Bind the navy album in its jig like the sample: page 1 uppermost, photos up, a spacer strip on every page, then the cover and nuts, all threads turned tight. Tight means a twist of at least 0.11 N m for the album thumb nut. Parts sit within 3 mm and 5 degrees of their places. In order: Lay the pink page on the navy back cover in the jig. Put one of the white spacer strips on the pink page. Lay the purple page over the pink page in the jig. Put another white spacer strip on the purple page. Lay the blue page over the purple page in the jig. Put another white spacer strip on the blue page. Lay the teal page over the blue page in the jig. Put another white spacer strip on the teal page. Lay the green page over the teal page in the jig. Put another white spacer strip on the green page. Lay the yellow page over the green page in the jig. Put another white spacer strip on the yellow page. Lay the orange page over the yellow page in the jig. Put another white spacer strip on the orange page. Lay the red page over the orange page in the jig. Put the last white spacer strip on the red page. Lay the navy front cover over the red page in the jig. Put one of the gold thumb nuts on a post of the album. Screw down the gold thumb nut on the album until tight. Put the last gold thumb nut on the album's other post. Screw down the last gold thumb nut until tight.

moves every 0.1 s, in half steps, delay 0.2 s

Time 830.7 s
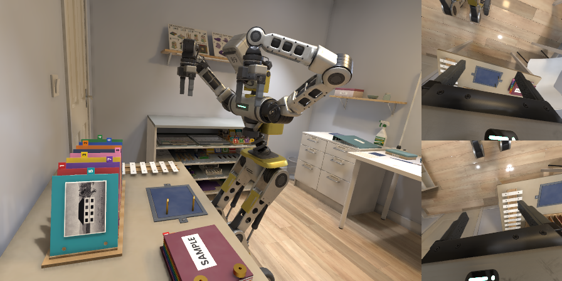C514 R471516527500600500543500410110e477474598 L534515454500600500544500410110e603480446

hold
R500494500 L500494500
R500480500e500482500 L500480500e500482500
R500464500e500464500 L500464500e500464500
R500454500e500456500 L500454500e500454500
R500454500e502456499 L500454500e498456501
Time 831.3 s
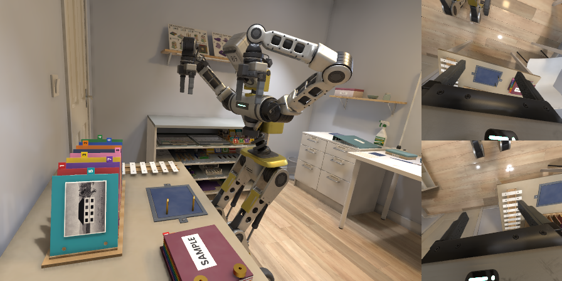C514 R471511527500600500543500410110e477470598 L534511454500600500544500410110e602476447

R500460500e500460500 L500460500e500460500
R500474500e497466502 L500472500e500466497
R500490500
hold
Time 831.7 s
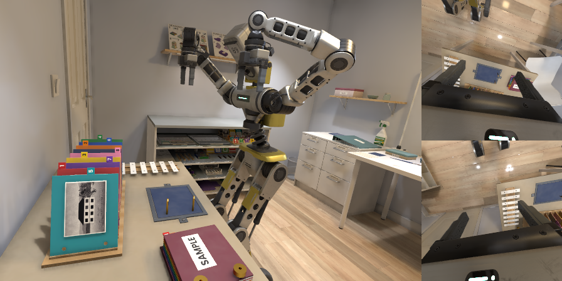C514 R471503527500600500543500410110e477461598 L534502454500600500544500410110e603467447

hold
hold
hold
B500500501
B500500506
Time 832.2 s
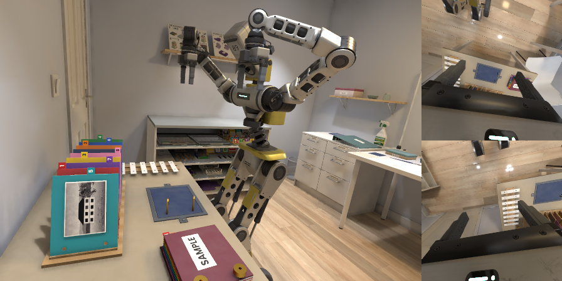C514 R471503527500600500543500410110e477461598 L534502454500600500544500410110e603467446

B500500514
B500500523
B500500532
L502500499 B500500541
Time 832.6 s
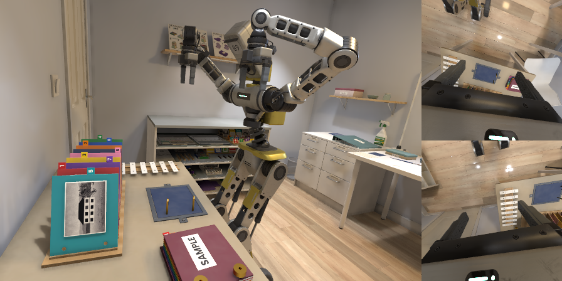C514 R472503523500600500547500412110e475461594 L538502453500600500547500412110e607467448

B500500549
R502500499 B500500556
B500500561
L501500502 B500500567
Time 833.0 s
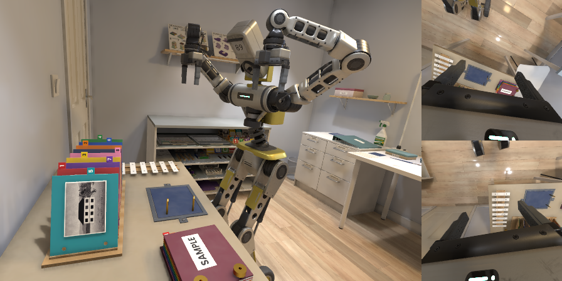C514 R478503510500600500559500419110e471461581 L553502450500600500559500420110e623467455

B500500572
B500500576
R502500499 L502500499 B500500578
B500500580
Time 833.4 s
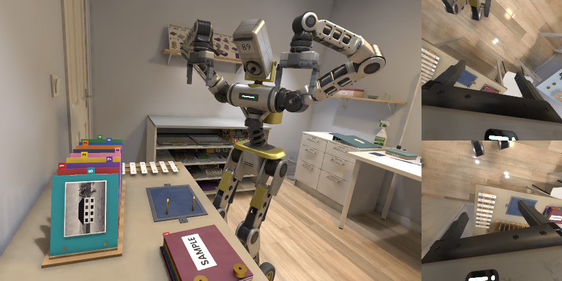C514 R490503492500600500575500434110e468461559 L577502450500600500575500434110e643467469

B500500581
B500500581
B500500579
B500500577
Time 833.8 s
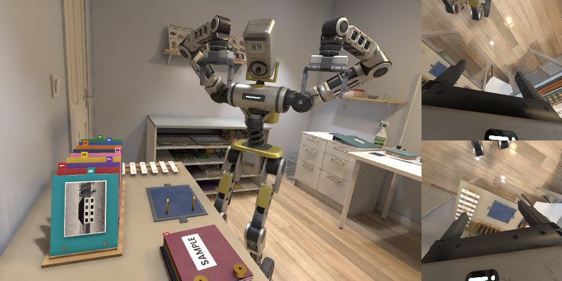C514 R509503475500600500589500454110e471461535 L603502455500600500589501455110e663467491

B500500573
B500500569
B500500564
B500500559
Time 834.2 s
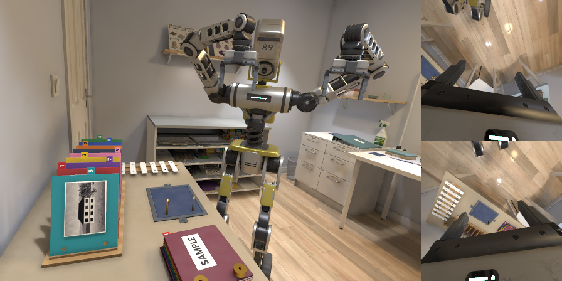C514 R529503464500600500597500476110e478461514 L625502466499600500597501476110e675467514

B500500552
R497500500 B500500544
L497500500 B500500536
B500500528
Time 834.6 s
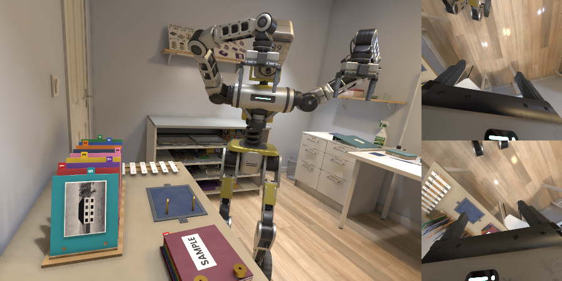C514 R545503459500600500600500492110e486461500 L639502477499600500600501492110e681467532

B500500519
B500500509
L499500498 B502500502
R497500500 B508500500
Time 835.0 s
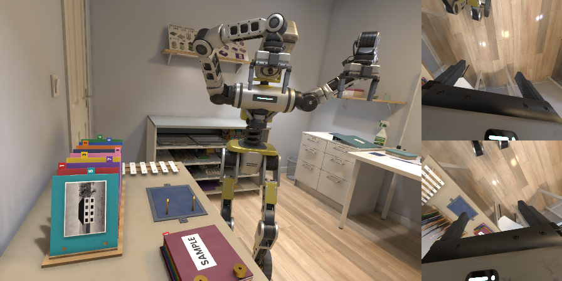C514 R551503458500600500600500498110e490461495 L644502482500600500600500498110e682467539

R499500498 B517500500
B526500500
B534500499
B541500499
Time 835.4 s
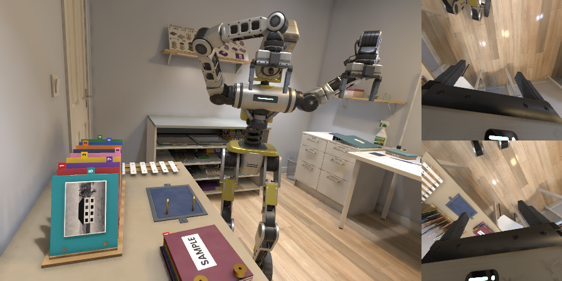C514 R550503451500600500600500498110e490461488 L644502475500600500600500498110e682467533

B548500500
B554500500
B559500499
B564500499
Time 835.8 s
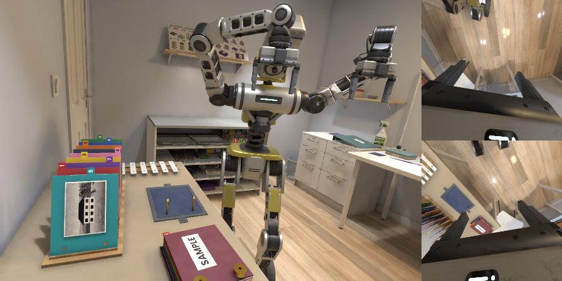C514 R550503431500600500600500498110e489461468 L643502454500600500600500498110e681467512

B567500499
B568500499
B569500499
B569500500
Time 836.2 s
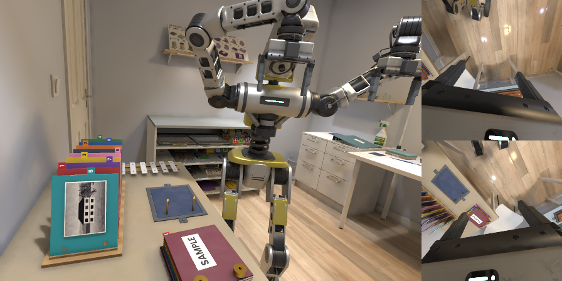C514 R549503402500600500600500497110e488461439 L642502425500600500600500498110e681467482

B567500500
B564500499
B561500499
B557500499
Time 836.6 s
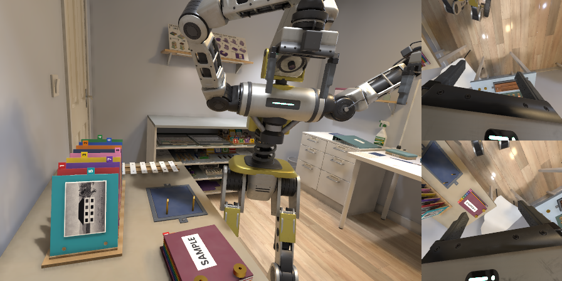C514 R548503372500600500600500497110e487461410 L641502395500600500600500498110e680467453

B551500499
B544500500
B537500500
B529500500
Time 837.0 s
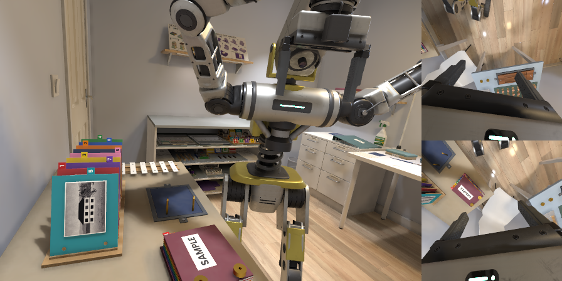C514 R547503349500600500600500497110e487461387 L640502371500600500600500497110e679467429

B520500499
B512500500
B504500499
B500500494
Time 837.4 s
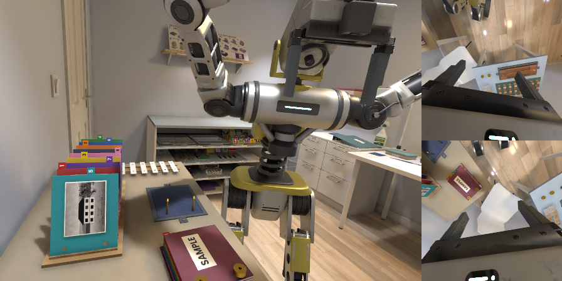C514 R546503339500600500600500497110e486461377 L640502362500600500600500497110e679467420

B499500485
B500500475
R497500500 B501500466
L499500498 B501500458
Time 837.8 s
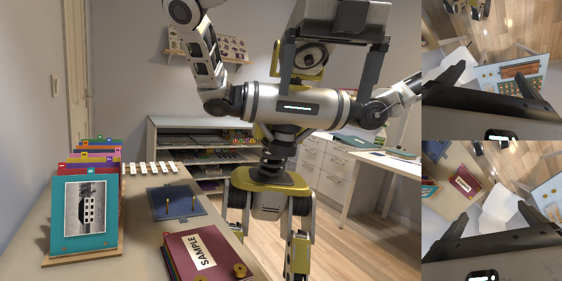C514 R542503341500600500600500493110e484461381 L637502359500600500600500493110e678467415

B500500450
B500500442
L497500500 B500500436
B500500431
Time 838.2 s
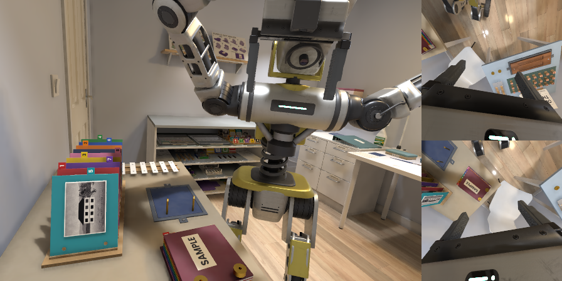C514 R528503345500600500597500478110e476461393 L624502349500600500598500478110e673467398

B500500427
R498500501 B500500423
B500500421
B500500420
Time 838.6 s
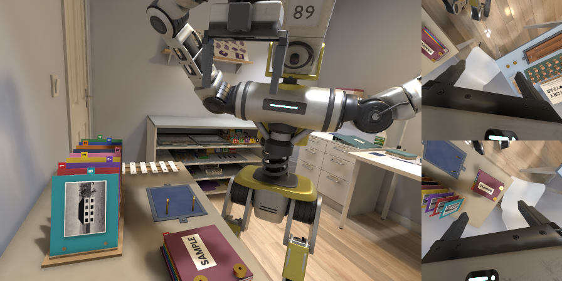C514 R508503355500600500590500457110e468461414 L602502338500600500590500457110e661466375

B500500420
B500500421
B500500423
B500500426
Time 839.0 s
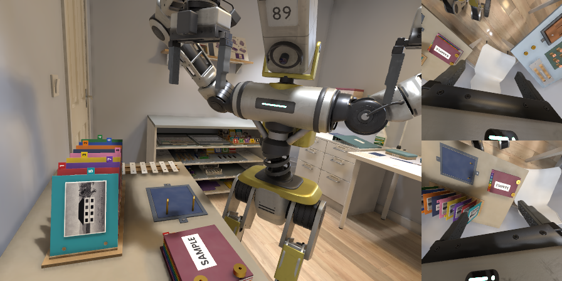C514 R489503371500600500577500436110e464461438 L576502331500600500577500437110e642466353

B500500431
B500500437
B500500443
B500500450
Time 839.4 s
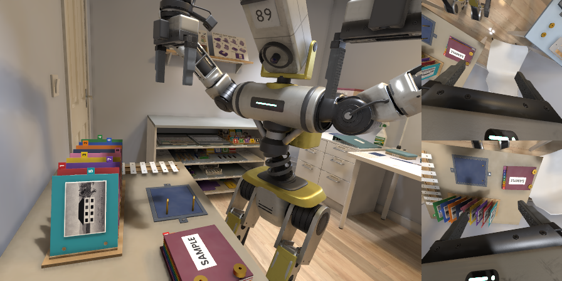C514 R476503389500600500562500421110e467461459 L553502331500600500562500422110e622466338

L502500499 B500500458
R502500499 B500500467
B500500476
R500500497 B500500485
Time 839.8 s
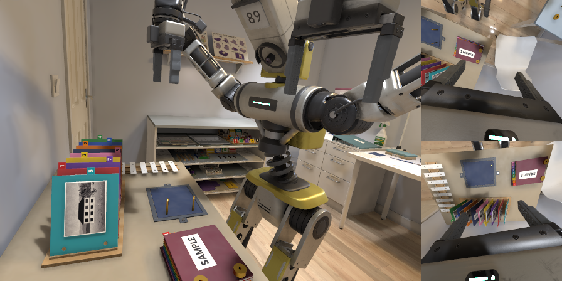C514 R470503401500600500551500414110e470461472 L539502334500600500551500414110e608467331

R500500497 L503500500
hold
hold
hold
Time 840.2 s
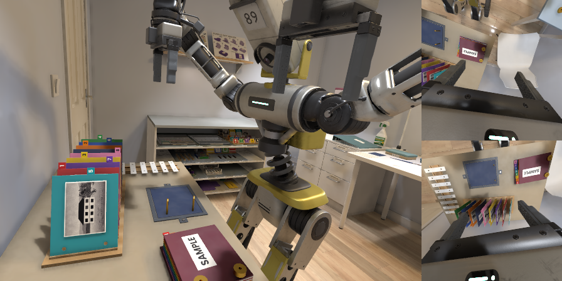C514 R469503403500600500548500412110e471461474 L537502334500600500549500413110e606467330

hold
R496504501502508499460 L505510504503496500460
R491508502500518497460 L511524511508492501460
R484514502502532496460 L521546521515484503460
R478520504502546493460 L529564531522478506463
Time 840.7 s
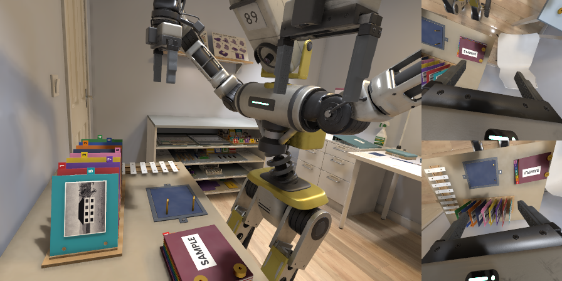C514 R469503403501600500545500410081e471461474 L537504335500600502551502414077e607469329

R474522505504554492464 L528572536528474506500
R471522505504556492500e496504501 L523576543532474506500
R468524504504556492500e498502501 L508572550532476506500e506636462
R468522504504556492500 L489564554534480504500
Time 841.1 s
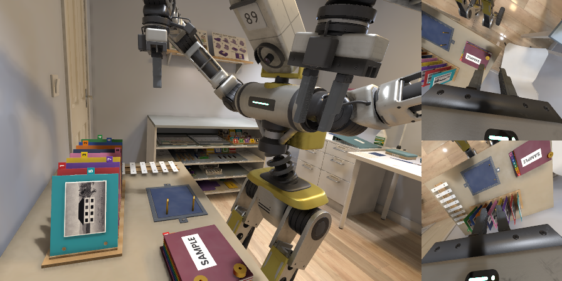C514 R464507404506600501511501401020e470463474 L543517342494598519564519425033e615491321

R469520506504554492500 L476558557534484502500e455636471
R475518504502544493500 L470542546526490498500e460586481
R481514502502534496500 L469526532518494497500e466538488
R484510505500528497500 L471518525512496496500e459530489
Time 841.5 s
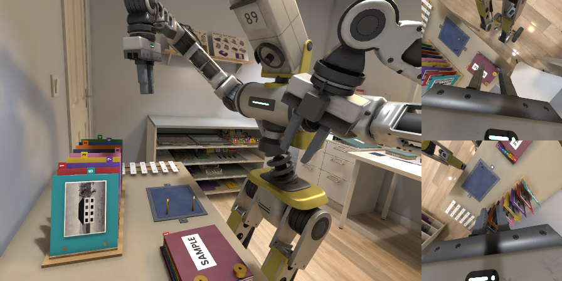C514 R457512405513599500470504405020e468464475 L540531354487590542572537442033e608517315

R484510502502526496500 L471516525511498494500e453536488
R484510502502526496500 L468518524512498493500e448536492
R477516503504540495500 L453528534515498486500
R466522506504558492500 L434540546517496477500
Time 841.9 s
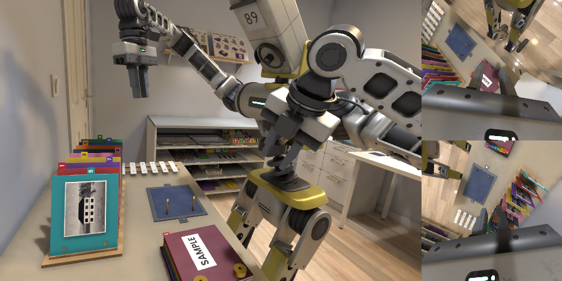C514 R453515406516599498450507414020e467465475 L534535360490586549575539447033e598524313

R456528506504568489500 L427552553518494464500e381550506
R456528506504572489500 L432562552514494456500e393536515
R460526503504572492500e488518507 L447566546510492454500e411534523
R460526503505570491500e485522509 L461566538507490454500e434532523
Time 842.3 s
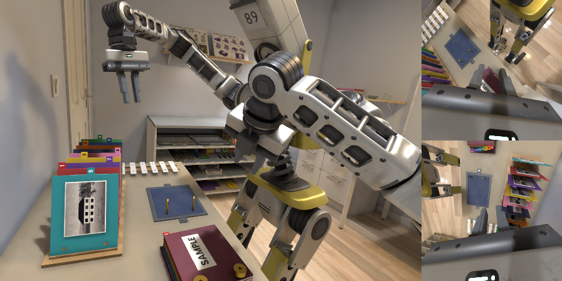C514 R446520407521598493418513444020e465468476 L520545370507580560585527454033e573536314

R460528503504570489500e485524509 L474554525505490464500e458520517
R460530503504572489500e484526512 L487536515503494478500
R462530504505572491500e487522513 L493518508501496489500
R464530502505572491500e487522513
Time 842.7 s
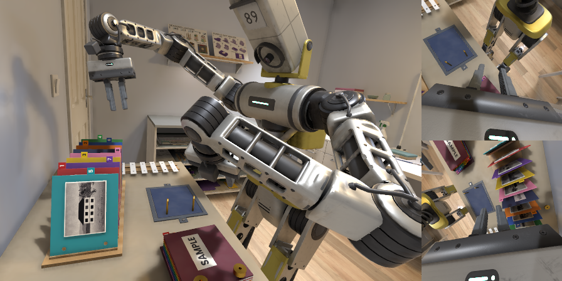C514 R437526408522596485403522494020e462473478 L512558377526572565592502460033e562541318

R466532501505572491500e488522514
R467534500503570490500e490520513
R472536499503570490500e490520513
R476536498505572491500e493514510
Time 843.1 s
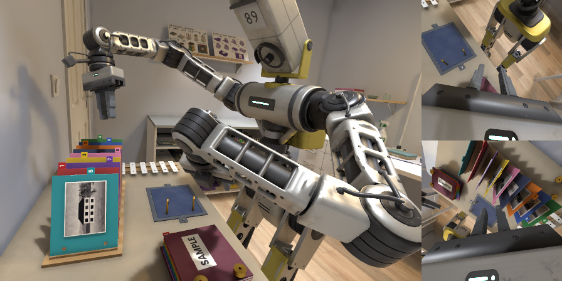C514 R429533408519595477416528546020e459478480 L511559378528571565592500461033e561541319

R482536496505566491500e495514509
R488534497504558492500e495514509
R493526498502544493500
R499518498502528496500
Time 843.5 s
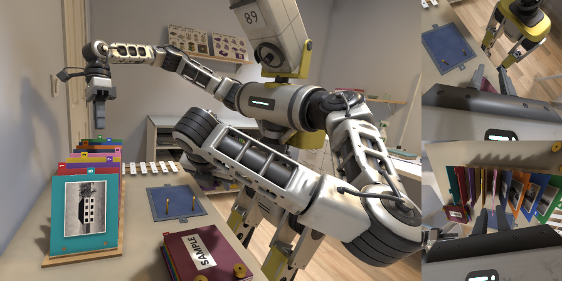C514 R424541408513595472452531582020e458481482 L511559378527571565592500461033e561542319

R500510497500514497500
hold
hold
hold
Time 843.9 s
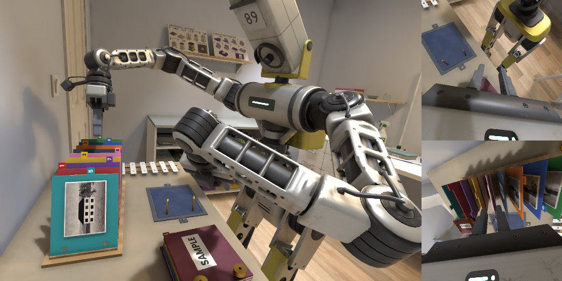C514 R424544407510595471469531590020e457482483 L512559378527571565592500461033e561541319

R500512497501500502500
R500528493
R502548486
R504560482
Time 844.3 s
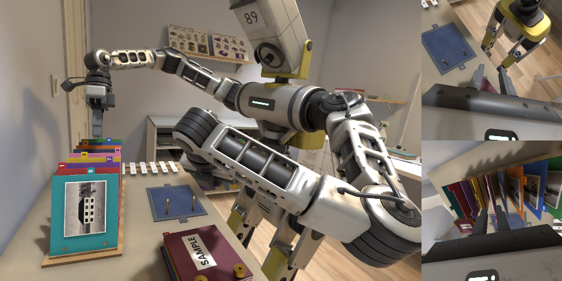C514 R424546407510595471469531590020e457483482 L512559378527571565592500461033e561542319

R505552484e487536490
R505534486
R501516494 L501500502
R500504497500500500480
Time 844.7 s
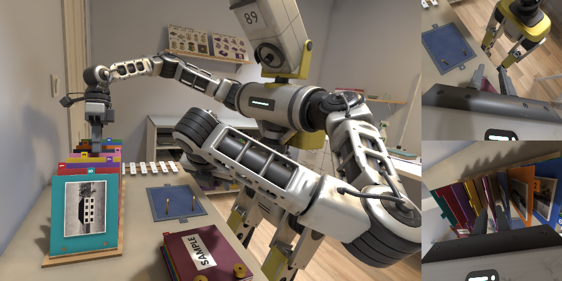C514 R424557403510595471469530590020e455489479 L511559378527571565592500461033e561542319

R500500500
hold
hold
hold
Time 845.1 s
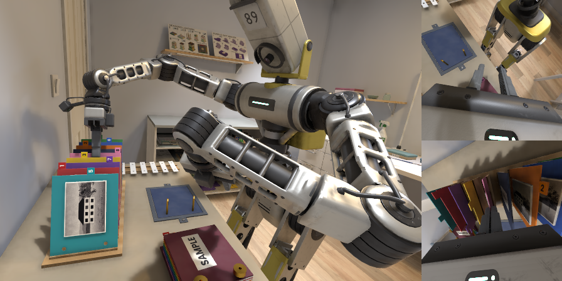C514 R424558403510595471469530590001e455489479 L512559378527571565592500461033e561542319

hold
R502498499
R506490501
R512478503
R534474514
R560474525
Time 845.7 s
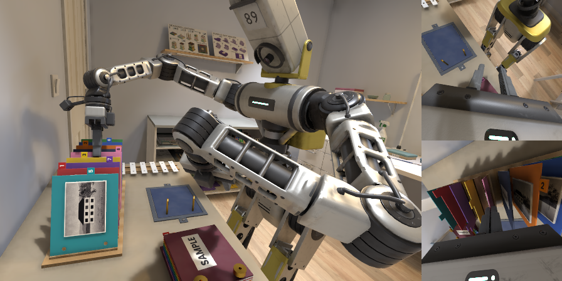C514 R426556403510595471469530590001e455488480 L512559378528571565592500461033e561542319

R582474535 L500500500
R593476539
R597478541
R597478541496500498500e520492568
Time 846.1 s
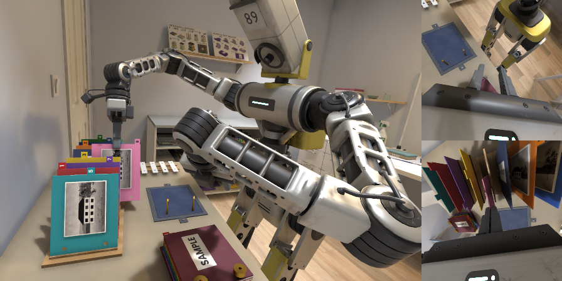C514 R442551410510595471468530590001e459481492 L512559378527571565592500461033e561542319

R586480543478498494500
R570486545459496489500
R552506548447494480500
R537530548444492473500
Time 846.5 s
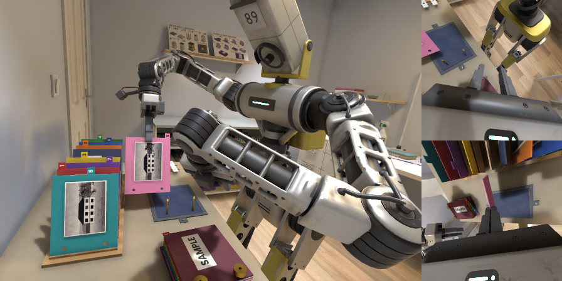C514 R461546419513589456469546583001e464484513 L512559378527571565592500461033e561542319

R524548547445492471500
R518556547448494472500
R514562545452496474500
R509568541456496479500
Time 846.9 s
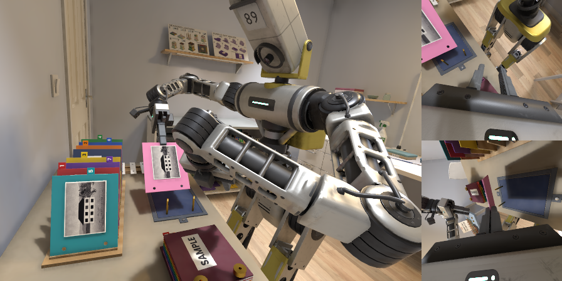C514 R468555429532559426479581555001e475507536 L512559378527571565592500461033e561542319

R510568535457498483500
R513566530457500487500
R513558523464502490500
R508540514475504494500
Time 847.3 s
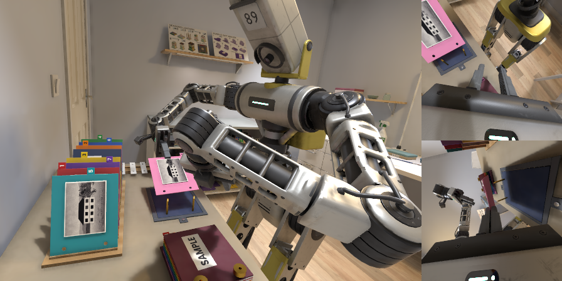C514 R470570438539527412491596526001e478515538 L512559378527571565592500461033e561542319

R506522505487504500500
R503508500496502501500
R500500500
hold
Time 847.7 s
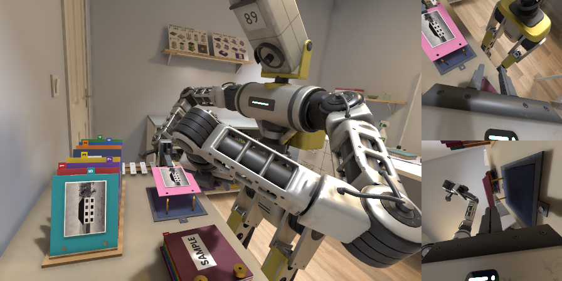C514 R471576440537515408494599514001e476518536 L512559378527571565592500461033e561542319

hold
R505500491
R508502484
R508506484498500501500
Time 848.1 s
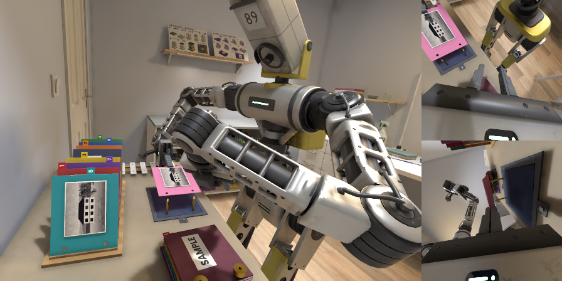C514 R472576439537515409494599514001e475518536 L512559378527571565592500461033e561542319

R506510488
R504506492
R500502497
hold
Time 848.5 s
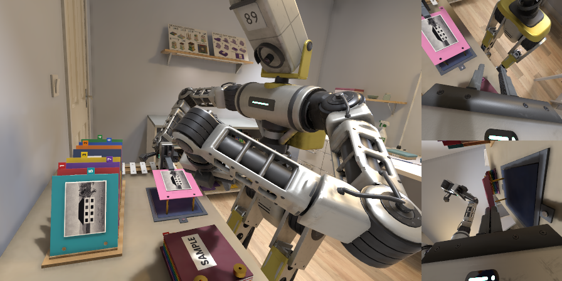C514 R473578436537515408494599513001e474520534 L512559378528571565592500461033e561542319

hold
R500506500499500498500
R500514500
R500518500
R500518500503500500500
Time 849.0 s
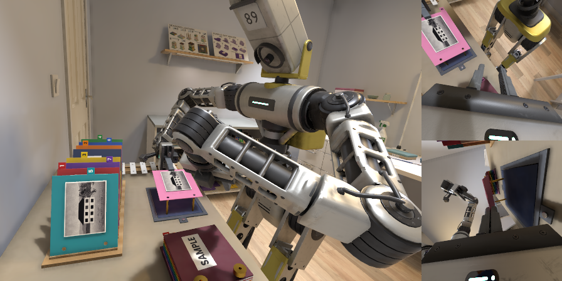C514 R473579436537514408494599513001e473520533 L512559378527571565592500461033e561542319

R500516500507500502500
R499514498511500504500
R500512497511500504500
R502512496511500504500
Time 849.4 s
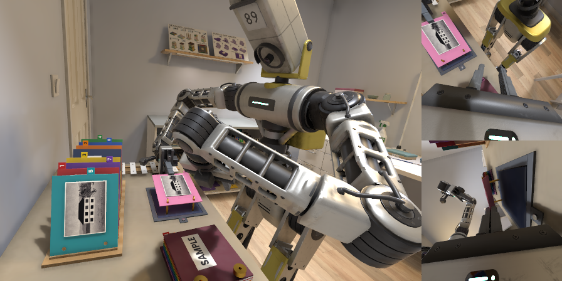C514 R473582436537518409493598516001e472521532 L512559378527571565592500461033e561542319

R502510496508500504500
R500508497508500504500
hold
hold
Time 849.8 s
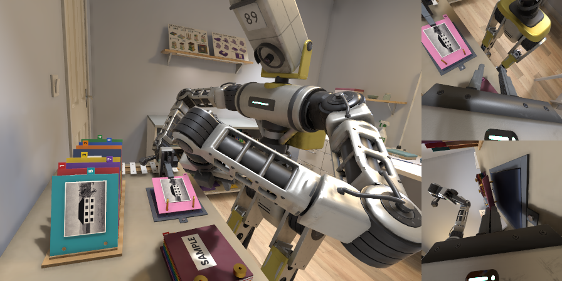C514 R473585435537526411490597524001e472520532 L512559378528571565592500461033e561542319

hold
R500500500500500500512
hold
hold
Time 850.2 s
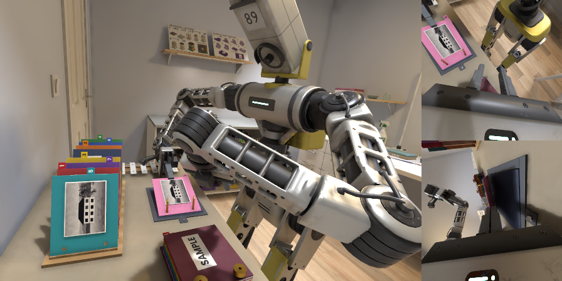C514 R473585435536527411489596525003e472520532 L512559378527571565592500461033e561542319

hold
R498500507
R493500518
R489500529
R485500537
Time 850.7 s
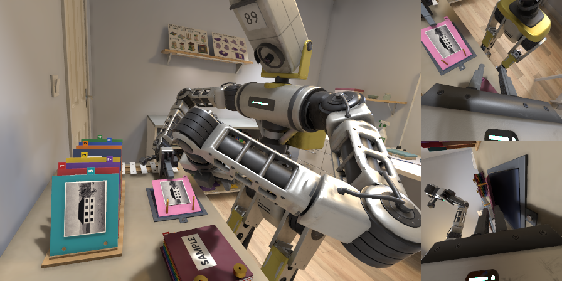C514 R473585436536527411489596525013e473520533 L512559378527571565592500461033e561542319

R485486537500498503500
R490460530500494507500
R493448540506482521500
R496456566510464540500
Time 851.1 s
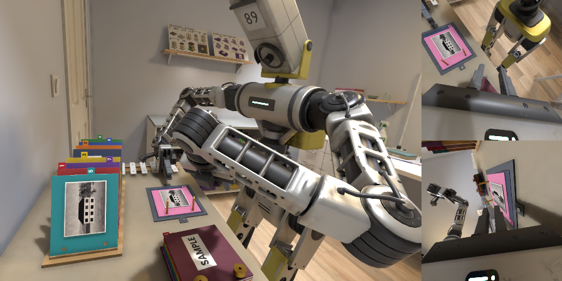C514 R470583444537528411488596525013e478517538 L512559378528571565592500461033e561542319

R494472588515454552520
R493488599516450556500
R491500603516450556500
R489510604516450556500
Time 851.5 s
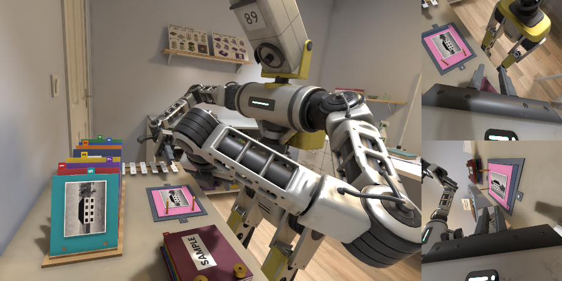C514 R469575459547548426452584525032e488513546 L512559378528571565592500461033e561542319

R488514603516448556500
R487518598516448556500
R485524592517448558500
R484530588517448558500
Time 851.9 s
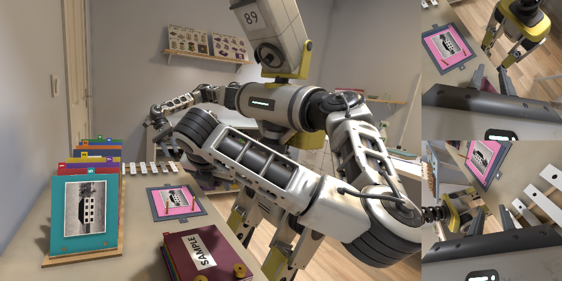C514 R466577482543576451416553508033e498513551 L512559378528571565592500461033e561542319

R485534575516452553500
R486536557514458547500e546502510
R490532536512466539500e536504508
R493524518508476527500
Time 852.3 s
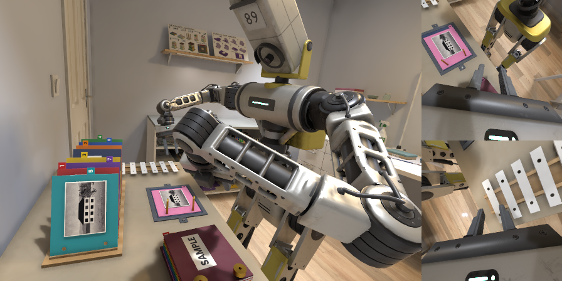C514 R463583499521594473404515478033e509512554 L512559378527571565592500461033e561542319

R495514506504488515500
R498506501501496504500
hold
hold
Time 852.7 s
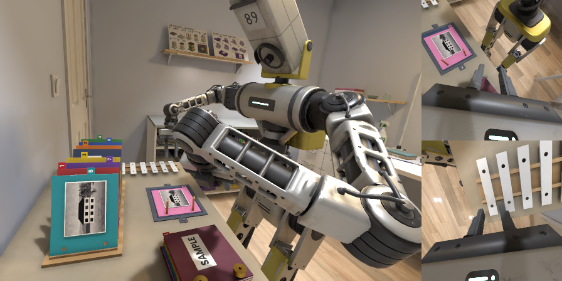C514 R461588503508598480407500463033e512512555 L512559378527571565592500461033e561542319

R500508500
R500516500
R500524497
R500530497
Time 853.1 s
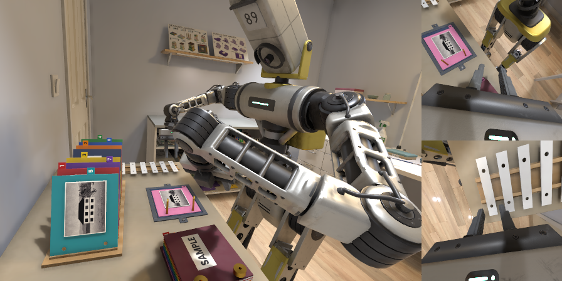C514 R461589503508598480407500463033e512512555 L512559378527571565592500461033e561542319

R500528500
R500520500501500502467
hold
hold
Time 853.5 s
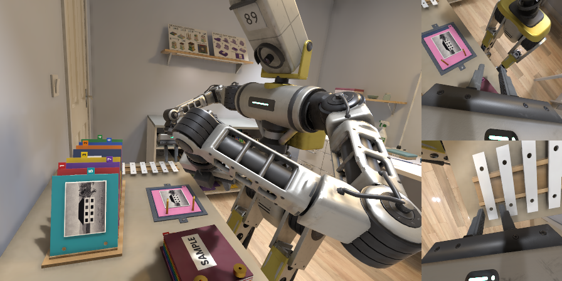C514 R461595503508598480407500463033e509512554 L512559378527571565592500461033e561542319

hold
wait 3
R502488499
R504474492500496500500
R510464464496482501500
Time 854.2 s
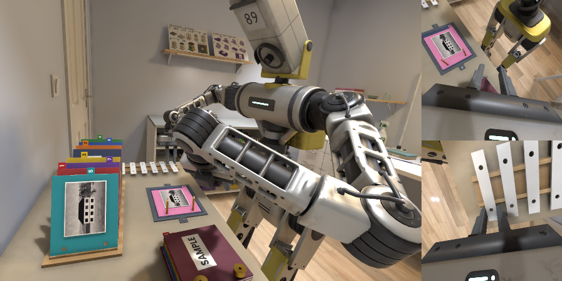C514 R462595502508598481407500463021e509512554 L512559378528571565592500461033e561542319

R517462434492466503500
R518468408492454503500
R515476392495448504500
R513484386497446502500
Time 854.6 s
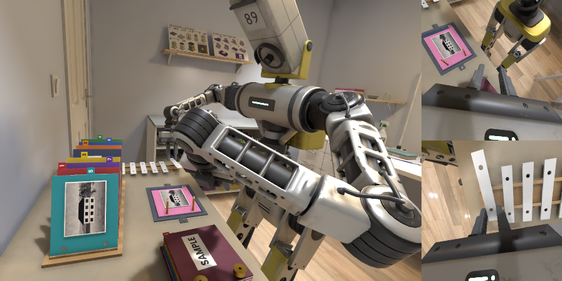C514 R464587492509597479415497447021e504512553 L512559378527571565592500461033e561542319

R511490386497446502500
R508492385497446502500e381502425
R508494385498448501500e384494408
R506496387498448501500
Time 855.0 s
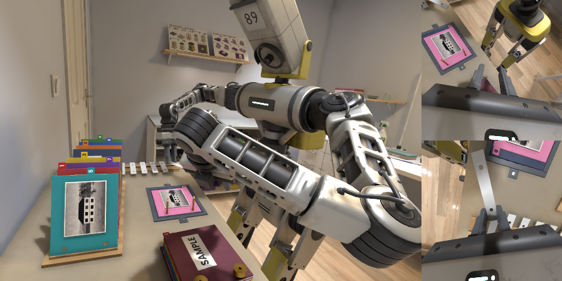C514 R467584467516597482444494418021e480513540 L512559378528571565592500461033e561541319

R507498388498448501500
R509498387501448502500
R511498386501448502500
R513498386501448502500e451498358
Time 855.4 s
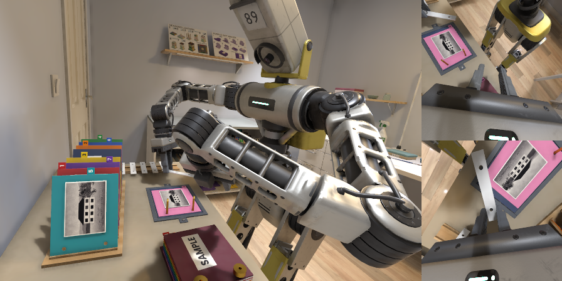C514 R468583443521597489480494402021e459512514 L512559378528571565592500461033e561542319

R513498389504448502500e467494359
R513498399505452504500
R516498412504460502500
R515498438504472502500
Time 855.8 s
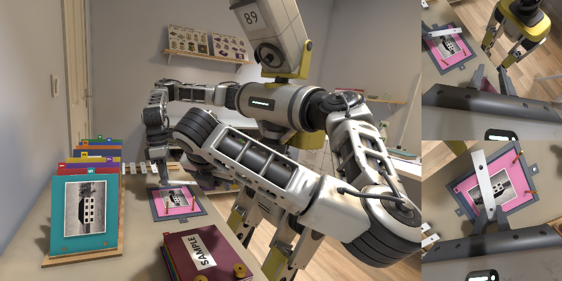C514 R471583418522598501519497402021e451512484 L512559378528571565592500461033e561541319

R509498463504482502500
R505500484
R502500496500498500500
hold
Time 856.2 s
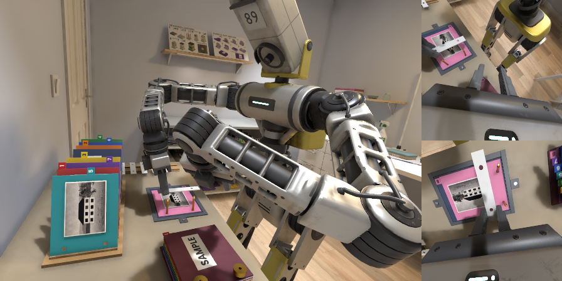C514 R474583406519598508538500407021e452512471 L512559378528571565592500461033e561541319

hold
R501500494
R505500486
R510502477
R512502470500502500500
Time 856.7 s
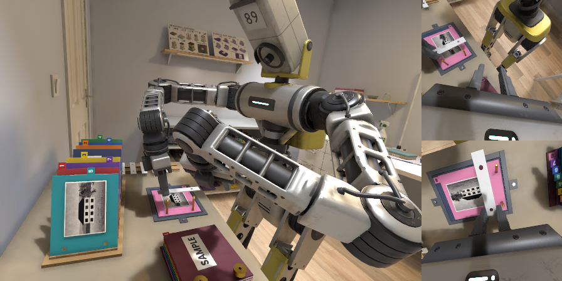C514 R474583405519598508538500408021e452512470 L512559378527571565592500461033e561542319

R509504475
R505508486
R502506496497500500500
R502502499
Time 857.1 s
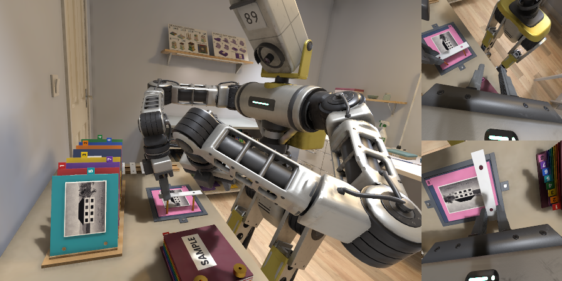C514 R476583400520598508537500407021e453513465 L512559378528571565592500461033e561542319

hold
hold
R500506500503500500500
R502514499
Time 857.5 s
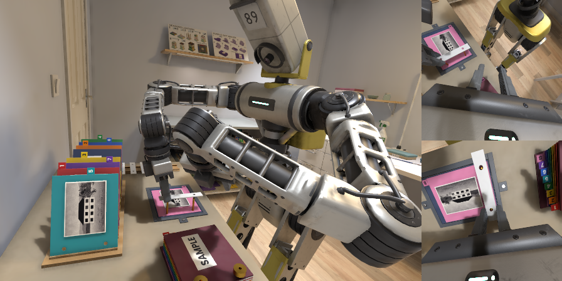C514 R476584400520598507537499407021e453514465 L512559378527571565592500461033e561541319

R502520499
R500524500
R498534501
R500538500
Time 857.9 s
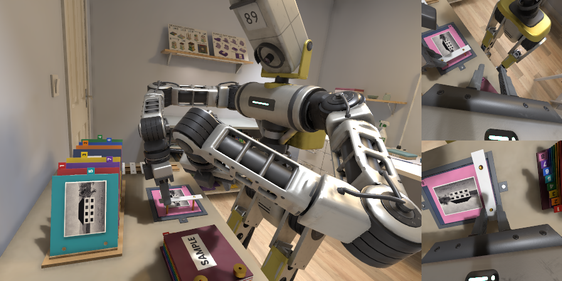C514 R476587400520598509537501407021e454516464 L512559378527571565592500461033e561541319

R500534500
R500524500
R500512500
R500502500500500500512
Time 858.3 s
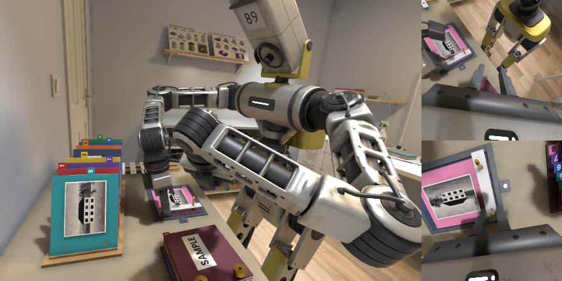C514 R476595400520598508537500407021e454520463 L512559378527571565592500461033e561541319

hold
hold
hold
hold
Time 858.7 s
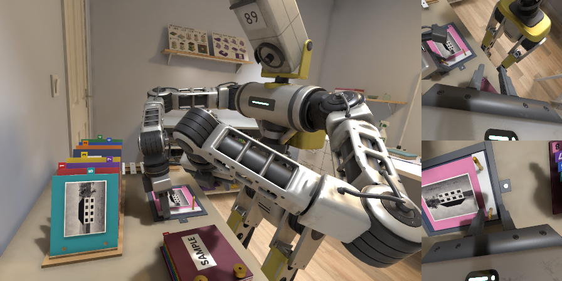C514 R476595400520598508537500407033e454520463 L512559378527571565592500461033e561542319

R500488500
R500472500
R499446498
R500426497500504500500e495454506
R500414490504526495500
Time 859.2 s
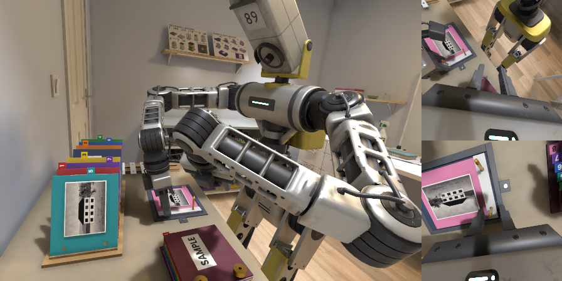C514 R476591400520598508537500407033e454517464 L512559378528571565592500461033e561542319

R498416481509548488487
R490424480510560487500
R485436484511566489500
R480444487511568489500
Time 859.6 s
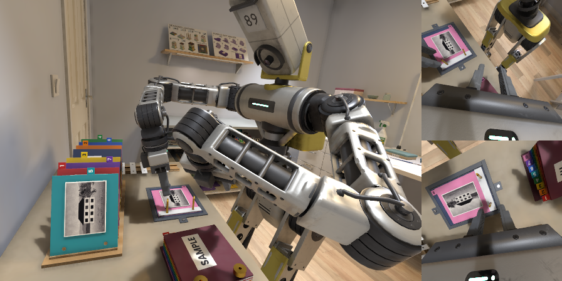C514 R476573397526596506514503401020e453508464 L512559378527571565592500461033e561542318

R477450490511566489500
R474452490513566490500
R471456492513568490500e499474511
R470460493513568490500
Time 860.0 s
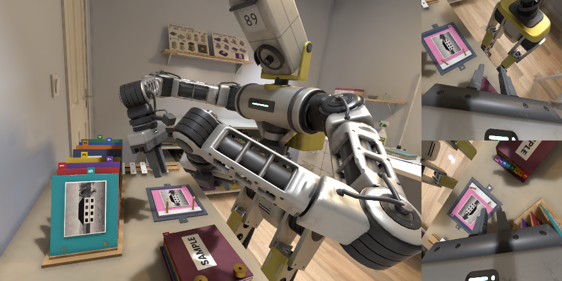C514 R471561394536593499464512407020e453504467 L512559378527571565592500461033e561542319

R467464493513568490500
R467466493514568492500
R467468493514568492500
R464470492514566492500
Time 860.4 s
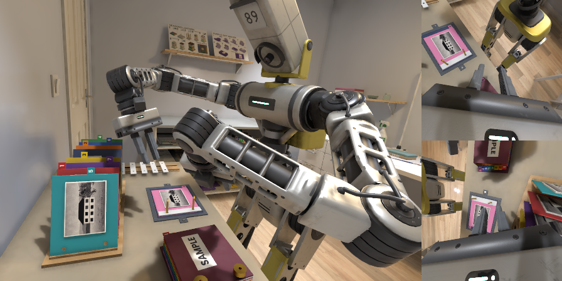C514 R464552392539591488425524439020e453499471 L512559378528571565592500461033e561541319

R461474495514566492500
R460476493514568492500e505474509
R460480493514568492500
R458484495514568492500
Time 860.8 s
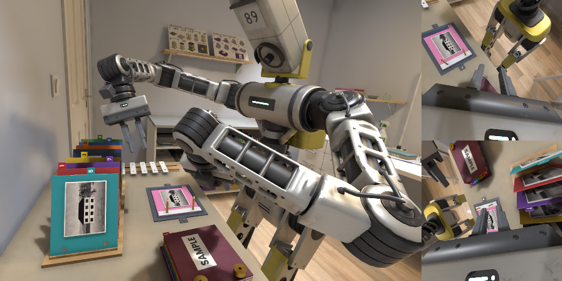C514 R456546391536591478407534486020e454495473 L512559378527571565592500461033e561542319

R456488496514568492500
R454492495515568493500
R452498494514568495500
R452506494514568495500
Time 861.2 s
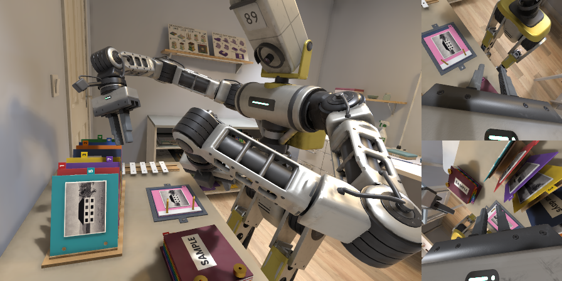C514 R447542390529591471416539537020e455491474 L512559378527571565592500461033e561542319

R451512495515566496500
R452516494513560497500
R458520495512552499500
R469520496509538498500
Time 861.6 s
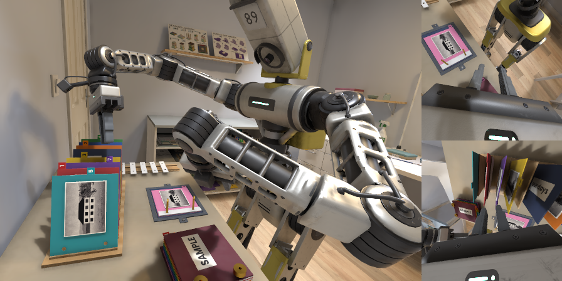C514 R436544389517594469447535577020e455489471 L512559378527571565592500461033e561542319

R480514497504524499500
R490508497503510500500
R497502500
hold
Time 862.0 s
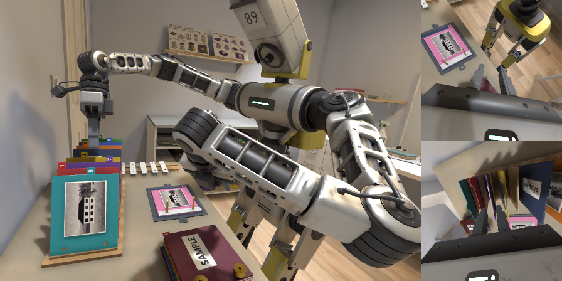C514 R430547388510595471468531590020e456489468 L512559378528571565592500461033e561542319

hold
R500510497
R502522493e501504494
R505536486e500510487
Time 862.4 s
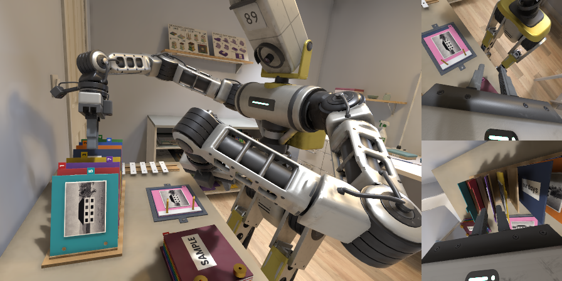C514 R430548388510595471468530590020e456490468 L512559378527571565592500461033e561542319

R506544485e499518488
R505540486497500500500e497518490
R503528490e498512494
R502514496e499506496
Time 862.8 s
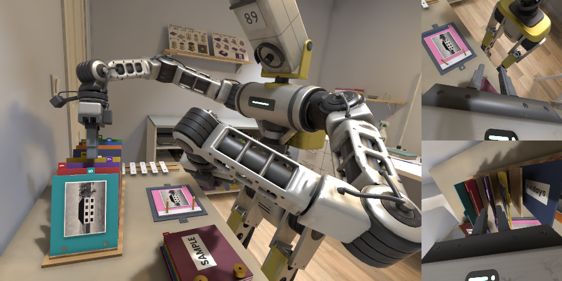C514 R431556385510595471468530590020e455493465 L512559378527571565592500461033e561542319

R502504499500500500480e499504498
hold
hold
hold
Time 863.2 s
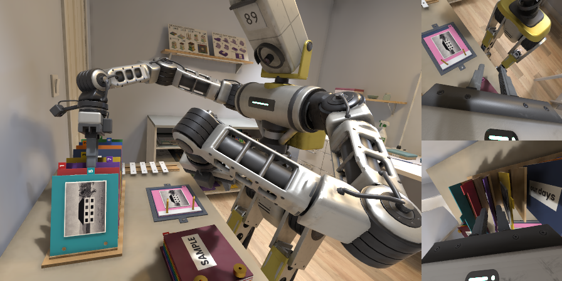C514 R431558384510595470468531589002e455494465 L512559378528571565592500461033e561542319

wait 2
R500498500
R504486502
R514476505
R539472515
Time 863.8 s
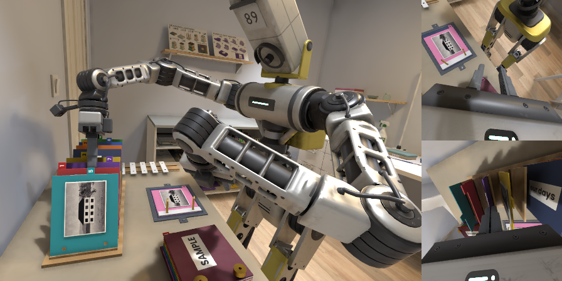C514 R431557384510595471468531589001e455493465 L512559378528571565592500461033e561542319

R568474529
R588474539
R600476542
R604476544499500498500
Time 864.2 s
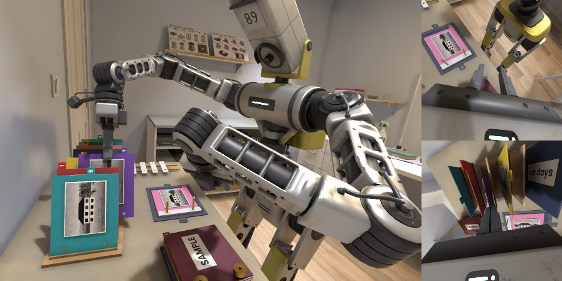C514 R445552390510595470468531589001e456486475 L512559378528571565592500461033e561542319

R599478550495498496500e516464563
R573486565476494488500
R547498580455490477500
R527516590446490473500
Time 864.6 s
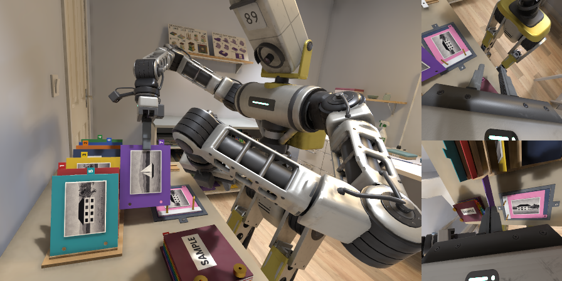C514 R465547401514592463467540586001e459480492 L512559377527571565592500461033e561541319

R515534592448492472500
R510548588451494472500
R505556585452498474500
R504562578453500478500
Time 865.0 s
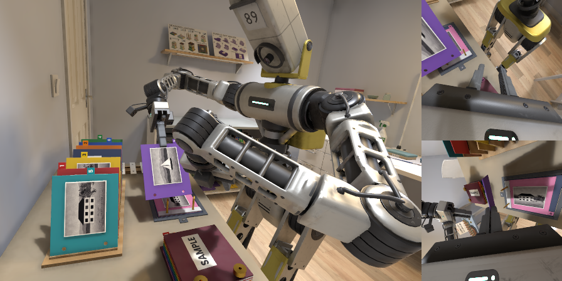C514 R469553421533566432475575561001e467504527 L512559378527571565592500461033e562542319

R502566569455500481500
R504568555457502483500
R506570541457504487500
R505558526467506493500
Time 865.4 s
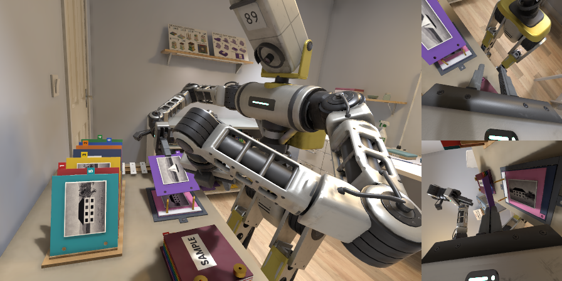C514 R470568436540533415489594532001e478515538 L512559378527571565592500461033e561541319

R504538512476506495500
R504518502487504500500
hold
R502500499
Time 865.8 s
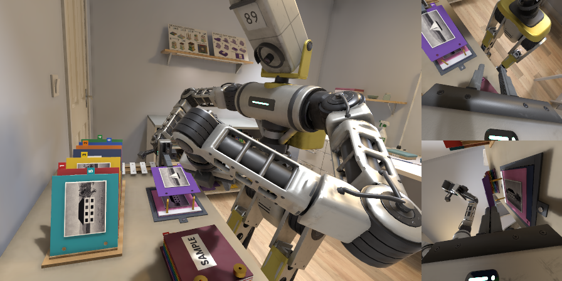C514 R471577440538515409494599514001e476520536 L512559378527571565592500461033e561541319

hold
hold
R502498493
R508498484499498498500
R509502483
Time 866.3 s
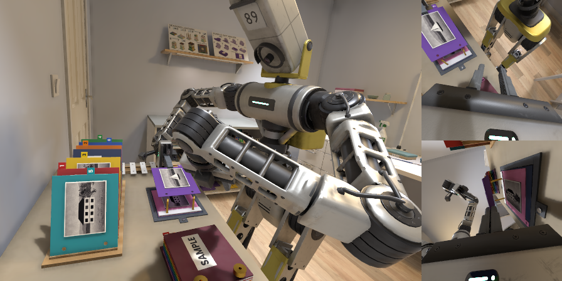C514 R471577439537515409494599514001e476520536 L512559378527571565592500461033e561541319

R507508487
R504506492
hold
R500500500
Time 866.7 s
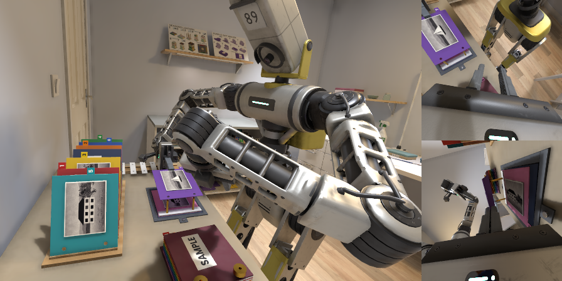C514 R473578436538514409494599513001e475521534 L512559378528571565592500461033e561541319

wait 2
R500506500
R501514502501502502500e494496495
R500518500e492498493
R499520498504500502500
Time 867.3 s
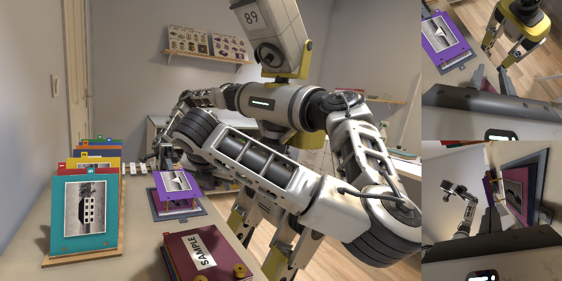C514 R473579436538515409494599514001e474521534 L512559378528571565592500461033e561542319

R502520499510500503500
R503516498511500504500
R500512497511500504500
R500510497511500504500
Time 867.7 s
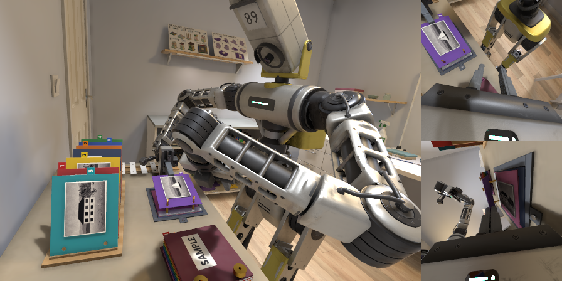C514 R473583436537521410492598519001e473521533 L512559378527571565592500461033e561541319

hold
R500502500
hold
hold
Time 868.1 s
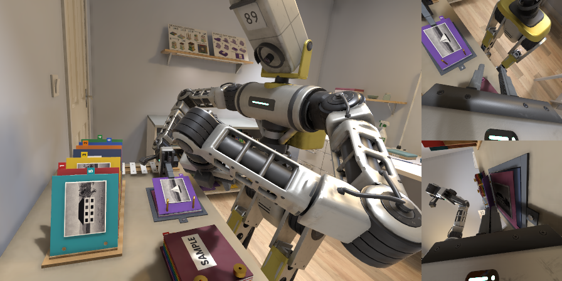C514 R473585435537526411490597524001e473521533 L512559378527571565592500461033e561542319

R500500500500500500540
R500500500500500500540
R500500500500500500540
R500500500500500500527
hold
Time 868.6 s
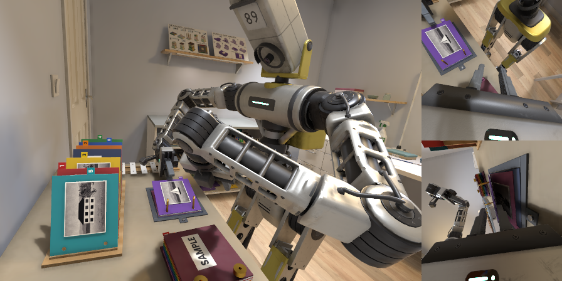C514 R473585435537526411490597524041e473521533 L512559378527571565592500461033e561542319

hold
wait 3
R498500507
R492500519
R488500530
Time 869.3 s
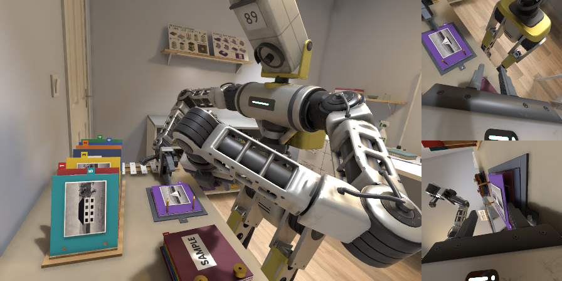C514 R473585436537526411490597524067e473521533 L512559378527571565592500461033e561542319

R486498538
R485480537501496504500
R489456531503492510500
R489450541507478525500
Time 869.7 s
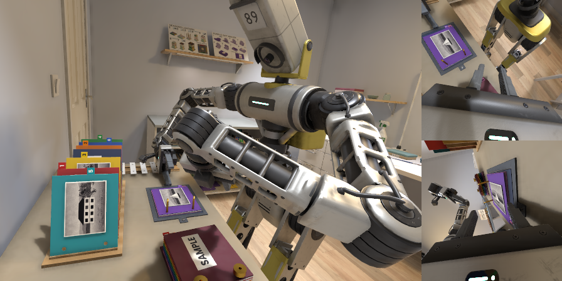C514 R470583443537527411488596524067e477519537 L512559378528571565592500461033e561542319

R484460565513462543467
R479476584516454553500
R475492592516450556500
R473504596516450556500
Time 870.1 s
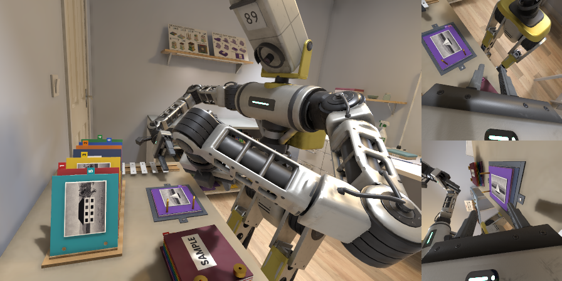C514 R467574456547546424456586525037e485514543 L512559378528571565592500461033e561542319

R470510596516450556500
R469516594517448558500
R468520590517448558500
R469526584516450556500
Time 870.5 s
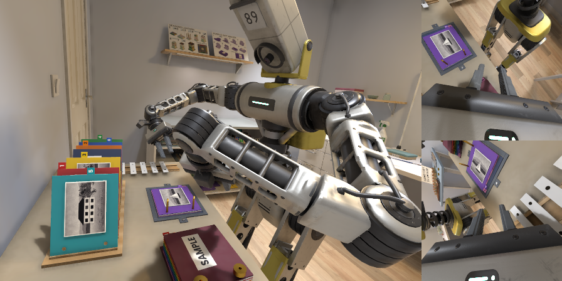C514 R460576477544574450418556509034e490512547 L512559378527571565592500461033e561542319

R470530579516450556500e538502516
R473534566516452553500e538506516
R477536548515458549500e534504514 Le500504500
R483532531511468537500
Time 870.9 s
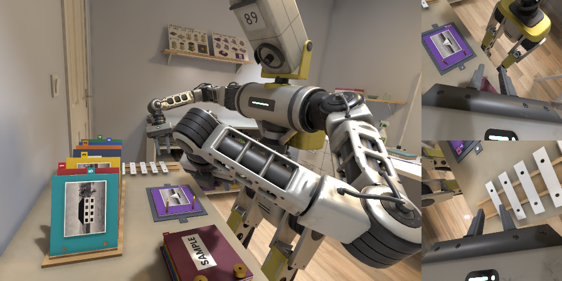C514 R454582494523593472404518480034e498513550 L512559378527571565592500461033e561542319

R491522515505480524500
R496514505504490512500
hold
hold
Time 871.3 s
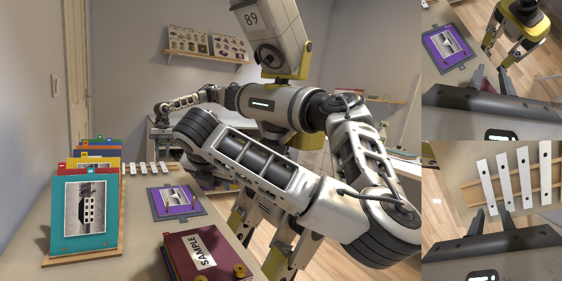C514 R452587499507598481407500464034e502512552 L512559378527571565592500461033e561542319

R500508500
R500516500
R500526500
R500532500499498498500
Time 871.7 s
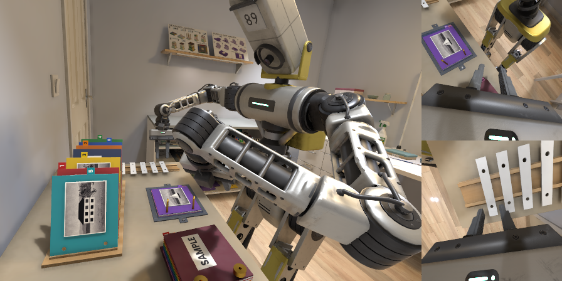C514 R451589499507598481407500464034e501512552 L512559378528571565592500461033e561542319

R500528500
R500518500500500500467
R500510500
hold
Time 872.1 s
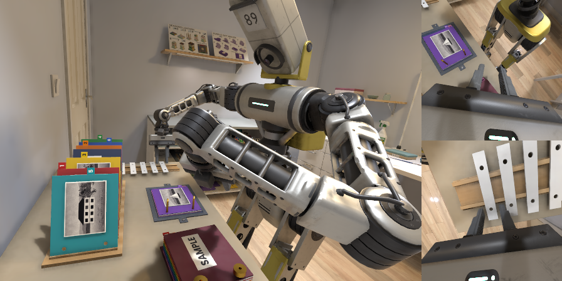C514 R452595499508598481407500463022e499512551 L512559378528571565592500461033e561542319

hold
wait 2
R499502498
R499490498
R502478493498496501500
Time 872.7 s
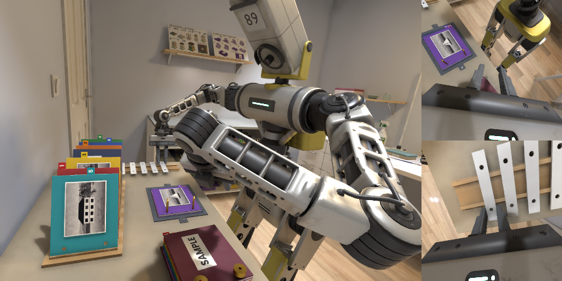C514 R451595499508598480407500463021e499512551 L512559378527571565592500461033e561542319

R516466468497482502500
R525460438494468505500
R529466412492456503500
R528476398494448502500
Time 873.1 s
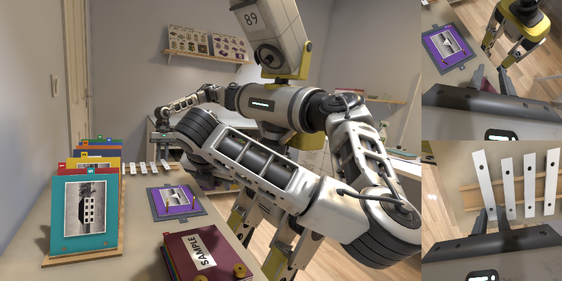C514 R454588492508597479413497451021e499512551 L512559378528571565592500461033e561542319

R527484391497446502500
R526488389497446502500e407500445
R523490389497446502500e404494428
R521494390498446501500e403494413
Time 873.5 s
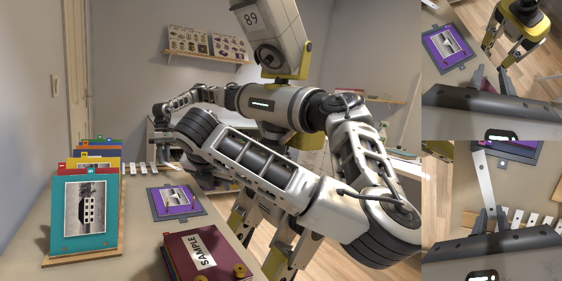C514 R460584468515597481439494421021e482513542 L512559378528571565592500461033e561542319

R523496392498446501500e409496398
R521496390500448503500
R521496390501448502500
R523498392501448502500
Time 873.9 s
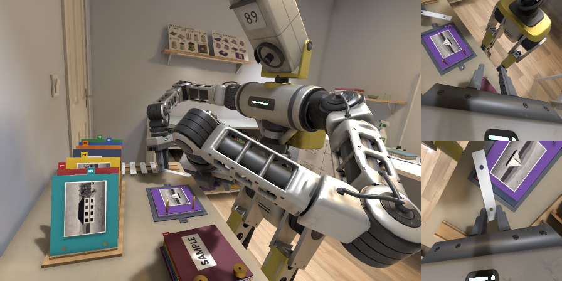C514 R465583444520597488476493403021e462512520 L512559378528571565592500461033e561542319

R523498392501448502500
R524498393504448502500
R523498402505454504500e483494369
R521498416505460504500
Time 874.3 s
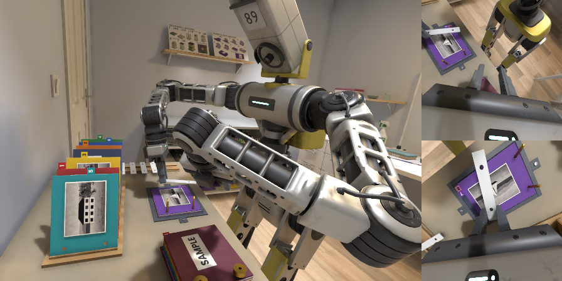C514 R470583421522598499516496401021e452513491 L512559378528571565592500461033e561542319

R516498442504472502500
R510498464503484500500
R505498484500492500500
hold
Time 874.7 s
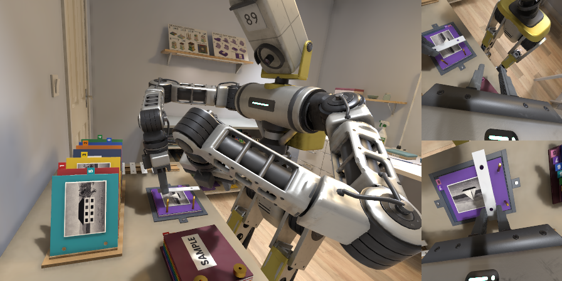C514 R473582407520598507537500407021e452512472 L512559378527571565592500461033e561542319

hold
hold
R502502493
R505502486
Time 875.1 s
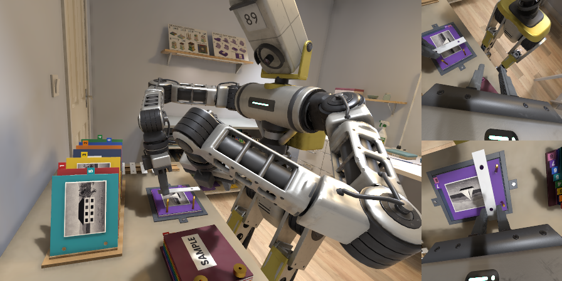C514 R474582406519598507538499408021e452512472 L512559378527571565592500461033e561542319

R510502477
R511502471
R509506475
R505508486501500502500
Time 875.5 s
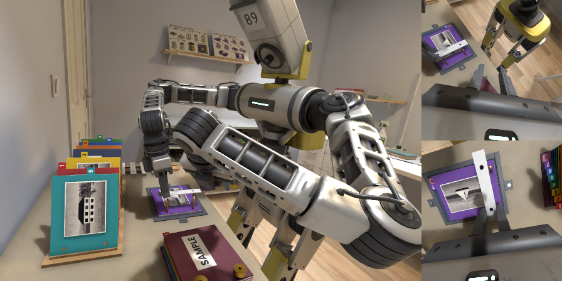C514 R475583402519598508538500408021e453513467 L512559378528571565592500461033e561542319

R502506496
hold
hold
R500508497499498498500
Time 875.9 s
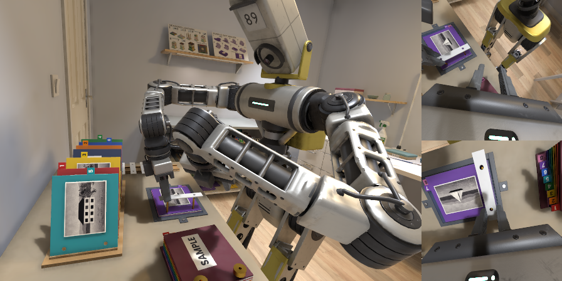C514 R476584400519598508538500408021e453513464 L512559378528571565592500461033e561542319

R500518497
R502530499
R502536499
R500536500
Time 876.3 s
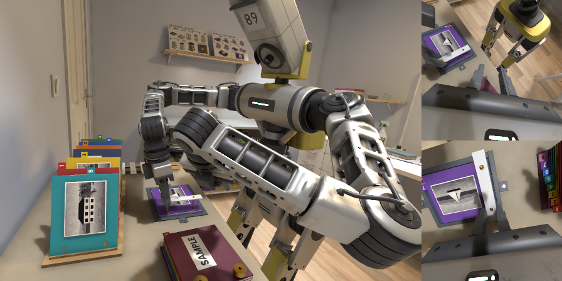C514 R476588400519598508539500408021e454516464 L512559378527571565592500461033e561542319

R498530501
R500518500
R502506499500500500512
R500500500
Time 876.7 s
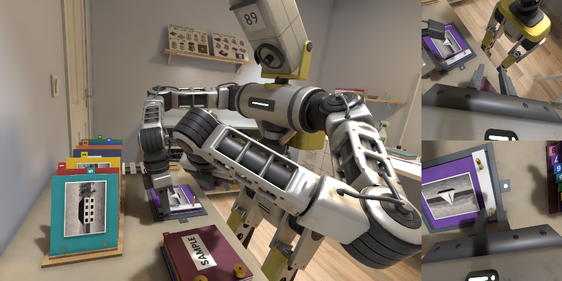C514 R476594399519598508539500408021e454519463 L512559378527571565592500461033e561542319

hold
hold
hold
hold
R500498500
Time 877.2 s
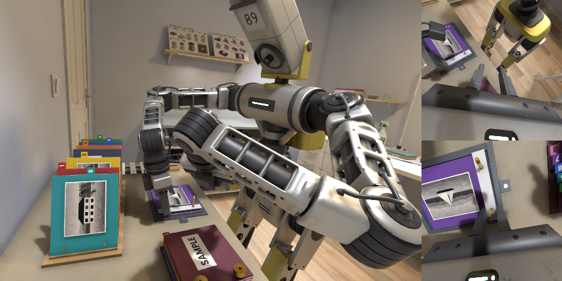C514 R476594399519598508539500408033e454519463 L512559378527571565592500461033e561542319

R500488500
R500472500
R500448500
R500426500502504499500
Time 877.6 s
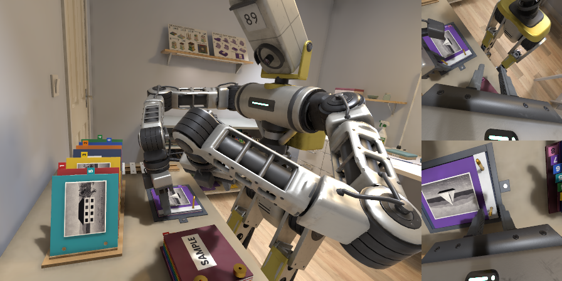C514 R476591399519598508539500408033e454518464 L512559378528571565592500461033e561542319

R496416498505528494500
R490420500509552488487
R479430511510564487500e494466532
R470438520513566487500e495468542
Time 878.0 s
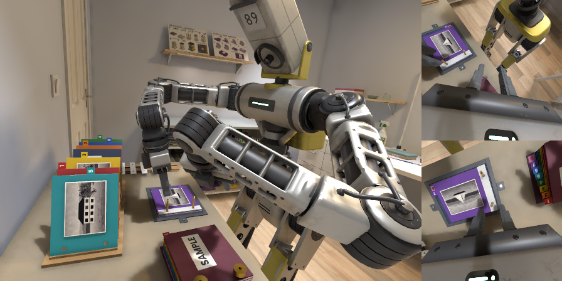C514 R475574399525597506520501402020e453510467 L512559378527571565592500461033e561542319

R465446527513566487500e495474546
R462452532511566489500
R458454535513568490500
R457456536514568489500
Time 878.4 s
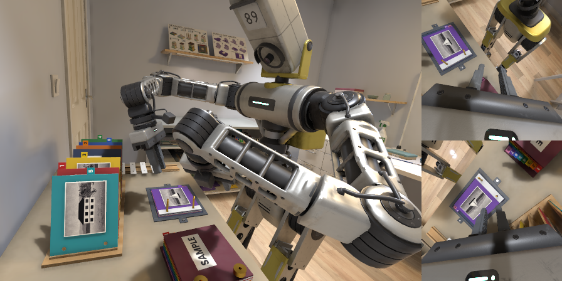C514 R468561405535593499470511405020e452504477 L512559378527571565592500461033e561542319

R454460535514566489500
R451464535514566492500
R450466536514566492500
R450470536514566492500
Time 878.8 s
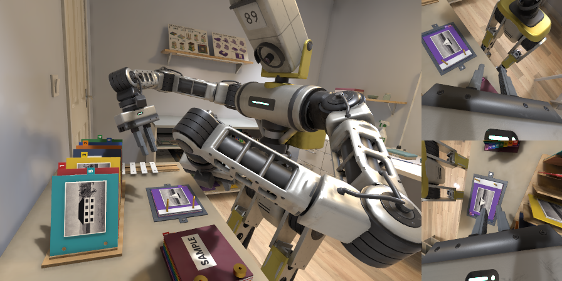C514 R458552413540591489429523434020e452501489 L512559378527571565592500461033e561542319

R450472536515568491500e511482544
R447474536515568491500e512480539
R446478534514566492500
R444482533514566492500
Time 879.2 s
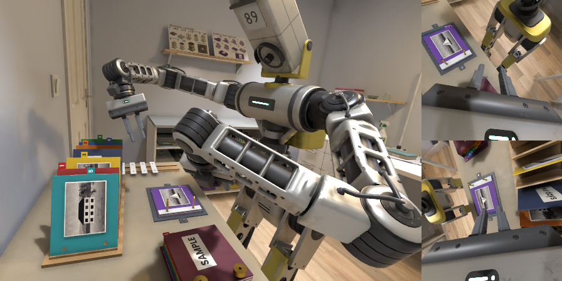C514 R446546421538590479408534480020e455497498 L512559378527571565592500461033e561542319

R443486531514566492500
R443490531515568493500
R444494528515568493500
R441498525515566493500
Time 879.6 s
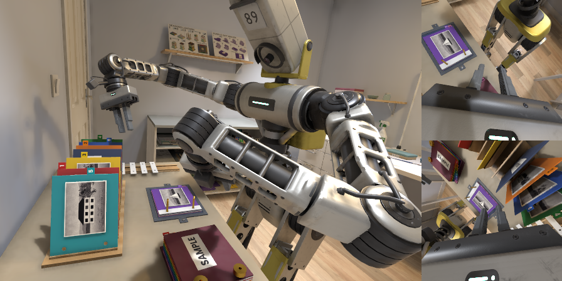C514 R434543428530591471413539531020e457496504 L512559378527571565592500461033e561542319

R440504521516566495500e504488502
R442512517515566496500e502486496
R446518511513562497500
R452522507512552499500
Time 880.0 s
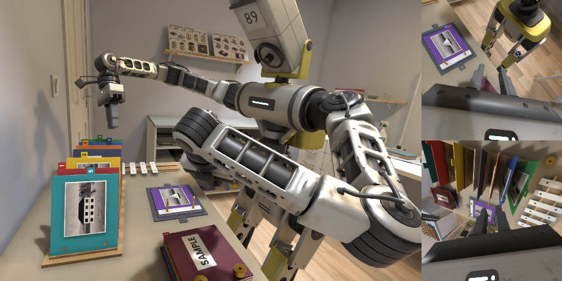C514 R421544433519593469442536573020e457494505 L512559378527571565592500461033e561542319

R467520503509536498500
R482514499506522498500
R492506499503512500500
R497502500
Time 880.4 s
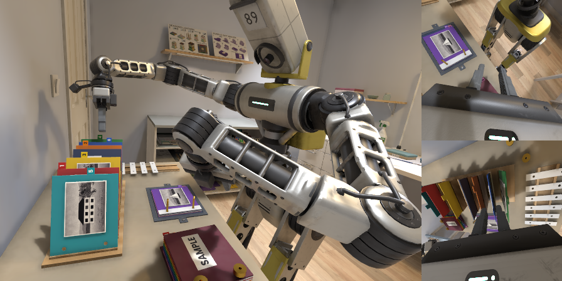C514 R413548434512595471467531589020e456494502 L512559378527571565592500461033e561542319

hold
hold
R502510496
R505520494
R507536490
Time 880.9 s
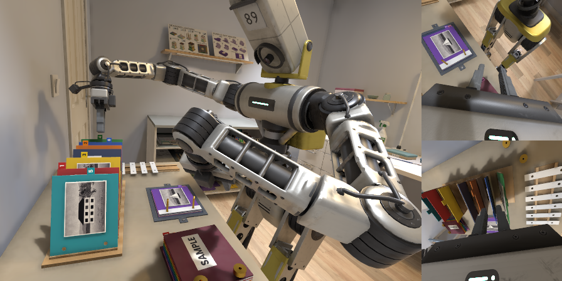C514 R413548434511595471468531590020e456494502 L512559378527571565592500461033e561542319

R507546487
R506540488
R503526490498498501500
R502512496
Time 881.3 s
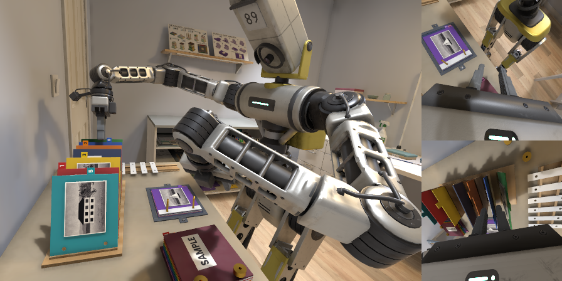C514 R415556431511595471468531590020e455497501 L512559378528571565592500461033e561542319

R502504499500500500480
hold
hold
hold
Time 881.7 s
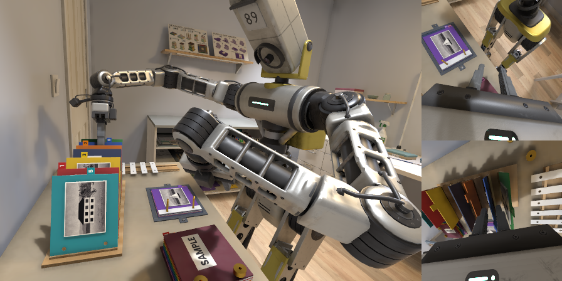C514 R415558430511595471467531589001e455498501 L512559378527571565592500461033e561542319

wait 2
R500498500
R503488500
R510478503
R533474513
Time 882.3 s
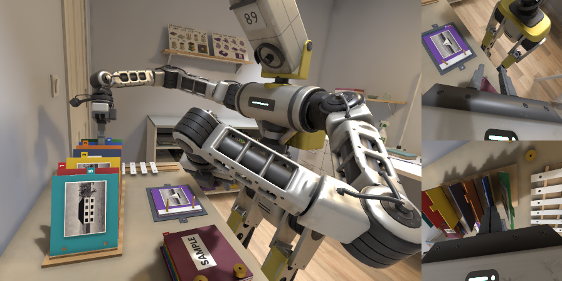C514 R415558430511595471468531589001e455497501 L512559378528571565592500461033e561542319

R560474525
R580476535
R592476540e537490575
R597478541
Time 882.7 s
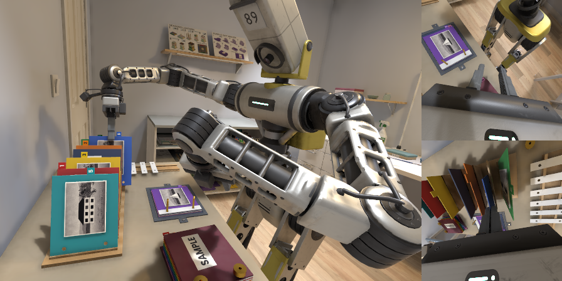C514 R427552435510595471468531589001e460495512 L512559378528571565592500461033e561542319

R596478540496500498500
R589484530481496492500
R576492517463494485500
R562514502451494479500
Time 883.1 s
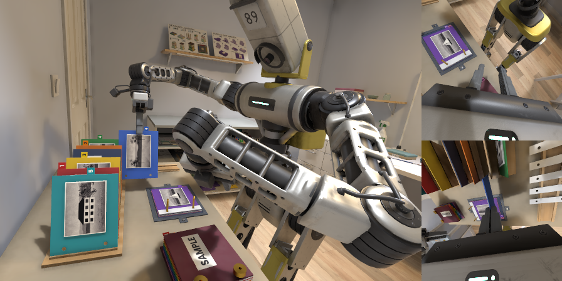C514 R447547443512593465467537587001e470498528 L512559378528571565592500461033e561542319

R548536491445492477500
R541554484442492474500
R536564485444494473500
R535570486445496474500
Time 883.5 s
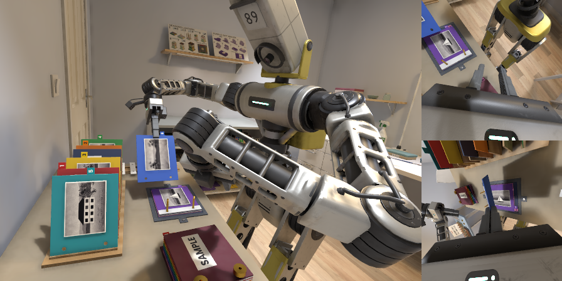C514 R459554442529568433473573563001e480509540 L512559378527571565592500461033e561542319

R534572489447498477500
R534570494453500481500
R534562499459502483500
R531544501470504488500
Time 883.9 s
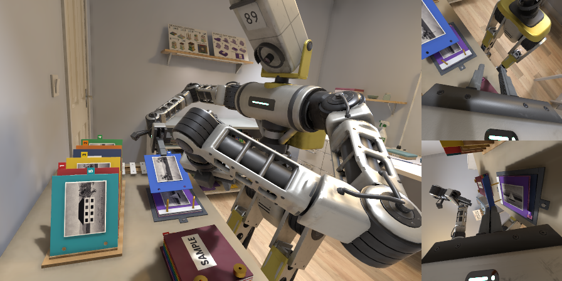C514 R467570439539532414487595529001e478514538 L512559378527571565592500461033e561542319

R521526501480504493500
R510510500
R503502500
hold
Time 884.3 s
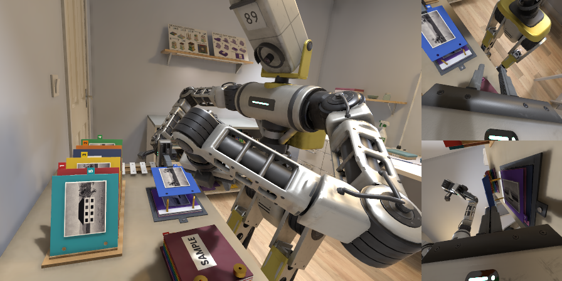C514 R471577440539515409494599514001e475519535 L512559378527571565592500461033e561542319

hold
R505500491
R508500481
R508502481
R505506486498502501500
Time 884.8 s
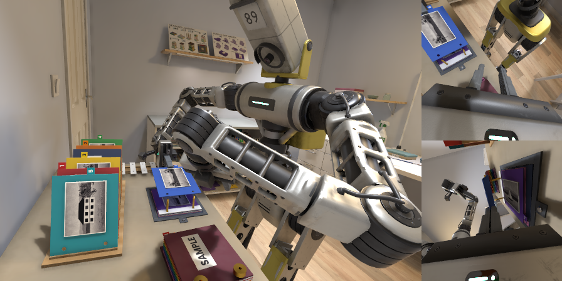C514 R472577438539515409494599514001e475519535 L512559378527571565592500461033e561542319

R502506493
hold
hold
R500506500
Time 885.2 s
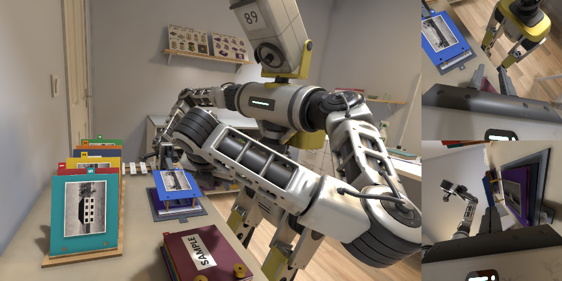C514 R473578436538515409494599513001e474520534 L512559378528571565592500461033e561542319

R500512500502500499500
R500518500
R502520499504500502500
R500516497508500504500
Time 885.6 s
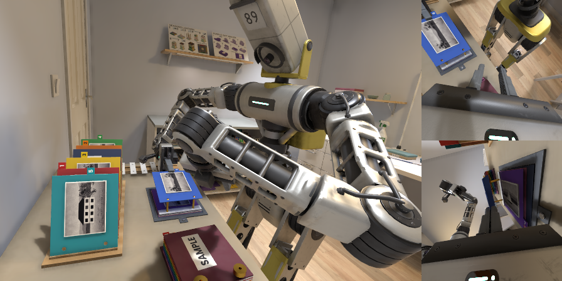C514 R473580436538515409494599514001e473521533 L512559378527571565592500461033e561542319

R500512497511500504500
R500510497508500504500
R502508499507500502500
hold
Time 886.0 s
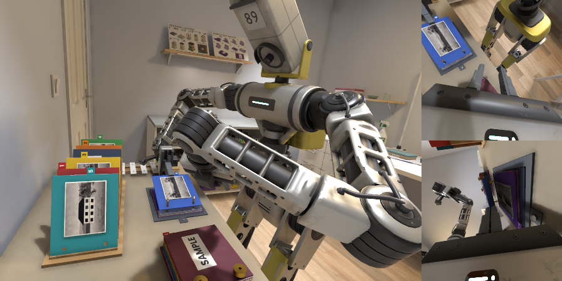C514 R473583435537522410491597520001e473521533 L512559378527571565592500461033e561542319

hold
hold
R500500500500500500540
R500500500500500500540
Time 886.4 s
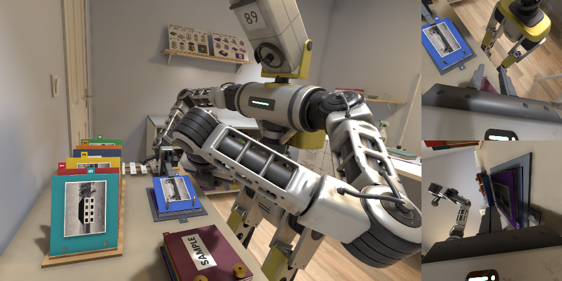C514 R473584435537524410491597522001e472520533 L512559378528571565592500461033e561542319

R500500500500500500540
R500500500500500500521
hold
hold
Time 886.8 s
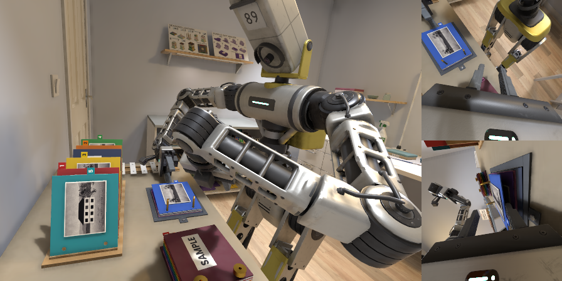C514 R473584435537524410491597522062e472520533 L512559378527571565592500461033e561542319

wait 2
R496500505
R492500516
R489500529
R485500537
R485486537501496504500
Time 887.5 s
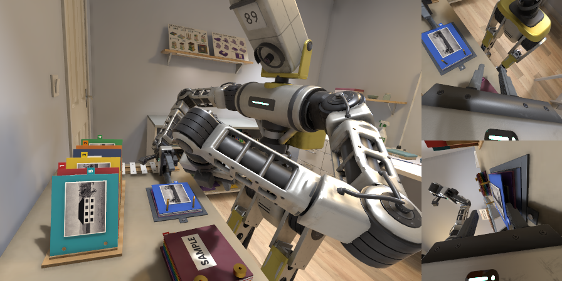C514 R472584438537524410491597522062e474520534 L512559378527571565592500461033e561542319

R488460530502492509500
R485448537506482521500
R474458558510466540500
R465476575514454555471
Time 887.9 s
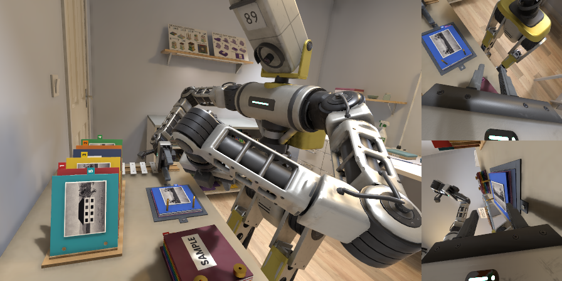C514 R469578445540527412485596523062e479516540 L512559378528571565592500461033e561542319

R459492585517450558500
R454502588517450558500
R451510588517450558500
R451516588517450558500
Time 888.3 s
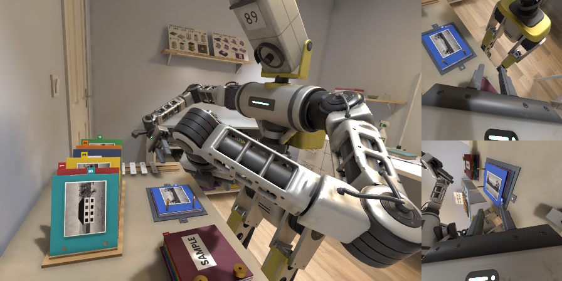C514 R461574462550554432441579520033e483513543 L512559378527571565592500461033e561542319

R452522585517450558500
R453526579516450556500
R453530574516450556500
R458534563516452556500
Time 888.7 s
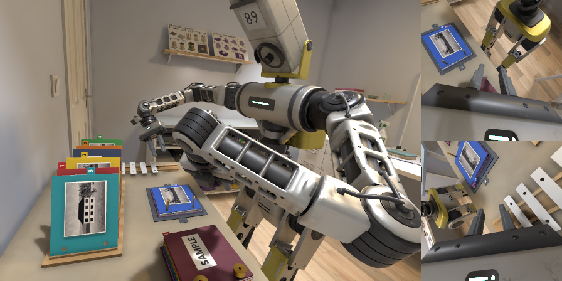C514 R451577481540582458410544500033e486512544 L512559378527571565592500461033e561542319

R467538548515456552500
R476534531510466540500
R487526515508478527500e518506507
R495516506504488515500e511506504
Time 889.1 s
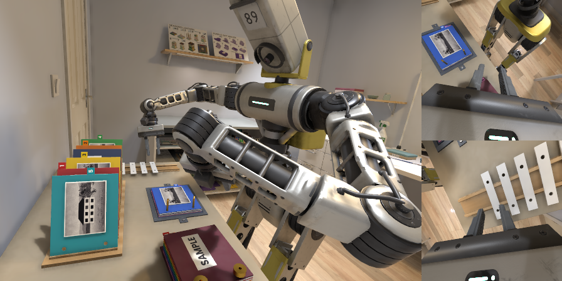C514 R442585493515596477405508470033e490512547 L512559378527571565592500461033e561542319

R498506501e506502501
Re502500499
hold
hold
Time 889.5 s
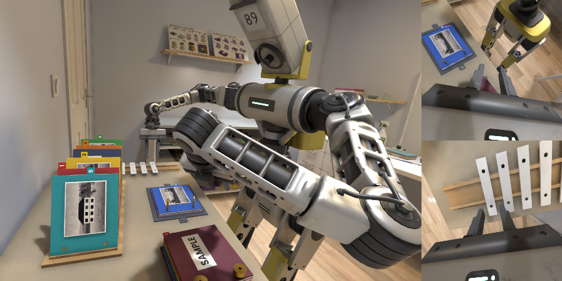C514 R441588495508598480407500463033e492513548 L512559378527571565592500461033e561542319

hold
R500508500
R501516502
R503524500
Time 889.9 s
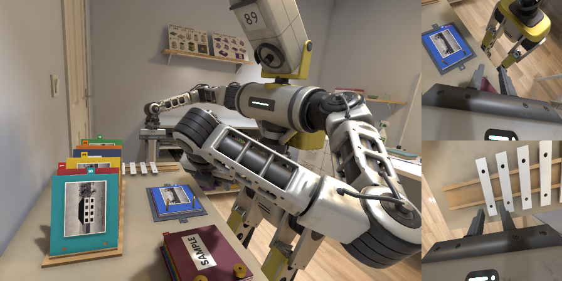C514 R441588495508598480407500463033e491513547 L512559378527571565592500461033e561542319

R502530499501502502500
R500526500
R500518500500500500467
R500510500
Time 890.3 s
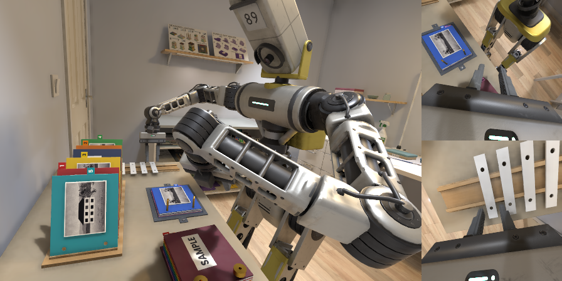C514 R441593495507598481407500464033e490513547 L512559378527571565592500461033e561542319

hold
hold
hold
hold
R501500502
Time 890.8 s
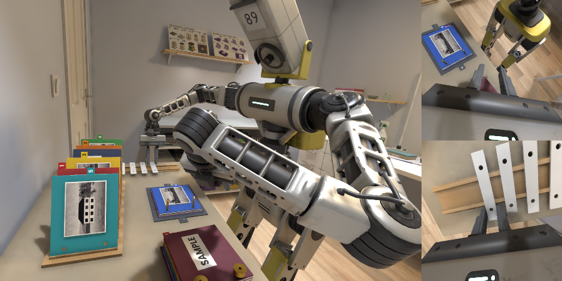C514 R441595495507598481407500463021e490513546 L512559378527571565592500461033e561542319

R502490499 L500500500
R505478494500496500500
R517466469497482502500
R530462441494468502500
R538466418494456502500
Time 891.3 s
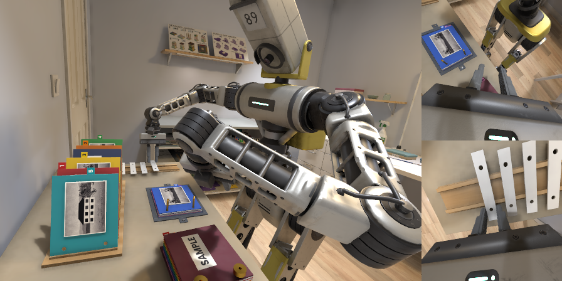C514 R443591492508598480409499458021e491513547 L512559378528571565592500461033e561542319

R541476403494448502500
R541484395495446504500e437492460
R541490395497444502500e427486445 Le500496500
R538492395498444501500e421484430
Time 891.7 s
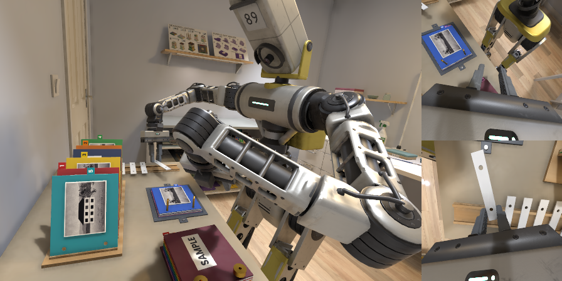C514 R452585472513597481431495428021e482512541 L512559378528571565592500461033e561542319

R537494394498446501500e421486417
R537496394498446501500
R536498396500446500500
R535500398501448502500
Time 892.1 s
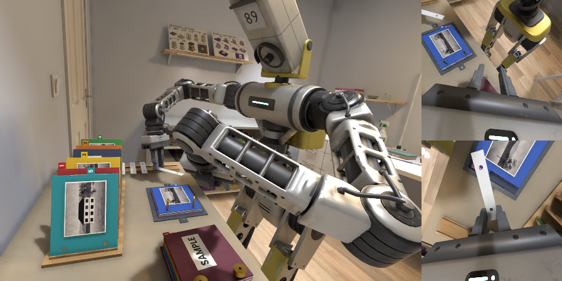C514 R460584448519597487466494406021e464509523 L512559378528571565592500461033e562541319

R534500396501448502500e450496377
R535498395503448500500e461494371
R534498396504448502500e475496366
R531500406504452502500
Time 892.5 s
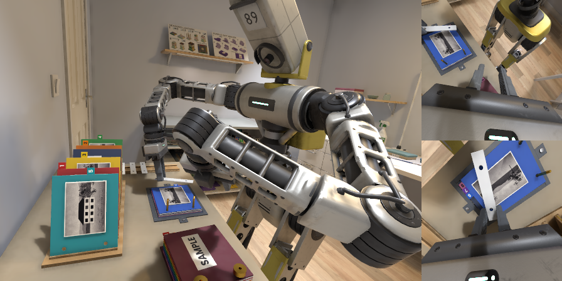C514 R468583426522598497506496400021e453508496 L512559378528571565592500461033e561542319

R526500419506460501500
R519498443504472502500
R512498466502484503500
R503498485501494502500
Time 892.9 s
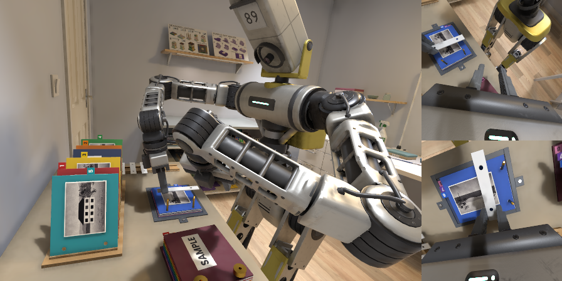C514 R473583408520598508536500407021e452509472 L512559378528571565592500461033e562541319

hold
R500500500
hold
hold
R502500493
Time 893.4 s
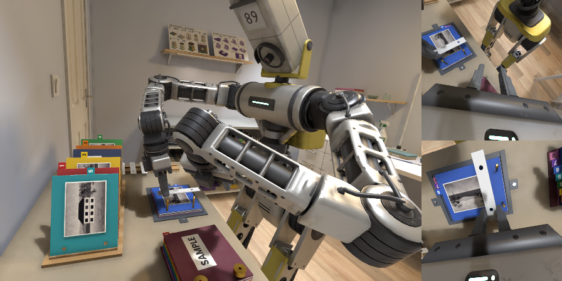C514 R474583406519598509538501408021e452509470 L512559378527571565592500461033e562541319

R505498486
R509498475497500500500
R512498470497502500500
R510502477
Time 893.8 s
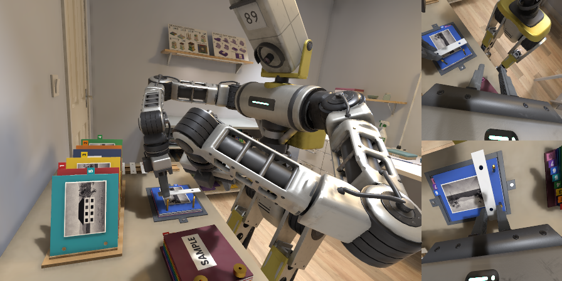C514 R475583403519598508538500408021e453509467 L512559378527571565592500461033e562541319

R505506486
R502506493498500501500
hold
hold
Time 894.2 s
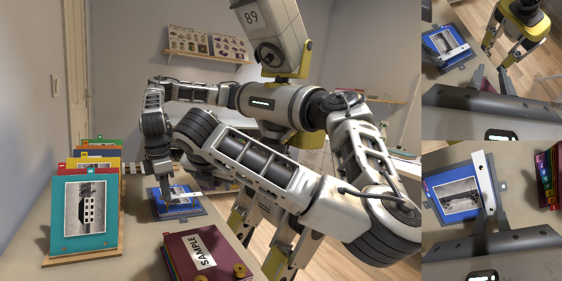C514 R476584399519598507537499407021e453510464 L512559378528571565592500461033e562541319

hold
R498508501
R497516502
R498526501
R500532500
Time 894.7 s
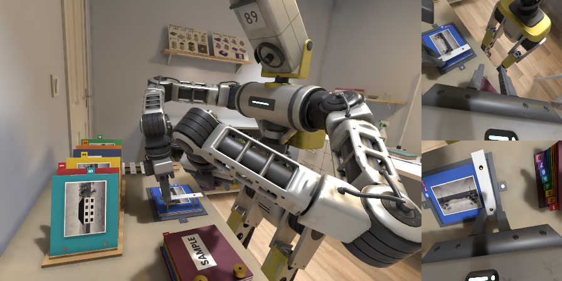C514 R476585400519598507537499407021e453511464 L512559378527571565592500461033e562541319

R500534500
R500526500
R500514500
R500506500502500499512
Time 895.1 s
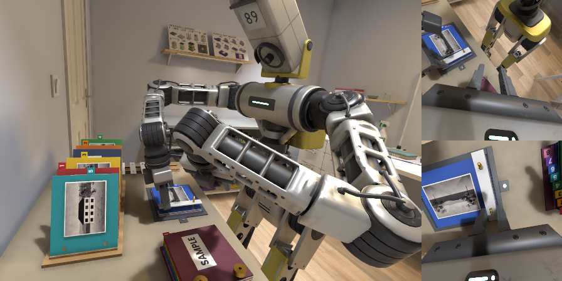C514 R476591400519598507538499407021e454515463 L512559378527571565592500461033e562541319

hold
R502500499500500500500
hold
R500496500
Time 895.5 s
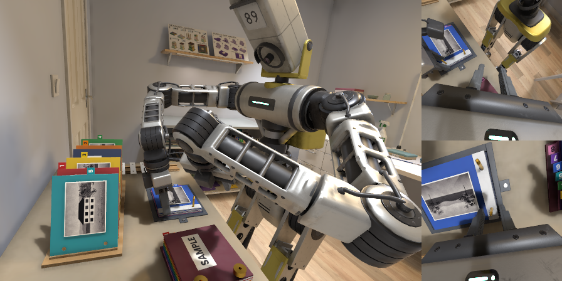C514 R476593400519598507537500407033e454515463 L512559378527571565592500461033e562541319

R500486500
R500472500
R500450500500502500500e496468505
R499428496500508497500e499454506
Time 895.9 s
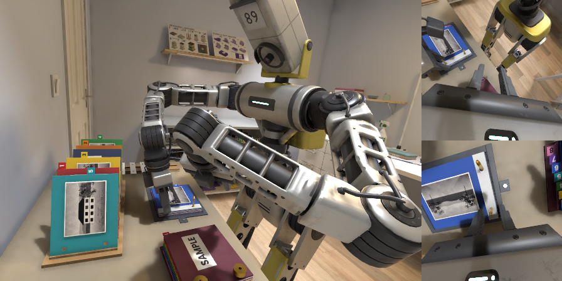C514 R476591400519598507538500407033e454513463 L512559378528571565592500461033e562541319

R501420484504530492500e501460502
R499422473509552488487
R493430468510564487500
R490440470512566486500
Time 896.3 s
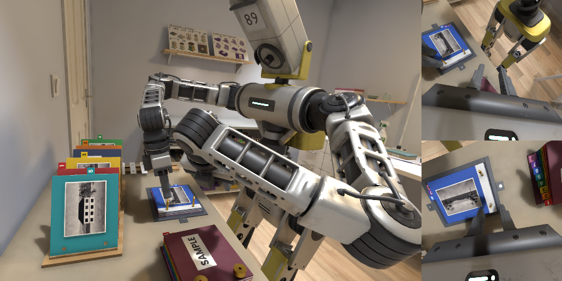C514 R476575397523597506522500403033e454505464 L512559378527571565592500461033e561542319

R484446472513566487500
R482452473513566490500
R479456473513568490500
R478458474513568490500
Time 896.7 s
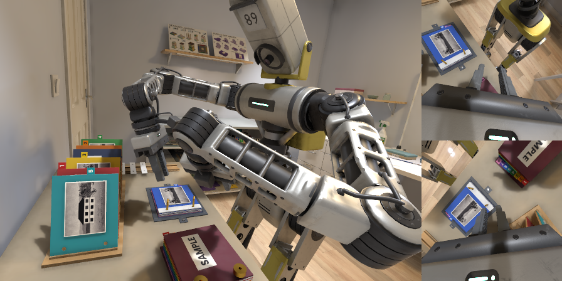C514 R473562391534594500473510404020e455501462 L512559378527571565592500461033e561542319

R475462477513566490500
R473464475513566490500e504476499
R472468476513566490500
R470470478514566492500
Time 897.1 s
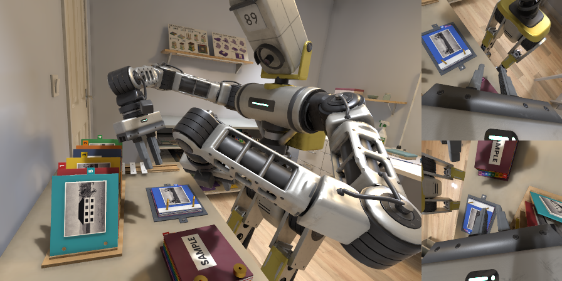C514 R468553385539592490431522431020e455497462 L512559378528571565592500461033e561542319

R469474479514566492500
R467474477514568492500
R466478478514568492500
R466480478514566492500
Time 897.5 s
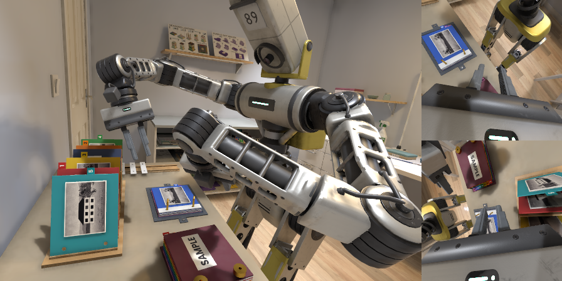C514 R462547380537591480409532475020e456493462 L512559378528571565592500461033e561542319

R464486480514566492500
R461490479512566493500e509480488
R458494482512566493500e510480487
R458498482515568493500
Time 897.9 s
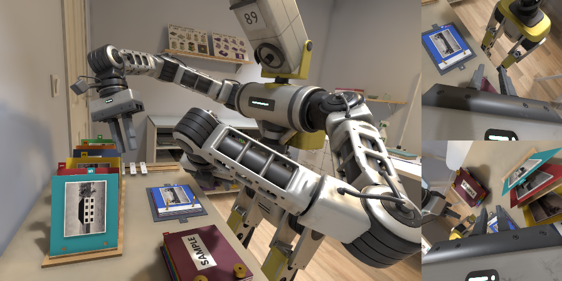C514 R454543376531591472411538526020e458489460 L512559378528571565592500461033e561542319

R455504484515568493500
R455512484514566495500
R455518487512560496500
R460522491512550499500
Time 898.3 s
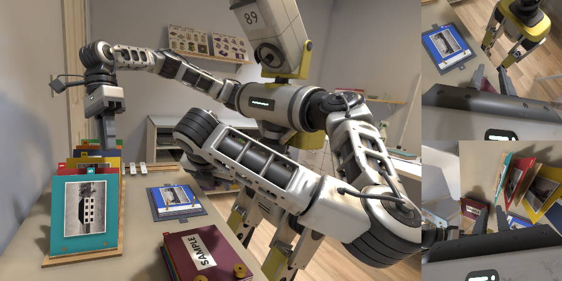C514 R444543372520593469438537570020e460487455 L512559378528571565592500461033e561542319

R470520493509536498500
R482514496504522499500
R492508499503510500500
hold
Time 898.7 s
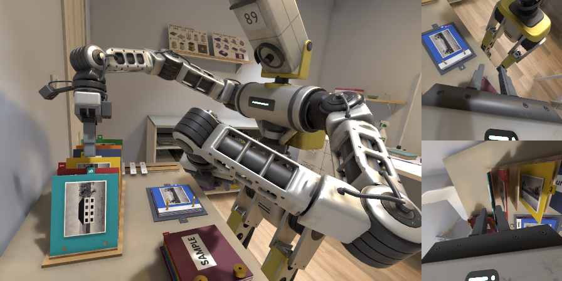C514 R436547370512595471466532588020e462489450 L512559378527571565592500461033e561542319

hold
R502508496
R504520492498500501500
R507538487
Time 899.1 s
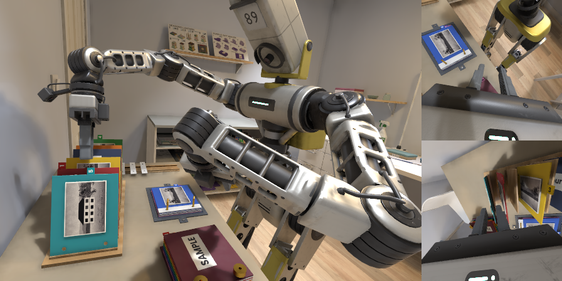C514 R436548370511595471468531590020e462489450 L512559378527571565592500461033e561542319

R508546484
R506540485
R503526490
R502512496
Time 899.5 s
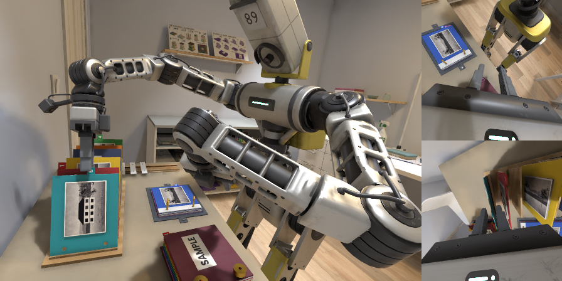C514 R437556367511595471468531589020e462494447 L512559378528571565592500461033e561542319

R502504499501500502480
hold
hold
hold
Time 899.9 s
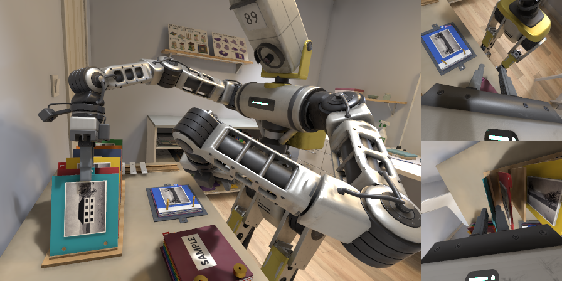C514 R438558366510595471468531590002e462494446 L512559378527571565592500461033e561542319

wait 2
R500498500
R503488500
R510476503
R531466514
R555460529
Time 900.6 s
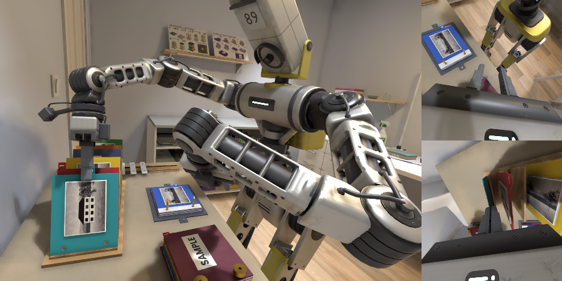C514 R438557366510595471468531590002e462493447 L512559378528571565592500461033e561542319

R573456539e502428559
R585456545e511426560
R591454546e516432556
R588456549498500497500e515442559
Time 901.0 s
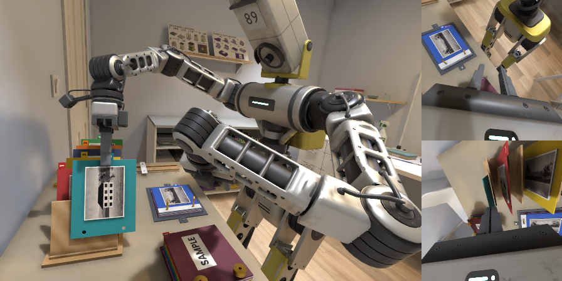C514 R451548372509595471468531590002e463478459 L512559378528571565592500461033e561542319

R575464558484496492500
R561476572472492486500
R537500585464492482500
R517522591461492479500
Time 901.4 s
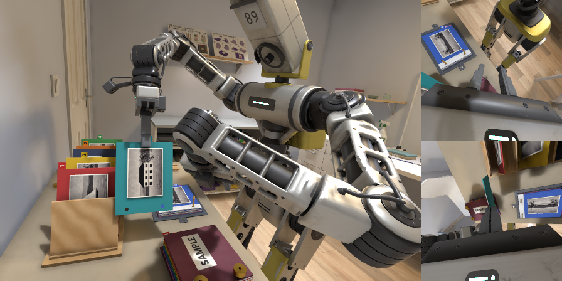C514 R469540384513592463467539586002e463470478 L512559378527571565592500461033e562542319

R506538594461492479500
R500544591464496480500
R498548590465498481500
R494552588465498481500
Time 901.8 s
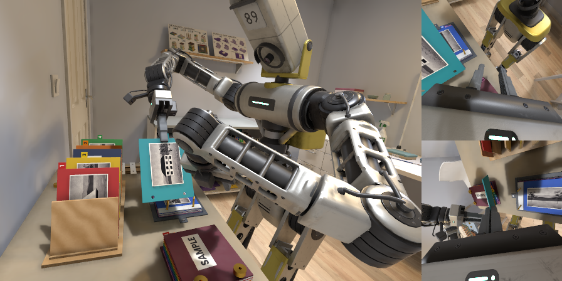C514 R472545404528575440471566569002e461489511 L512559378527571565592500461033e562542319

R493558586467498483500
R492562582467498483500
R495566575465500484500
R496568571463502485500
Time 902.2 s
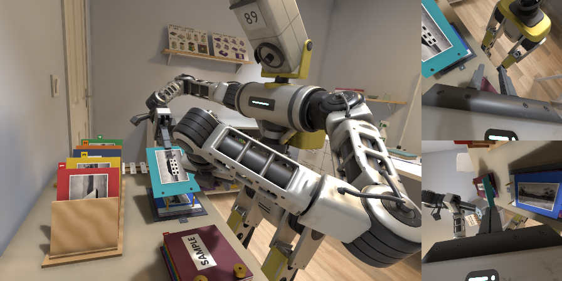C514 R472556423538552424481585549002e473510534 L512559378527571565592500461033e562542319

R498568557463504488500
R501564540465504491500
R504548522475504497500
R505530509484504499500
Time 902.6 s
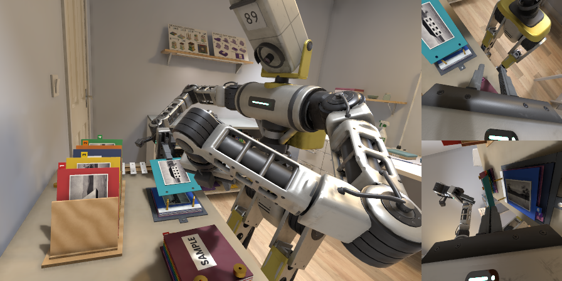C514 R471571437540525412492597524002e477517537 L512559378527571565592500461033e562541319

R503514500492502499500
hold
hold
R500498500501500502500
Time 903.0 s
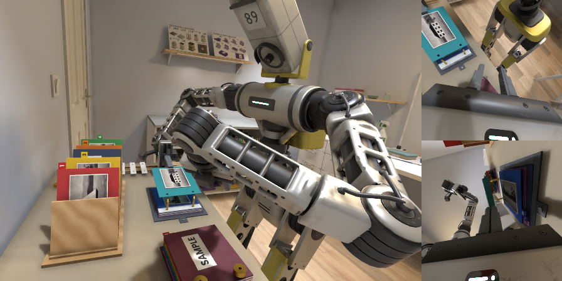C514 R472577439538515409494599514002e476520536 L512559378527571565592500461033e562541319

hold
hold
R504500492499500498500
R506502485
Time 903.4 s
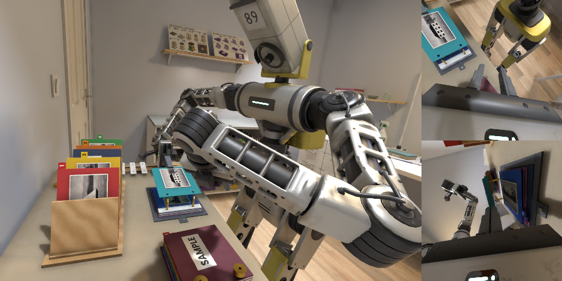C514 R472577439538516409494599514002e476520536 L512559378527571565592500461033e562542319

R506506485497502500500
R504508489e489502489
R504506495
hold
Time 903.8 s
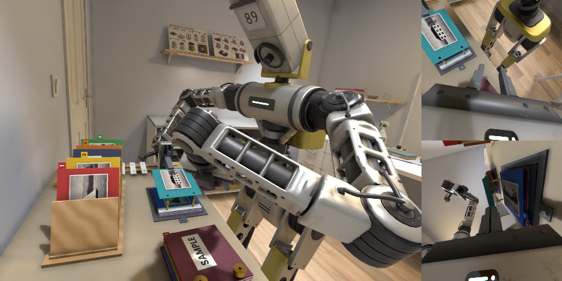C514 R473578437537514408494599513002e474521534 L512559378527571565592500461033e562542319

hold
R500500500
hold
R499506498500498500500
R499512498
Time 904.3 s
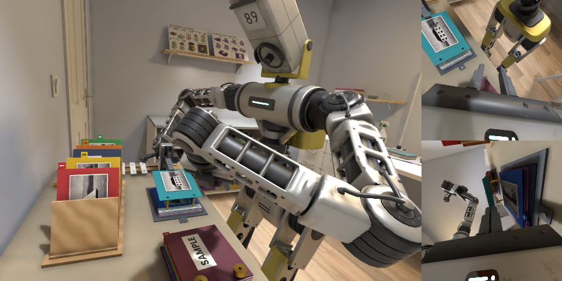C514 R473578436537514408494599513002e474520534 L512559378527571565592500461033e561542319

R500516500
R500518500
R500516500504500502500
R500512497508500504500
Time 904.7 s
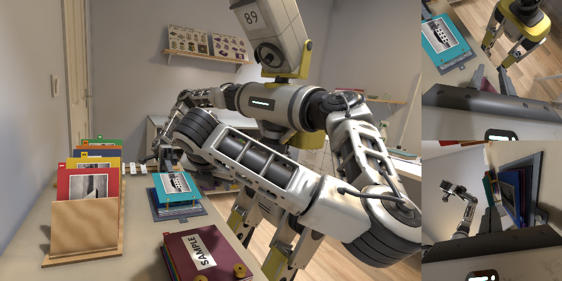C514 R473581436538514409494599513002e472522532 L512559378527571565592500461033e561542319

R500508497508500504500
R502506499507500502500
R500504500
hold
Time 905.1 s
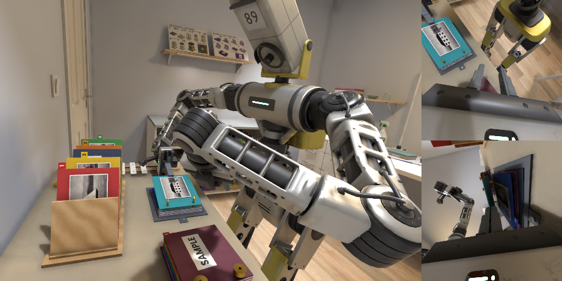C514 R473583436538519409492598518002e472522532 L512559378527571565592500461033e562542319

R500500500
hold
R500500500500500500512
hold
hold
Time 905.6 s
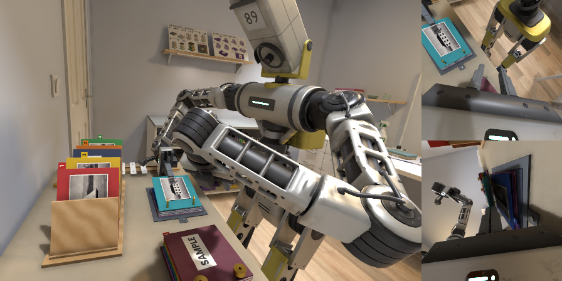C514 R473584436538521410492598519002e472521532 L512559378527571565592500461033e562542319

hold
R500500503
R496500511
R490500523
R486500534
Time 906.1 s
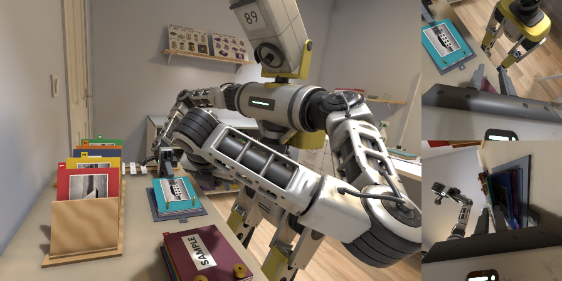C514 R473584436538521410492598519014e473521533 L512559378527571565592500461033e562542319

R485496539501500502500
R487472533502496506500
R485450529504488515500
R473452544507472532500
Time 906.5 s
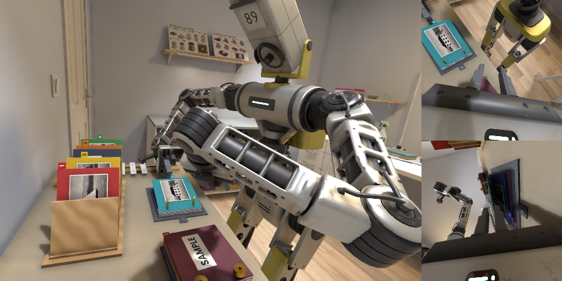C514 R470583443538522410491598520014e476519537 L512559378528571565592500461033e562542319

R458466560513458550520
R445484573517454558500
R440496579517452558500
R438506580517452558500
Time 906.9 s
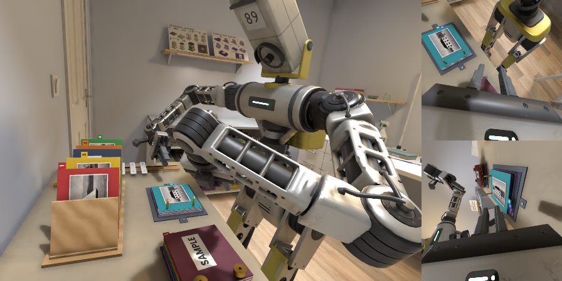C514 R463574454548540422459589521031e480514540 L512559378528571565592500461033e562542319

R437514579518452559500
R436520577518452559500
R436522574518450559500
R438528570515450559500
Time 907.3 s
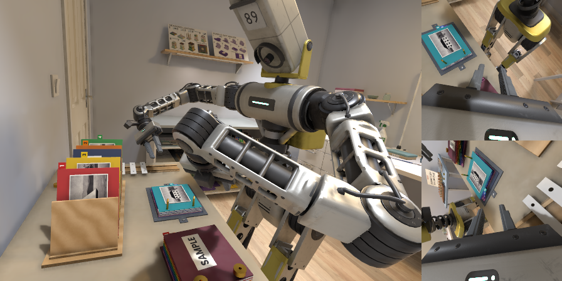C514 R449575472547571447420559509034e479513539 L512559378527571565592500461033e562542319

R442532562517452558500
R451536551516456553500
R462536536514460547500
R479532521510472535500
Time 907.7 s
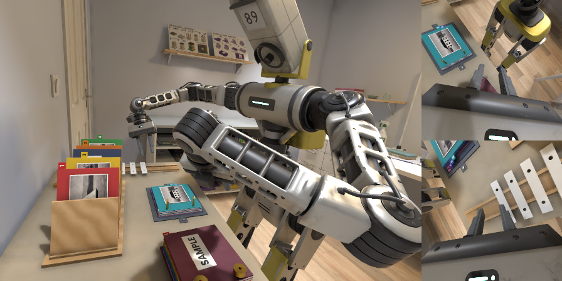C514 R436581486525592471404520481034e481512541 L512559378527571565592500461033e562542319

R490522510506484521500
R497510502503492510500
hold
R500500500
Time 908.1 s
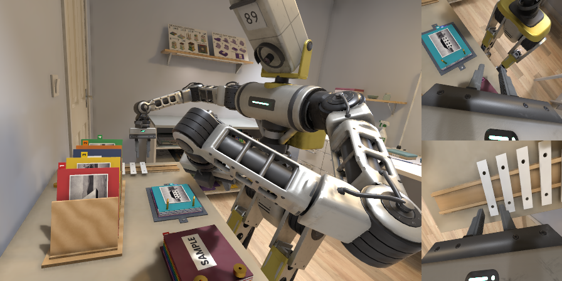C514 R432587491508598480407500464034e483513542 L512559378527571565592500461033e562542319

hold
R500502500
R500508500
R500516500
R500524500
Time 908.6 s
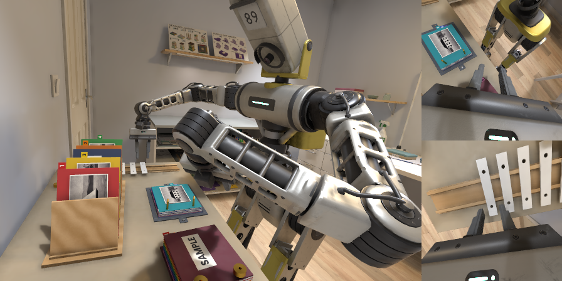C514 R431588491507598481407500463034e483513542 L512559378527571565592500461033e562542319

R500530500500502497500
R500528500
R500520500500500500467
hold
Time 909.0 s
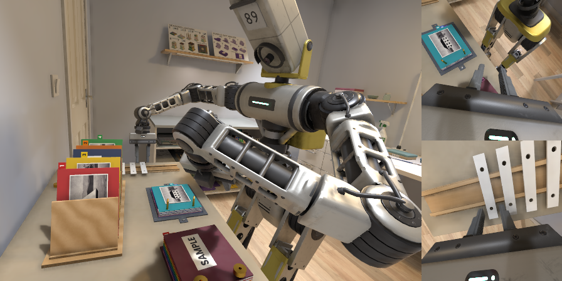C514 R431594491508598481407501464034e481513541 L512559378527571565592500461033e562542319

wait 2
R500504500
hold
R500502500
R502492499
R505478494500496500500
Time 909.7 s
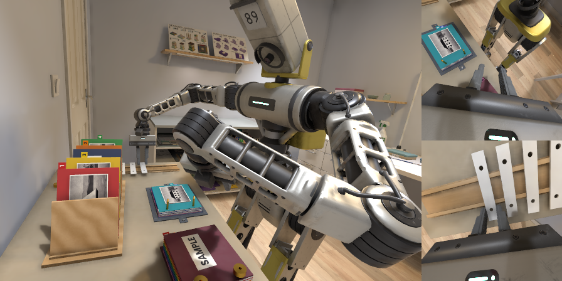C514 R431595491508598480407500464021e481513541 L512559378527571565592500461033e562542319

R519464473497482502500
R537462446494468505500
R547466423492456503500
R553474409494448502500
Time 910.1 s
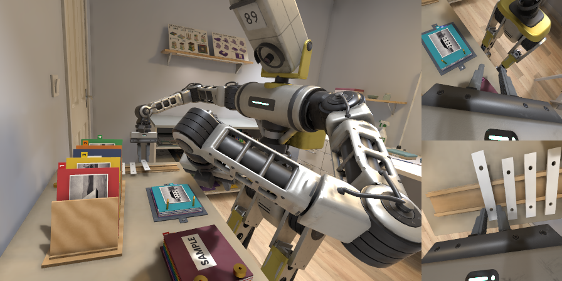C514 R436588484509597479412498452021e482513542 L512559378528571565592500461033e562542319

R554484400497446502500
R554490400497446502500
R553492401496444501500e442494444
R550494401498444501500e439492431
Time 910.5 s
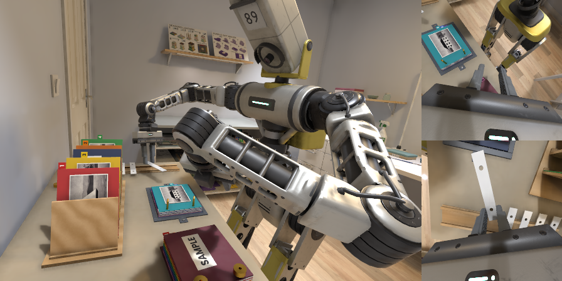C514 R447584463515597481438494422021e474513535 L512559378528571565592500461033e561542319

R549494399500446503500
R549498399500448500500
R547498401501448502500
R547498401501446502500
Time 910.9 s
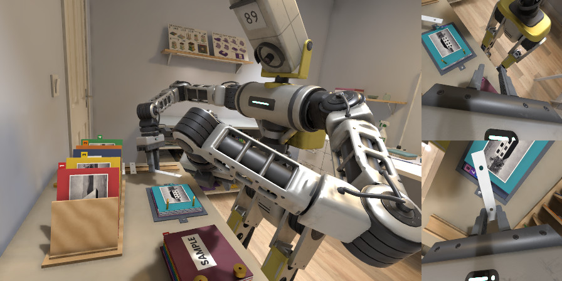C514 R458583442520597488475493403021e460513517 L512559378528571565592500461033e562541319

R546498399503446500500
R543498401504450502500e474498374
R539498410504454502500e486496377
R532498420504460502500
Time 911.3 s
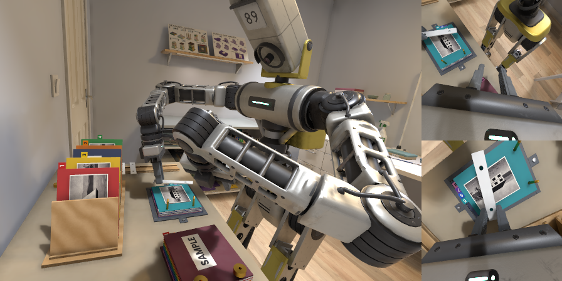C514 R468583420522598500516496401021e452514490 L512559378528571565592500461033e562541319

R520500444504472502500
R512498466504484502500
R506500485501492502500
hold
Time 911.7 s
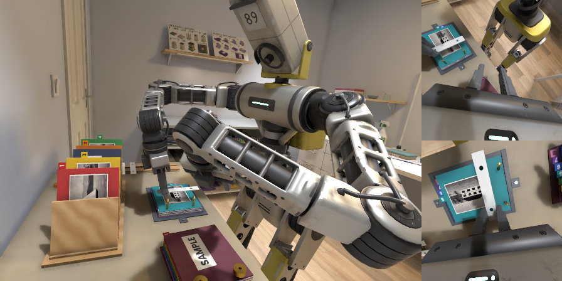C514 R473583407520598508537500407021e452514472 L512559378527571565592500461033e561542319

hold
hold
R502500493
R506498485
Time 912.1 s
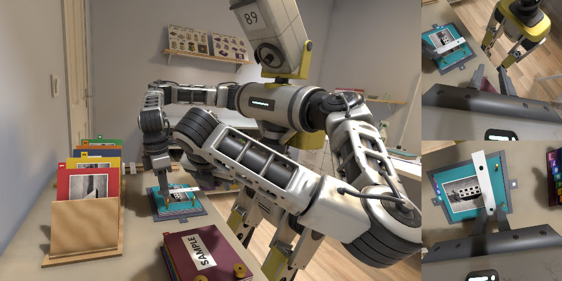C514 R474583406519598508539500408021e452514471 L512559378527571565592500461033e561542319

R510498477500502500500
R512500473498502501500
R510504477
R506508485
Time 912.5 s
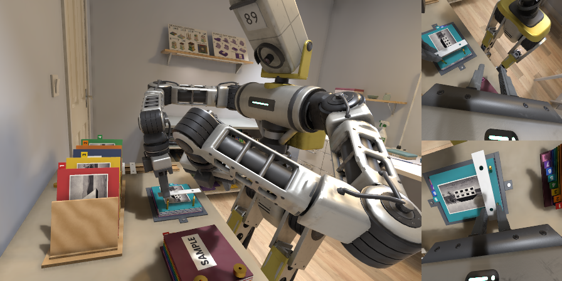C514 R476582402519598507538500407021e453514467 L512559378528571565592500461033e561542319

hold
hold
hold
R500506500
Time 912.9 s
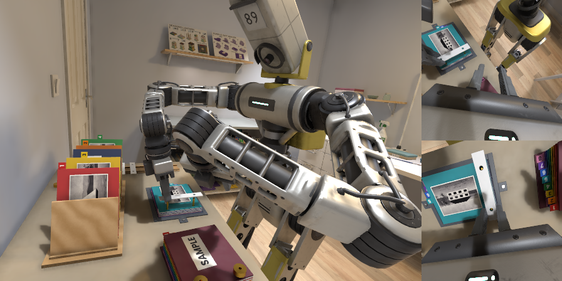C514 R476583400519598507538499407021e453515465 L512559378527571565592500461033e561542319

R499514498501500502500
R499524498
R500528500
R501526502
R500522500
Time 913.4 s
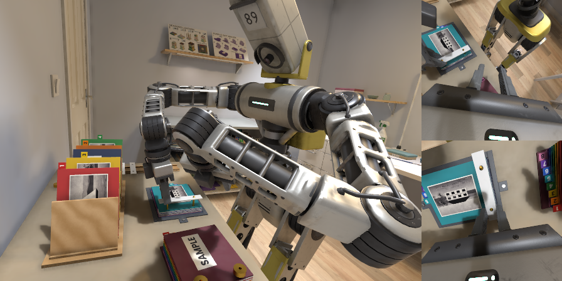C514 R476587399518598508538500407021e454517464 L512559378527571565592500461033e561542319

R500514500
R500506500500500500512
R500500500
hold
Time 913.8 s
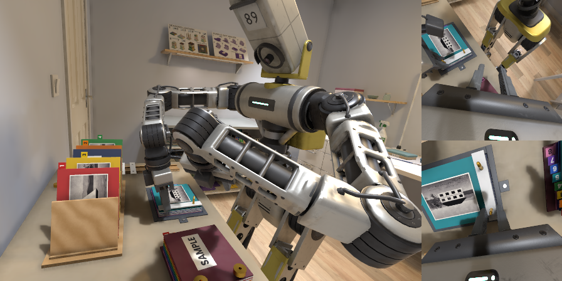C514 R476591400518598508538500407021e454519464 L512559378527571565592500461033e561542319

hold
R500498500
R500486500
R500470500500502500500
R500444497500508497500
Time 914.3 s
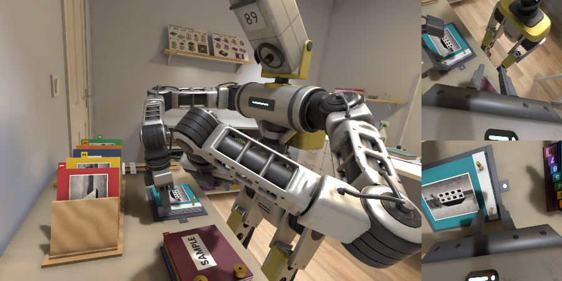C514 R476591400518598508538500407033e454518464 L512559378527571565592500461033e561542319

R499422496502518496500
R491416505507540492500e493458520
R479424516510560487487e492462536 Le500496500
R466434528512570486500
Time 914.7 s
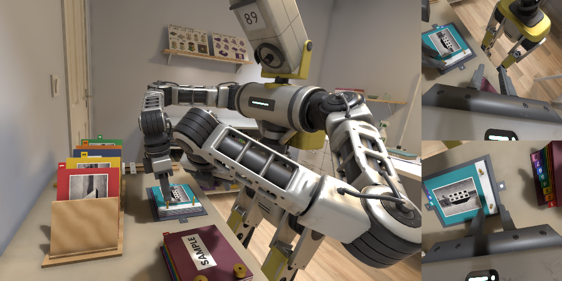C514 R476577399521598507528501404033e453511467 L512559378528571565592500461033e562541319

R461442538512572486500
R456446541513570487500
R454450545514570489500
R451454545513572490500
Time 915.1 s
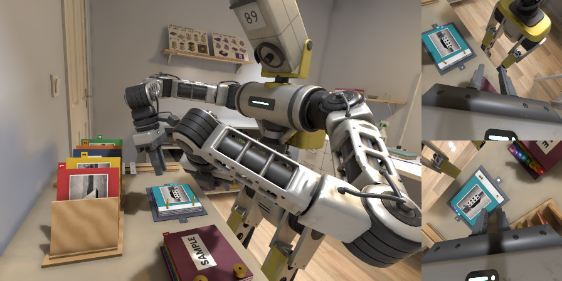C514 R469563406533594500476509403020e452506479 L512559378528571565592500461033e562541319

R450458546513570490500
R447462549514570489500e510478558
R444466548514570489500
R443468547515570491500
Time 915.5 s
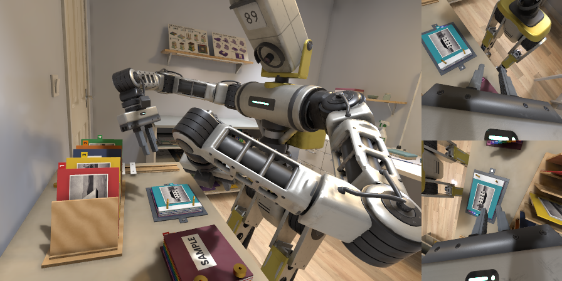C514 R458553416538592490431521431020e453501493 L512559378527571565592500461033e562541319

R443470547515570491500
R441474545514572492500
R440478546514572492500
R439482545514570492500
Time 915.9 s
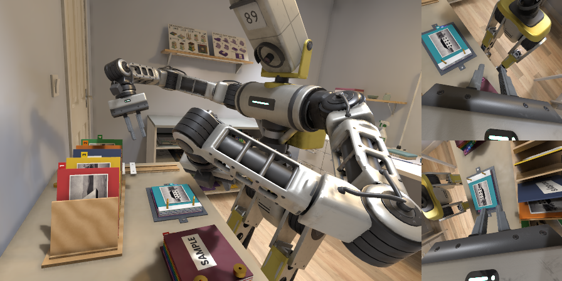C514 R445546426537591480408533479020e456499504 L512559378527571565592500461033e562541319

R438486540517570492500
R436492539517570492500e511486517
R437496536515570493500
R436502532514572495500
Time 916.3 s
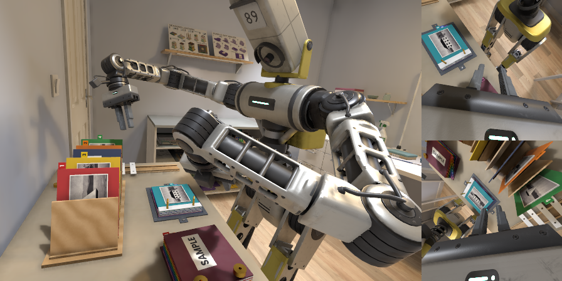C514 R431542436529591472413538533020e458497510 L512559378527571565592500461033e562541319

R437510526514570495500
R441518518515564496500
R447522510513558497500
R462520504509542498500
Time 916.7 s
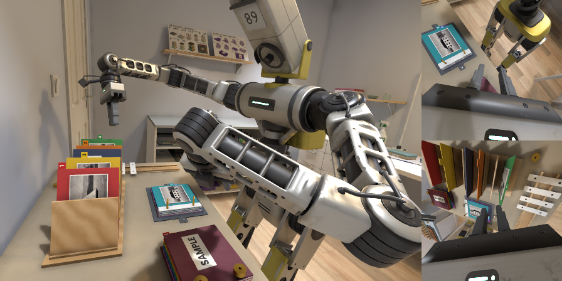C514 R418543443518593469445536575020e459497510 L512559378527571565592500461033e561541319

R477516500506524501500
R489508499503512500500
hold
hold
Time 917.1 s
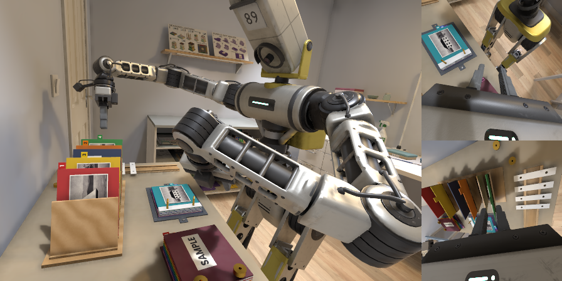C514 R410547443510595471468531590020e458497508 L512559378527571565592500461033e561541319

R502510496
R504522492
R505538486500498500500
R507546482
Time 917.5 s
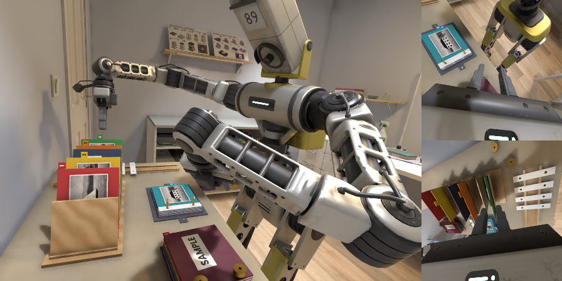C514 R410549443510595471469531590020e457498508 L512559378527571565592500461033e561541319

R506542485
R503528490
R502514496
R502504499500500500480
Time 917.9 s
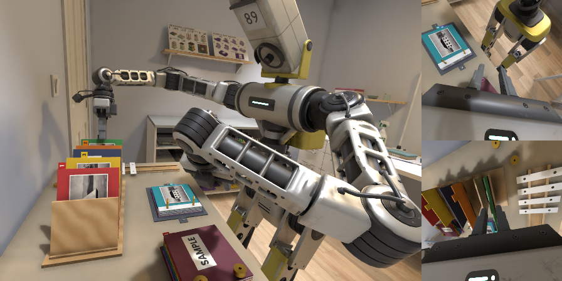C514 R411557440510595471468531590020e457501507 L512559378528571565592500461033e561541319

hold
hold
hold
hold
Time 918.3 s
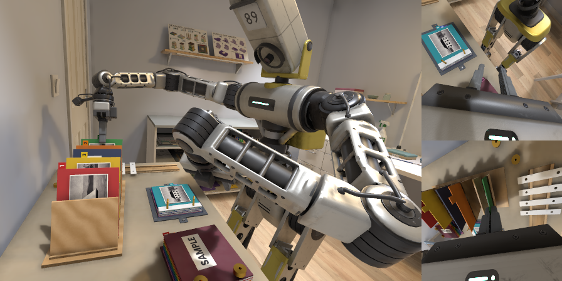C514 R412559439510595471468531590002e456501507 L512559378527571565592500461033e561541319

hold
R500498500
R503488500e503486500
R510478503e506482508
R534474512
R560474525
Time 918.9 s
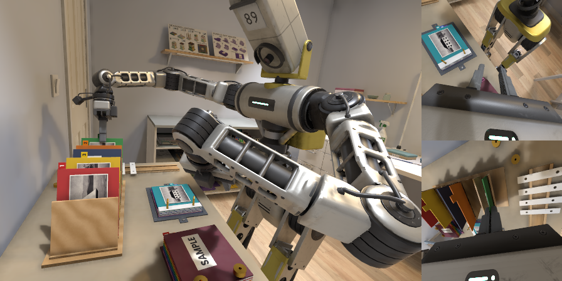C514 R413556440510595471468531590002e457499507 L512559378528571565592500461033e561541319

R580474535
R592476540
R597478541
R596478540496498498500
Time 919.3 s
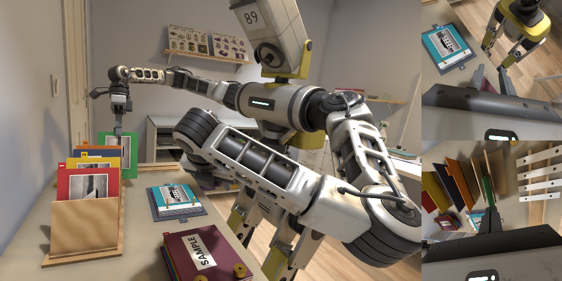C514 R429551446510595471468531590002e464498522 L512559378528571565592500461033e561541319

R588484526481496492500
R579492507463494485500
R567514489450494481500
R555536473443492476500
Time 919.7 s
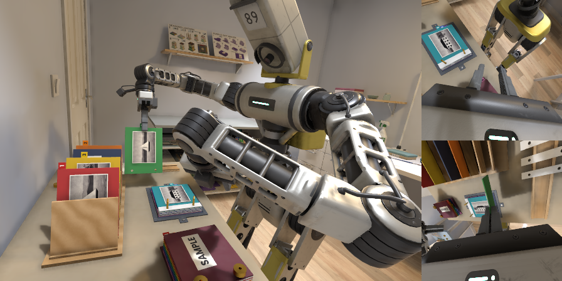C514 R448547452515589458468545583002e476505537 L512559378528571565592500461033e562541319

R548554463442492474500
R545566460444494473500
R545572463444496473500
R542576470446498476500
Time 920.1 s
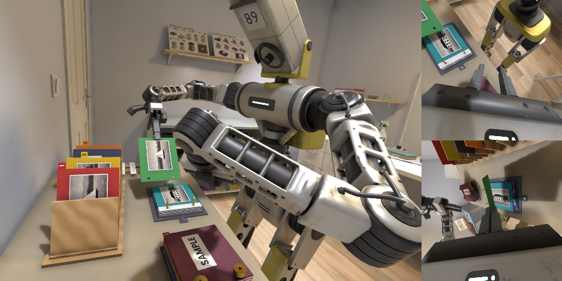C514 R460558444533560427476580555002e483511542 L512559378527571565592500461033e562541319

R540572480454502480500
R537564489461504482500e465520471
R529544495471504489500
R519526498482504496500
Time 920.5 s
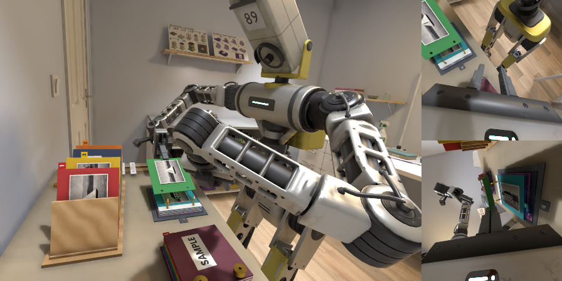C514 R469573440540524411491597523002e477516537 L512559378527571565592500461033e562541319

R511512501492502499500
hold
hold
hold
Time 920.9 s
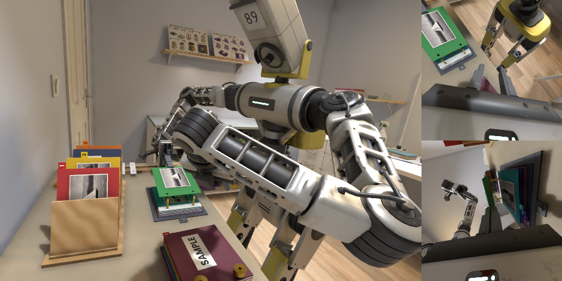C514 R472577440538516409494599515002e475518536 L512559378527571565592500461033e562541319

R503498490
R507500482
R508504481
R506506485
R504504492
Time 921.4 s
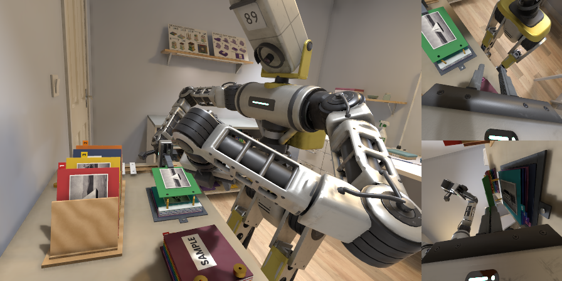C514 R472577437538516409493599515002e474518534 L512559378527571565592500461033e562541319

hold
hold
R498506501497502500500
R497514500
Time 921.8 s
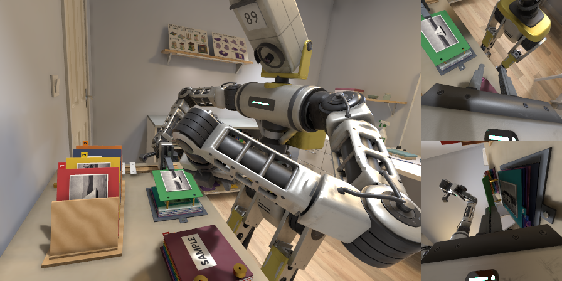C514 R473578436538516409493599515002e473519534 L512559378527571565592500461033e562541319

R500520500500500500500
R502520499504500502500
R502516499507500502500
R500510497507500502500
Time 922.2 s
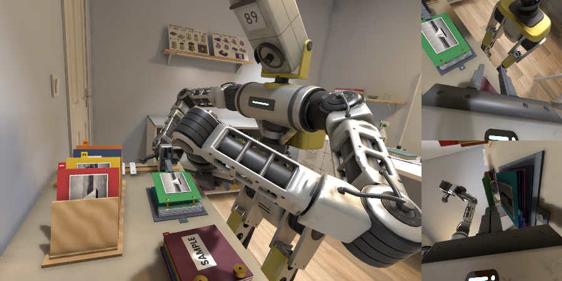C514 R473581436538516409493599514002e472520532 L512559378527571565592500461033e562541319

R499504498504500502500
R500502500
hold
hold
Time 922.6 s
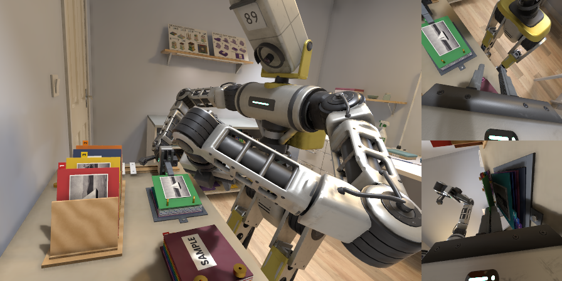C514 R473583435538520409492598518002e472520532 L512559378527571565592500461033e562541319

R500500500500500500540
R500500500500500500540
R500500500500500500540
R500498500500500500519
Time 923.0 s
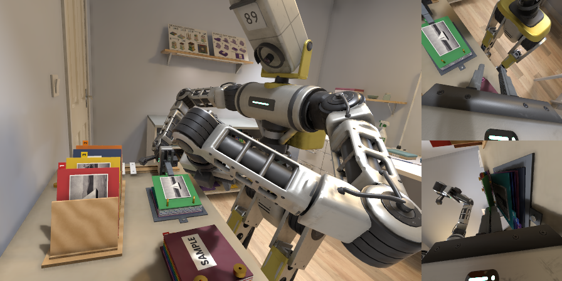C514 R473583436537520409492598518031e472520532 L512559378527571565592500461033e562541319

hold
R500500500
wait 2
R498500501
R496500511
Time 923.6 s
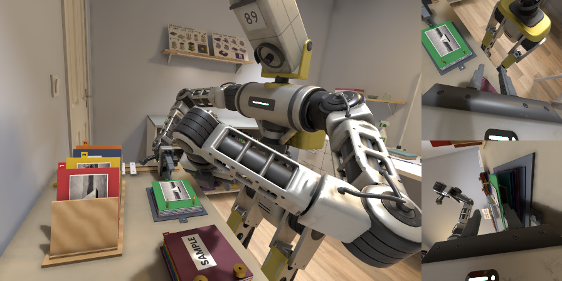C514 R473583436537520409492598518050e472520532 L512559378527571565592500461033e562541319

R490500523
R486500534
R485496539501500502500
R486472534502496506500
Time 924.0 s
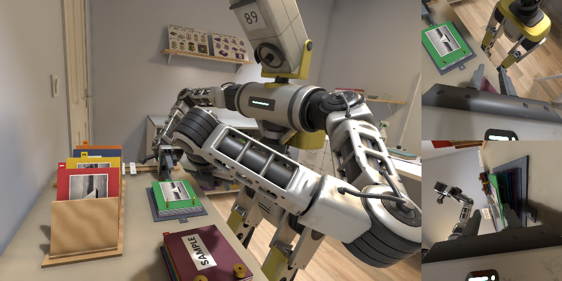C514 R471583440537520409492598518050e474519534 L512559378527571565592500461033e562541319

R484450528504488515500
R465452540510472533500
R443468557515458549483
R428486568516454556500
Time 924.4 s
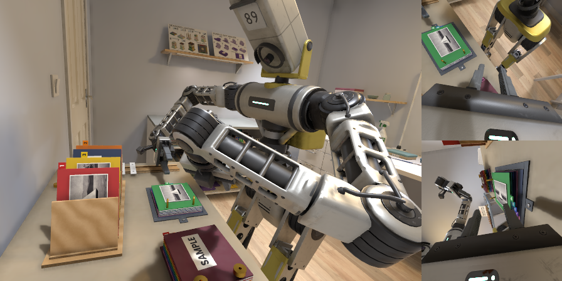C514 R466574448543529415477595520050e479515539 L512559378527571565592500461033e562541319

R424500571517452558500
R419508572518452559500
R416514572516450561500
R418520571516450561500
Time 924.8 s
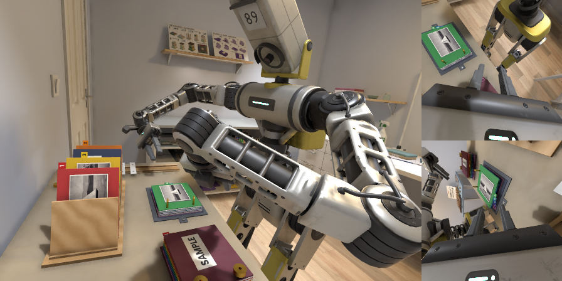C514 R450573463550560437433573515033e476513537 L512559378527571565592500461033e562541319

R418526568518452559500
R422530563518452559500
R428534558517450558500
R440538546516454553500
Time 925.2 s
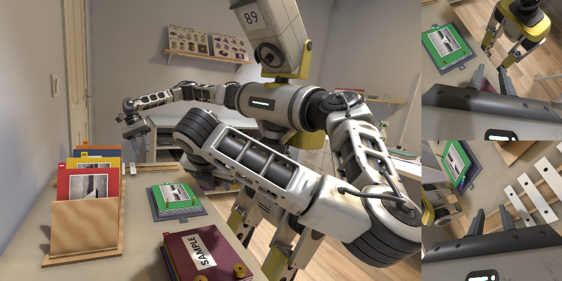C514 R432578479535586463407535493033e473511534 L512559378527571565592500461033e562541319

R456538534515460549500
R475532520510472535500
R487522510506484521500
R495512504503492510500
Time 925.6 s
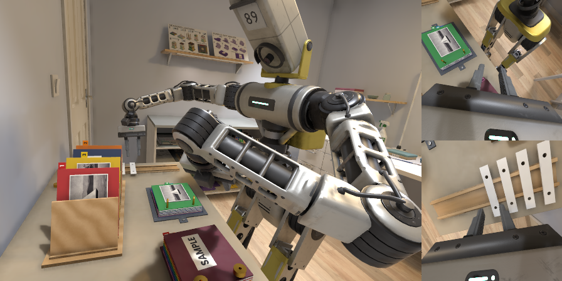C514 R422586486511597479406504467033e474512535 L512559378527571565592500461033e562541319

hold
hold
hold
R500508500
R500516500
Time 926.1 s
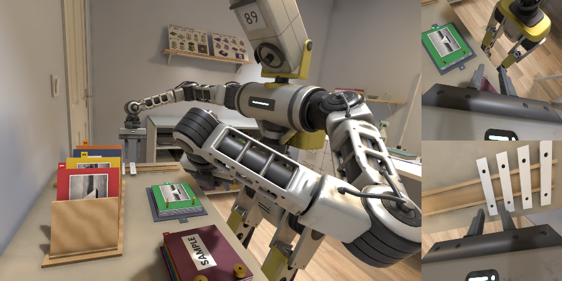C514 R421587487507598481407500463033e475512536 L512559378527571565592500461033e562541319

R499526498e490500493
R499532498e491498492
R500526500
R502518499500500500467
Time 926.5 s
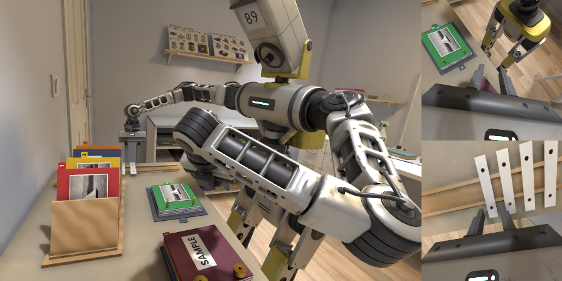C514 R421593487508598481407500463033e473512534 L512559378527571565592500461033e562541319

R500510500
hold
hold
hold
hold
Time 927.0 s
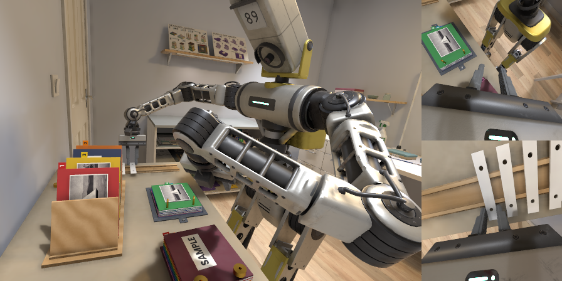C514 R421594487508598480407500463021e473512533 L512559378527571565592500461033e562541319

R500502500
R502492499
R505478494500496500500
R522466473496482501500
R543462447492468503500
R558468428494456505500
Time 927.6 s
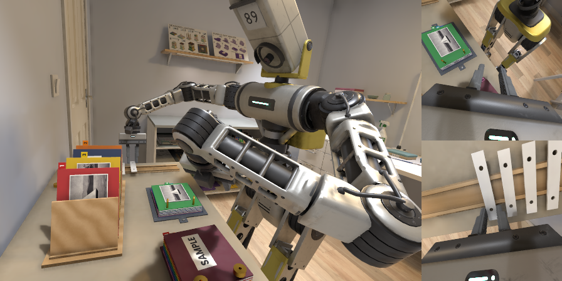C514 R423590484508598480409499458021e474512535 L512559378528571565592500461033e562541319

R567476416495450504500
R568482408496446501500
R568488408497446500500e464488460 Le502500499
R566492406498446501500
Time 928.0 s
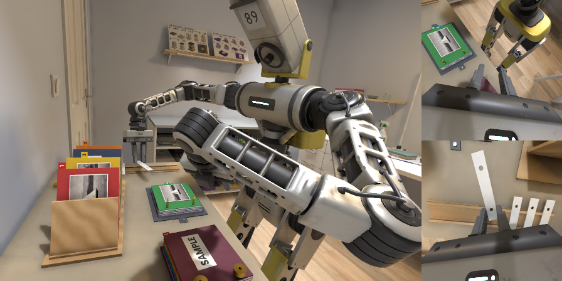C514 R437585466513597480430495428021e472511532 L512559378528571565592500461033e562541319

R565494407498446501500
R565496407498446501500
R562496407498446501500
R561498405501448502500e454488401
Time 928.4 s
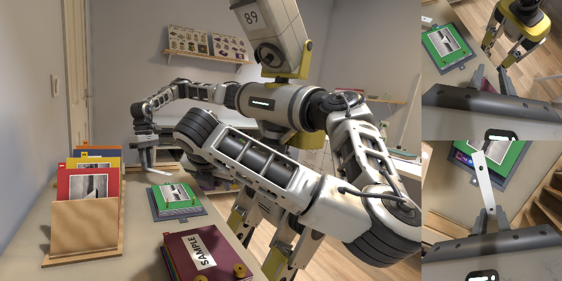C514 R452583446519597486465493406021e462509519 L512559378528571565592500461033e561541318

R558500405501448502500
R555498405504448502500
R554498406504448502500
R547498411504452502500
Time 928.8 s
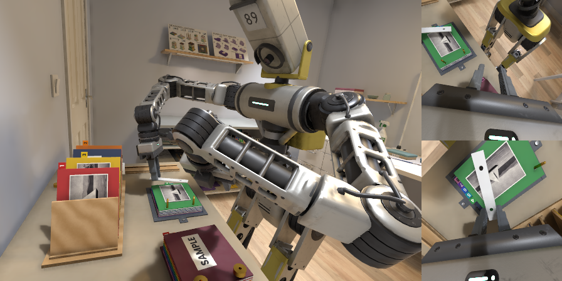C514 R464583425521598496505495400021e453507496 L512559378528571565592500461033e561541318

R537498421506460501500
R524498443504472502500
R514500466503484500500
R505500486501492502500
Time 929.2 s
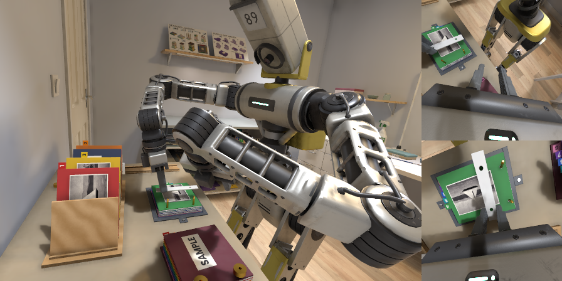C514 R473583408520598507535499406021e452508473 L512559378528571565592500461033e561541318

R502500496500498500500
hold
hold
R501498494
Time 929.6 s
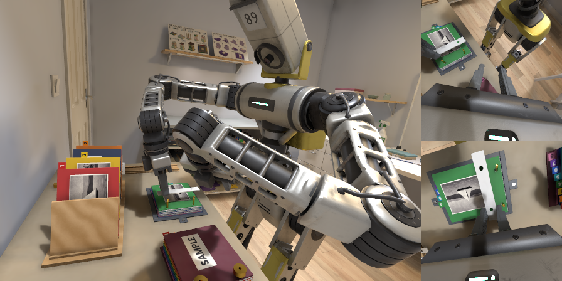C514 R474583406520598508538500408021e452509470 L512559378527571565592500461033e561541318

R505498486500500503500
R509498475498502504500
R512498470e507490470
R510502477498502501500e506494472
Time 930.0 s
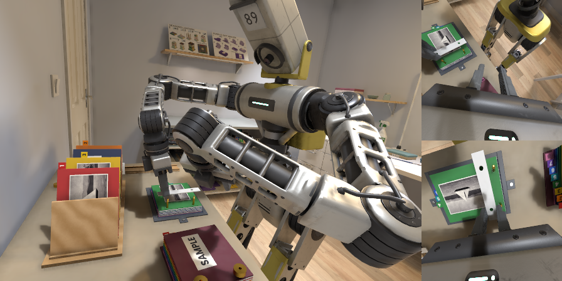C514 R475582403518598507538500407021e453508467 L512559378528571565592500461033e561541318

R505506486e503502485
R502506493e501504494
Re500500497
hold
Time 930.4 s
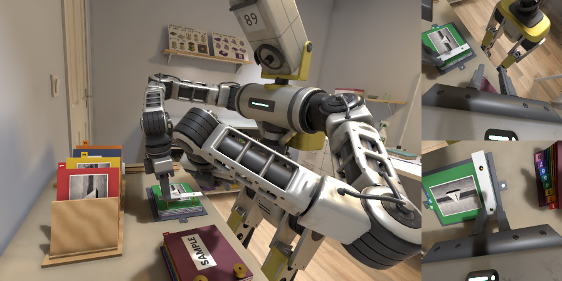C514 R476583399518598506537500407021e454508464 L512559378527571565592500461033e561541318

hold
R500506503
R502512503501498502500
R502518503
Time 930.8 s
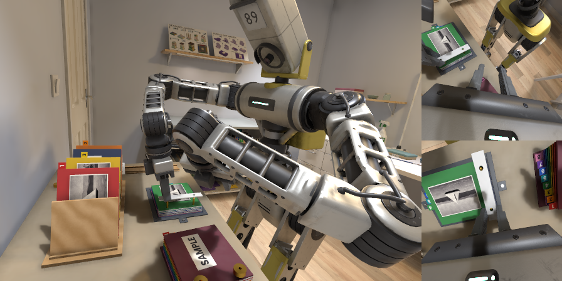C514 R476583399518598506537499407021e454508464 L512559378528571565592500461033e562541318

R501522502
R500522500
R499520498
R499512498
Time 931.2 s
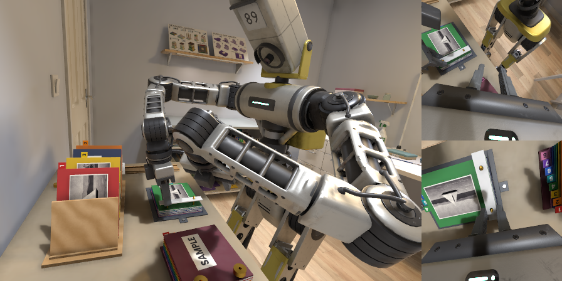C514 R476588400517598507537500407021e454510463 L512559378527571565592500461033e562541318

R500504500500500500512
hold
hold
hold
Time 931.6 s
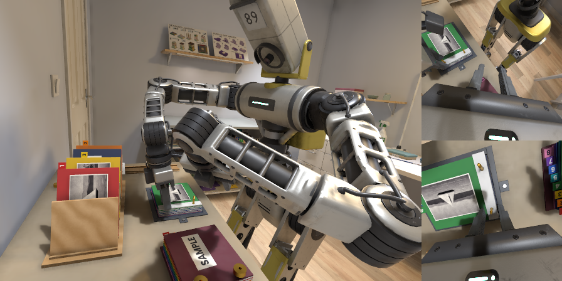C514 R476590400517598507538500407033e454511463 L512559378527571565592500461033e562541318

R500498500
R500486500
R500470500500502500500
R501446494500510497500
R501426489502522493500
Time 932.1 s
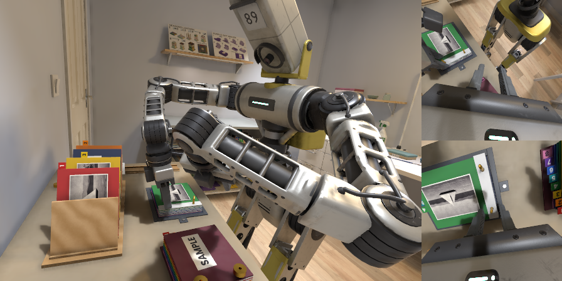C514 R476586400517598507537500407033e454509463 L512559378527571565592500461033e561541318

R496420488507544490500
R487426490510562487487
R481436492510570487500
R476442495511570489500
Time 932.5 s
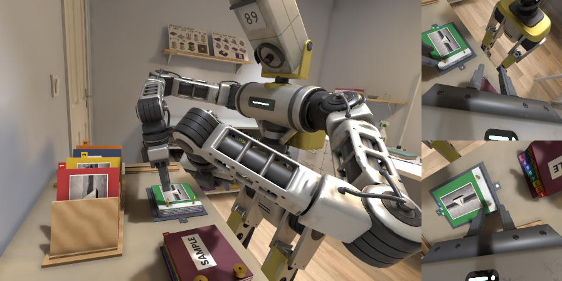C514 R475570397526597504507503400020e454503465 L512559378527571565592500461033e562541318

R470448498511570489500
R469452499511570489500e500474523
R467456500514570489500e501474522
R466460501514570489500e501478522
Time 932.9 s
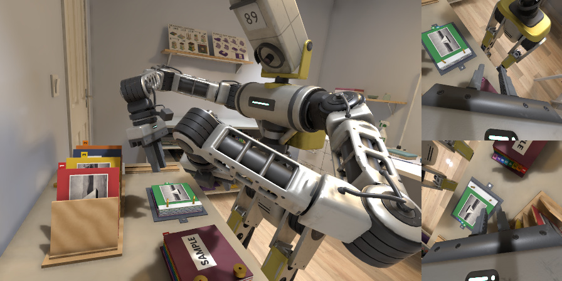C514 R469558397534594496456513411020e453498470 L512559378528571565592500461033e562541318

R461464502513570490500
R460466503513570490500
R460468503513570490500
R458472502513570490500
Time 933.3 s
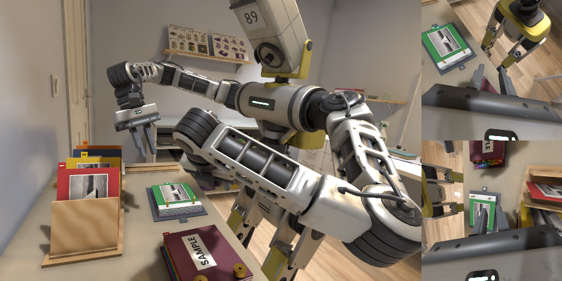C514 R461550397537592486418525448020e454494475 L512559378527571565592500461033e562541318

R456476501514572492500
R456478501514572492500e505478514
R453480501514570492500e507478512
R451486502514570492500e506480508
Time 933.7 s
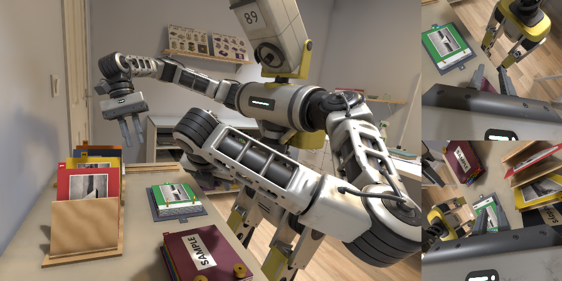C514 R452544398533591476406534500020e454490480 L512559378528571565592500461033e562541318

R450492501514570492500e506482505
R448496502514570492500e506484501
R447504500514570495500
R446510499514570495500
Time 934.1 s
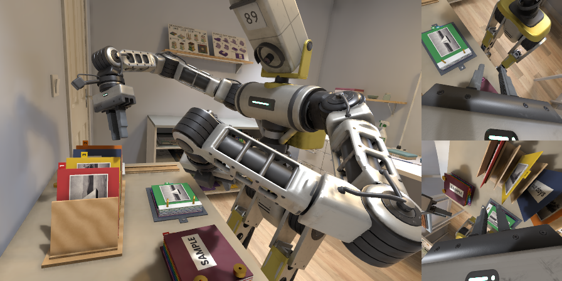C514 R440542398525592470422537551020e456486480 L512559378527571565592500461033e562541318

R449518496514566495500
R454522495512556496500
R465520497509540498500
R479514499506526501500
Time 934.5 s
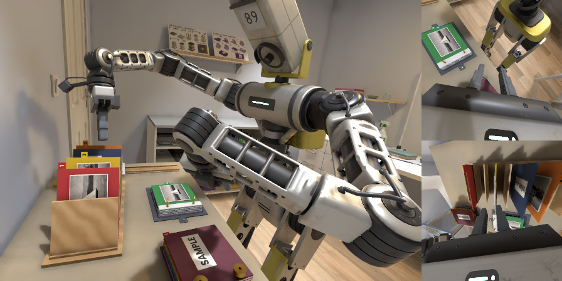C514 R429545397514594470458533584020e456485477 L512559378527571565592500461033e562541318

R490508500
hold
R500502500500500500500
hold
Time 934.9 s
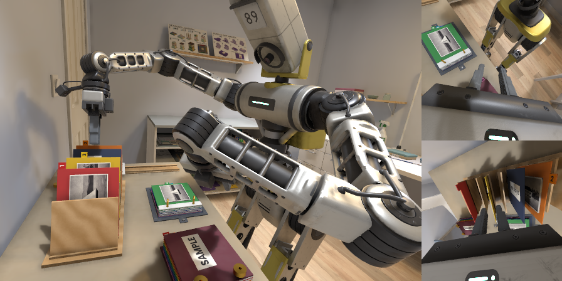C514 R426547397510595471468531590020e456485475 L512559378528571565592500461033e562541318

R502502499
R502510496
R502520493
R505536486
R507548482
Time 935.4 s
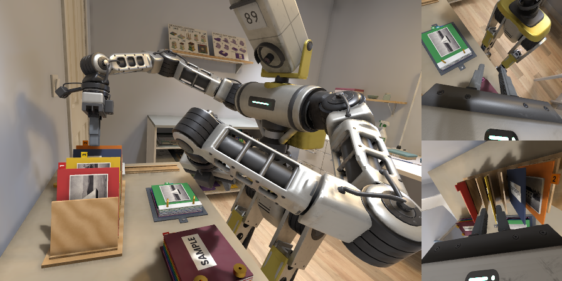C514 R427550396510595471468531590020e456486475 L512559378527571565592500461033e562541318

R505542486
R503526490
R502512496
R502504499500502500480
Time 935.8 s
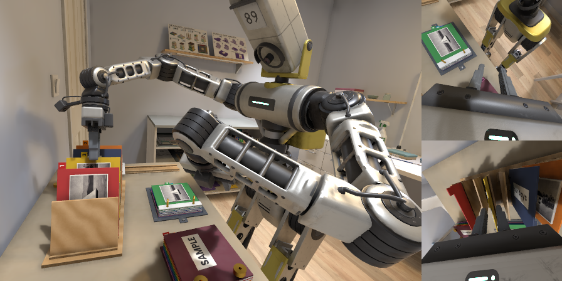C514 R428558393510595471468531590020e455490472 L512559378528571565592500461033e562541318

hold
hold
hold
hold
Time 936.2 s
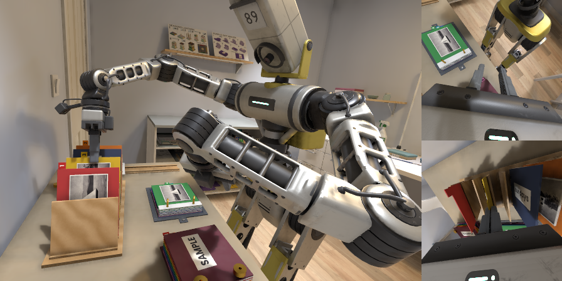C514 R428559393510595471469531590001e455490472 L512559378527571565592500461033e562541318

hold
R500498500
R503488500
R512474503
R536464518e509462528
R563458532e515448549
R581452543
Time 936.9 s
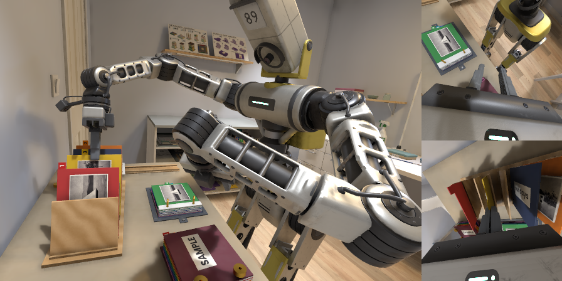C514 R430555394510595471469531590001e456486475 L512559378528571565592500461033e562541318

R591452546
R596452550
R593454552498498497500
R576472560477494487500
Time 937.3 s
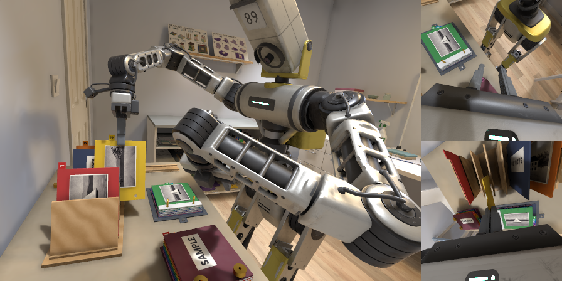C514 R448545403509595471469531590001e461475489 L512559378528571565592500461033e562541318

R558494569456490479500
R541526577446490473500
R530552575444490470500
R522570569445494471500
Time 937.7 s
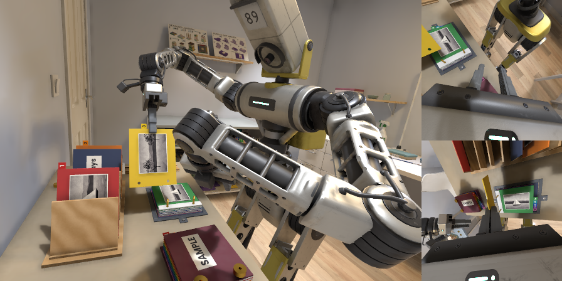C514 R463540417521585451469553579001e466487518 L512559378527571565592500461033e562541318

R516580563449498473500
R514582555452500477500
R513582546454500480500
R511582537457502483500
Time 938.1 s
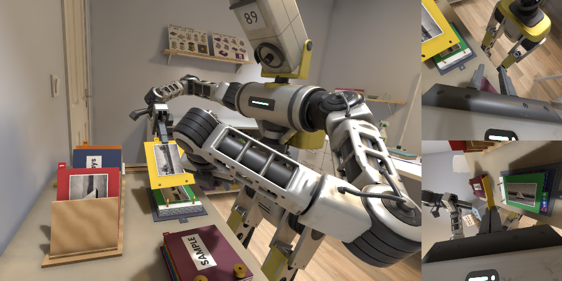C514 R468556432538553424482585550001e477510538 L512559378527571565592500461033e562541318

R511578527457506487500
R509560515467506493500
R506540505478506497500
R503520500
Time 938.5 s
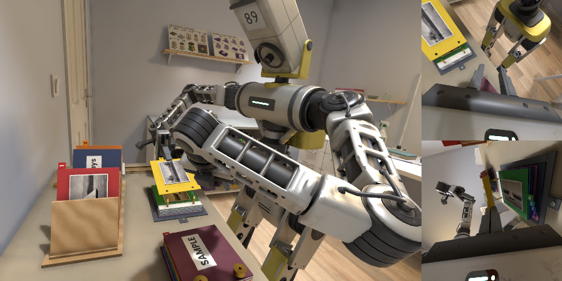C514 R471573439540521411494598520001e476517536 L512559378527571565592500461033e562541318

hold
R502498499498500501500
hold
R500500500500500500500
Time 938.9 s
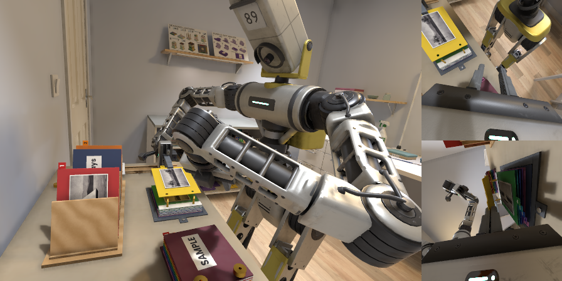C514 R471577439538515409495599514001e475518535 L512559378527571565592500461033e562541318

hold
R502498493
R508496484501500502500
R508500481
R506506485
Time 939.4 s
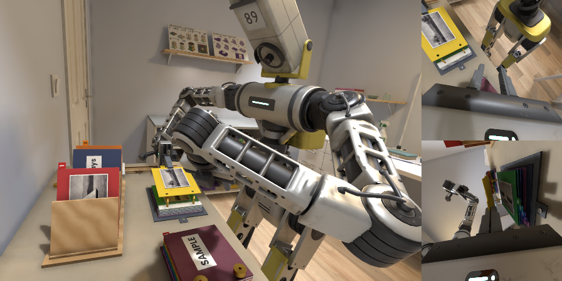C514 R472577438538515409494599513001e474518535 L512559378528571565592500461033e562541318

R504506492
R503502498
hold
hold
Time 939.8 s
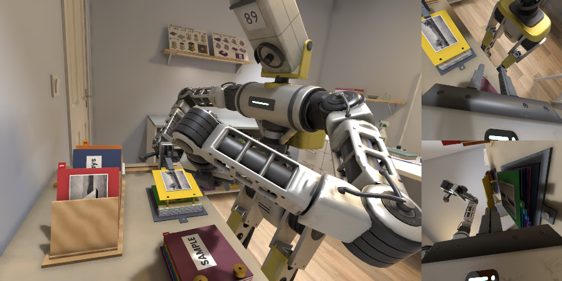C514 R473578436538515409494599514001e473519534 L512559378528571565592500461033e562541318

R498506501501500502500
R498512501
R500516500503500500500
R500518500
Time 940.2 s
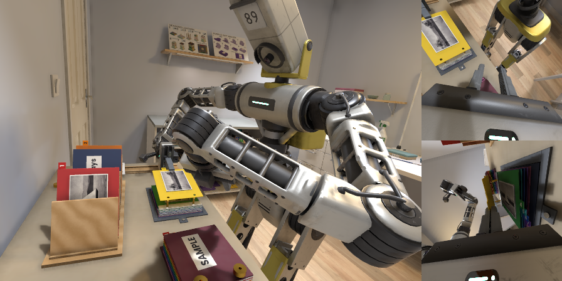C514 R473578436537516409493599514001e473520533 L512559378527571565592500461033e562541318

R500516500503500500500
R500508500504500502500
R500502500504500502500
hold
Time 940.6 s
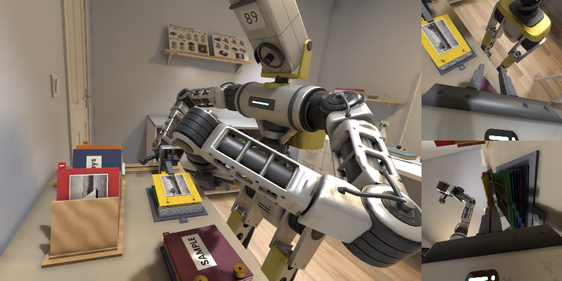C514 R473582436537518409493598516001e472520532 L512559378528571565592500461033e562541318

hold
R500500500500500500540
R500500500500500500540
R500500500500500500540
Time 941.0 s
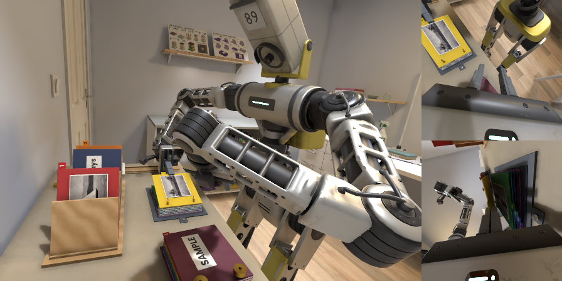C514 R473582436537519409492598518001e472520532 L512559378527571565592500461033e562541318

R500500500500500500512
hold
hold
hold
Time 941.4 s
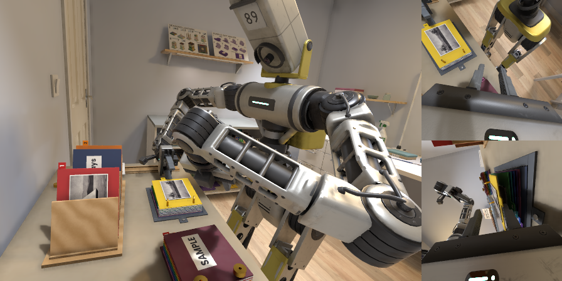C514 R473582436537519409492598518046e472520532 L512559378527571565592500461033e562541318

hold
R496500505
R492500516
R489500529
R485500537
R484486535500498503500
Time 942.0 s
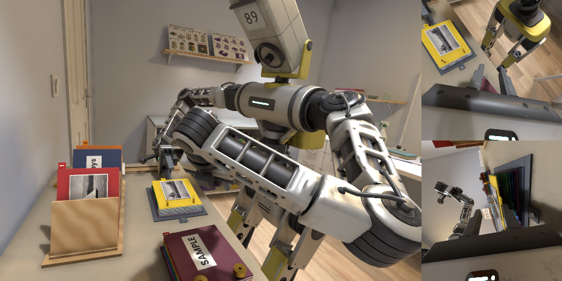C514 R472582439537519409492598518046e474519534 L512559378527571565592500461033e562541318

R485460529502494509500
R472448532507482522500
R443460544513464543500
R417480556516454556487
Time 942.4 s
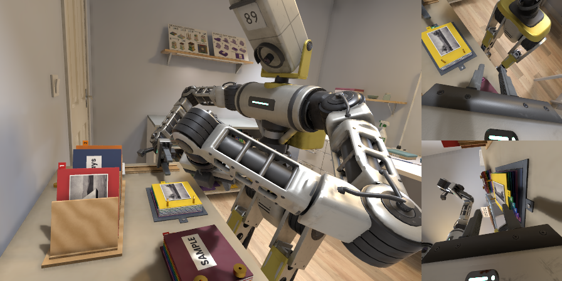C514 R467575446541525412483597519046e479516539 L512559378527571565592500461033e562541318

R406496562517452558500
R403506564518452559500
R402512566518452559500
R400518564516452561500
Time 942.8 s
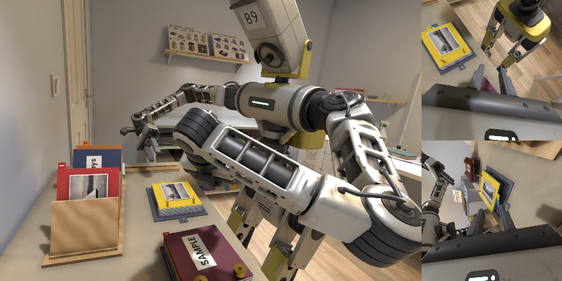C514 R448573460551555434438577516033e474513534 L512559378527571565592500461033e562541318

R399524562516450561500
R404530559518450559500
R409534555518452559500
R420538547517454558500e491492489
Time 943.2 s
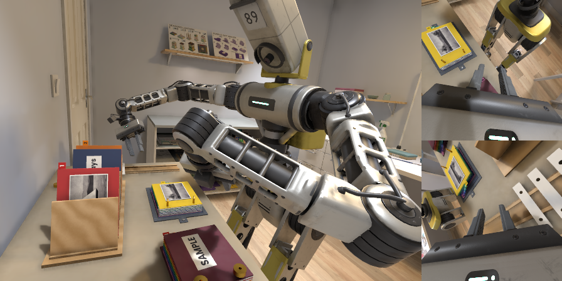C514 R427578474539583460409541496033e467511527 L512559378527571565592500461033e562541318

R437540536516456553500e500494497
R457536523513464543500e505498504
R477528513508476530500e506500508
R491516505503488518500
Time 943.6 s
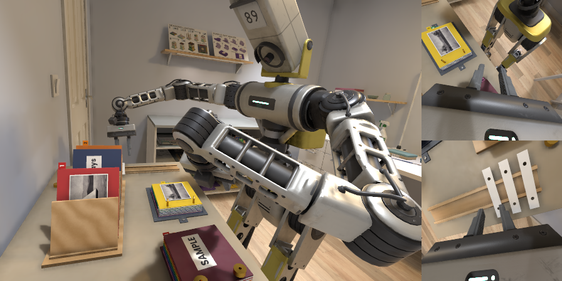C514 R413586482514597478405507469033e466510526 L512559378528571565592500461033e562541319

hold
R499502498
hold
hold
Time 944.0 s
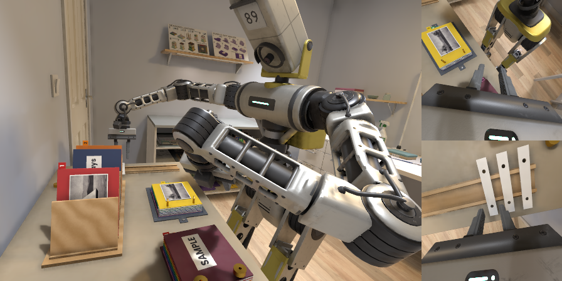C514 R411588483507598481407500464033e467510527 L512559378527571565592500461033e562541318

R502508499
R500516500
R500526500502498499500
R499530498
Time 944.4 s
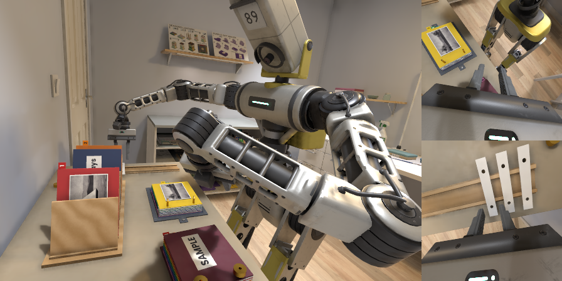C514 R411589483507598481407500464033e467511526 L512559378527571565592500461033e562541318

R500528500
R500520500500500500467
hold
R500502500
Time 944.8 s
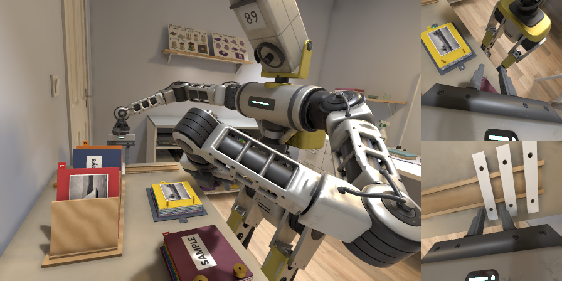C514 R411595483508598481407501463033e465513525 L512559378527571565592500461033e562541318

hold
hold
hold
hold
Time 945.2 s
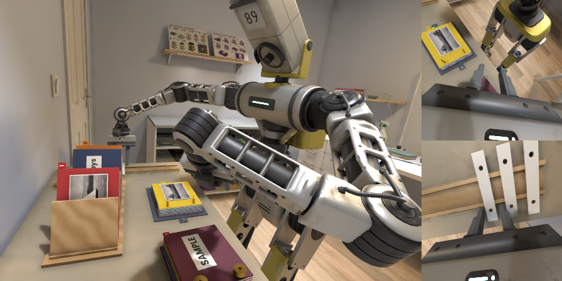C514 R411595483508598481407500463021e465513525 L512559378527571565592500461033e562541318

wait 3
R500498500
R500486500
R505474494498496501500
R526466472494482502500
R551462448492468503500
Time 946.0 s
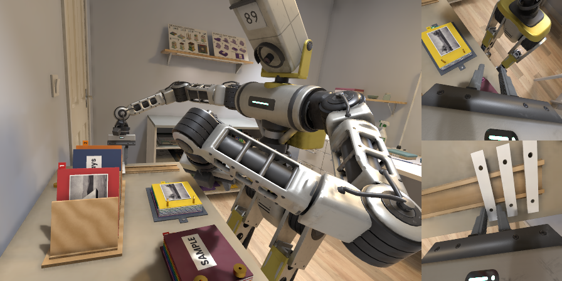C514 R412592482508598481408500462021e466512526 L512559378528571565592500461033e562541318

R568468430495456504500
R577476420495450504500
R581484415496446501500
R581488415497446500500e482488473
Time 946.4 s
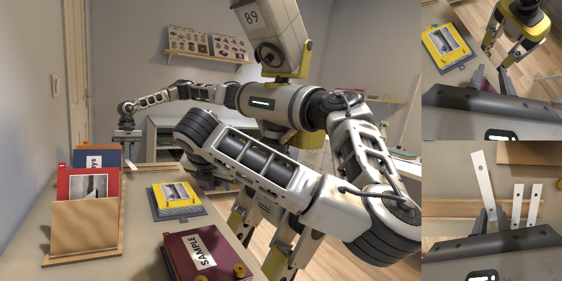C514 R425586468511597480424495436021e468510528 L512559378528571565592500461033e562541318

R581492415498446501500e474488462
R580494413498448501500e470492455
R577496413498448501500e466492443
R577498413500446500500
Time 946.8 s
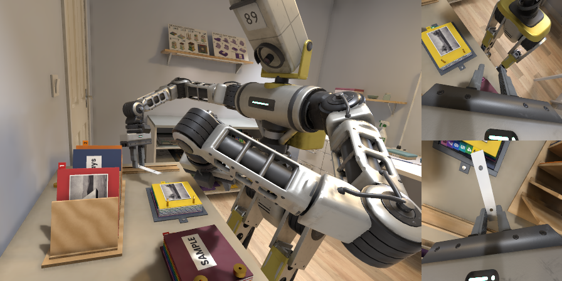C514 R443584449517597484456494411021e462508520 L512559378528571565592500461033e561541318

R574498413500446500500
R573498411503448500500
R569498409503448500500
R563500408504448502500e479496377
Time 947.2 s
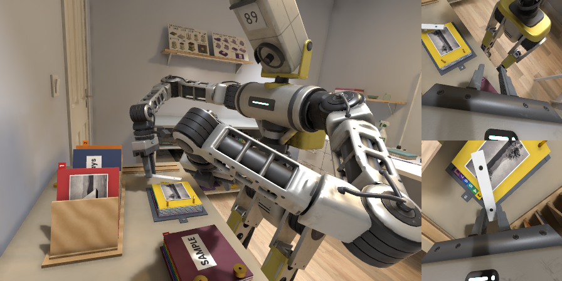C514 R460583430521597494495495400021e454507502 L512559378528571565592500461033e561541318

R554500413504452502500e490494382
R546498422504458502500
R530498444506470501500
R516498465503482500500
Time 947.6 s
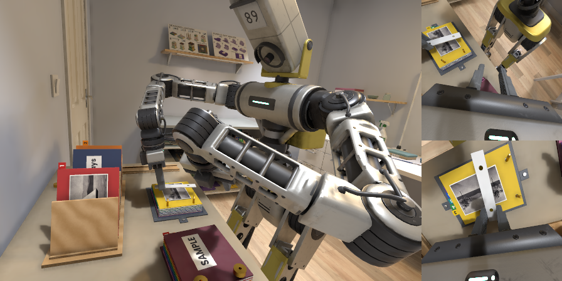C514 R472583411521598505531498405021e452507476 L512559378528571565592500461033e562541318

R506500485
R502500496
R500500500500500500500
hold
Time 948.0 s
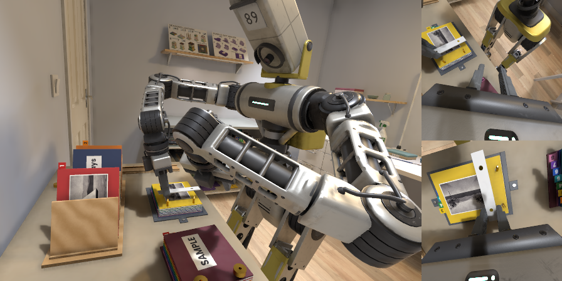C514 R474583406520598508539500408021e452507470 L512559378527571565592500461033e561541318

R499500498
R502500493
R506500485501502502500
R509500475
R510500470500502500500
R507504477500502500500
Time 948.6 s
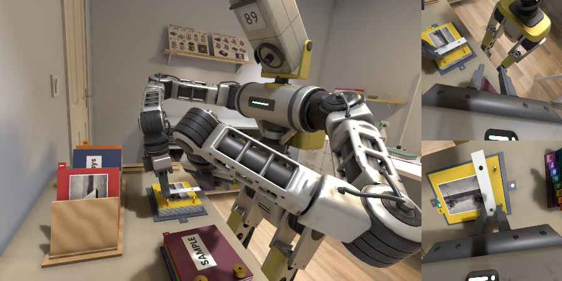C514 R475583404519598509538501408021e453508466 L512559378528571565592500461033e561541318

R505508486
hold
hold
R500502500
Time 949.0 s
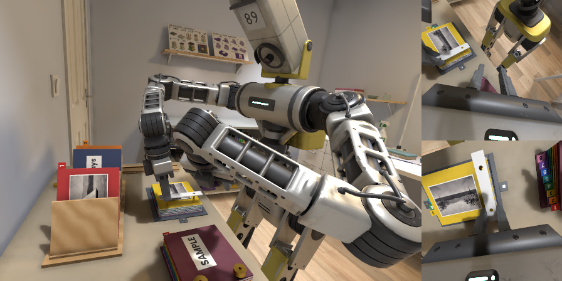C514 R476584400519598509537501407021e454509463 L512559378528571565592500461033e561541318

hold
R500500500
hold
R500502500
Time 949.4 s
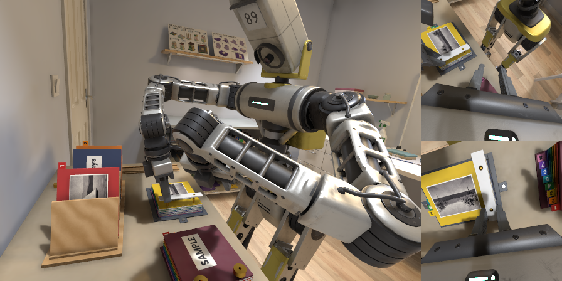C514 R476584400519598508537501407021e454509463 L512559378527571565592500461033e561541318

R501508502500502500500
R501514502
R500516500
R499516498
R500516500
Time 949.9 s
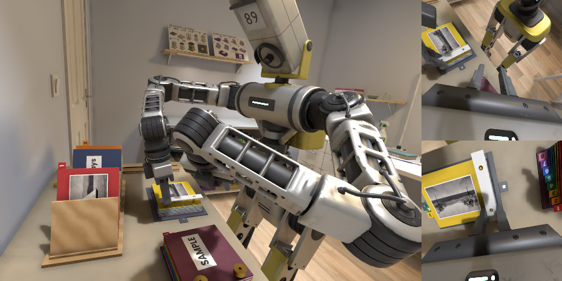C514 R476586400519598508537501407021e454510463 L512559378527571565592500461033e561541318

R500512500
hold
R500500500498500501512
hold
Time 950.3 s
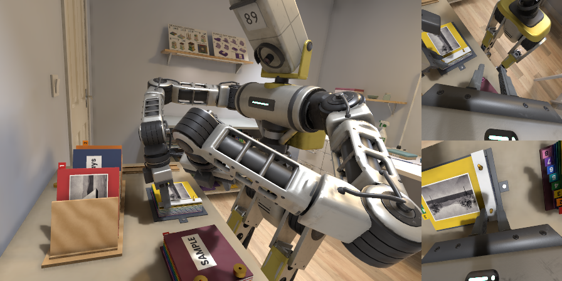C514 R476589400519598508537501407021e454512462 L512559378527571565592500461033e561541318

R500500500
hold
R500494500
R500480500
R500458497500506497500
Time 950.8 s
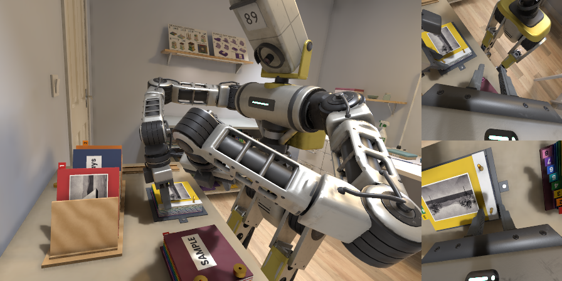C514 R476589400519598508537500407033e454511463 L512559378527571565592500461033e561541318

R501436494502518493500
R495426496505536491500e498464514
R485426504509556488500e497464525
R476432511513568487487e497468535
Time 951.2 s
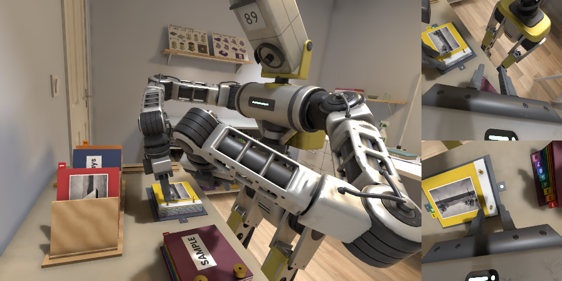C514 R476578399523597507527500404033e453505465 L512559378528571565592500461033e562541318

R469440519513570487500e496476541
R463446524513570487500e497478548
R460450526513570487500e499476551
R458454527513568490500
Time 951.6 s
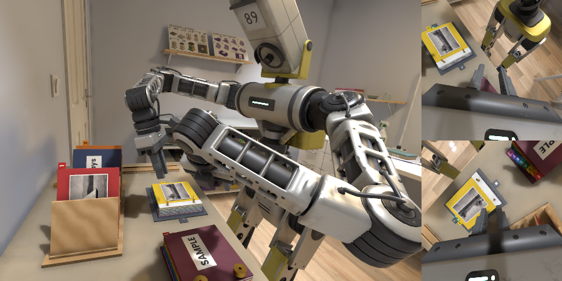C514 R471564402533594501478509403020e453499474 L512559378528571565592500461033e562541318

R456458529513568490500
R455462530514570489500
R452464529515570491500
R451466528515568491500
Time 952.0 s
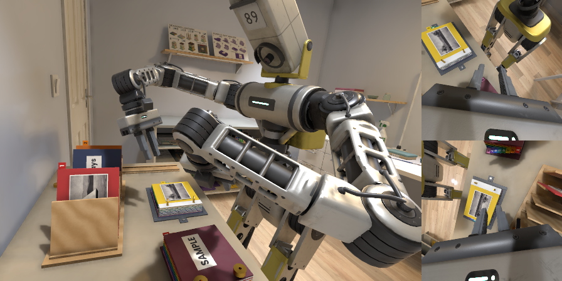C514 R461554408539592490433521428020e453495485 L512559378527571565592500461033e562541318

R449470529515570491500
R446474529514570492500e511480537
R448476527514570492500
R445480527514570492500
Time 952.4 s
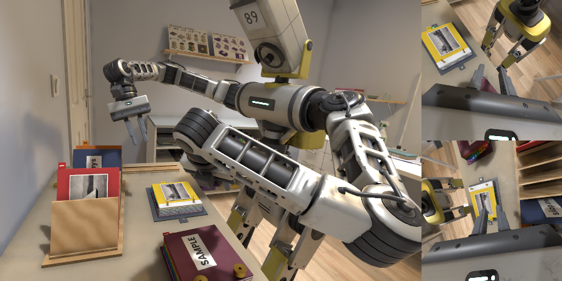C514 R450547415538590480409533475020e455492494 L512559378527571565592500461033e562541318

R444484526514568492500
R443488524514568492500
R443494521515570493500
R442500520515570493500e506484505
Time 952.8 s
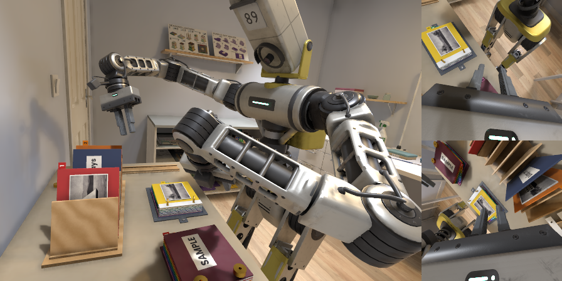C514 R438542420530591471412538527020e457490499 L512559378527571565592500461033e562541318

R441506518515570493500
R441514512516566495500
R446522506515560496500
R458522502512548499500
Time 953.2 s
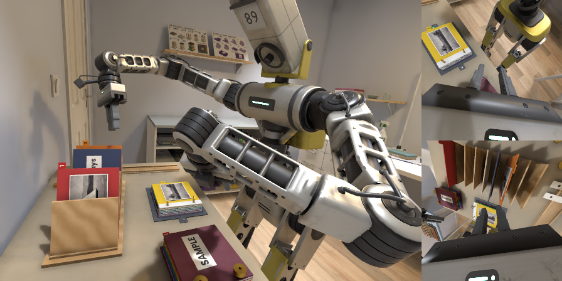C514 R425543425519593468441537572020e458487499 L512559378527571565592500461033e562541318

R473518501507532500500
R484512499503518500500
hold
hold
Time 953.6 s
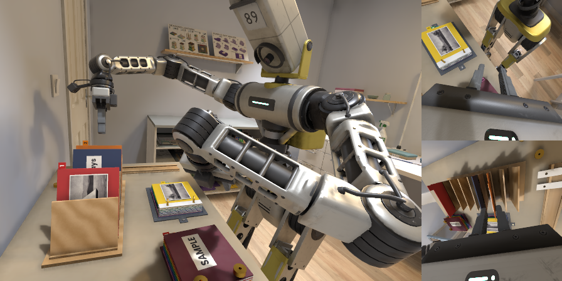C514 R417547425511595471467531589020e457487496 L512559378527571565592500461033e562541318

hold
hold
R500508497
R502520493
R505538486
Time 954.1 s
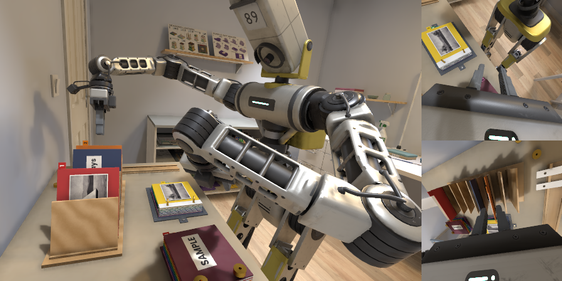C514 R417548425510595470468531590020e457487496 L512559378527571565592500461033e562541318

R505548481
R505542484502500499500
R503526490
R502512496
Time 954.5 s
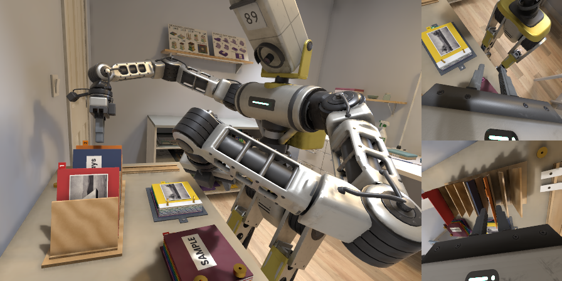C514 R418556422510595471468531590020e455491493 L512559378528571565592500461033e562541318

R502504499500500500480
hold
hold
hold
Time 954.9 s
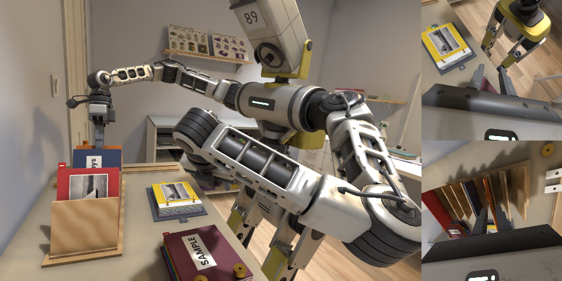C514 R418558421511595471469531590001e455491493 L512559378527571565592500461033e562541318

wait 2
R500498500
R503488500
R511478504
R534472514e513476530
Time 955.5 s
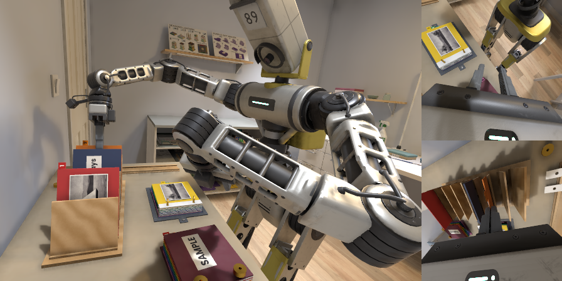C514 R418557421511595471468531590001e455491493 L512559378528571565592500461033e562541318

R558468526
R578466536e525486572
R590466542e529496581
R594466544e534494577
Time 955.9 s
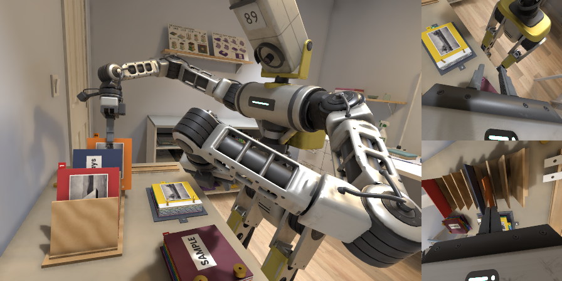C514 R430551426510595471468531590001e459487504 L512559378527571565592500461033e562541318

R593466542497498500500
R587476534482496493500
R575490525462494486500
R558518516450494481500
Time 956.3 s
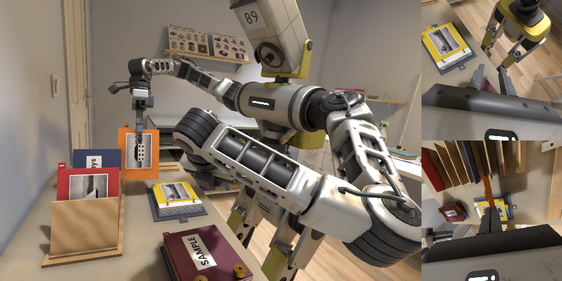C514 R450544434512593466468536587001e467488521 L512559378527571565592500461033e562541318

R545544509445492474500
R534564504441492472500
R529574505442494474500
R528578506446496476500
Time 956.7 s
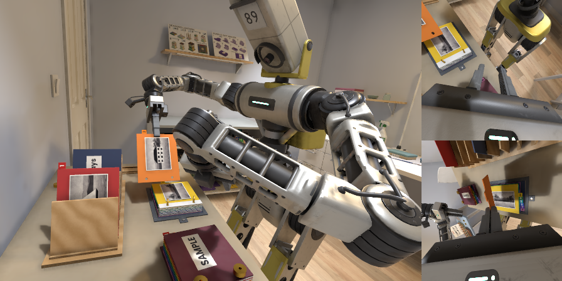C514 R460552437529568433473573563001e477506537 L512559378527571565592500461033e562541318

R528578506450498478500
R529574508454500480500
R532566508458502485500
R528548506469504489500
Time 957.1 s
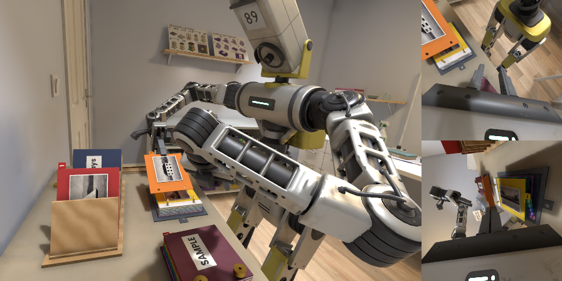C514 R467569438539533414488594530001e477513538 L512559378527571565592500461033e562541318

R521528504480504493500
R511512501490502497500
R503504500497500500500
R500500500
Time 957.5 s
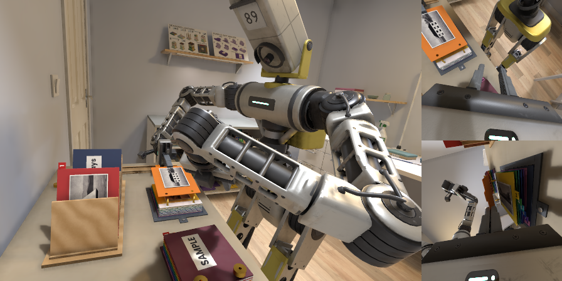C514 R471577440538515409495599514001e475518535 L512559378527571565592500461033e562541318

hold
hold
R502500493
R508500484497500500500
R509502483
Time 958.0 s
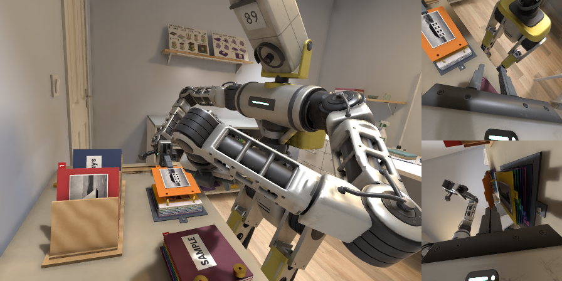C514 R471577439538515409494599514001e474518535 L512559378527571565592500461033e562541318

R507508487
R504508492
hold
hold
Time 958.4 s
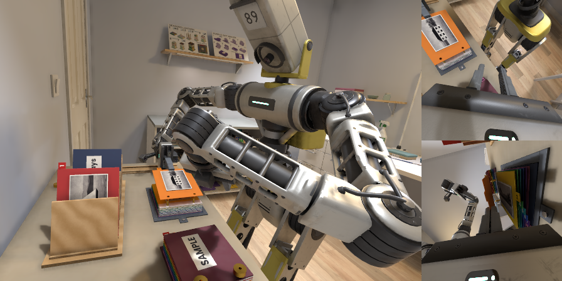C514 R473578436538514409495599513001e473519533 L512559378528571565592500461033e562541318

R497504500
R497510500500500503500
R500514500
R500516500500500500500
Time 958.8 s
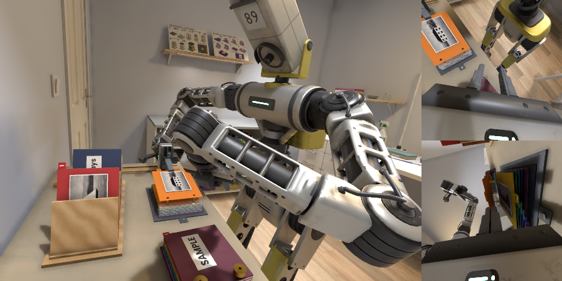C514 R473579436538514409494599513001e472520532 L512559378527571565592500461033e562541318

R499512498
R499508498503500500500
R500504500
hold
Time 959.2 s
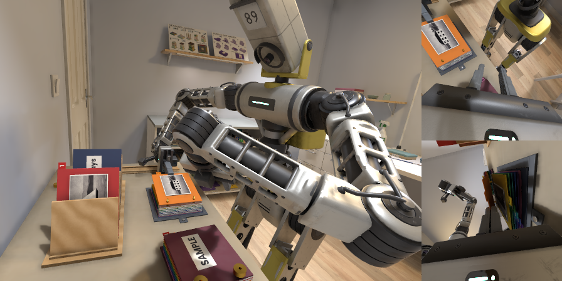C514 R473582436538515409493599514001e471521531 L512559378528571565592500461033e562541318

hold
hold
R500500500500500500533
hold
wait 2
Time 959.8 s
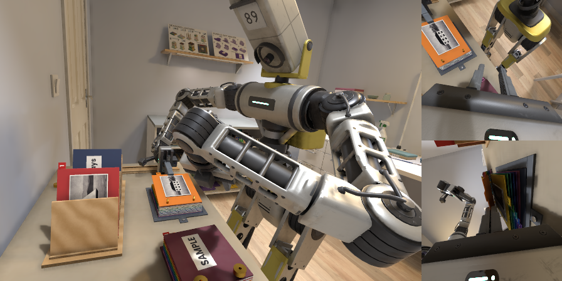C514 R473582436538516409493599514025e471521531 L512559378527571565592500461033e562541318

R499500506
R494500515
R490500526
R486500534
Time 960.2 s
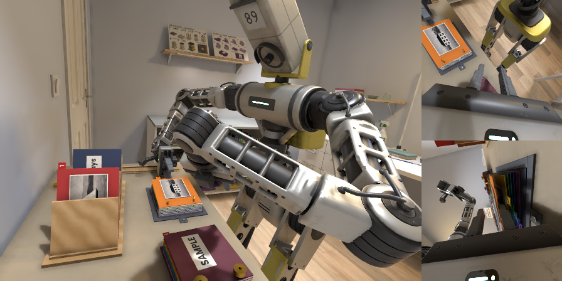C514 R472582437538516409493599514034e472520532 L512559378527571565592500461033e562541318

R486490534
R488470527500498503500
R475458527504488515500
R450458533510474535500
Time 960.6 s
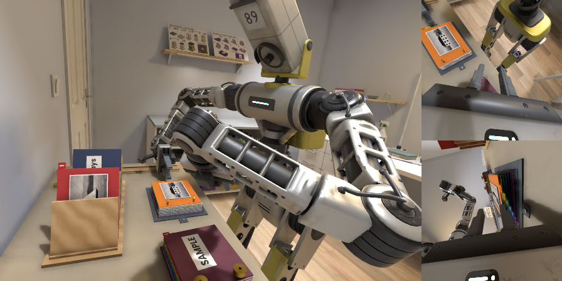C514 R470580444538516409493599514034e475518536 L512559378528571565592500461033e562541318

R425468540514462547500
R411484546515460552500
R405498548516460553500
R401506548516460553500
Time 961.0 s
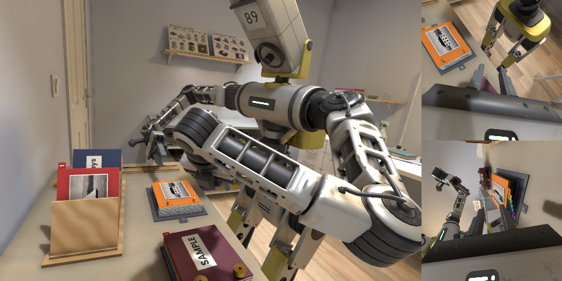C514 R457572451550535420463591517034e474514535 L512559378527571565592500461033e562541318

R398512548516458553500
R397516549516458553500e454486444
R397520549514458555500e462484444
R399526550516456556500
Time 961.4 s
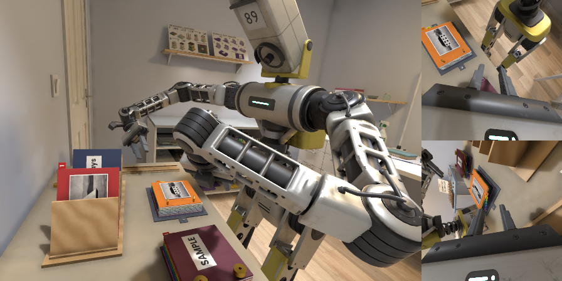C514 R435574463551564442426567509034e465511525 L512559378527571565592500461033e562541318

R403530547517456555500
R408534541516456556500
R420538534514458555500
R438538525515464549500
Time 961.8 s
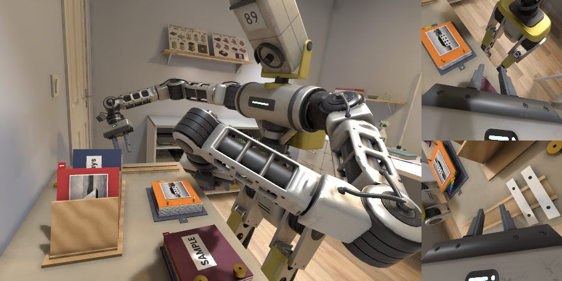C514 R413579473534587465406532488034e459510515 L512559378527571565592500461033e562541318

R459534516512472539500
R479524509507480525500
R492516503503488513500
R497508500502496506500
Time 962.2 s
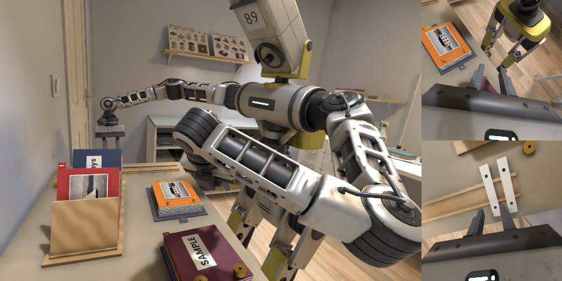C514 R402586478511597479406503466034e460510515 L512559378527571565592500461033e562541318

R500502500
hold
hold
R502508499
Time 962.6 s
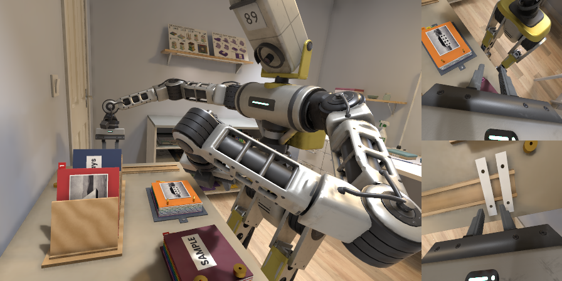C514 R401588479507598481407500463034e460510516 L512559378527571565592500461033e562541318

R502516499
R502524499
R503530500
R500526500
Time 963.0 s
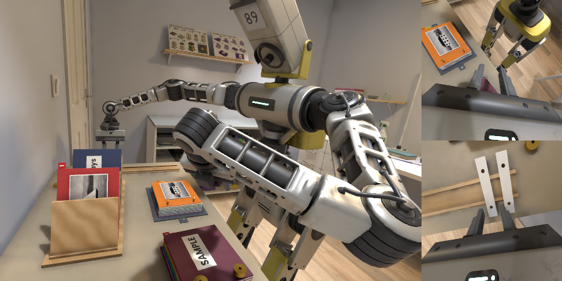C514 R401591479507598481407500463034e459511515 L512559378527571565592500461033e562541318

R500518500499502498466
R500510500
R500504500500500500500
hold
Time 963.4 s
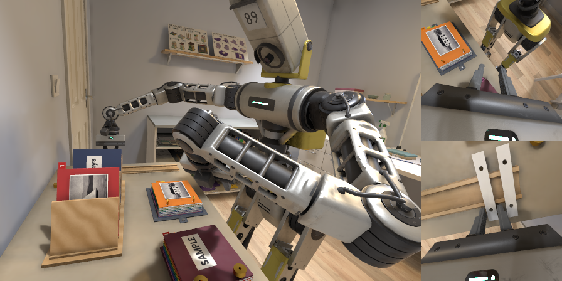C514 R401595479508598480407500464021e459513514 L512559378527571565592500461033e562541318

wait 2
R500500500
R500490500
R505478496498498501500
R525468480497486502500e511476521 Le498500501
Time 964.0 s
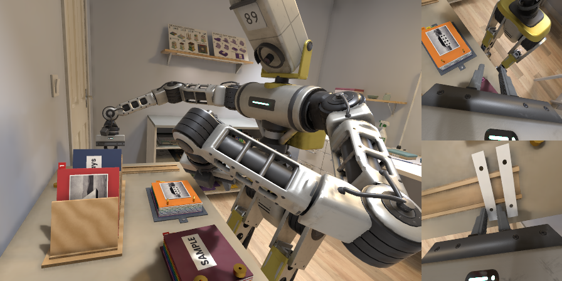C514 R401594478508598481407500464021e459513514 L512559378528571565592500461033e562541318

R548464461495472504500e515470526
R566468444494462502500
R578476435494456502500
R583482431495452504500
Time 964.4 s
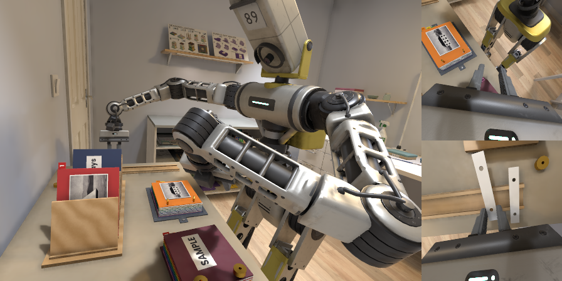C514 R411587471509597479415497447021e462508520 L512559378527571565592500461033e561541319

R585486430497452502500
R584490428497452500500
R582494427497452500500
R584496428498452501500e483488468
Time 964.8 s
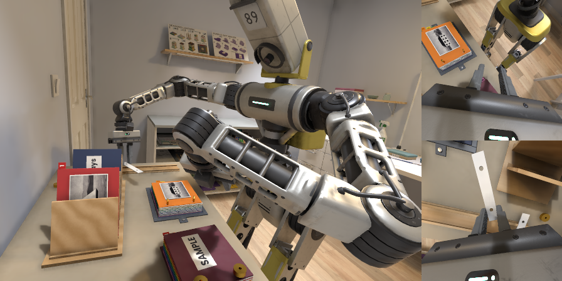C514 R429584455515597481440493421021e462506520 L512559378528571565592500461033e561541319

R582496427501454502500e477484454
R579496426501454502500e474488444
R578498425500452500500e473494432
R575500424500452500500e474496424
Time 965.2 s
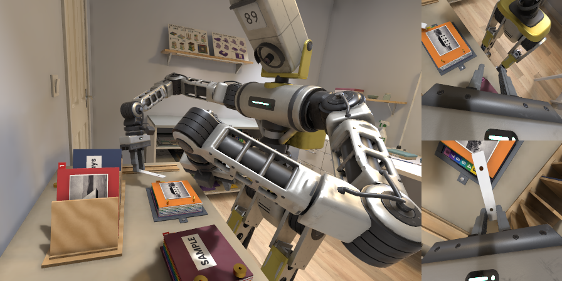C514 R447583439519597487472493404021e458504510 L512559378528571565592500461033e562541319

R574500423501452502500e477494414
R570498421504452502500e481494403
R567498420504452502500e488496396
R555498425506456501500e495500395
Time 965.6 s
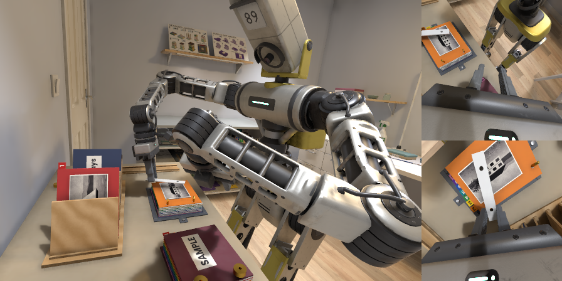C514 R463583422521598497509495401021e452503491 L512559378528571565592500461033e562541319

R542498433506464501500e502500405
R528498451504476502500
R515498471502486503500
R505498486501492502500
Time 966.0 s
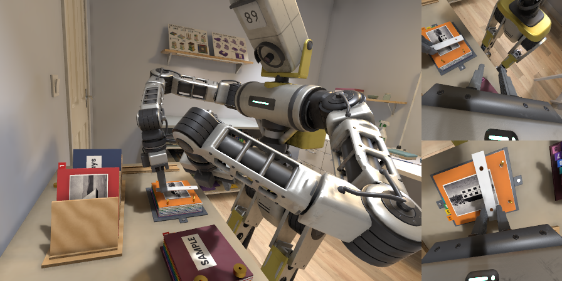C514 R473582408520598507535499407021e453502471 L512559378528571565592500461033e562541319

hold
hold
hold
R501500494
R505500486500502500500
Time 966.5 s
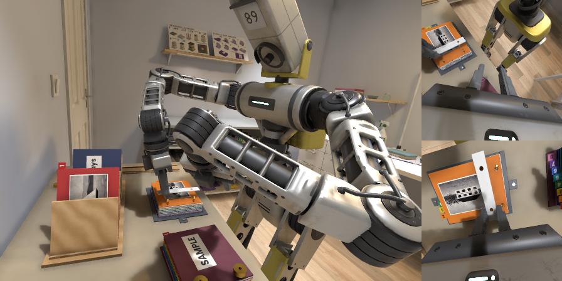C514 R474582406519598508539500408021e453503468 L512559378527571565592500461033e562541319

R510502477
R512502470499502498500
R510504477
R506508488
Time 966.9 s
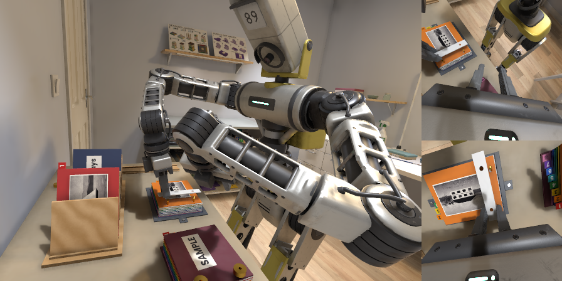C514 R475582401519598507538500407021e454503464 L512559378527571565592500461033e562541319

R504506495
hold
hold
hold
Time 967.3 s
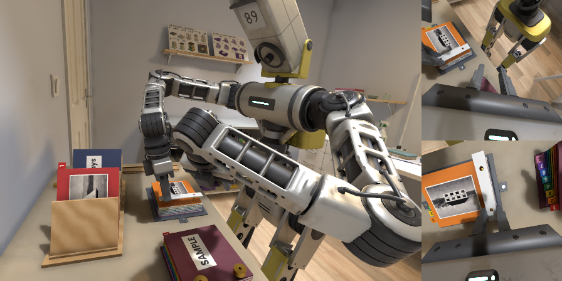C514 R476583400520598507537499407021e454504463 L512559378527571565592500461033e562541319

R499506498503500500500
R499514498
R500518500
R500516500
R500510500
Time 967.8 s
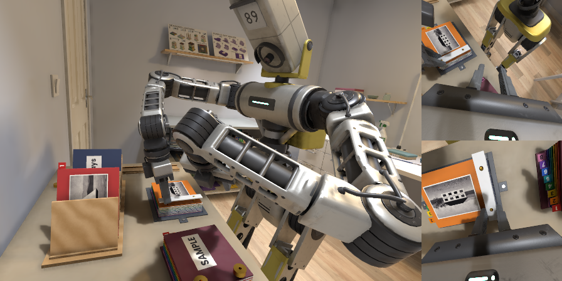C514 R476586400520598508537500407021e454506461 L512559378527571565592500461033e562541319

R500504500500500500512
hold
hold
hold
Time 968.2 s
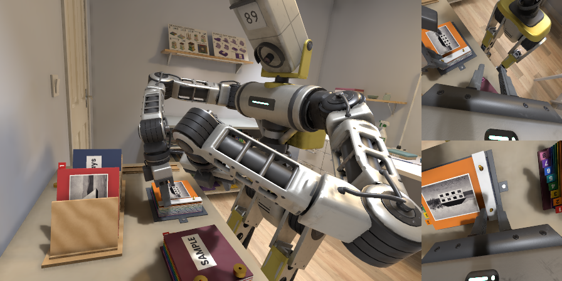C514 R476587400520598508538500407033e454507461 L512559378527571565592500461033e562541319

R500498500
R500488500
R500472500500502500500
R501448492502516496500
R502430483505532494500
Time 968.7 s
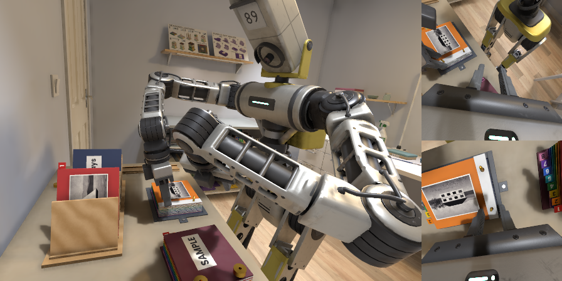C514 R476584400520598508537500407033e454505462 L512559378528571565592500461033e562541319

R496428478508548491500
R489432476510562487487e504472499
R485438477512568486500e504474502
R481444479513570487500e504476505
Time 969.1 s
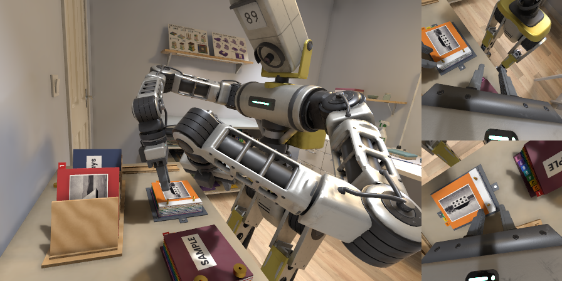C514 R475569395529596505503504400020e455499462 L512559378527571565592500461033e562541319

R478450481513570490500
R474456482513570490500
R471458482514570489500
R471460482514568489500
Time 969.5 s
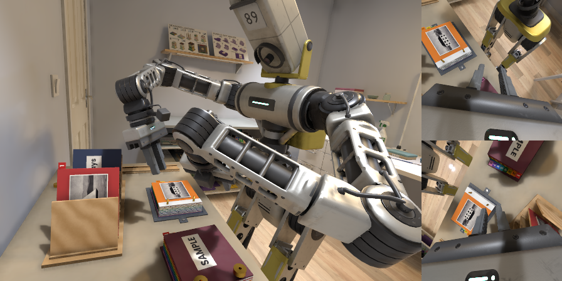C514 R471558391537593496453515413020e456494464 L512559378527571565592500461033e561541319

R469464483514568492500
R468468484514570492500e506474508
R466470486514570492500
R463472485514570492500
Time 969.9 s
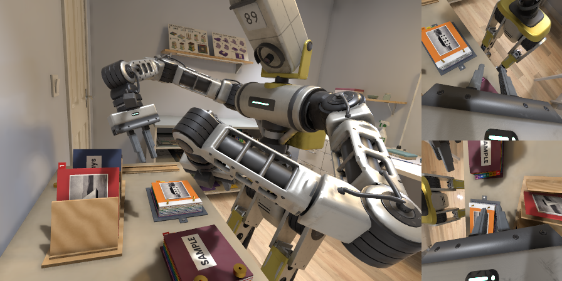C514 R464550387539591486418528451020e456490465 L512559378527571565592500461033e561541319

R462476486514570492500
R459480486514570492500
R459482486514568492500
R459488486515568493500e511478491
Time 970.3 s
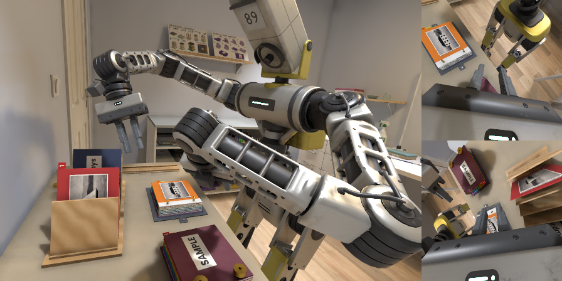C514 R455544384535590475407536502020e458486466 L512559378527571565592500461033e561541319

R456492486515570493500e511478489
R455496487515570493500e511484484
R451504489515570493500e511488481
R451512489515568496500
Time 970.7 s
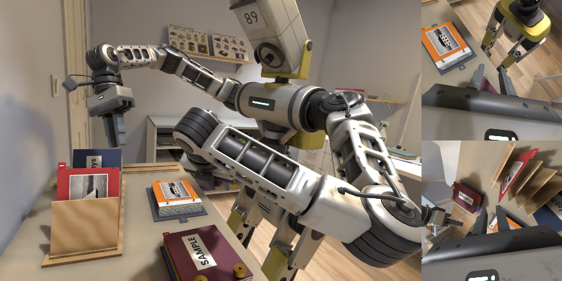C514 R446542381525592470424538552020e460482464 L512559378527571565592500461033e561541319

R451516489513564497500
R455522491512556499500e499516478
R468522494509540498500
R479516496506524498500
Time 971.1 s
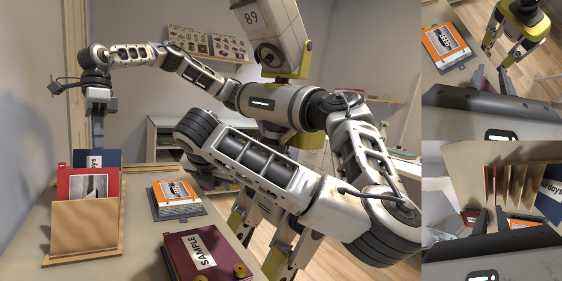C514 R435545379513595470458532585020e461482459 L512559378527571565592500461033e561541319

R489506499503510500500
hold
hold
R503510498500500500500
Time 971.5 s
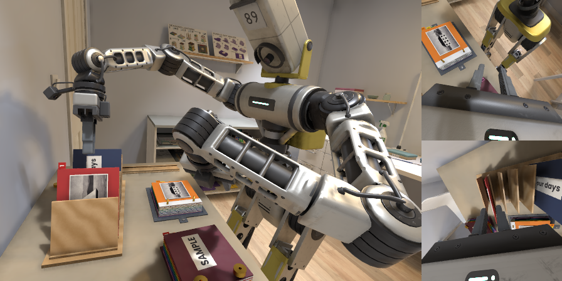C514 R432547378510595472468530590020e461484457 L512559378527571565592500461033e562541319

R505522494
R506538488
R506546485498500501500
R505540486
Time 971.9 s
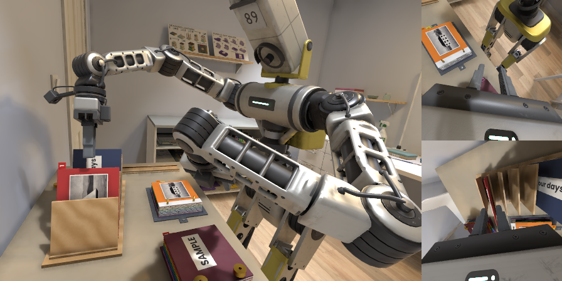C514 R433552377510595472468530590020e461486455 L512559378527571565592500461033e562541319

R504526492
R502512496
R502504499500500500480
hold
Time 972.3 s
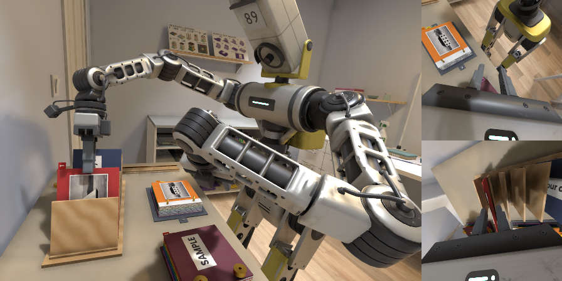C514 R434558375510595471468531590020e460489454 L512559378527571565592500461033e562541319

R500500500
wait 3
R500498500
R503488500
R512478503
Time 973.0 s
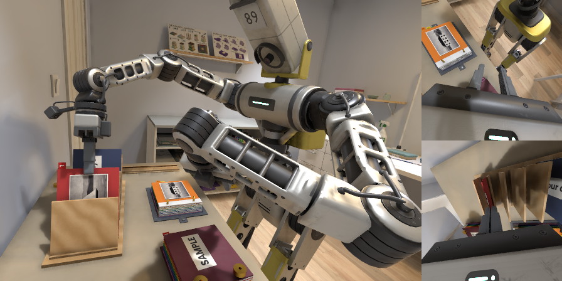C514 R434558375510595471468531590001e460489454 L512559378527571565592500461033e562541319

R535474513
R562474525
R584474537
R595476541
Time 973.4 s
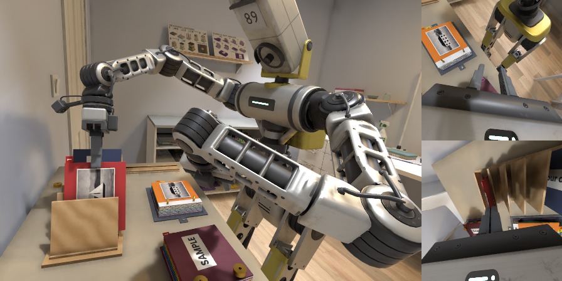C514 R442553378510595471468531590001e461482459 L512559378528571565592500461033e562541319

R600476542
R598478546498498497500
R575484561480494490500
R550492578461490482500
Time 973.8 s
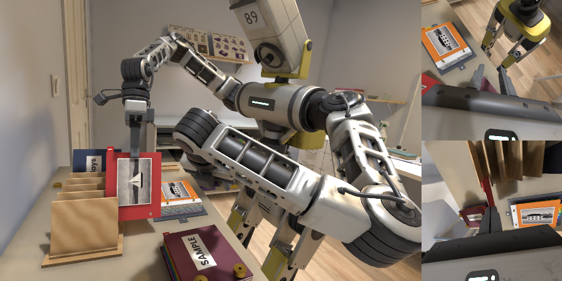C514 R463548387510595470468532589001e465469470 L512559378528571565592500461033e562541319

R530508591453490475500
R516522596455492474500
R506534594457494477500
R501542590459496479500
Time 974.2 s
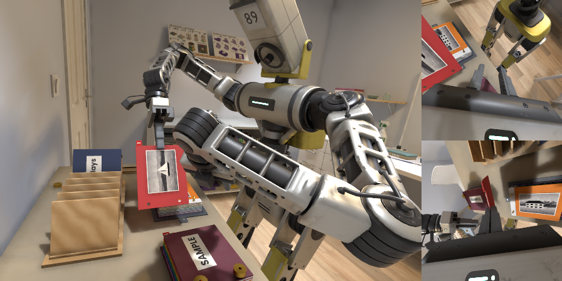C514 R470549406526578443470563572001e461482505 L512559378527571565592500461033e562541319

R500548588460498478500
R499554587461498479500
R497560581460500481500
R498566572458502482500
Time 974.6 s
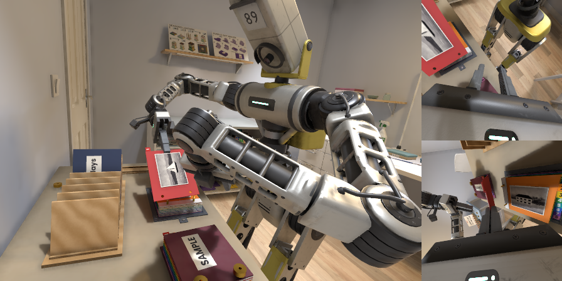C514 R471559425538552423481585549001e471508532 L512559378527571565592500461033e562541319

R500566558459504486500
R503562540463506491500
R504546522471506495500
R505530509482504499500
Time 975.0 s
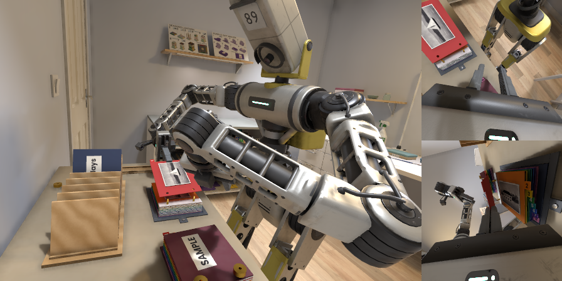C514 R471573438540522411493598521001e476517537 L512559378527571565592500461033e562541319

R503514500492502499500
hold
hold
hold
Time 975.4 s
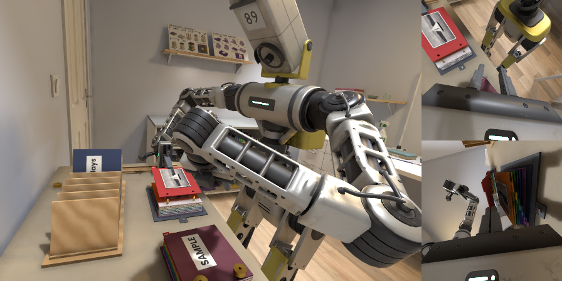C514 R471577439538514408495599513001e475520535 L512559378527571565592500461033e562541319

R504500492501500502500
R508500484
R507502482
R505506486
R501506494
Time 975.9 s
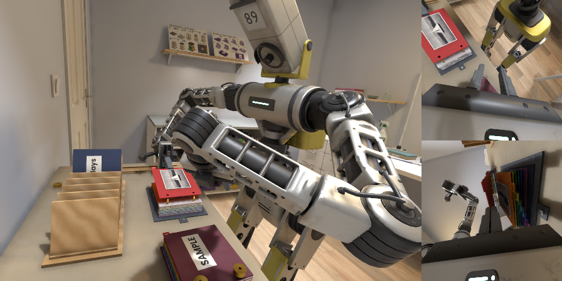C514 R472577437538514409494599513001e474520534 L512559378527571565592500461033e562541319

hold
R500500500
hold
hold
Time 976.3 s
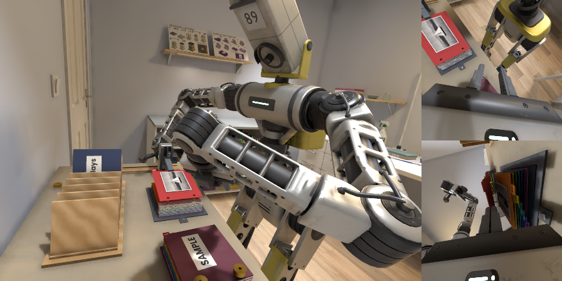C514 R473578436538514409494599513001e474520534 L512559378528571565592500461033e561541319

R500504500
R500510500
R500514500
R500514500499502498500
R500508500
R500502500
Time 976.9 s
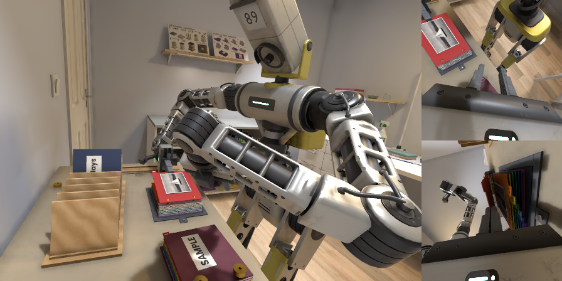C514 R473581436538514409494599513001e473522532 L512559378527571565592500461033e562541319

hold
hold
R500500500500500500529
hold
hold
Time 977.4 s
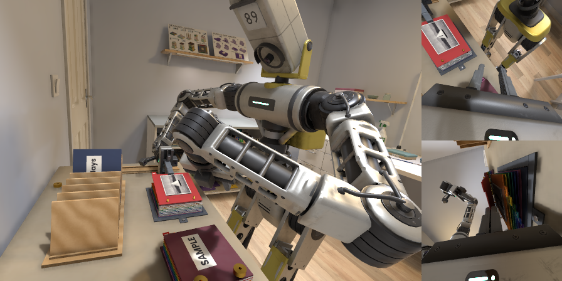C514 R473581436537514408495599513003e473522532 L512559378527571565592500461033e562541319

hold
R498500507
R493500518
R488500527
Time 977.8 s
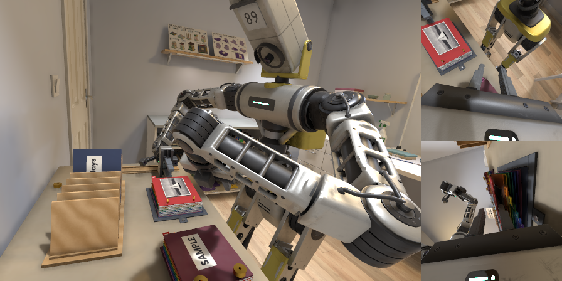C514 R473581436537514408495599513030e473522533 L512559378527571565592500461033e562541319

R486500534
R484488535500498503500
R486464528502494506500
R468452524505484519500
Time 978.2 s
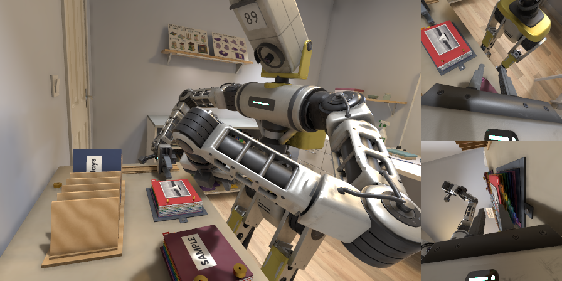C514 R470580443537514408494599513030e476520536 L512559378528571565592500461033e562541319

R436458529511472537500
R410476537515464549503
R398490538515460552500e457484460
R395500538515460549500e449484446
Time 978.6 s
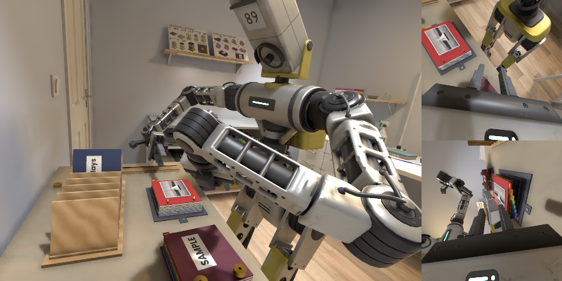C514 R457572450548531418467593516033e475516536 L512559378527571565592500461033e562541319

R394506539515462549500e449486441
R392512540515462552500e450490435
R389516540515460552500e454490427
R388520541515460552500
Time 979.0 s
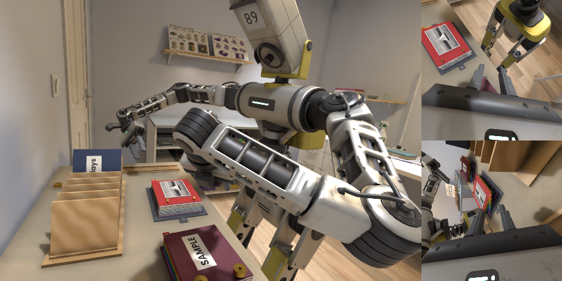C514 R434573459552559438431572511033e464513524 L512559378527571565592500461033e561541319

R386526539514458555500
R389532540516456556500
R392536537518456559500
R404538533517458558500
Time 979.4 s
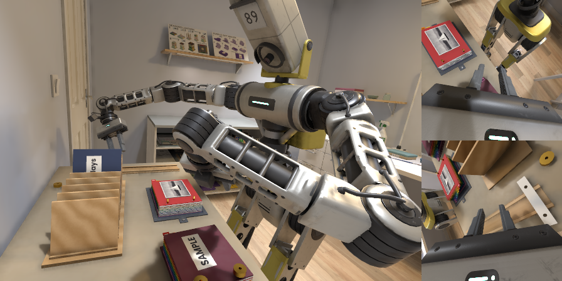C514 R409577468539583461408539492033e456513506 L512559378527571565592500461033e562541319

R424540526515460552500
R449538516512468541500
R473530508509478528500
R490516503505488516500
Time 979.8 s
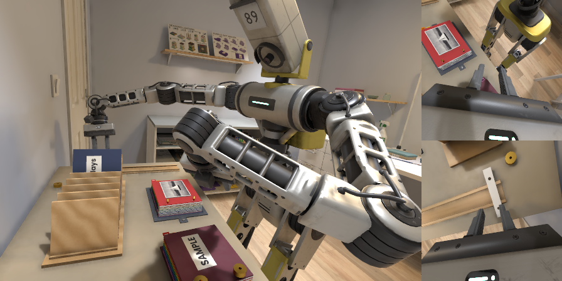C514 R393585474513597478406506468033e454514500 L512559378527571565592500461033e562541319

R497506500
hold
hold
hold
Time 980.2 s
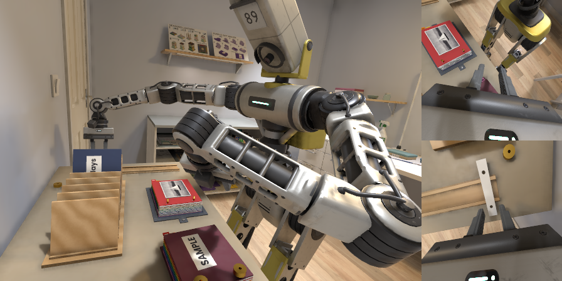C514 R391587474507598481407500463033e454514502 L512559378527571565592500461033e562541319

R500508500
R500518500500502500500
R501528502
R501534502
R501528502
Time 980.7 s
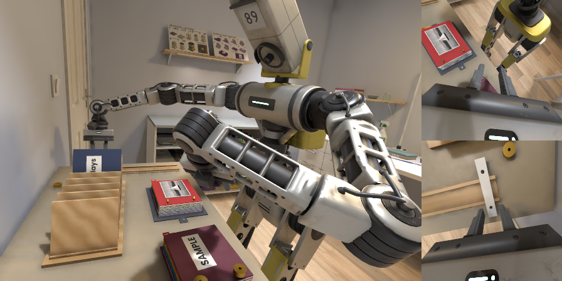C514 R391591475507598481407500463033e454516501 L512559378527571565592500461033e562541319

R500520500500500500467
R500510500
hold
hold
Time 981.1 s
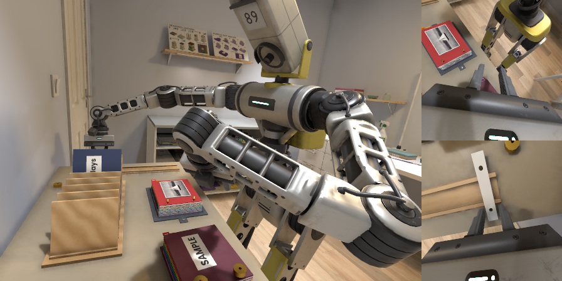C514 R391595475507598481407500464021e454518500 L512559378527571565592500461033e562541319

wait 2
R500500500
R502488499
R508476497500498500500
R535466486500486500500e508460540
R563464474499474498500e516452553 Le500500500
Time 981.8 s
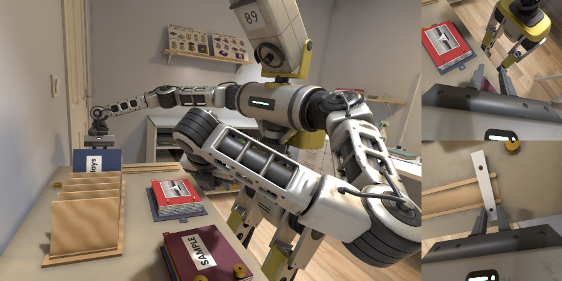C514 R392593474507598481407500463021e454516502 L512559378528571565592500461033e562541319

R585466460499462498500
R595472450499454498500
R599478442497448500500
R600482440497446500500
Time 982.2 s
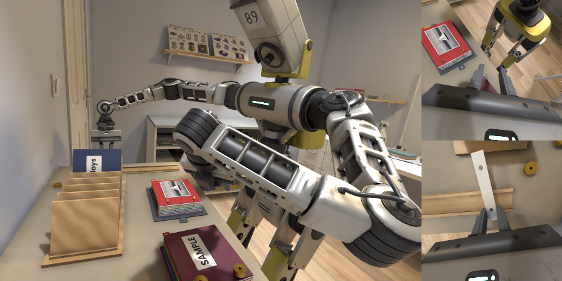C514 R406586468511598482417500444021e459507513 L512559378528571565592500461033e562541319

R596484438497448500500
R594488435498448501500e498486494
R594492432498448501500e491484479
R593494431498448501500e485488464
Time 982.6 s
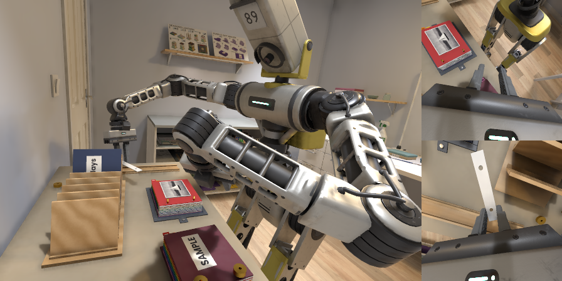C514 R427582455517598487446498416021e460504515 L512559378528571565592500461033e562541319

R589494429499448498500e483490458
R585496427499450498500e479490443
R583500424500452500500e478490429
R579500419498452501500
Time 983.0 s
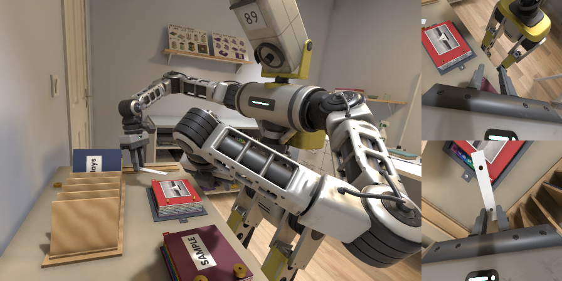C514 R447581439520598493483497402021e456502505 L512559378528571565592500461033e561541319

R574502415500454500500
R568504415503458500500
R558506418503464500500
R547508426503470500500
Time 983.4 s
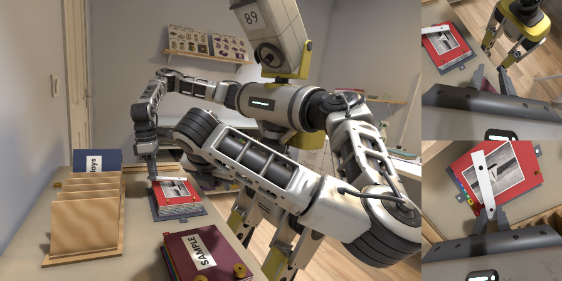C514 R464581421521598501518498402021e452501485 L512559378528571565592500461033e561541319

R530506447503480500500e506502430
R514504466500490500500
R505500484500496500500
hold
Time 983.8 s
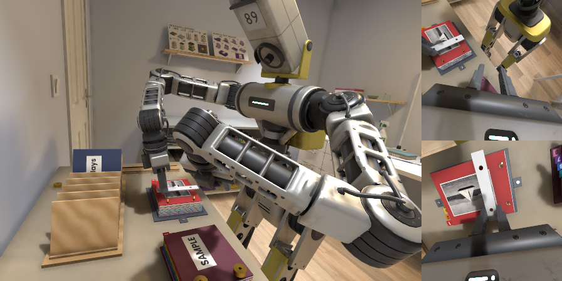C514 R473583407519598508537500407021e453503469 L512559378528571565592500461033e561541319

hold
hold
R501500494
R505500486498502501500
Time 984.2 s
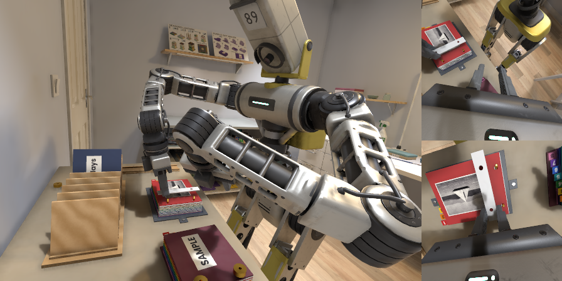C514 R474583406519598508538500408021e453503468 L512559378527571565592500461033e562541319

R510500477
R512502470
R510506477500502500500
R506508488
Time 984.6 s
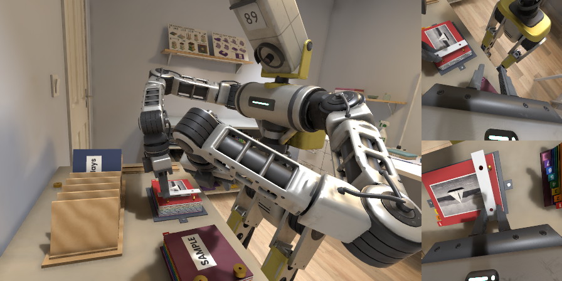C514 R475583401519598507538500407021e454503464 L512559378528571565592500461033e562541319

hold
R500502497
hold
R500500500
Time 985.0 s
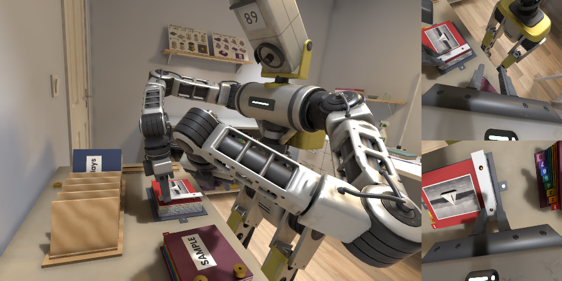C514 R476584400519598507537500407021e454504462 L512559378527571565592500461033e562541319

hold
R501504502
R501508502
R500512500
R500510500
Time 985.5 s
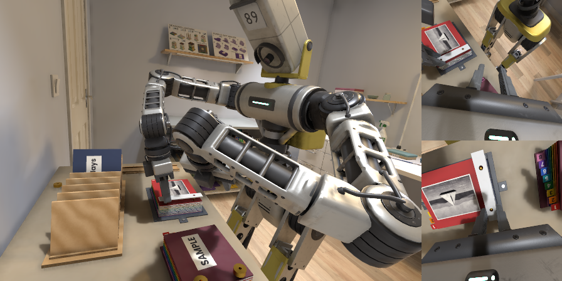C514 R476585400519598507537500407021e454505462 L512559378527571565592500461033e562541319

R500506500
R500502500499498498512
hold
R500500500500500500500
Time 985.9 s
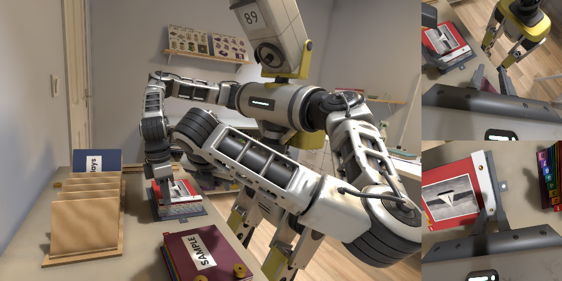C514 R476586400519598507537499407033e454506462 L512559378527571565592500461033e562541319

hold
R500498500
R500488500
R500472500500504500500
R499450496502518496500
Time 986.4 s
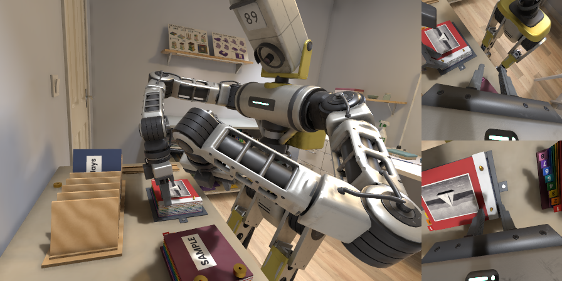C514 R476585400519598507537499407033e454505462 L512559378528571565592500461033e562541319

R498434491505534491500
R489432496509552488500e501466517
R480434503510564487487
R473440511513568487500
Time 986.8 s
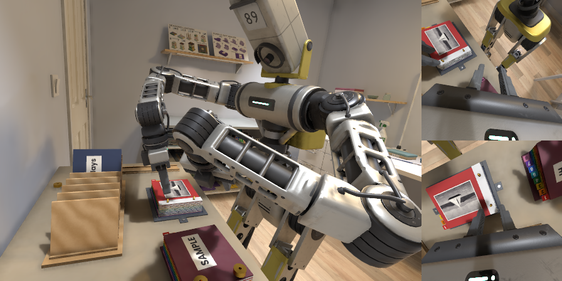C514 R475572399526596505513501401033e454499465 L512559378527571565592500461033e562541319

R468446514513568487500
R467450516511568489500
R462454516513568490500
R459458519514568489500e504476538
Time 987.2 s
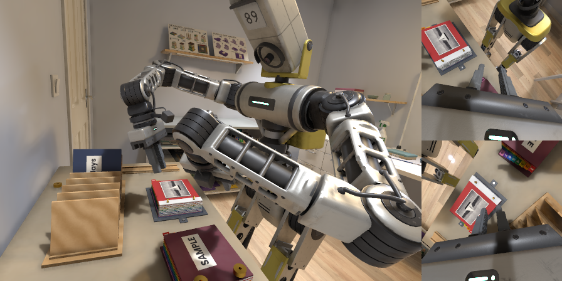C514 R469560401536593497463511408020e454494474 L512559378528571565592500461033e562541319

R459460519514570489500e505476539
R456462519513570490500e505480539
R455466520513568490500e505482536
R453472521515568491500e507482532
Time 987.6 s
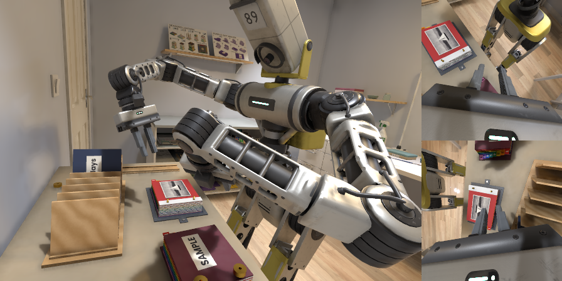C514 R460551405539591487423524441020e455489482 L512559378527571565592500461033e562541319

R452474519515568491500e509482531
R451476518514568492500e508484527
R449478519514568492500e508484524
R448482517514568492500e509484518
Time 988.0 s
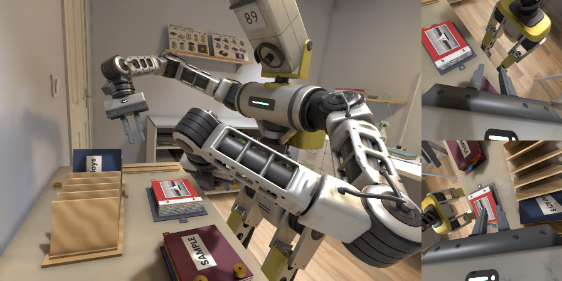C514 R449545410536590477407534489020e456486489 L512559378527571565592500461033e562541319

R448488517514568492500
R447492516514570492500
R445498514515570493500
R443504511515568493500e500500500
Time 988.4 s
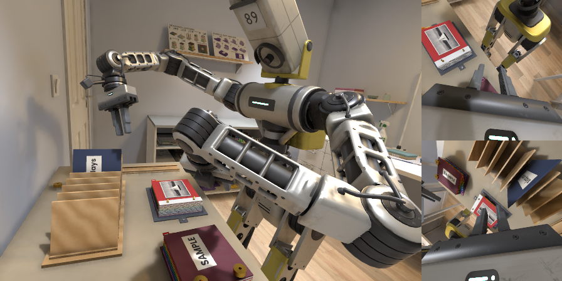C514 R437542414527591470417539541020e458483493 L512559378527571565592500461033e561542319

R445510507515568493500e497504492
R446518506514562495500e494508489
R454522503513554497500e493512488
R466520498509540498500
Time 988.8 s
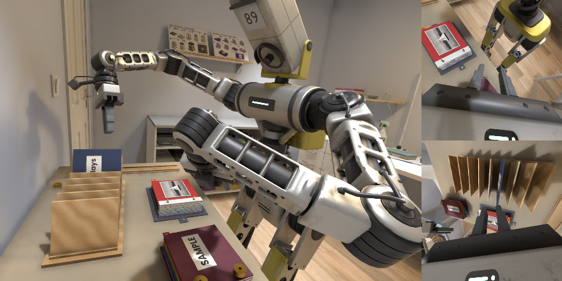C514 R425544416516594469450535579020e457483492 L512559378527571565592500461033e561541319

R479516499506524501500
R490508500503510500500
hold
R502500499500500500500
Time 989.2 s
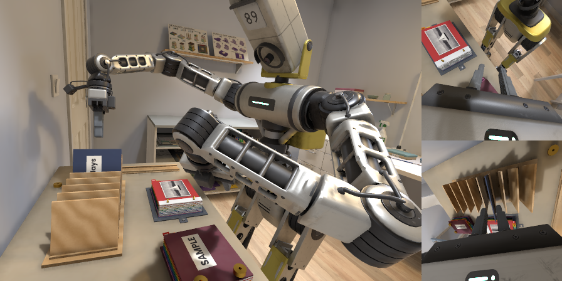C514 R420547416510595471468531590020e457485489 L512559378527571565592500461033e562541319

hold
R499502498
R499510496
R504520492
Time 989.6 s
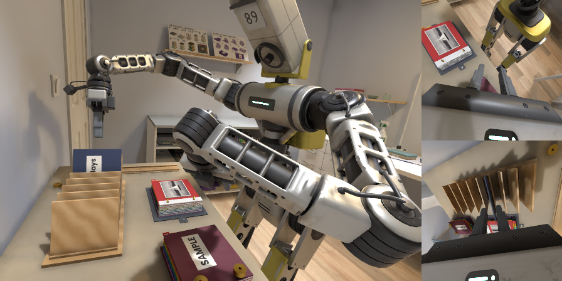C514 R420548416510595471468531590020e457485489 L512559378527571565592500461033e562541319

R505536486
R507546482
R505540484
R503526490
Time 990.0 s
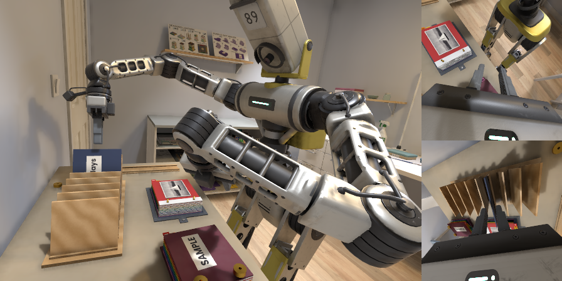C514 R421555413511595471468531590020e455488487 L512559378527571565592500461033e562541319

R502514496
R502504499501500502480
hold
hold
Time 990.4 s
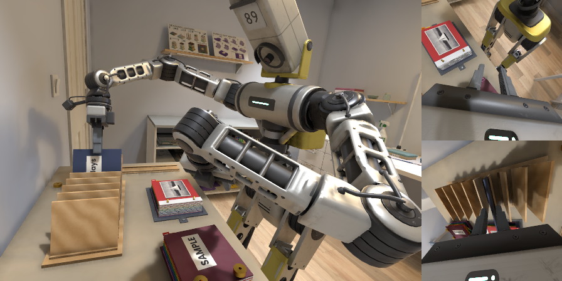C514 R421559411510595471468531590003e455489486 L512559378527571565592500461033e562541319

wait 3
R500498500
R503488500
R511476504
R533466517e509486538
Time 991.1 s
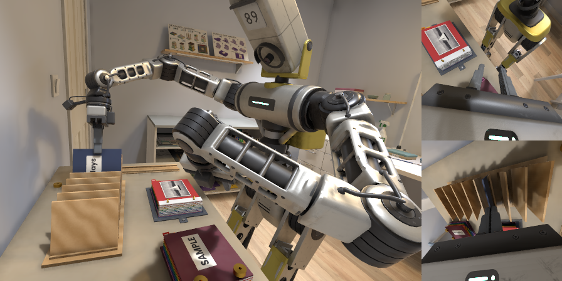C514 R421558411510595471468530590002e455488486 L512559378527571565592500461033e562541319

R559460530e515480562
R577454541e523472573
R588452546e530470575
R592454548e535476574
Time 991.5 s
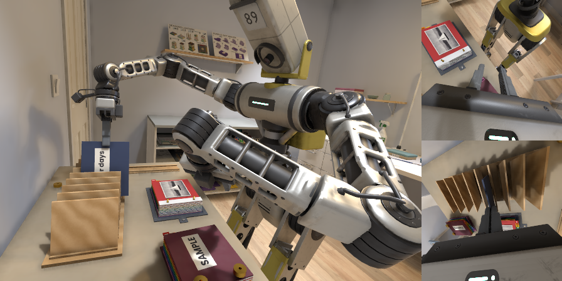C514 R431550416509595471468530590002e458483497 L512559378528571565592500461033e562541319

R591458546498500497500e536486573
R583472539481498492500e534516587
R573490532462494486500
R555524529447492480500
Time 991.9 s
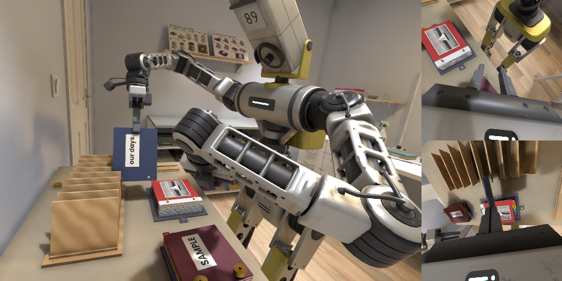C514 R450541426510594468468533589002e466482515 L512559378528571565592500461033e561541319

R538556524442492474500
R525576523441492472500
R521584524445494474500
R520586525449498476500
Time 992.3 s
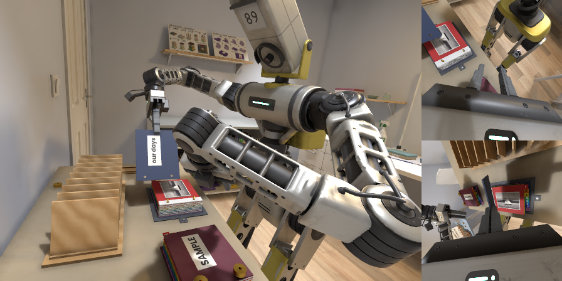C514 R461548431526572436472570566002e475503535 L512559378527571565592500461033e562541319

R520584523451498479500
R523578520457500483500
R528572516458502485500
R525556513466502488500
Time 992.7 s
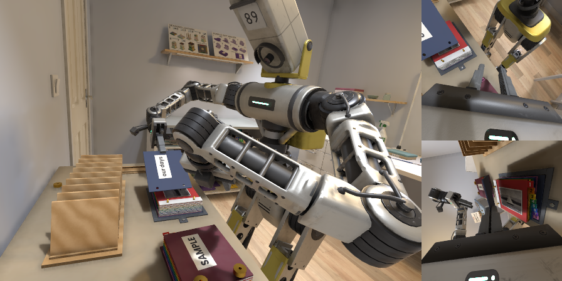C514 R466566437538537415486593534002e477513538 L512559378527571565592500461033e562541319

R519536508478504494500
R512516503489502499500
hold
R502500499
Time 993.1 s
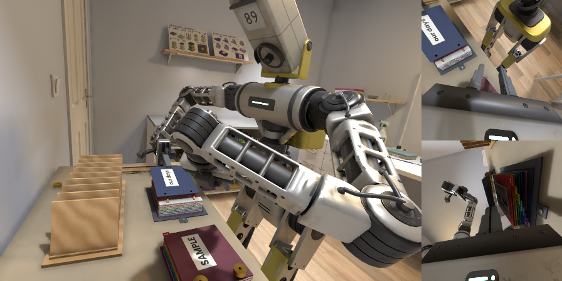C514 R471577439537515408494599514002e474518535 L512559378527571565592500461033e562541319

R502500499
hold
R500500500499500498500
R502500499
R505498491
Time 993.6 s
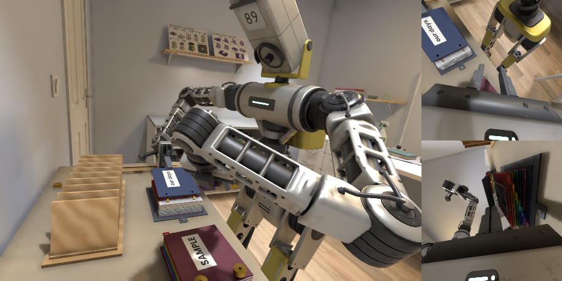C514 R471577439538514408494599513002e474518535 L512559378527571565592500461033e562541319

R509498485
R509504485499500498500
R506506488
R502506493
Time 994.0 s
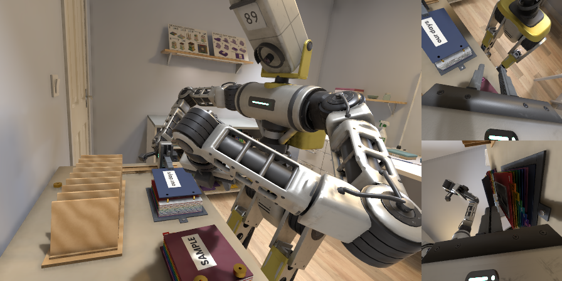C514 R473577437538514408494599512002e473519533 L512559378527571565592500461033e562541319

hold
R500500500
hold
hold
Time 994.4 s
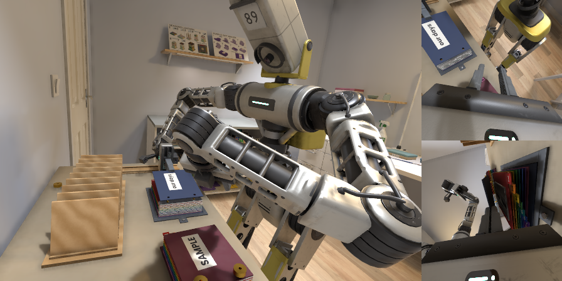C514 R473578436538513408495599512002e472520533 L512559378527571565592500461033e562541319

R498504501
R498508501503500500500
R500512500
R500510500500500500500
R500506500
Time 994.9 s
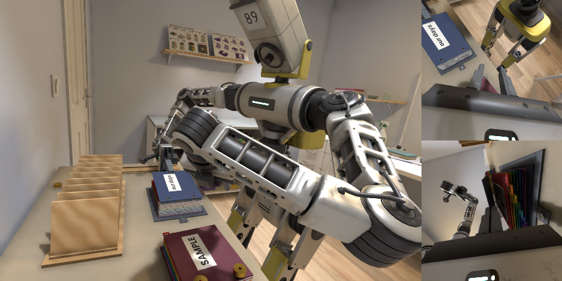C514 R473580436538515409495599514002e472520532 L512559378527571565592500461033e562541319

hold
hold
R500500500500500500522
hold
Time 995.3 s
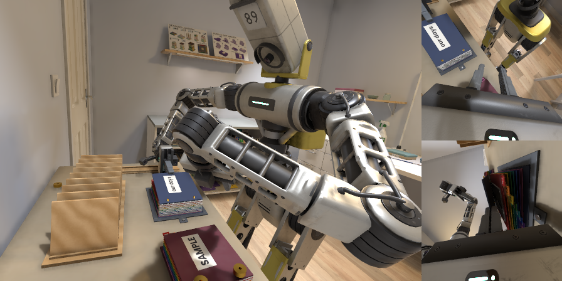C514 R473581436538514408495599513002e472520532 L512559378527571565592500461033e562541319

hold
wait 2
R498500504
R494500512
R490500523
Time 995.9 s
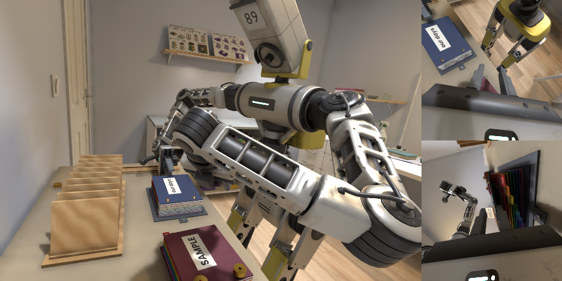C514 R473581436538514408495599513024e472520532 L512559378527571565592500461033e562541319

R488500530
R487494533
R488486530
R490470523
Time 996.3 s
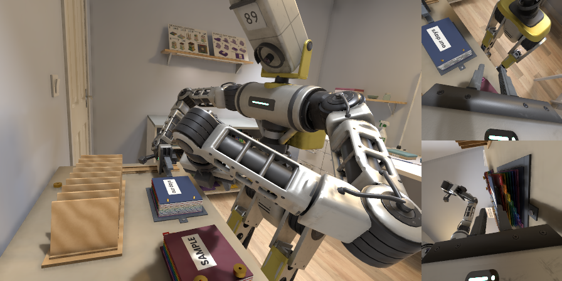C514 R471581441538514408495599513024e474519535 L512559378527571565592500461033e562541319

R494452512
R499452506
R501466502
R500482500
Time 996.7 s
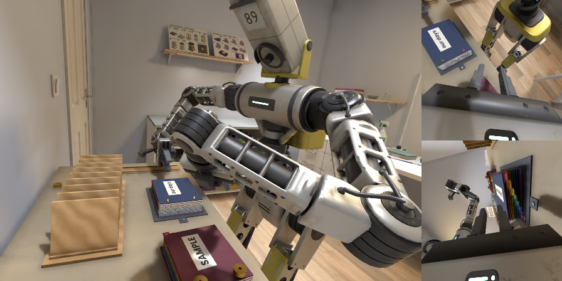C514 R469573445538514408495599513024e480516540 L512559378527571565592500461033e562541319

hold
hold
R500498500500498500518 L502500499
R496492501502496503500 L508500494
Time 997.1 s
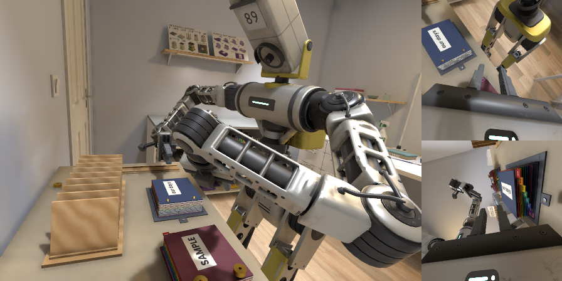C514 R469569446538514408495599513024e481515541 L512559378528571565592500461033e562541319

R488486504507494510500 L515500491
R469484512513488517500 L519500488
R446488521520480525500 L519500488
R422496530526476533500 L511500491
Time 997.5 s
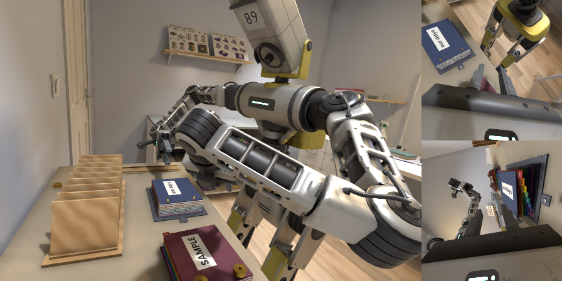C514 R467567446540520411489598517042e481514541 L514559376527571565592500461033e565541318

R407506534526474538500
R398514535528472539500
R397518536529472538500
R397522536529472538500
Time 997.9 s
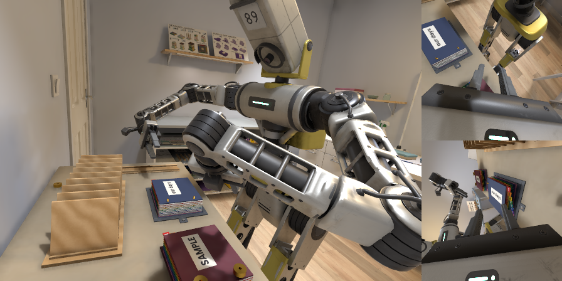C514 R449567453547546425461587530042e473513534 L516559375527571565592500461033e566541317

R398526538529472538500
R397528536529472538500e452484428
R397530536530470540500e455486426
R398532538530470542500e464490430
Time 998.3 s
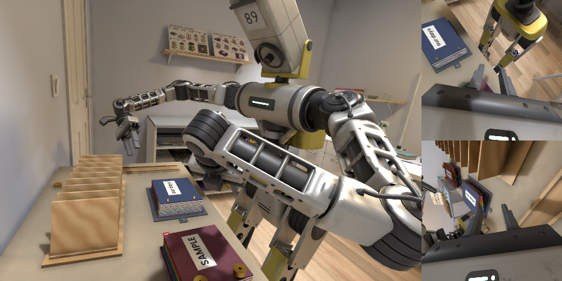C514 R426572461543574448432565535042e462510520 L516559375527571565592500461033e566541317

R402536537530470542500
R407538534532470541500
R418540531530470540500
R434538526528472536500
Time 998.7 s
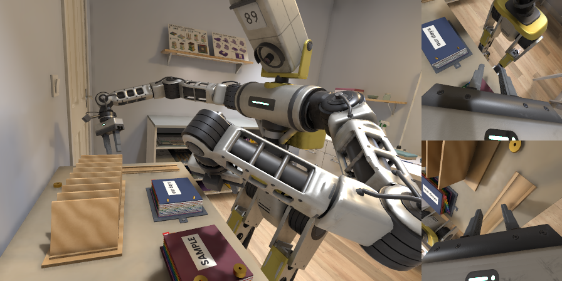C514 R405578470526593475410533529042e455509505 L516559375527571565592500461033e566540317

R453532518522476531500
R475526510515484523500
R488516504511490514500
R497508502
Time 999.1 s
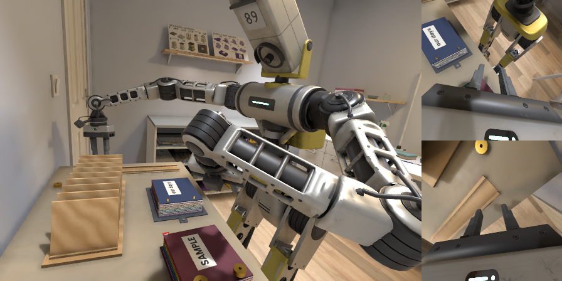C514 R392585474504600496401505515042e454510501 L516559375527571565592500461033e566540317

hold
hold
R500500500
B500500501
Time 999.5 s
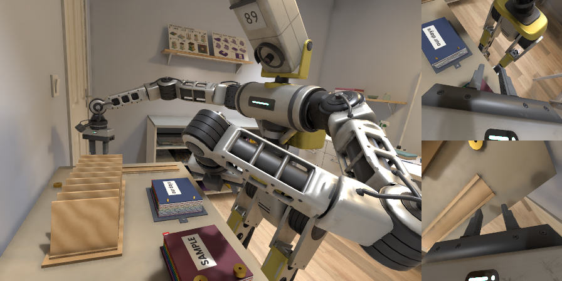C514 R391587475500600500401500512042e454509501 L516559375527571565592500461033e566540317

B500500511
B500500529
R499500496 B500500545
B500500551
L502500499 B500500546
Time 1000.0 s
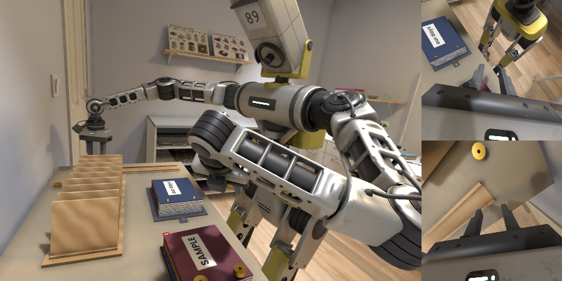C514 R389587465500600500400500506042e450509492 L520559372524571567594500467033e576540318

B500500532
B500500514
R501500504 L497500502
hold
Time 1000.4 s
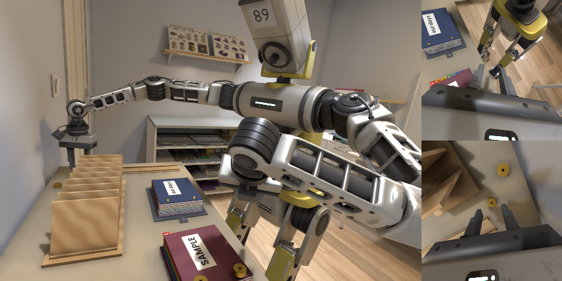C514 R387587443500600500400500494042e445510480 L528559367515571569598500478033e588540319

R498500501
hold
hold
hold
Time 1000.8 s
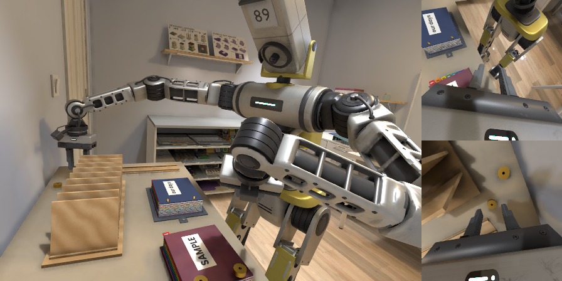C514 R387587444500600500400500494042e445509481 L528559368516571569598500478033e588541319

R500512500
R501524502
R500534503
R498538501
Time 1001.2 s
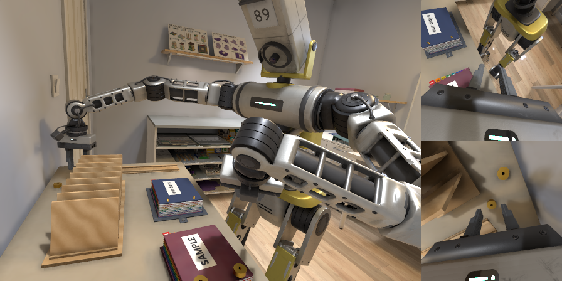C514 R387589444500600500400500494042e445511481 L528559368516571569598500478033e588541319

R500534500
R502524499
R500512500
R500504500501500502460
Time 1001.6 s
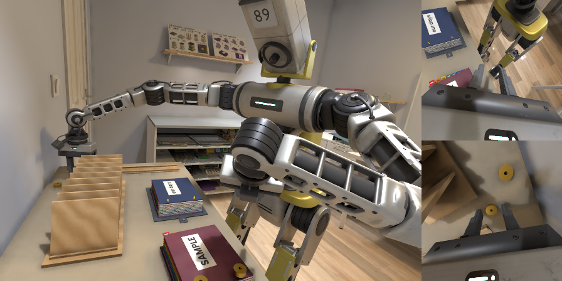C514 R387596444501600500400501494042e445515479 L528559368516571569598500478033e588541319

R500502500500500500460
R498500501500500500463
hold
R500500500
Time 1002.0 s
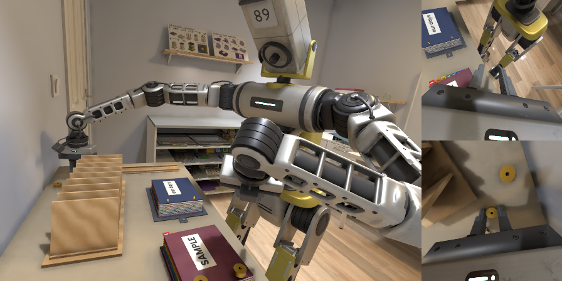C514 R387597444500600500400500494024e445515478 L528559368516571569598500478033e588541319

hold
R500498500
R500486500
R501470502500496500500
R505444509500480500500
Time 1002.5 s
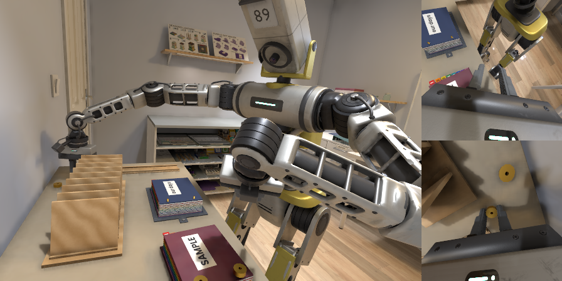C514 R387597444500600500400500494024e445514479 L528559368516571569598500478033e588541319

R512422516500460500500
R530408512500438500500
R551404504502420499500
R570412492502410499500e520454558
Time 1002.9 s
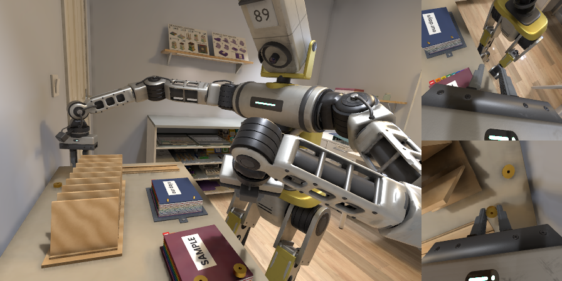C514 R389583446500600500404500473024e446506488 L528559368516571569598500478033e588541319

R584426481502404499500
R595442472502402499500
R600454463500402497500
R603466456502404496500
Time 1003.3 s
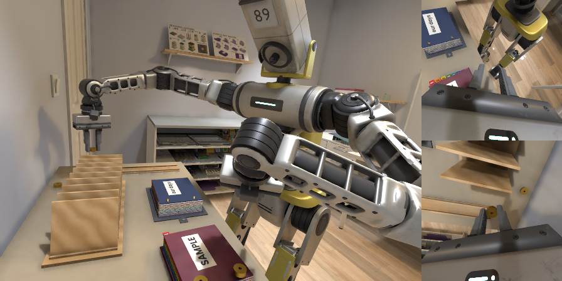C514 R405565444499600501443500418024e450498500 L528559368516571569598500478033e588541319

R605476452502406496500e502484496
R605484449500408497500e499480486
R604494445500410497500
R602504442502412499500
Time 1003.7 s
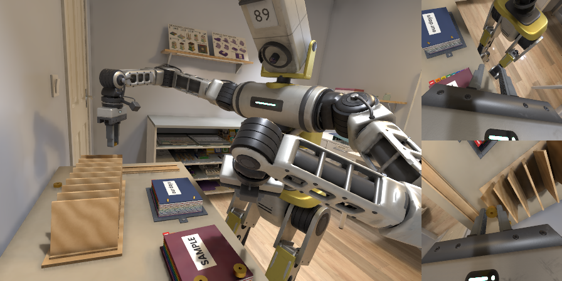C514 R427558435500600501512501401024e451495501 L528559368516571569598500478033e588541319

R600510440502414499500
R598518440500418497500
R594524438500422497500e487490427
R590532433499426498500e488494416
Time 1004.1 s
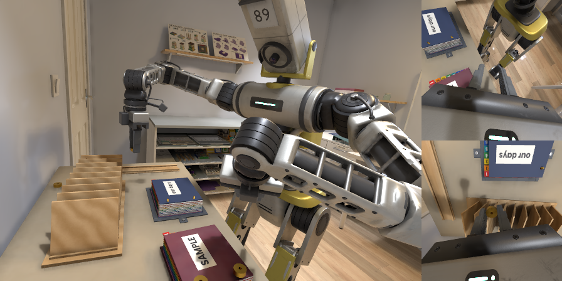C514 R450559422499600502571502429024e448493490 L528559368516571569598500478033e588541319

R586538434499430498500e492502408
R574542438498438497500
R561542445498448497500
R542532460497466500500
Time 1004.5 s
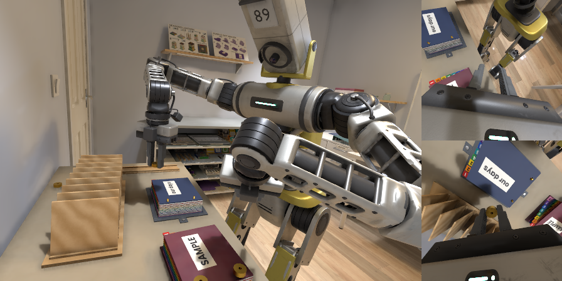C514 R469567408499600502597501478024e447493471 L528559368516571569598500478033e588541319

R525520476497480500500
R510508490
R502502499500498500500
R500500500
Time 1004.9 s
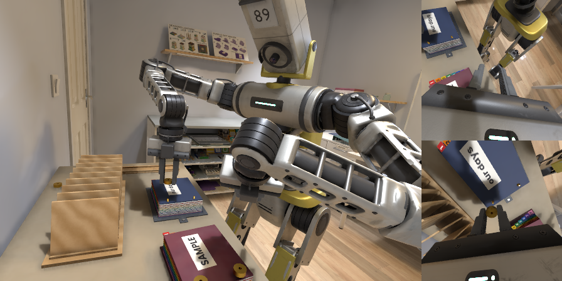C514 R477573400500600500600500501024e447496462 L528559368516571569598500478033e588541319

hold
R500502500
R498510501
R498518501
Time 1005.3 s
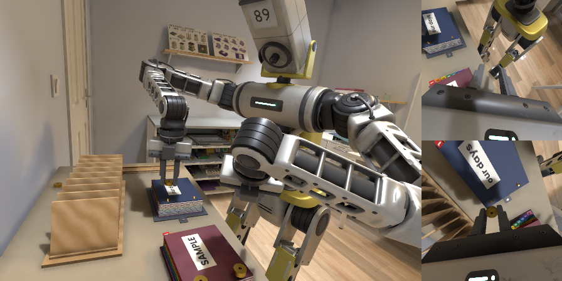C514 R477573400500600500600500501024e447496462 L528559368516571569598500478033e588541319

R499530498
R499538498
R500536500
R500528500
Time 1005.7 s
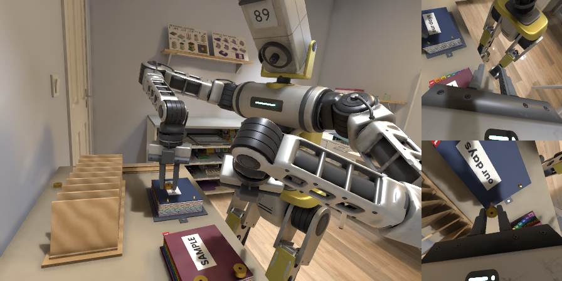C514 R477578400500600500600500501024e447500461 L528559368516571569598500478033e588541319

R500518500
R500512500
R500508500e500498497
R500506500
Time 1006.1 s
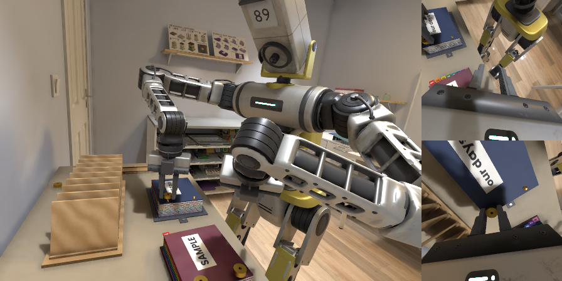C514 R477584400500600500600500501024e446502460 L528559368516571569598500478033e588541319

R500504500
hold
hold
R500502500500548500500
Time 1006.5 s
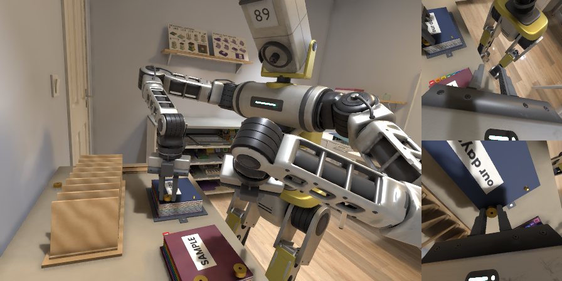C514 R477584400500600500600500501024e446502459 L528559368516571569598500478033e588540319

R500502500500598500500
R500502500500616500500e500500500
R500502500500618500500
R500502500500618500500
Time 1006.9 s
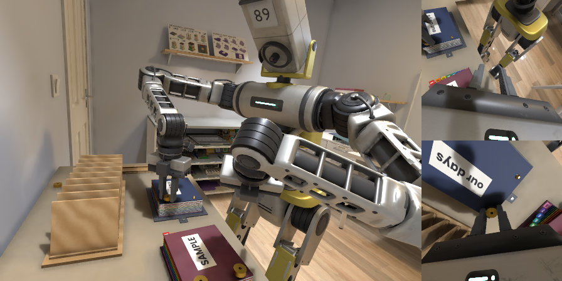C514 R477584400500600500585500447024e446502459 L528559368516571569598500478033e588541319

R500502500500618500500
R500502500500618500500e500500500
R500502500500618500500
R500502500500618500500
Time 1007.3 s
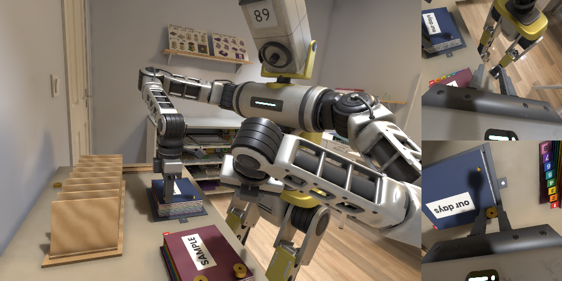C514 R477585400500600500513500401024e446503460 L528559368516571569598500478033e588541319

R500502500500618500500e500498500
R500502500500616500500
R500502500500616500500
R500502500500618500500
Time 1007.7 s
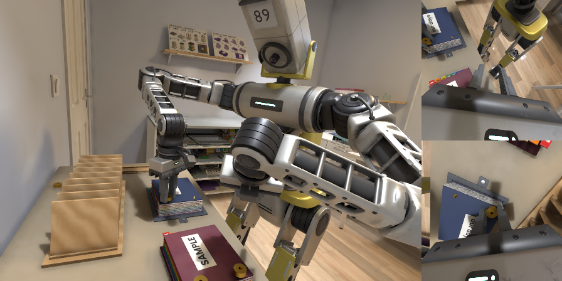C514 R477585400500600500431500427024e446503459 L528559368516571569598500478033e588541319

R500502500500618500500
R500502500500618500500e500498500
R500502500500616500500
R500502500500616500500
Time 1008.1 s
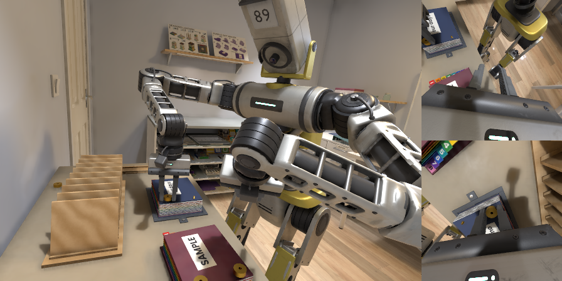C514 R477585400500600500400500507024e446503460 L528559368516571569598500478033e588541319

R500502500500618500500
R501502502500618500500
R501502502500618500500e500500500
R500502500500616500500
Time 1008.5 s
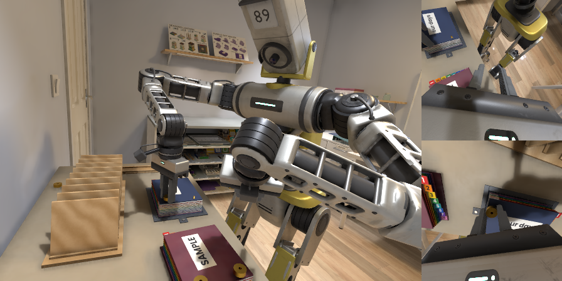C514 R477585400500600500442500582024e446504460 L528559368516571569598500478033e588541319

R500502500500616500500
R500502500500618500500
R500502500500610500500e500500500
R500502500500568500500
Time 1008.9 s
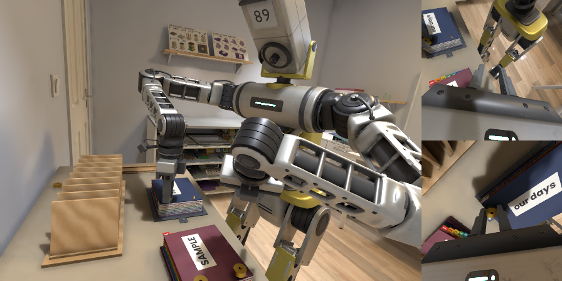C514 R477585400500600500526500597024e446505460 L528559368516571569598500478033e588541319

R500500500500524500500
hold
hold
R500502500500500500510
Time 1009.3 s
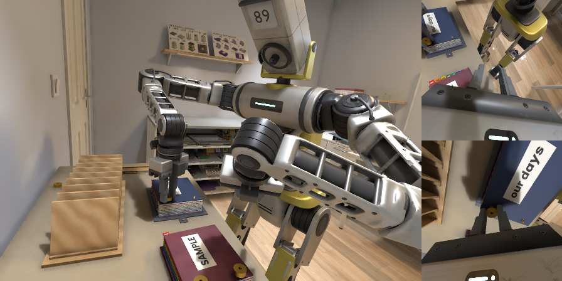C514 R477585400500600500554500584024e446505460 L528559368516571569598500478033e588541319

R500502500500500500509
hold
hold
R500500500500492500500
R502500499500450500500
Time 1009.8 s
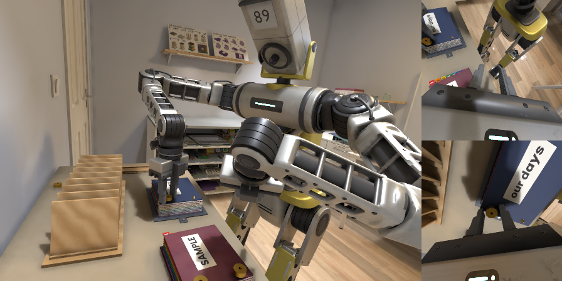C514 R477585400500600500554500584034e446505460 L528559368516571569598500478033e587541319

R503500498500406500500
R502500499500386500500e500496497
R500500500500382500500
R500500500500380500500
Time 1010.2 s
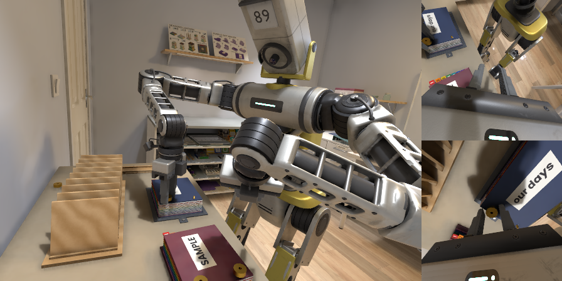C514 R477585400500600500510500600033e446505460 L528559368516571569598500478033e588541319

R500502500500380500500
R500500500500382500500e502492496
R500500500500382500500
R500500500500380500500
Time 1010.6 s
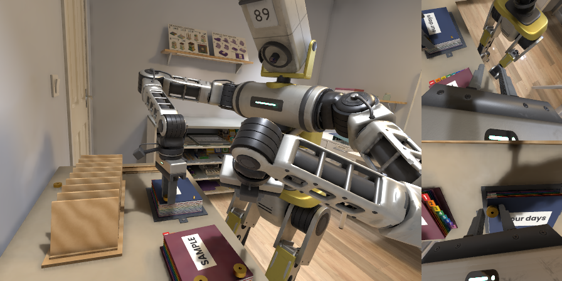C514 R477585400500600500428500569033e446504460 L528559368516571569598500478033e588540319

R500500500500380500500
R500498500500382500500
R500500500500382500500e502494496
R500500500500382500500
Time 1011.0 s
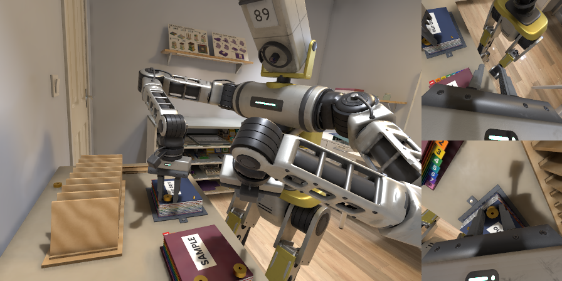C514 R477585400500600500401500487033e446504460 L528559368516571569598500478033e588540319

R500500500500380500500
R500500500500380500500
R500500500500382500500e502494499
R500500500500382500500
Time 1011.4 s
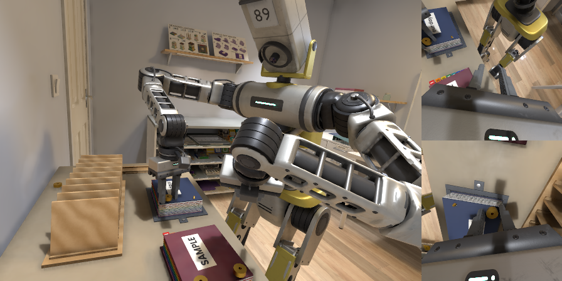C514 R477585400500600500448500414033e446503459 L528559368516571569598500478033e588540319

R500500500502380499500
R500500500502382499500
R500500500500382500500e500494500
R500500500500380500500
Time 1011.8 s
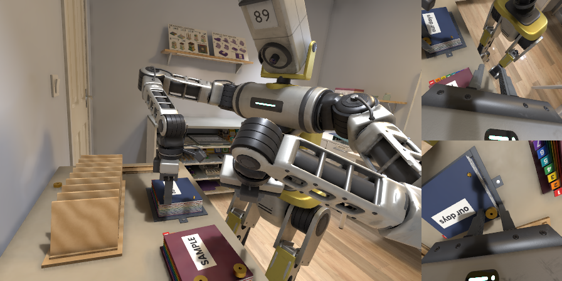C514 R477585400500600500534500406033e446503459 L528559368516571569598500478033e588541319

R500500500500380500500
R500500500500382500500
R500500500500390500500e500494500
R500500500500430500500
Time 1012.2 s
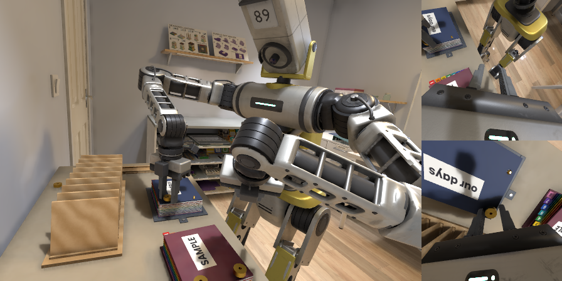C514 R477585400500600500595500468033e447503459 L528559368516571569598500478033e588541319

R500500500500476500468
hold
hold
R502500499500500500500
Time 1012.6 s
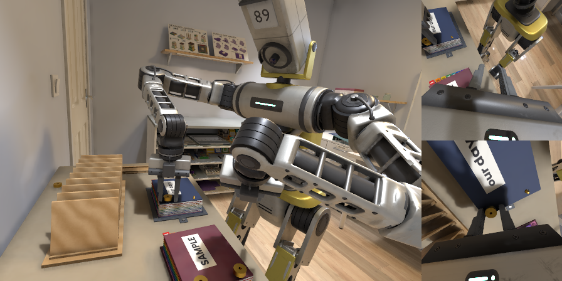C514 R477585400500600500600500510024e447502459 L528559368516571569598500478033e588541319

R502500499500508500500
R500500500500550500500
R500500500500594500500
R500500500500614500500
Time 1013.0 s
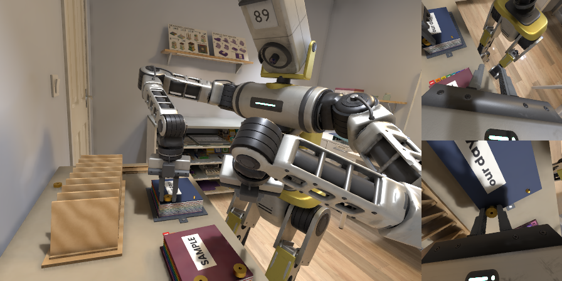C514 R477585400500600500600500503024e447502459 L528559368516571569598500478033e588541319

R502500499500618500500e500500497
R502500499500620500500
R503500500500620500500
R503500500500618500500e502498496
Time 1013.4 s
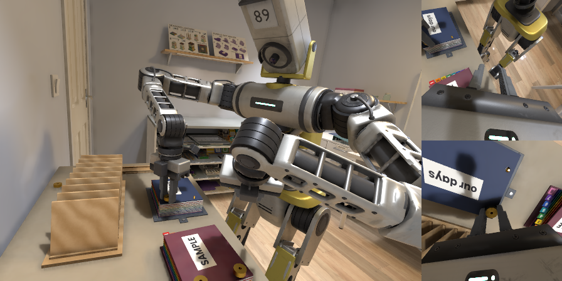C514 R477585400500600500568500427024e446503459 L528559368516571569598500478033e588540319

R503500500500618500500
R502500499500620500500
R502500499500620500500
R502500499500618500500e500500500
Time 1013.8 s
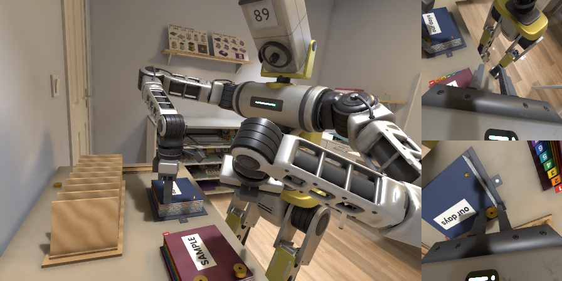C514 R477585400500600500485500401024e446503459 L528559368516571569598500478033e588540319

R502500499500618500500
R502500499500618500500
R502500499500620500500e500500497
R502500499500620500500
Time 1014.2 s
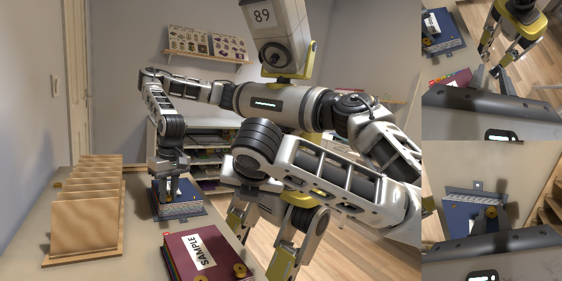C514 R477585400500600500414500450024e446504459 L528559368516571569598500478033e588541319

R502500499500618500500
R502500499500618500500
R502500499500620500500e500500500
R502500499500620500500
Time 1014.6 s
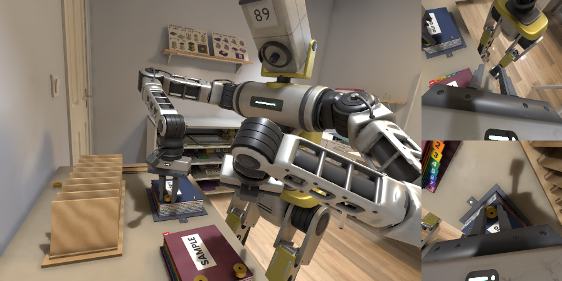C514 R477585400500600500407500536024e446504460 L528559368516571569598500478033e588540319

R500500497500618500500
R500498500500618500500e500500500
R500498500500620500500
R500500500500620500500
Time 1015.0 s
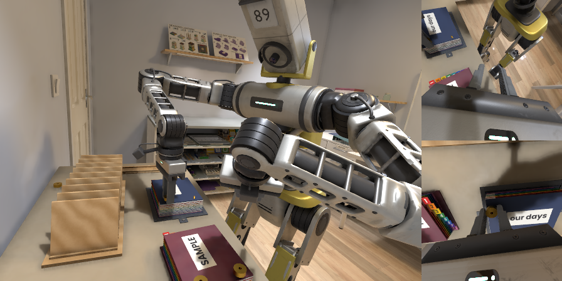C514 R477585400500600500470500595024e446504460 L528559368516571569598500478033e588540319

R500498500500610500500
R500498500500570500500
hold
hold
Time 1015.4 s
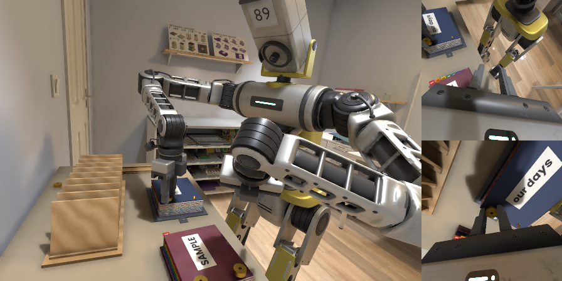C514 R477585400500600500550500587024e446506460 L528559368516571569598500478033e588540319

hold
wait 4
R500496500500500500510
R500496500500500500508
hold
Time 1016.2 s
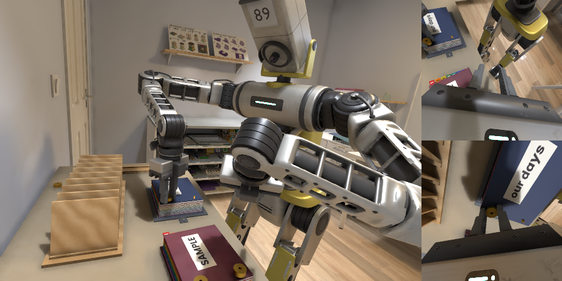C514 R477585400500600500554500584026e446506460 L528559368516571569598500478033e588540319

hold
R500502500500474500500e502492496
R500502500500426500500
R500500500500392500500
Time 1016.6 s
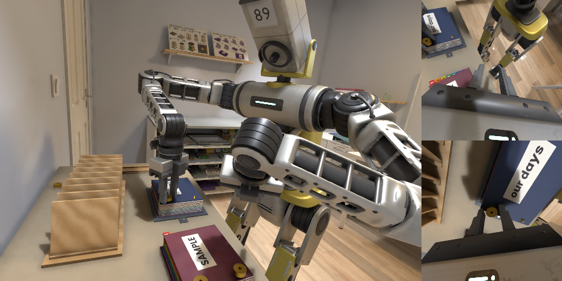C514 R477585400500600500552500586032e446505460 L528559368516571569598500478033e588540319

R500500500500384500500
R500502500500382500500e500494497
R500500500500380500500
R500500500498382501500
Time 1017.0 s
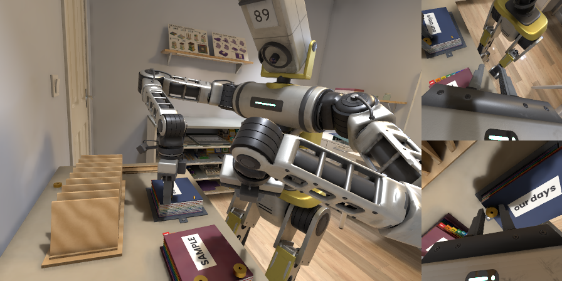C514 R477585400501600500476500597032e446504460 L528559368516571569598500478033e588540319

R500500500500382500500
R500500500500382500500e502494496
R500500500500382500500
R500500500500380500500
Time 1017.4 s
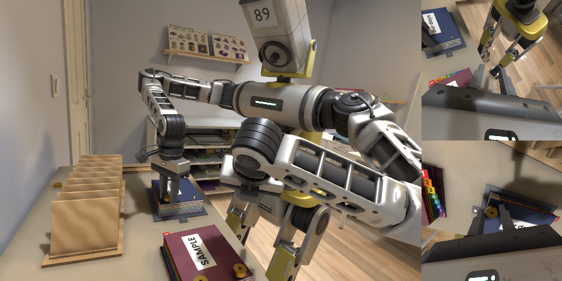C514 R477585400500600500409500542032e446504459 L528559368516571569598500478033e588540319

R500500500500380500500
R500500500500382500500e500496500
R500500500500382500500
R500500500500380500500
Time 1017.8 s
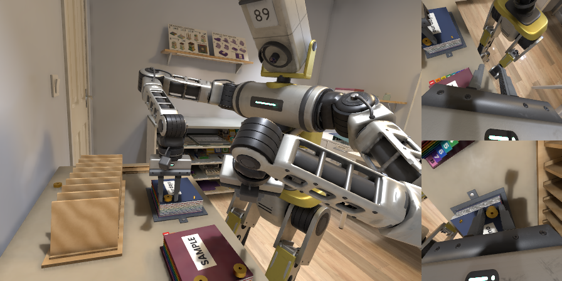C514 R477585400500600500411500455032e446503459 L528559368516571569598500478033e588540319

R500500500500380500500
R500500500500382500500e502494499
R500500500500382500500
R500498500502382499500
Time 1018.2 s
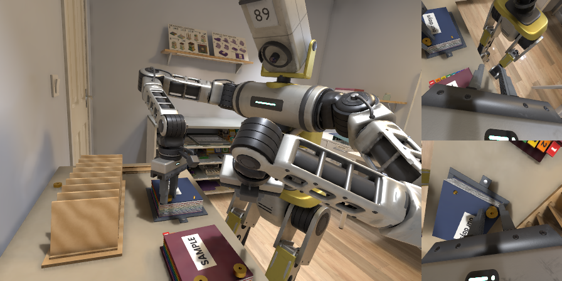C514 R477585400500600500479500402032e446503459 L528559368516571569598500478033e588541319

R500500500502382499500
R500500500500382500500e500494500
R500500500500380500500
R500500500500380500500
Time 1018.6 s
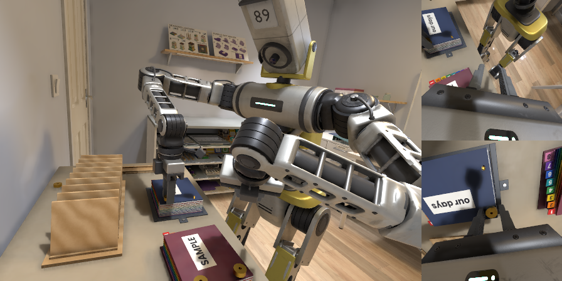C514 R477585400500600500563500422032e447502459 L528559368516571569598500478033e588541319

R500500500500382500500e500500500
R500500500500408500500
R500500500500456500500
R500500500500488500468
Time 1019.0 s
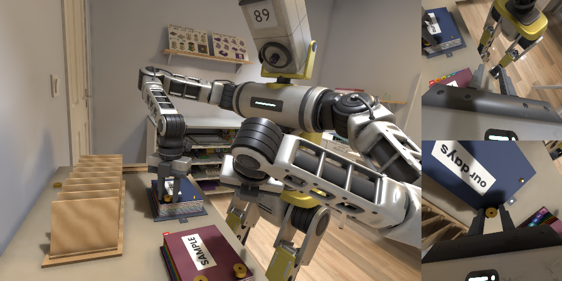C514 R477585400500600500600500498032e447502459 L528559368516571569598500478033e588541319

hold
hold
hold
R500500500500528500500
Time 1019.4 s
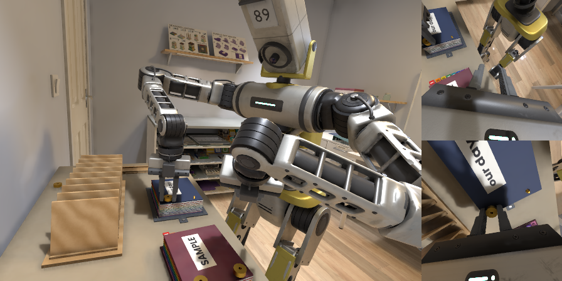C514 R477585400500600500600500510024e446502459 L528559368516571569598500478033e588541319

R500500500500576500500e502496496
R500500500500608500500
R501500502500616500500
R501500502500618500500
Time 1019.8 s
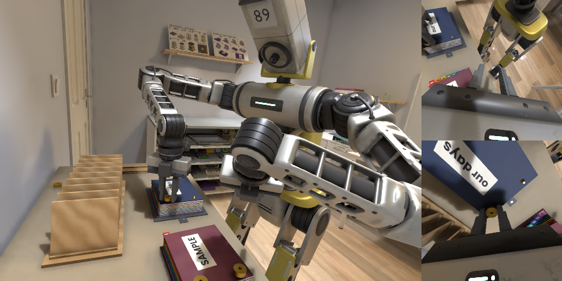C514 R477585400500600500593500463024e447502459 L528559368516571569598500478033e588541319

R503500500500620500500e500500500
R503500500500620500500
R503500500500618500500
R503500500500618500500e500500497
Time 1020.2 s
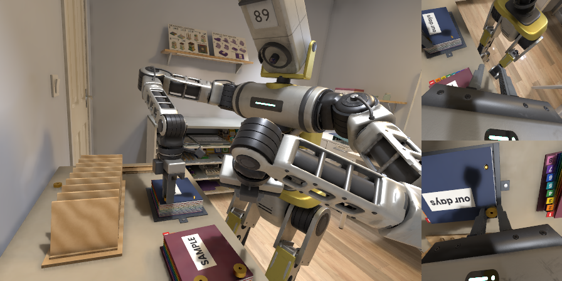C514 R477585400500600500529500404024e446503459 L528559368516571569598500478033e588541319

R502500499500618500500
R502500499500618500500
R502500499499620498500e500500503
R502500499499620498500
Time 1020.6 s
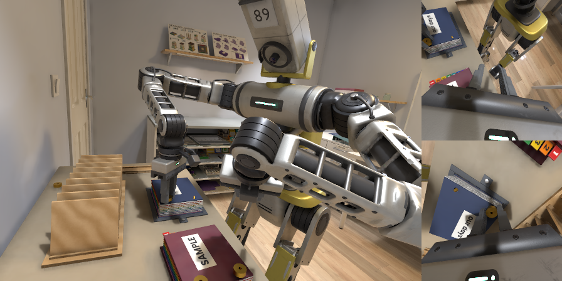C514 R477585400500600500444500417024e446503459 L528559368516571569598500478033e588540319

R502500499500618500500
R502500499500618500500
R502500499500620500500e500500497
R502500499500620500500
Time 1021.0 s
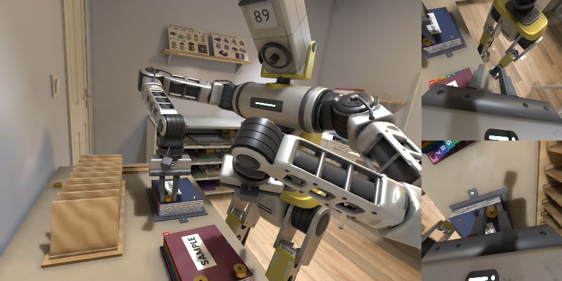C514 R477585400500600500400500492024e446504460 L528559368516571569598500478033e588541319

R502500499500618500500
R502500499500618500500
R502500499500620500500e500500500
R500500500500620500500
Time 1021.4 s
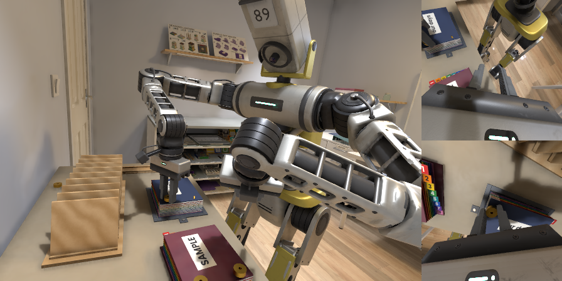C514 R477585400500600500432500573024e446504460 L528559368516571569598500478033e588540319

R500500500500618500500
R500500500500618500500
R500500500500620500500e500498500
R500500500500594500500
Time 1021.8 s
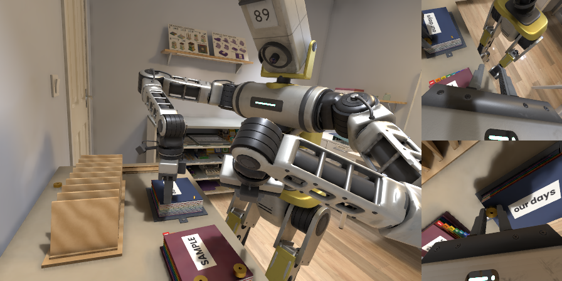C514 R477585400500600500514500599024e446505460 L528559368516571569598500478033e588541319

R500500500500544500500
hold
hold
hold
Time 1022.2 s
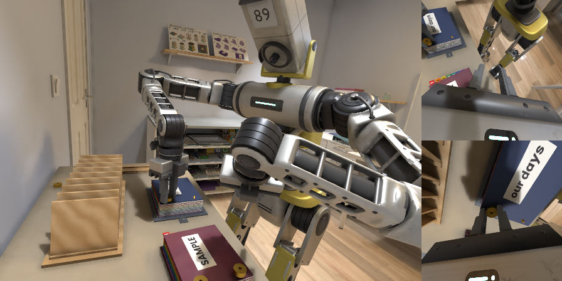C514 R477585400500600500554500584024e446505460 L528559368516571569598500478033e588540319

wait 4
R500502500500500500510
R500502500500502500508
hold
hold
R500500500500472500500
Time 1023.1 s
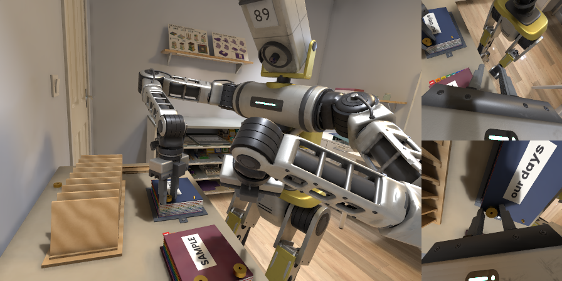C514 R477585400500600500554500584032e446505460 L528559368516571569598500478033e588540319

R500500500500424500500
R500500500500392500500
R500500500500384500500e502494496
R500500500500382500500
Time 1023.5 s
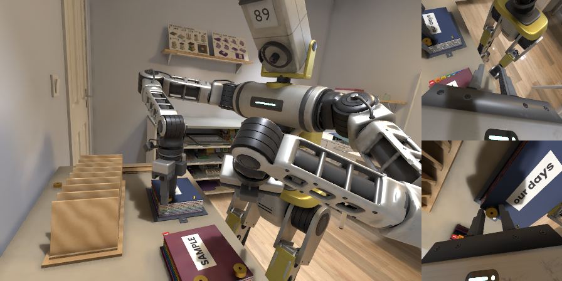C514 R477585400500600500509500600032e446505460 L528559368516571569598500478033e588540319

R500500500500382500500
R500500500500382500500
R500500500500380500500e500494497
R500500500500380500500
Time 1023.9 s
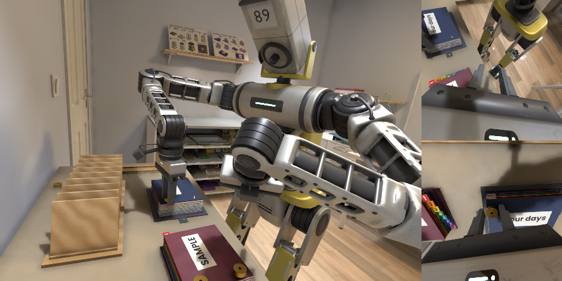C514 R477585400500600500429500570032e446505460 L528559368516571569598500478033e588541319

R500500500500382500500
R500502500499382498500
R502500499499380498500e502494499
R500500500500380500500
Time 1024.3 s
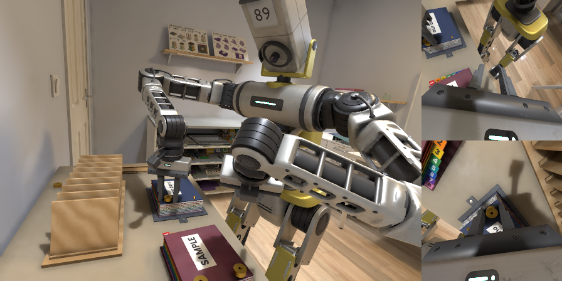C514 R477585400500600500401500488032e446504459 L528559368516571569598500478033e588540320

R500498500500382500500
R500498500500382500500
R500500500500382500500e500494500
R500500500500382500500
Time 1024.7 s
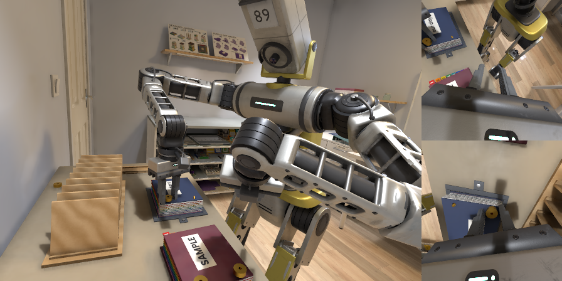C514 R477585400500600500448500415032e446503459 L528559368516571569598500478033e588541319

R500500500500382500500
R500500500500380500500e500494500
R500500500500380500500
R500500500500382500500
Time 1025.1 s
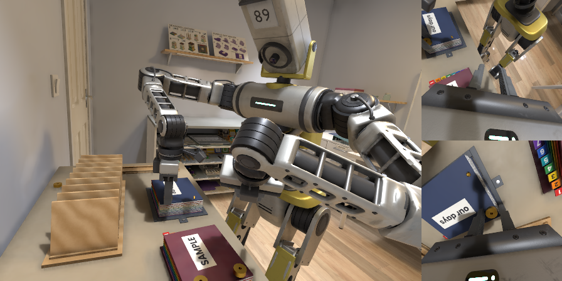C514 R477585400500600500534500406032e447502459 L528559368516571569598500478033e588541319

R500502500500382500500
R500500500500382500500e502496496
R500500500500382500500
R500500500500408500500
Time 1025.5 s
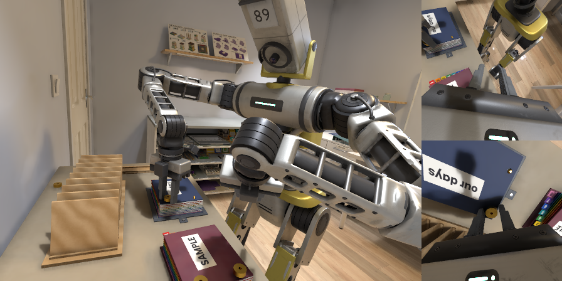C514 R477585400500600500595500467032e447502459 L528559368516571569598500478033e588541319

R500500500500454500500
R500500500500488500468
hold
hold
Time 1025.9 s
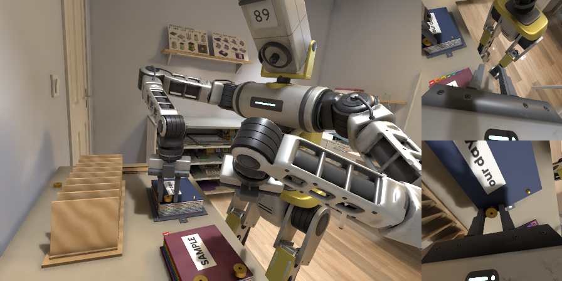C514 R477585400500600500600500510024e447502459 L528559368516571569598500478033e588541319

hold
R500500500500528500500
R500500500500574500500
R500500500500606500500e500498500
R502500499500618500500
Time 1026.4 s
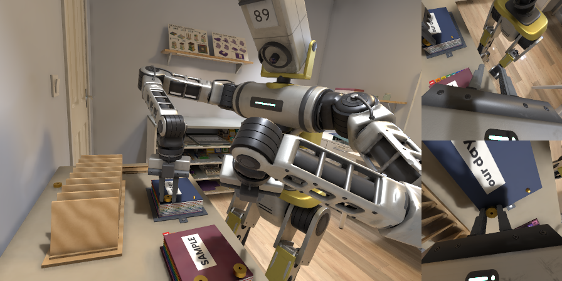C514 R477585400500600500600500493024e446503459 L528559368516571569598500478033e588541319

R502500499500620500500
R500500500500618500500e500500500
R500500500500618500500
R500500500500620500500
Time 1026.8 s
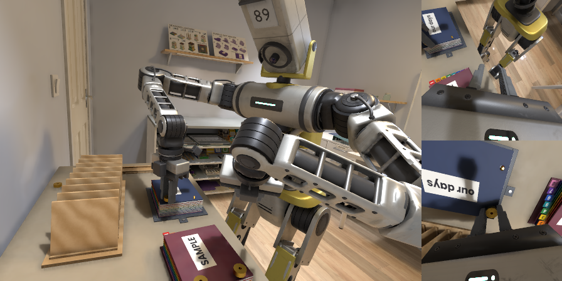C514 R477585400500600500558500419024e447503459 L528559368516571569598500478033e588541319

R502500499500620500500e500500497
R502500499500618500500
R502500499500618500500
R500500500500618500500
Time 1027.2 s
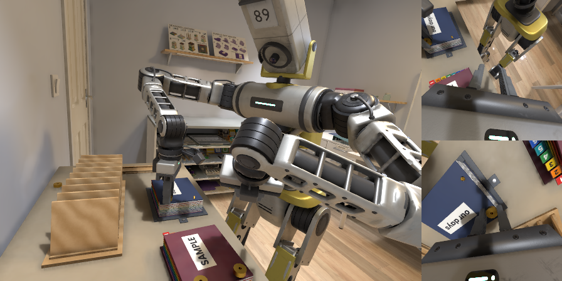C514 R477585400500600500473500404024e446503459 L528559368516571569598500478033e588540319

R500500500500620500500e500498500
R502500499500620500500
R502500499500618500500
R502500499500618500500
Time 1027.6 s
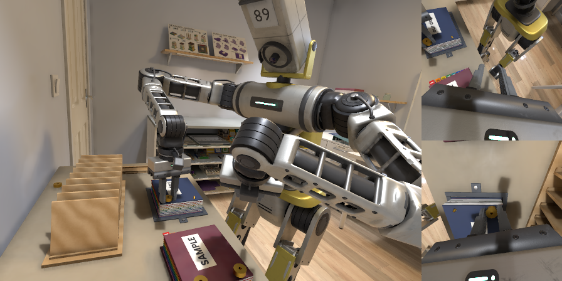C514 R477585400500600500408500461024e446503459 L528559368516571569598500478033e588540319

R502500499500620500500e500500500
R500498500500620500500
R500498500500618500500
R500498500500618500500
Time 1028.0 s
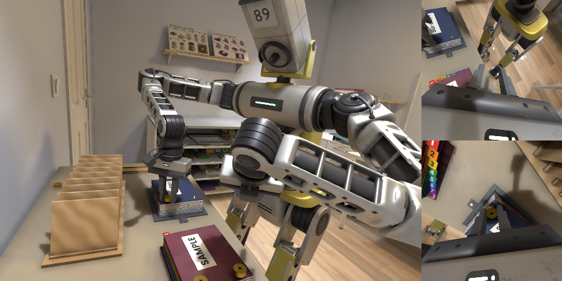C514 R477585400500600500412500547024e446504459 L528559368516571569598500478033e588541319

R502498499500620500500e500498500
R502498499500620500500
R500498500500618500500
R500498500500618500500
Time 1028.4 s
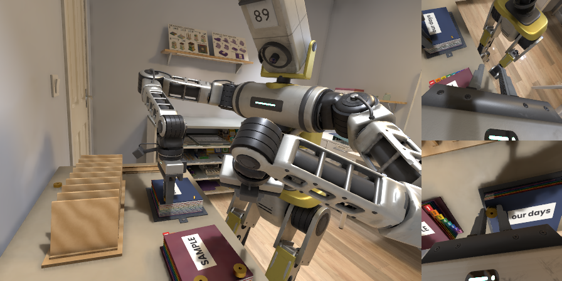C514 R477585400500600500482500598024e446505460 L528559368516571569598500478033e588541319

R500498500500592500500e502498496
R500498500500546500500
hold
hold
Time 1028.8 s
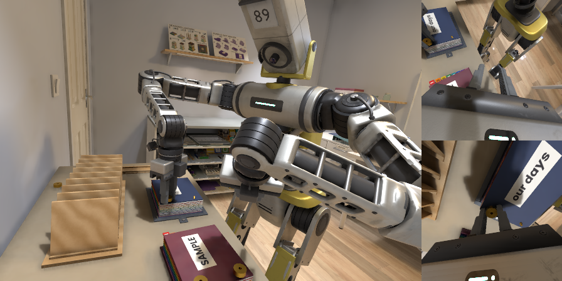C514 R477585400500600500553500585024e446505460 L528559368516571569598500478033e588541319

hold
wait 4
R500496500500500500510
R500496500500500500509
hold
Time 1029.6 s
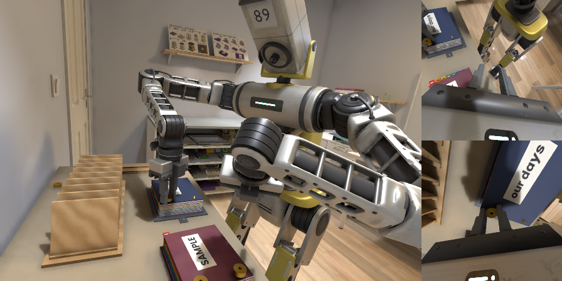C514 R477585400500600500554500584028e446505460 L528559368516571569598500478033e588541319

hold
R500502500500476500500
R500502500500432500500
R500502500500402500500
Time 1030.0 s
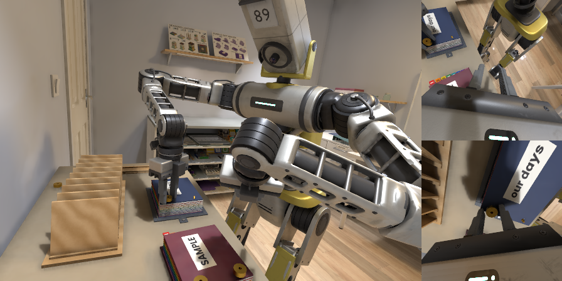C514 R477585400500600500548500588033e446505460 L528559368516571569598500478033e588541319

R500500500500392500500
R500500500500392500500e502494496
R500500500500392500500
R500500500500390500500
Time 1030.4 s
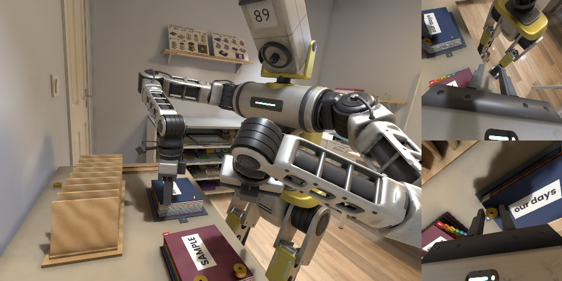C514 R477585400500600500473500596033e446504460 L528559368516571569598500478033e588541319

R500500500500390500500
R500500500500392500500e500494497
R500500500500392500500
R500500500500392500500
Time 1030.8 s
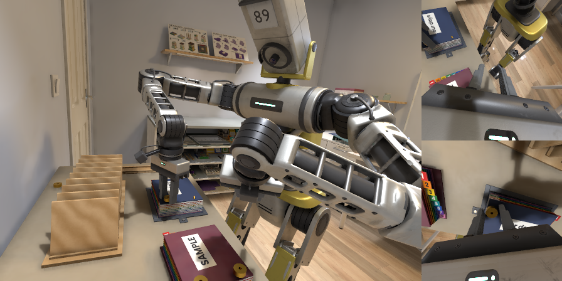C514 R477585400500600500411500546033e446504459 L528559368516571569598500478033e588540319

R503502500500392500500
R502500499499392498500e502492499
R500500500499392498500
R500498500500392500500
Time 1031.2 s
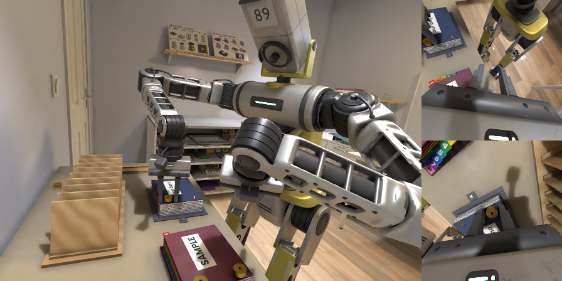C514 R477585400500600500406500467033e446503459 L528559368516571569598500478033e588541319

R500498500500390500500
R500500500500390500500
R498500501500392500500e502496496
R500500500500392500500
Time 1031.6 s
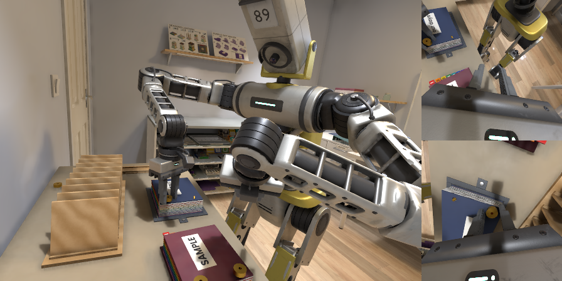C514 R477585400500600500460500408033e446503459 L528559368516571569598500478033e588541319

R500500500500392500500
R500502500500392500500
R500500500500392500500e502494496
R500500500500416500500
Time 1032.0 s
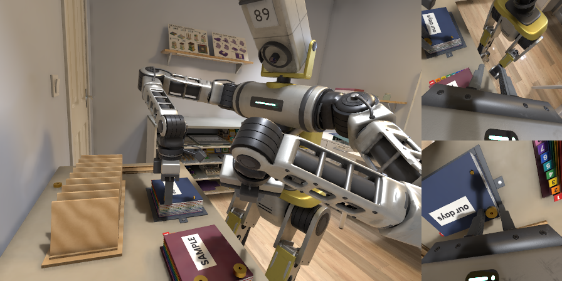C514 R477585400500600500539500408033e446503459 L528559368516571569598500478033e588540319

R500500500500458500500
R500500500500490500468
R500500500500500500500
hold
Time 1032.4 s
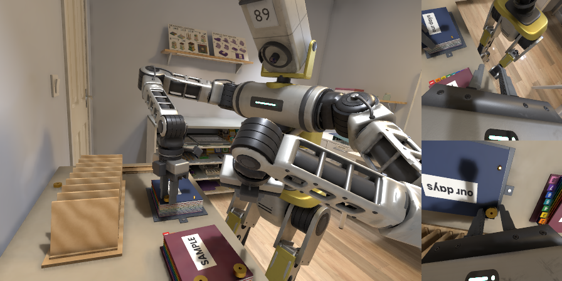C514 R477585400500600500571500430025e447502459 L528559368516571569598500478033e588540319

hold
R500500500500528500500
R500500500500574500500
R500500500500606500500
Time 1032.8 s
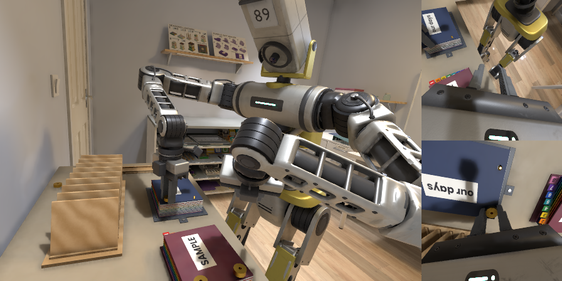C514 R477585400500600500565500424024e447502459 L528559368516571569598500478033e588540319

R500500500500618500500e500500500
R500500500500620500500
R500500500500618500500
R500500500500618500500e500500500
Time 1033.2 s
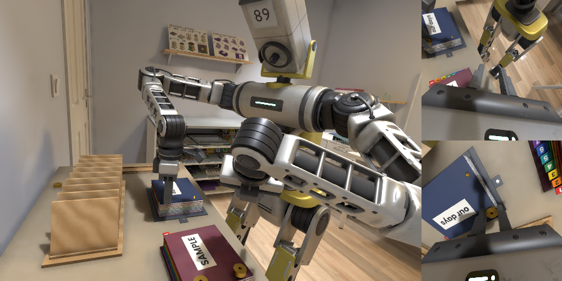C514 R477585400500600500487500401024e446503459 L528559368516571569598500478033e588540319

R500500500500618500500
R500500500500620500500
R500500500500620500500
R500498500500618500500e500498500
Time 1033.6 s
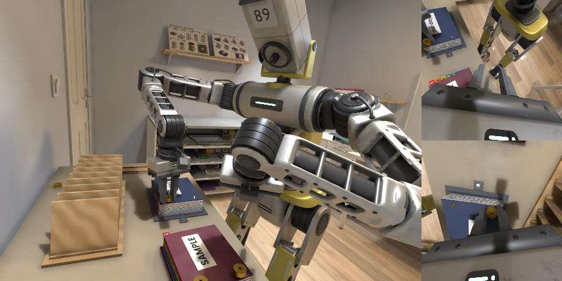C514 R477585400500600500414500448024e446504459 L528559368516571569598500478033e588540319

R500498500500618500500
R502498499500618500500
R500498500500620500500e500500503
R500498500500620500500
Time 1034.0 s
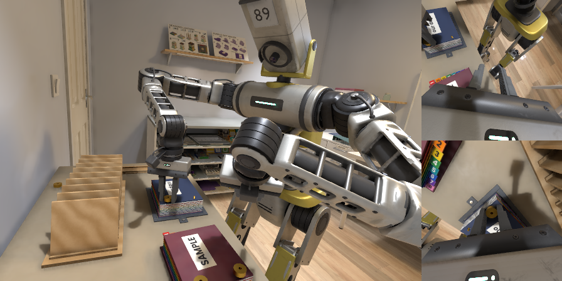C514 R477585400500600500406500534024e446504460 L528559368516571569598500478033e588540319

R500498500500618500500
R502498499500618500500e500500497
R502498499500620500500
R502500499500610500500
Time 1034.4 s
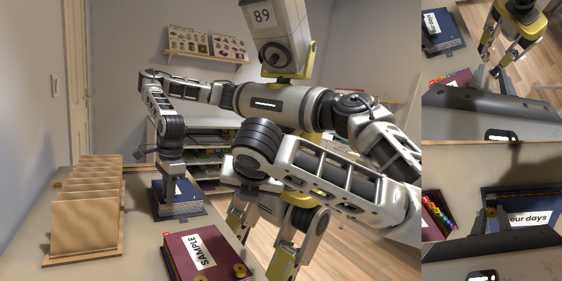C514 R477585400500600500467500595024e446504460 L528559368516571569598500478033e588540319

R500500500500592500500
R500500500500572500500e500498500
R500500500500554500500
R500500500500536500500
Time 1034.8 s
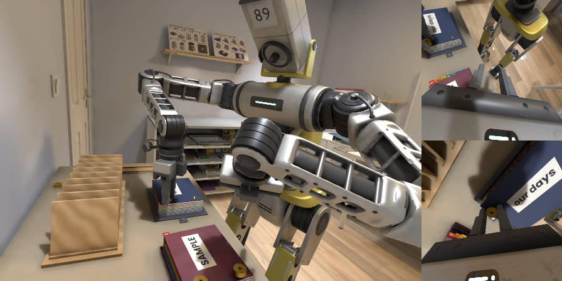C514 R477585400500600500535500594025e446505460 L528559368516571569598500478033e588540319

R500500500500524500500
R498500501500514500500
hold
hold
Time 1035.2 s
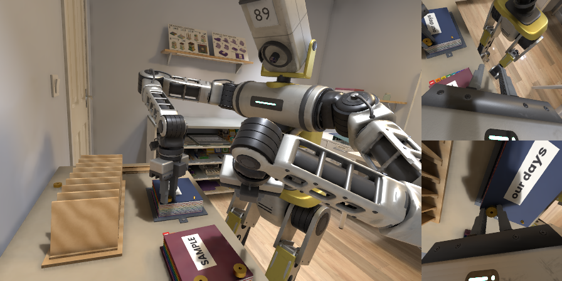C514 R477585400500600500553500585024e446505460 L528559368516571569598500478033e588540319

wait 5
R500502503500500500517
hold
R500500500
hold
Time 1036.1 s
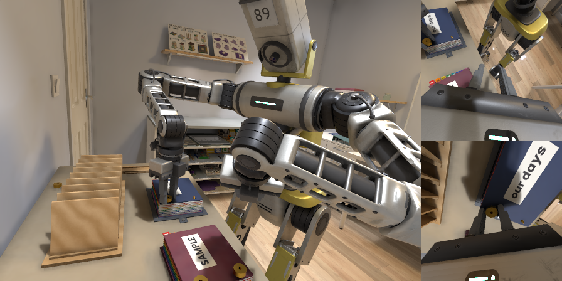C514 R477586400500600500554500584041e446505460 L528559368516571569598500478033e588540319

R502492499
R500482500
R486466505500492503500
R464452515498478507500
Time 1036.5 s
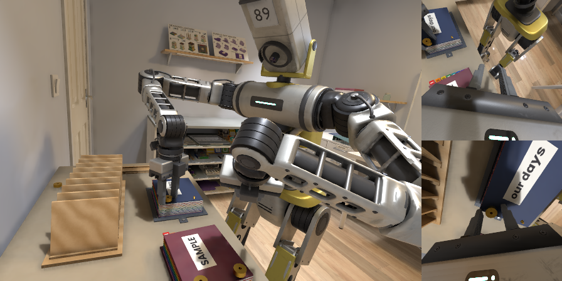C514 R477584400500600500554500584041e446504461 L528559368516571569598500478033e588540319

R441446528497466510500
R421446541498460514500
R410450547496458518500
R405454548495458519500e509484594
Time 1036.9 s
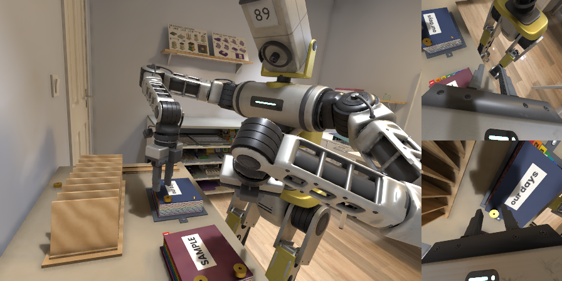C514 R468574404494600498537504593041e445498473 L528559368516571569598500478033e588540319

R407460549495456519500e515492595
R404462549493456520500e520502595
R403466547493458520500e524510590
R403470547490458520500e529520586
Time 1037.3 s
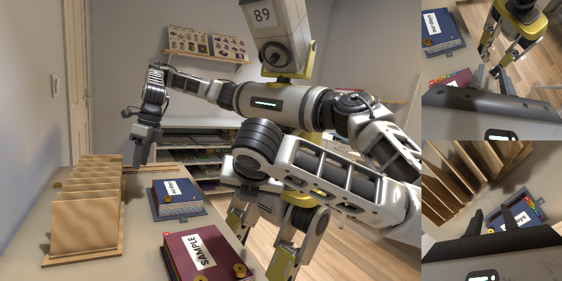C514 R447564415482598489504512599041e449497494 L528559368516571569598500478033e588541319

R400474547489456521500e532526581
R399478545489454521500e533526573
R400484544486454521500
R401490541486454521500
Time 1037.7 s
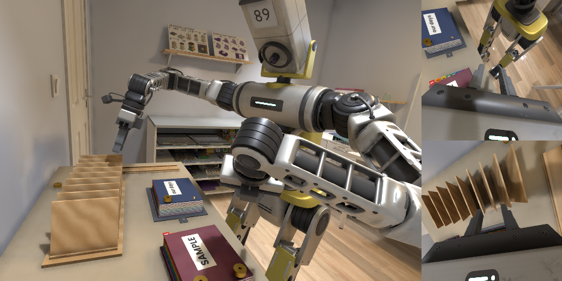C514 R425558426473593474470518594041e455502512 L528559368516571569598500478033e588541319

R401500538484452522500
R406508532483452521500
R412520527483454521500
R418534518483456523500
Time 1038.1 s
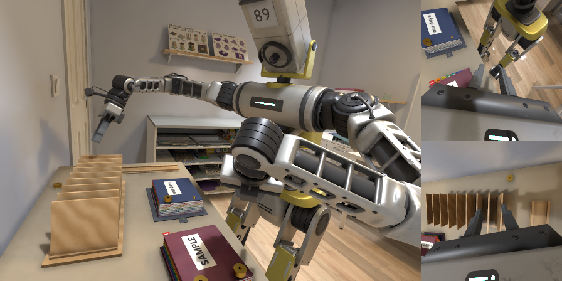C514 R403557434473584454437521575041e460507519 L528559368516571569598500478033e588541319

R425546510484458525500
R437566500485462527500
R450584488486468528500
R469588479491476527500
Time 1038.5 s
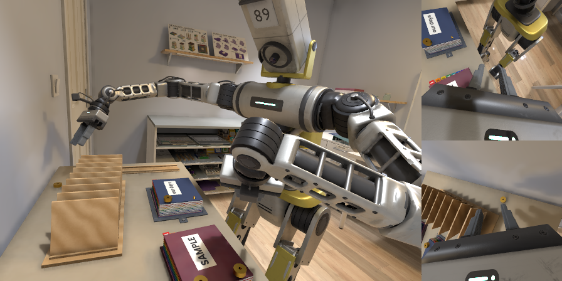C514 R386565438477573436414516549041e455511513 L528559368516571569598500478033e588540319

R485582474493482523500
R495560476495490516500
R498538484497494510500
R501516492
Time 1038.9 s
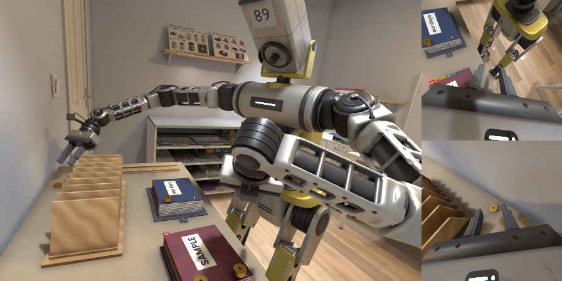C514 R380583434477564427406503533041e452521505 L528559368516571569598500478033e588540319

R503506498501500502500
R502500499
hold
hold
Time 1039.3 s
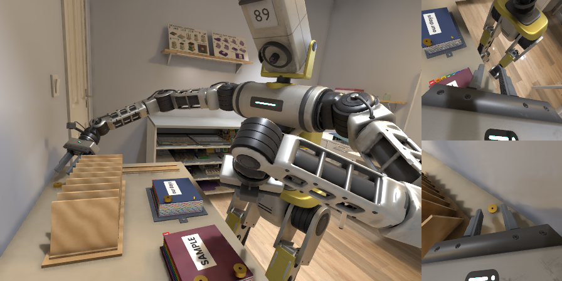C514 R380586432475563427405500532041e452523504 L528559368516571569598500478033e588540319

R499506496
R498514491
R496524485
R494532482
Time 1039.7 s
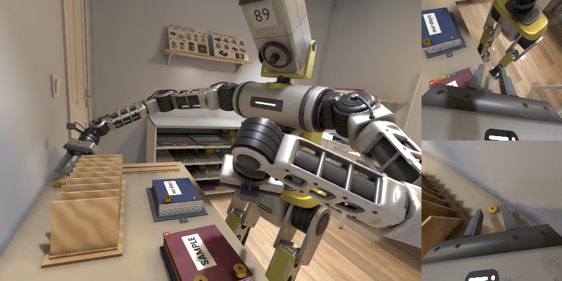C514 R379588431475563427405500532041e451524503 L528559368516571569598500478033e588540319

R494528482498500501500
R496522485
R497516490500500500500
R497512492
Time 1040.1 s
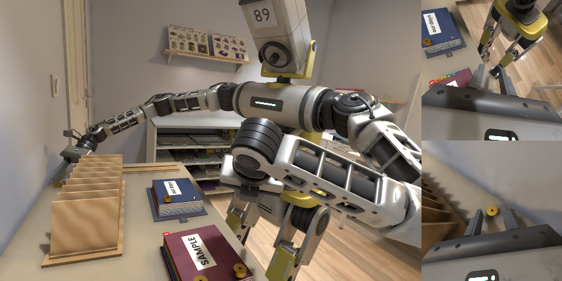C514 R378594428475563426405500532041e450528497 L528559368516571569598500478033e588540319

R496506495
R499502498500500500460
hold
hold
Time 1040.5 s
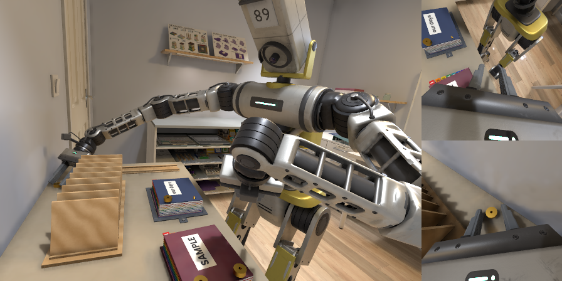C514 R378595427475563426405500532041e450529495 L528559368516571569598500478033e588540319

hold
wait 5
R502492503
R504484512
R510480533
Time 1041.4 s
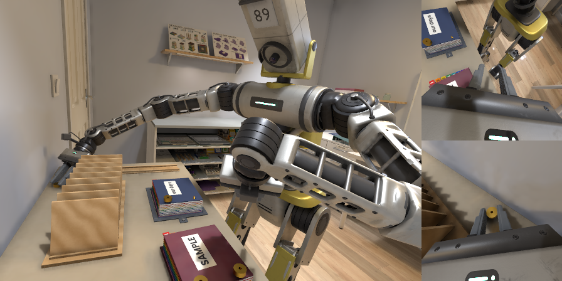C514 R378595427476563426405500531024e450529496 L528559368516571569598500478033e588541319

R517484552
R524492567
R528498572
R525506562
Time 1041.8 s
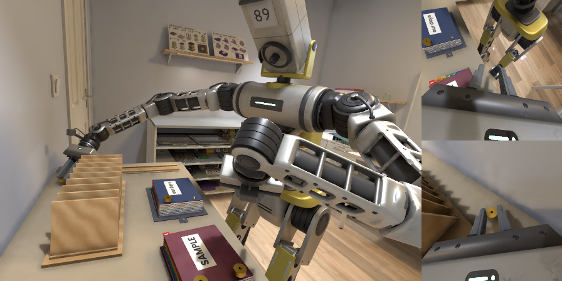C514 R381592435475563426405500532024e453525506 L528559368516571569598500478033e588541319

R517512545
R510516525
R505516509
R501512502
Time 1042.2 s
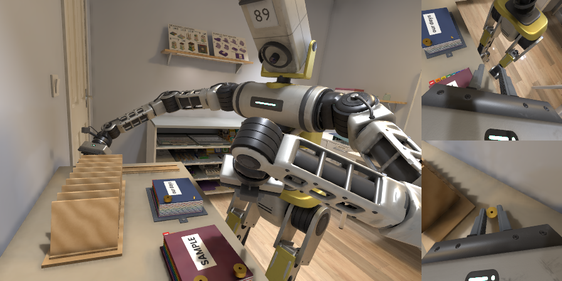C514 R386593447475563426405500532024e457524513 L528559368516571569598500478033e588541319

R499506498500500500512
hold
R500500500
hold
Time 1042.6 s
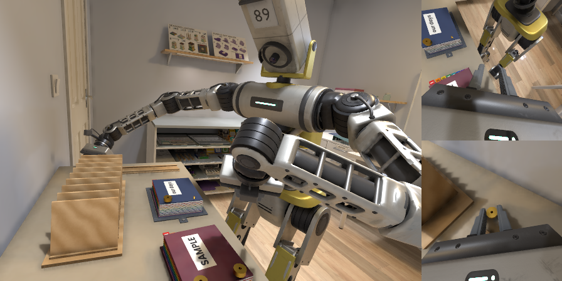C514 R386595448475563426405500532036e457525513 L528559368516571569598500478033e588540319

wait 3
R500500500504498499500
R500502500512496496500
R502502499524492492500
R503504500537490489500
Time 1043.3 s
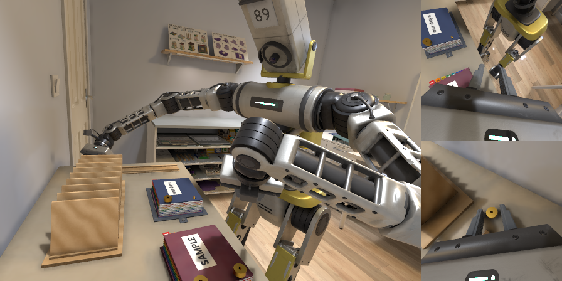C514 R386595448477565428405500531036e456524512 L528559368516571569598500478033e588540319

R501504502547488489500
R500504503553486487500e466470440
R500504503559484488500
R499504506560484489500
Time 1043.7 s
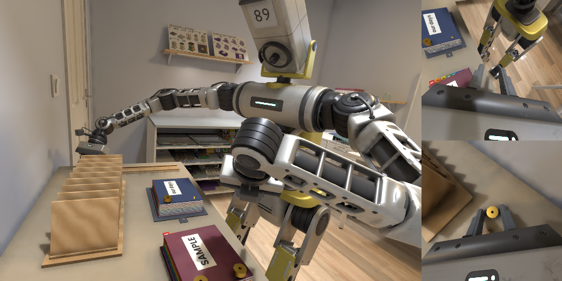C514 R386596448488585448403500522036e451519503 L528559368516571569598500478033e588541319

R501504504554486491500
R500502503546488495500
R500502500533490497500
R500502500520494500500
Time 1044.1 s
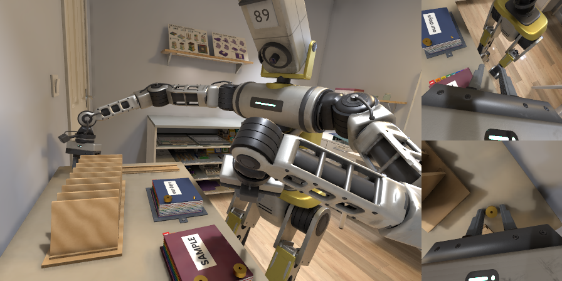C514 R386597449499599486401500511036e446516486 L528559368516571569598500478033e588541319

R501500502510498500500
R500500500
hold
hold
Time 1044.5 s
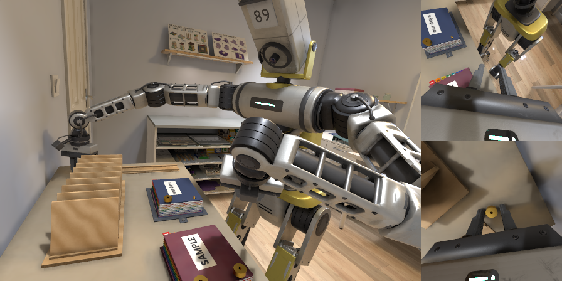C514 R386597449500600500400500508036e445516481 L528559368516571569598500478033e588541319

R500500500500500500464
hold
hold
hold
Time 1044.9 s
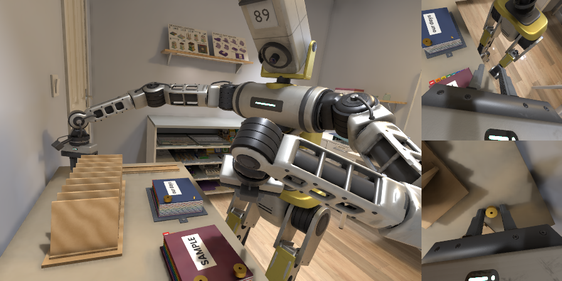C514 R386597449500600500400500508024e445516481 L528559368516571569598500478033e588541319

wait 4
R500498500
R500488500
R501472502497496500500
R507446510499478498500
R515422516502458499500
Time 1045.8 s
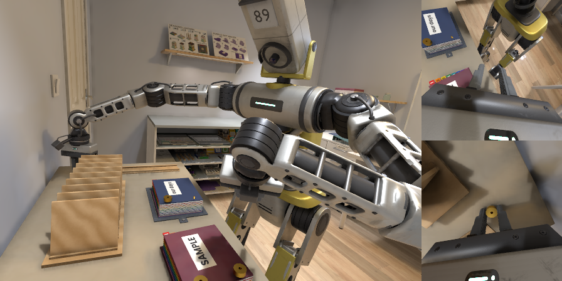C514 R386595449500600500400500507024e445514483 L528559368516571569598500478033e588541319

R537410515502434499500
R560410509500416500500
R580418499500408500500
R593430489502404499500e528470562
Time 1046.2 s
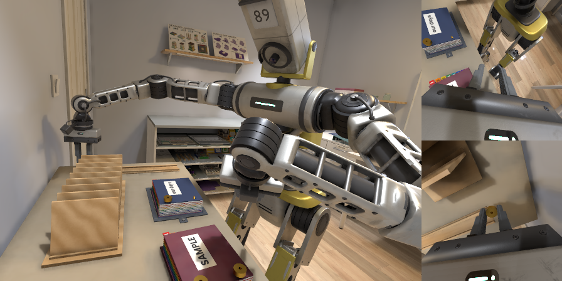C514 R392578452500600500405500469024e448505497 L528559368516571569598500478033e588541319

R601444480500402497500
R606454477500404497500
R609464471500406497500
R611474467500406497500
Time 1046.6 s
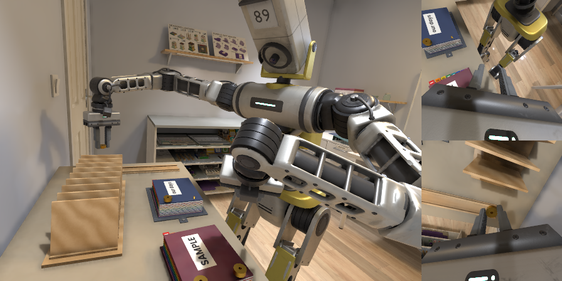C514 R412564449499600500449500414024e454501509 L528559368516571569598500478033e588541319

R612482462500408497500
R611486460500408497500e498486494
R611492457500410497500
R611498455502412499500
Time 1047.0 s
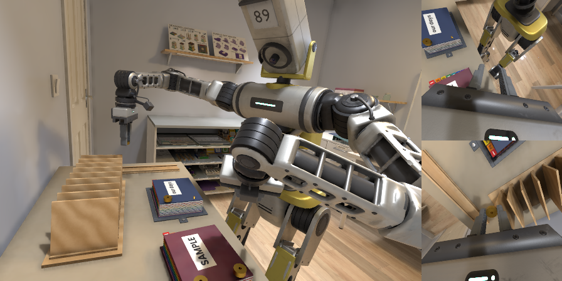C514 R436558442500600500517500401024e455500511 L528559368516571569598500478033e588541319

R609506451502414499500
R607512448500414497500
R604518445500416497500e475476418
R603524444500418497500e477476401
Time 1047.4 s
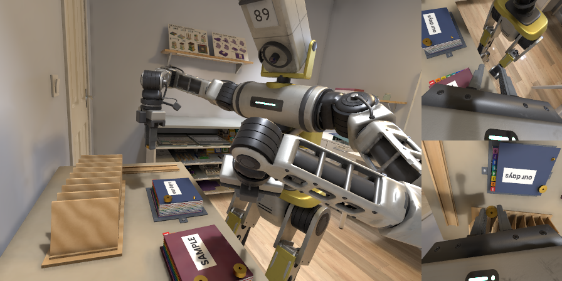C514 R460558432499600501575501433024e451496501 L528559368516571569598500478033e588540319

R599530442499420498500e482486388
R594536438499422498500e486498380
R582540439499430498500e494506381
R570542444498440497500
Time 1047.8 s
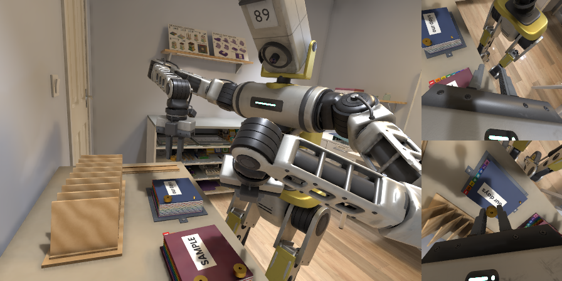C514 R481564420499600501599501490024e447493477 L528559368516571569598500478033e588541319

R550534457498456497500
R529524472499474498500
R513512487
R504504495500498500500
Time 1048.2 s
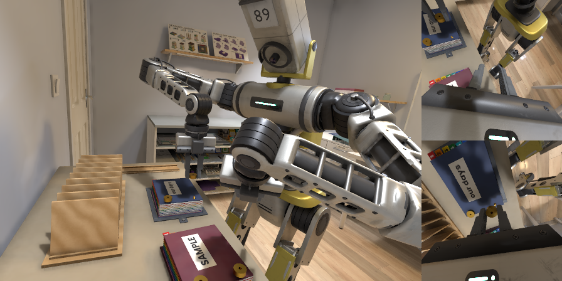C514 R495571409500600500596500530024e448496459 L528559368516571569598500478033e588541319

R499500498
hold
hold
R500508500
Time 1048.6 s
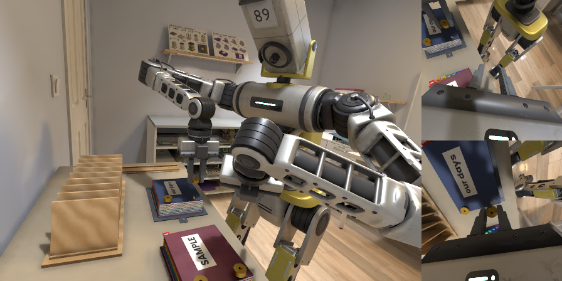C514 R495573408500600500595500532024e448496458 L528559368516571569598500478033e588541319

R500518497
R499530496
R500540497
R500538497
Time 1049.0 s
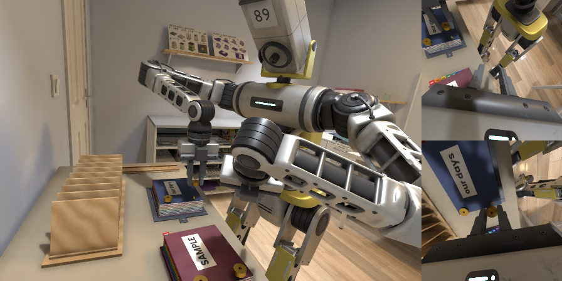C514 R495576407500600500595500532024e448499457 L528559368516571569598500478033e588541319

R499528498498500501500
R500518500
R501514502
R500510500
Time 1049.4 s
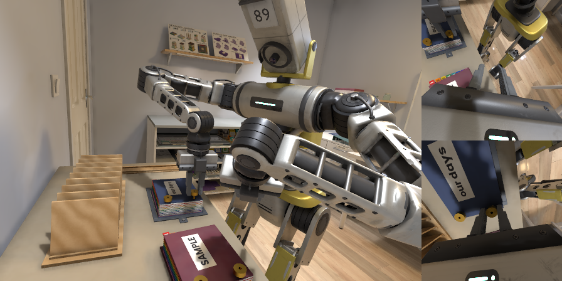C514 R495583407500600499595500532024e447503455 L528559368516571569598500478033e588541319

R499506498
R499502498
hold
hold
R499502498500548500500e498500501
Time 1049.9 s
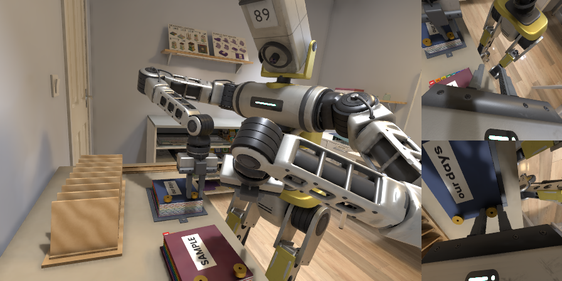C514 R496584407500600500595500532024e447504455 L528559368516571569598500478033e588541319

R499502498500598500500
R499502498500616500500
R499502498499618498500
R499502498499618498500e498510507
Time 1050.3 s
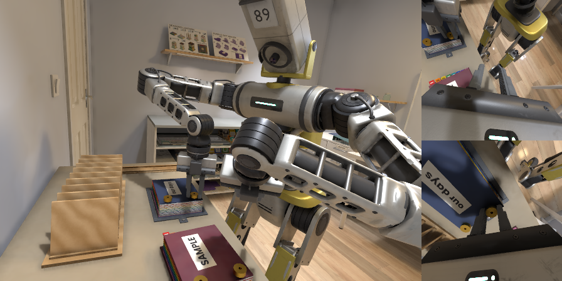C514 R496584407500600500597500476024e447505455 L528559368516571569598500478033e588541319

R499502498500618500500
R499502498500618500500
R499502498499618498500
R499502498499618498500
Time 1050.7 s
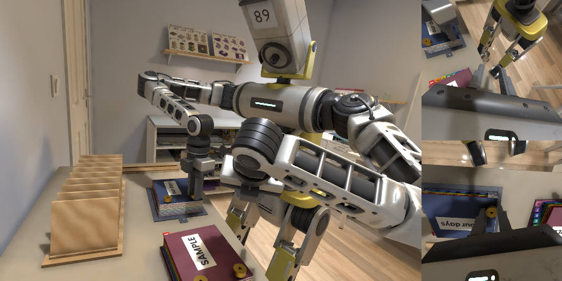C514 R495584407500600500543500410024e447507456 L528559368516571569598500478033e588541319

R499502498500620500500e498512504
R500502497498620501500
R500502497498618501500
R500502497499618498500e498514507
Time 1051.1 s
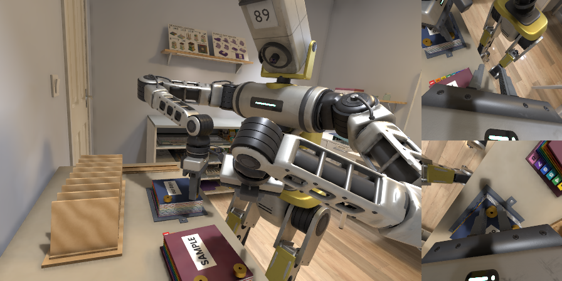C514 R495584407500600500457500410024e447510457 L528559368516571569598500478033e588541319

R499502498499618498500
R499502498500618500500
R499502498500618500500
R499502498500618500500e501514502
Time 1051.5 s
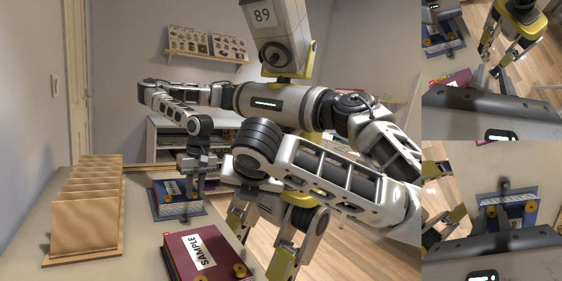C514 R496584407500600500403500475024e446514458 L528559368516571569598500478033e588541319

R499502498500618500500
R499502498500618500500
R499502498497618500500
R499502498498618501500e499516506
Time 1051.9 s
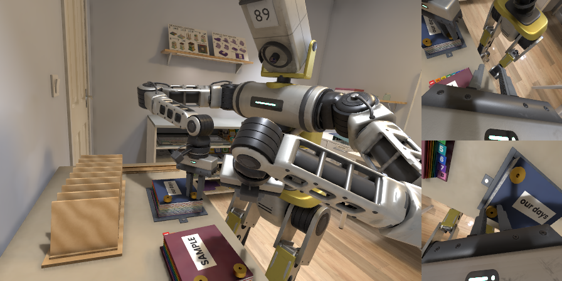C514 R496584407500600500419500559024e446517459 L528559368516571569598500478033e588540319

R499502498500618500500
R499502498499618498500
R499502498499610498500e502512503
R499502498500568500500
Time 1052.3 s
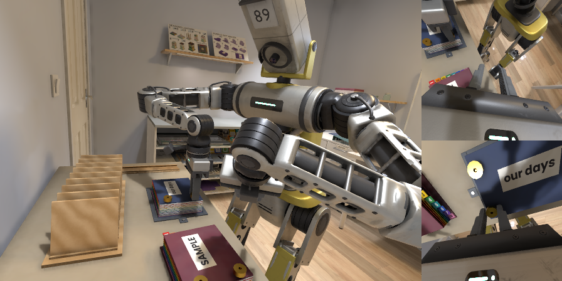C514 R495584407500600500494500600024e447521460 L528559368516571569598500478033e588541319

R499502498500524500500
hold
hold
R500500500
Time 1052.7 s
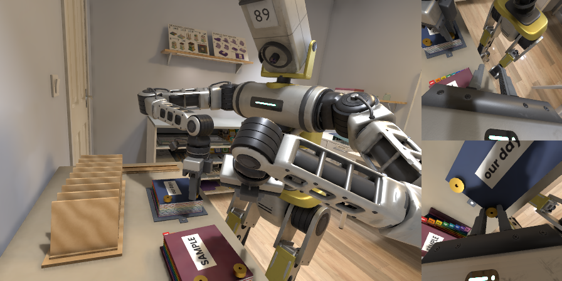C514 R495584407500600500524500597024e447522460 L528559368516571569598500478033e588541319

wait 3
R500500500500500500510
R500500500500500500509
hold
hold
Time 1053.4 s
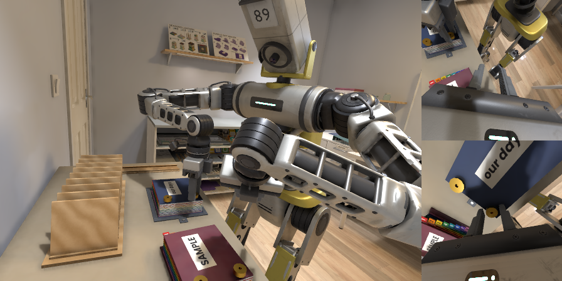C514 R495584407500600500524500597033e447522460 L528559368516571569598500478033e588541319

R500500500500482500500
R500502497500438500500
R502502496500400500500
R502502499500384500500e500482493
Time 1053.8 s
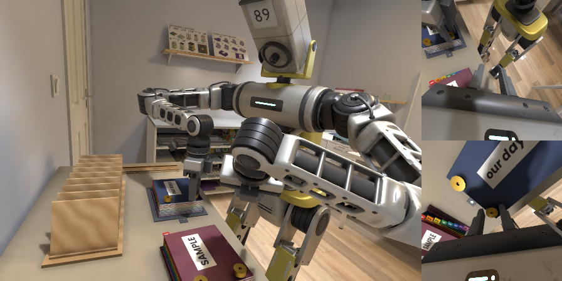C514 R496585407500600500503500600033e447521460 L528559368516571569598500478033e588541319

R500500500500382500500
R500500500498382501500
R500500500498382501500
R500500500500382500500e501476492
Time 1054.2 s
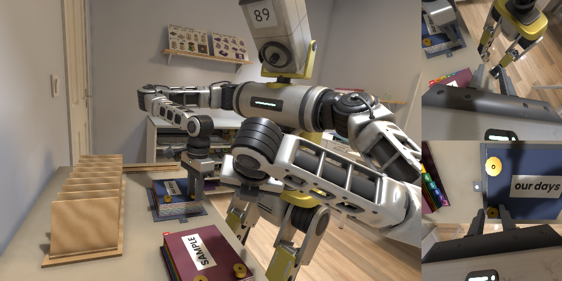C514 R496585407500600499425500566033e446518459 L528559368516571569598500478033e588541319

R500500500501384502500
R500500500500384500500
R500500500500382500500
R500500500500382500500
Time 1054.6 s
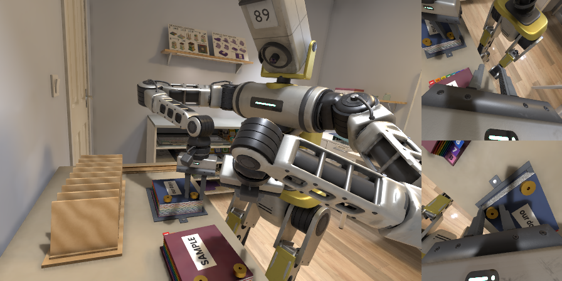C514 R496585407500600500401500484033e446514457 L528559368516571569598500478033e588541319

R500500500500382500500
R500500500500384500500e500480497
R500500500500384500500
R500498500501382502500
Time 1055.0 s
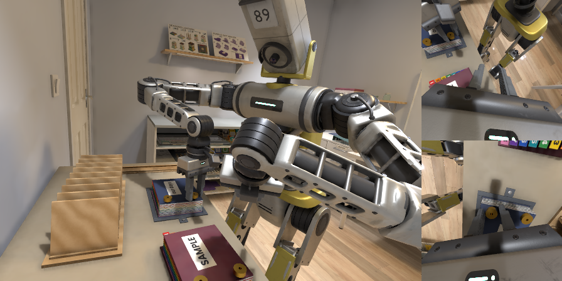C514 R496585407500600499450500414033e447511457 L528559368516571569598500478033e588541319

R500500500500382500500
R500500500500382500500e500484497
R500500500500384500500
R502500499500384500500
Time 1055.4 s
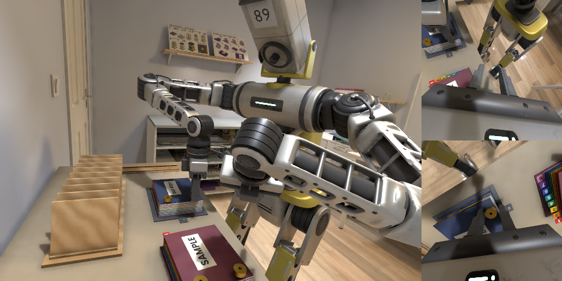C514 R496585407500600500535500406033e447508456 L528559368516571569598500478033e588541319

R500500500500382500500
R498500501500382500500e504482495
R500500500498382501500
R500500500498382501500
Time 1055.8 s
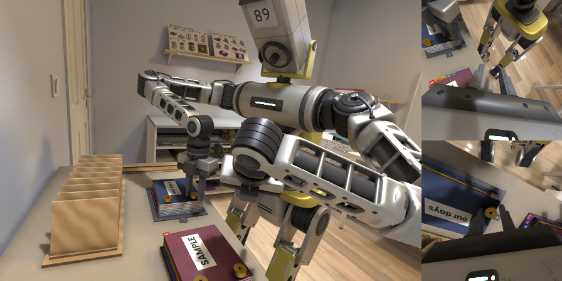C514 R496585407501600500595499468033e447505455 L528559368516571569598500478033e588541319

R500500500501402502500
R500500500501446502500
R500500500500484500468
hold
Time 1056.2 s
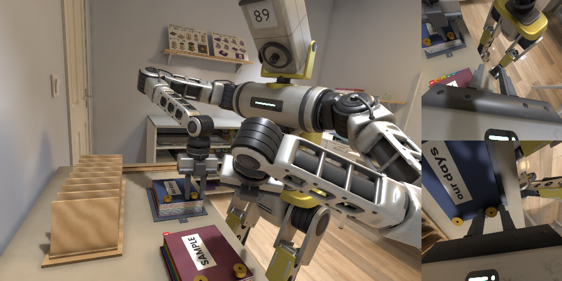C514 R496585407500600500594500534033e448503454 L528559368516571569598500478033e588541319

hold
hold
R500500500500518500500
R500500500500564500500
R500500500500604500500e498506501
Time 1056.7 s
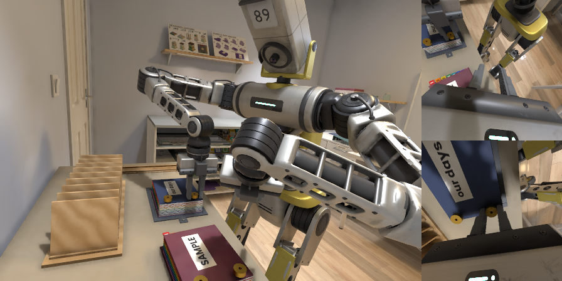C514 R496585407500600499594500533024e448503454 L528559368516571569598500478033e588541319

R500500500499616498500
R500500500499618498500
R503500500499620498500
R503500500500620497500e500510503
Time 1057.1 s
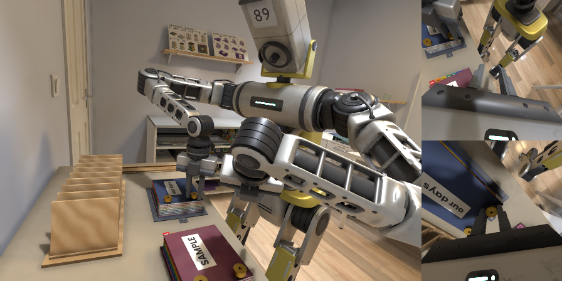C514 R495585407500600499592500460024e447506455 L528559368516571569598500478033e588540319

R503500500500618497500
R503498498499618498500
R503498498499618498500
R503498498499618498500
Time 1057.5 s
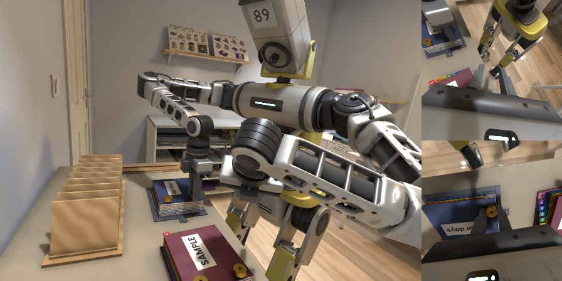C514 R495585407500600500526500403024e447508456 L528559368516571569598500478033e588541319

R505498496499620498500e498510504
R504498495497620500500
R504498495497618500500
R501498494497618500500
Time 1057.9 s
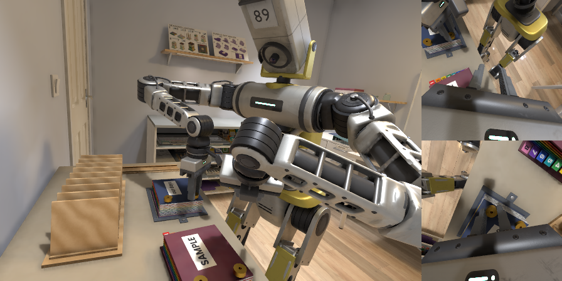C514 R495585408500600501441500419024e447511457 L528559368516571569598500478033e588540319

R501498494497620500500e501512502
R501498494497620500500
R501498494497618500500
R501498494497618500500e501512502
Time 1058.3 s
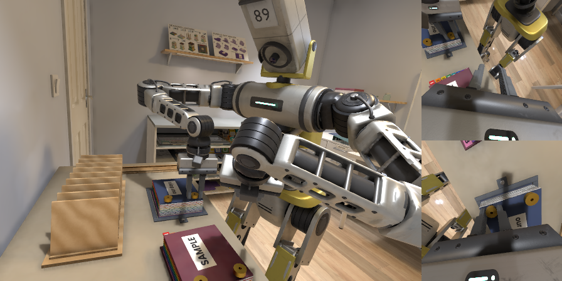C514 R496585408500600500400500496024e446515458 L528559368516571569598500478033e588540319

R499498496497620500500
R499498496498620501500
R499498496500618500500
R499498496499618498500
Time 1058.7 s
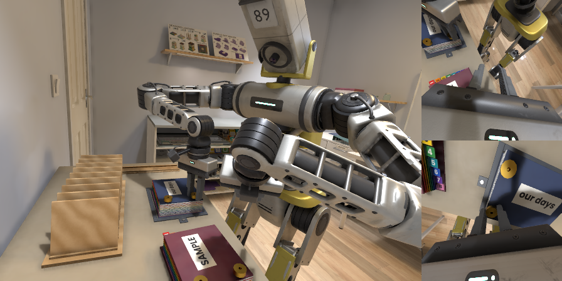C514 R496585407500600500434500575024e446518459 L528559368516571569598500478033e588541319

R499498496498620501500e500510503
R499498496498602501500
R499498496500554500500
R499498496499516498500
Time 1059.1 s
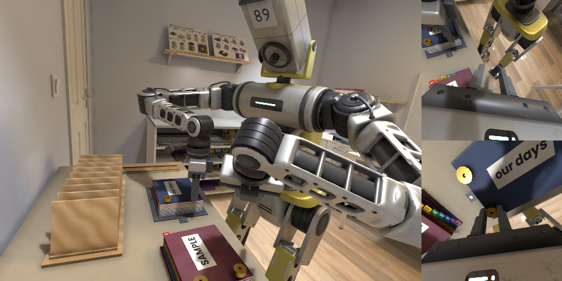C514 R496585407500600500516500599024e447522459 L528559368516571569598500478033e588541319

hold
hold
R498498497498498501510
R498498497498498501509
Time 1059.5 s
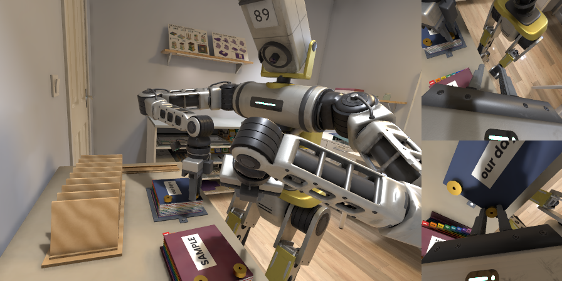C514 R496585407500600500531500595024e447522460 L528559368516571569598500478033e588541319

hold
hold
R500500500500482500500
R500502500500436500500
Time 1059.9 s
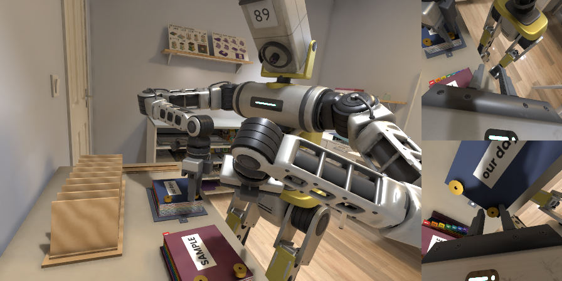C514 R496585407500600500530500595033e447522460 L528559368516571569598500478033e588541319

R500502500500398500500
R500500500500384500500
R500500500500380500500e501480492
R500500500500380500500
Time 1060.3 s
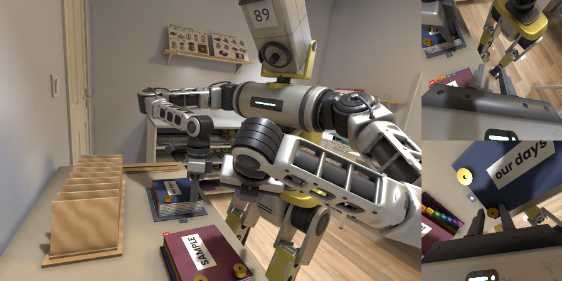C514 R496585407500600500477500597033e447520459 L528559368516571569598500478033e588541319

R500500500500382500500
R501500502498382501500e501482494
R500500500498380501500
R502498499500380500500
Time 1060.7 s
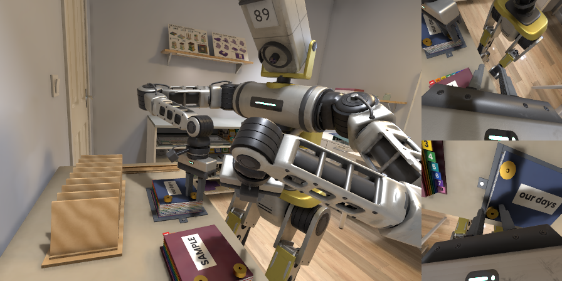C514 R496585407500600500410500543033e446516458 L528559368516571569598500478033e588541319

R500500500500382500500e501480494
R500500500500382500500
R500500500501380502500
R500500500500380500500
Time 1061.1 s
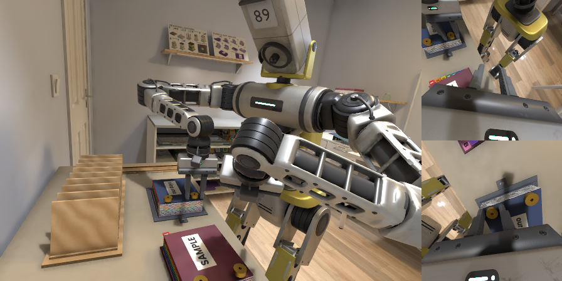C514 R496585407500600499410500456033e447512457 L528559368516571569598500478033e588541319

R500500500500382500500e500486497
R500500500500382500500
R500500500500380500500
R500500500500380500500e500484497
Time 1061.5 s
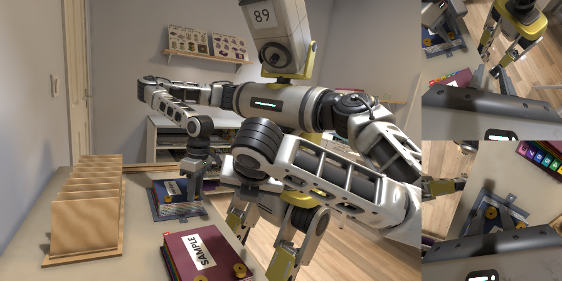C514 R496585407500600500479500402033e447509456 L528559368516571569598500478033e588541319

R500500500500382500500
R500500500500382500500
R498500501498380501500e504482495
R500500500498380501500
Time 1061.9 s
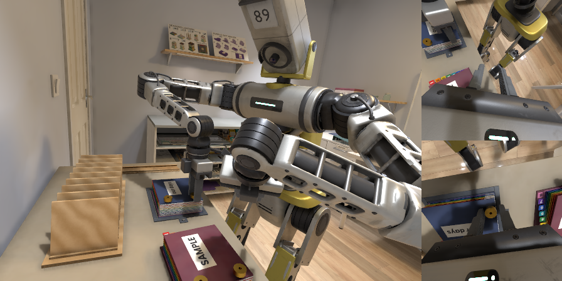C514 R496585407500600500563500422033e447507455 L528559368516571569598500478033e588541319

R502498499500382500500
R500500500501382502500
R500500500501400502500
R500500500500444500500
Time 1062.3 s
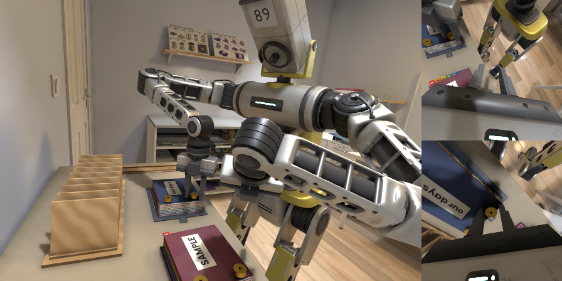C514 R496585407500600500600500501033e448503454 L528559368516571569598500478033e588540319

R500500500500484500468
hold
hold
R500500500500500500500
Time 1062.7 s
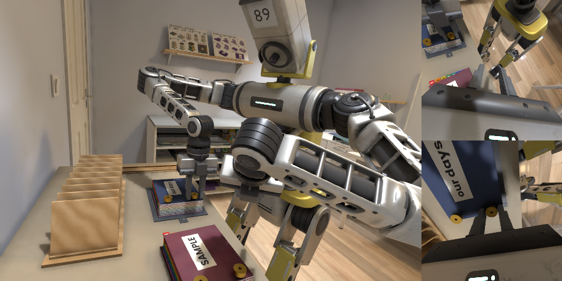C514 R496585407500600500593500536024e448503454 L528559368516571569598500478033e588540319

R500500500500518500500
R500500500500564500500e500500500
R500500500500604500500
R500500500500616500500
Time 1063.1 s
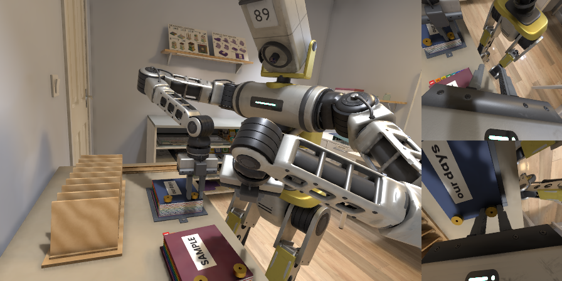C514 R496585407500600500599500515024e448503454 L528559368516571569598500478033e588541319

R500500500500618500500
R502500499499618498500
R502500499499620498500e500510503
R503500500499620498500
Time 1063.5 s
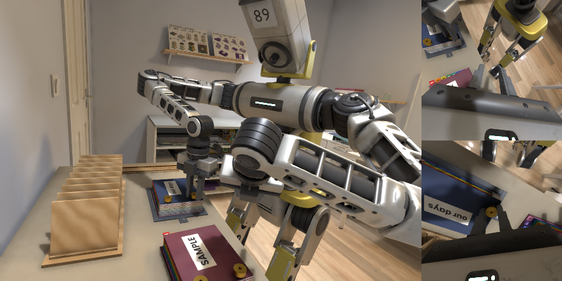C514 R495585407500600500574500433024e447506455 L528559368516571569598500478033e588541319

R503500498499618498500
R503500498499618498500
R503500498499620498500e500514503
R505500496499620498500
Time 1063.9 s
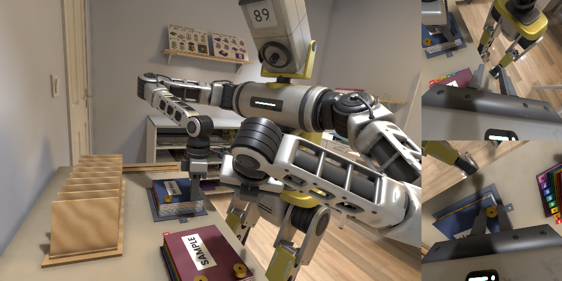C514 R495585407500600500494500400024e447509456 L528559368516571569598500478033e588541319

R504500495499618498500
R504500495497618500500e498512504
R502500493497618500500
R502500493497618500500
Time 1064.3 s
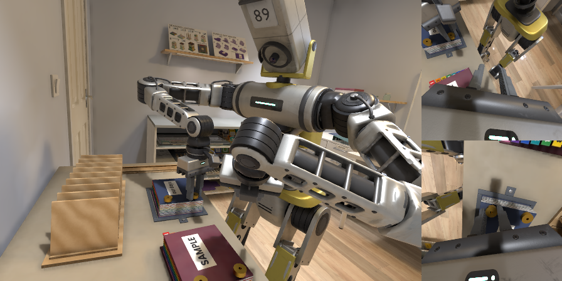C514 R495585408500600501418500442024e447512457 L528559368516571569598500478033e588540319

R502500493497620500500
R500500493497620500500e498512507
R500500493497618500500
R500498493497618500500
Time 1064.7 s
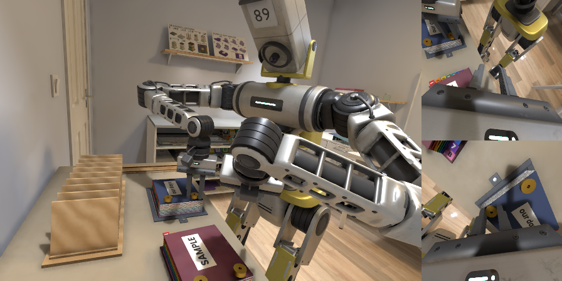C514 R496585408500600501404500528024e446515458 L528559368516571569598500478033e588541319

R500498493497620500500
R498498494498620501500e501514502
R498498494498620501500
R498498494498618501500
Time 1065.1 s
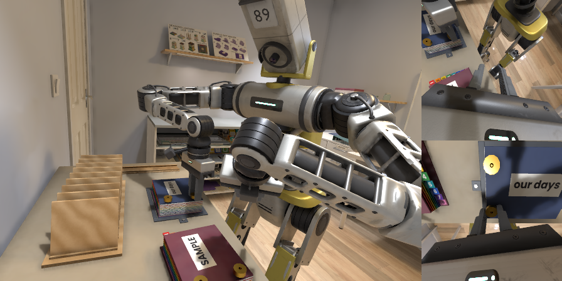C514 R496585407500600500462500592024e447519459 L528559368516571569598500478033e588541319

R498498497498600501500
R498498497498556501500
hold
hold
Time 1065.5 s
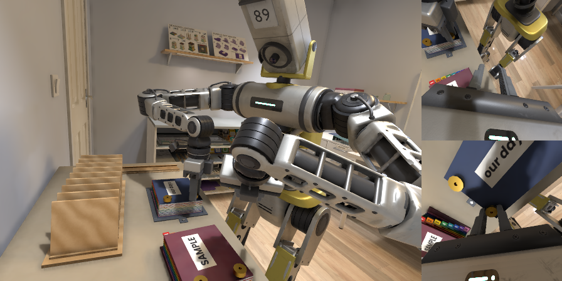C514 R496585407500600500529500596024e447523460 L528559368516571569598500478033e588541319

R499498498500500500510
R499498498500500500508
hold
hold
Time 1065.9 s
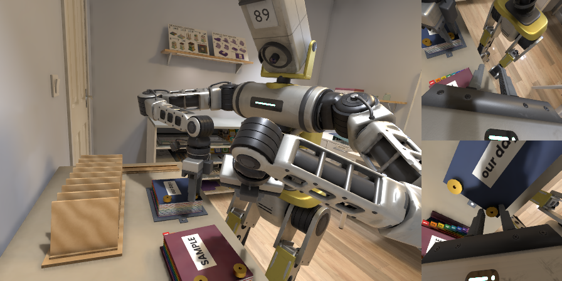C514 R496585407500600500530500595032e447523460 L528559368516571569598500478033e588541319

R501502502500496500500
R501502502500460500500e499490498
R500502500500412500500
R500500500500388500500
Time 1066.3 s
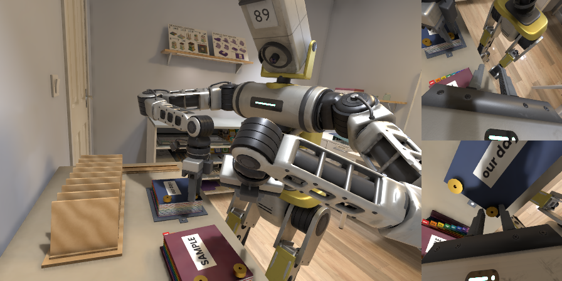C514 R496585407500600500518500598032e447522459 L528559368516571569598500478033e588541319

R500500500500382500500e500478493
R500500500500380500500
R500500500500380500500
R500500500500382500500
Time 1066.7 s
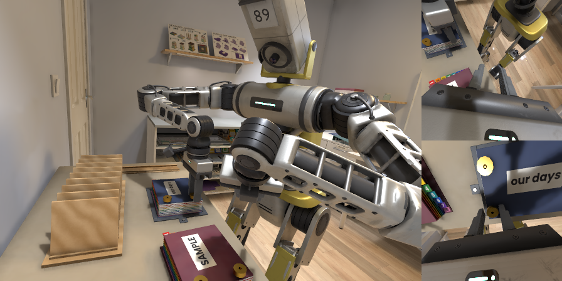C514 R496585407500600500436500577032e446518458 L528559368516571569598500478033e588541319

R500500500500382500500e499480496
R500500500500382500500
R500500500498382501500
R500500500500380500500
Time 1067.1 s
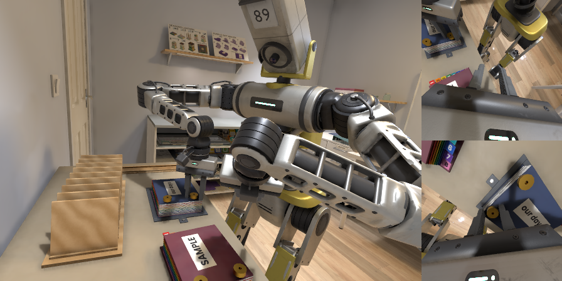C514 R496585407500600500400500498032e446514457 L528559368516571569598500478033e588541319

R500500500500380500500e501480494
R500500500500382500500
R500498500500382500500
R500500500500382500500
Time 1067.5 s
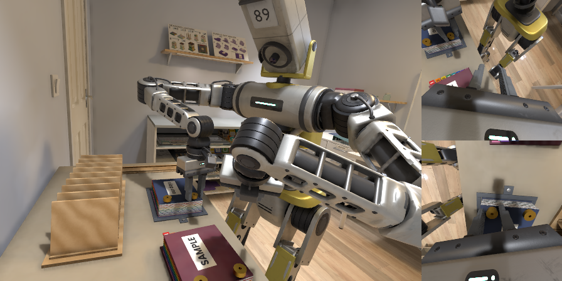C514 R496585407500600500439500421032e447511456 L528559368516571569598500478033e588540319

R502500499500382500500e502484493
R500500500500380500500
R500500500500380500500
R500500500500382500500
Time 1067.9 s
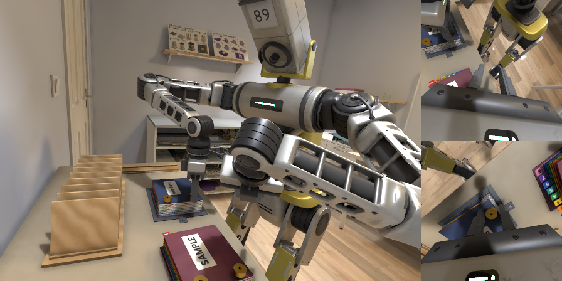C514 R496585407500600500524500403032e447508455 L528559368516571569598500478033e588541319

R500500500498382501500e502482496
R500500500498382501500
R500500500501380502500
R500500500501380502500
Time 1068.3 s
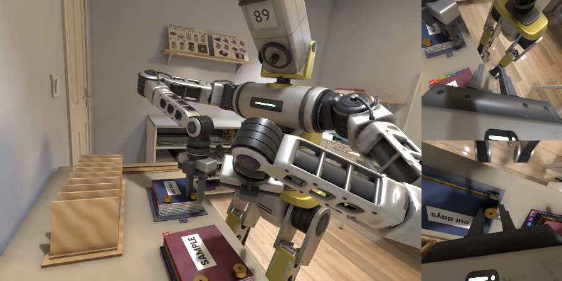C514 R496585407500600499591499458032e447505455 L528559368516571569598500478033e588541319

R500500500500384500500e502484496
R500500500500422500500
R500500500500470500468
R500500500500494500500
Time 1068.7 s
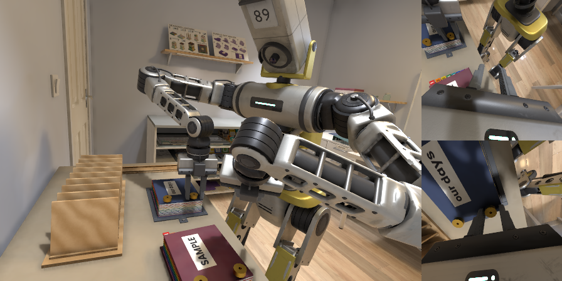C514 R496585407500600500594500533032e448502453 L528559368516571569598500478033e588540319

hold
hold
R500500500500504500500
R500500500500540500500
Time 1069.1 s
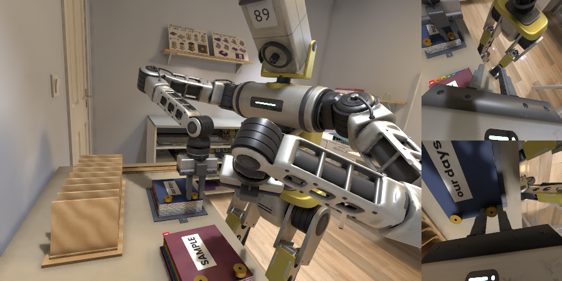C514 R496585407500600499593500536024e448502453 L528559368516571569598500478033e588541319

R500500500500588500500
R500500500500614500500
R500500500500618500500
R503500500500618500500e498508501
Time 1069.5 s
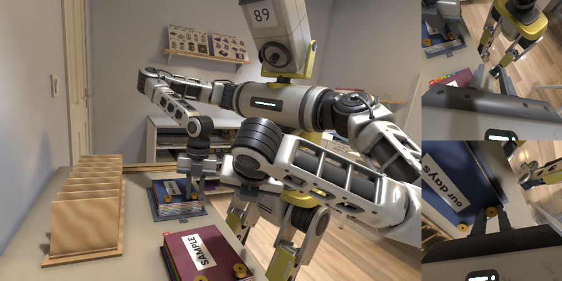C514 R495585407500600500598500482024e447504454 L528559368516571569598500478033e588541319

R503500500499618498500
R503500500499618498500
R502498499499620498500
R503498498499620498500e498512504
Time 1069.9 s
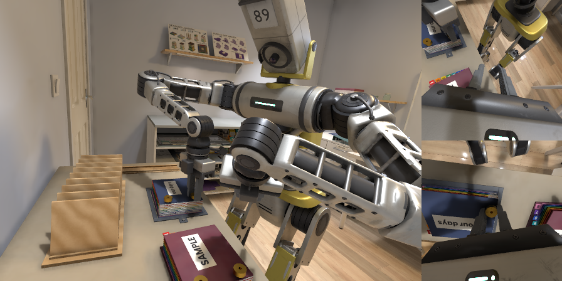C514 R495585407499600500548500412024e447507455 L528559368516571569598500478033e588541319

R503498498499618498500
R505498496499618498500
R504498495499618498500e498512501
R504498495497618500500
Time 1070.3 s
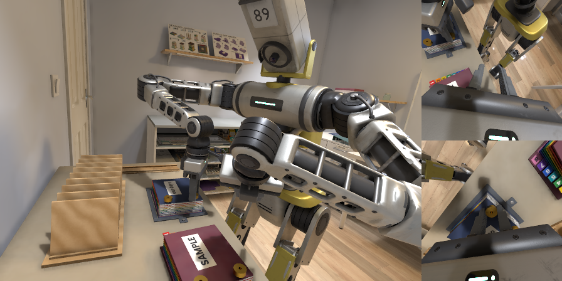C514 R495585408499600500461500408024e447510456 L528559368516571569598500478033e588540319

R504498495497620500500
R502498493497620500500e500514503
R502498493497618500500
R501498492497618500500
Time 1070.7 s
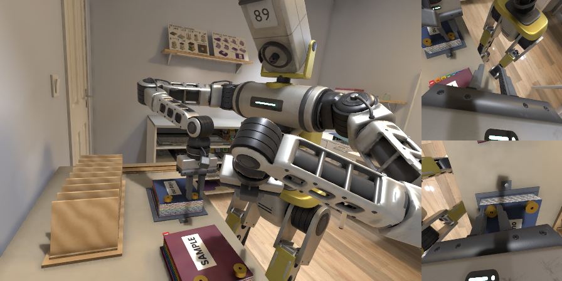C514 R496585408500600501404500473024e446513457 L528559368516571569598500478033e588540319

R501498492497620500500e501514502
R500498493497620500500
R498498491497618500500
R497498492498618501500
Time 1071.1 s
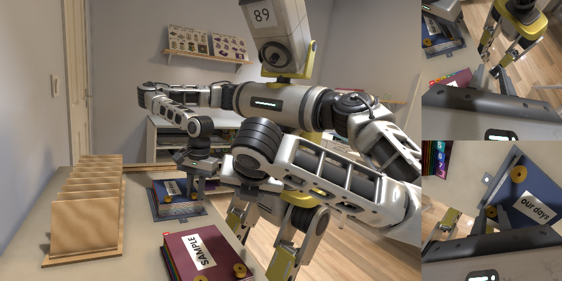C514 R496585408501600501419500558024e446517458 L528559368516571569598500478033e588541319

R497498492498620501500e501512502
R498498494498620501500
R499498496498616501500
R498498497498578501500
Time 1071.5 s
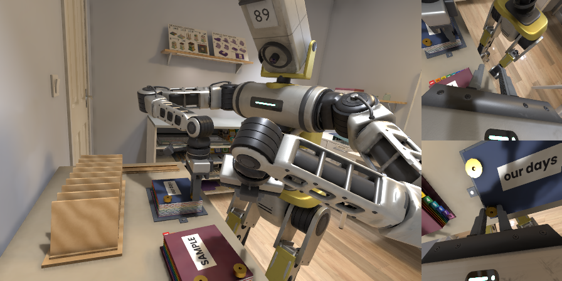C514 R496585407501600500494500600024e447521459 L528559368516571569598500478033e588541319

R498498497498532501500
R499498498
hold
R499498498500500500510
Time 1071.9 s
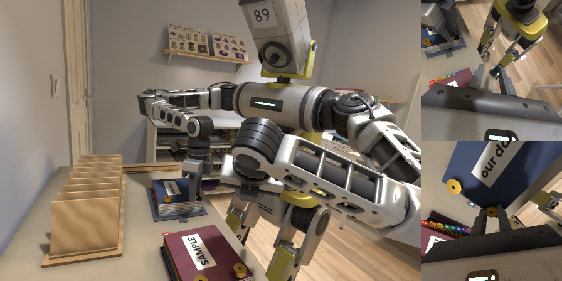C514 R496585407500600500530500596024e447523460 L528559368516571569598500478033e588541319

R499498498500500500508
hold
hold
hold
hold
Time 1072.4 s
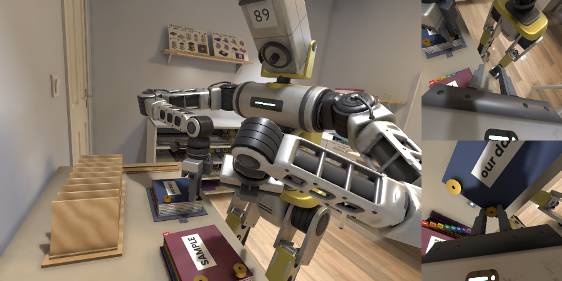C514 R496585407501600500530500595025e447523460 L528559368516571569598500478033e588541319

R501500502500496500500
R501502502500462500500
R500502500500420500500e499486496
R500500500498398501500
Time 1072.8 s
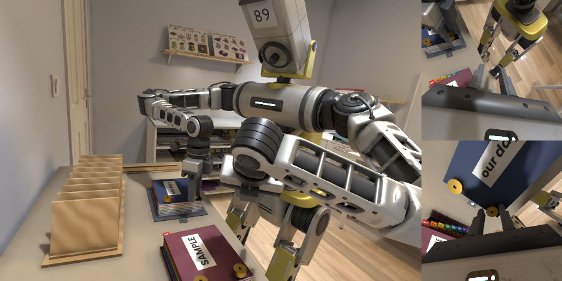C514 R496585407500600500525500597032e447522460 L528559368516571569598500478033e588541319

R500500500498392501500
R500500500501390502500e498482494
R500500500501390502500
R500500500500390500500
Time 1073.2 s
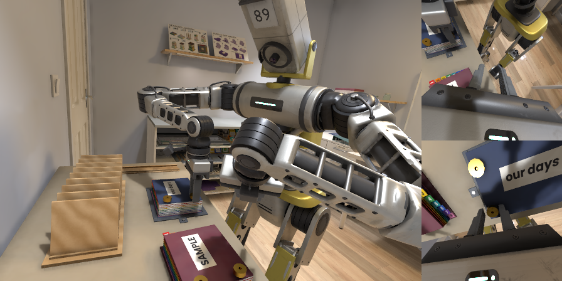C514 R496585407500600499451501587032e447518459 L528559368516571569598500478033e588541319

R501500502500392500500e499478496
R500500500500392500500
R500500500500390500500
R500500500500390500500
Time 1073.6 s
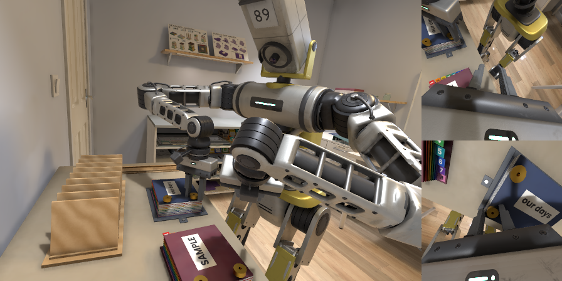C514 R496585407500600500403500524032e446514457 L528559368516571569598500478033e588541319

R500500500500392500500
R500500500500392500500e501482494
R500500500500392500500
R500500500500390500500
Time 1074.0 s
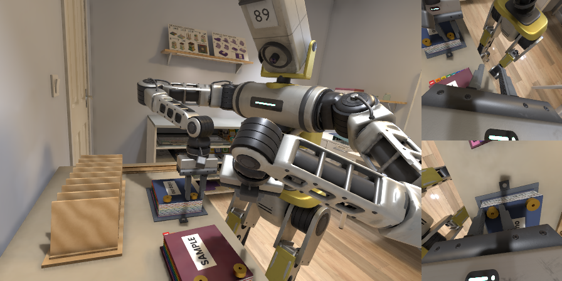C514 R496585407500600500417500445032e447511457 L528559368516571569598500478033e588541319

R500500500500390500500
R500500500500392500500
R500500500498392501500e504480492
R500500500498390501500
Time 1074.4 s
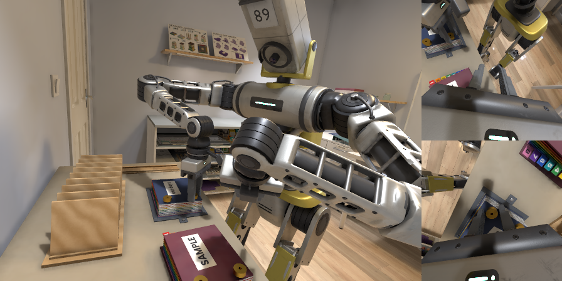C514 R496585407500600500484500401032e447509456 L528559368516571569598500478033e588541319

R500498500500390500500
R500500500501392502500
R499500498501394502500
R500500500500428500500
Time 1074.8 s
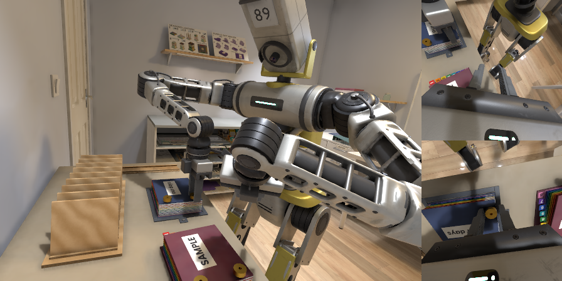C514 R496585407500600499561499421032e447506455 L528559368516571569598500478033e588540320

R500500500500472500468
hold
hold
hold
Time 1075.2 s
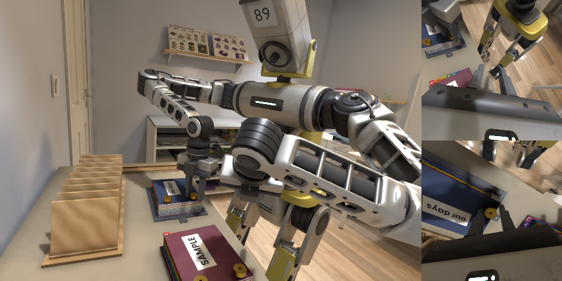C514 R495585407500600500589500453024e447505454 L528559368516571569598500478033e588540319

R503500498499504498500
R503500498499536498500
R503500498499580498500
R503500498499604498500e498508504
R503500498499608498500
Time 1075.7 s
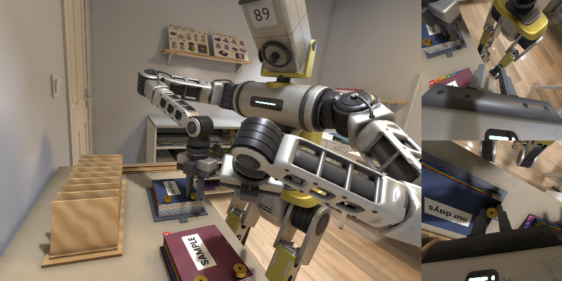C514 R495585407500600500578500438024e447506455 L528559368516571569598500478033e588540319

R503500498499608498500
R503500498499610498500
R503500498499610498500
R503500498499610498500e498508504
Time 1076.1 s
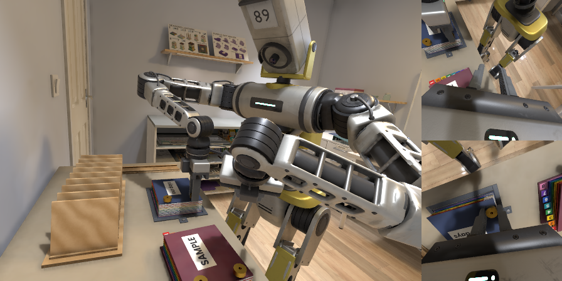C514 R495585407499600500510500401024e447509456 L528559368516571569598500478033e588541319

R503500498499610498500
R503500498497610500500
R503500498497610500500
R503500498499610498500
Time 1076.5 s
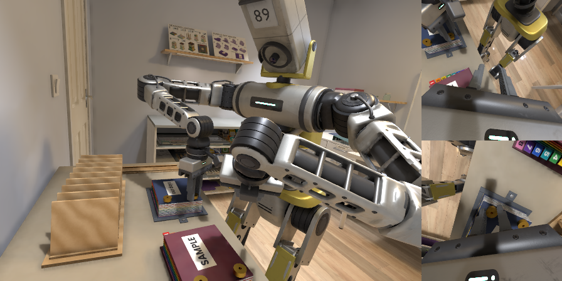C514 R495585407500600500435500424024e447511457 L528559368516571569598500478033e588541319

R503498498499610498500e500510503
R503498498499610498500
R503498498499610498500
R503498498499610498500
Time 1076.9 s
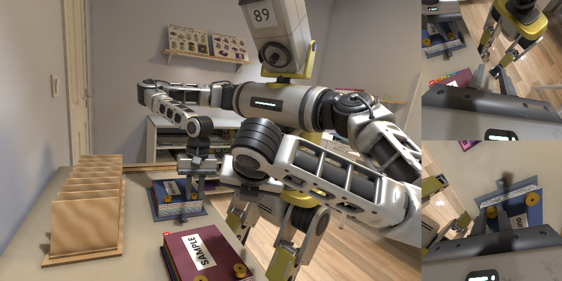C514 R495585407500600500400500495024e446514457 L528559368516571569598500478033e588541319

R503498498500610500500
R503498498500610500500e500514503
R503498498499610498500
R503498498499608498500
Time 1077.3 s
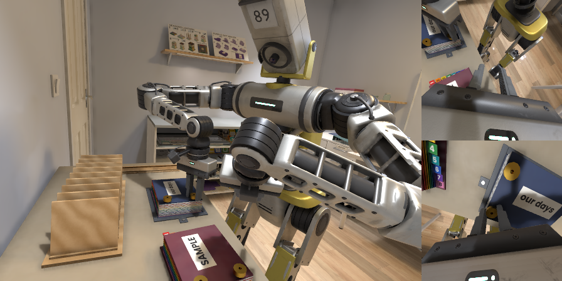C514 R495585407500600500428500569024e446518458 L528559368516571569598500478033e588541319

R503498498499598498500e503512500
R503498498498586501500
R502498496498568501500
R500500497499550498500
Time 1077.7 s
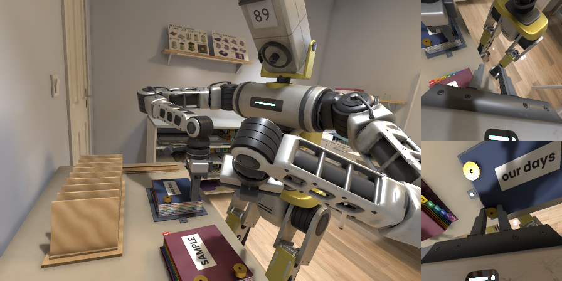C514 R496585407500600500493500600024e447521459 L528559368516571569598500478033e588541319

R500500497499534498500
R500500497500524500500
hold
hold
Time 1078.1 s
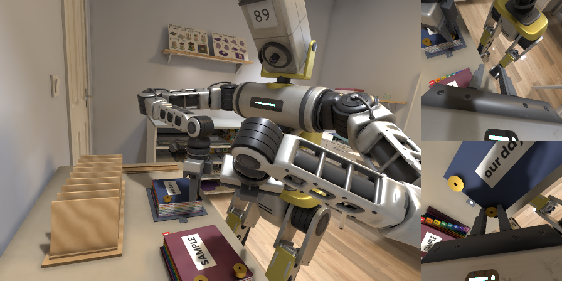C514 R496585407500600500526500597024e447522459 L528559368516571569598500478033e588541319

R499500498498502501510
R499500498498502501509
R499500498500498500500
R500500500500466500500
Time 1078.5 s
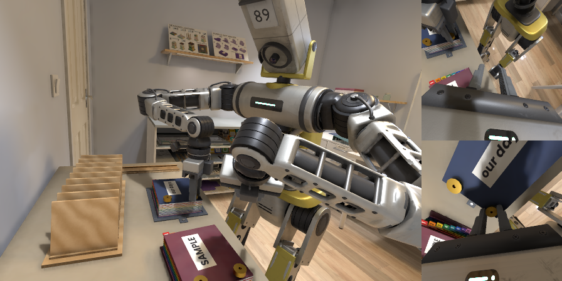C514 R496585407500600500529501596034e447522459 L528559368516571569598500478033e588541319

R500500500500426500500
R500500500500404500500e498480497
R500500500500400500500
R500498500500432500500
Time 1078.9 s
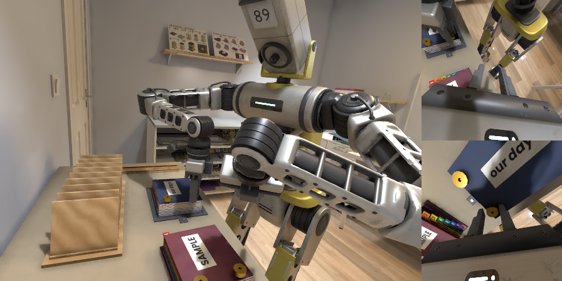C514 R496585407500600500493500600033e447520459 L528559368516571569598500478033e588541319

R500500500500472500468
R500500500
hold
hold
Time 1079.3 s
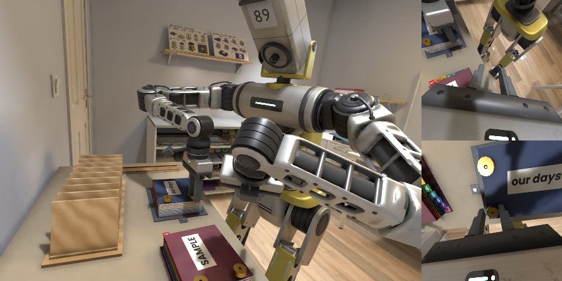C514 R495585407500600500454500589024e446519459 L528559368516571569598500478033e588541319

R503500498500504500500
R503500498500530500500
R502500496499562498500
R500500497499578498500
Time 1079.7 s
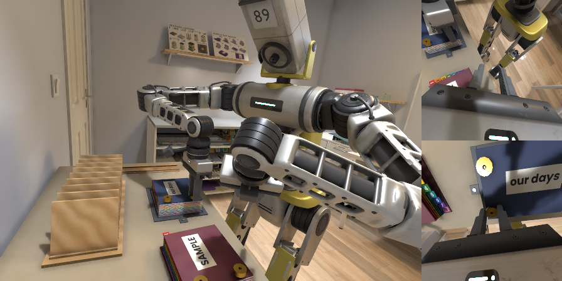C514 R496585407500600500461500592024e447519459 L528559368516571569598500478033e588541319

R500500497499578498500e503506500
R500500497500566500500
R500500497498550501500
R500500497498536501500
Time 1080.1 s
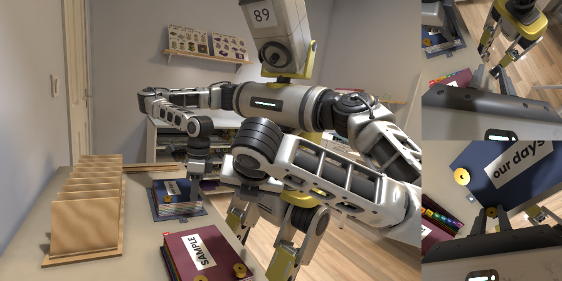C514 R496585407500600500512500599024e447521459 L528559368516571569598500478033e588540319

R500500497499524498500
hold
hold
R499500498500504500527
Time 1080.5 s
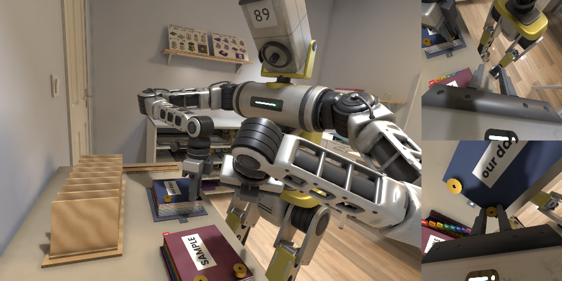C514 R496585407500600500529500596024e447522460 L528559368516571569598500478033e588540319

hold
hold
hold
hold
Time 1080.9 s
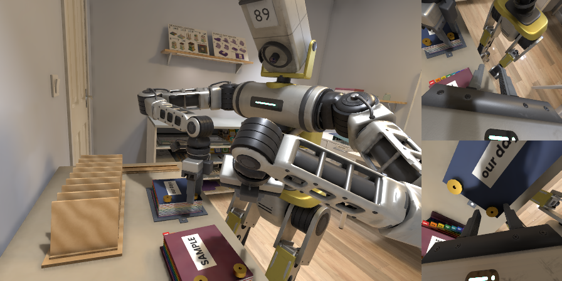C514 R496585407500600500530500595051e447522460 L528559368516571569598500478033e588540319

R500490500
R500476500
R496450501
R489428506
R468420517
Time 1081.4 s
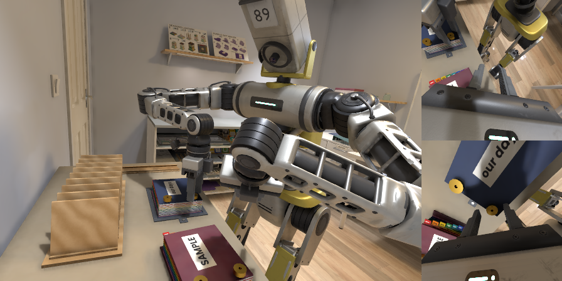C514 R496582407500600500531500595051e446519460 L528559368516571569598500478033e588540319

R445426527
R430444534
R426462535
R442476527
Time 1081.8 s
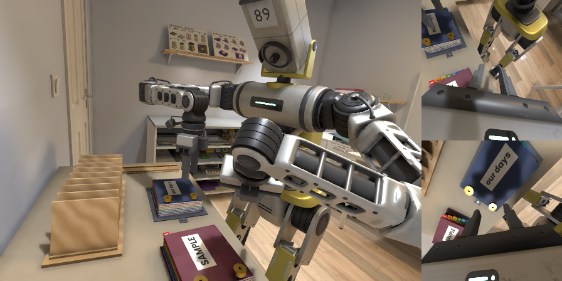C514 R487565411500600499531500595051e444511473 L528559368516571569598500478033e588540319

R463486518
R480494507
hold
hold
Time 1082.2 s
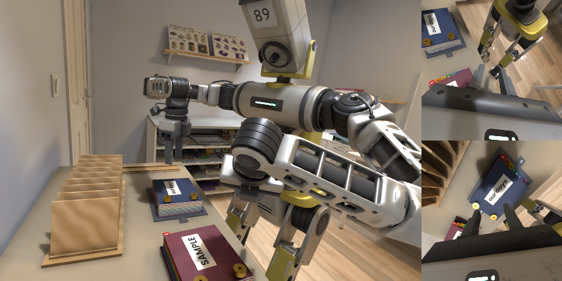C514 R476560416501600500531500595051e445509482 L528559368516571569598500478033e588540319

hold
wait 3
R502500499
hold
hold
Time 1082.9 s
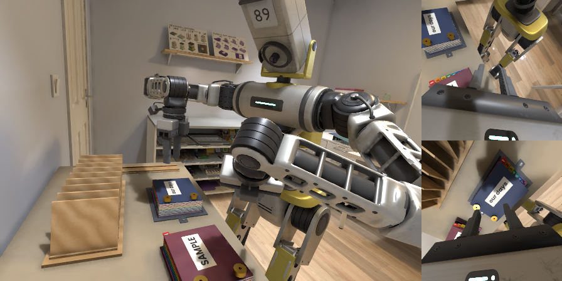C514 R476560416500600500531500595051e445509482 L528559368516571569598500478033e588540319

hold
hold
hold
hold
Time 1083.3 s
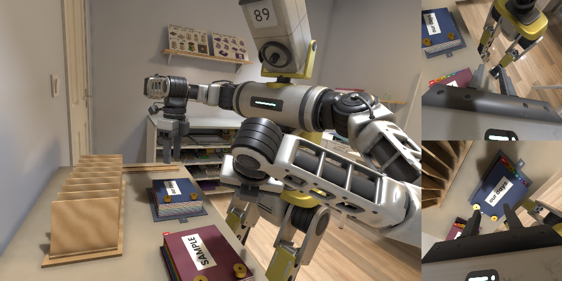C514 R476560416500600500531500595051e445509482 L528559368516571569598500478033e588540319

hold
hold
hold
hold
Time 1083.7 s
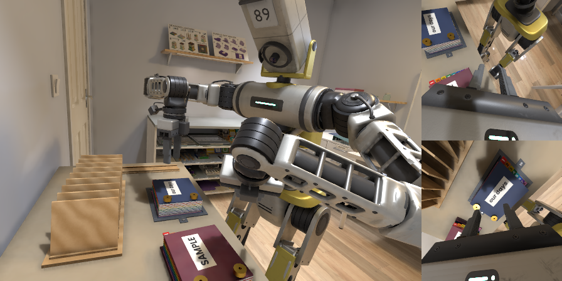C514 R476560416500600500531500595051e445509482 L528559368516571569598500478033e588540319

done
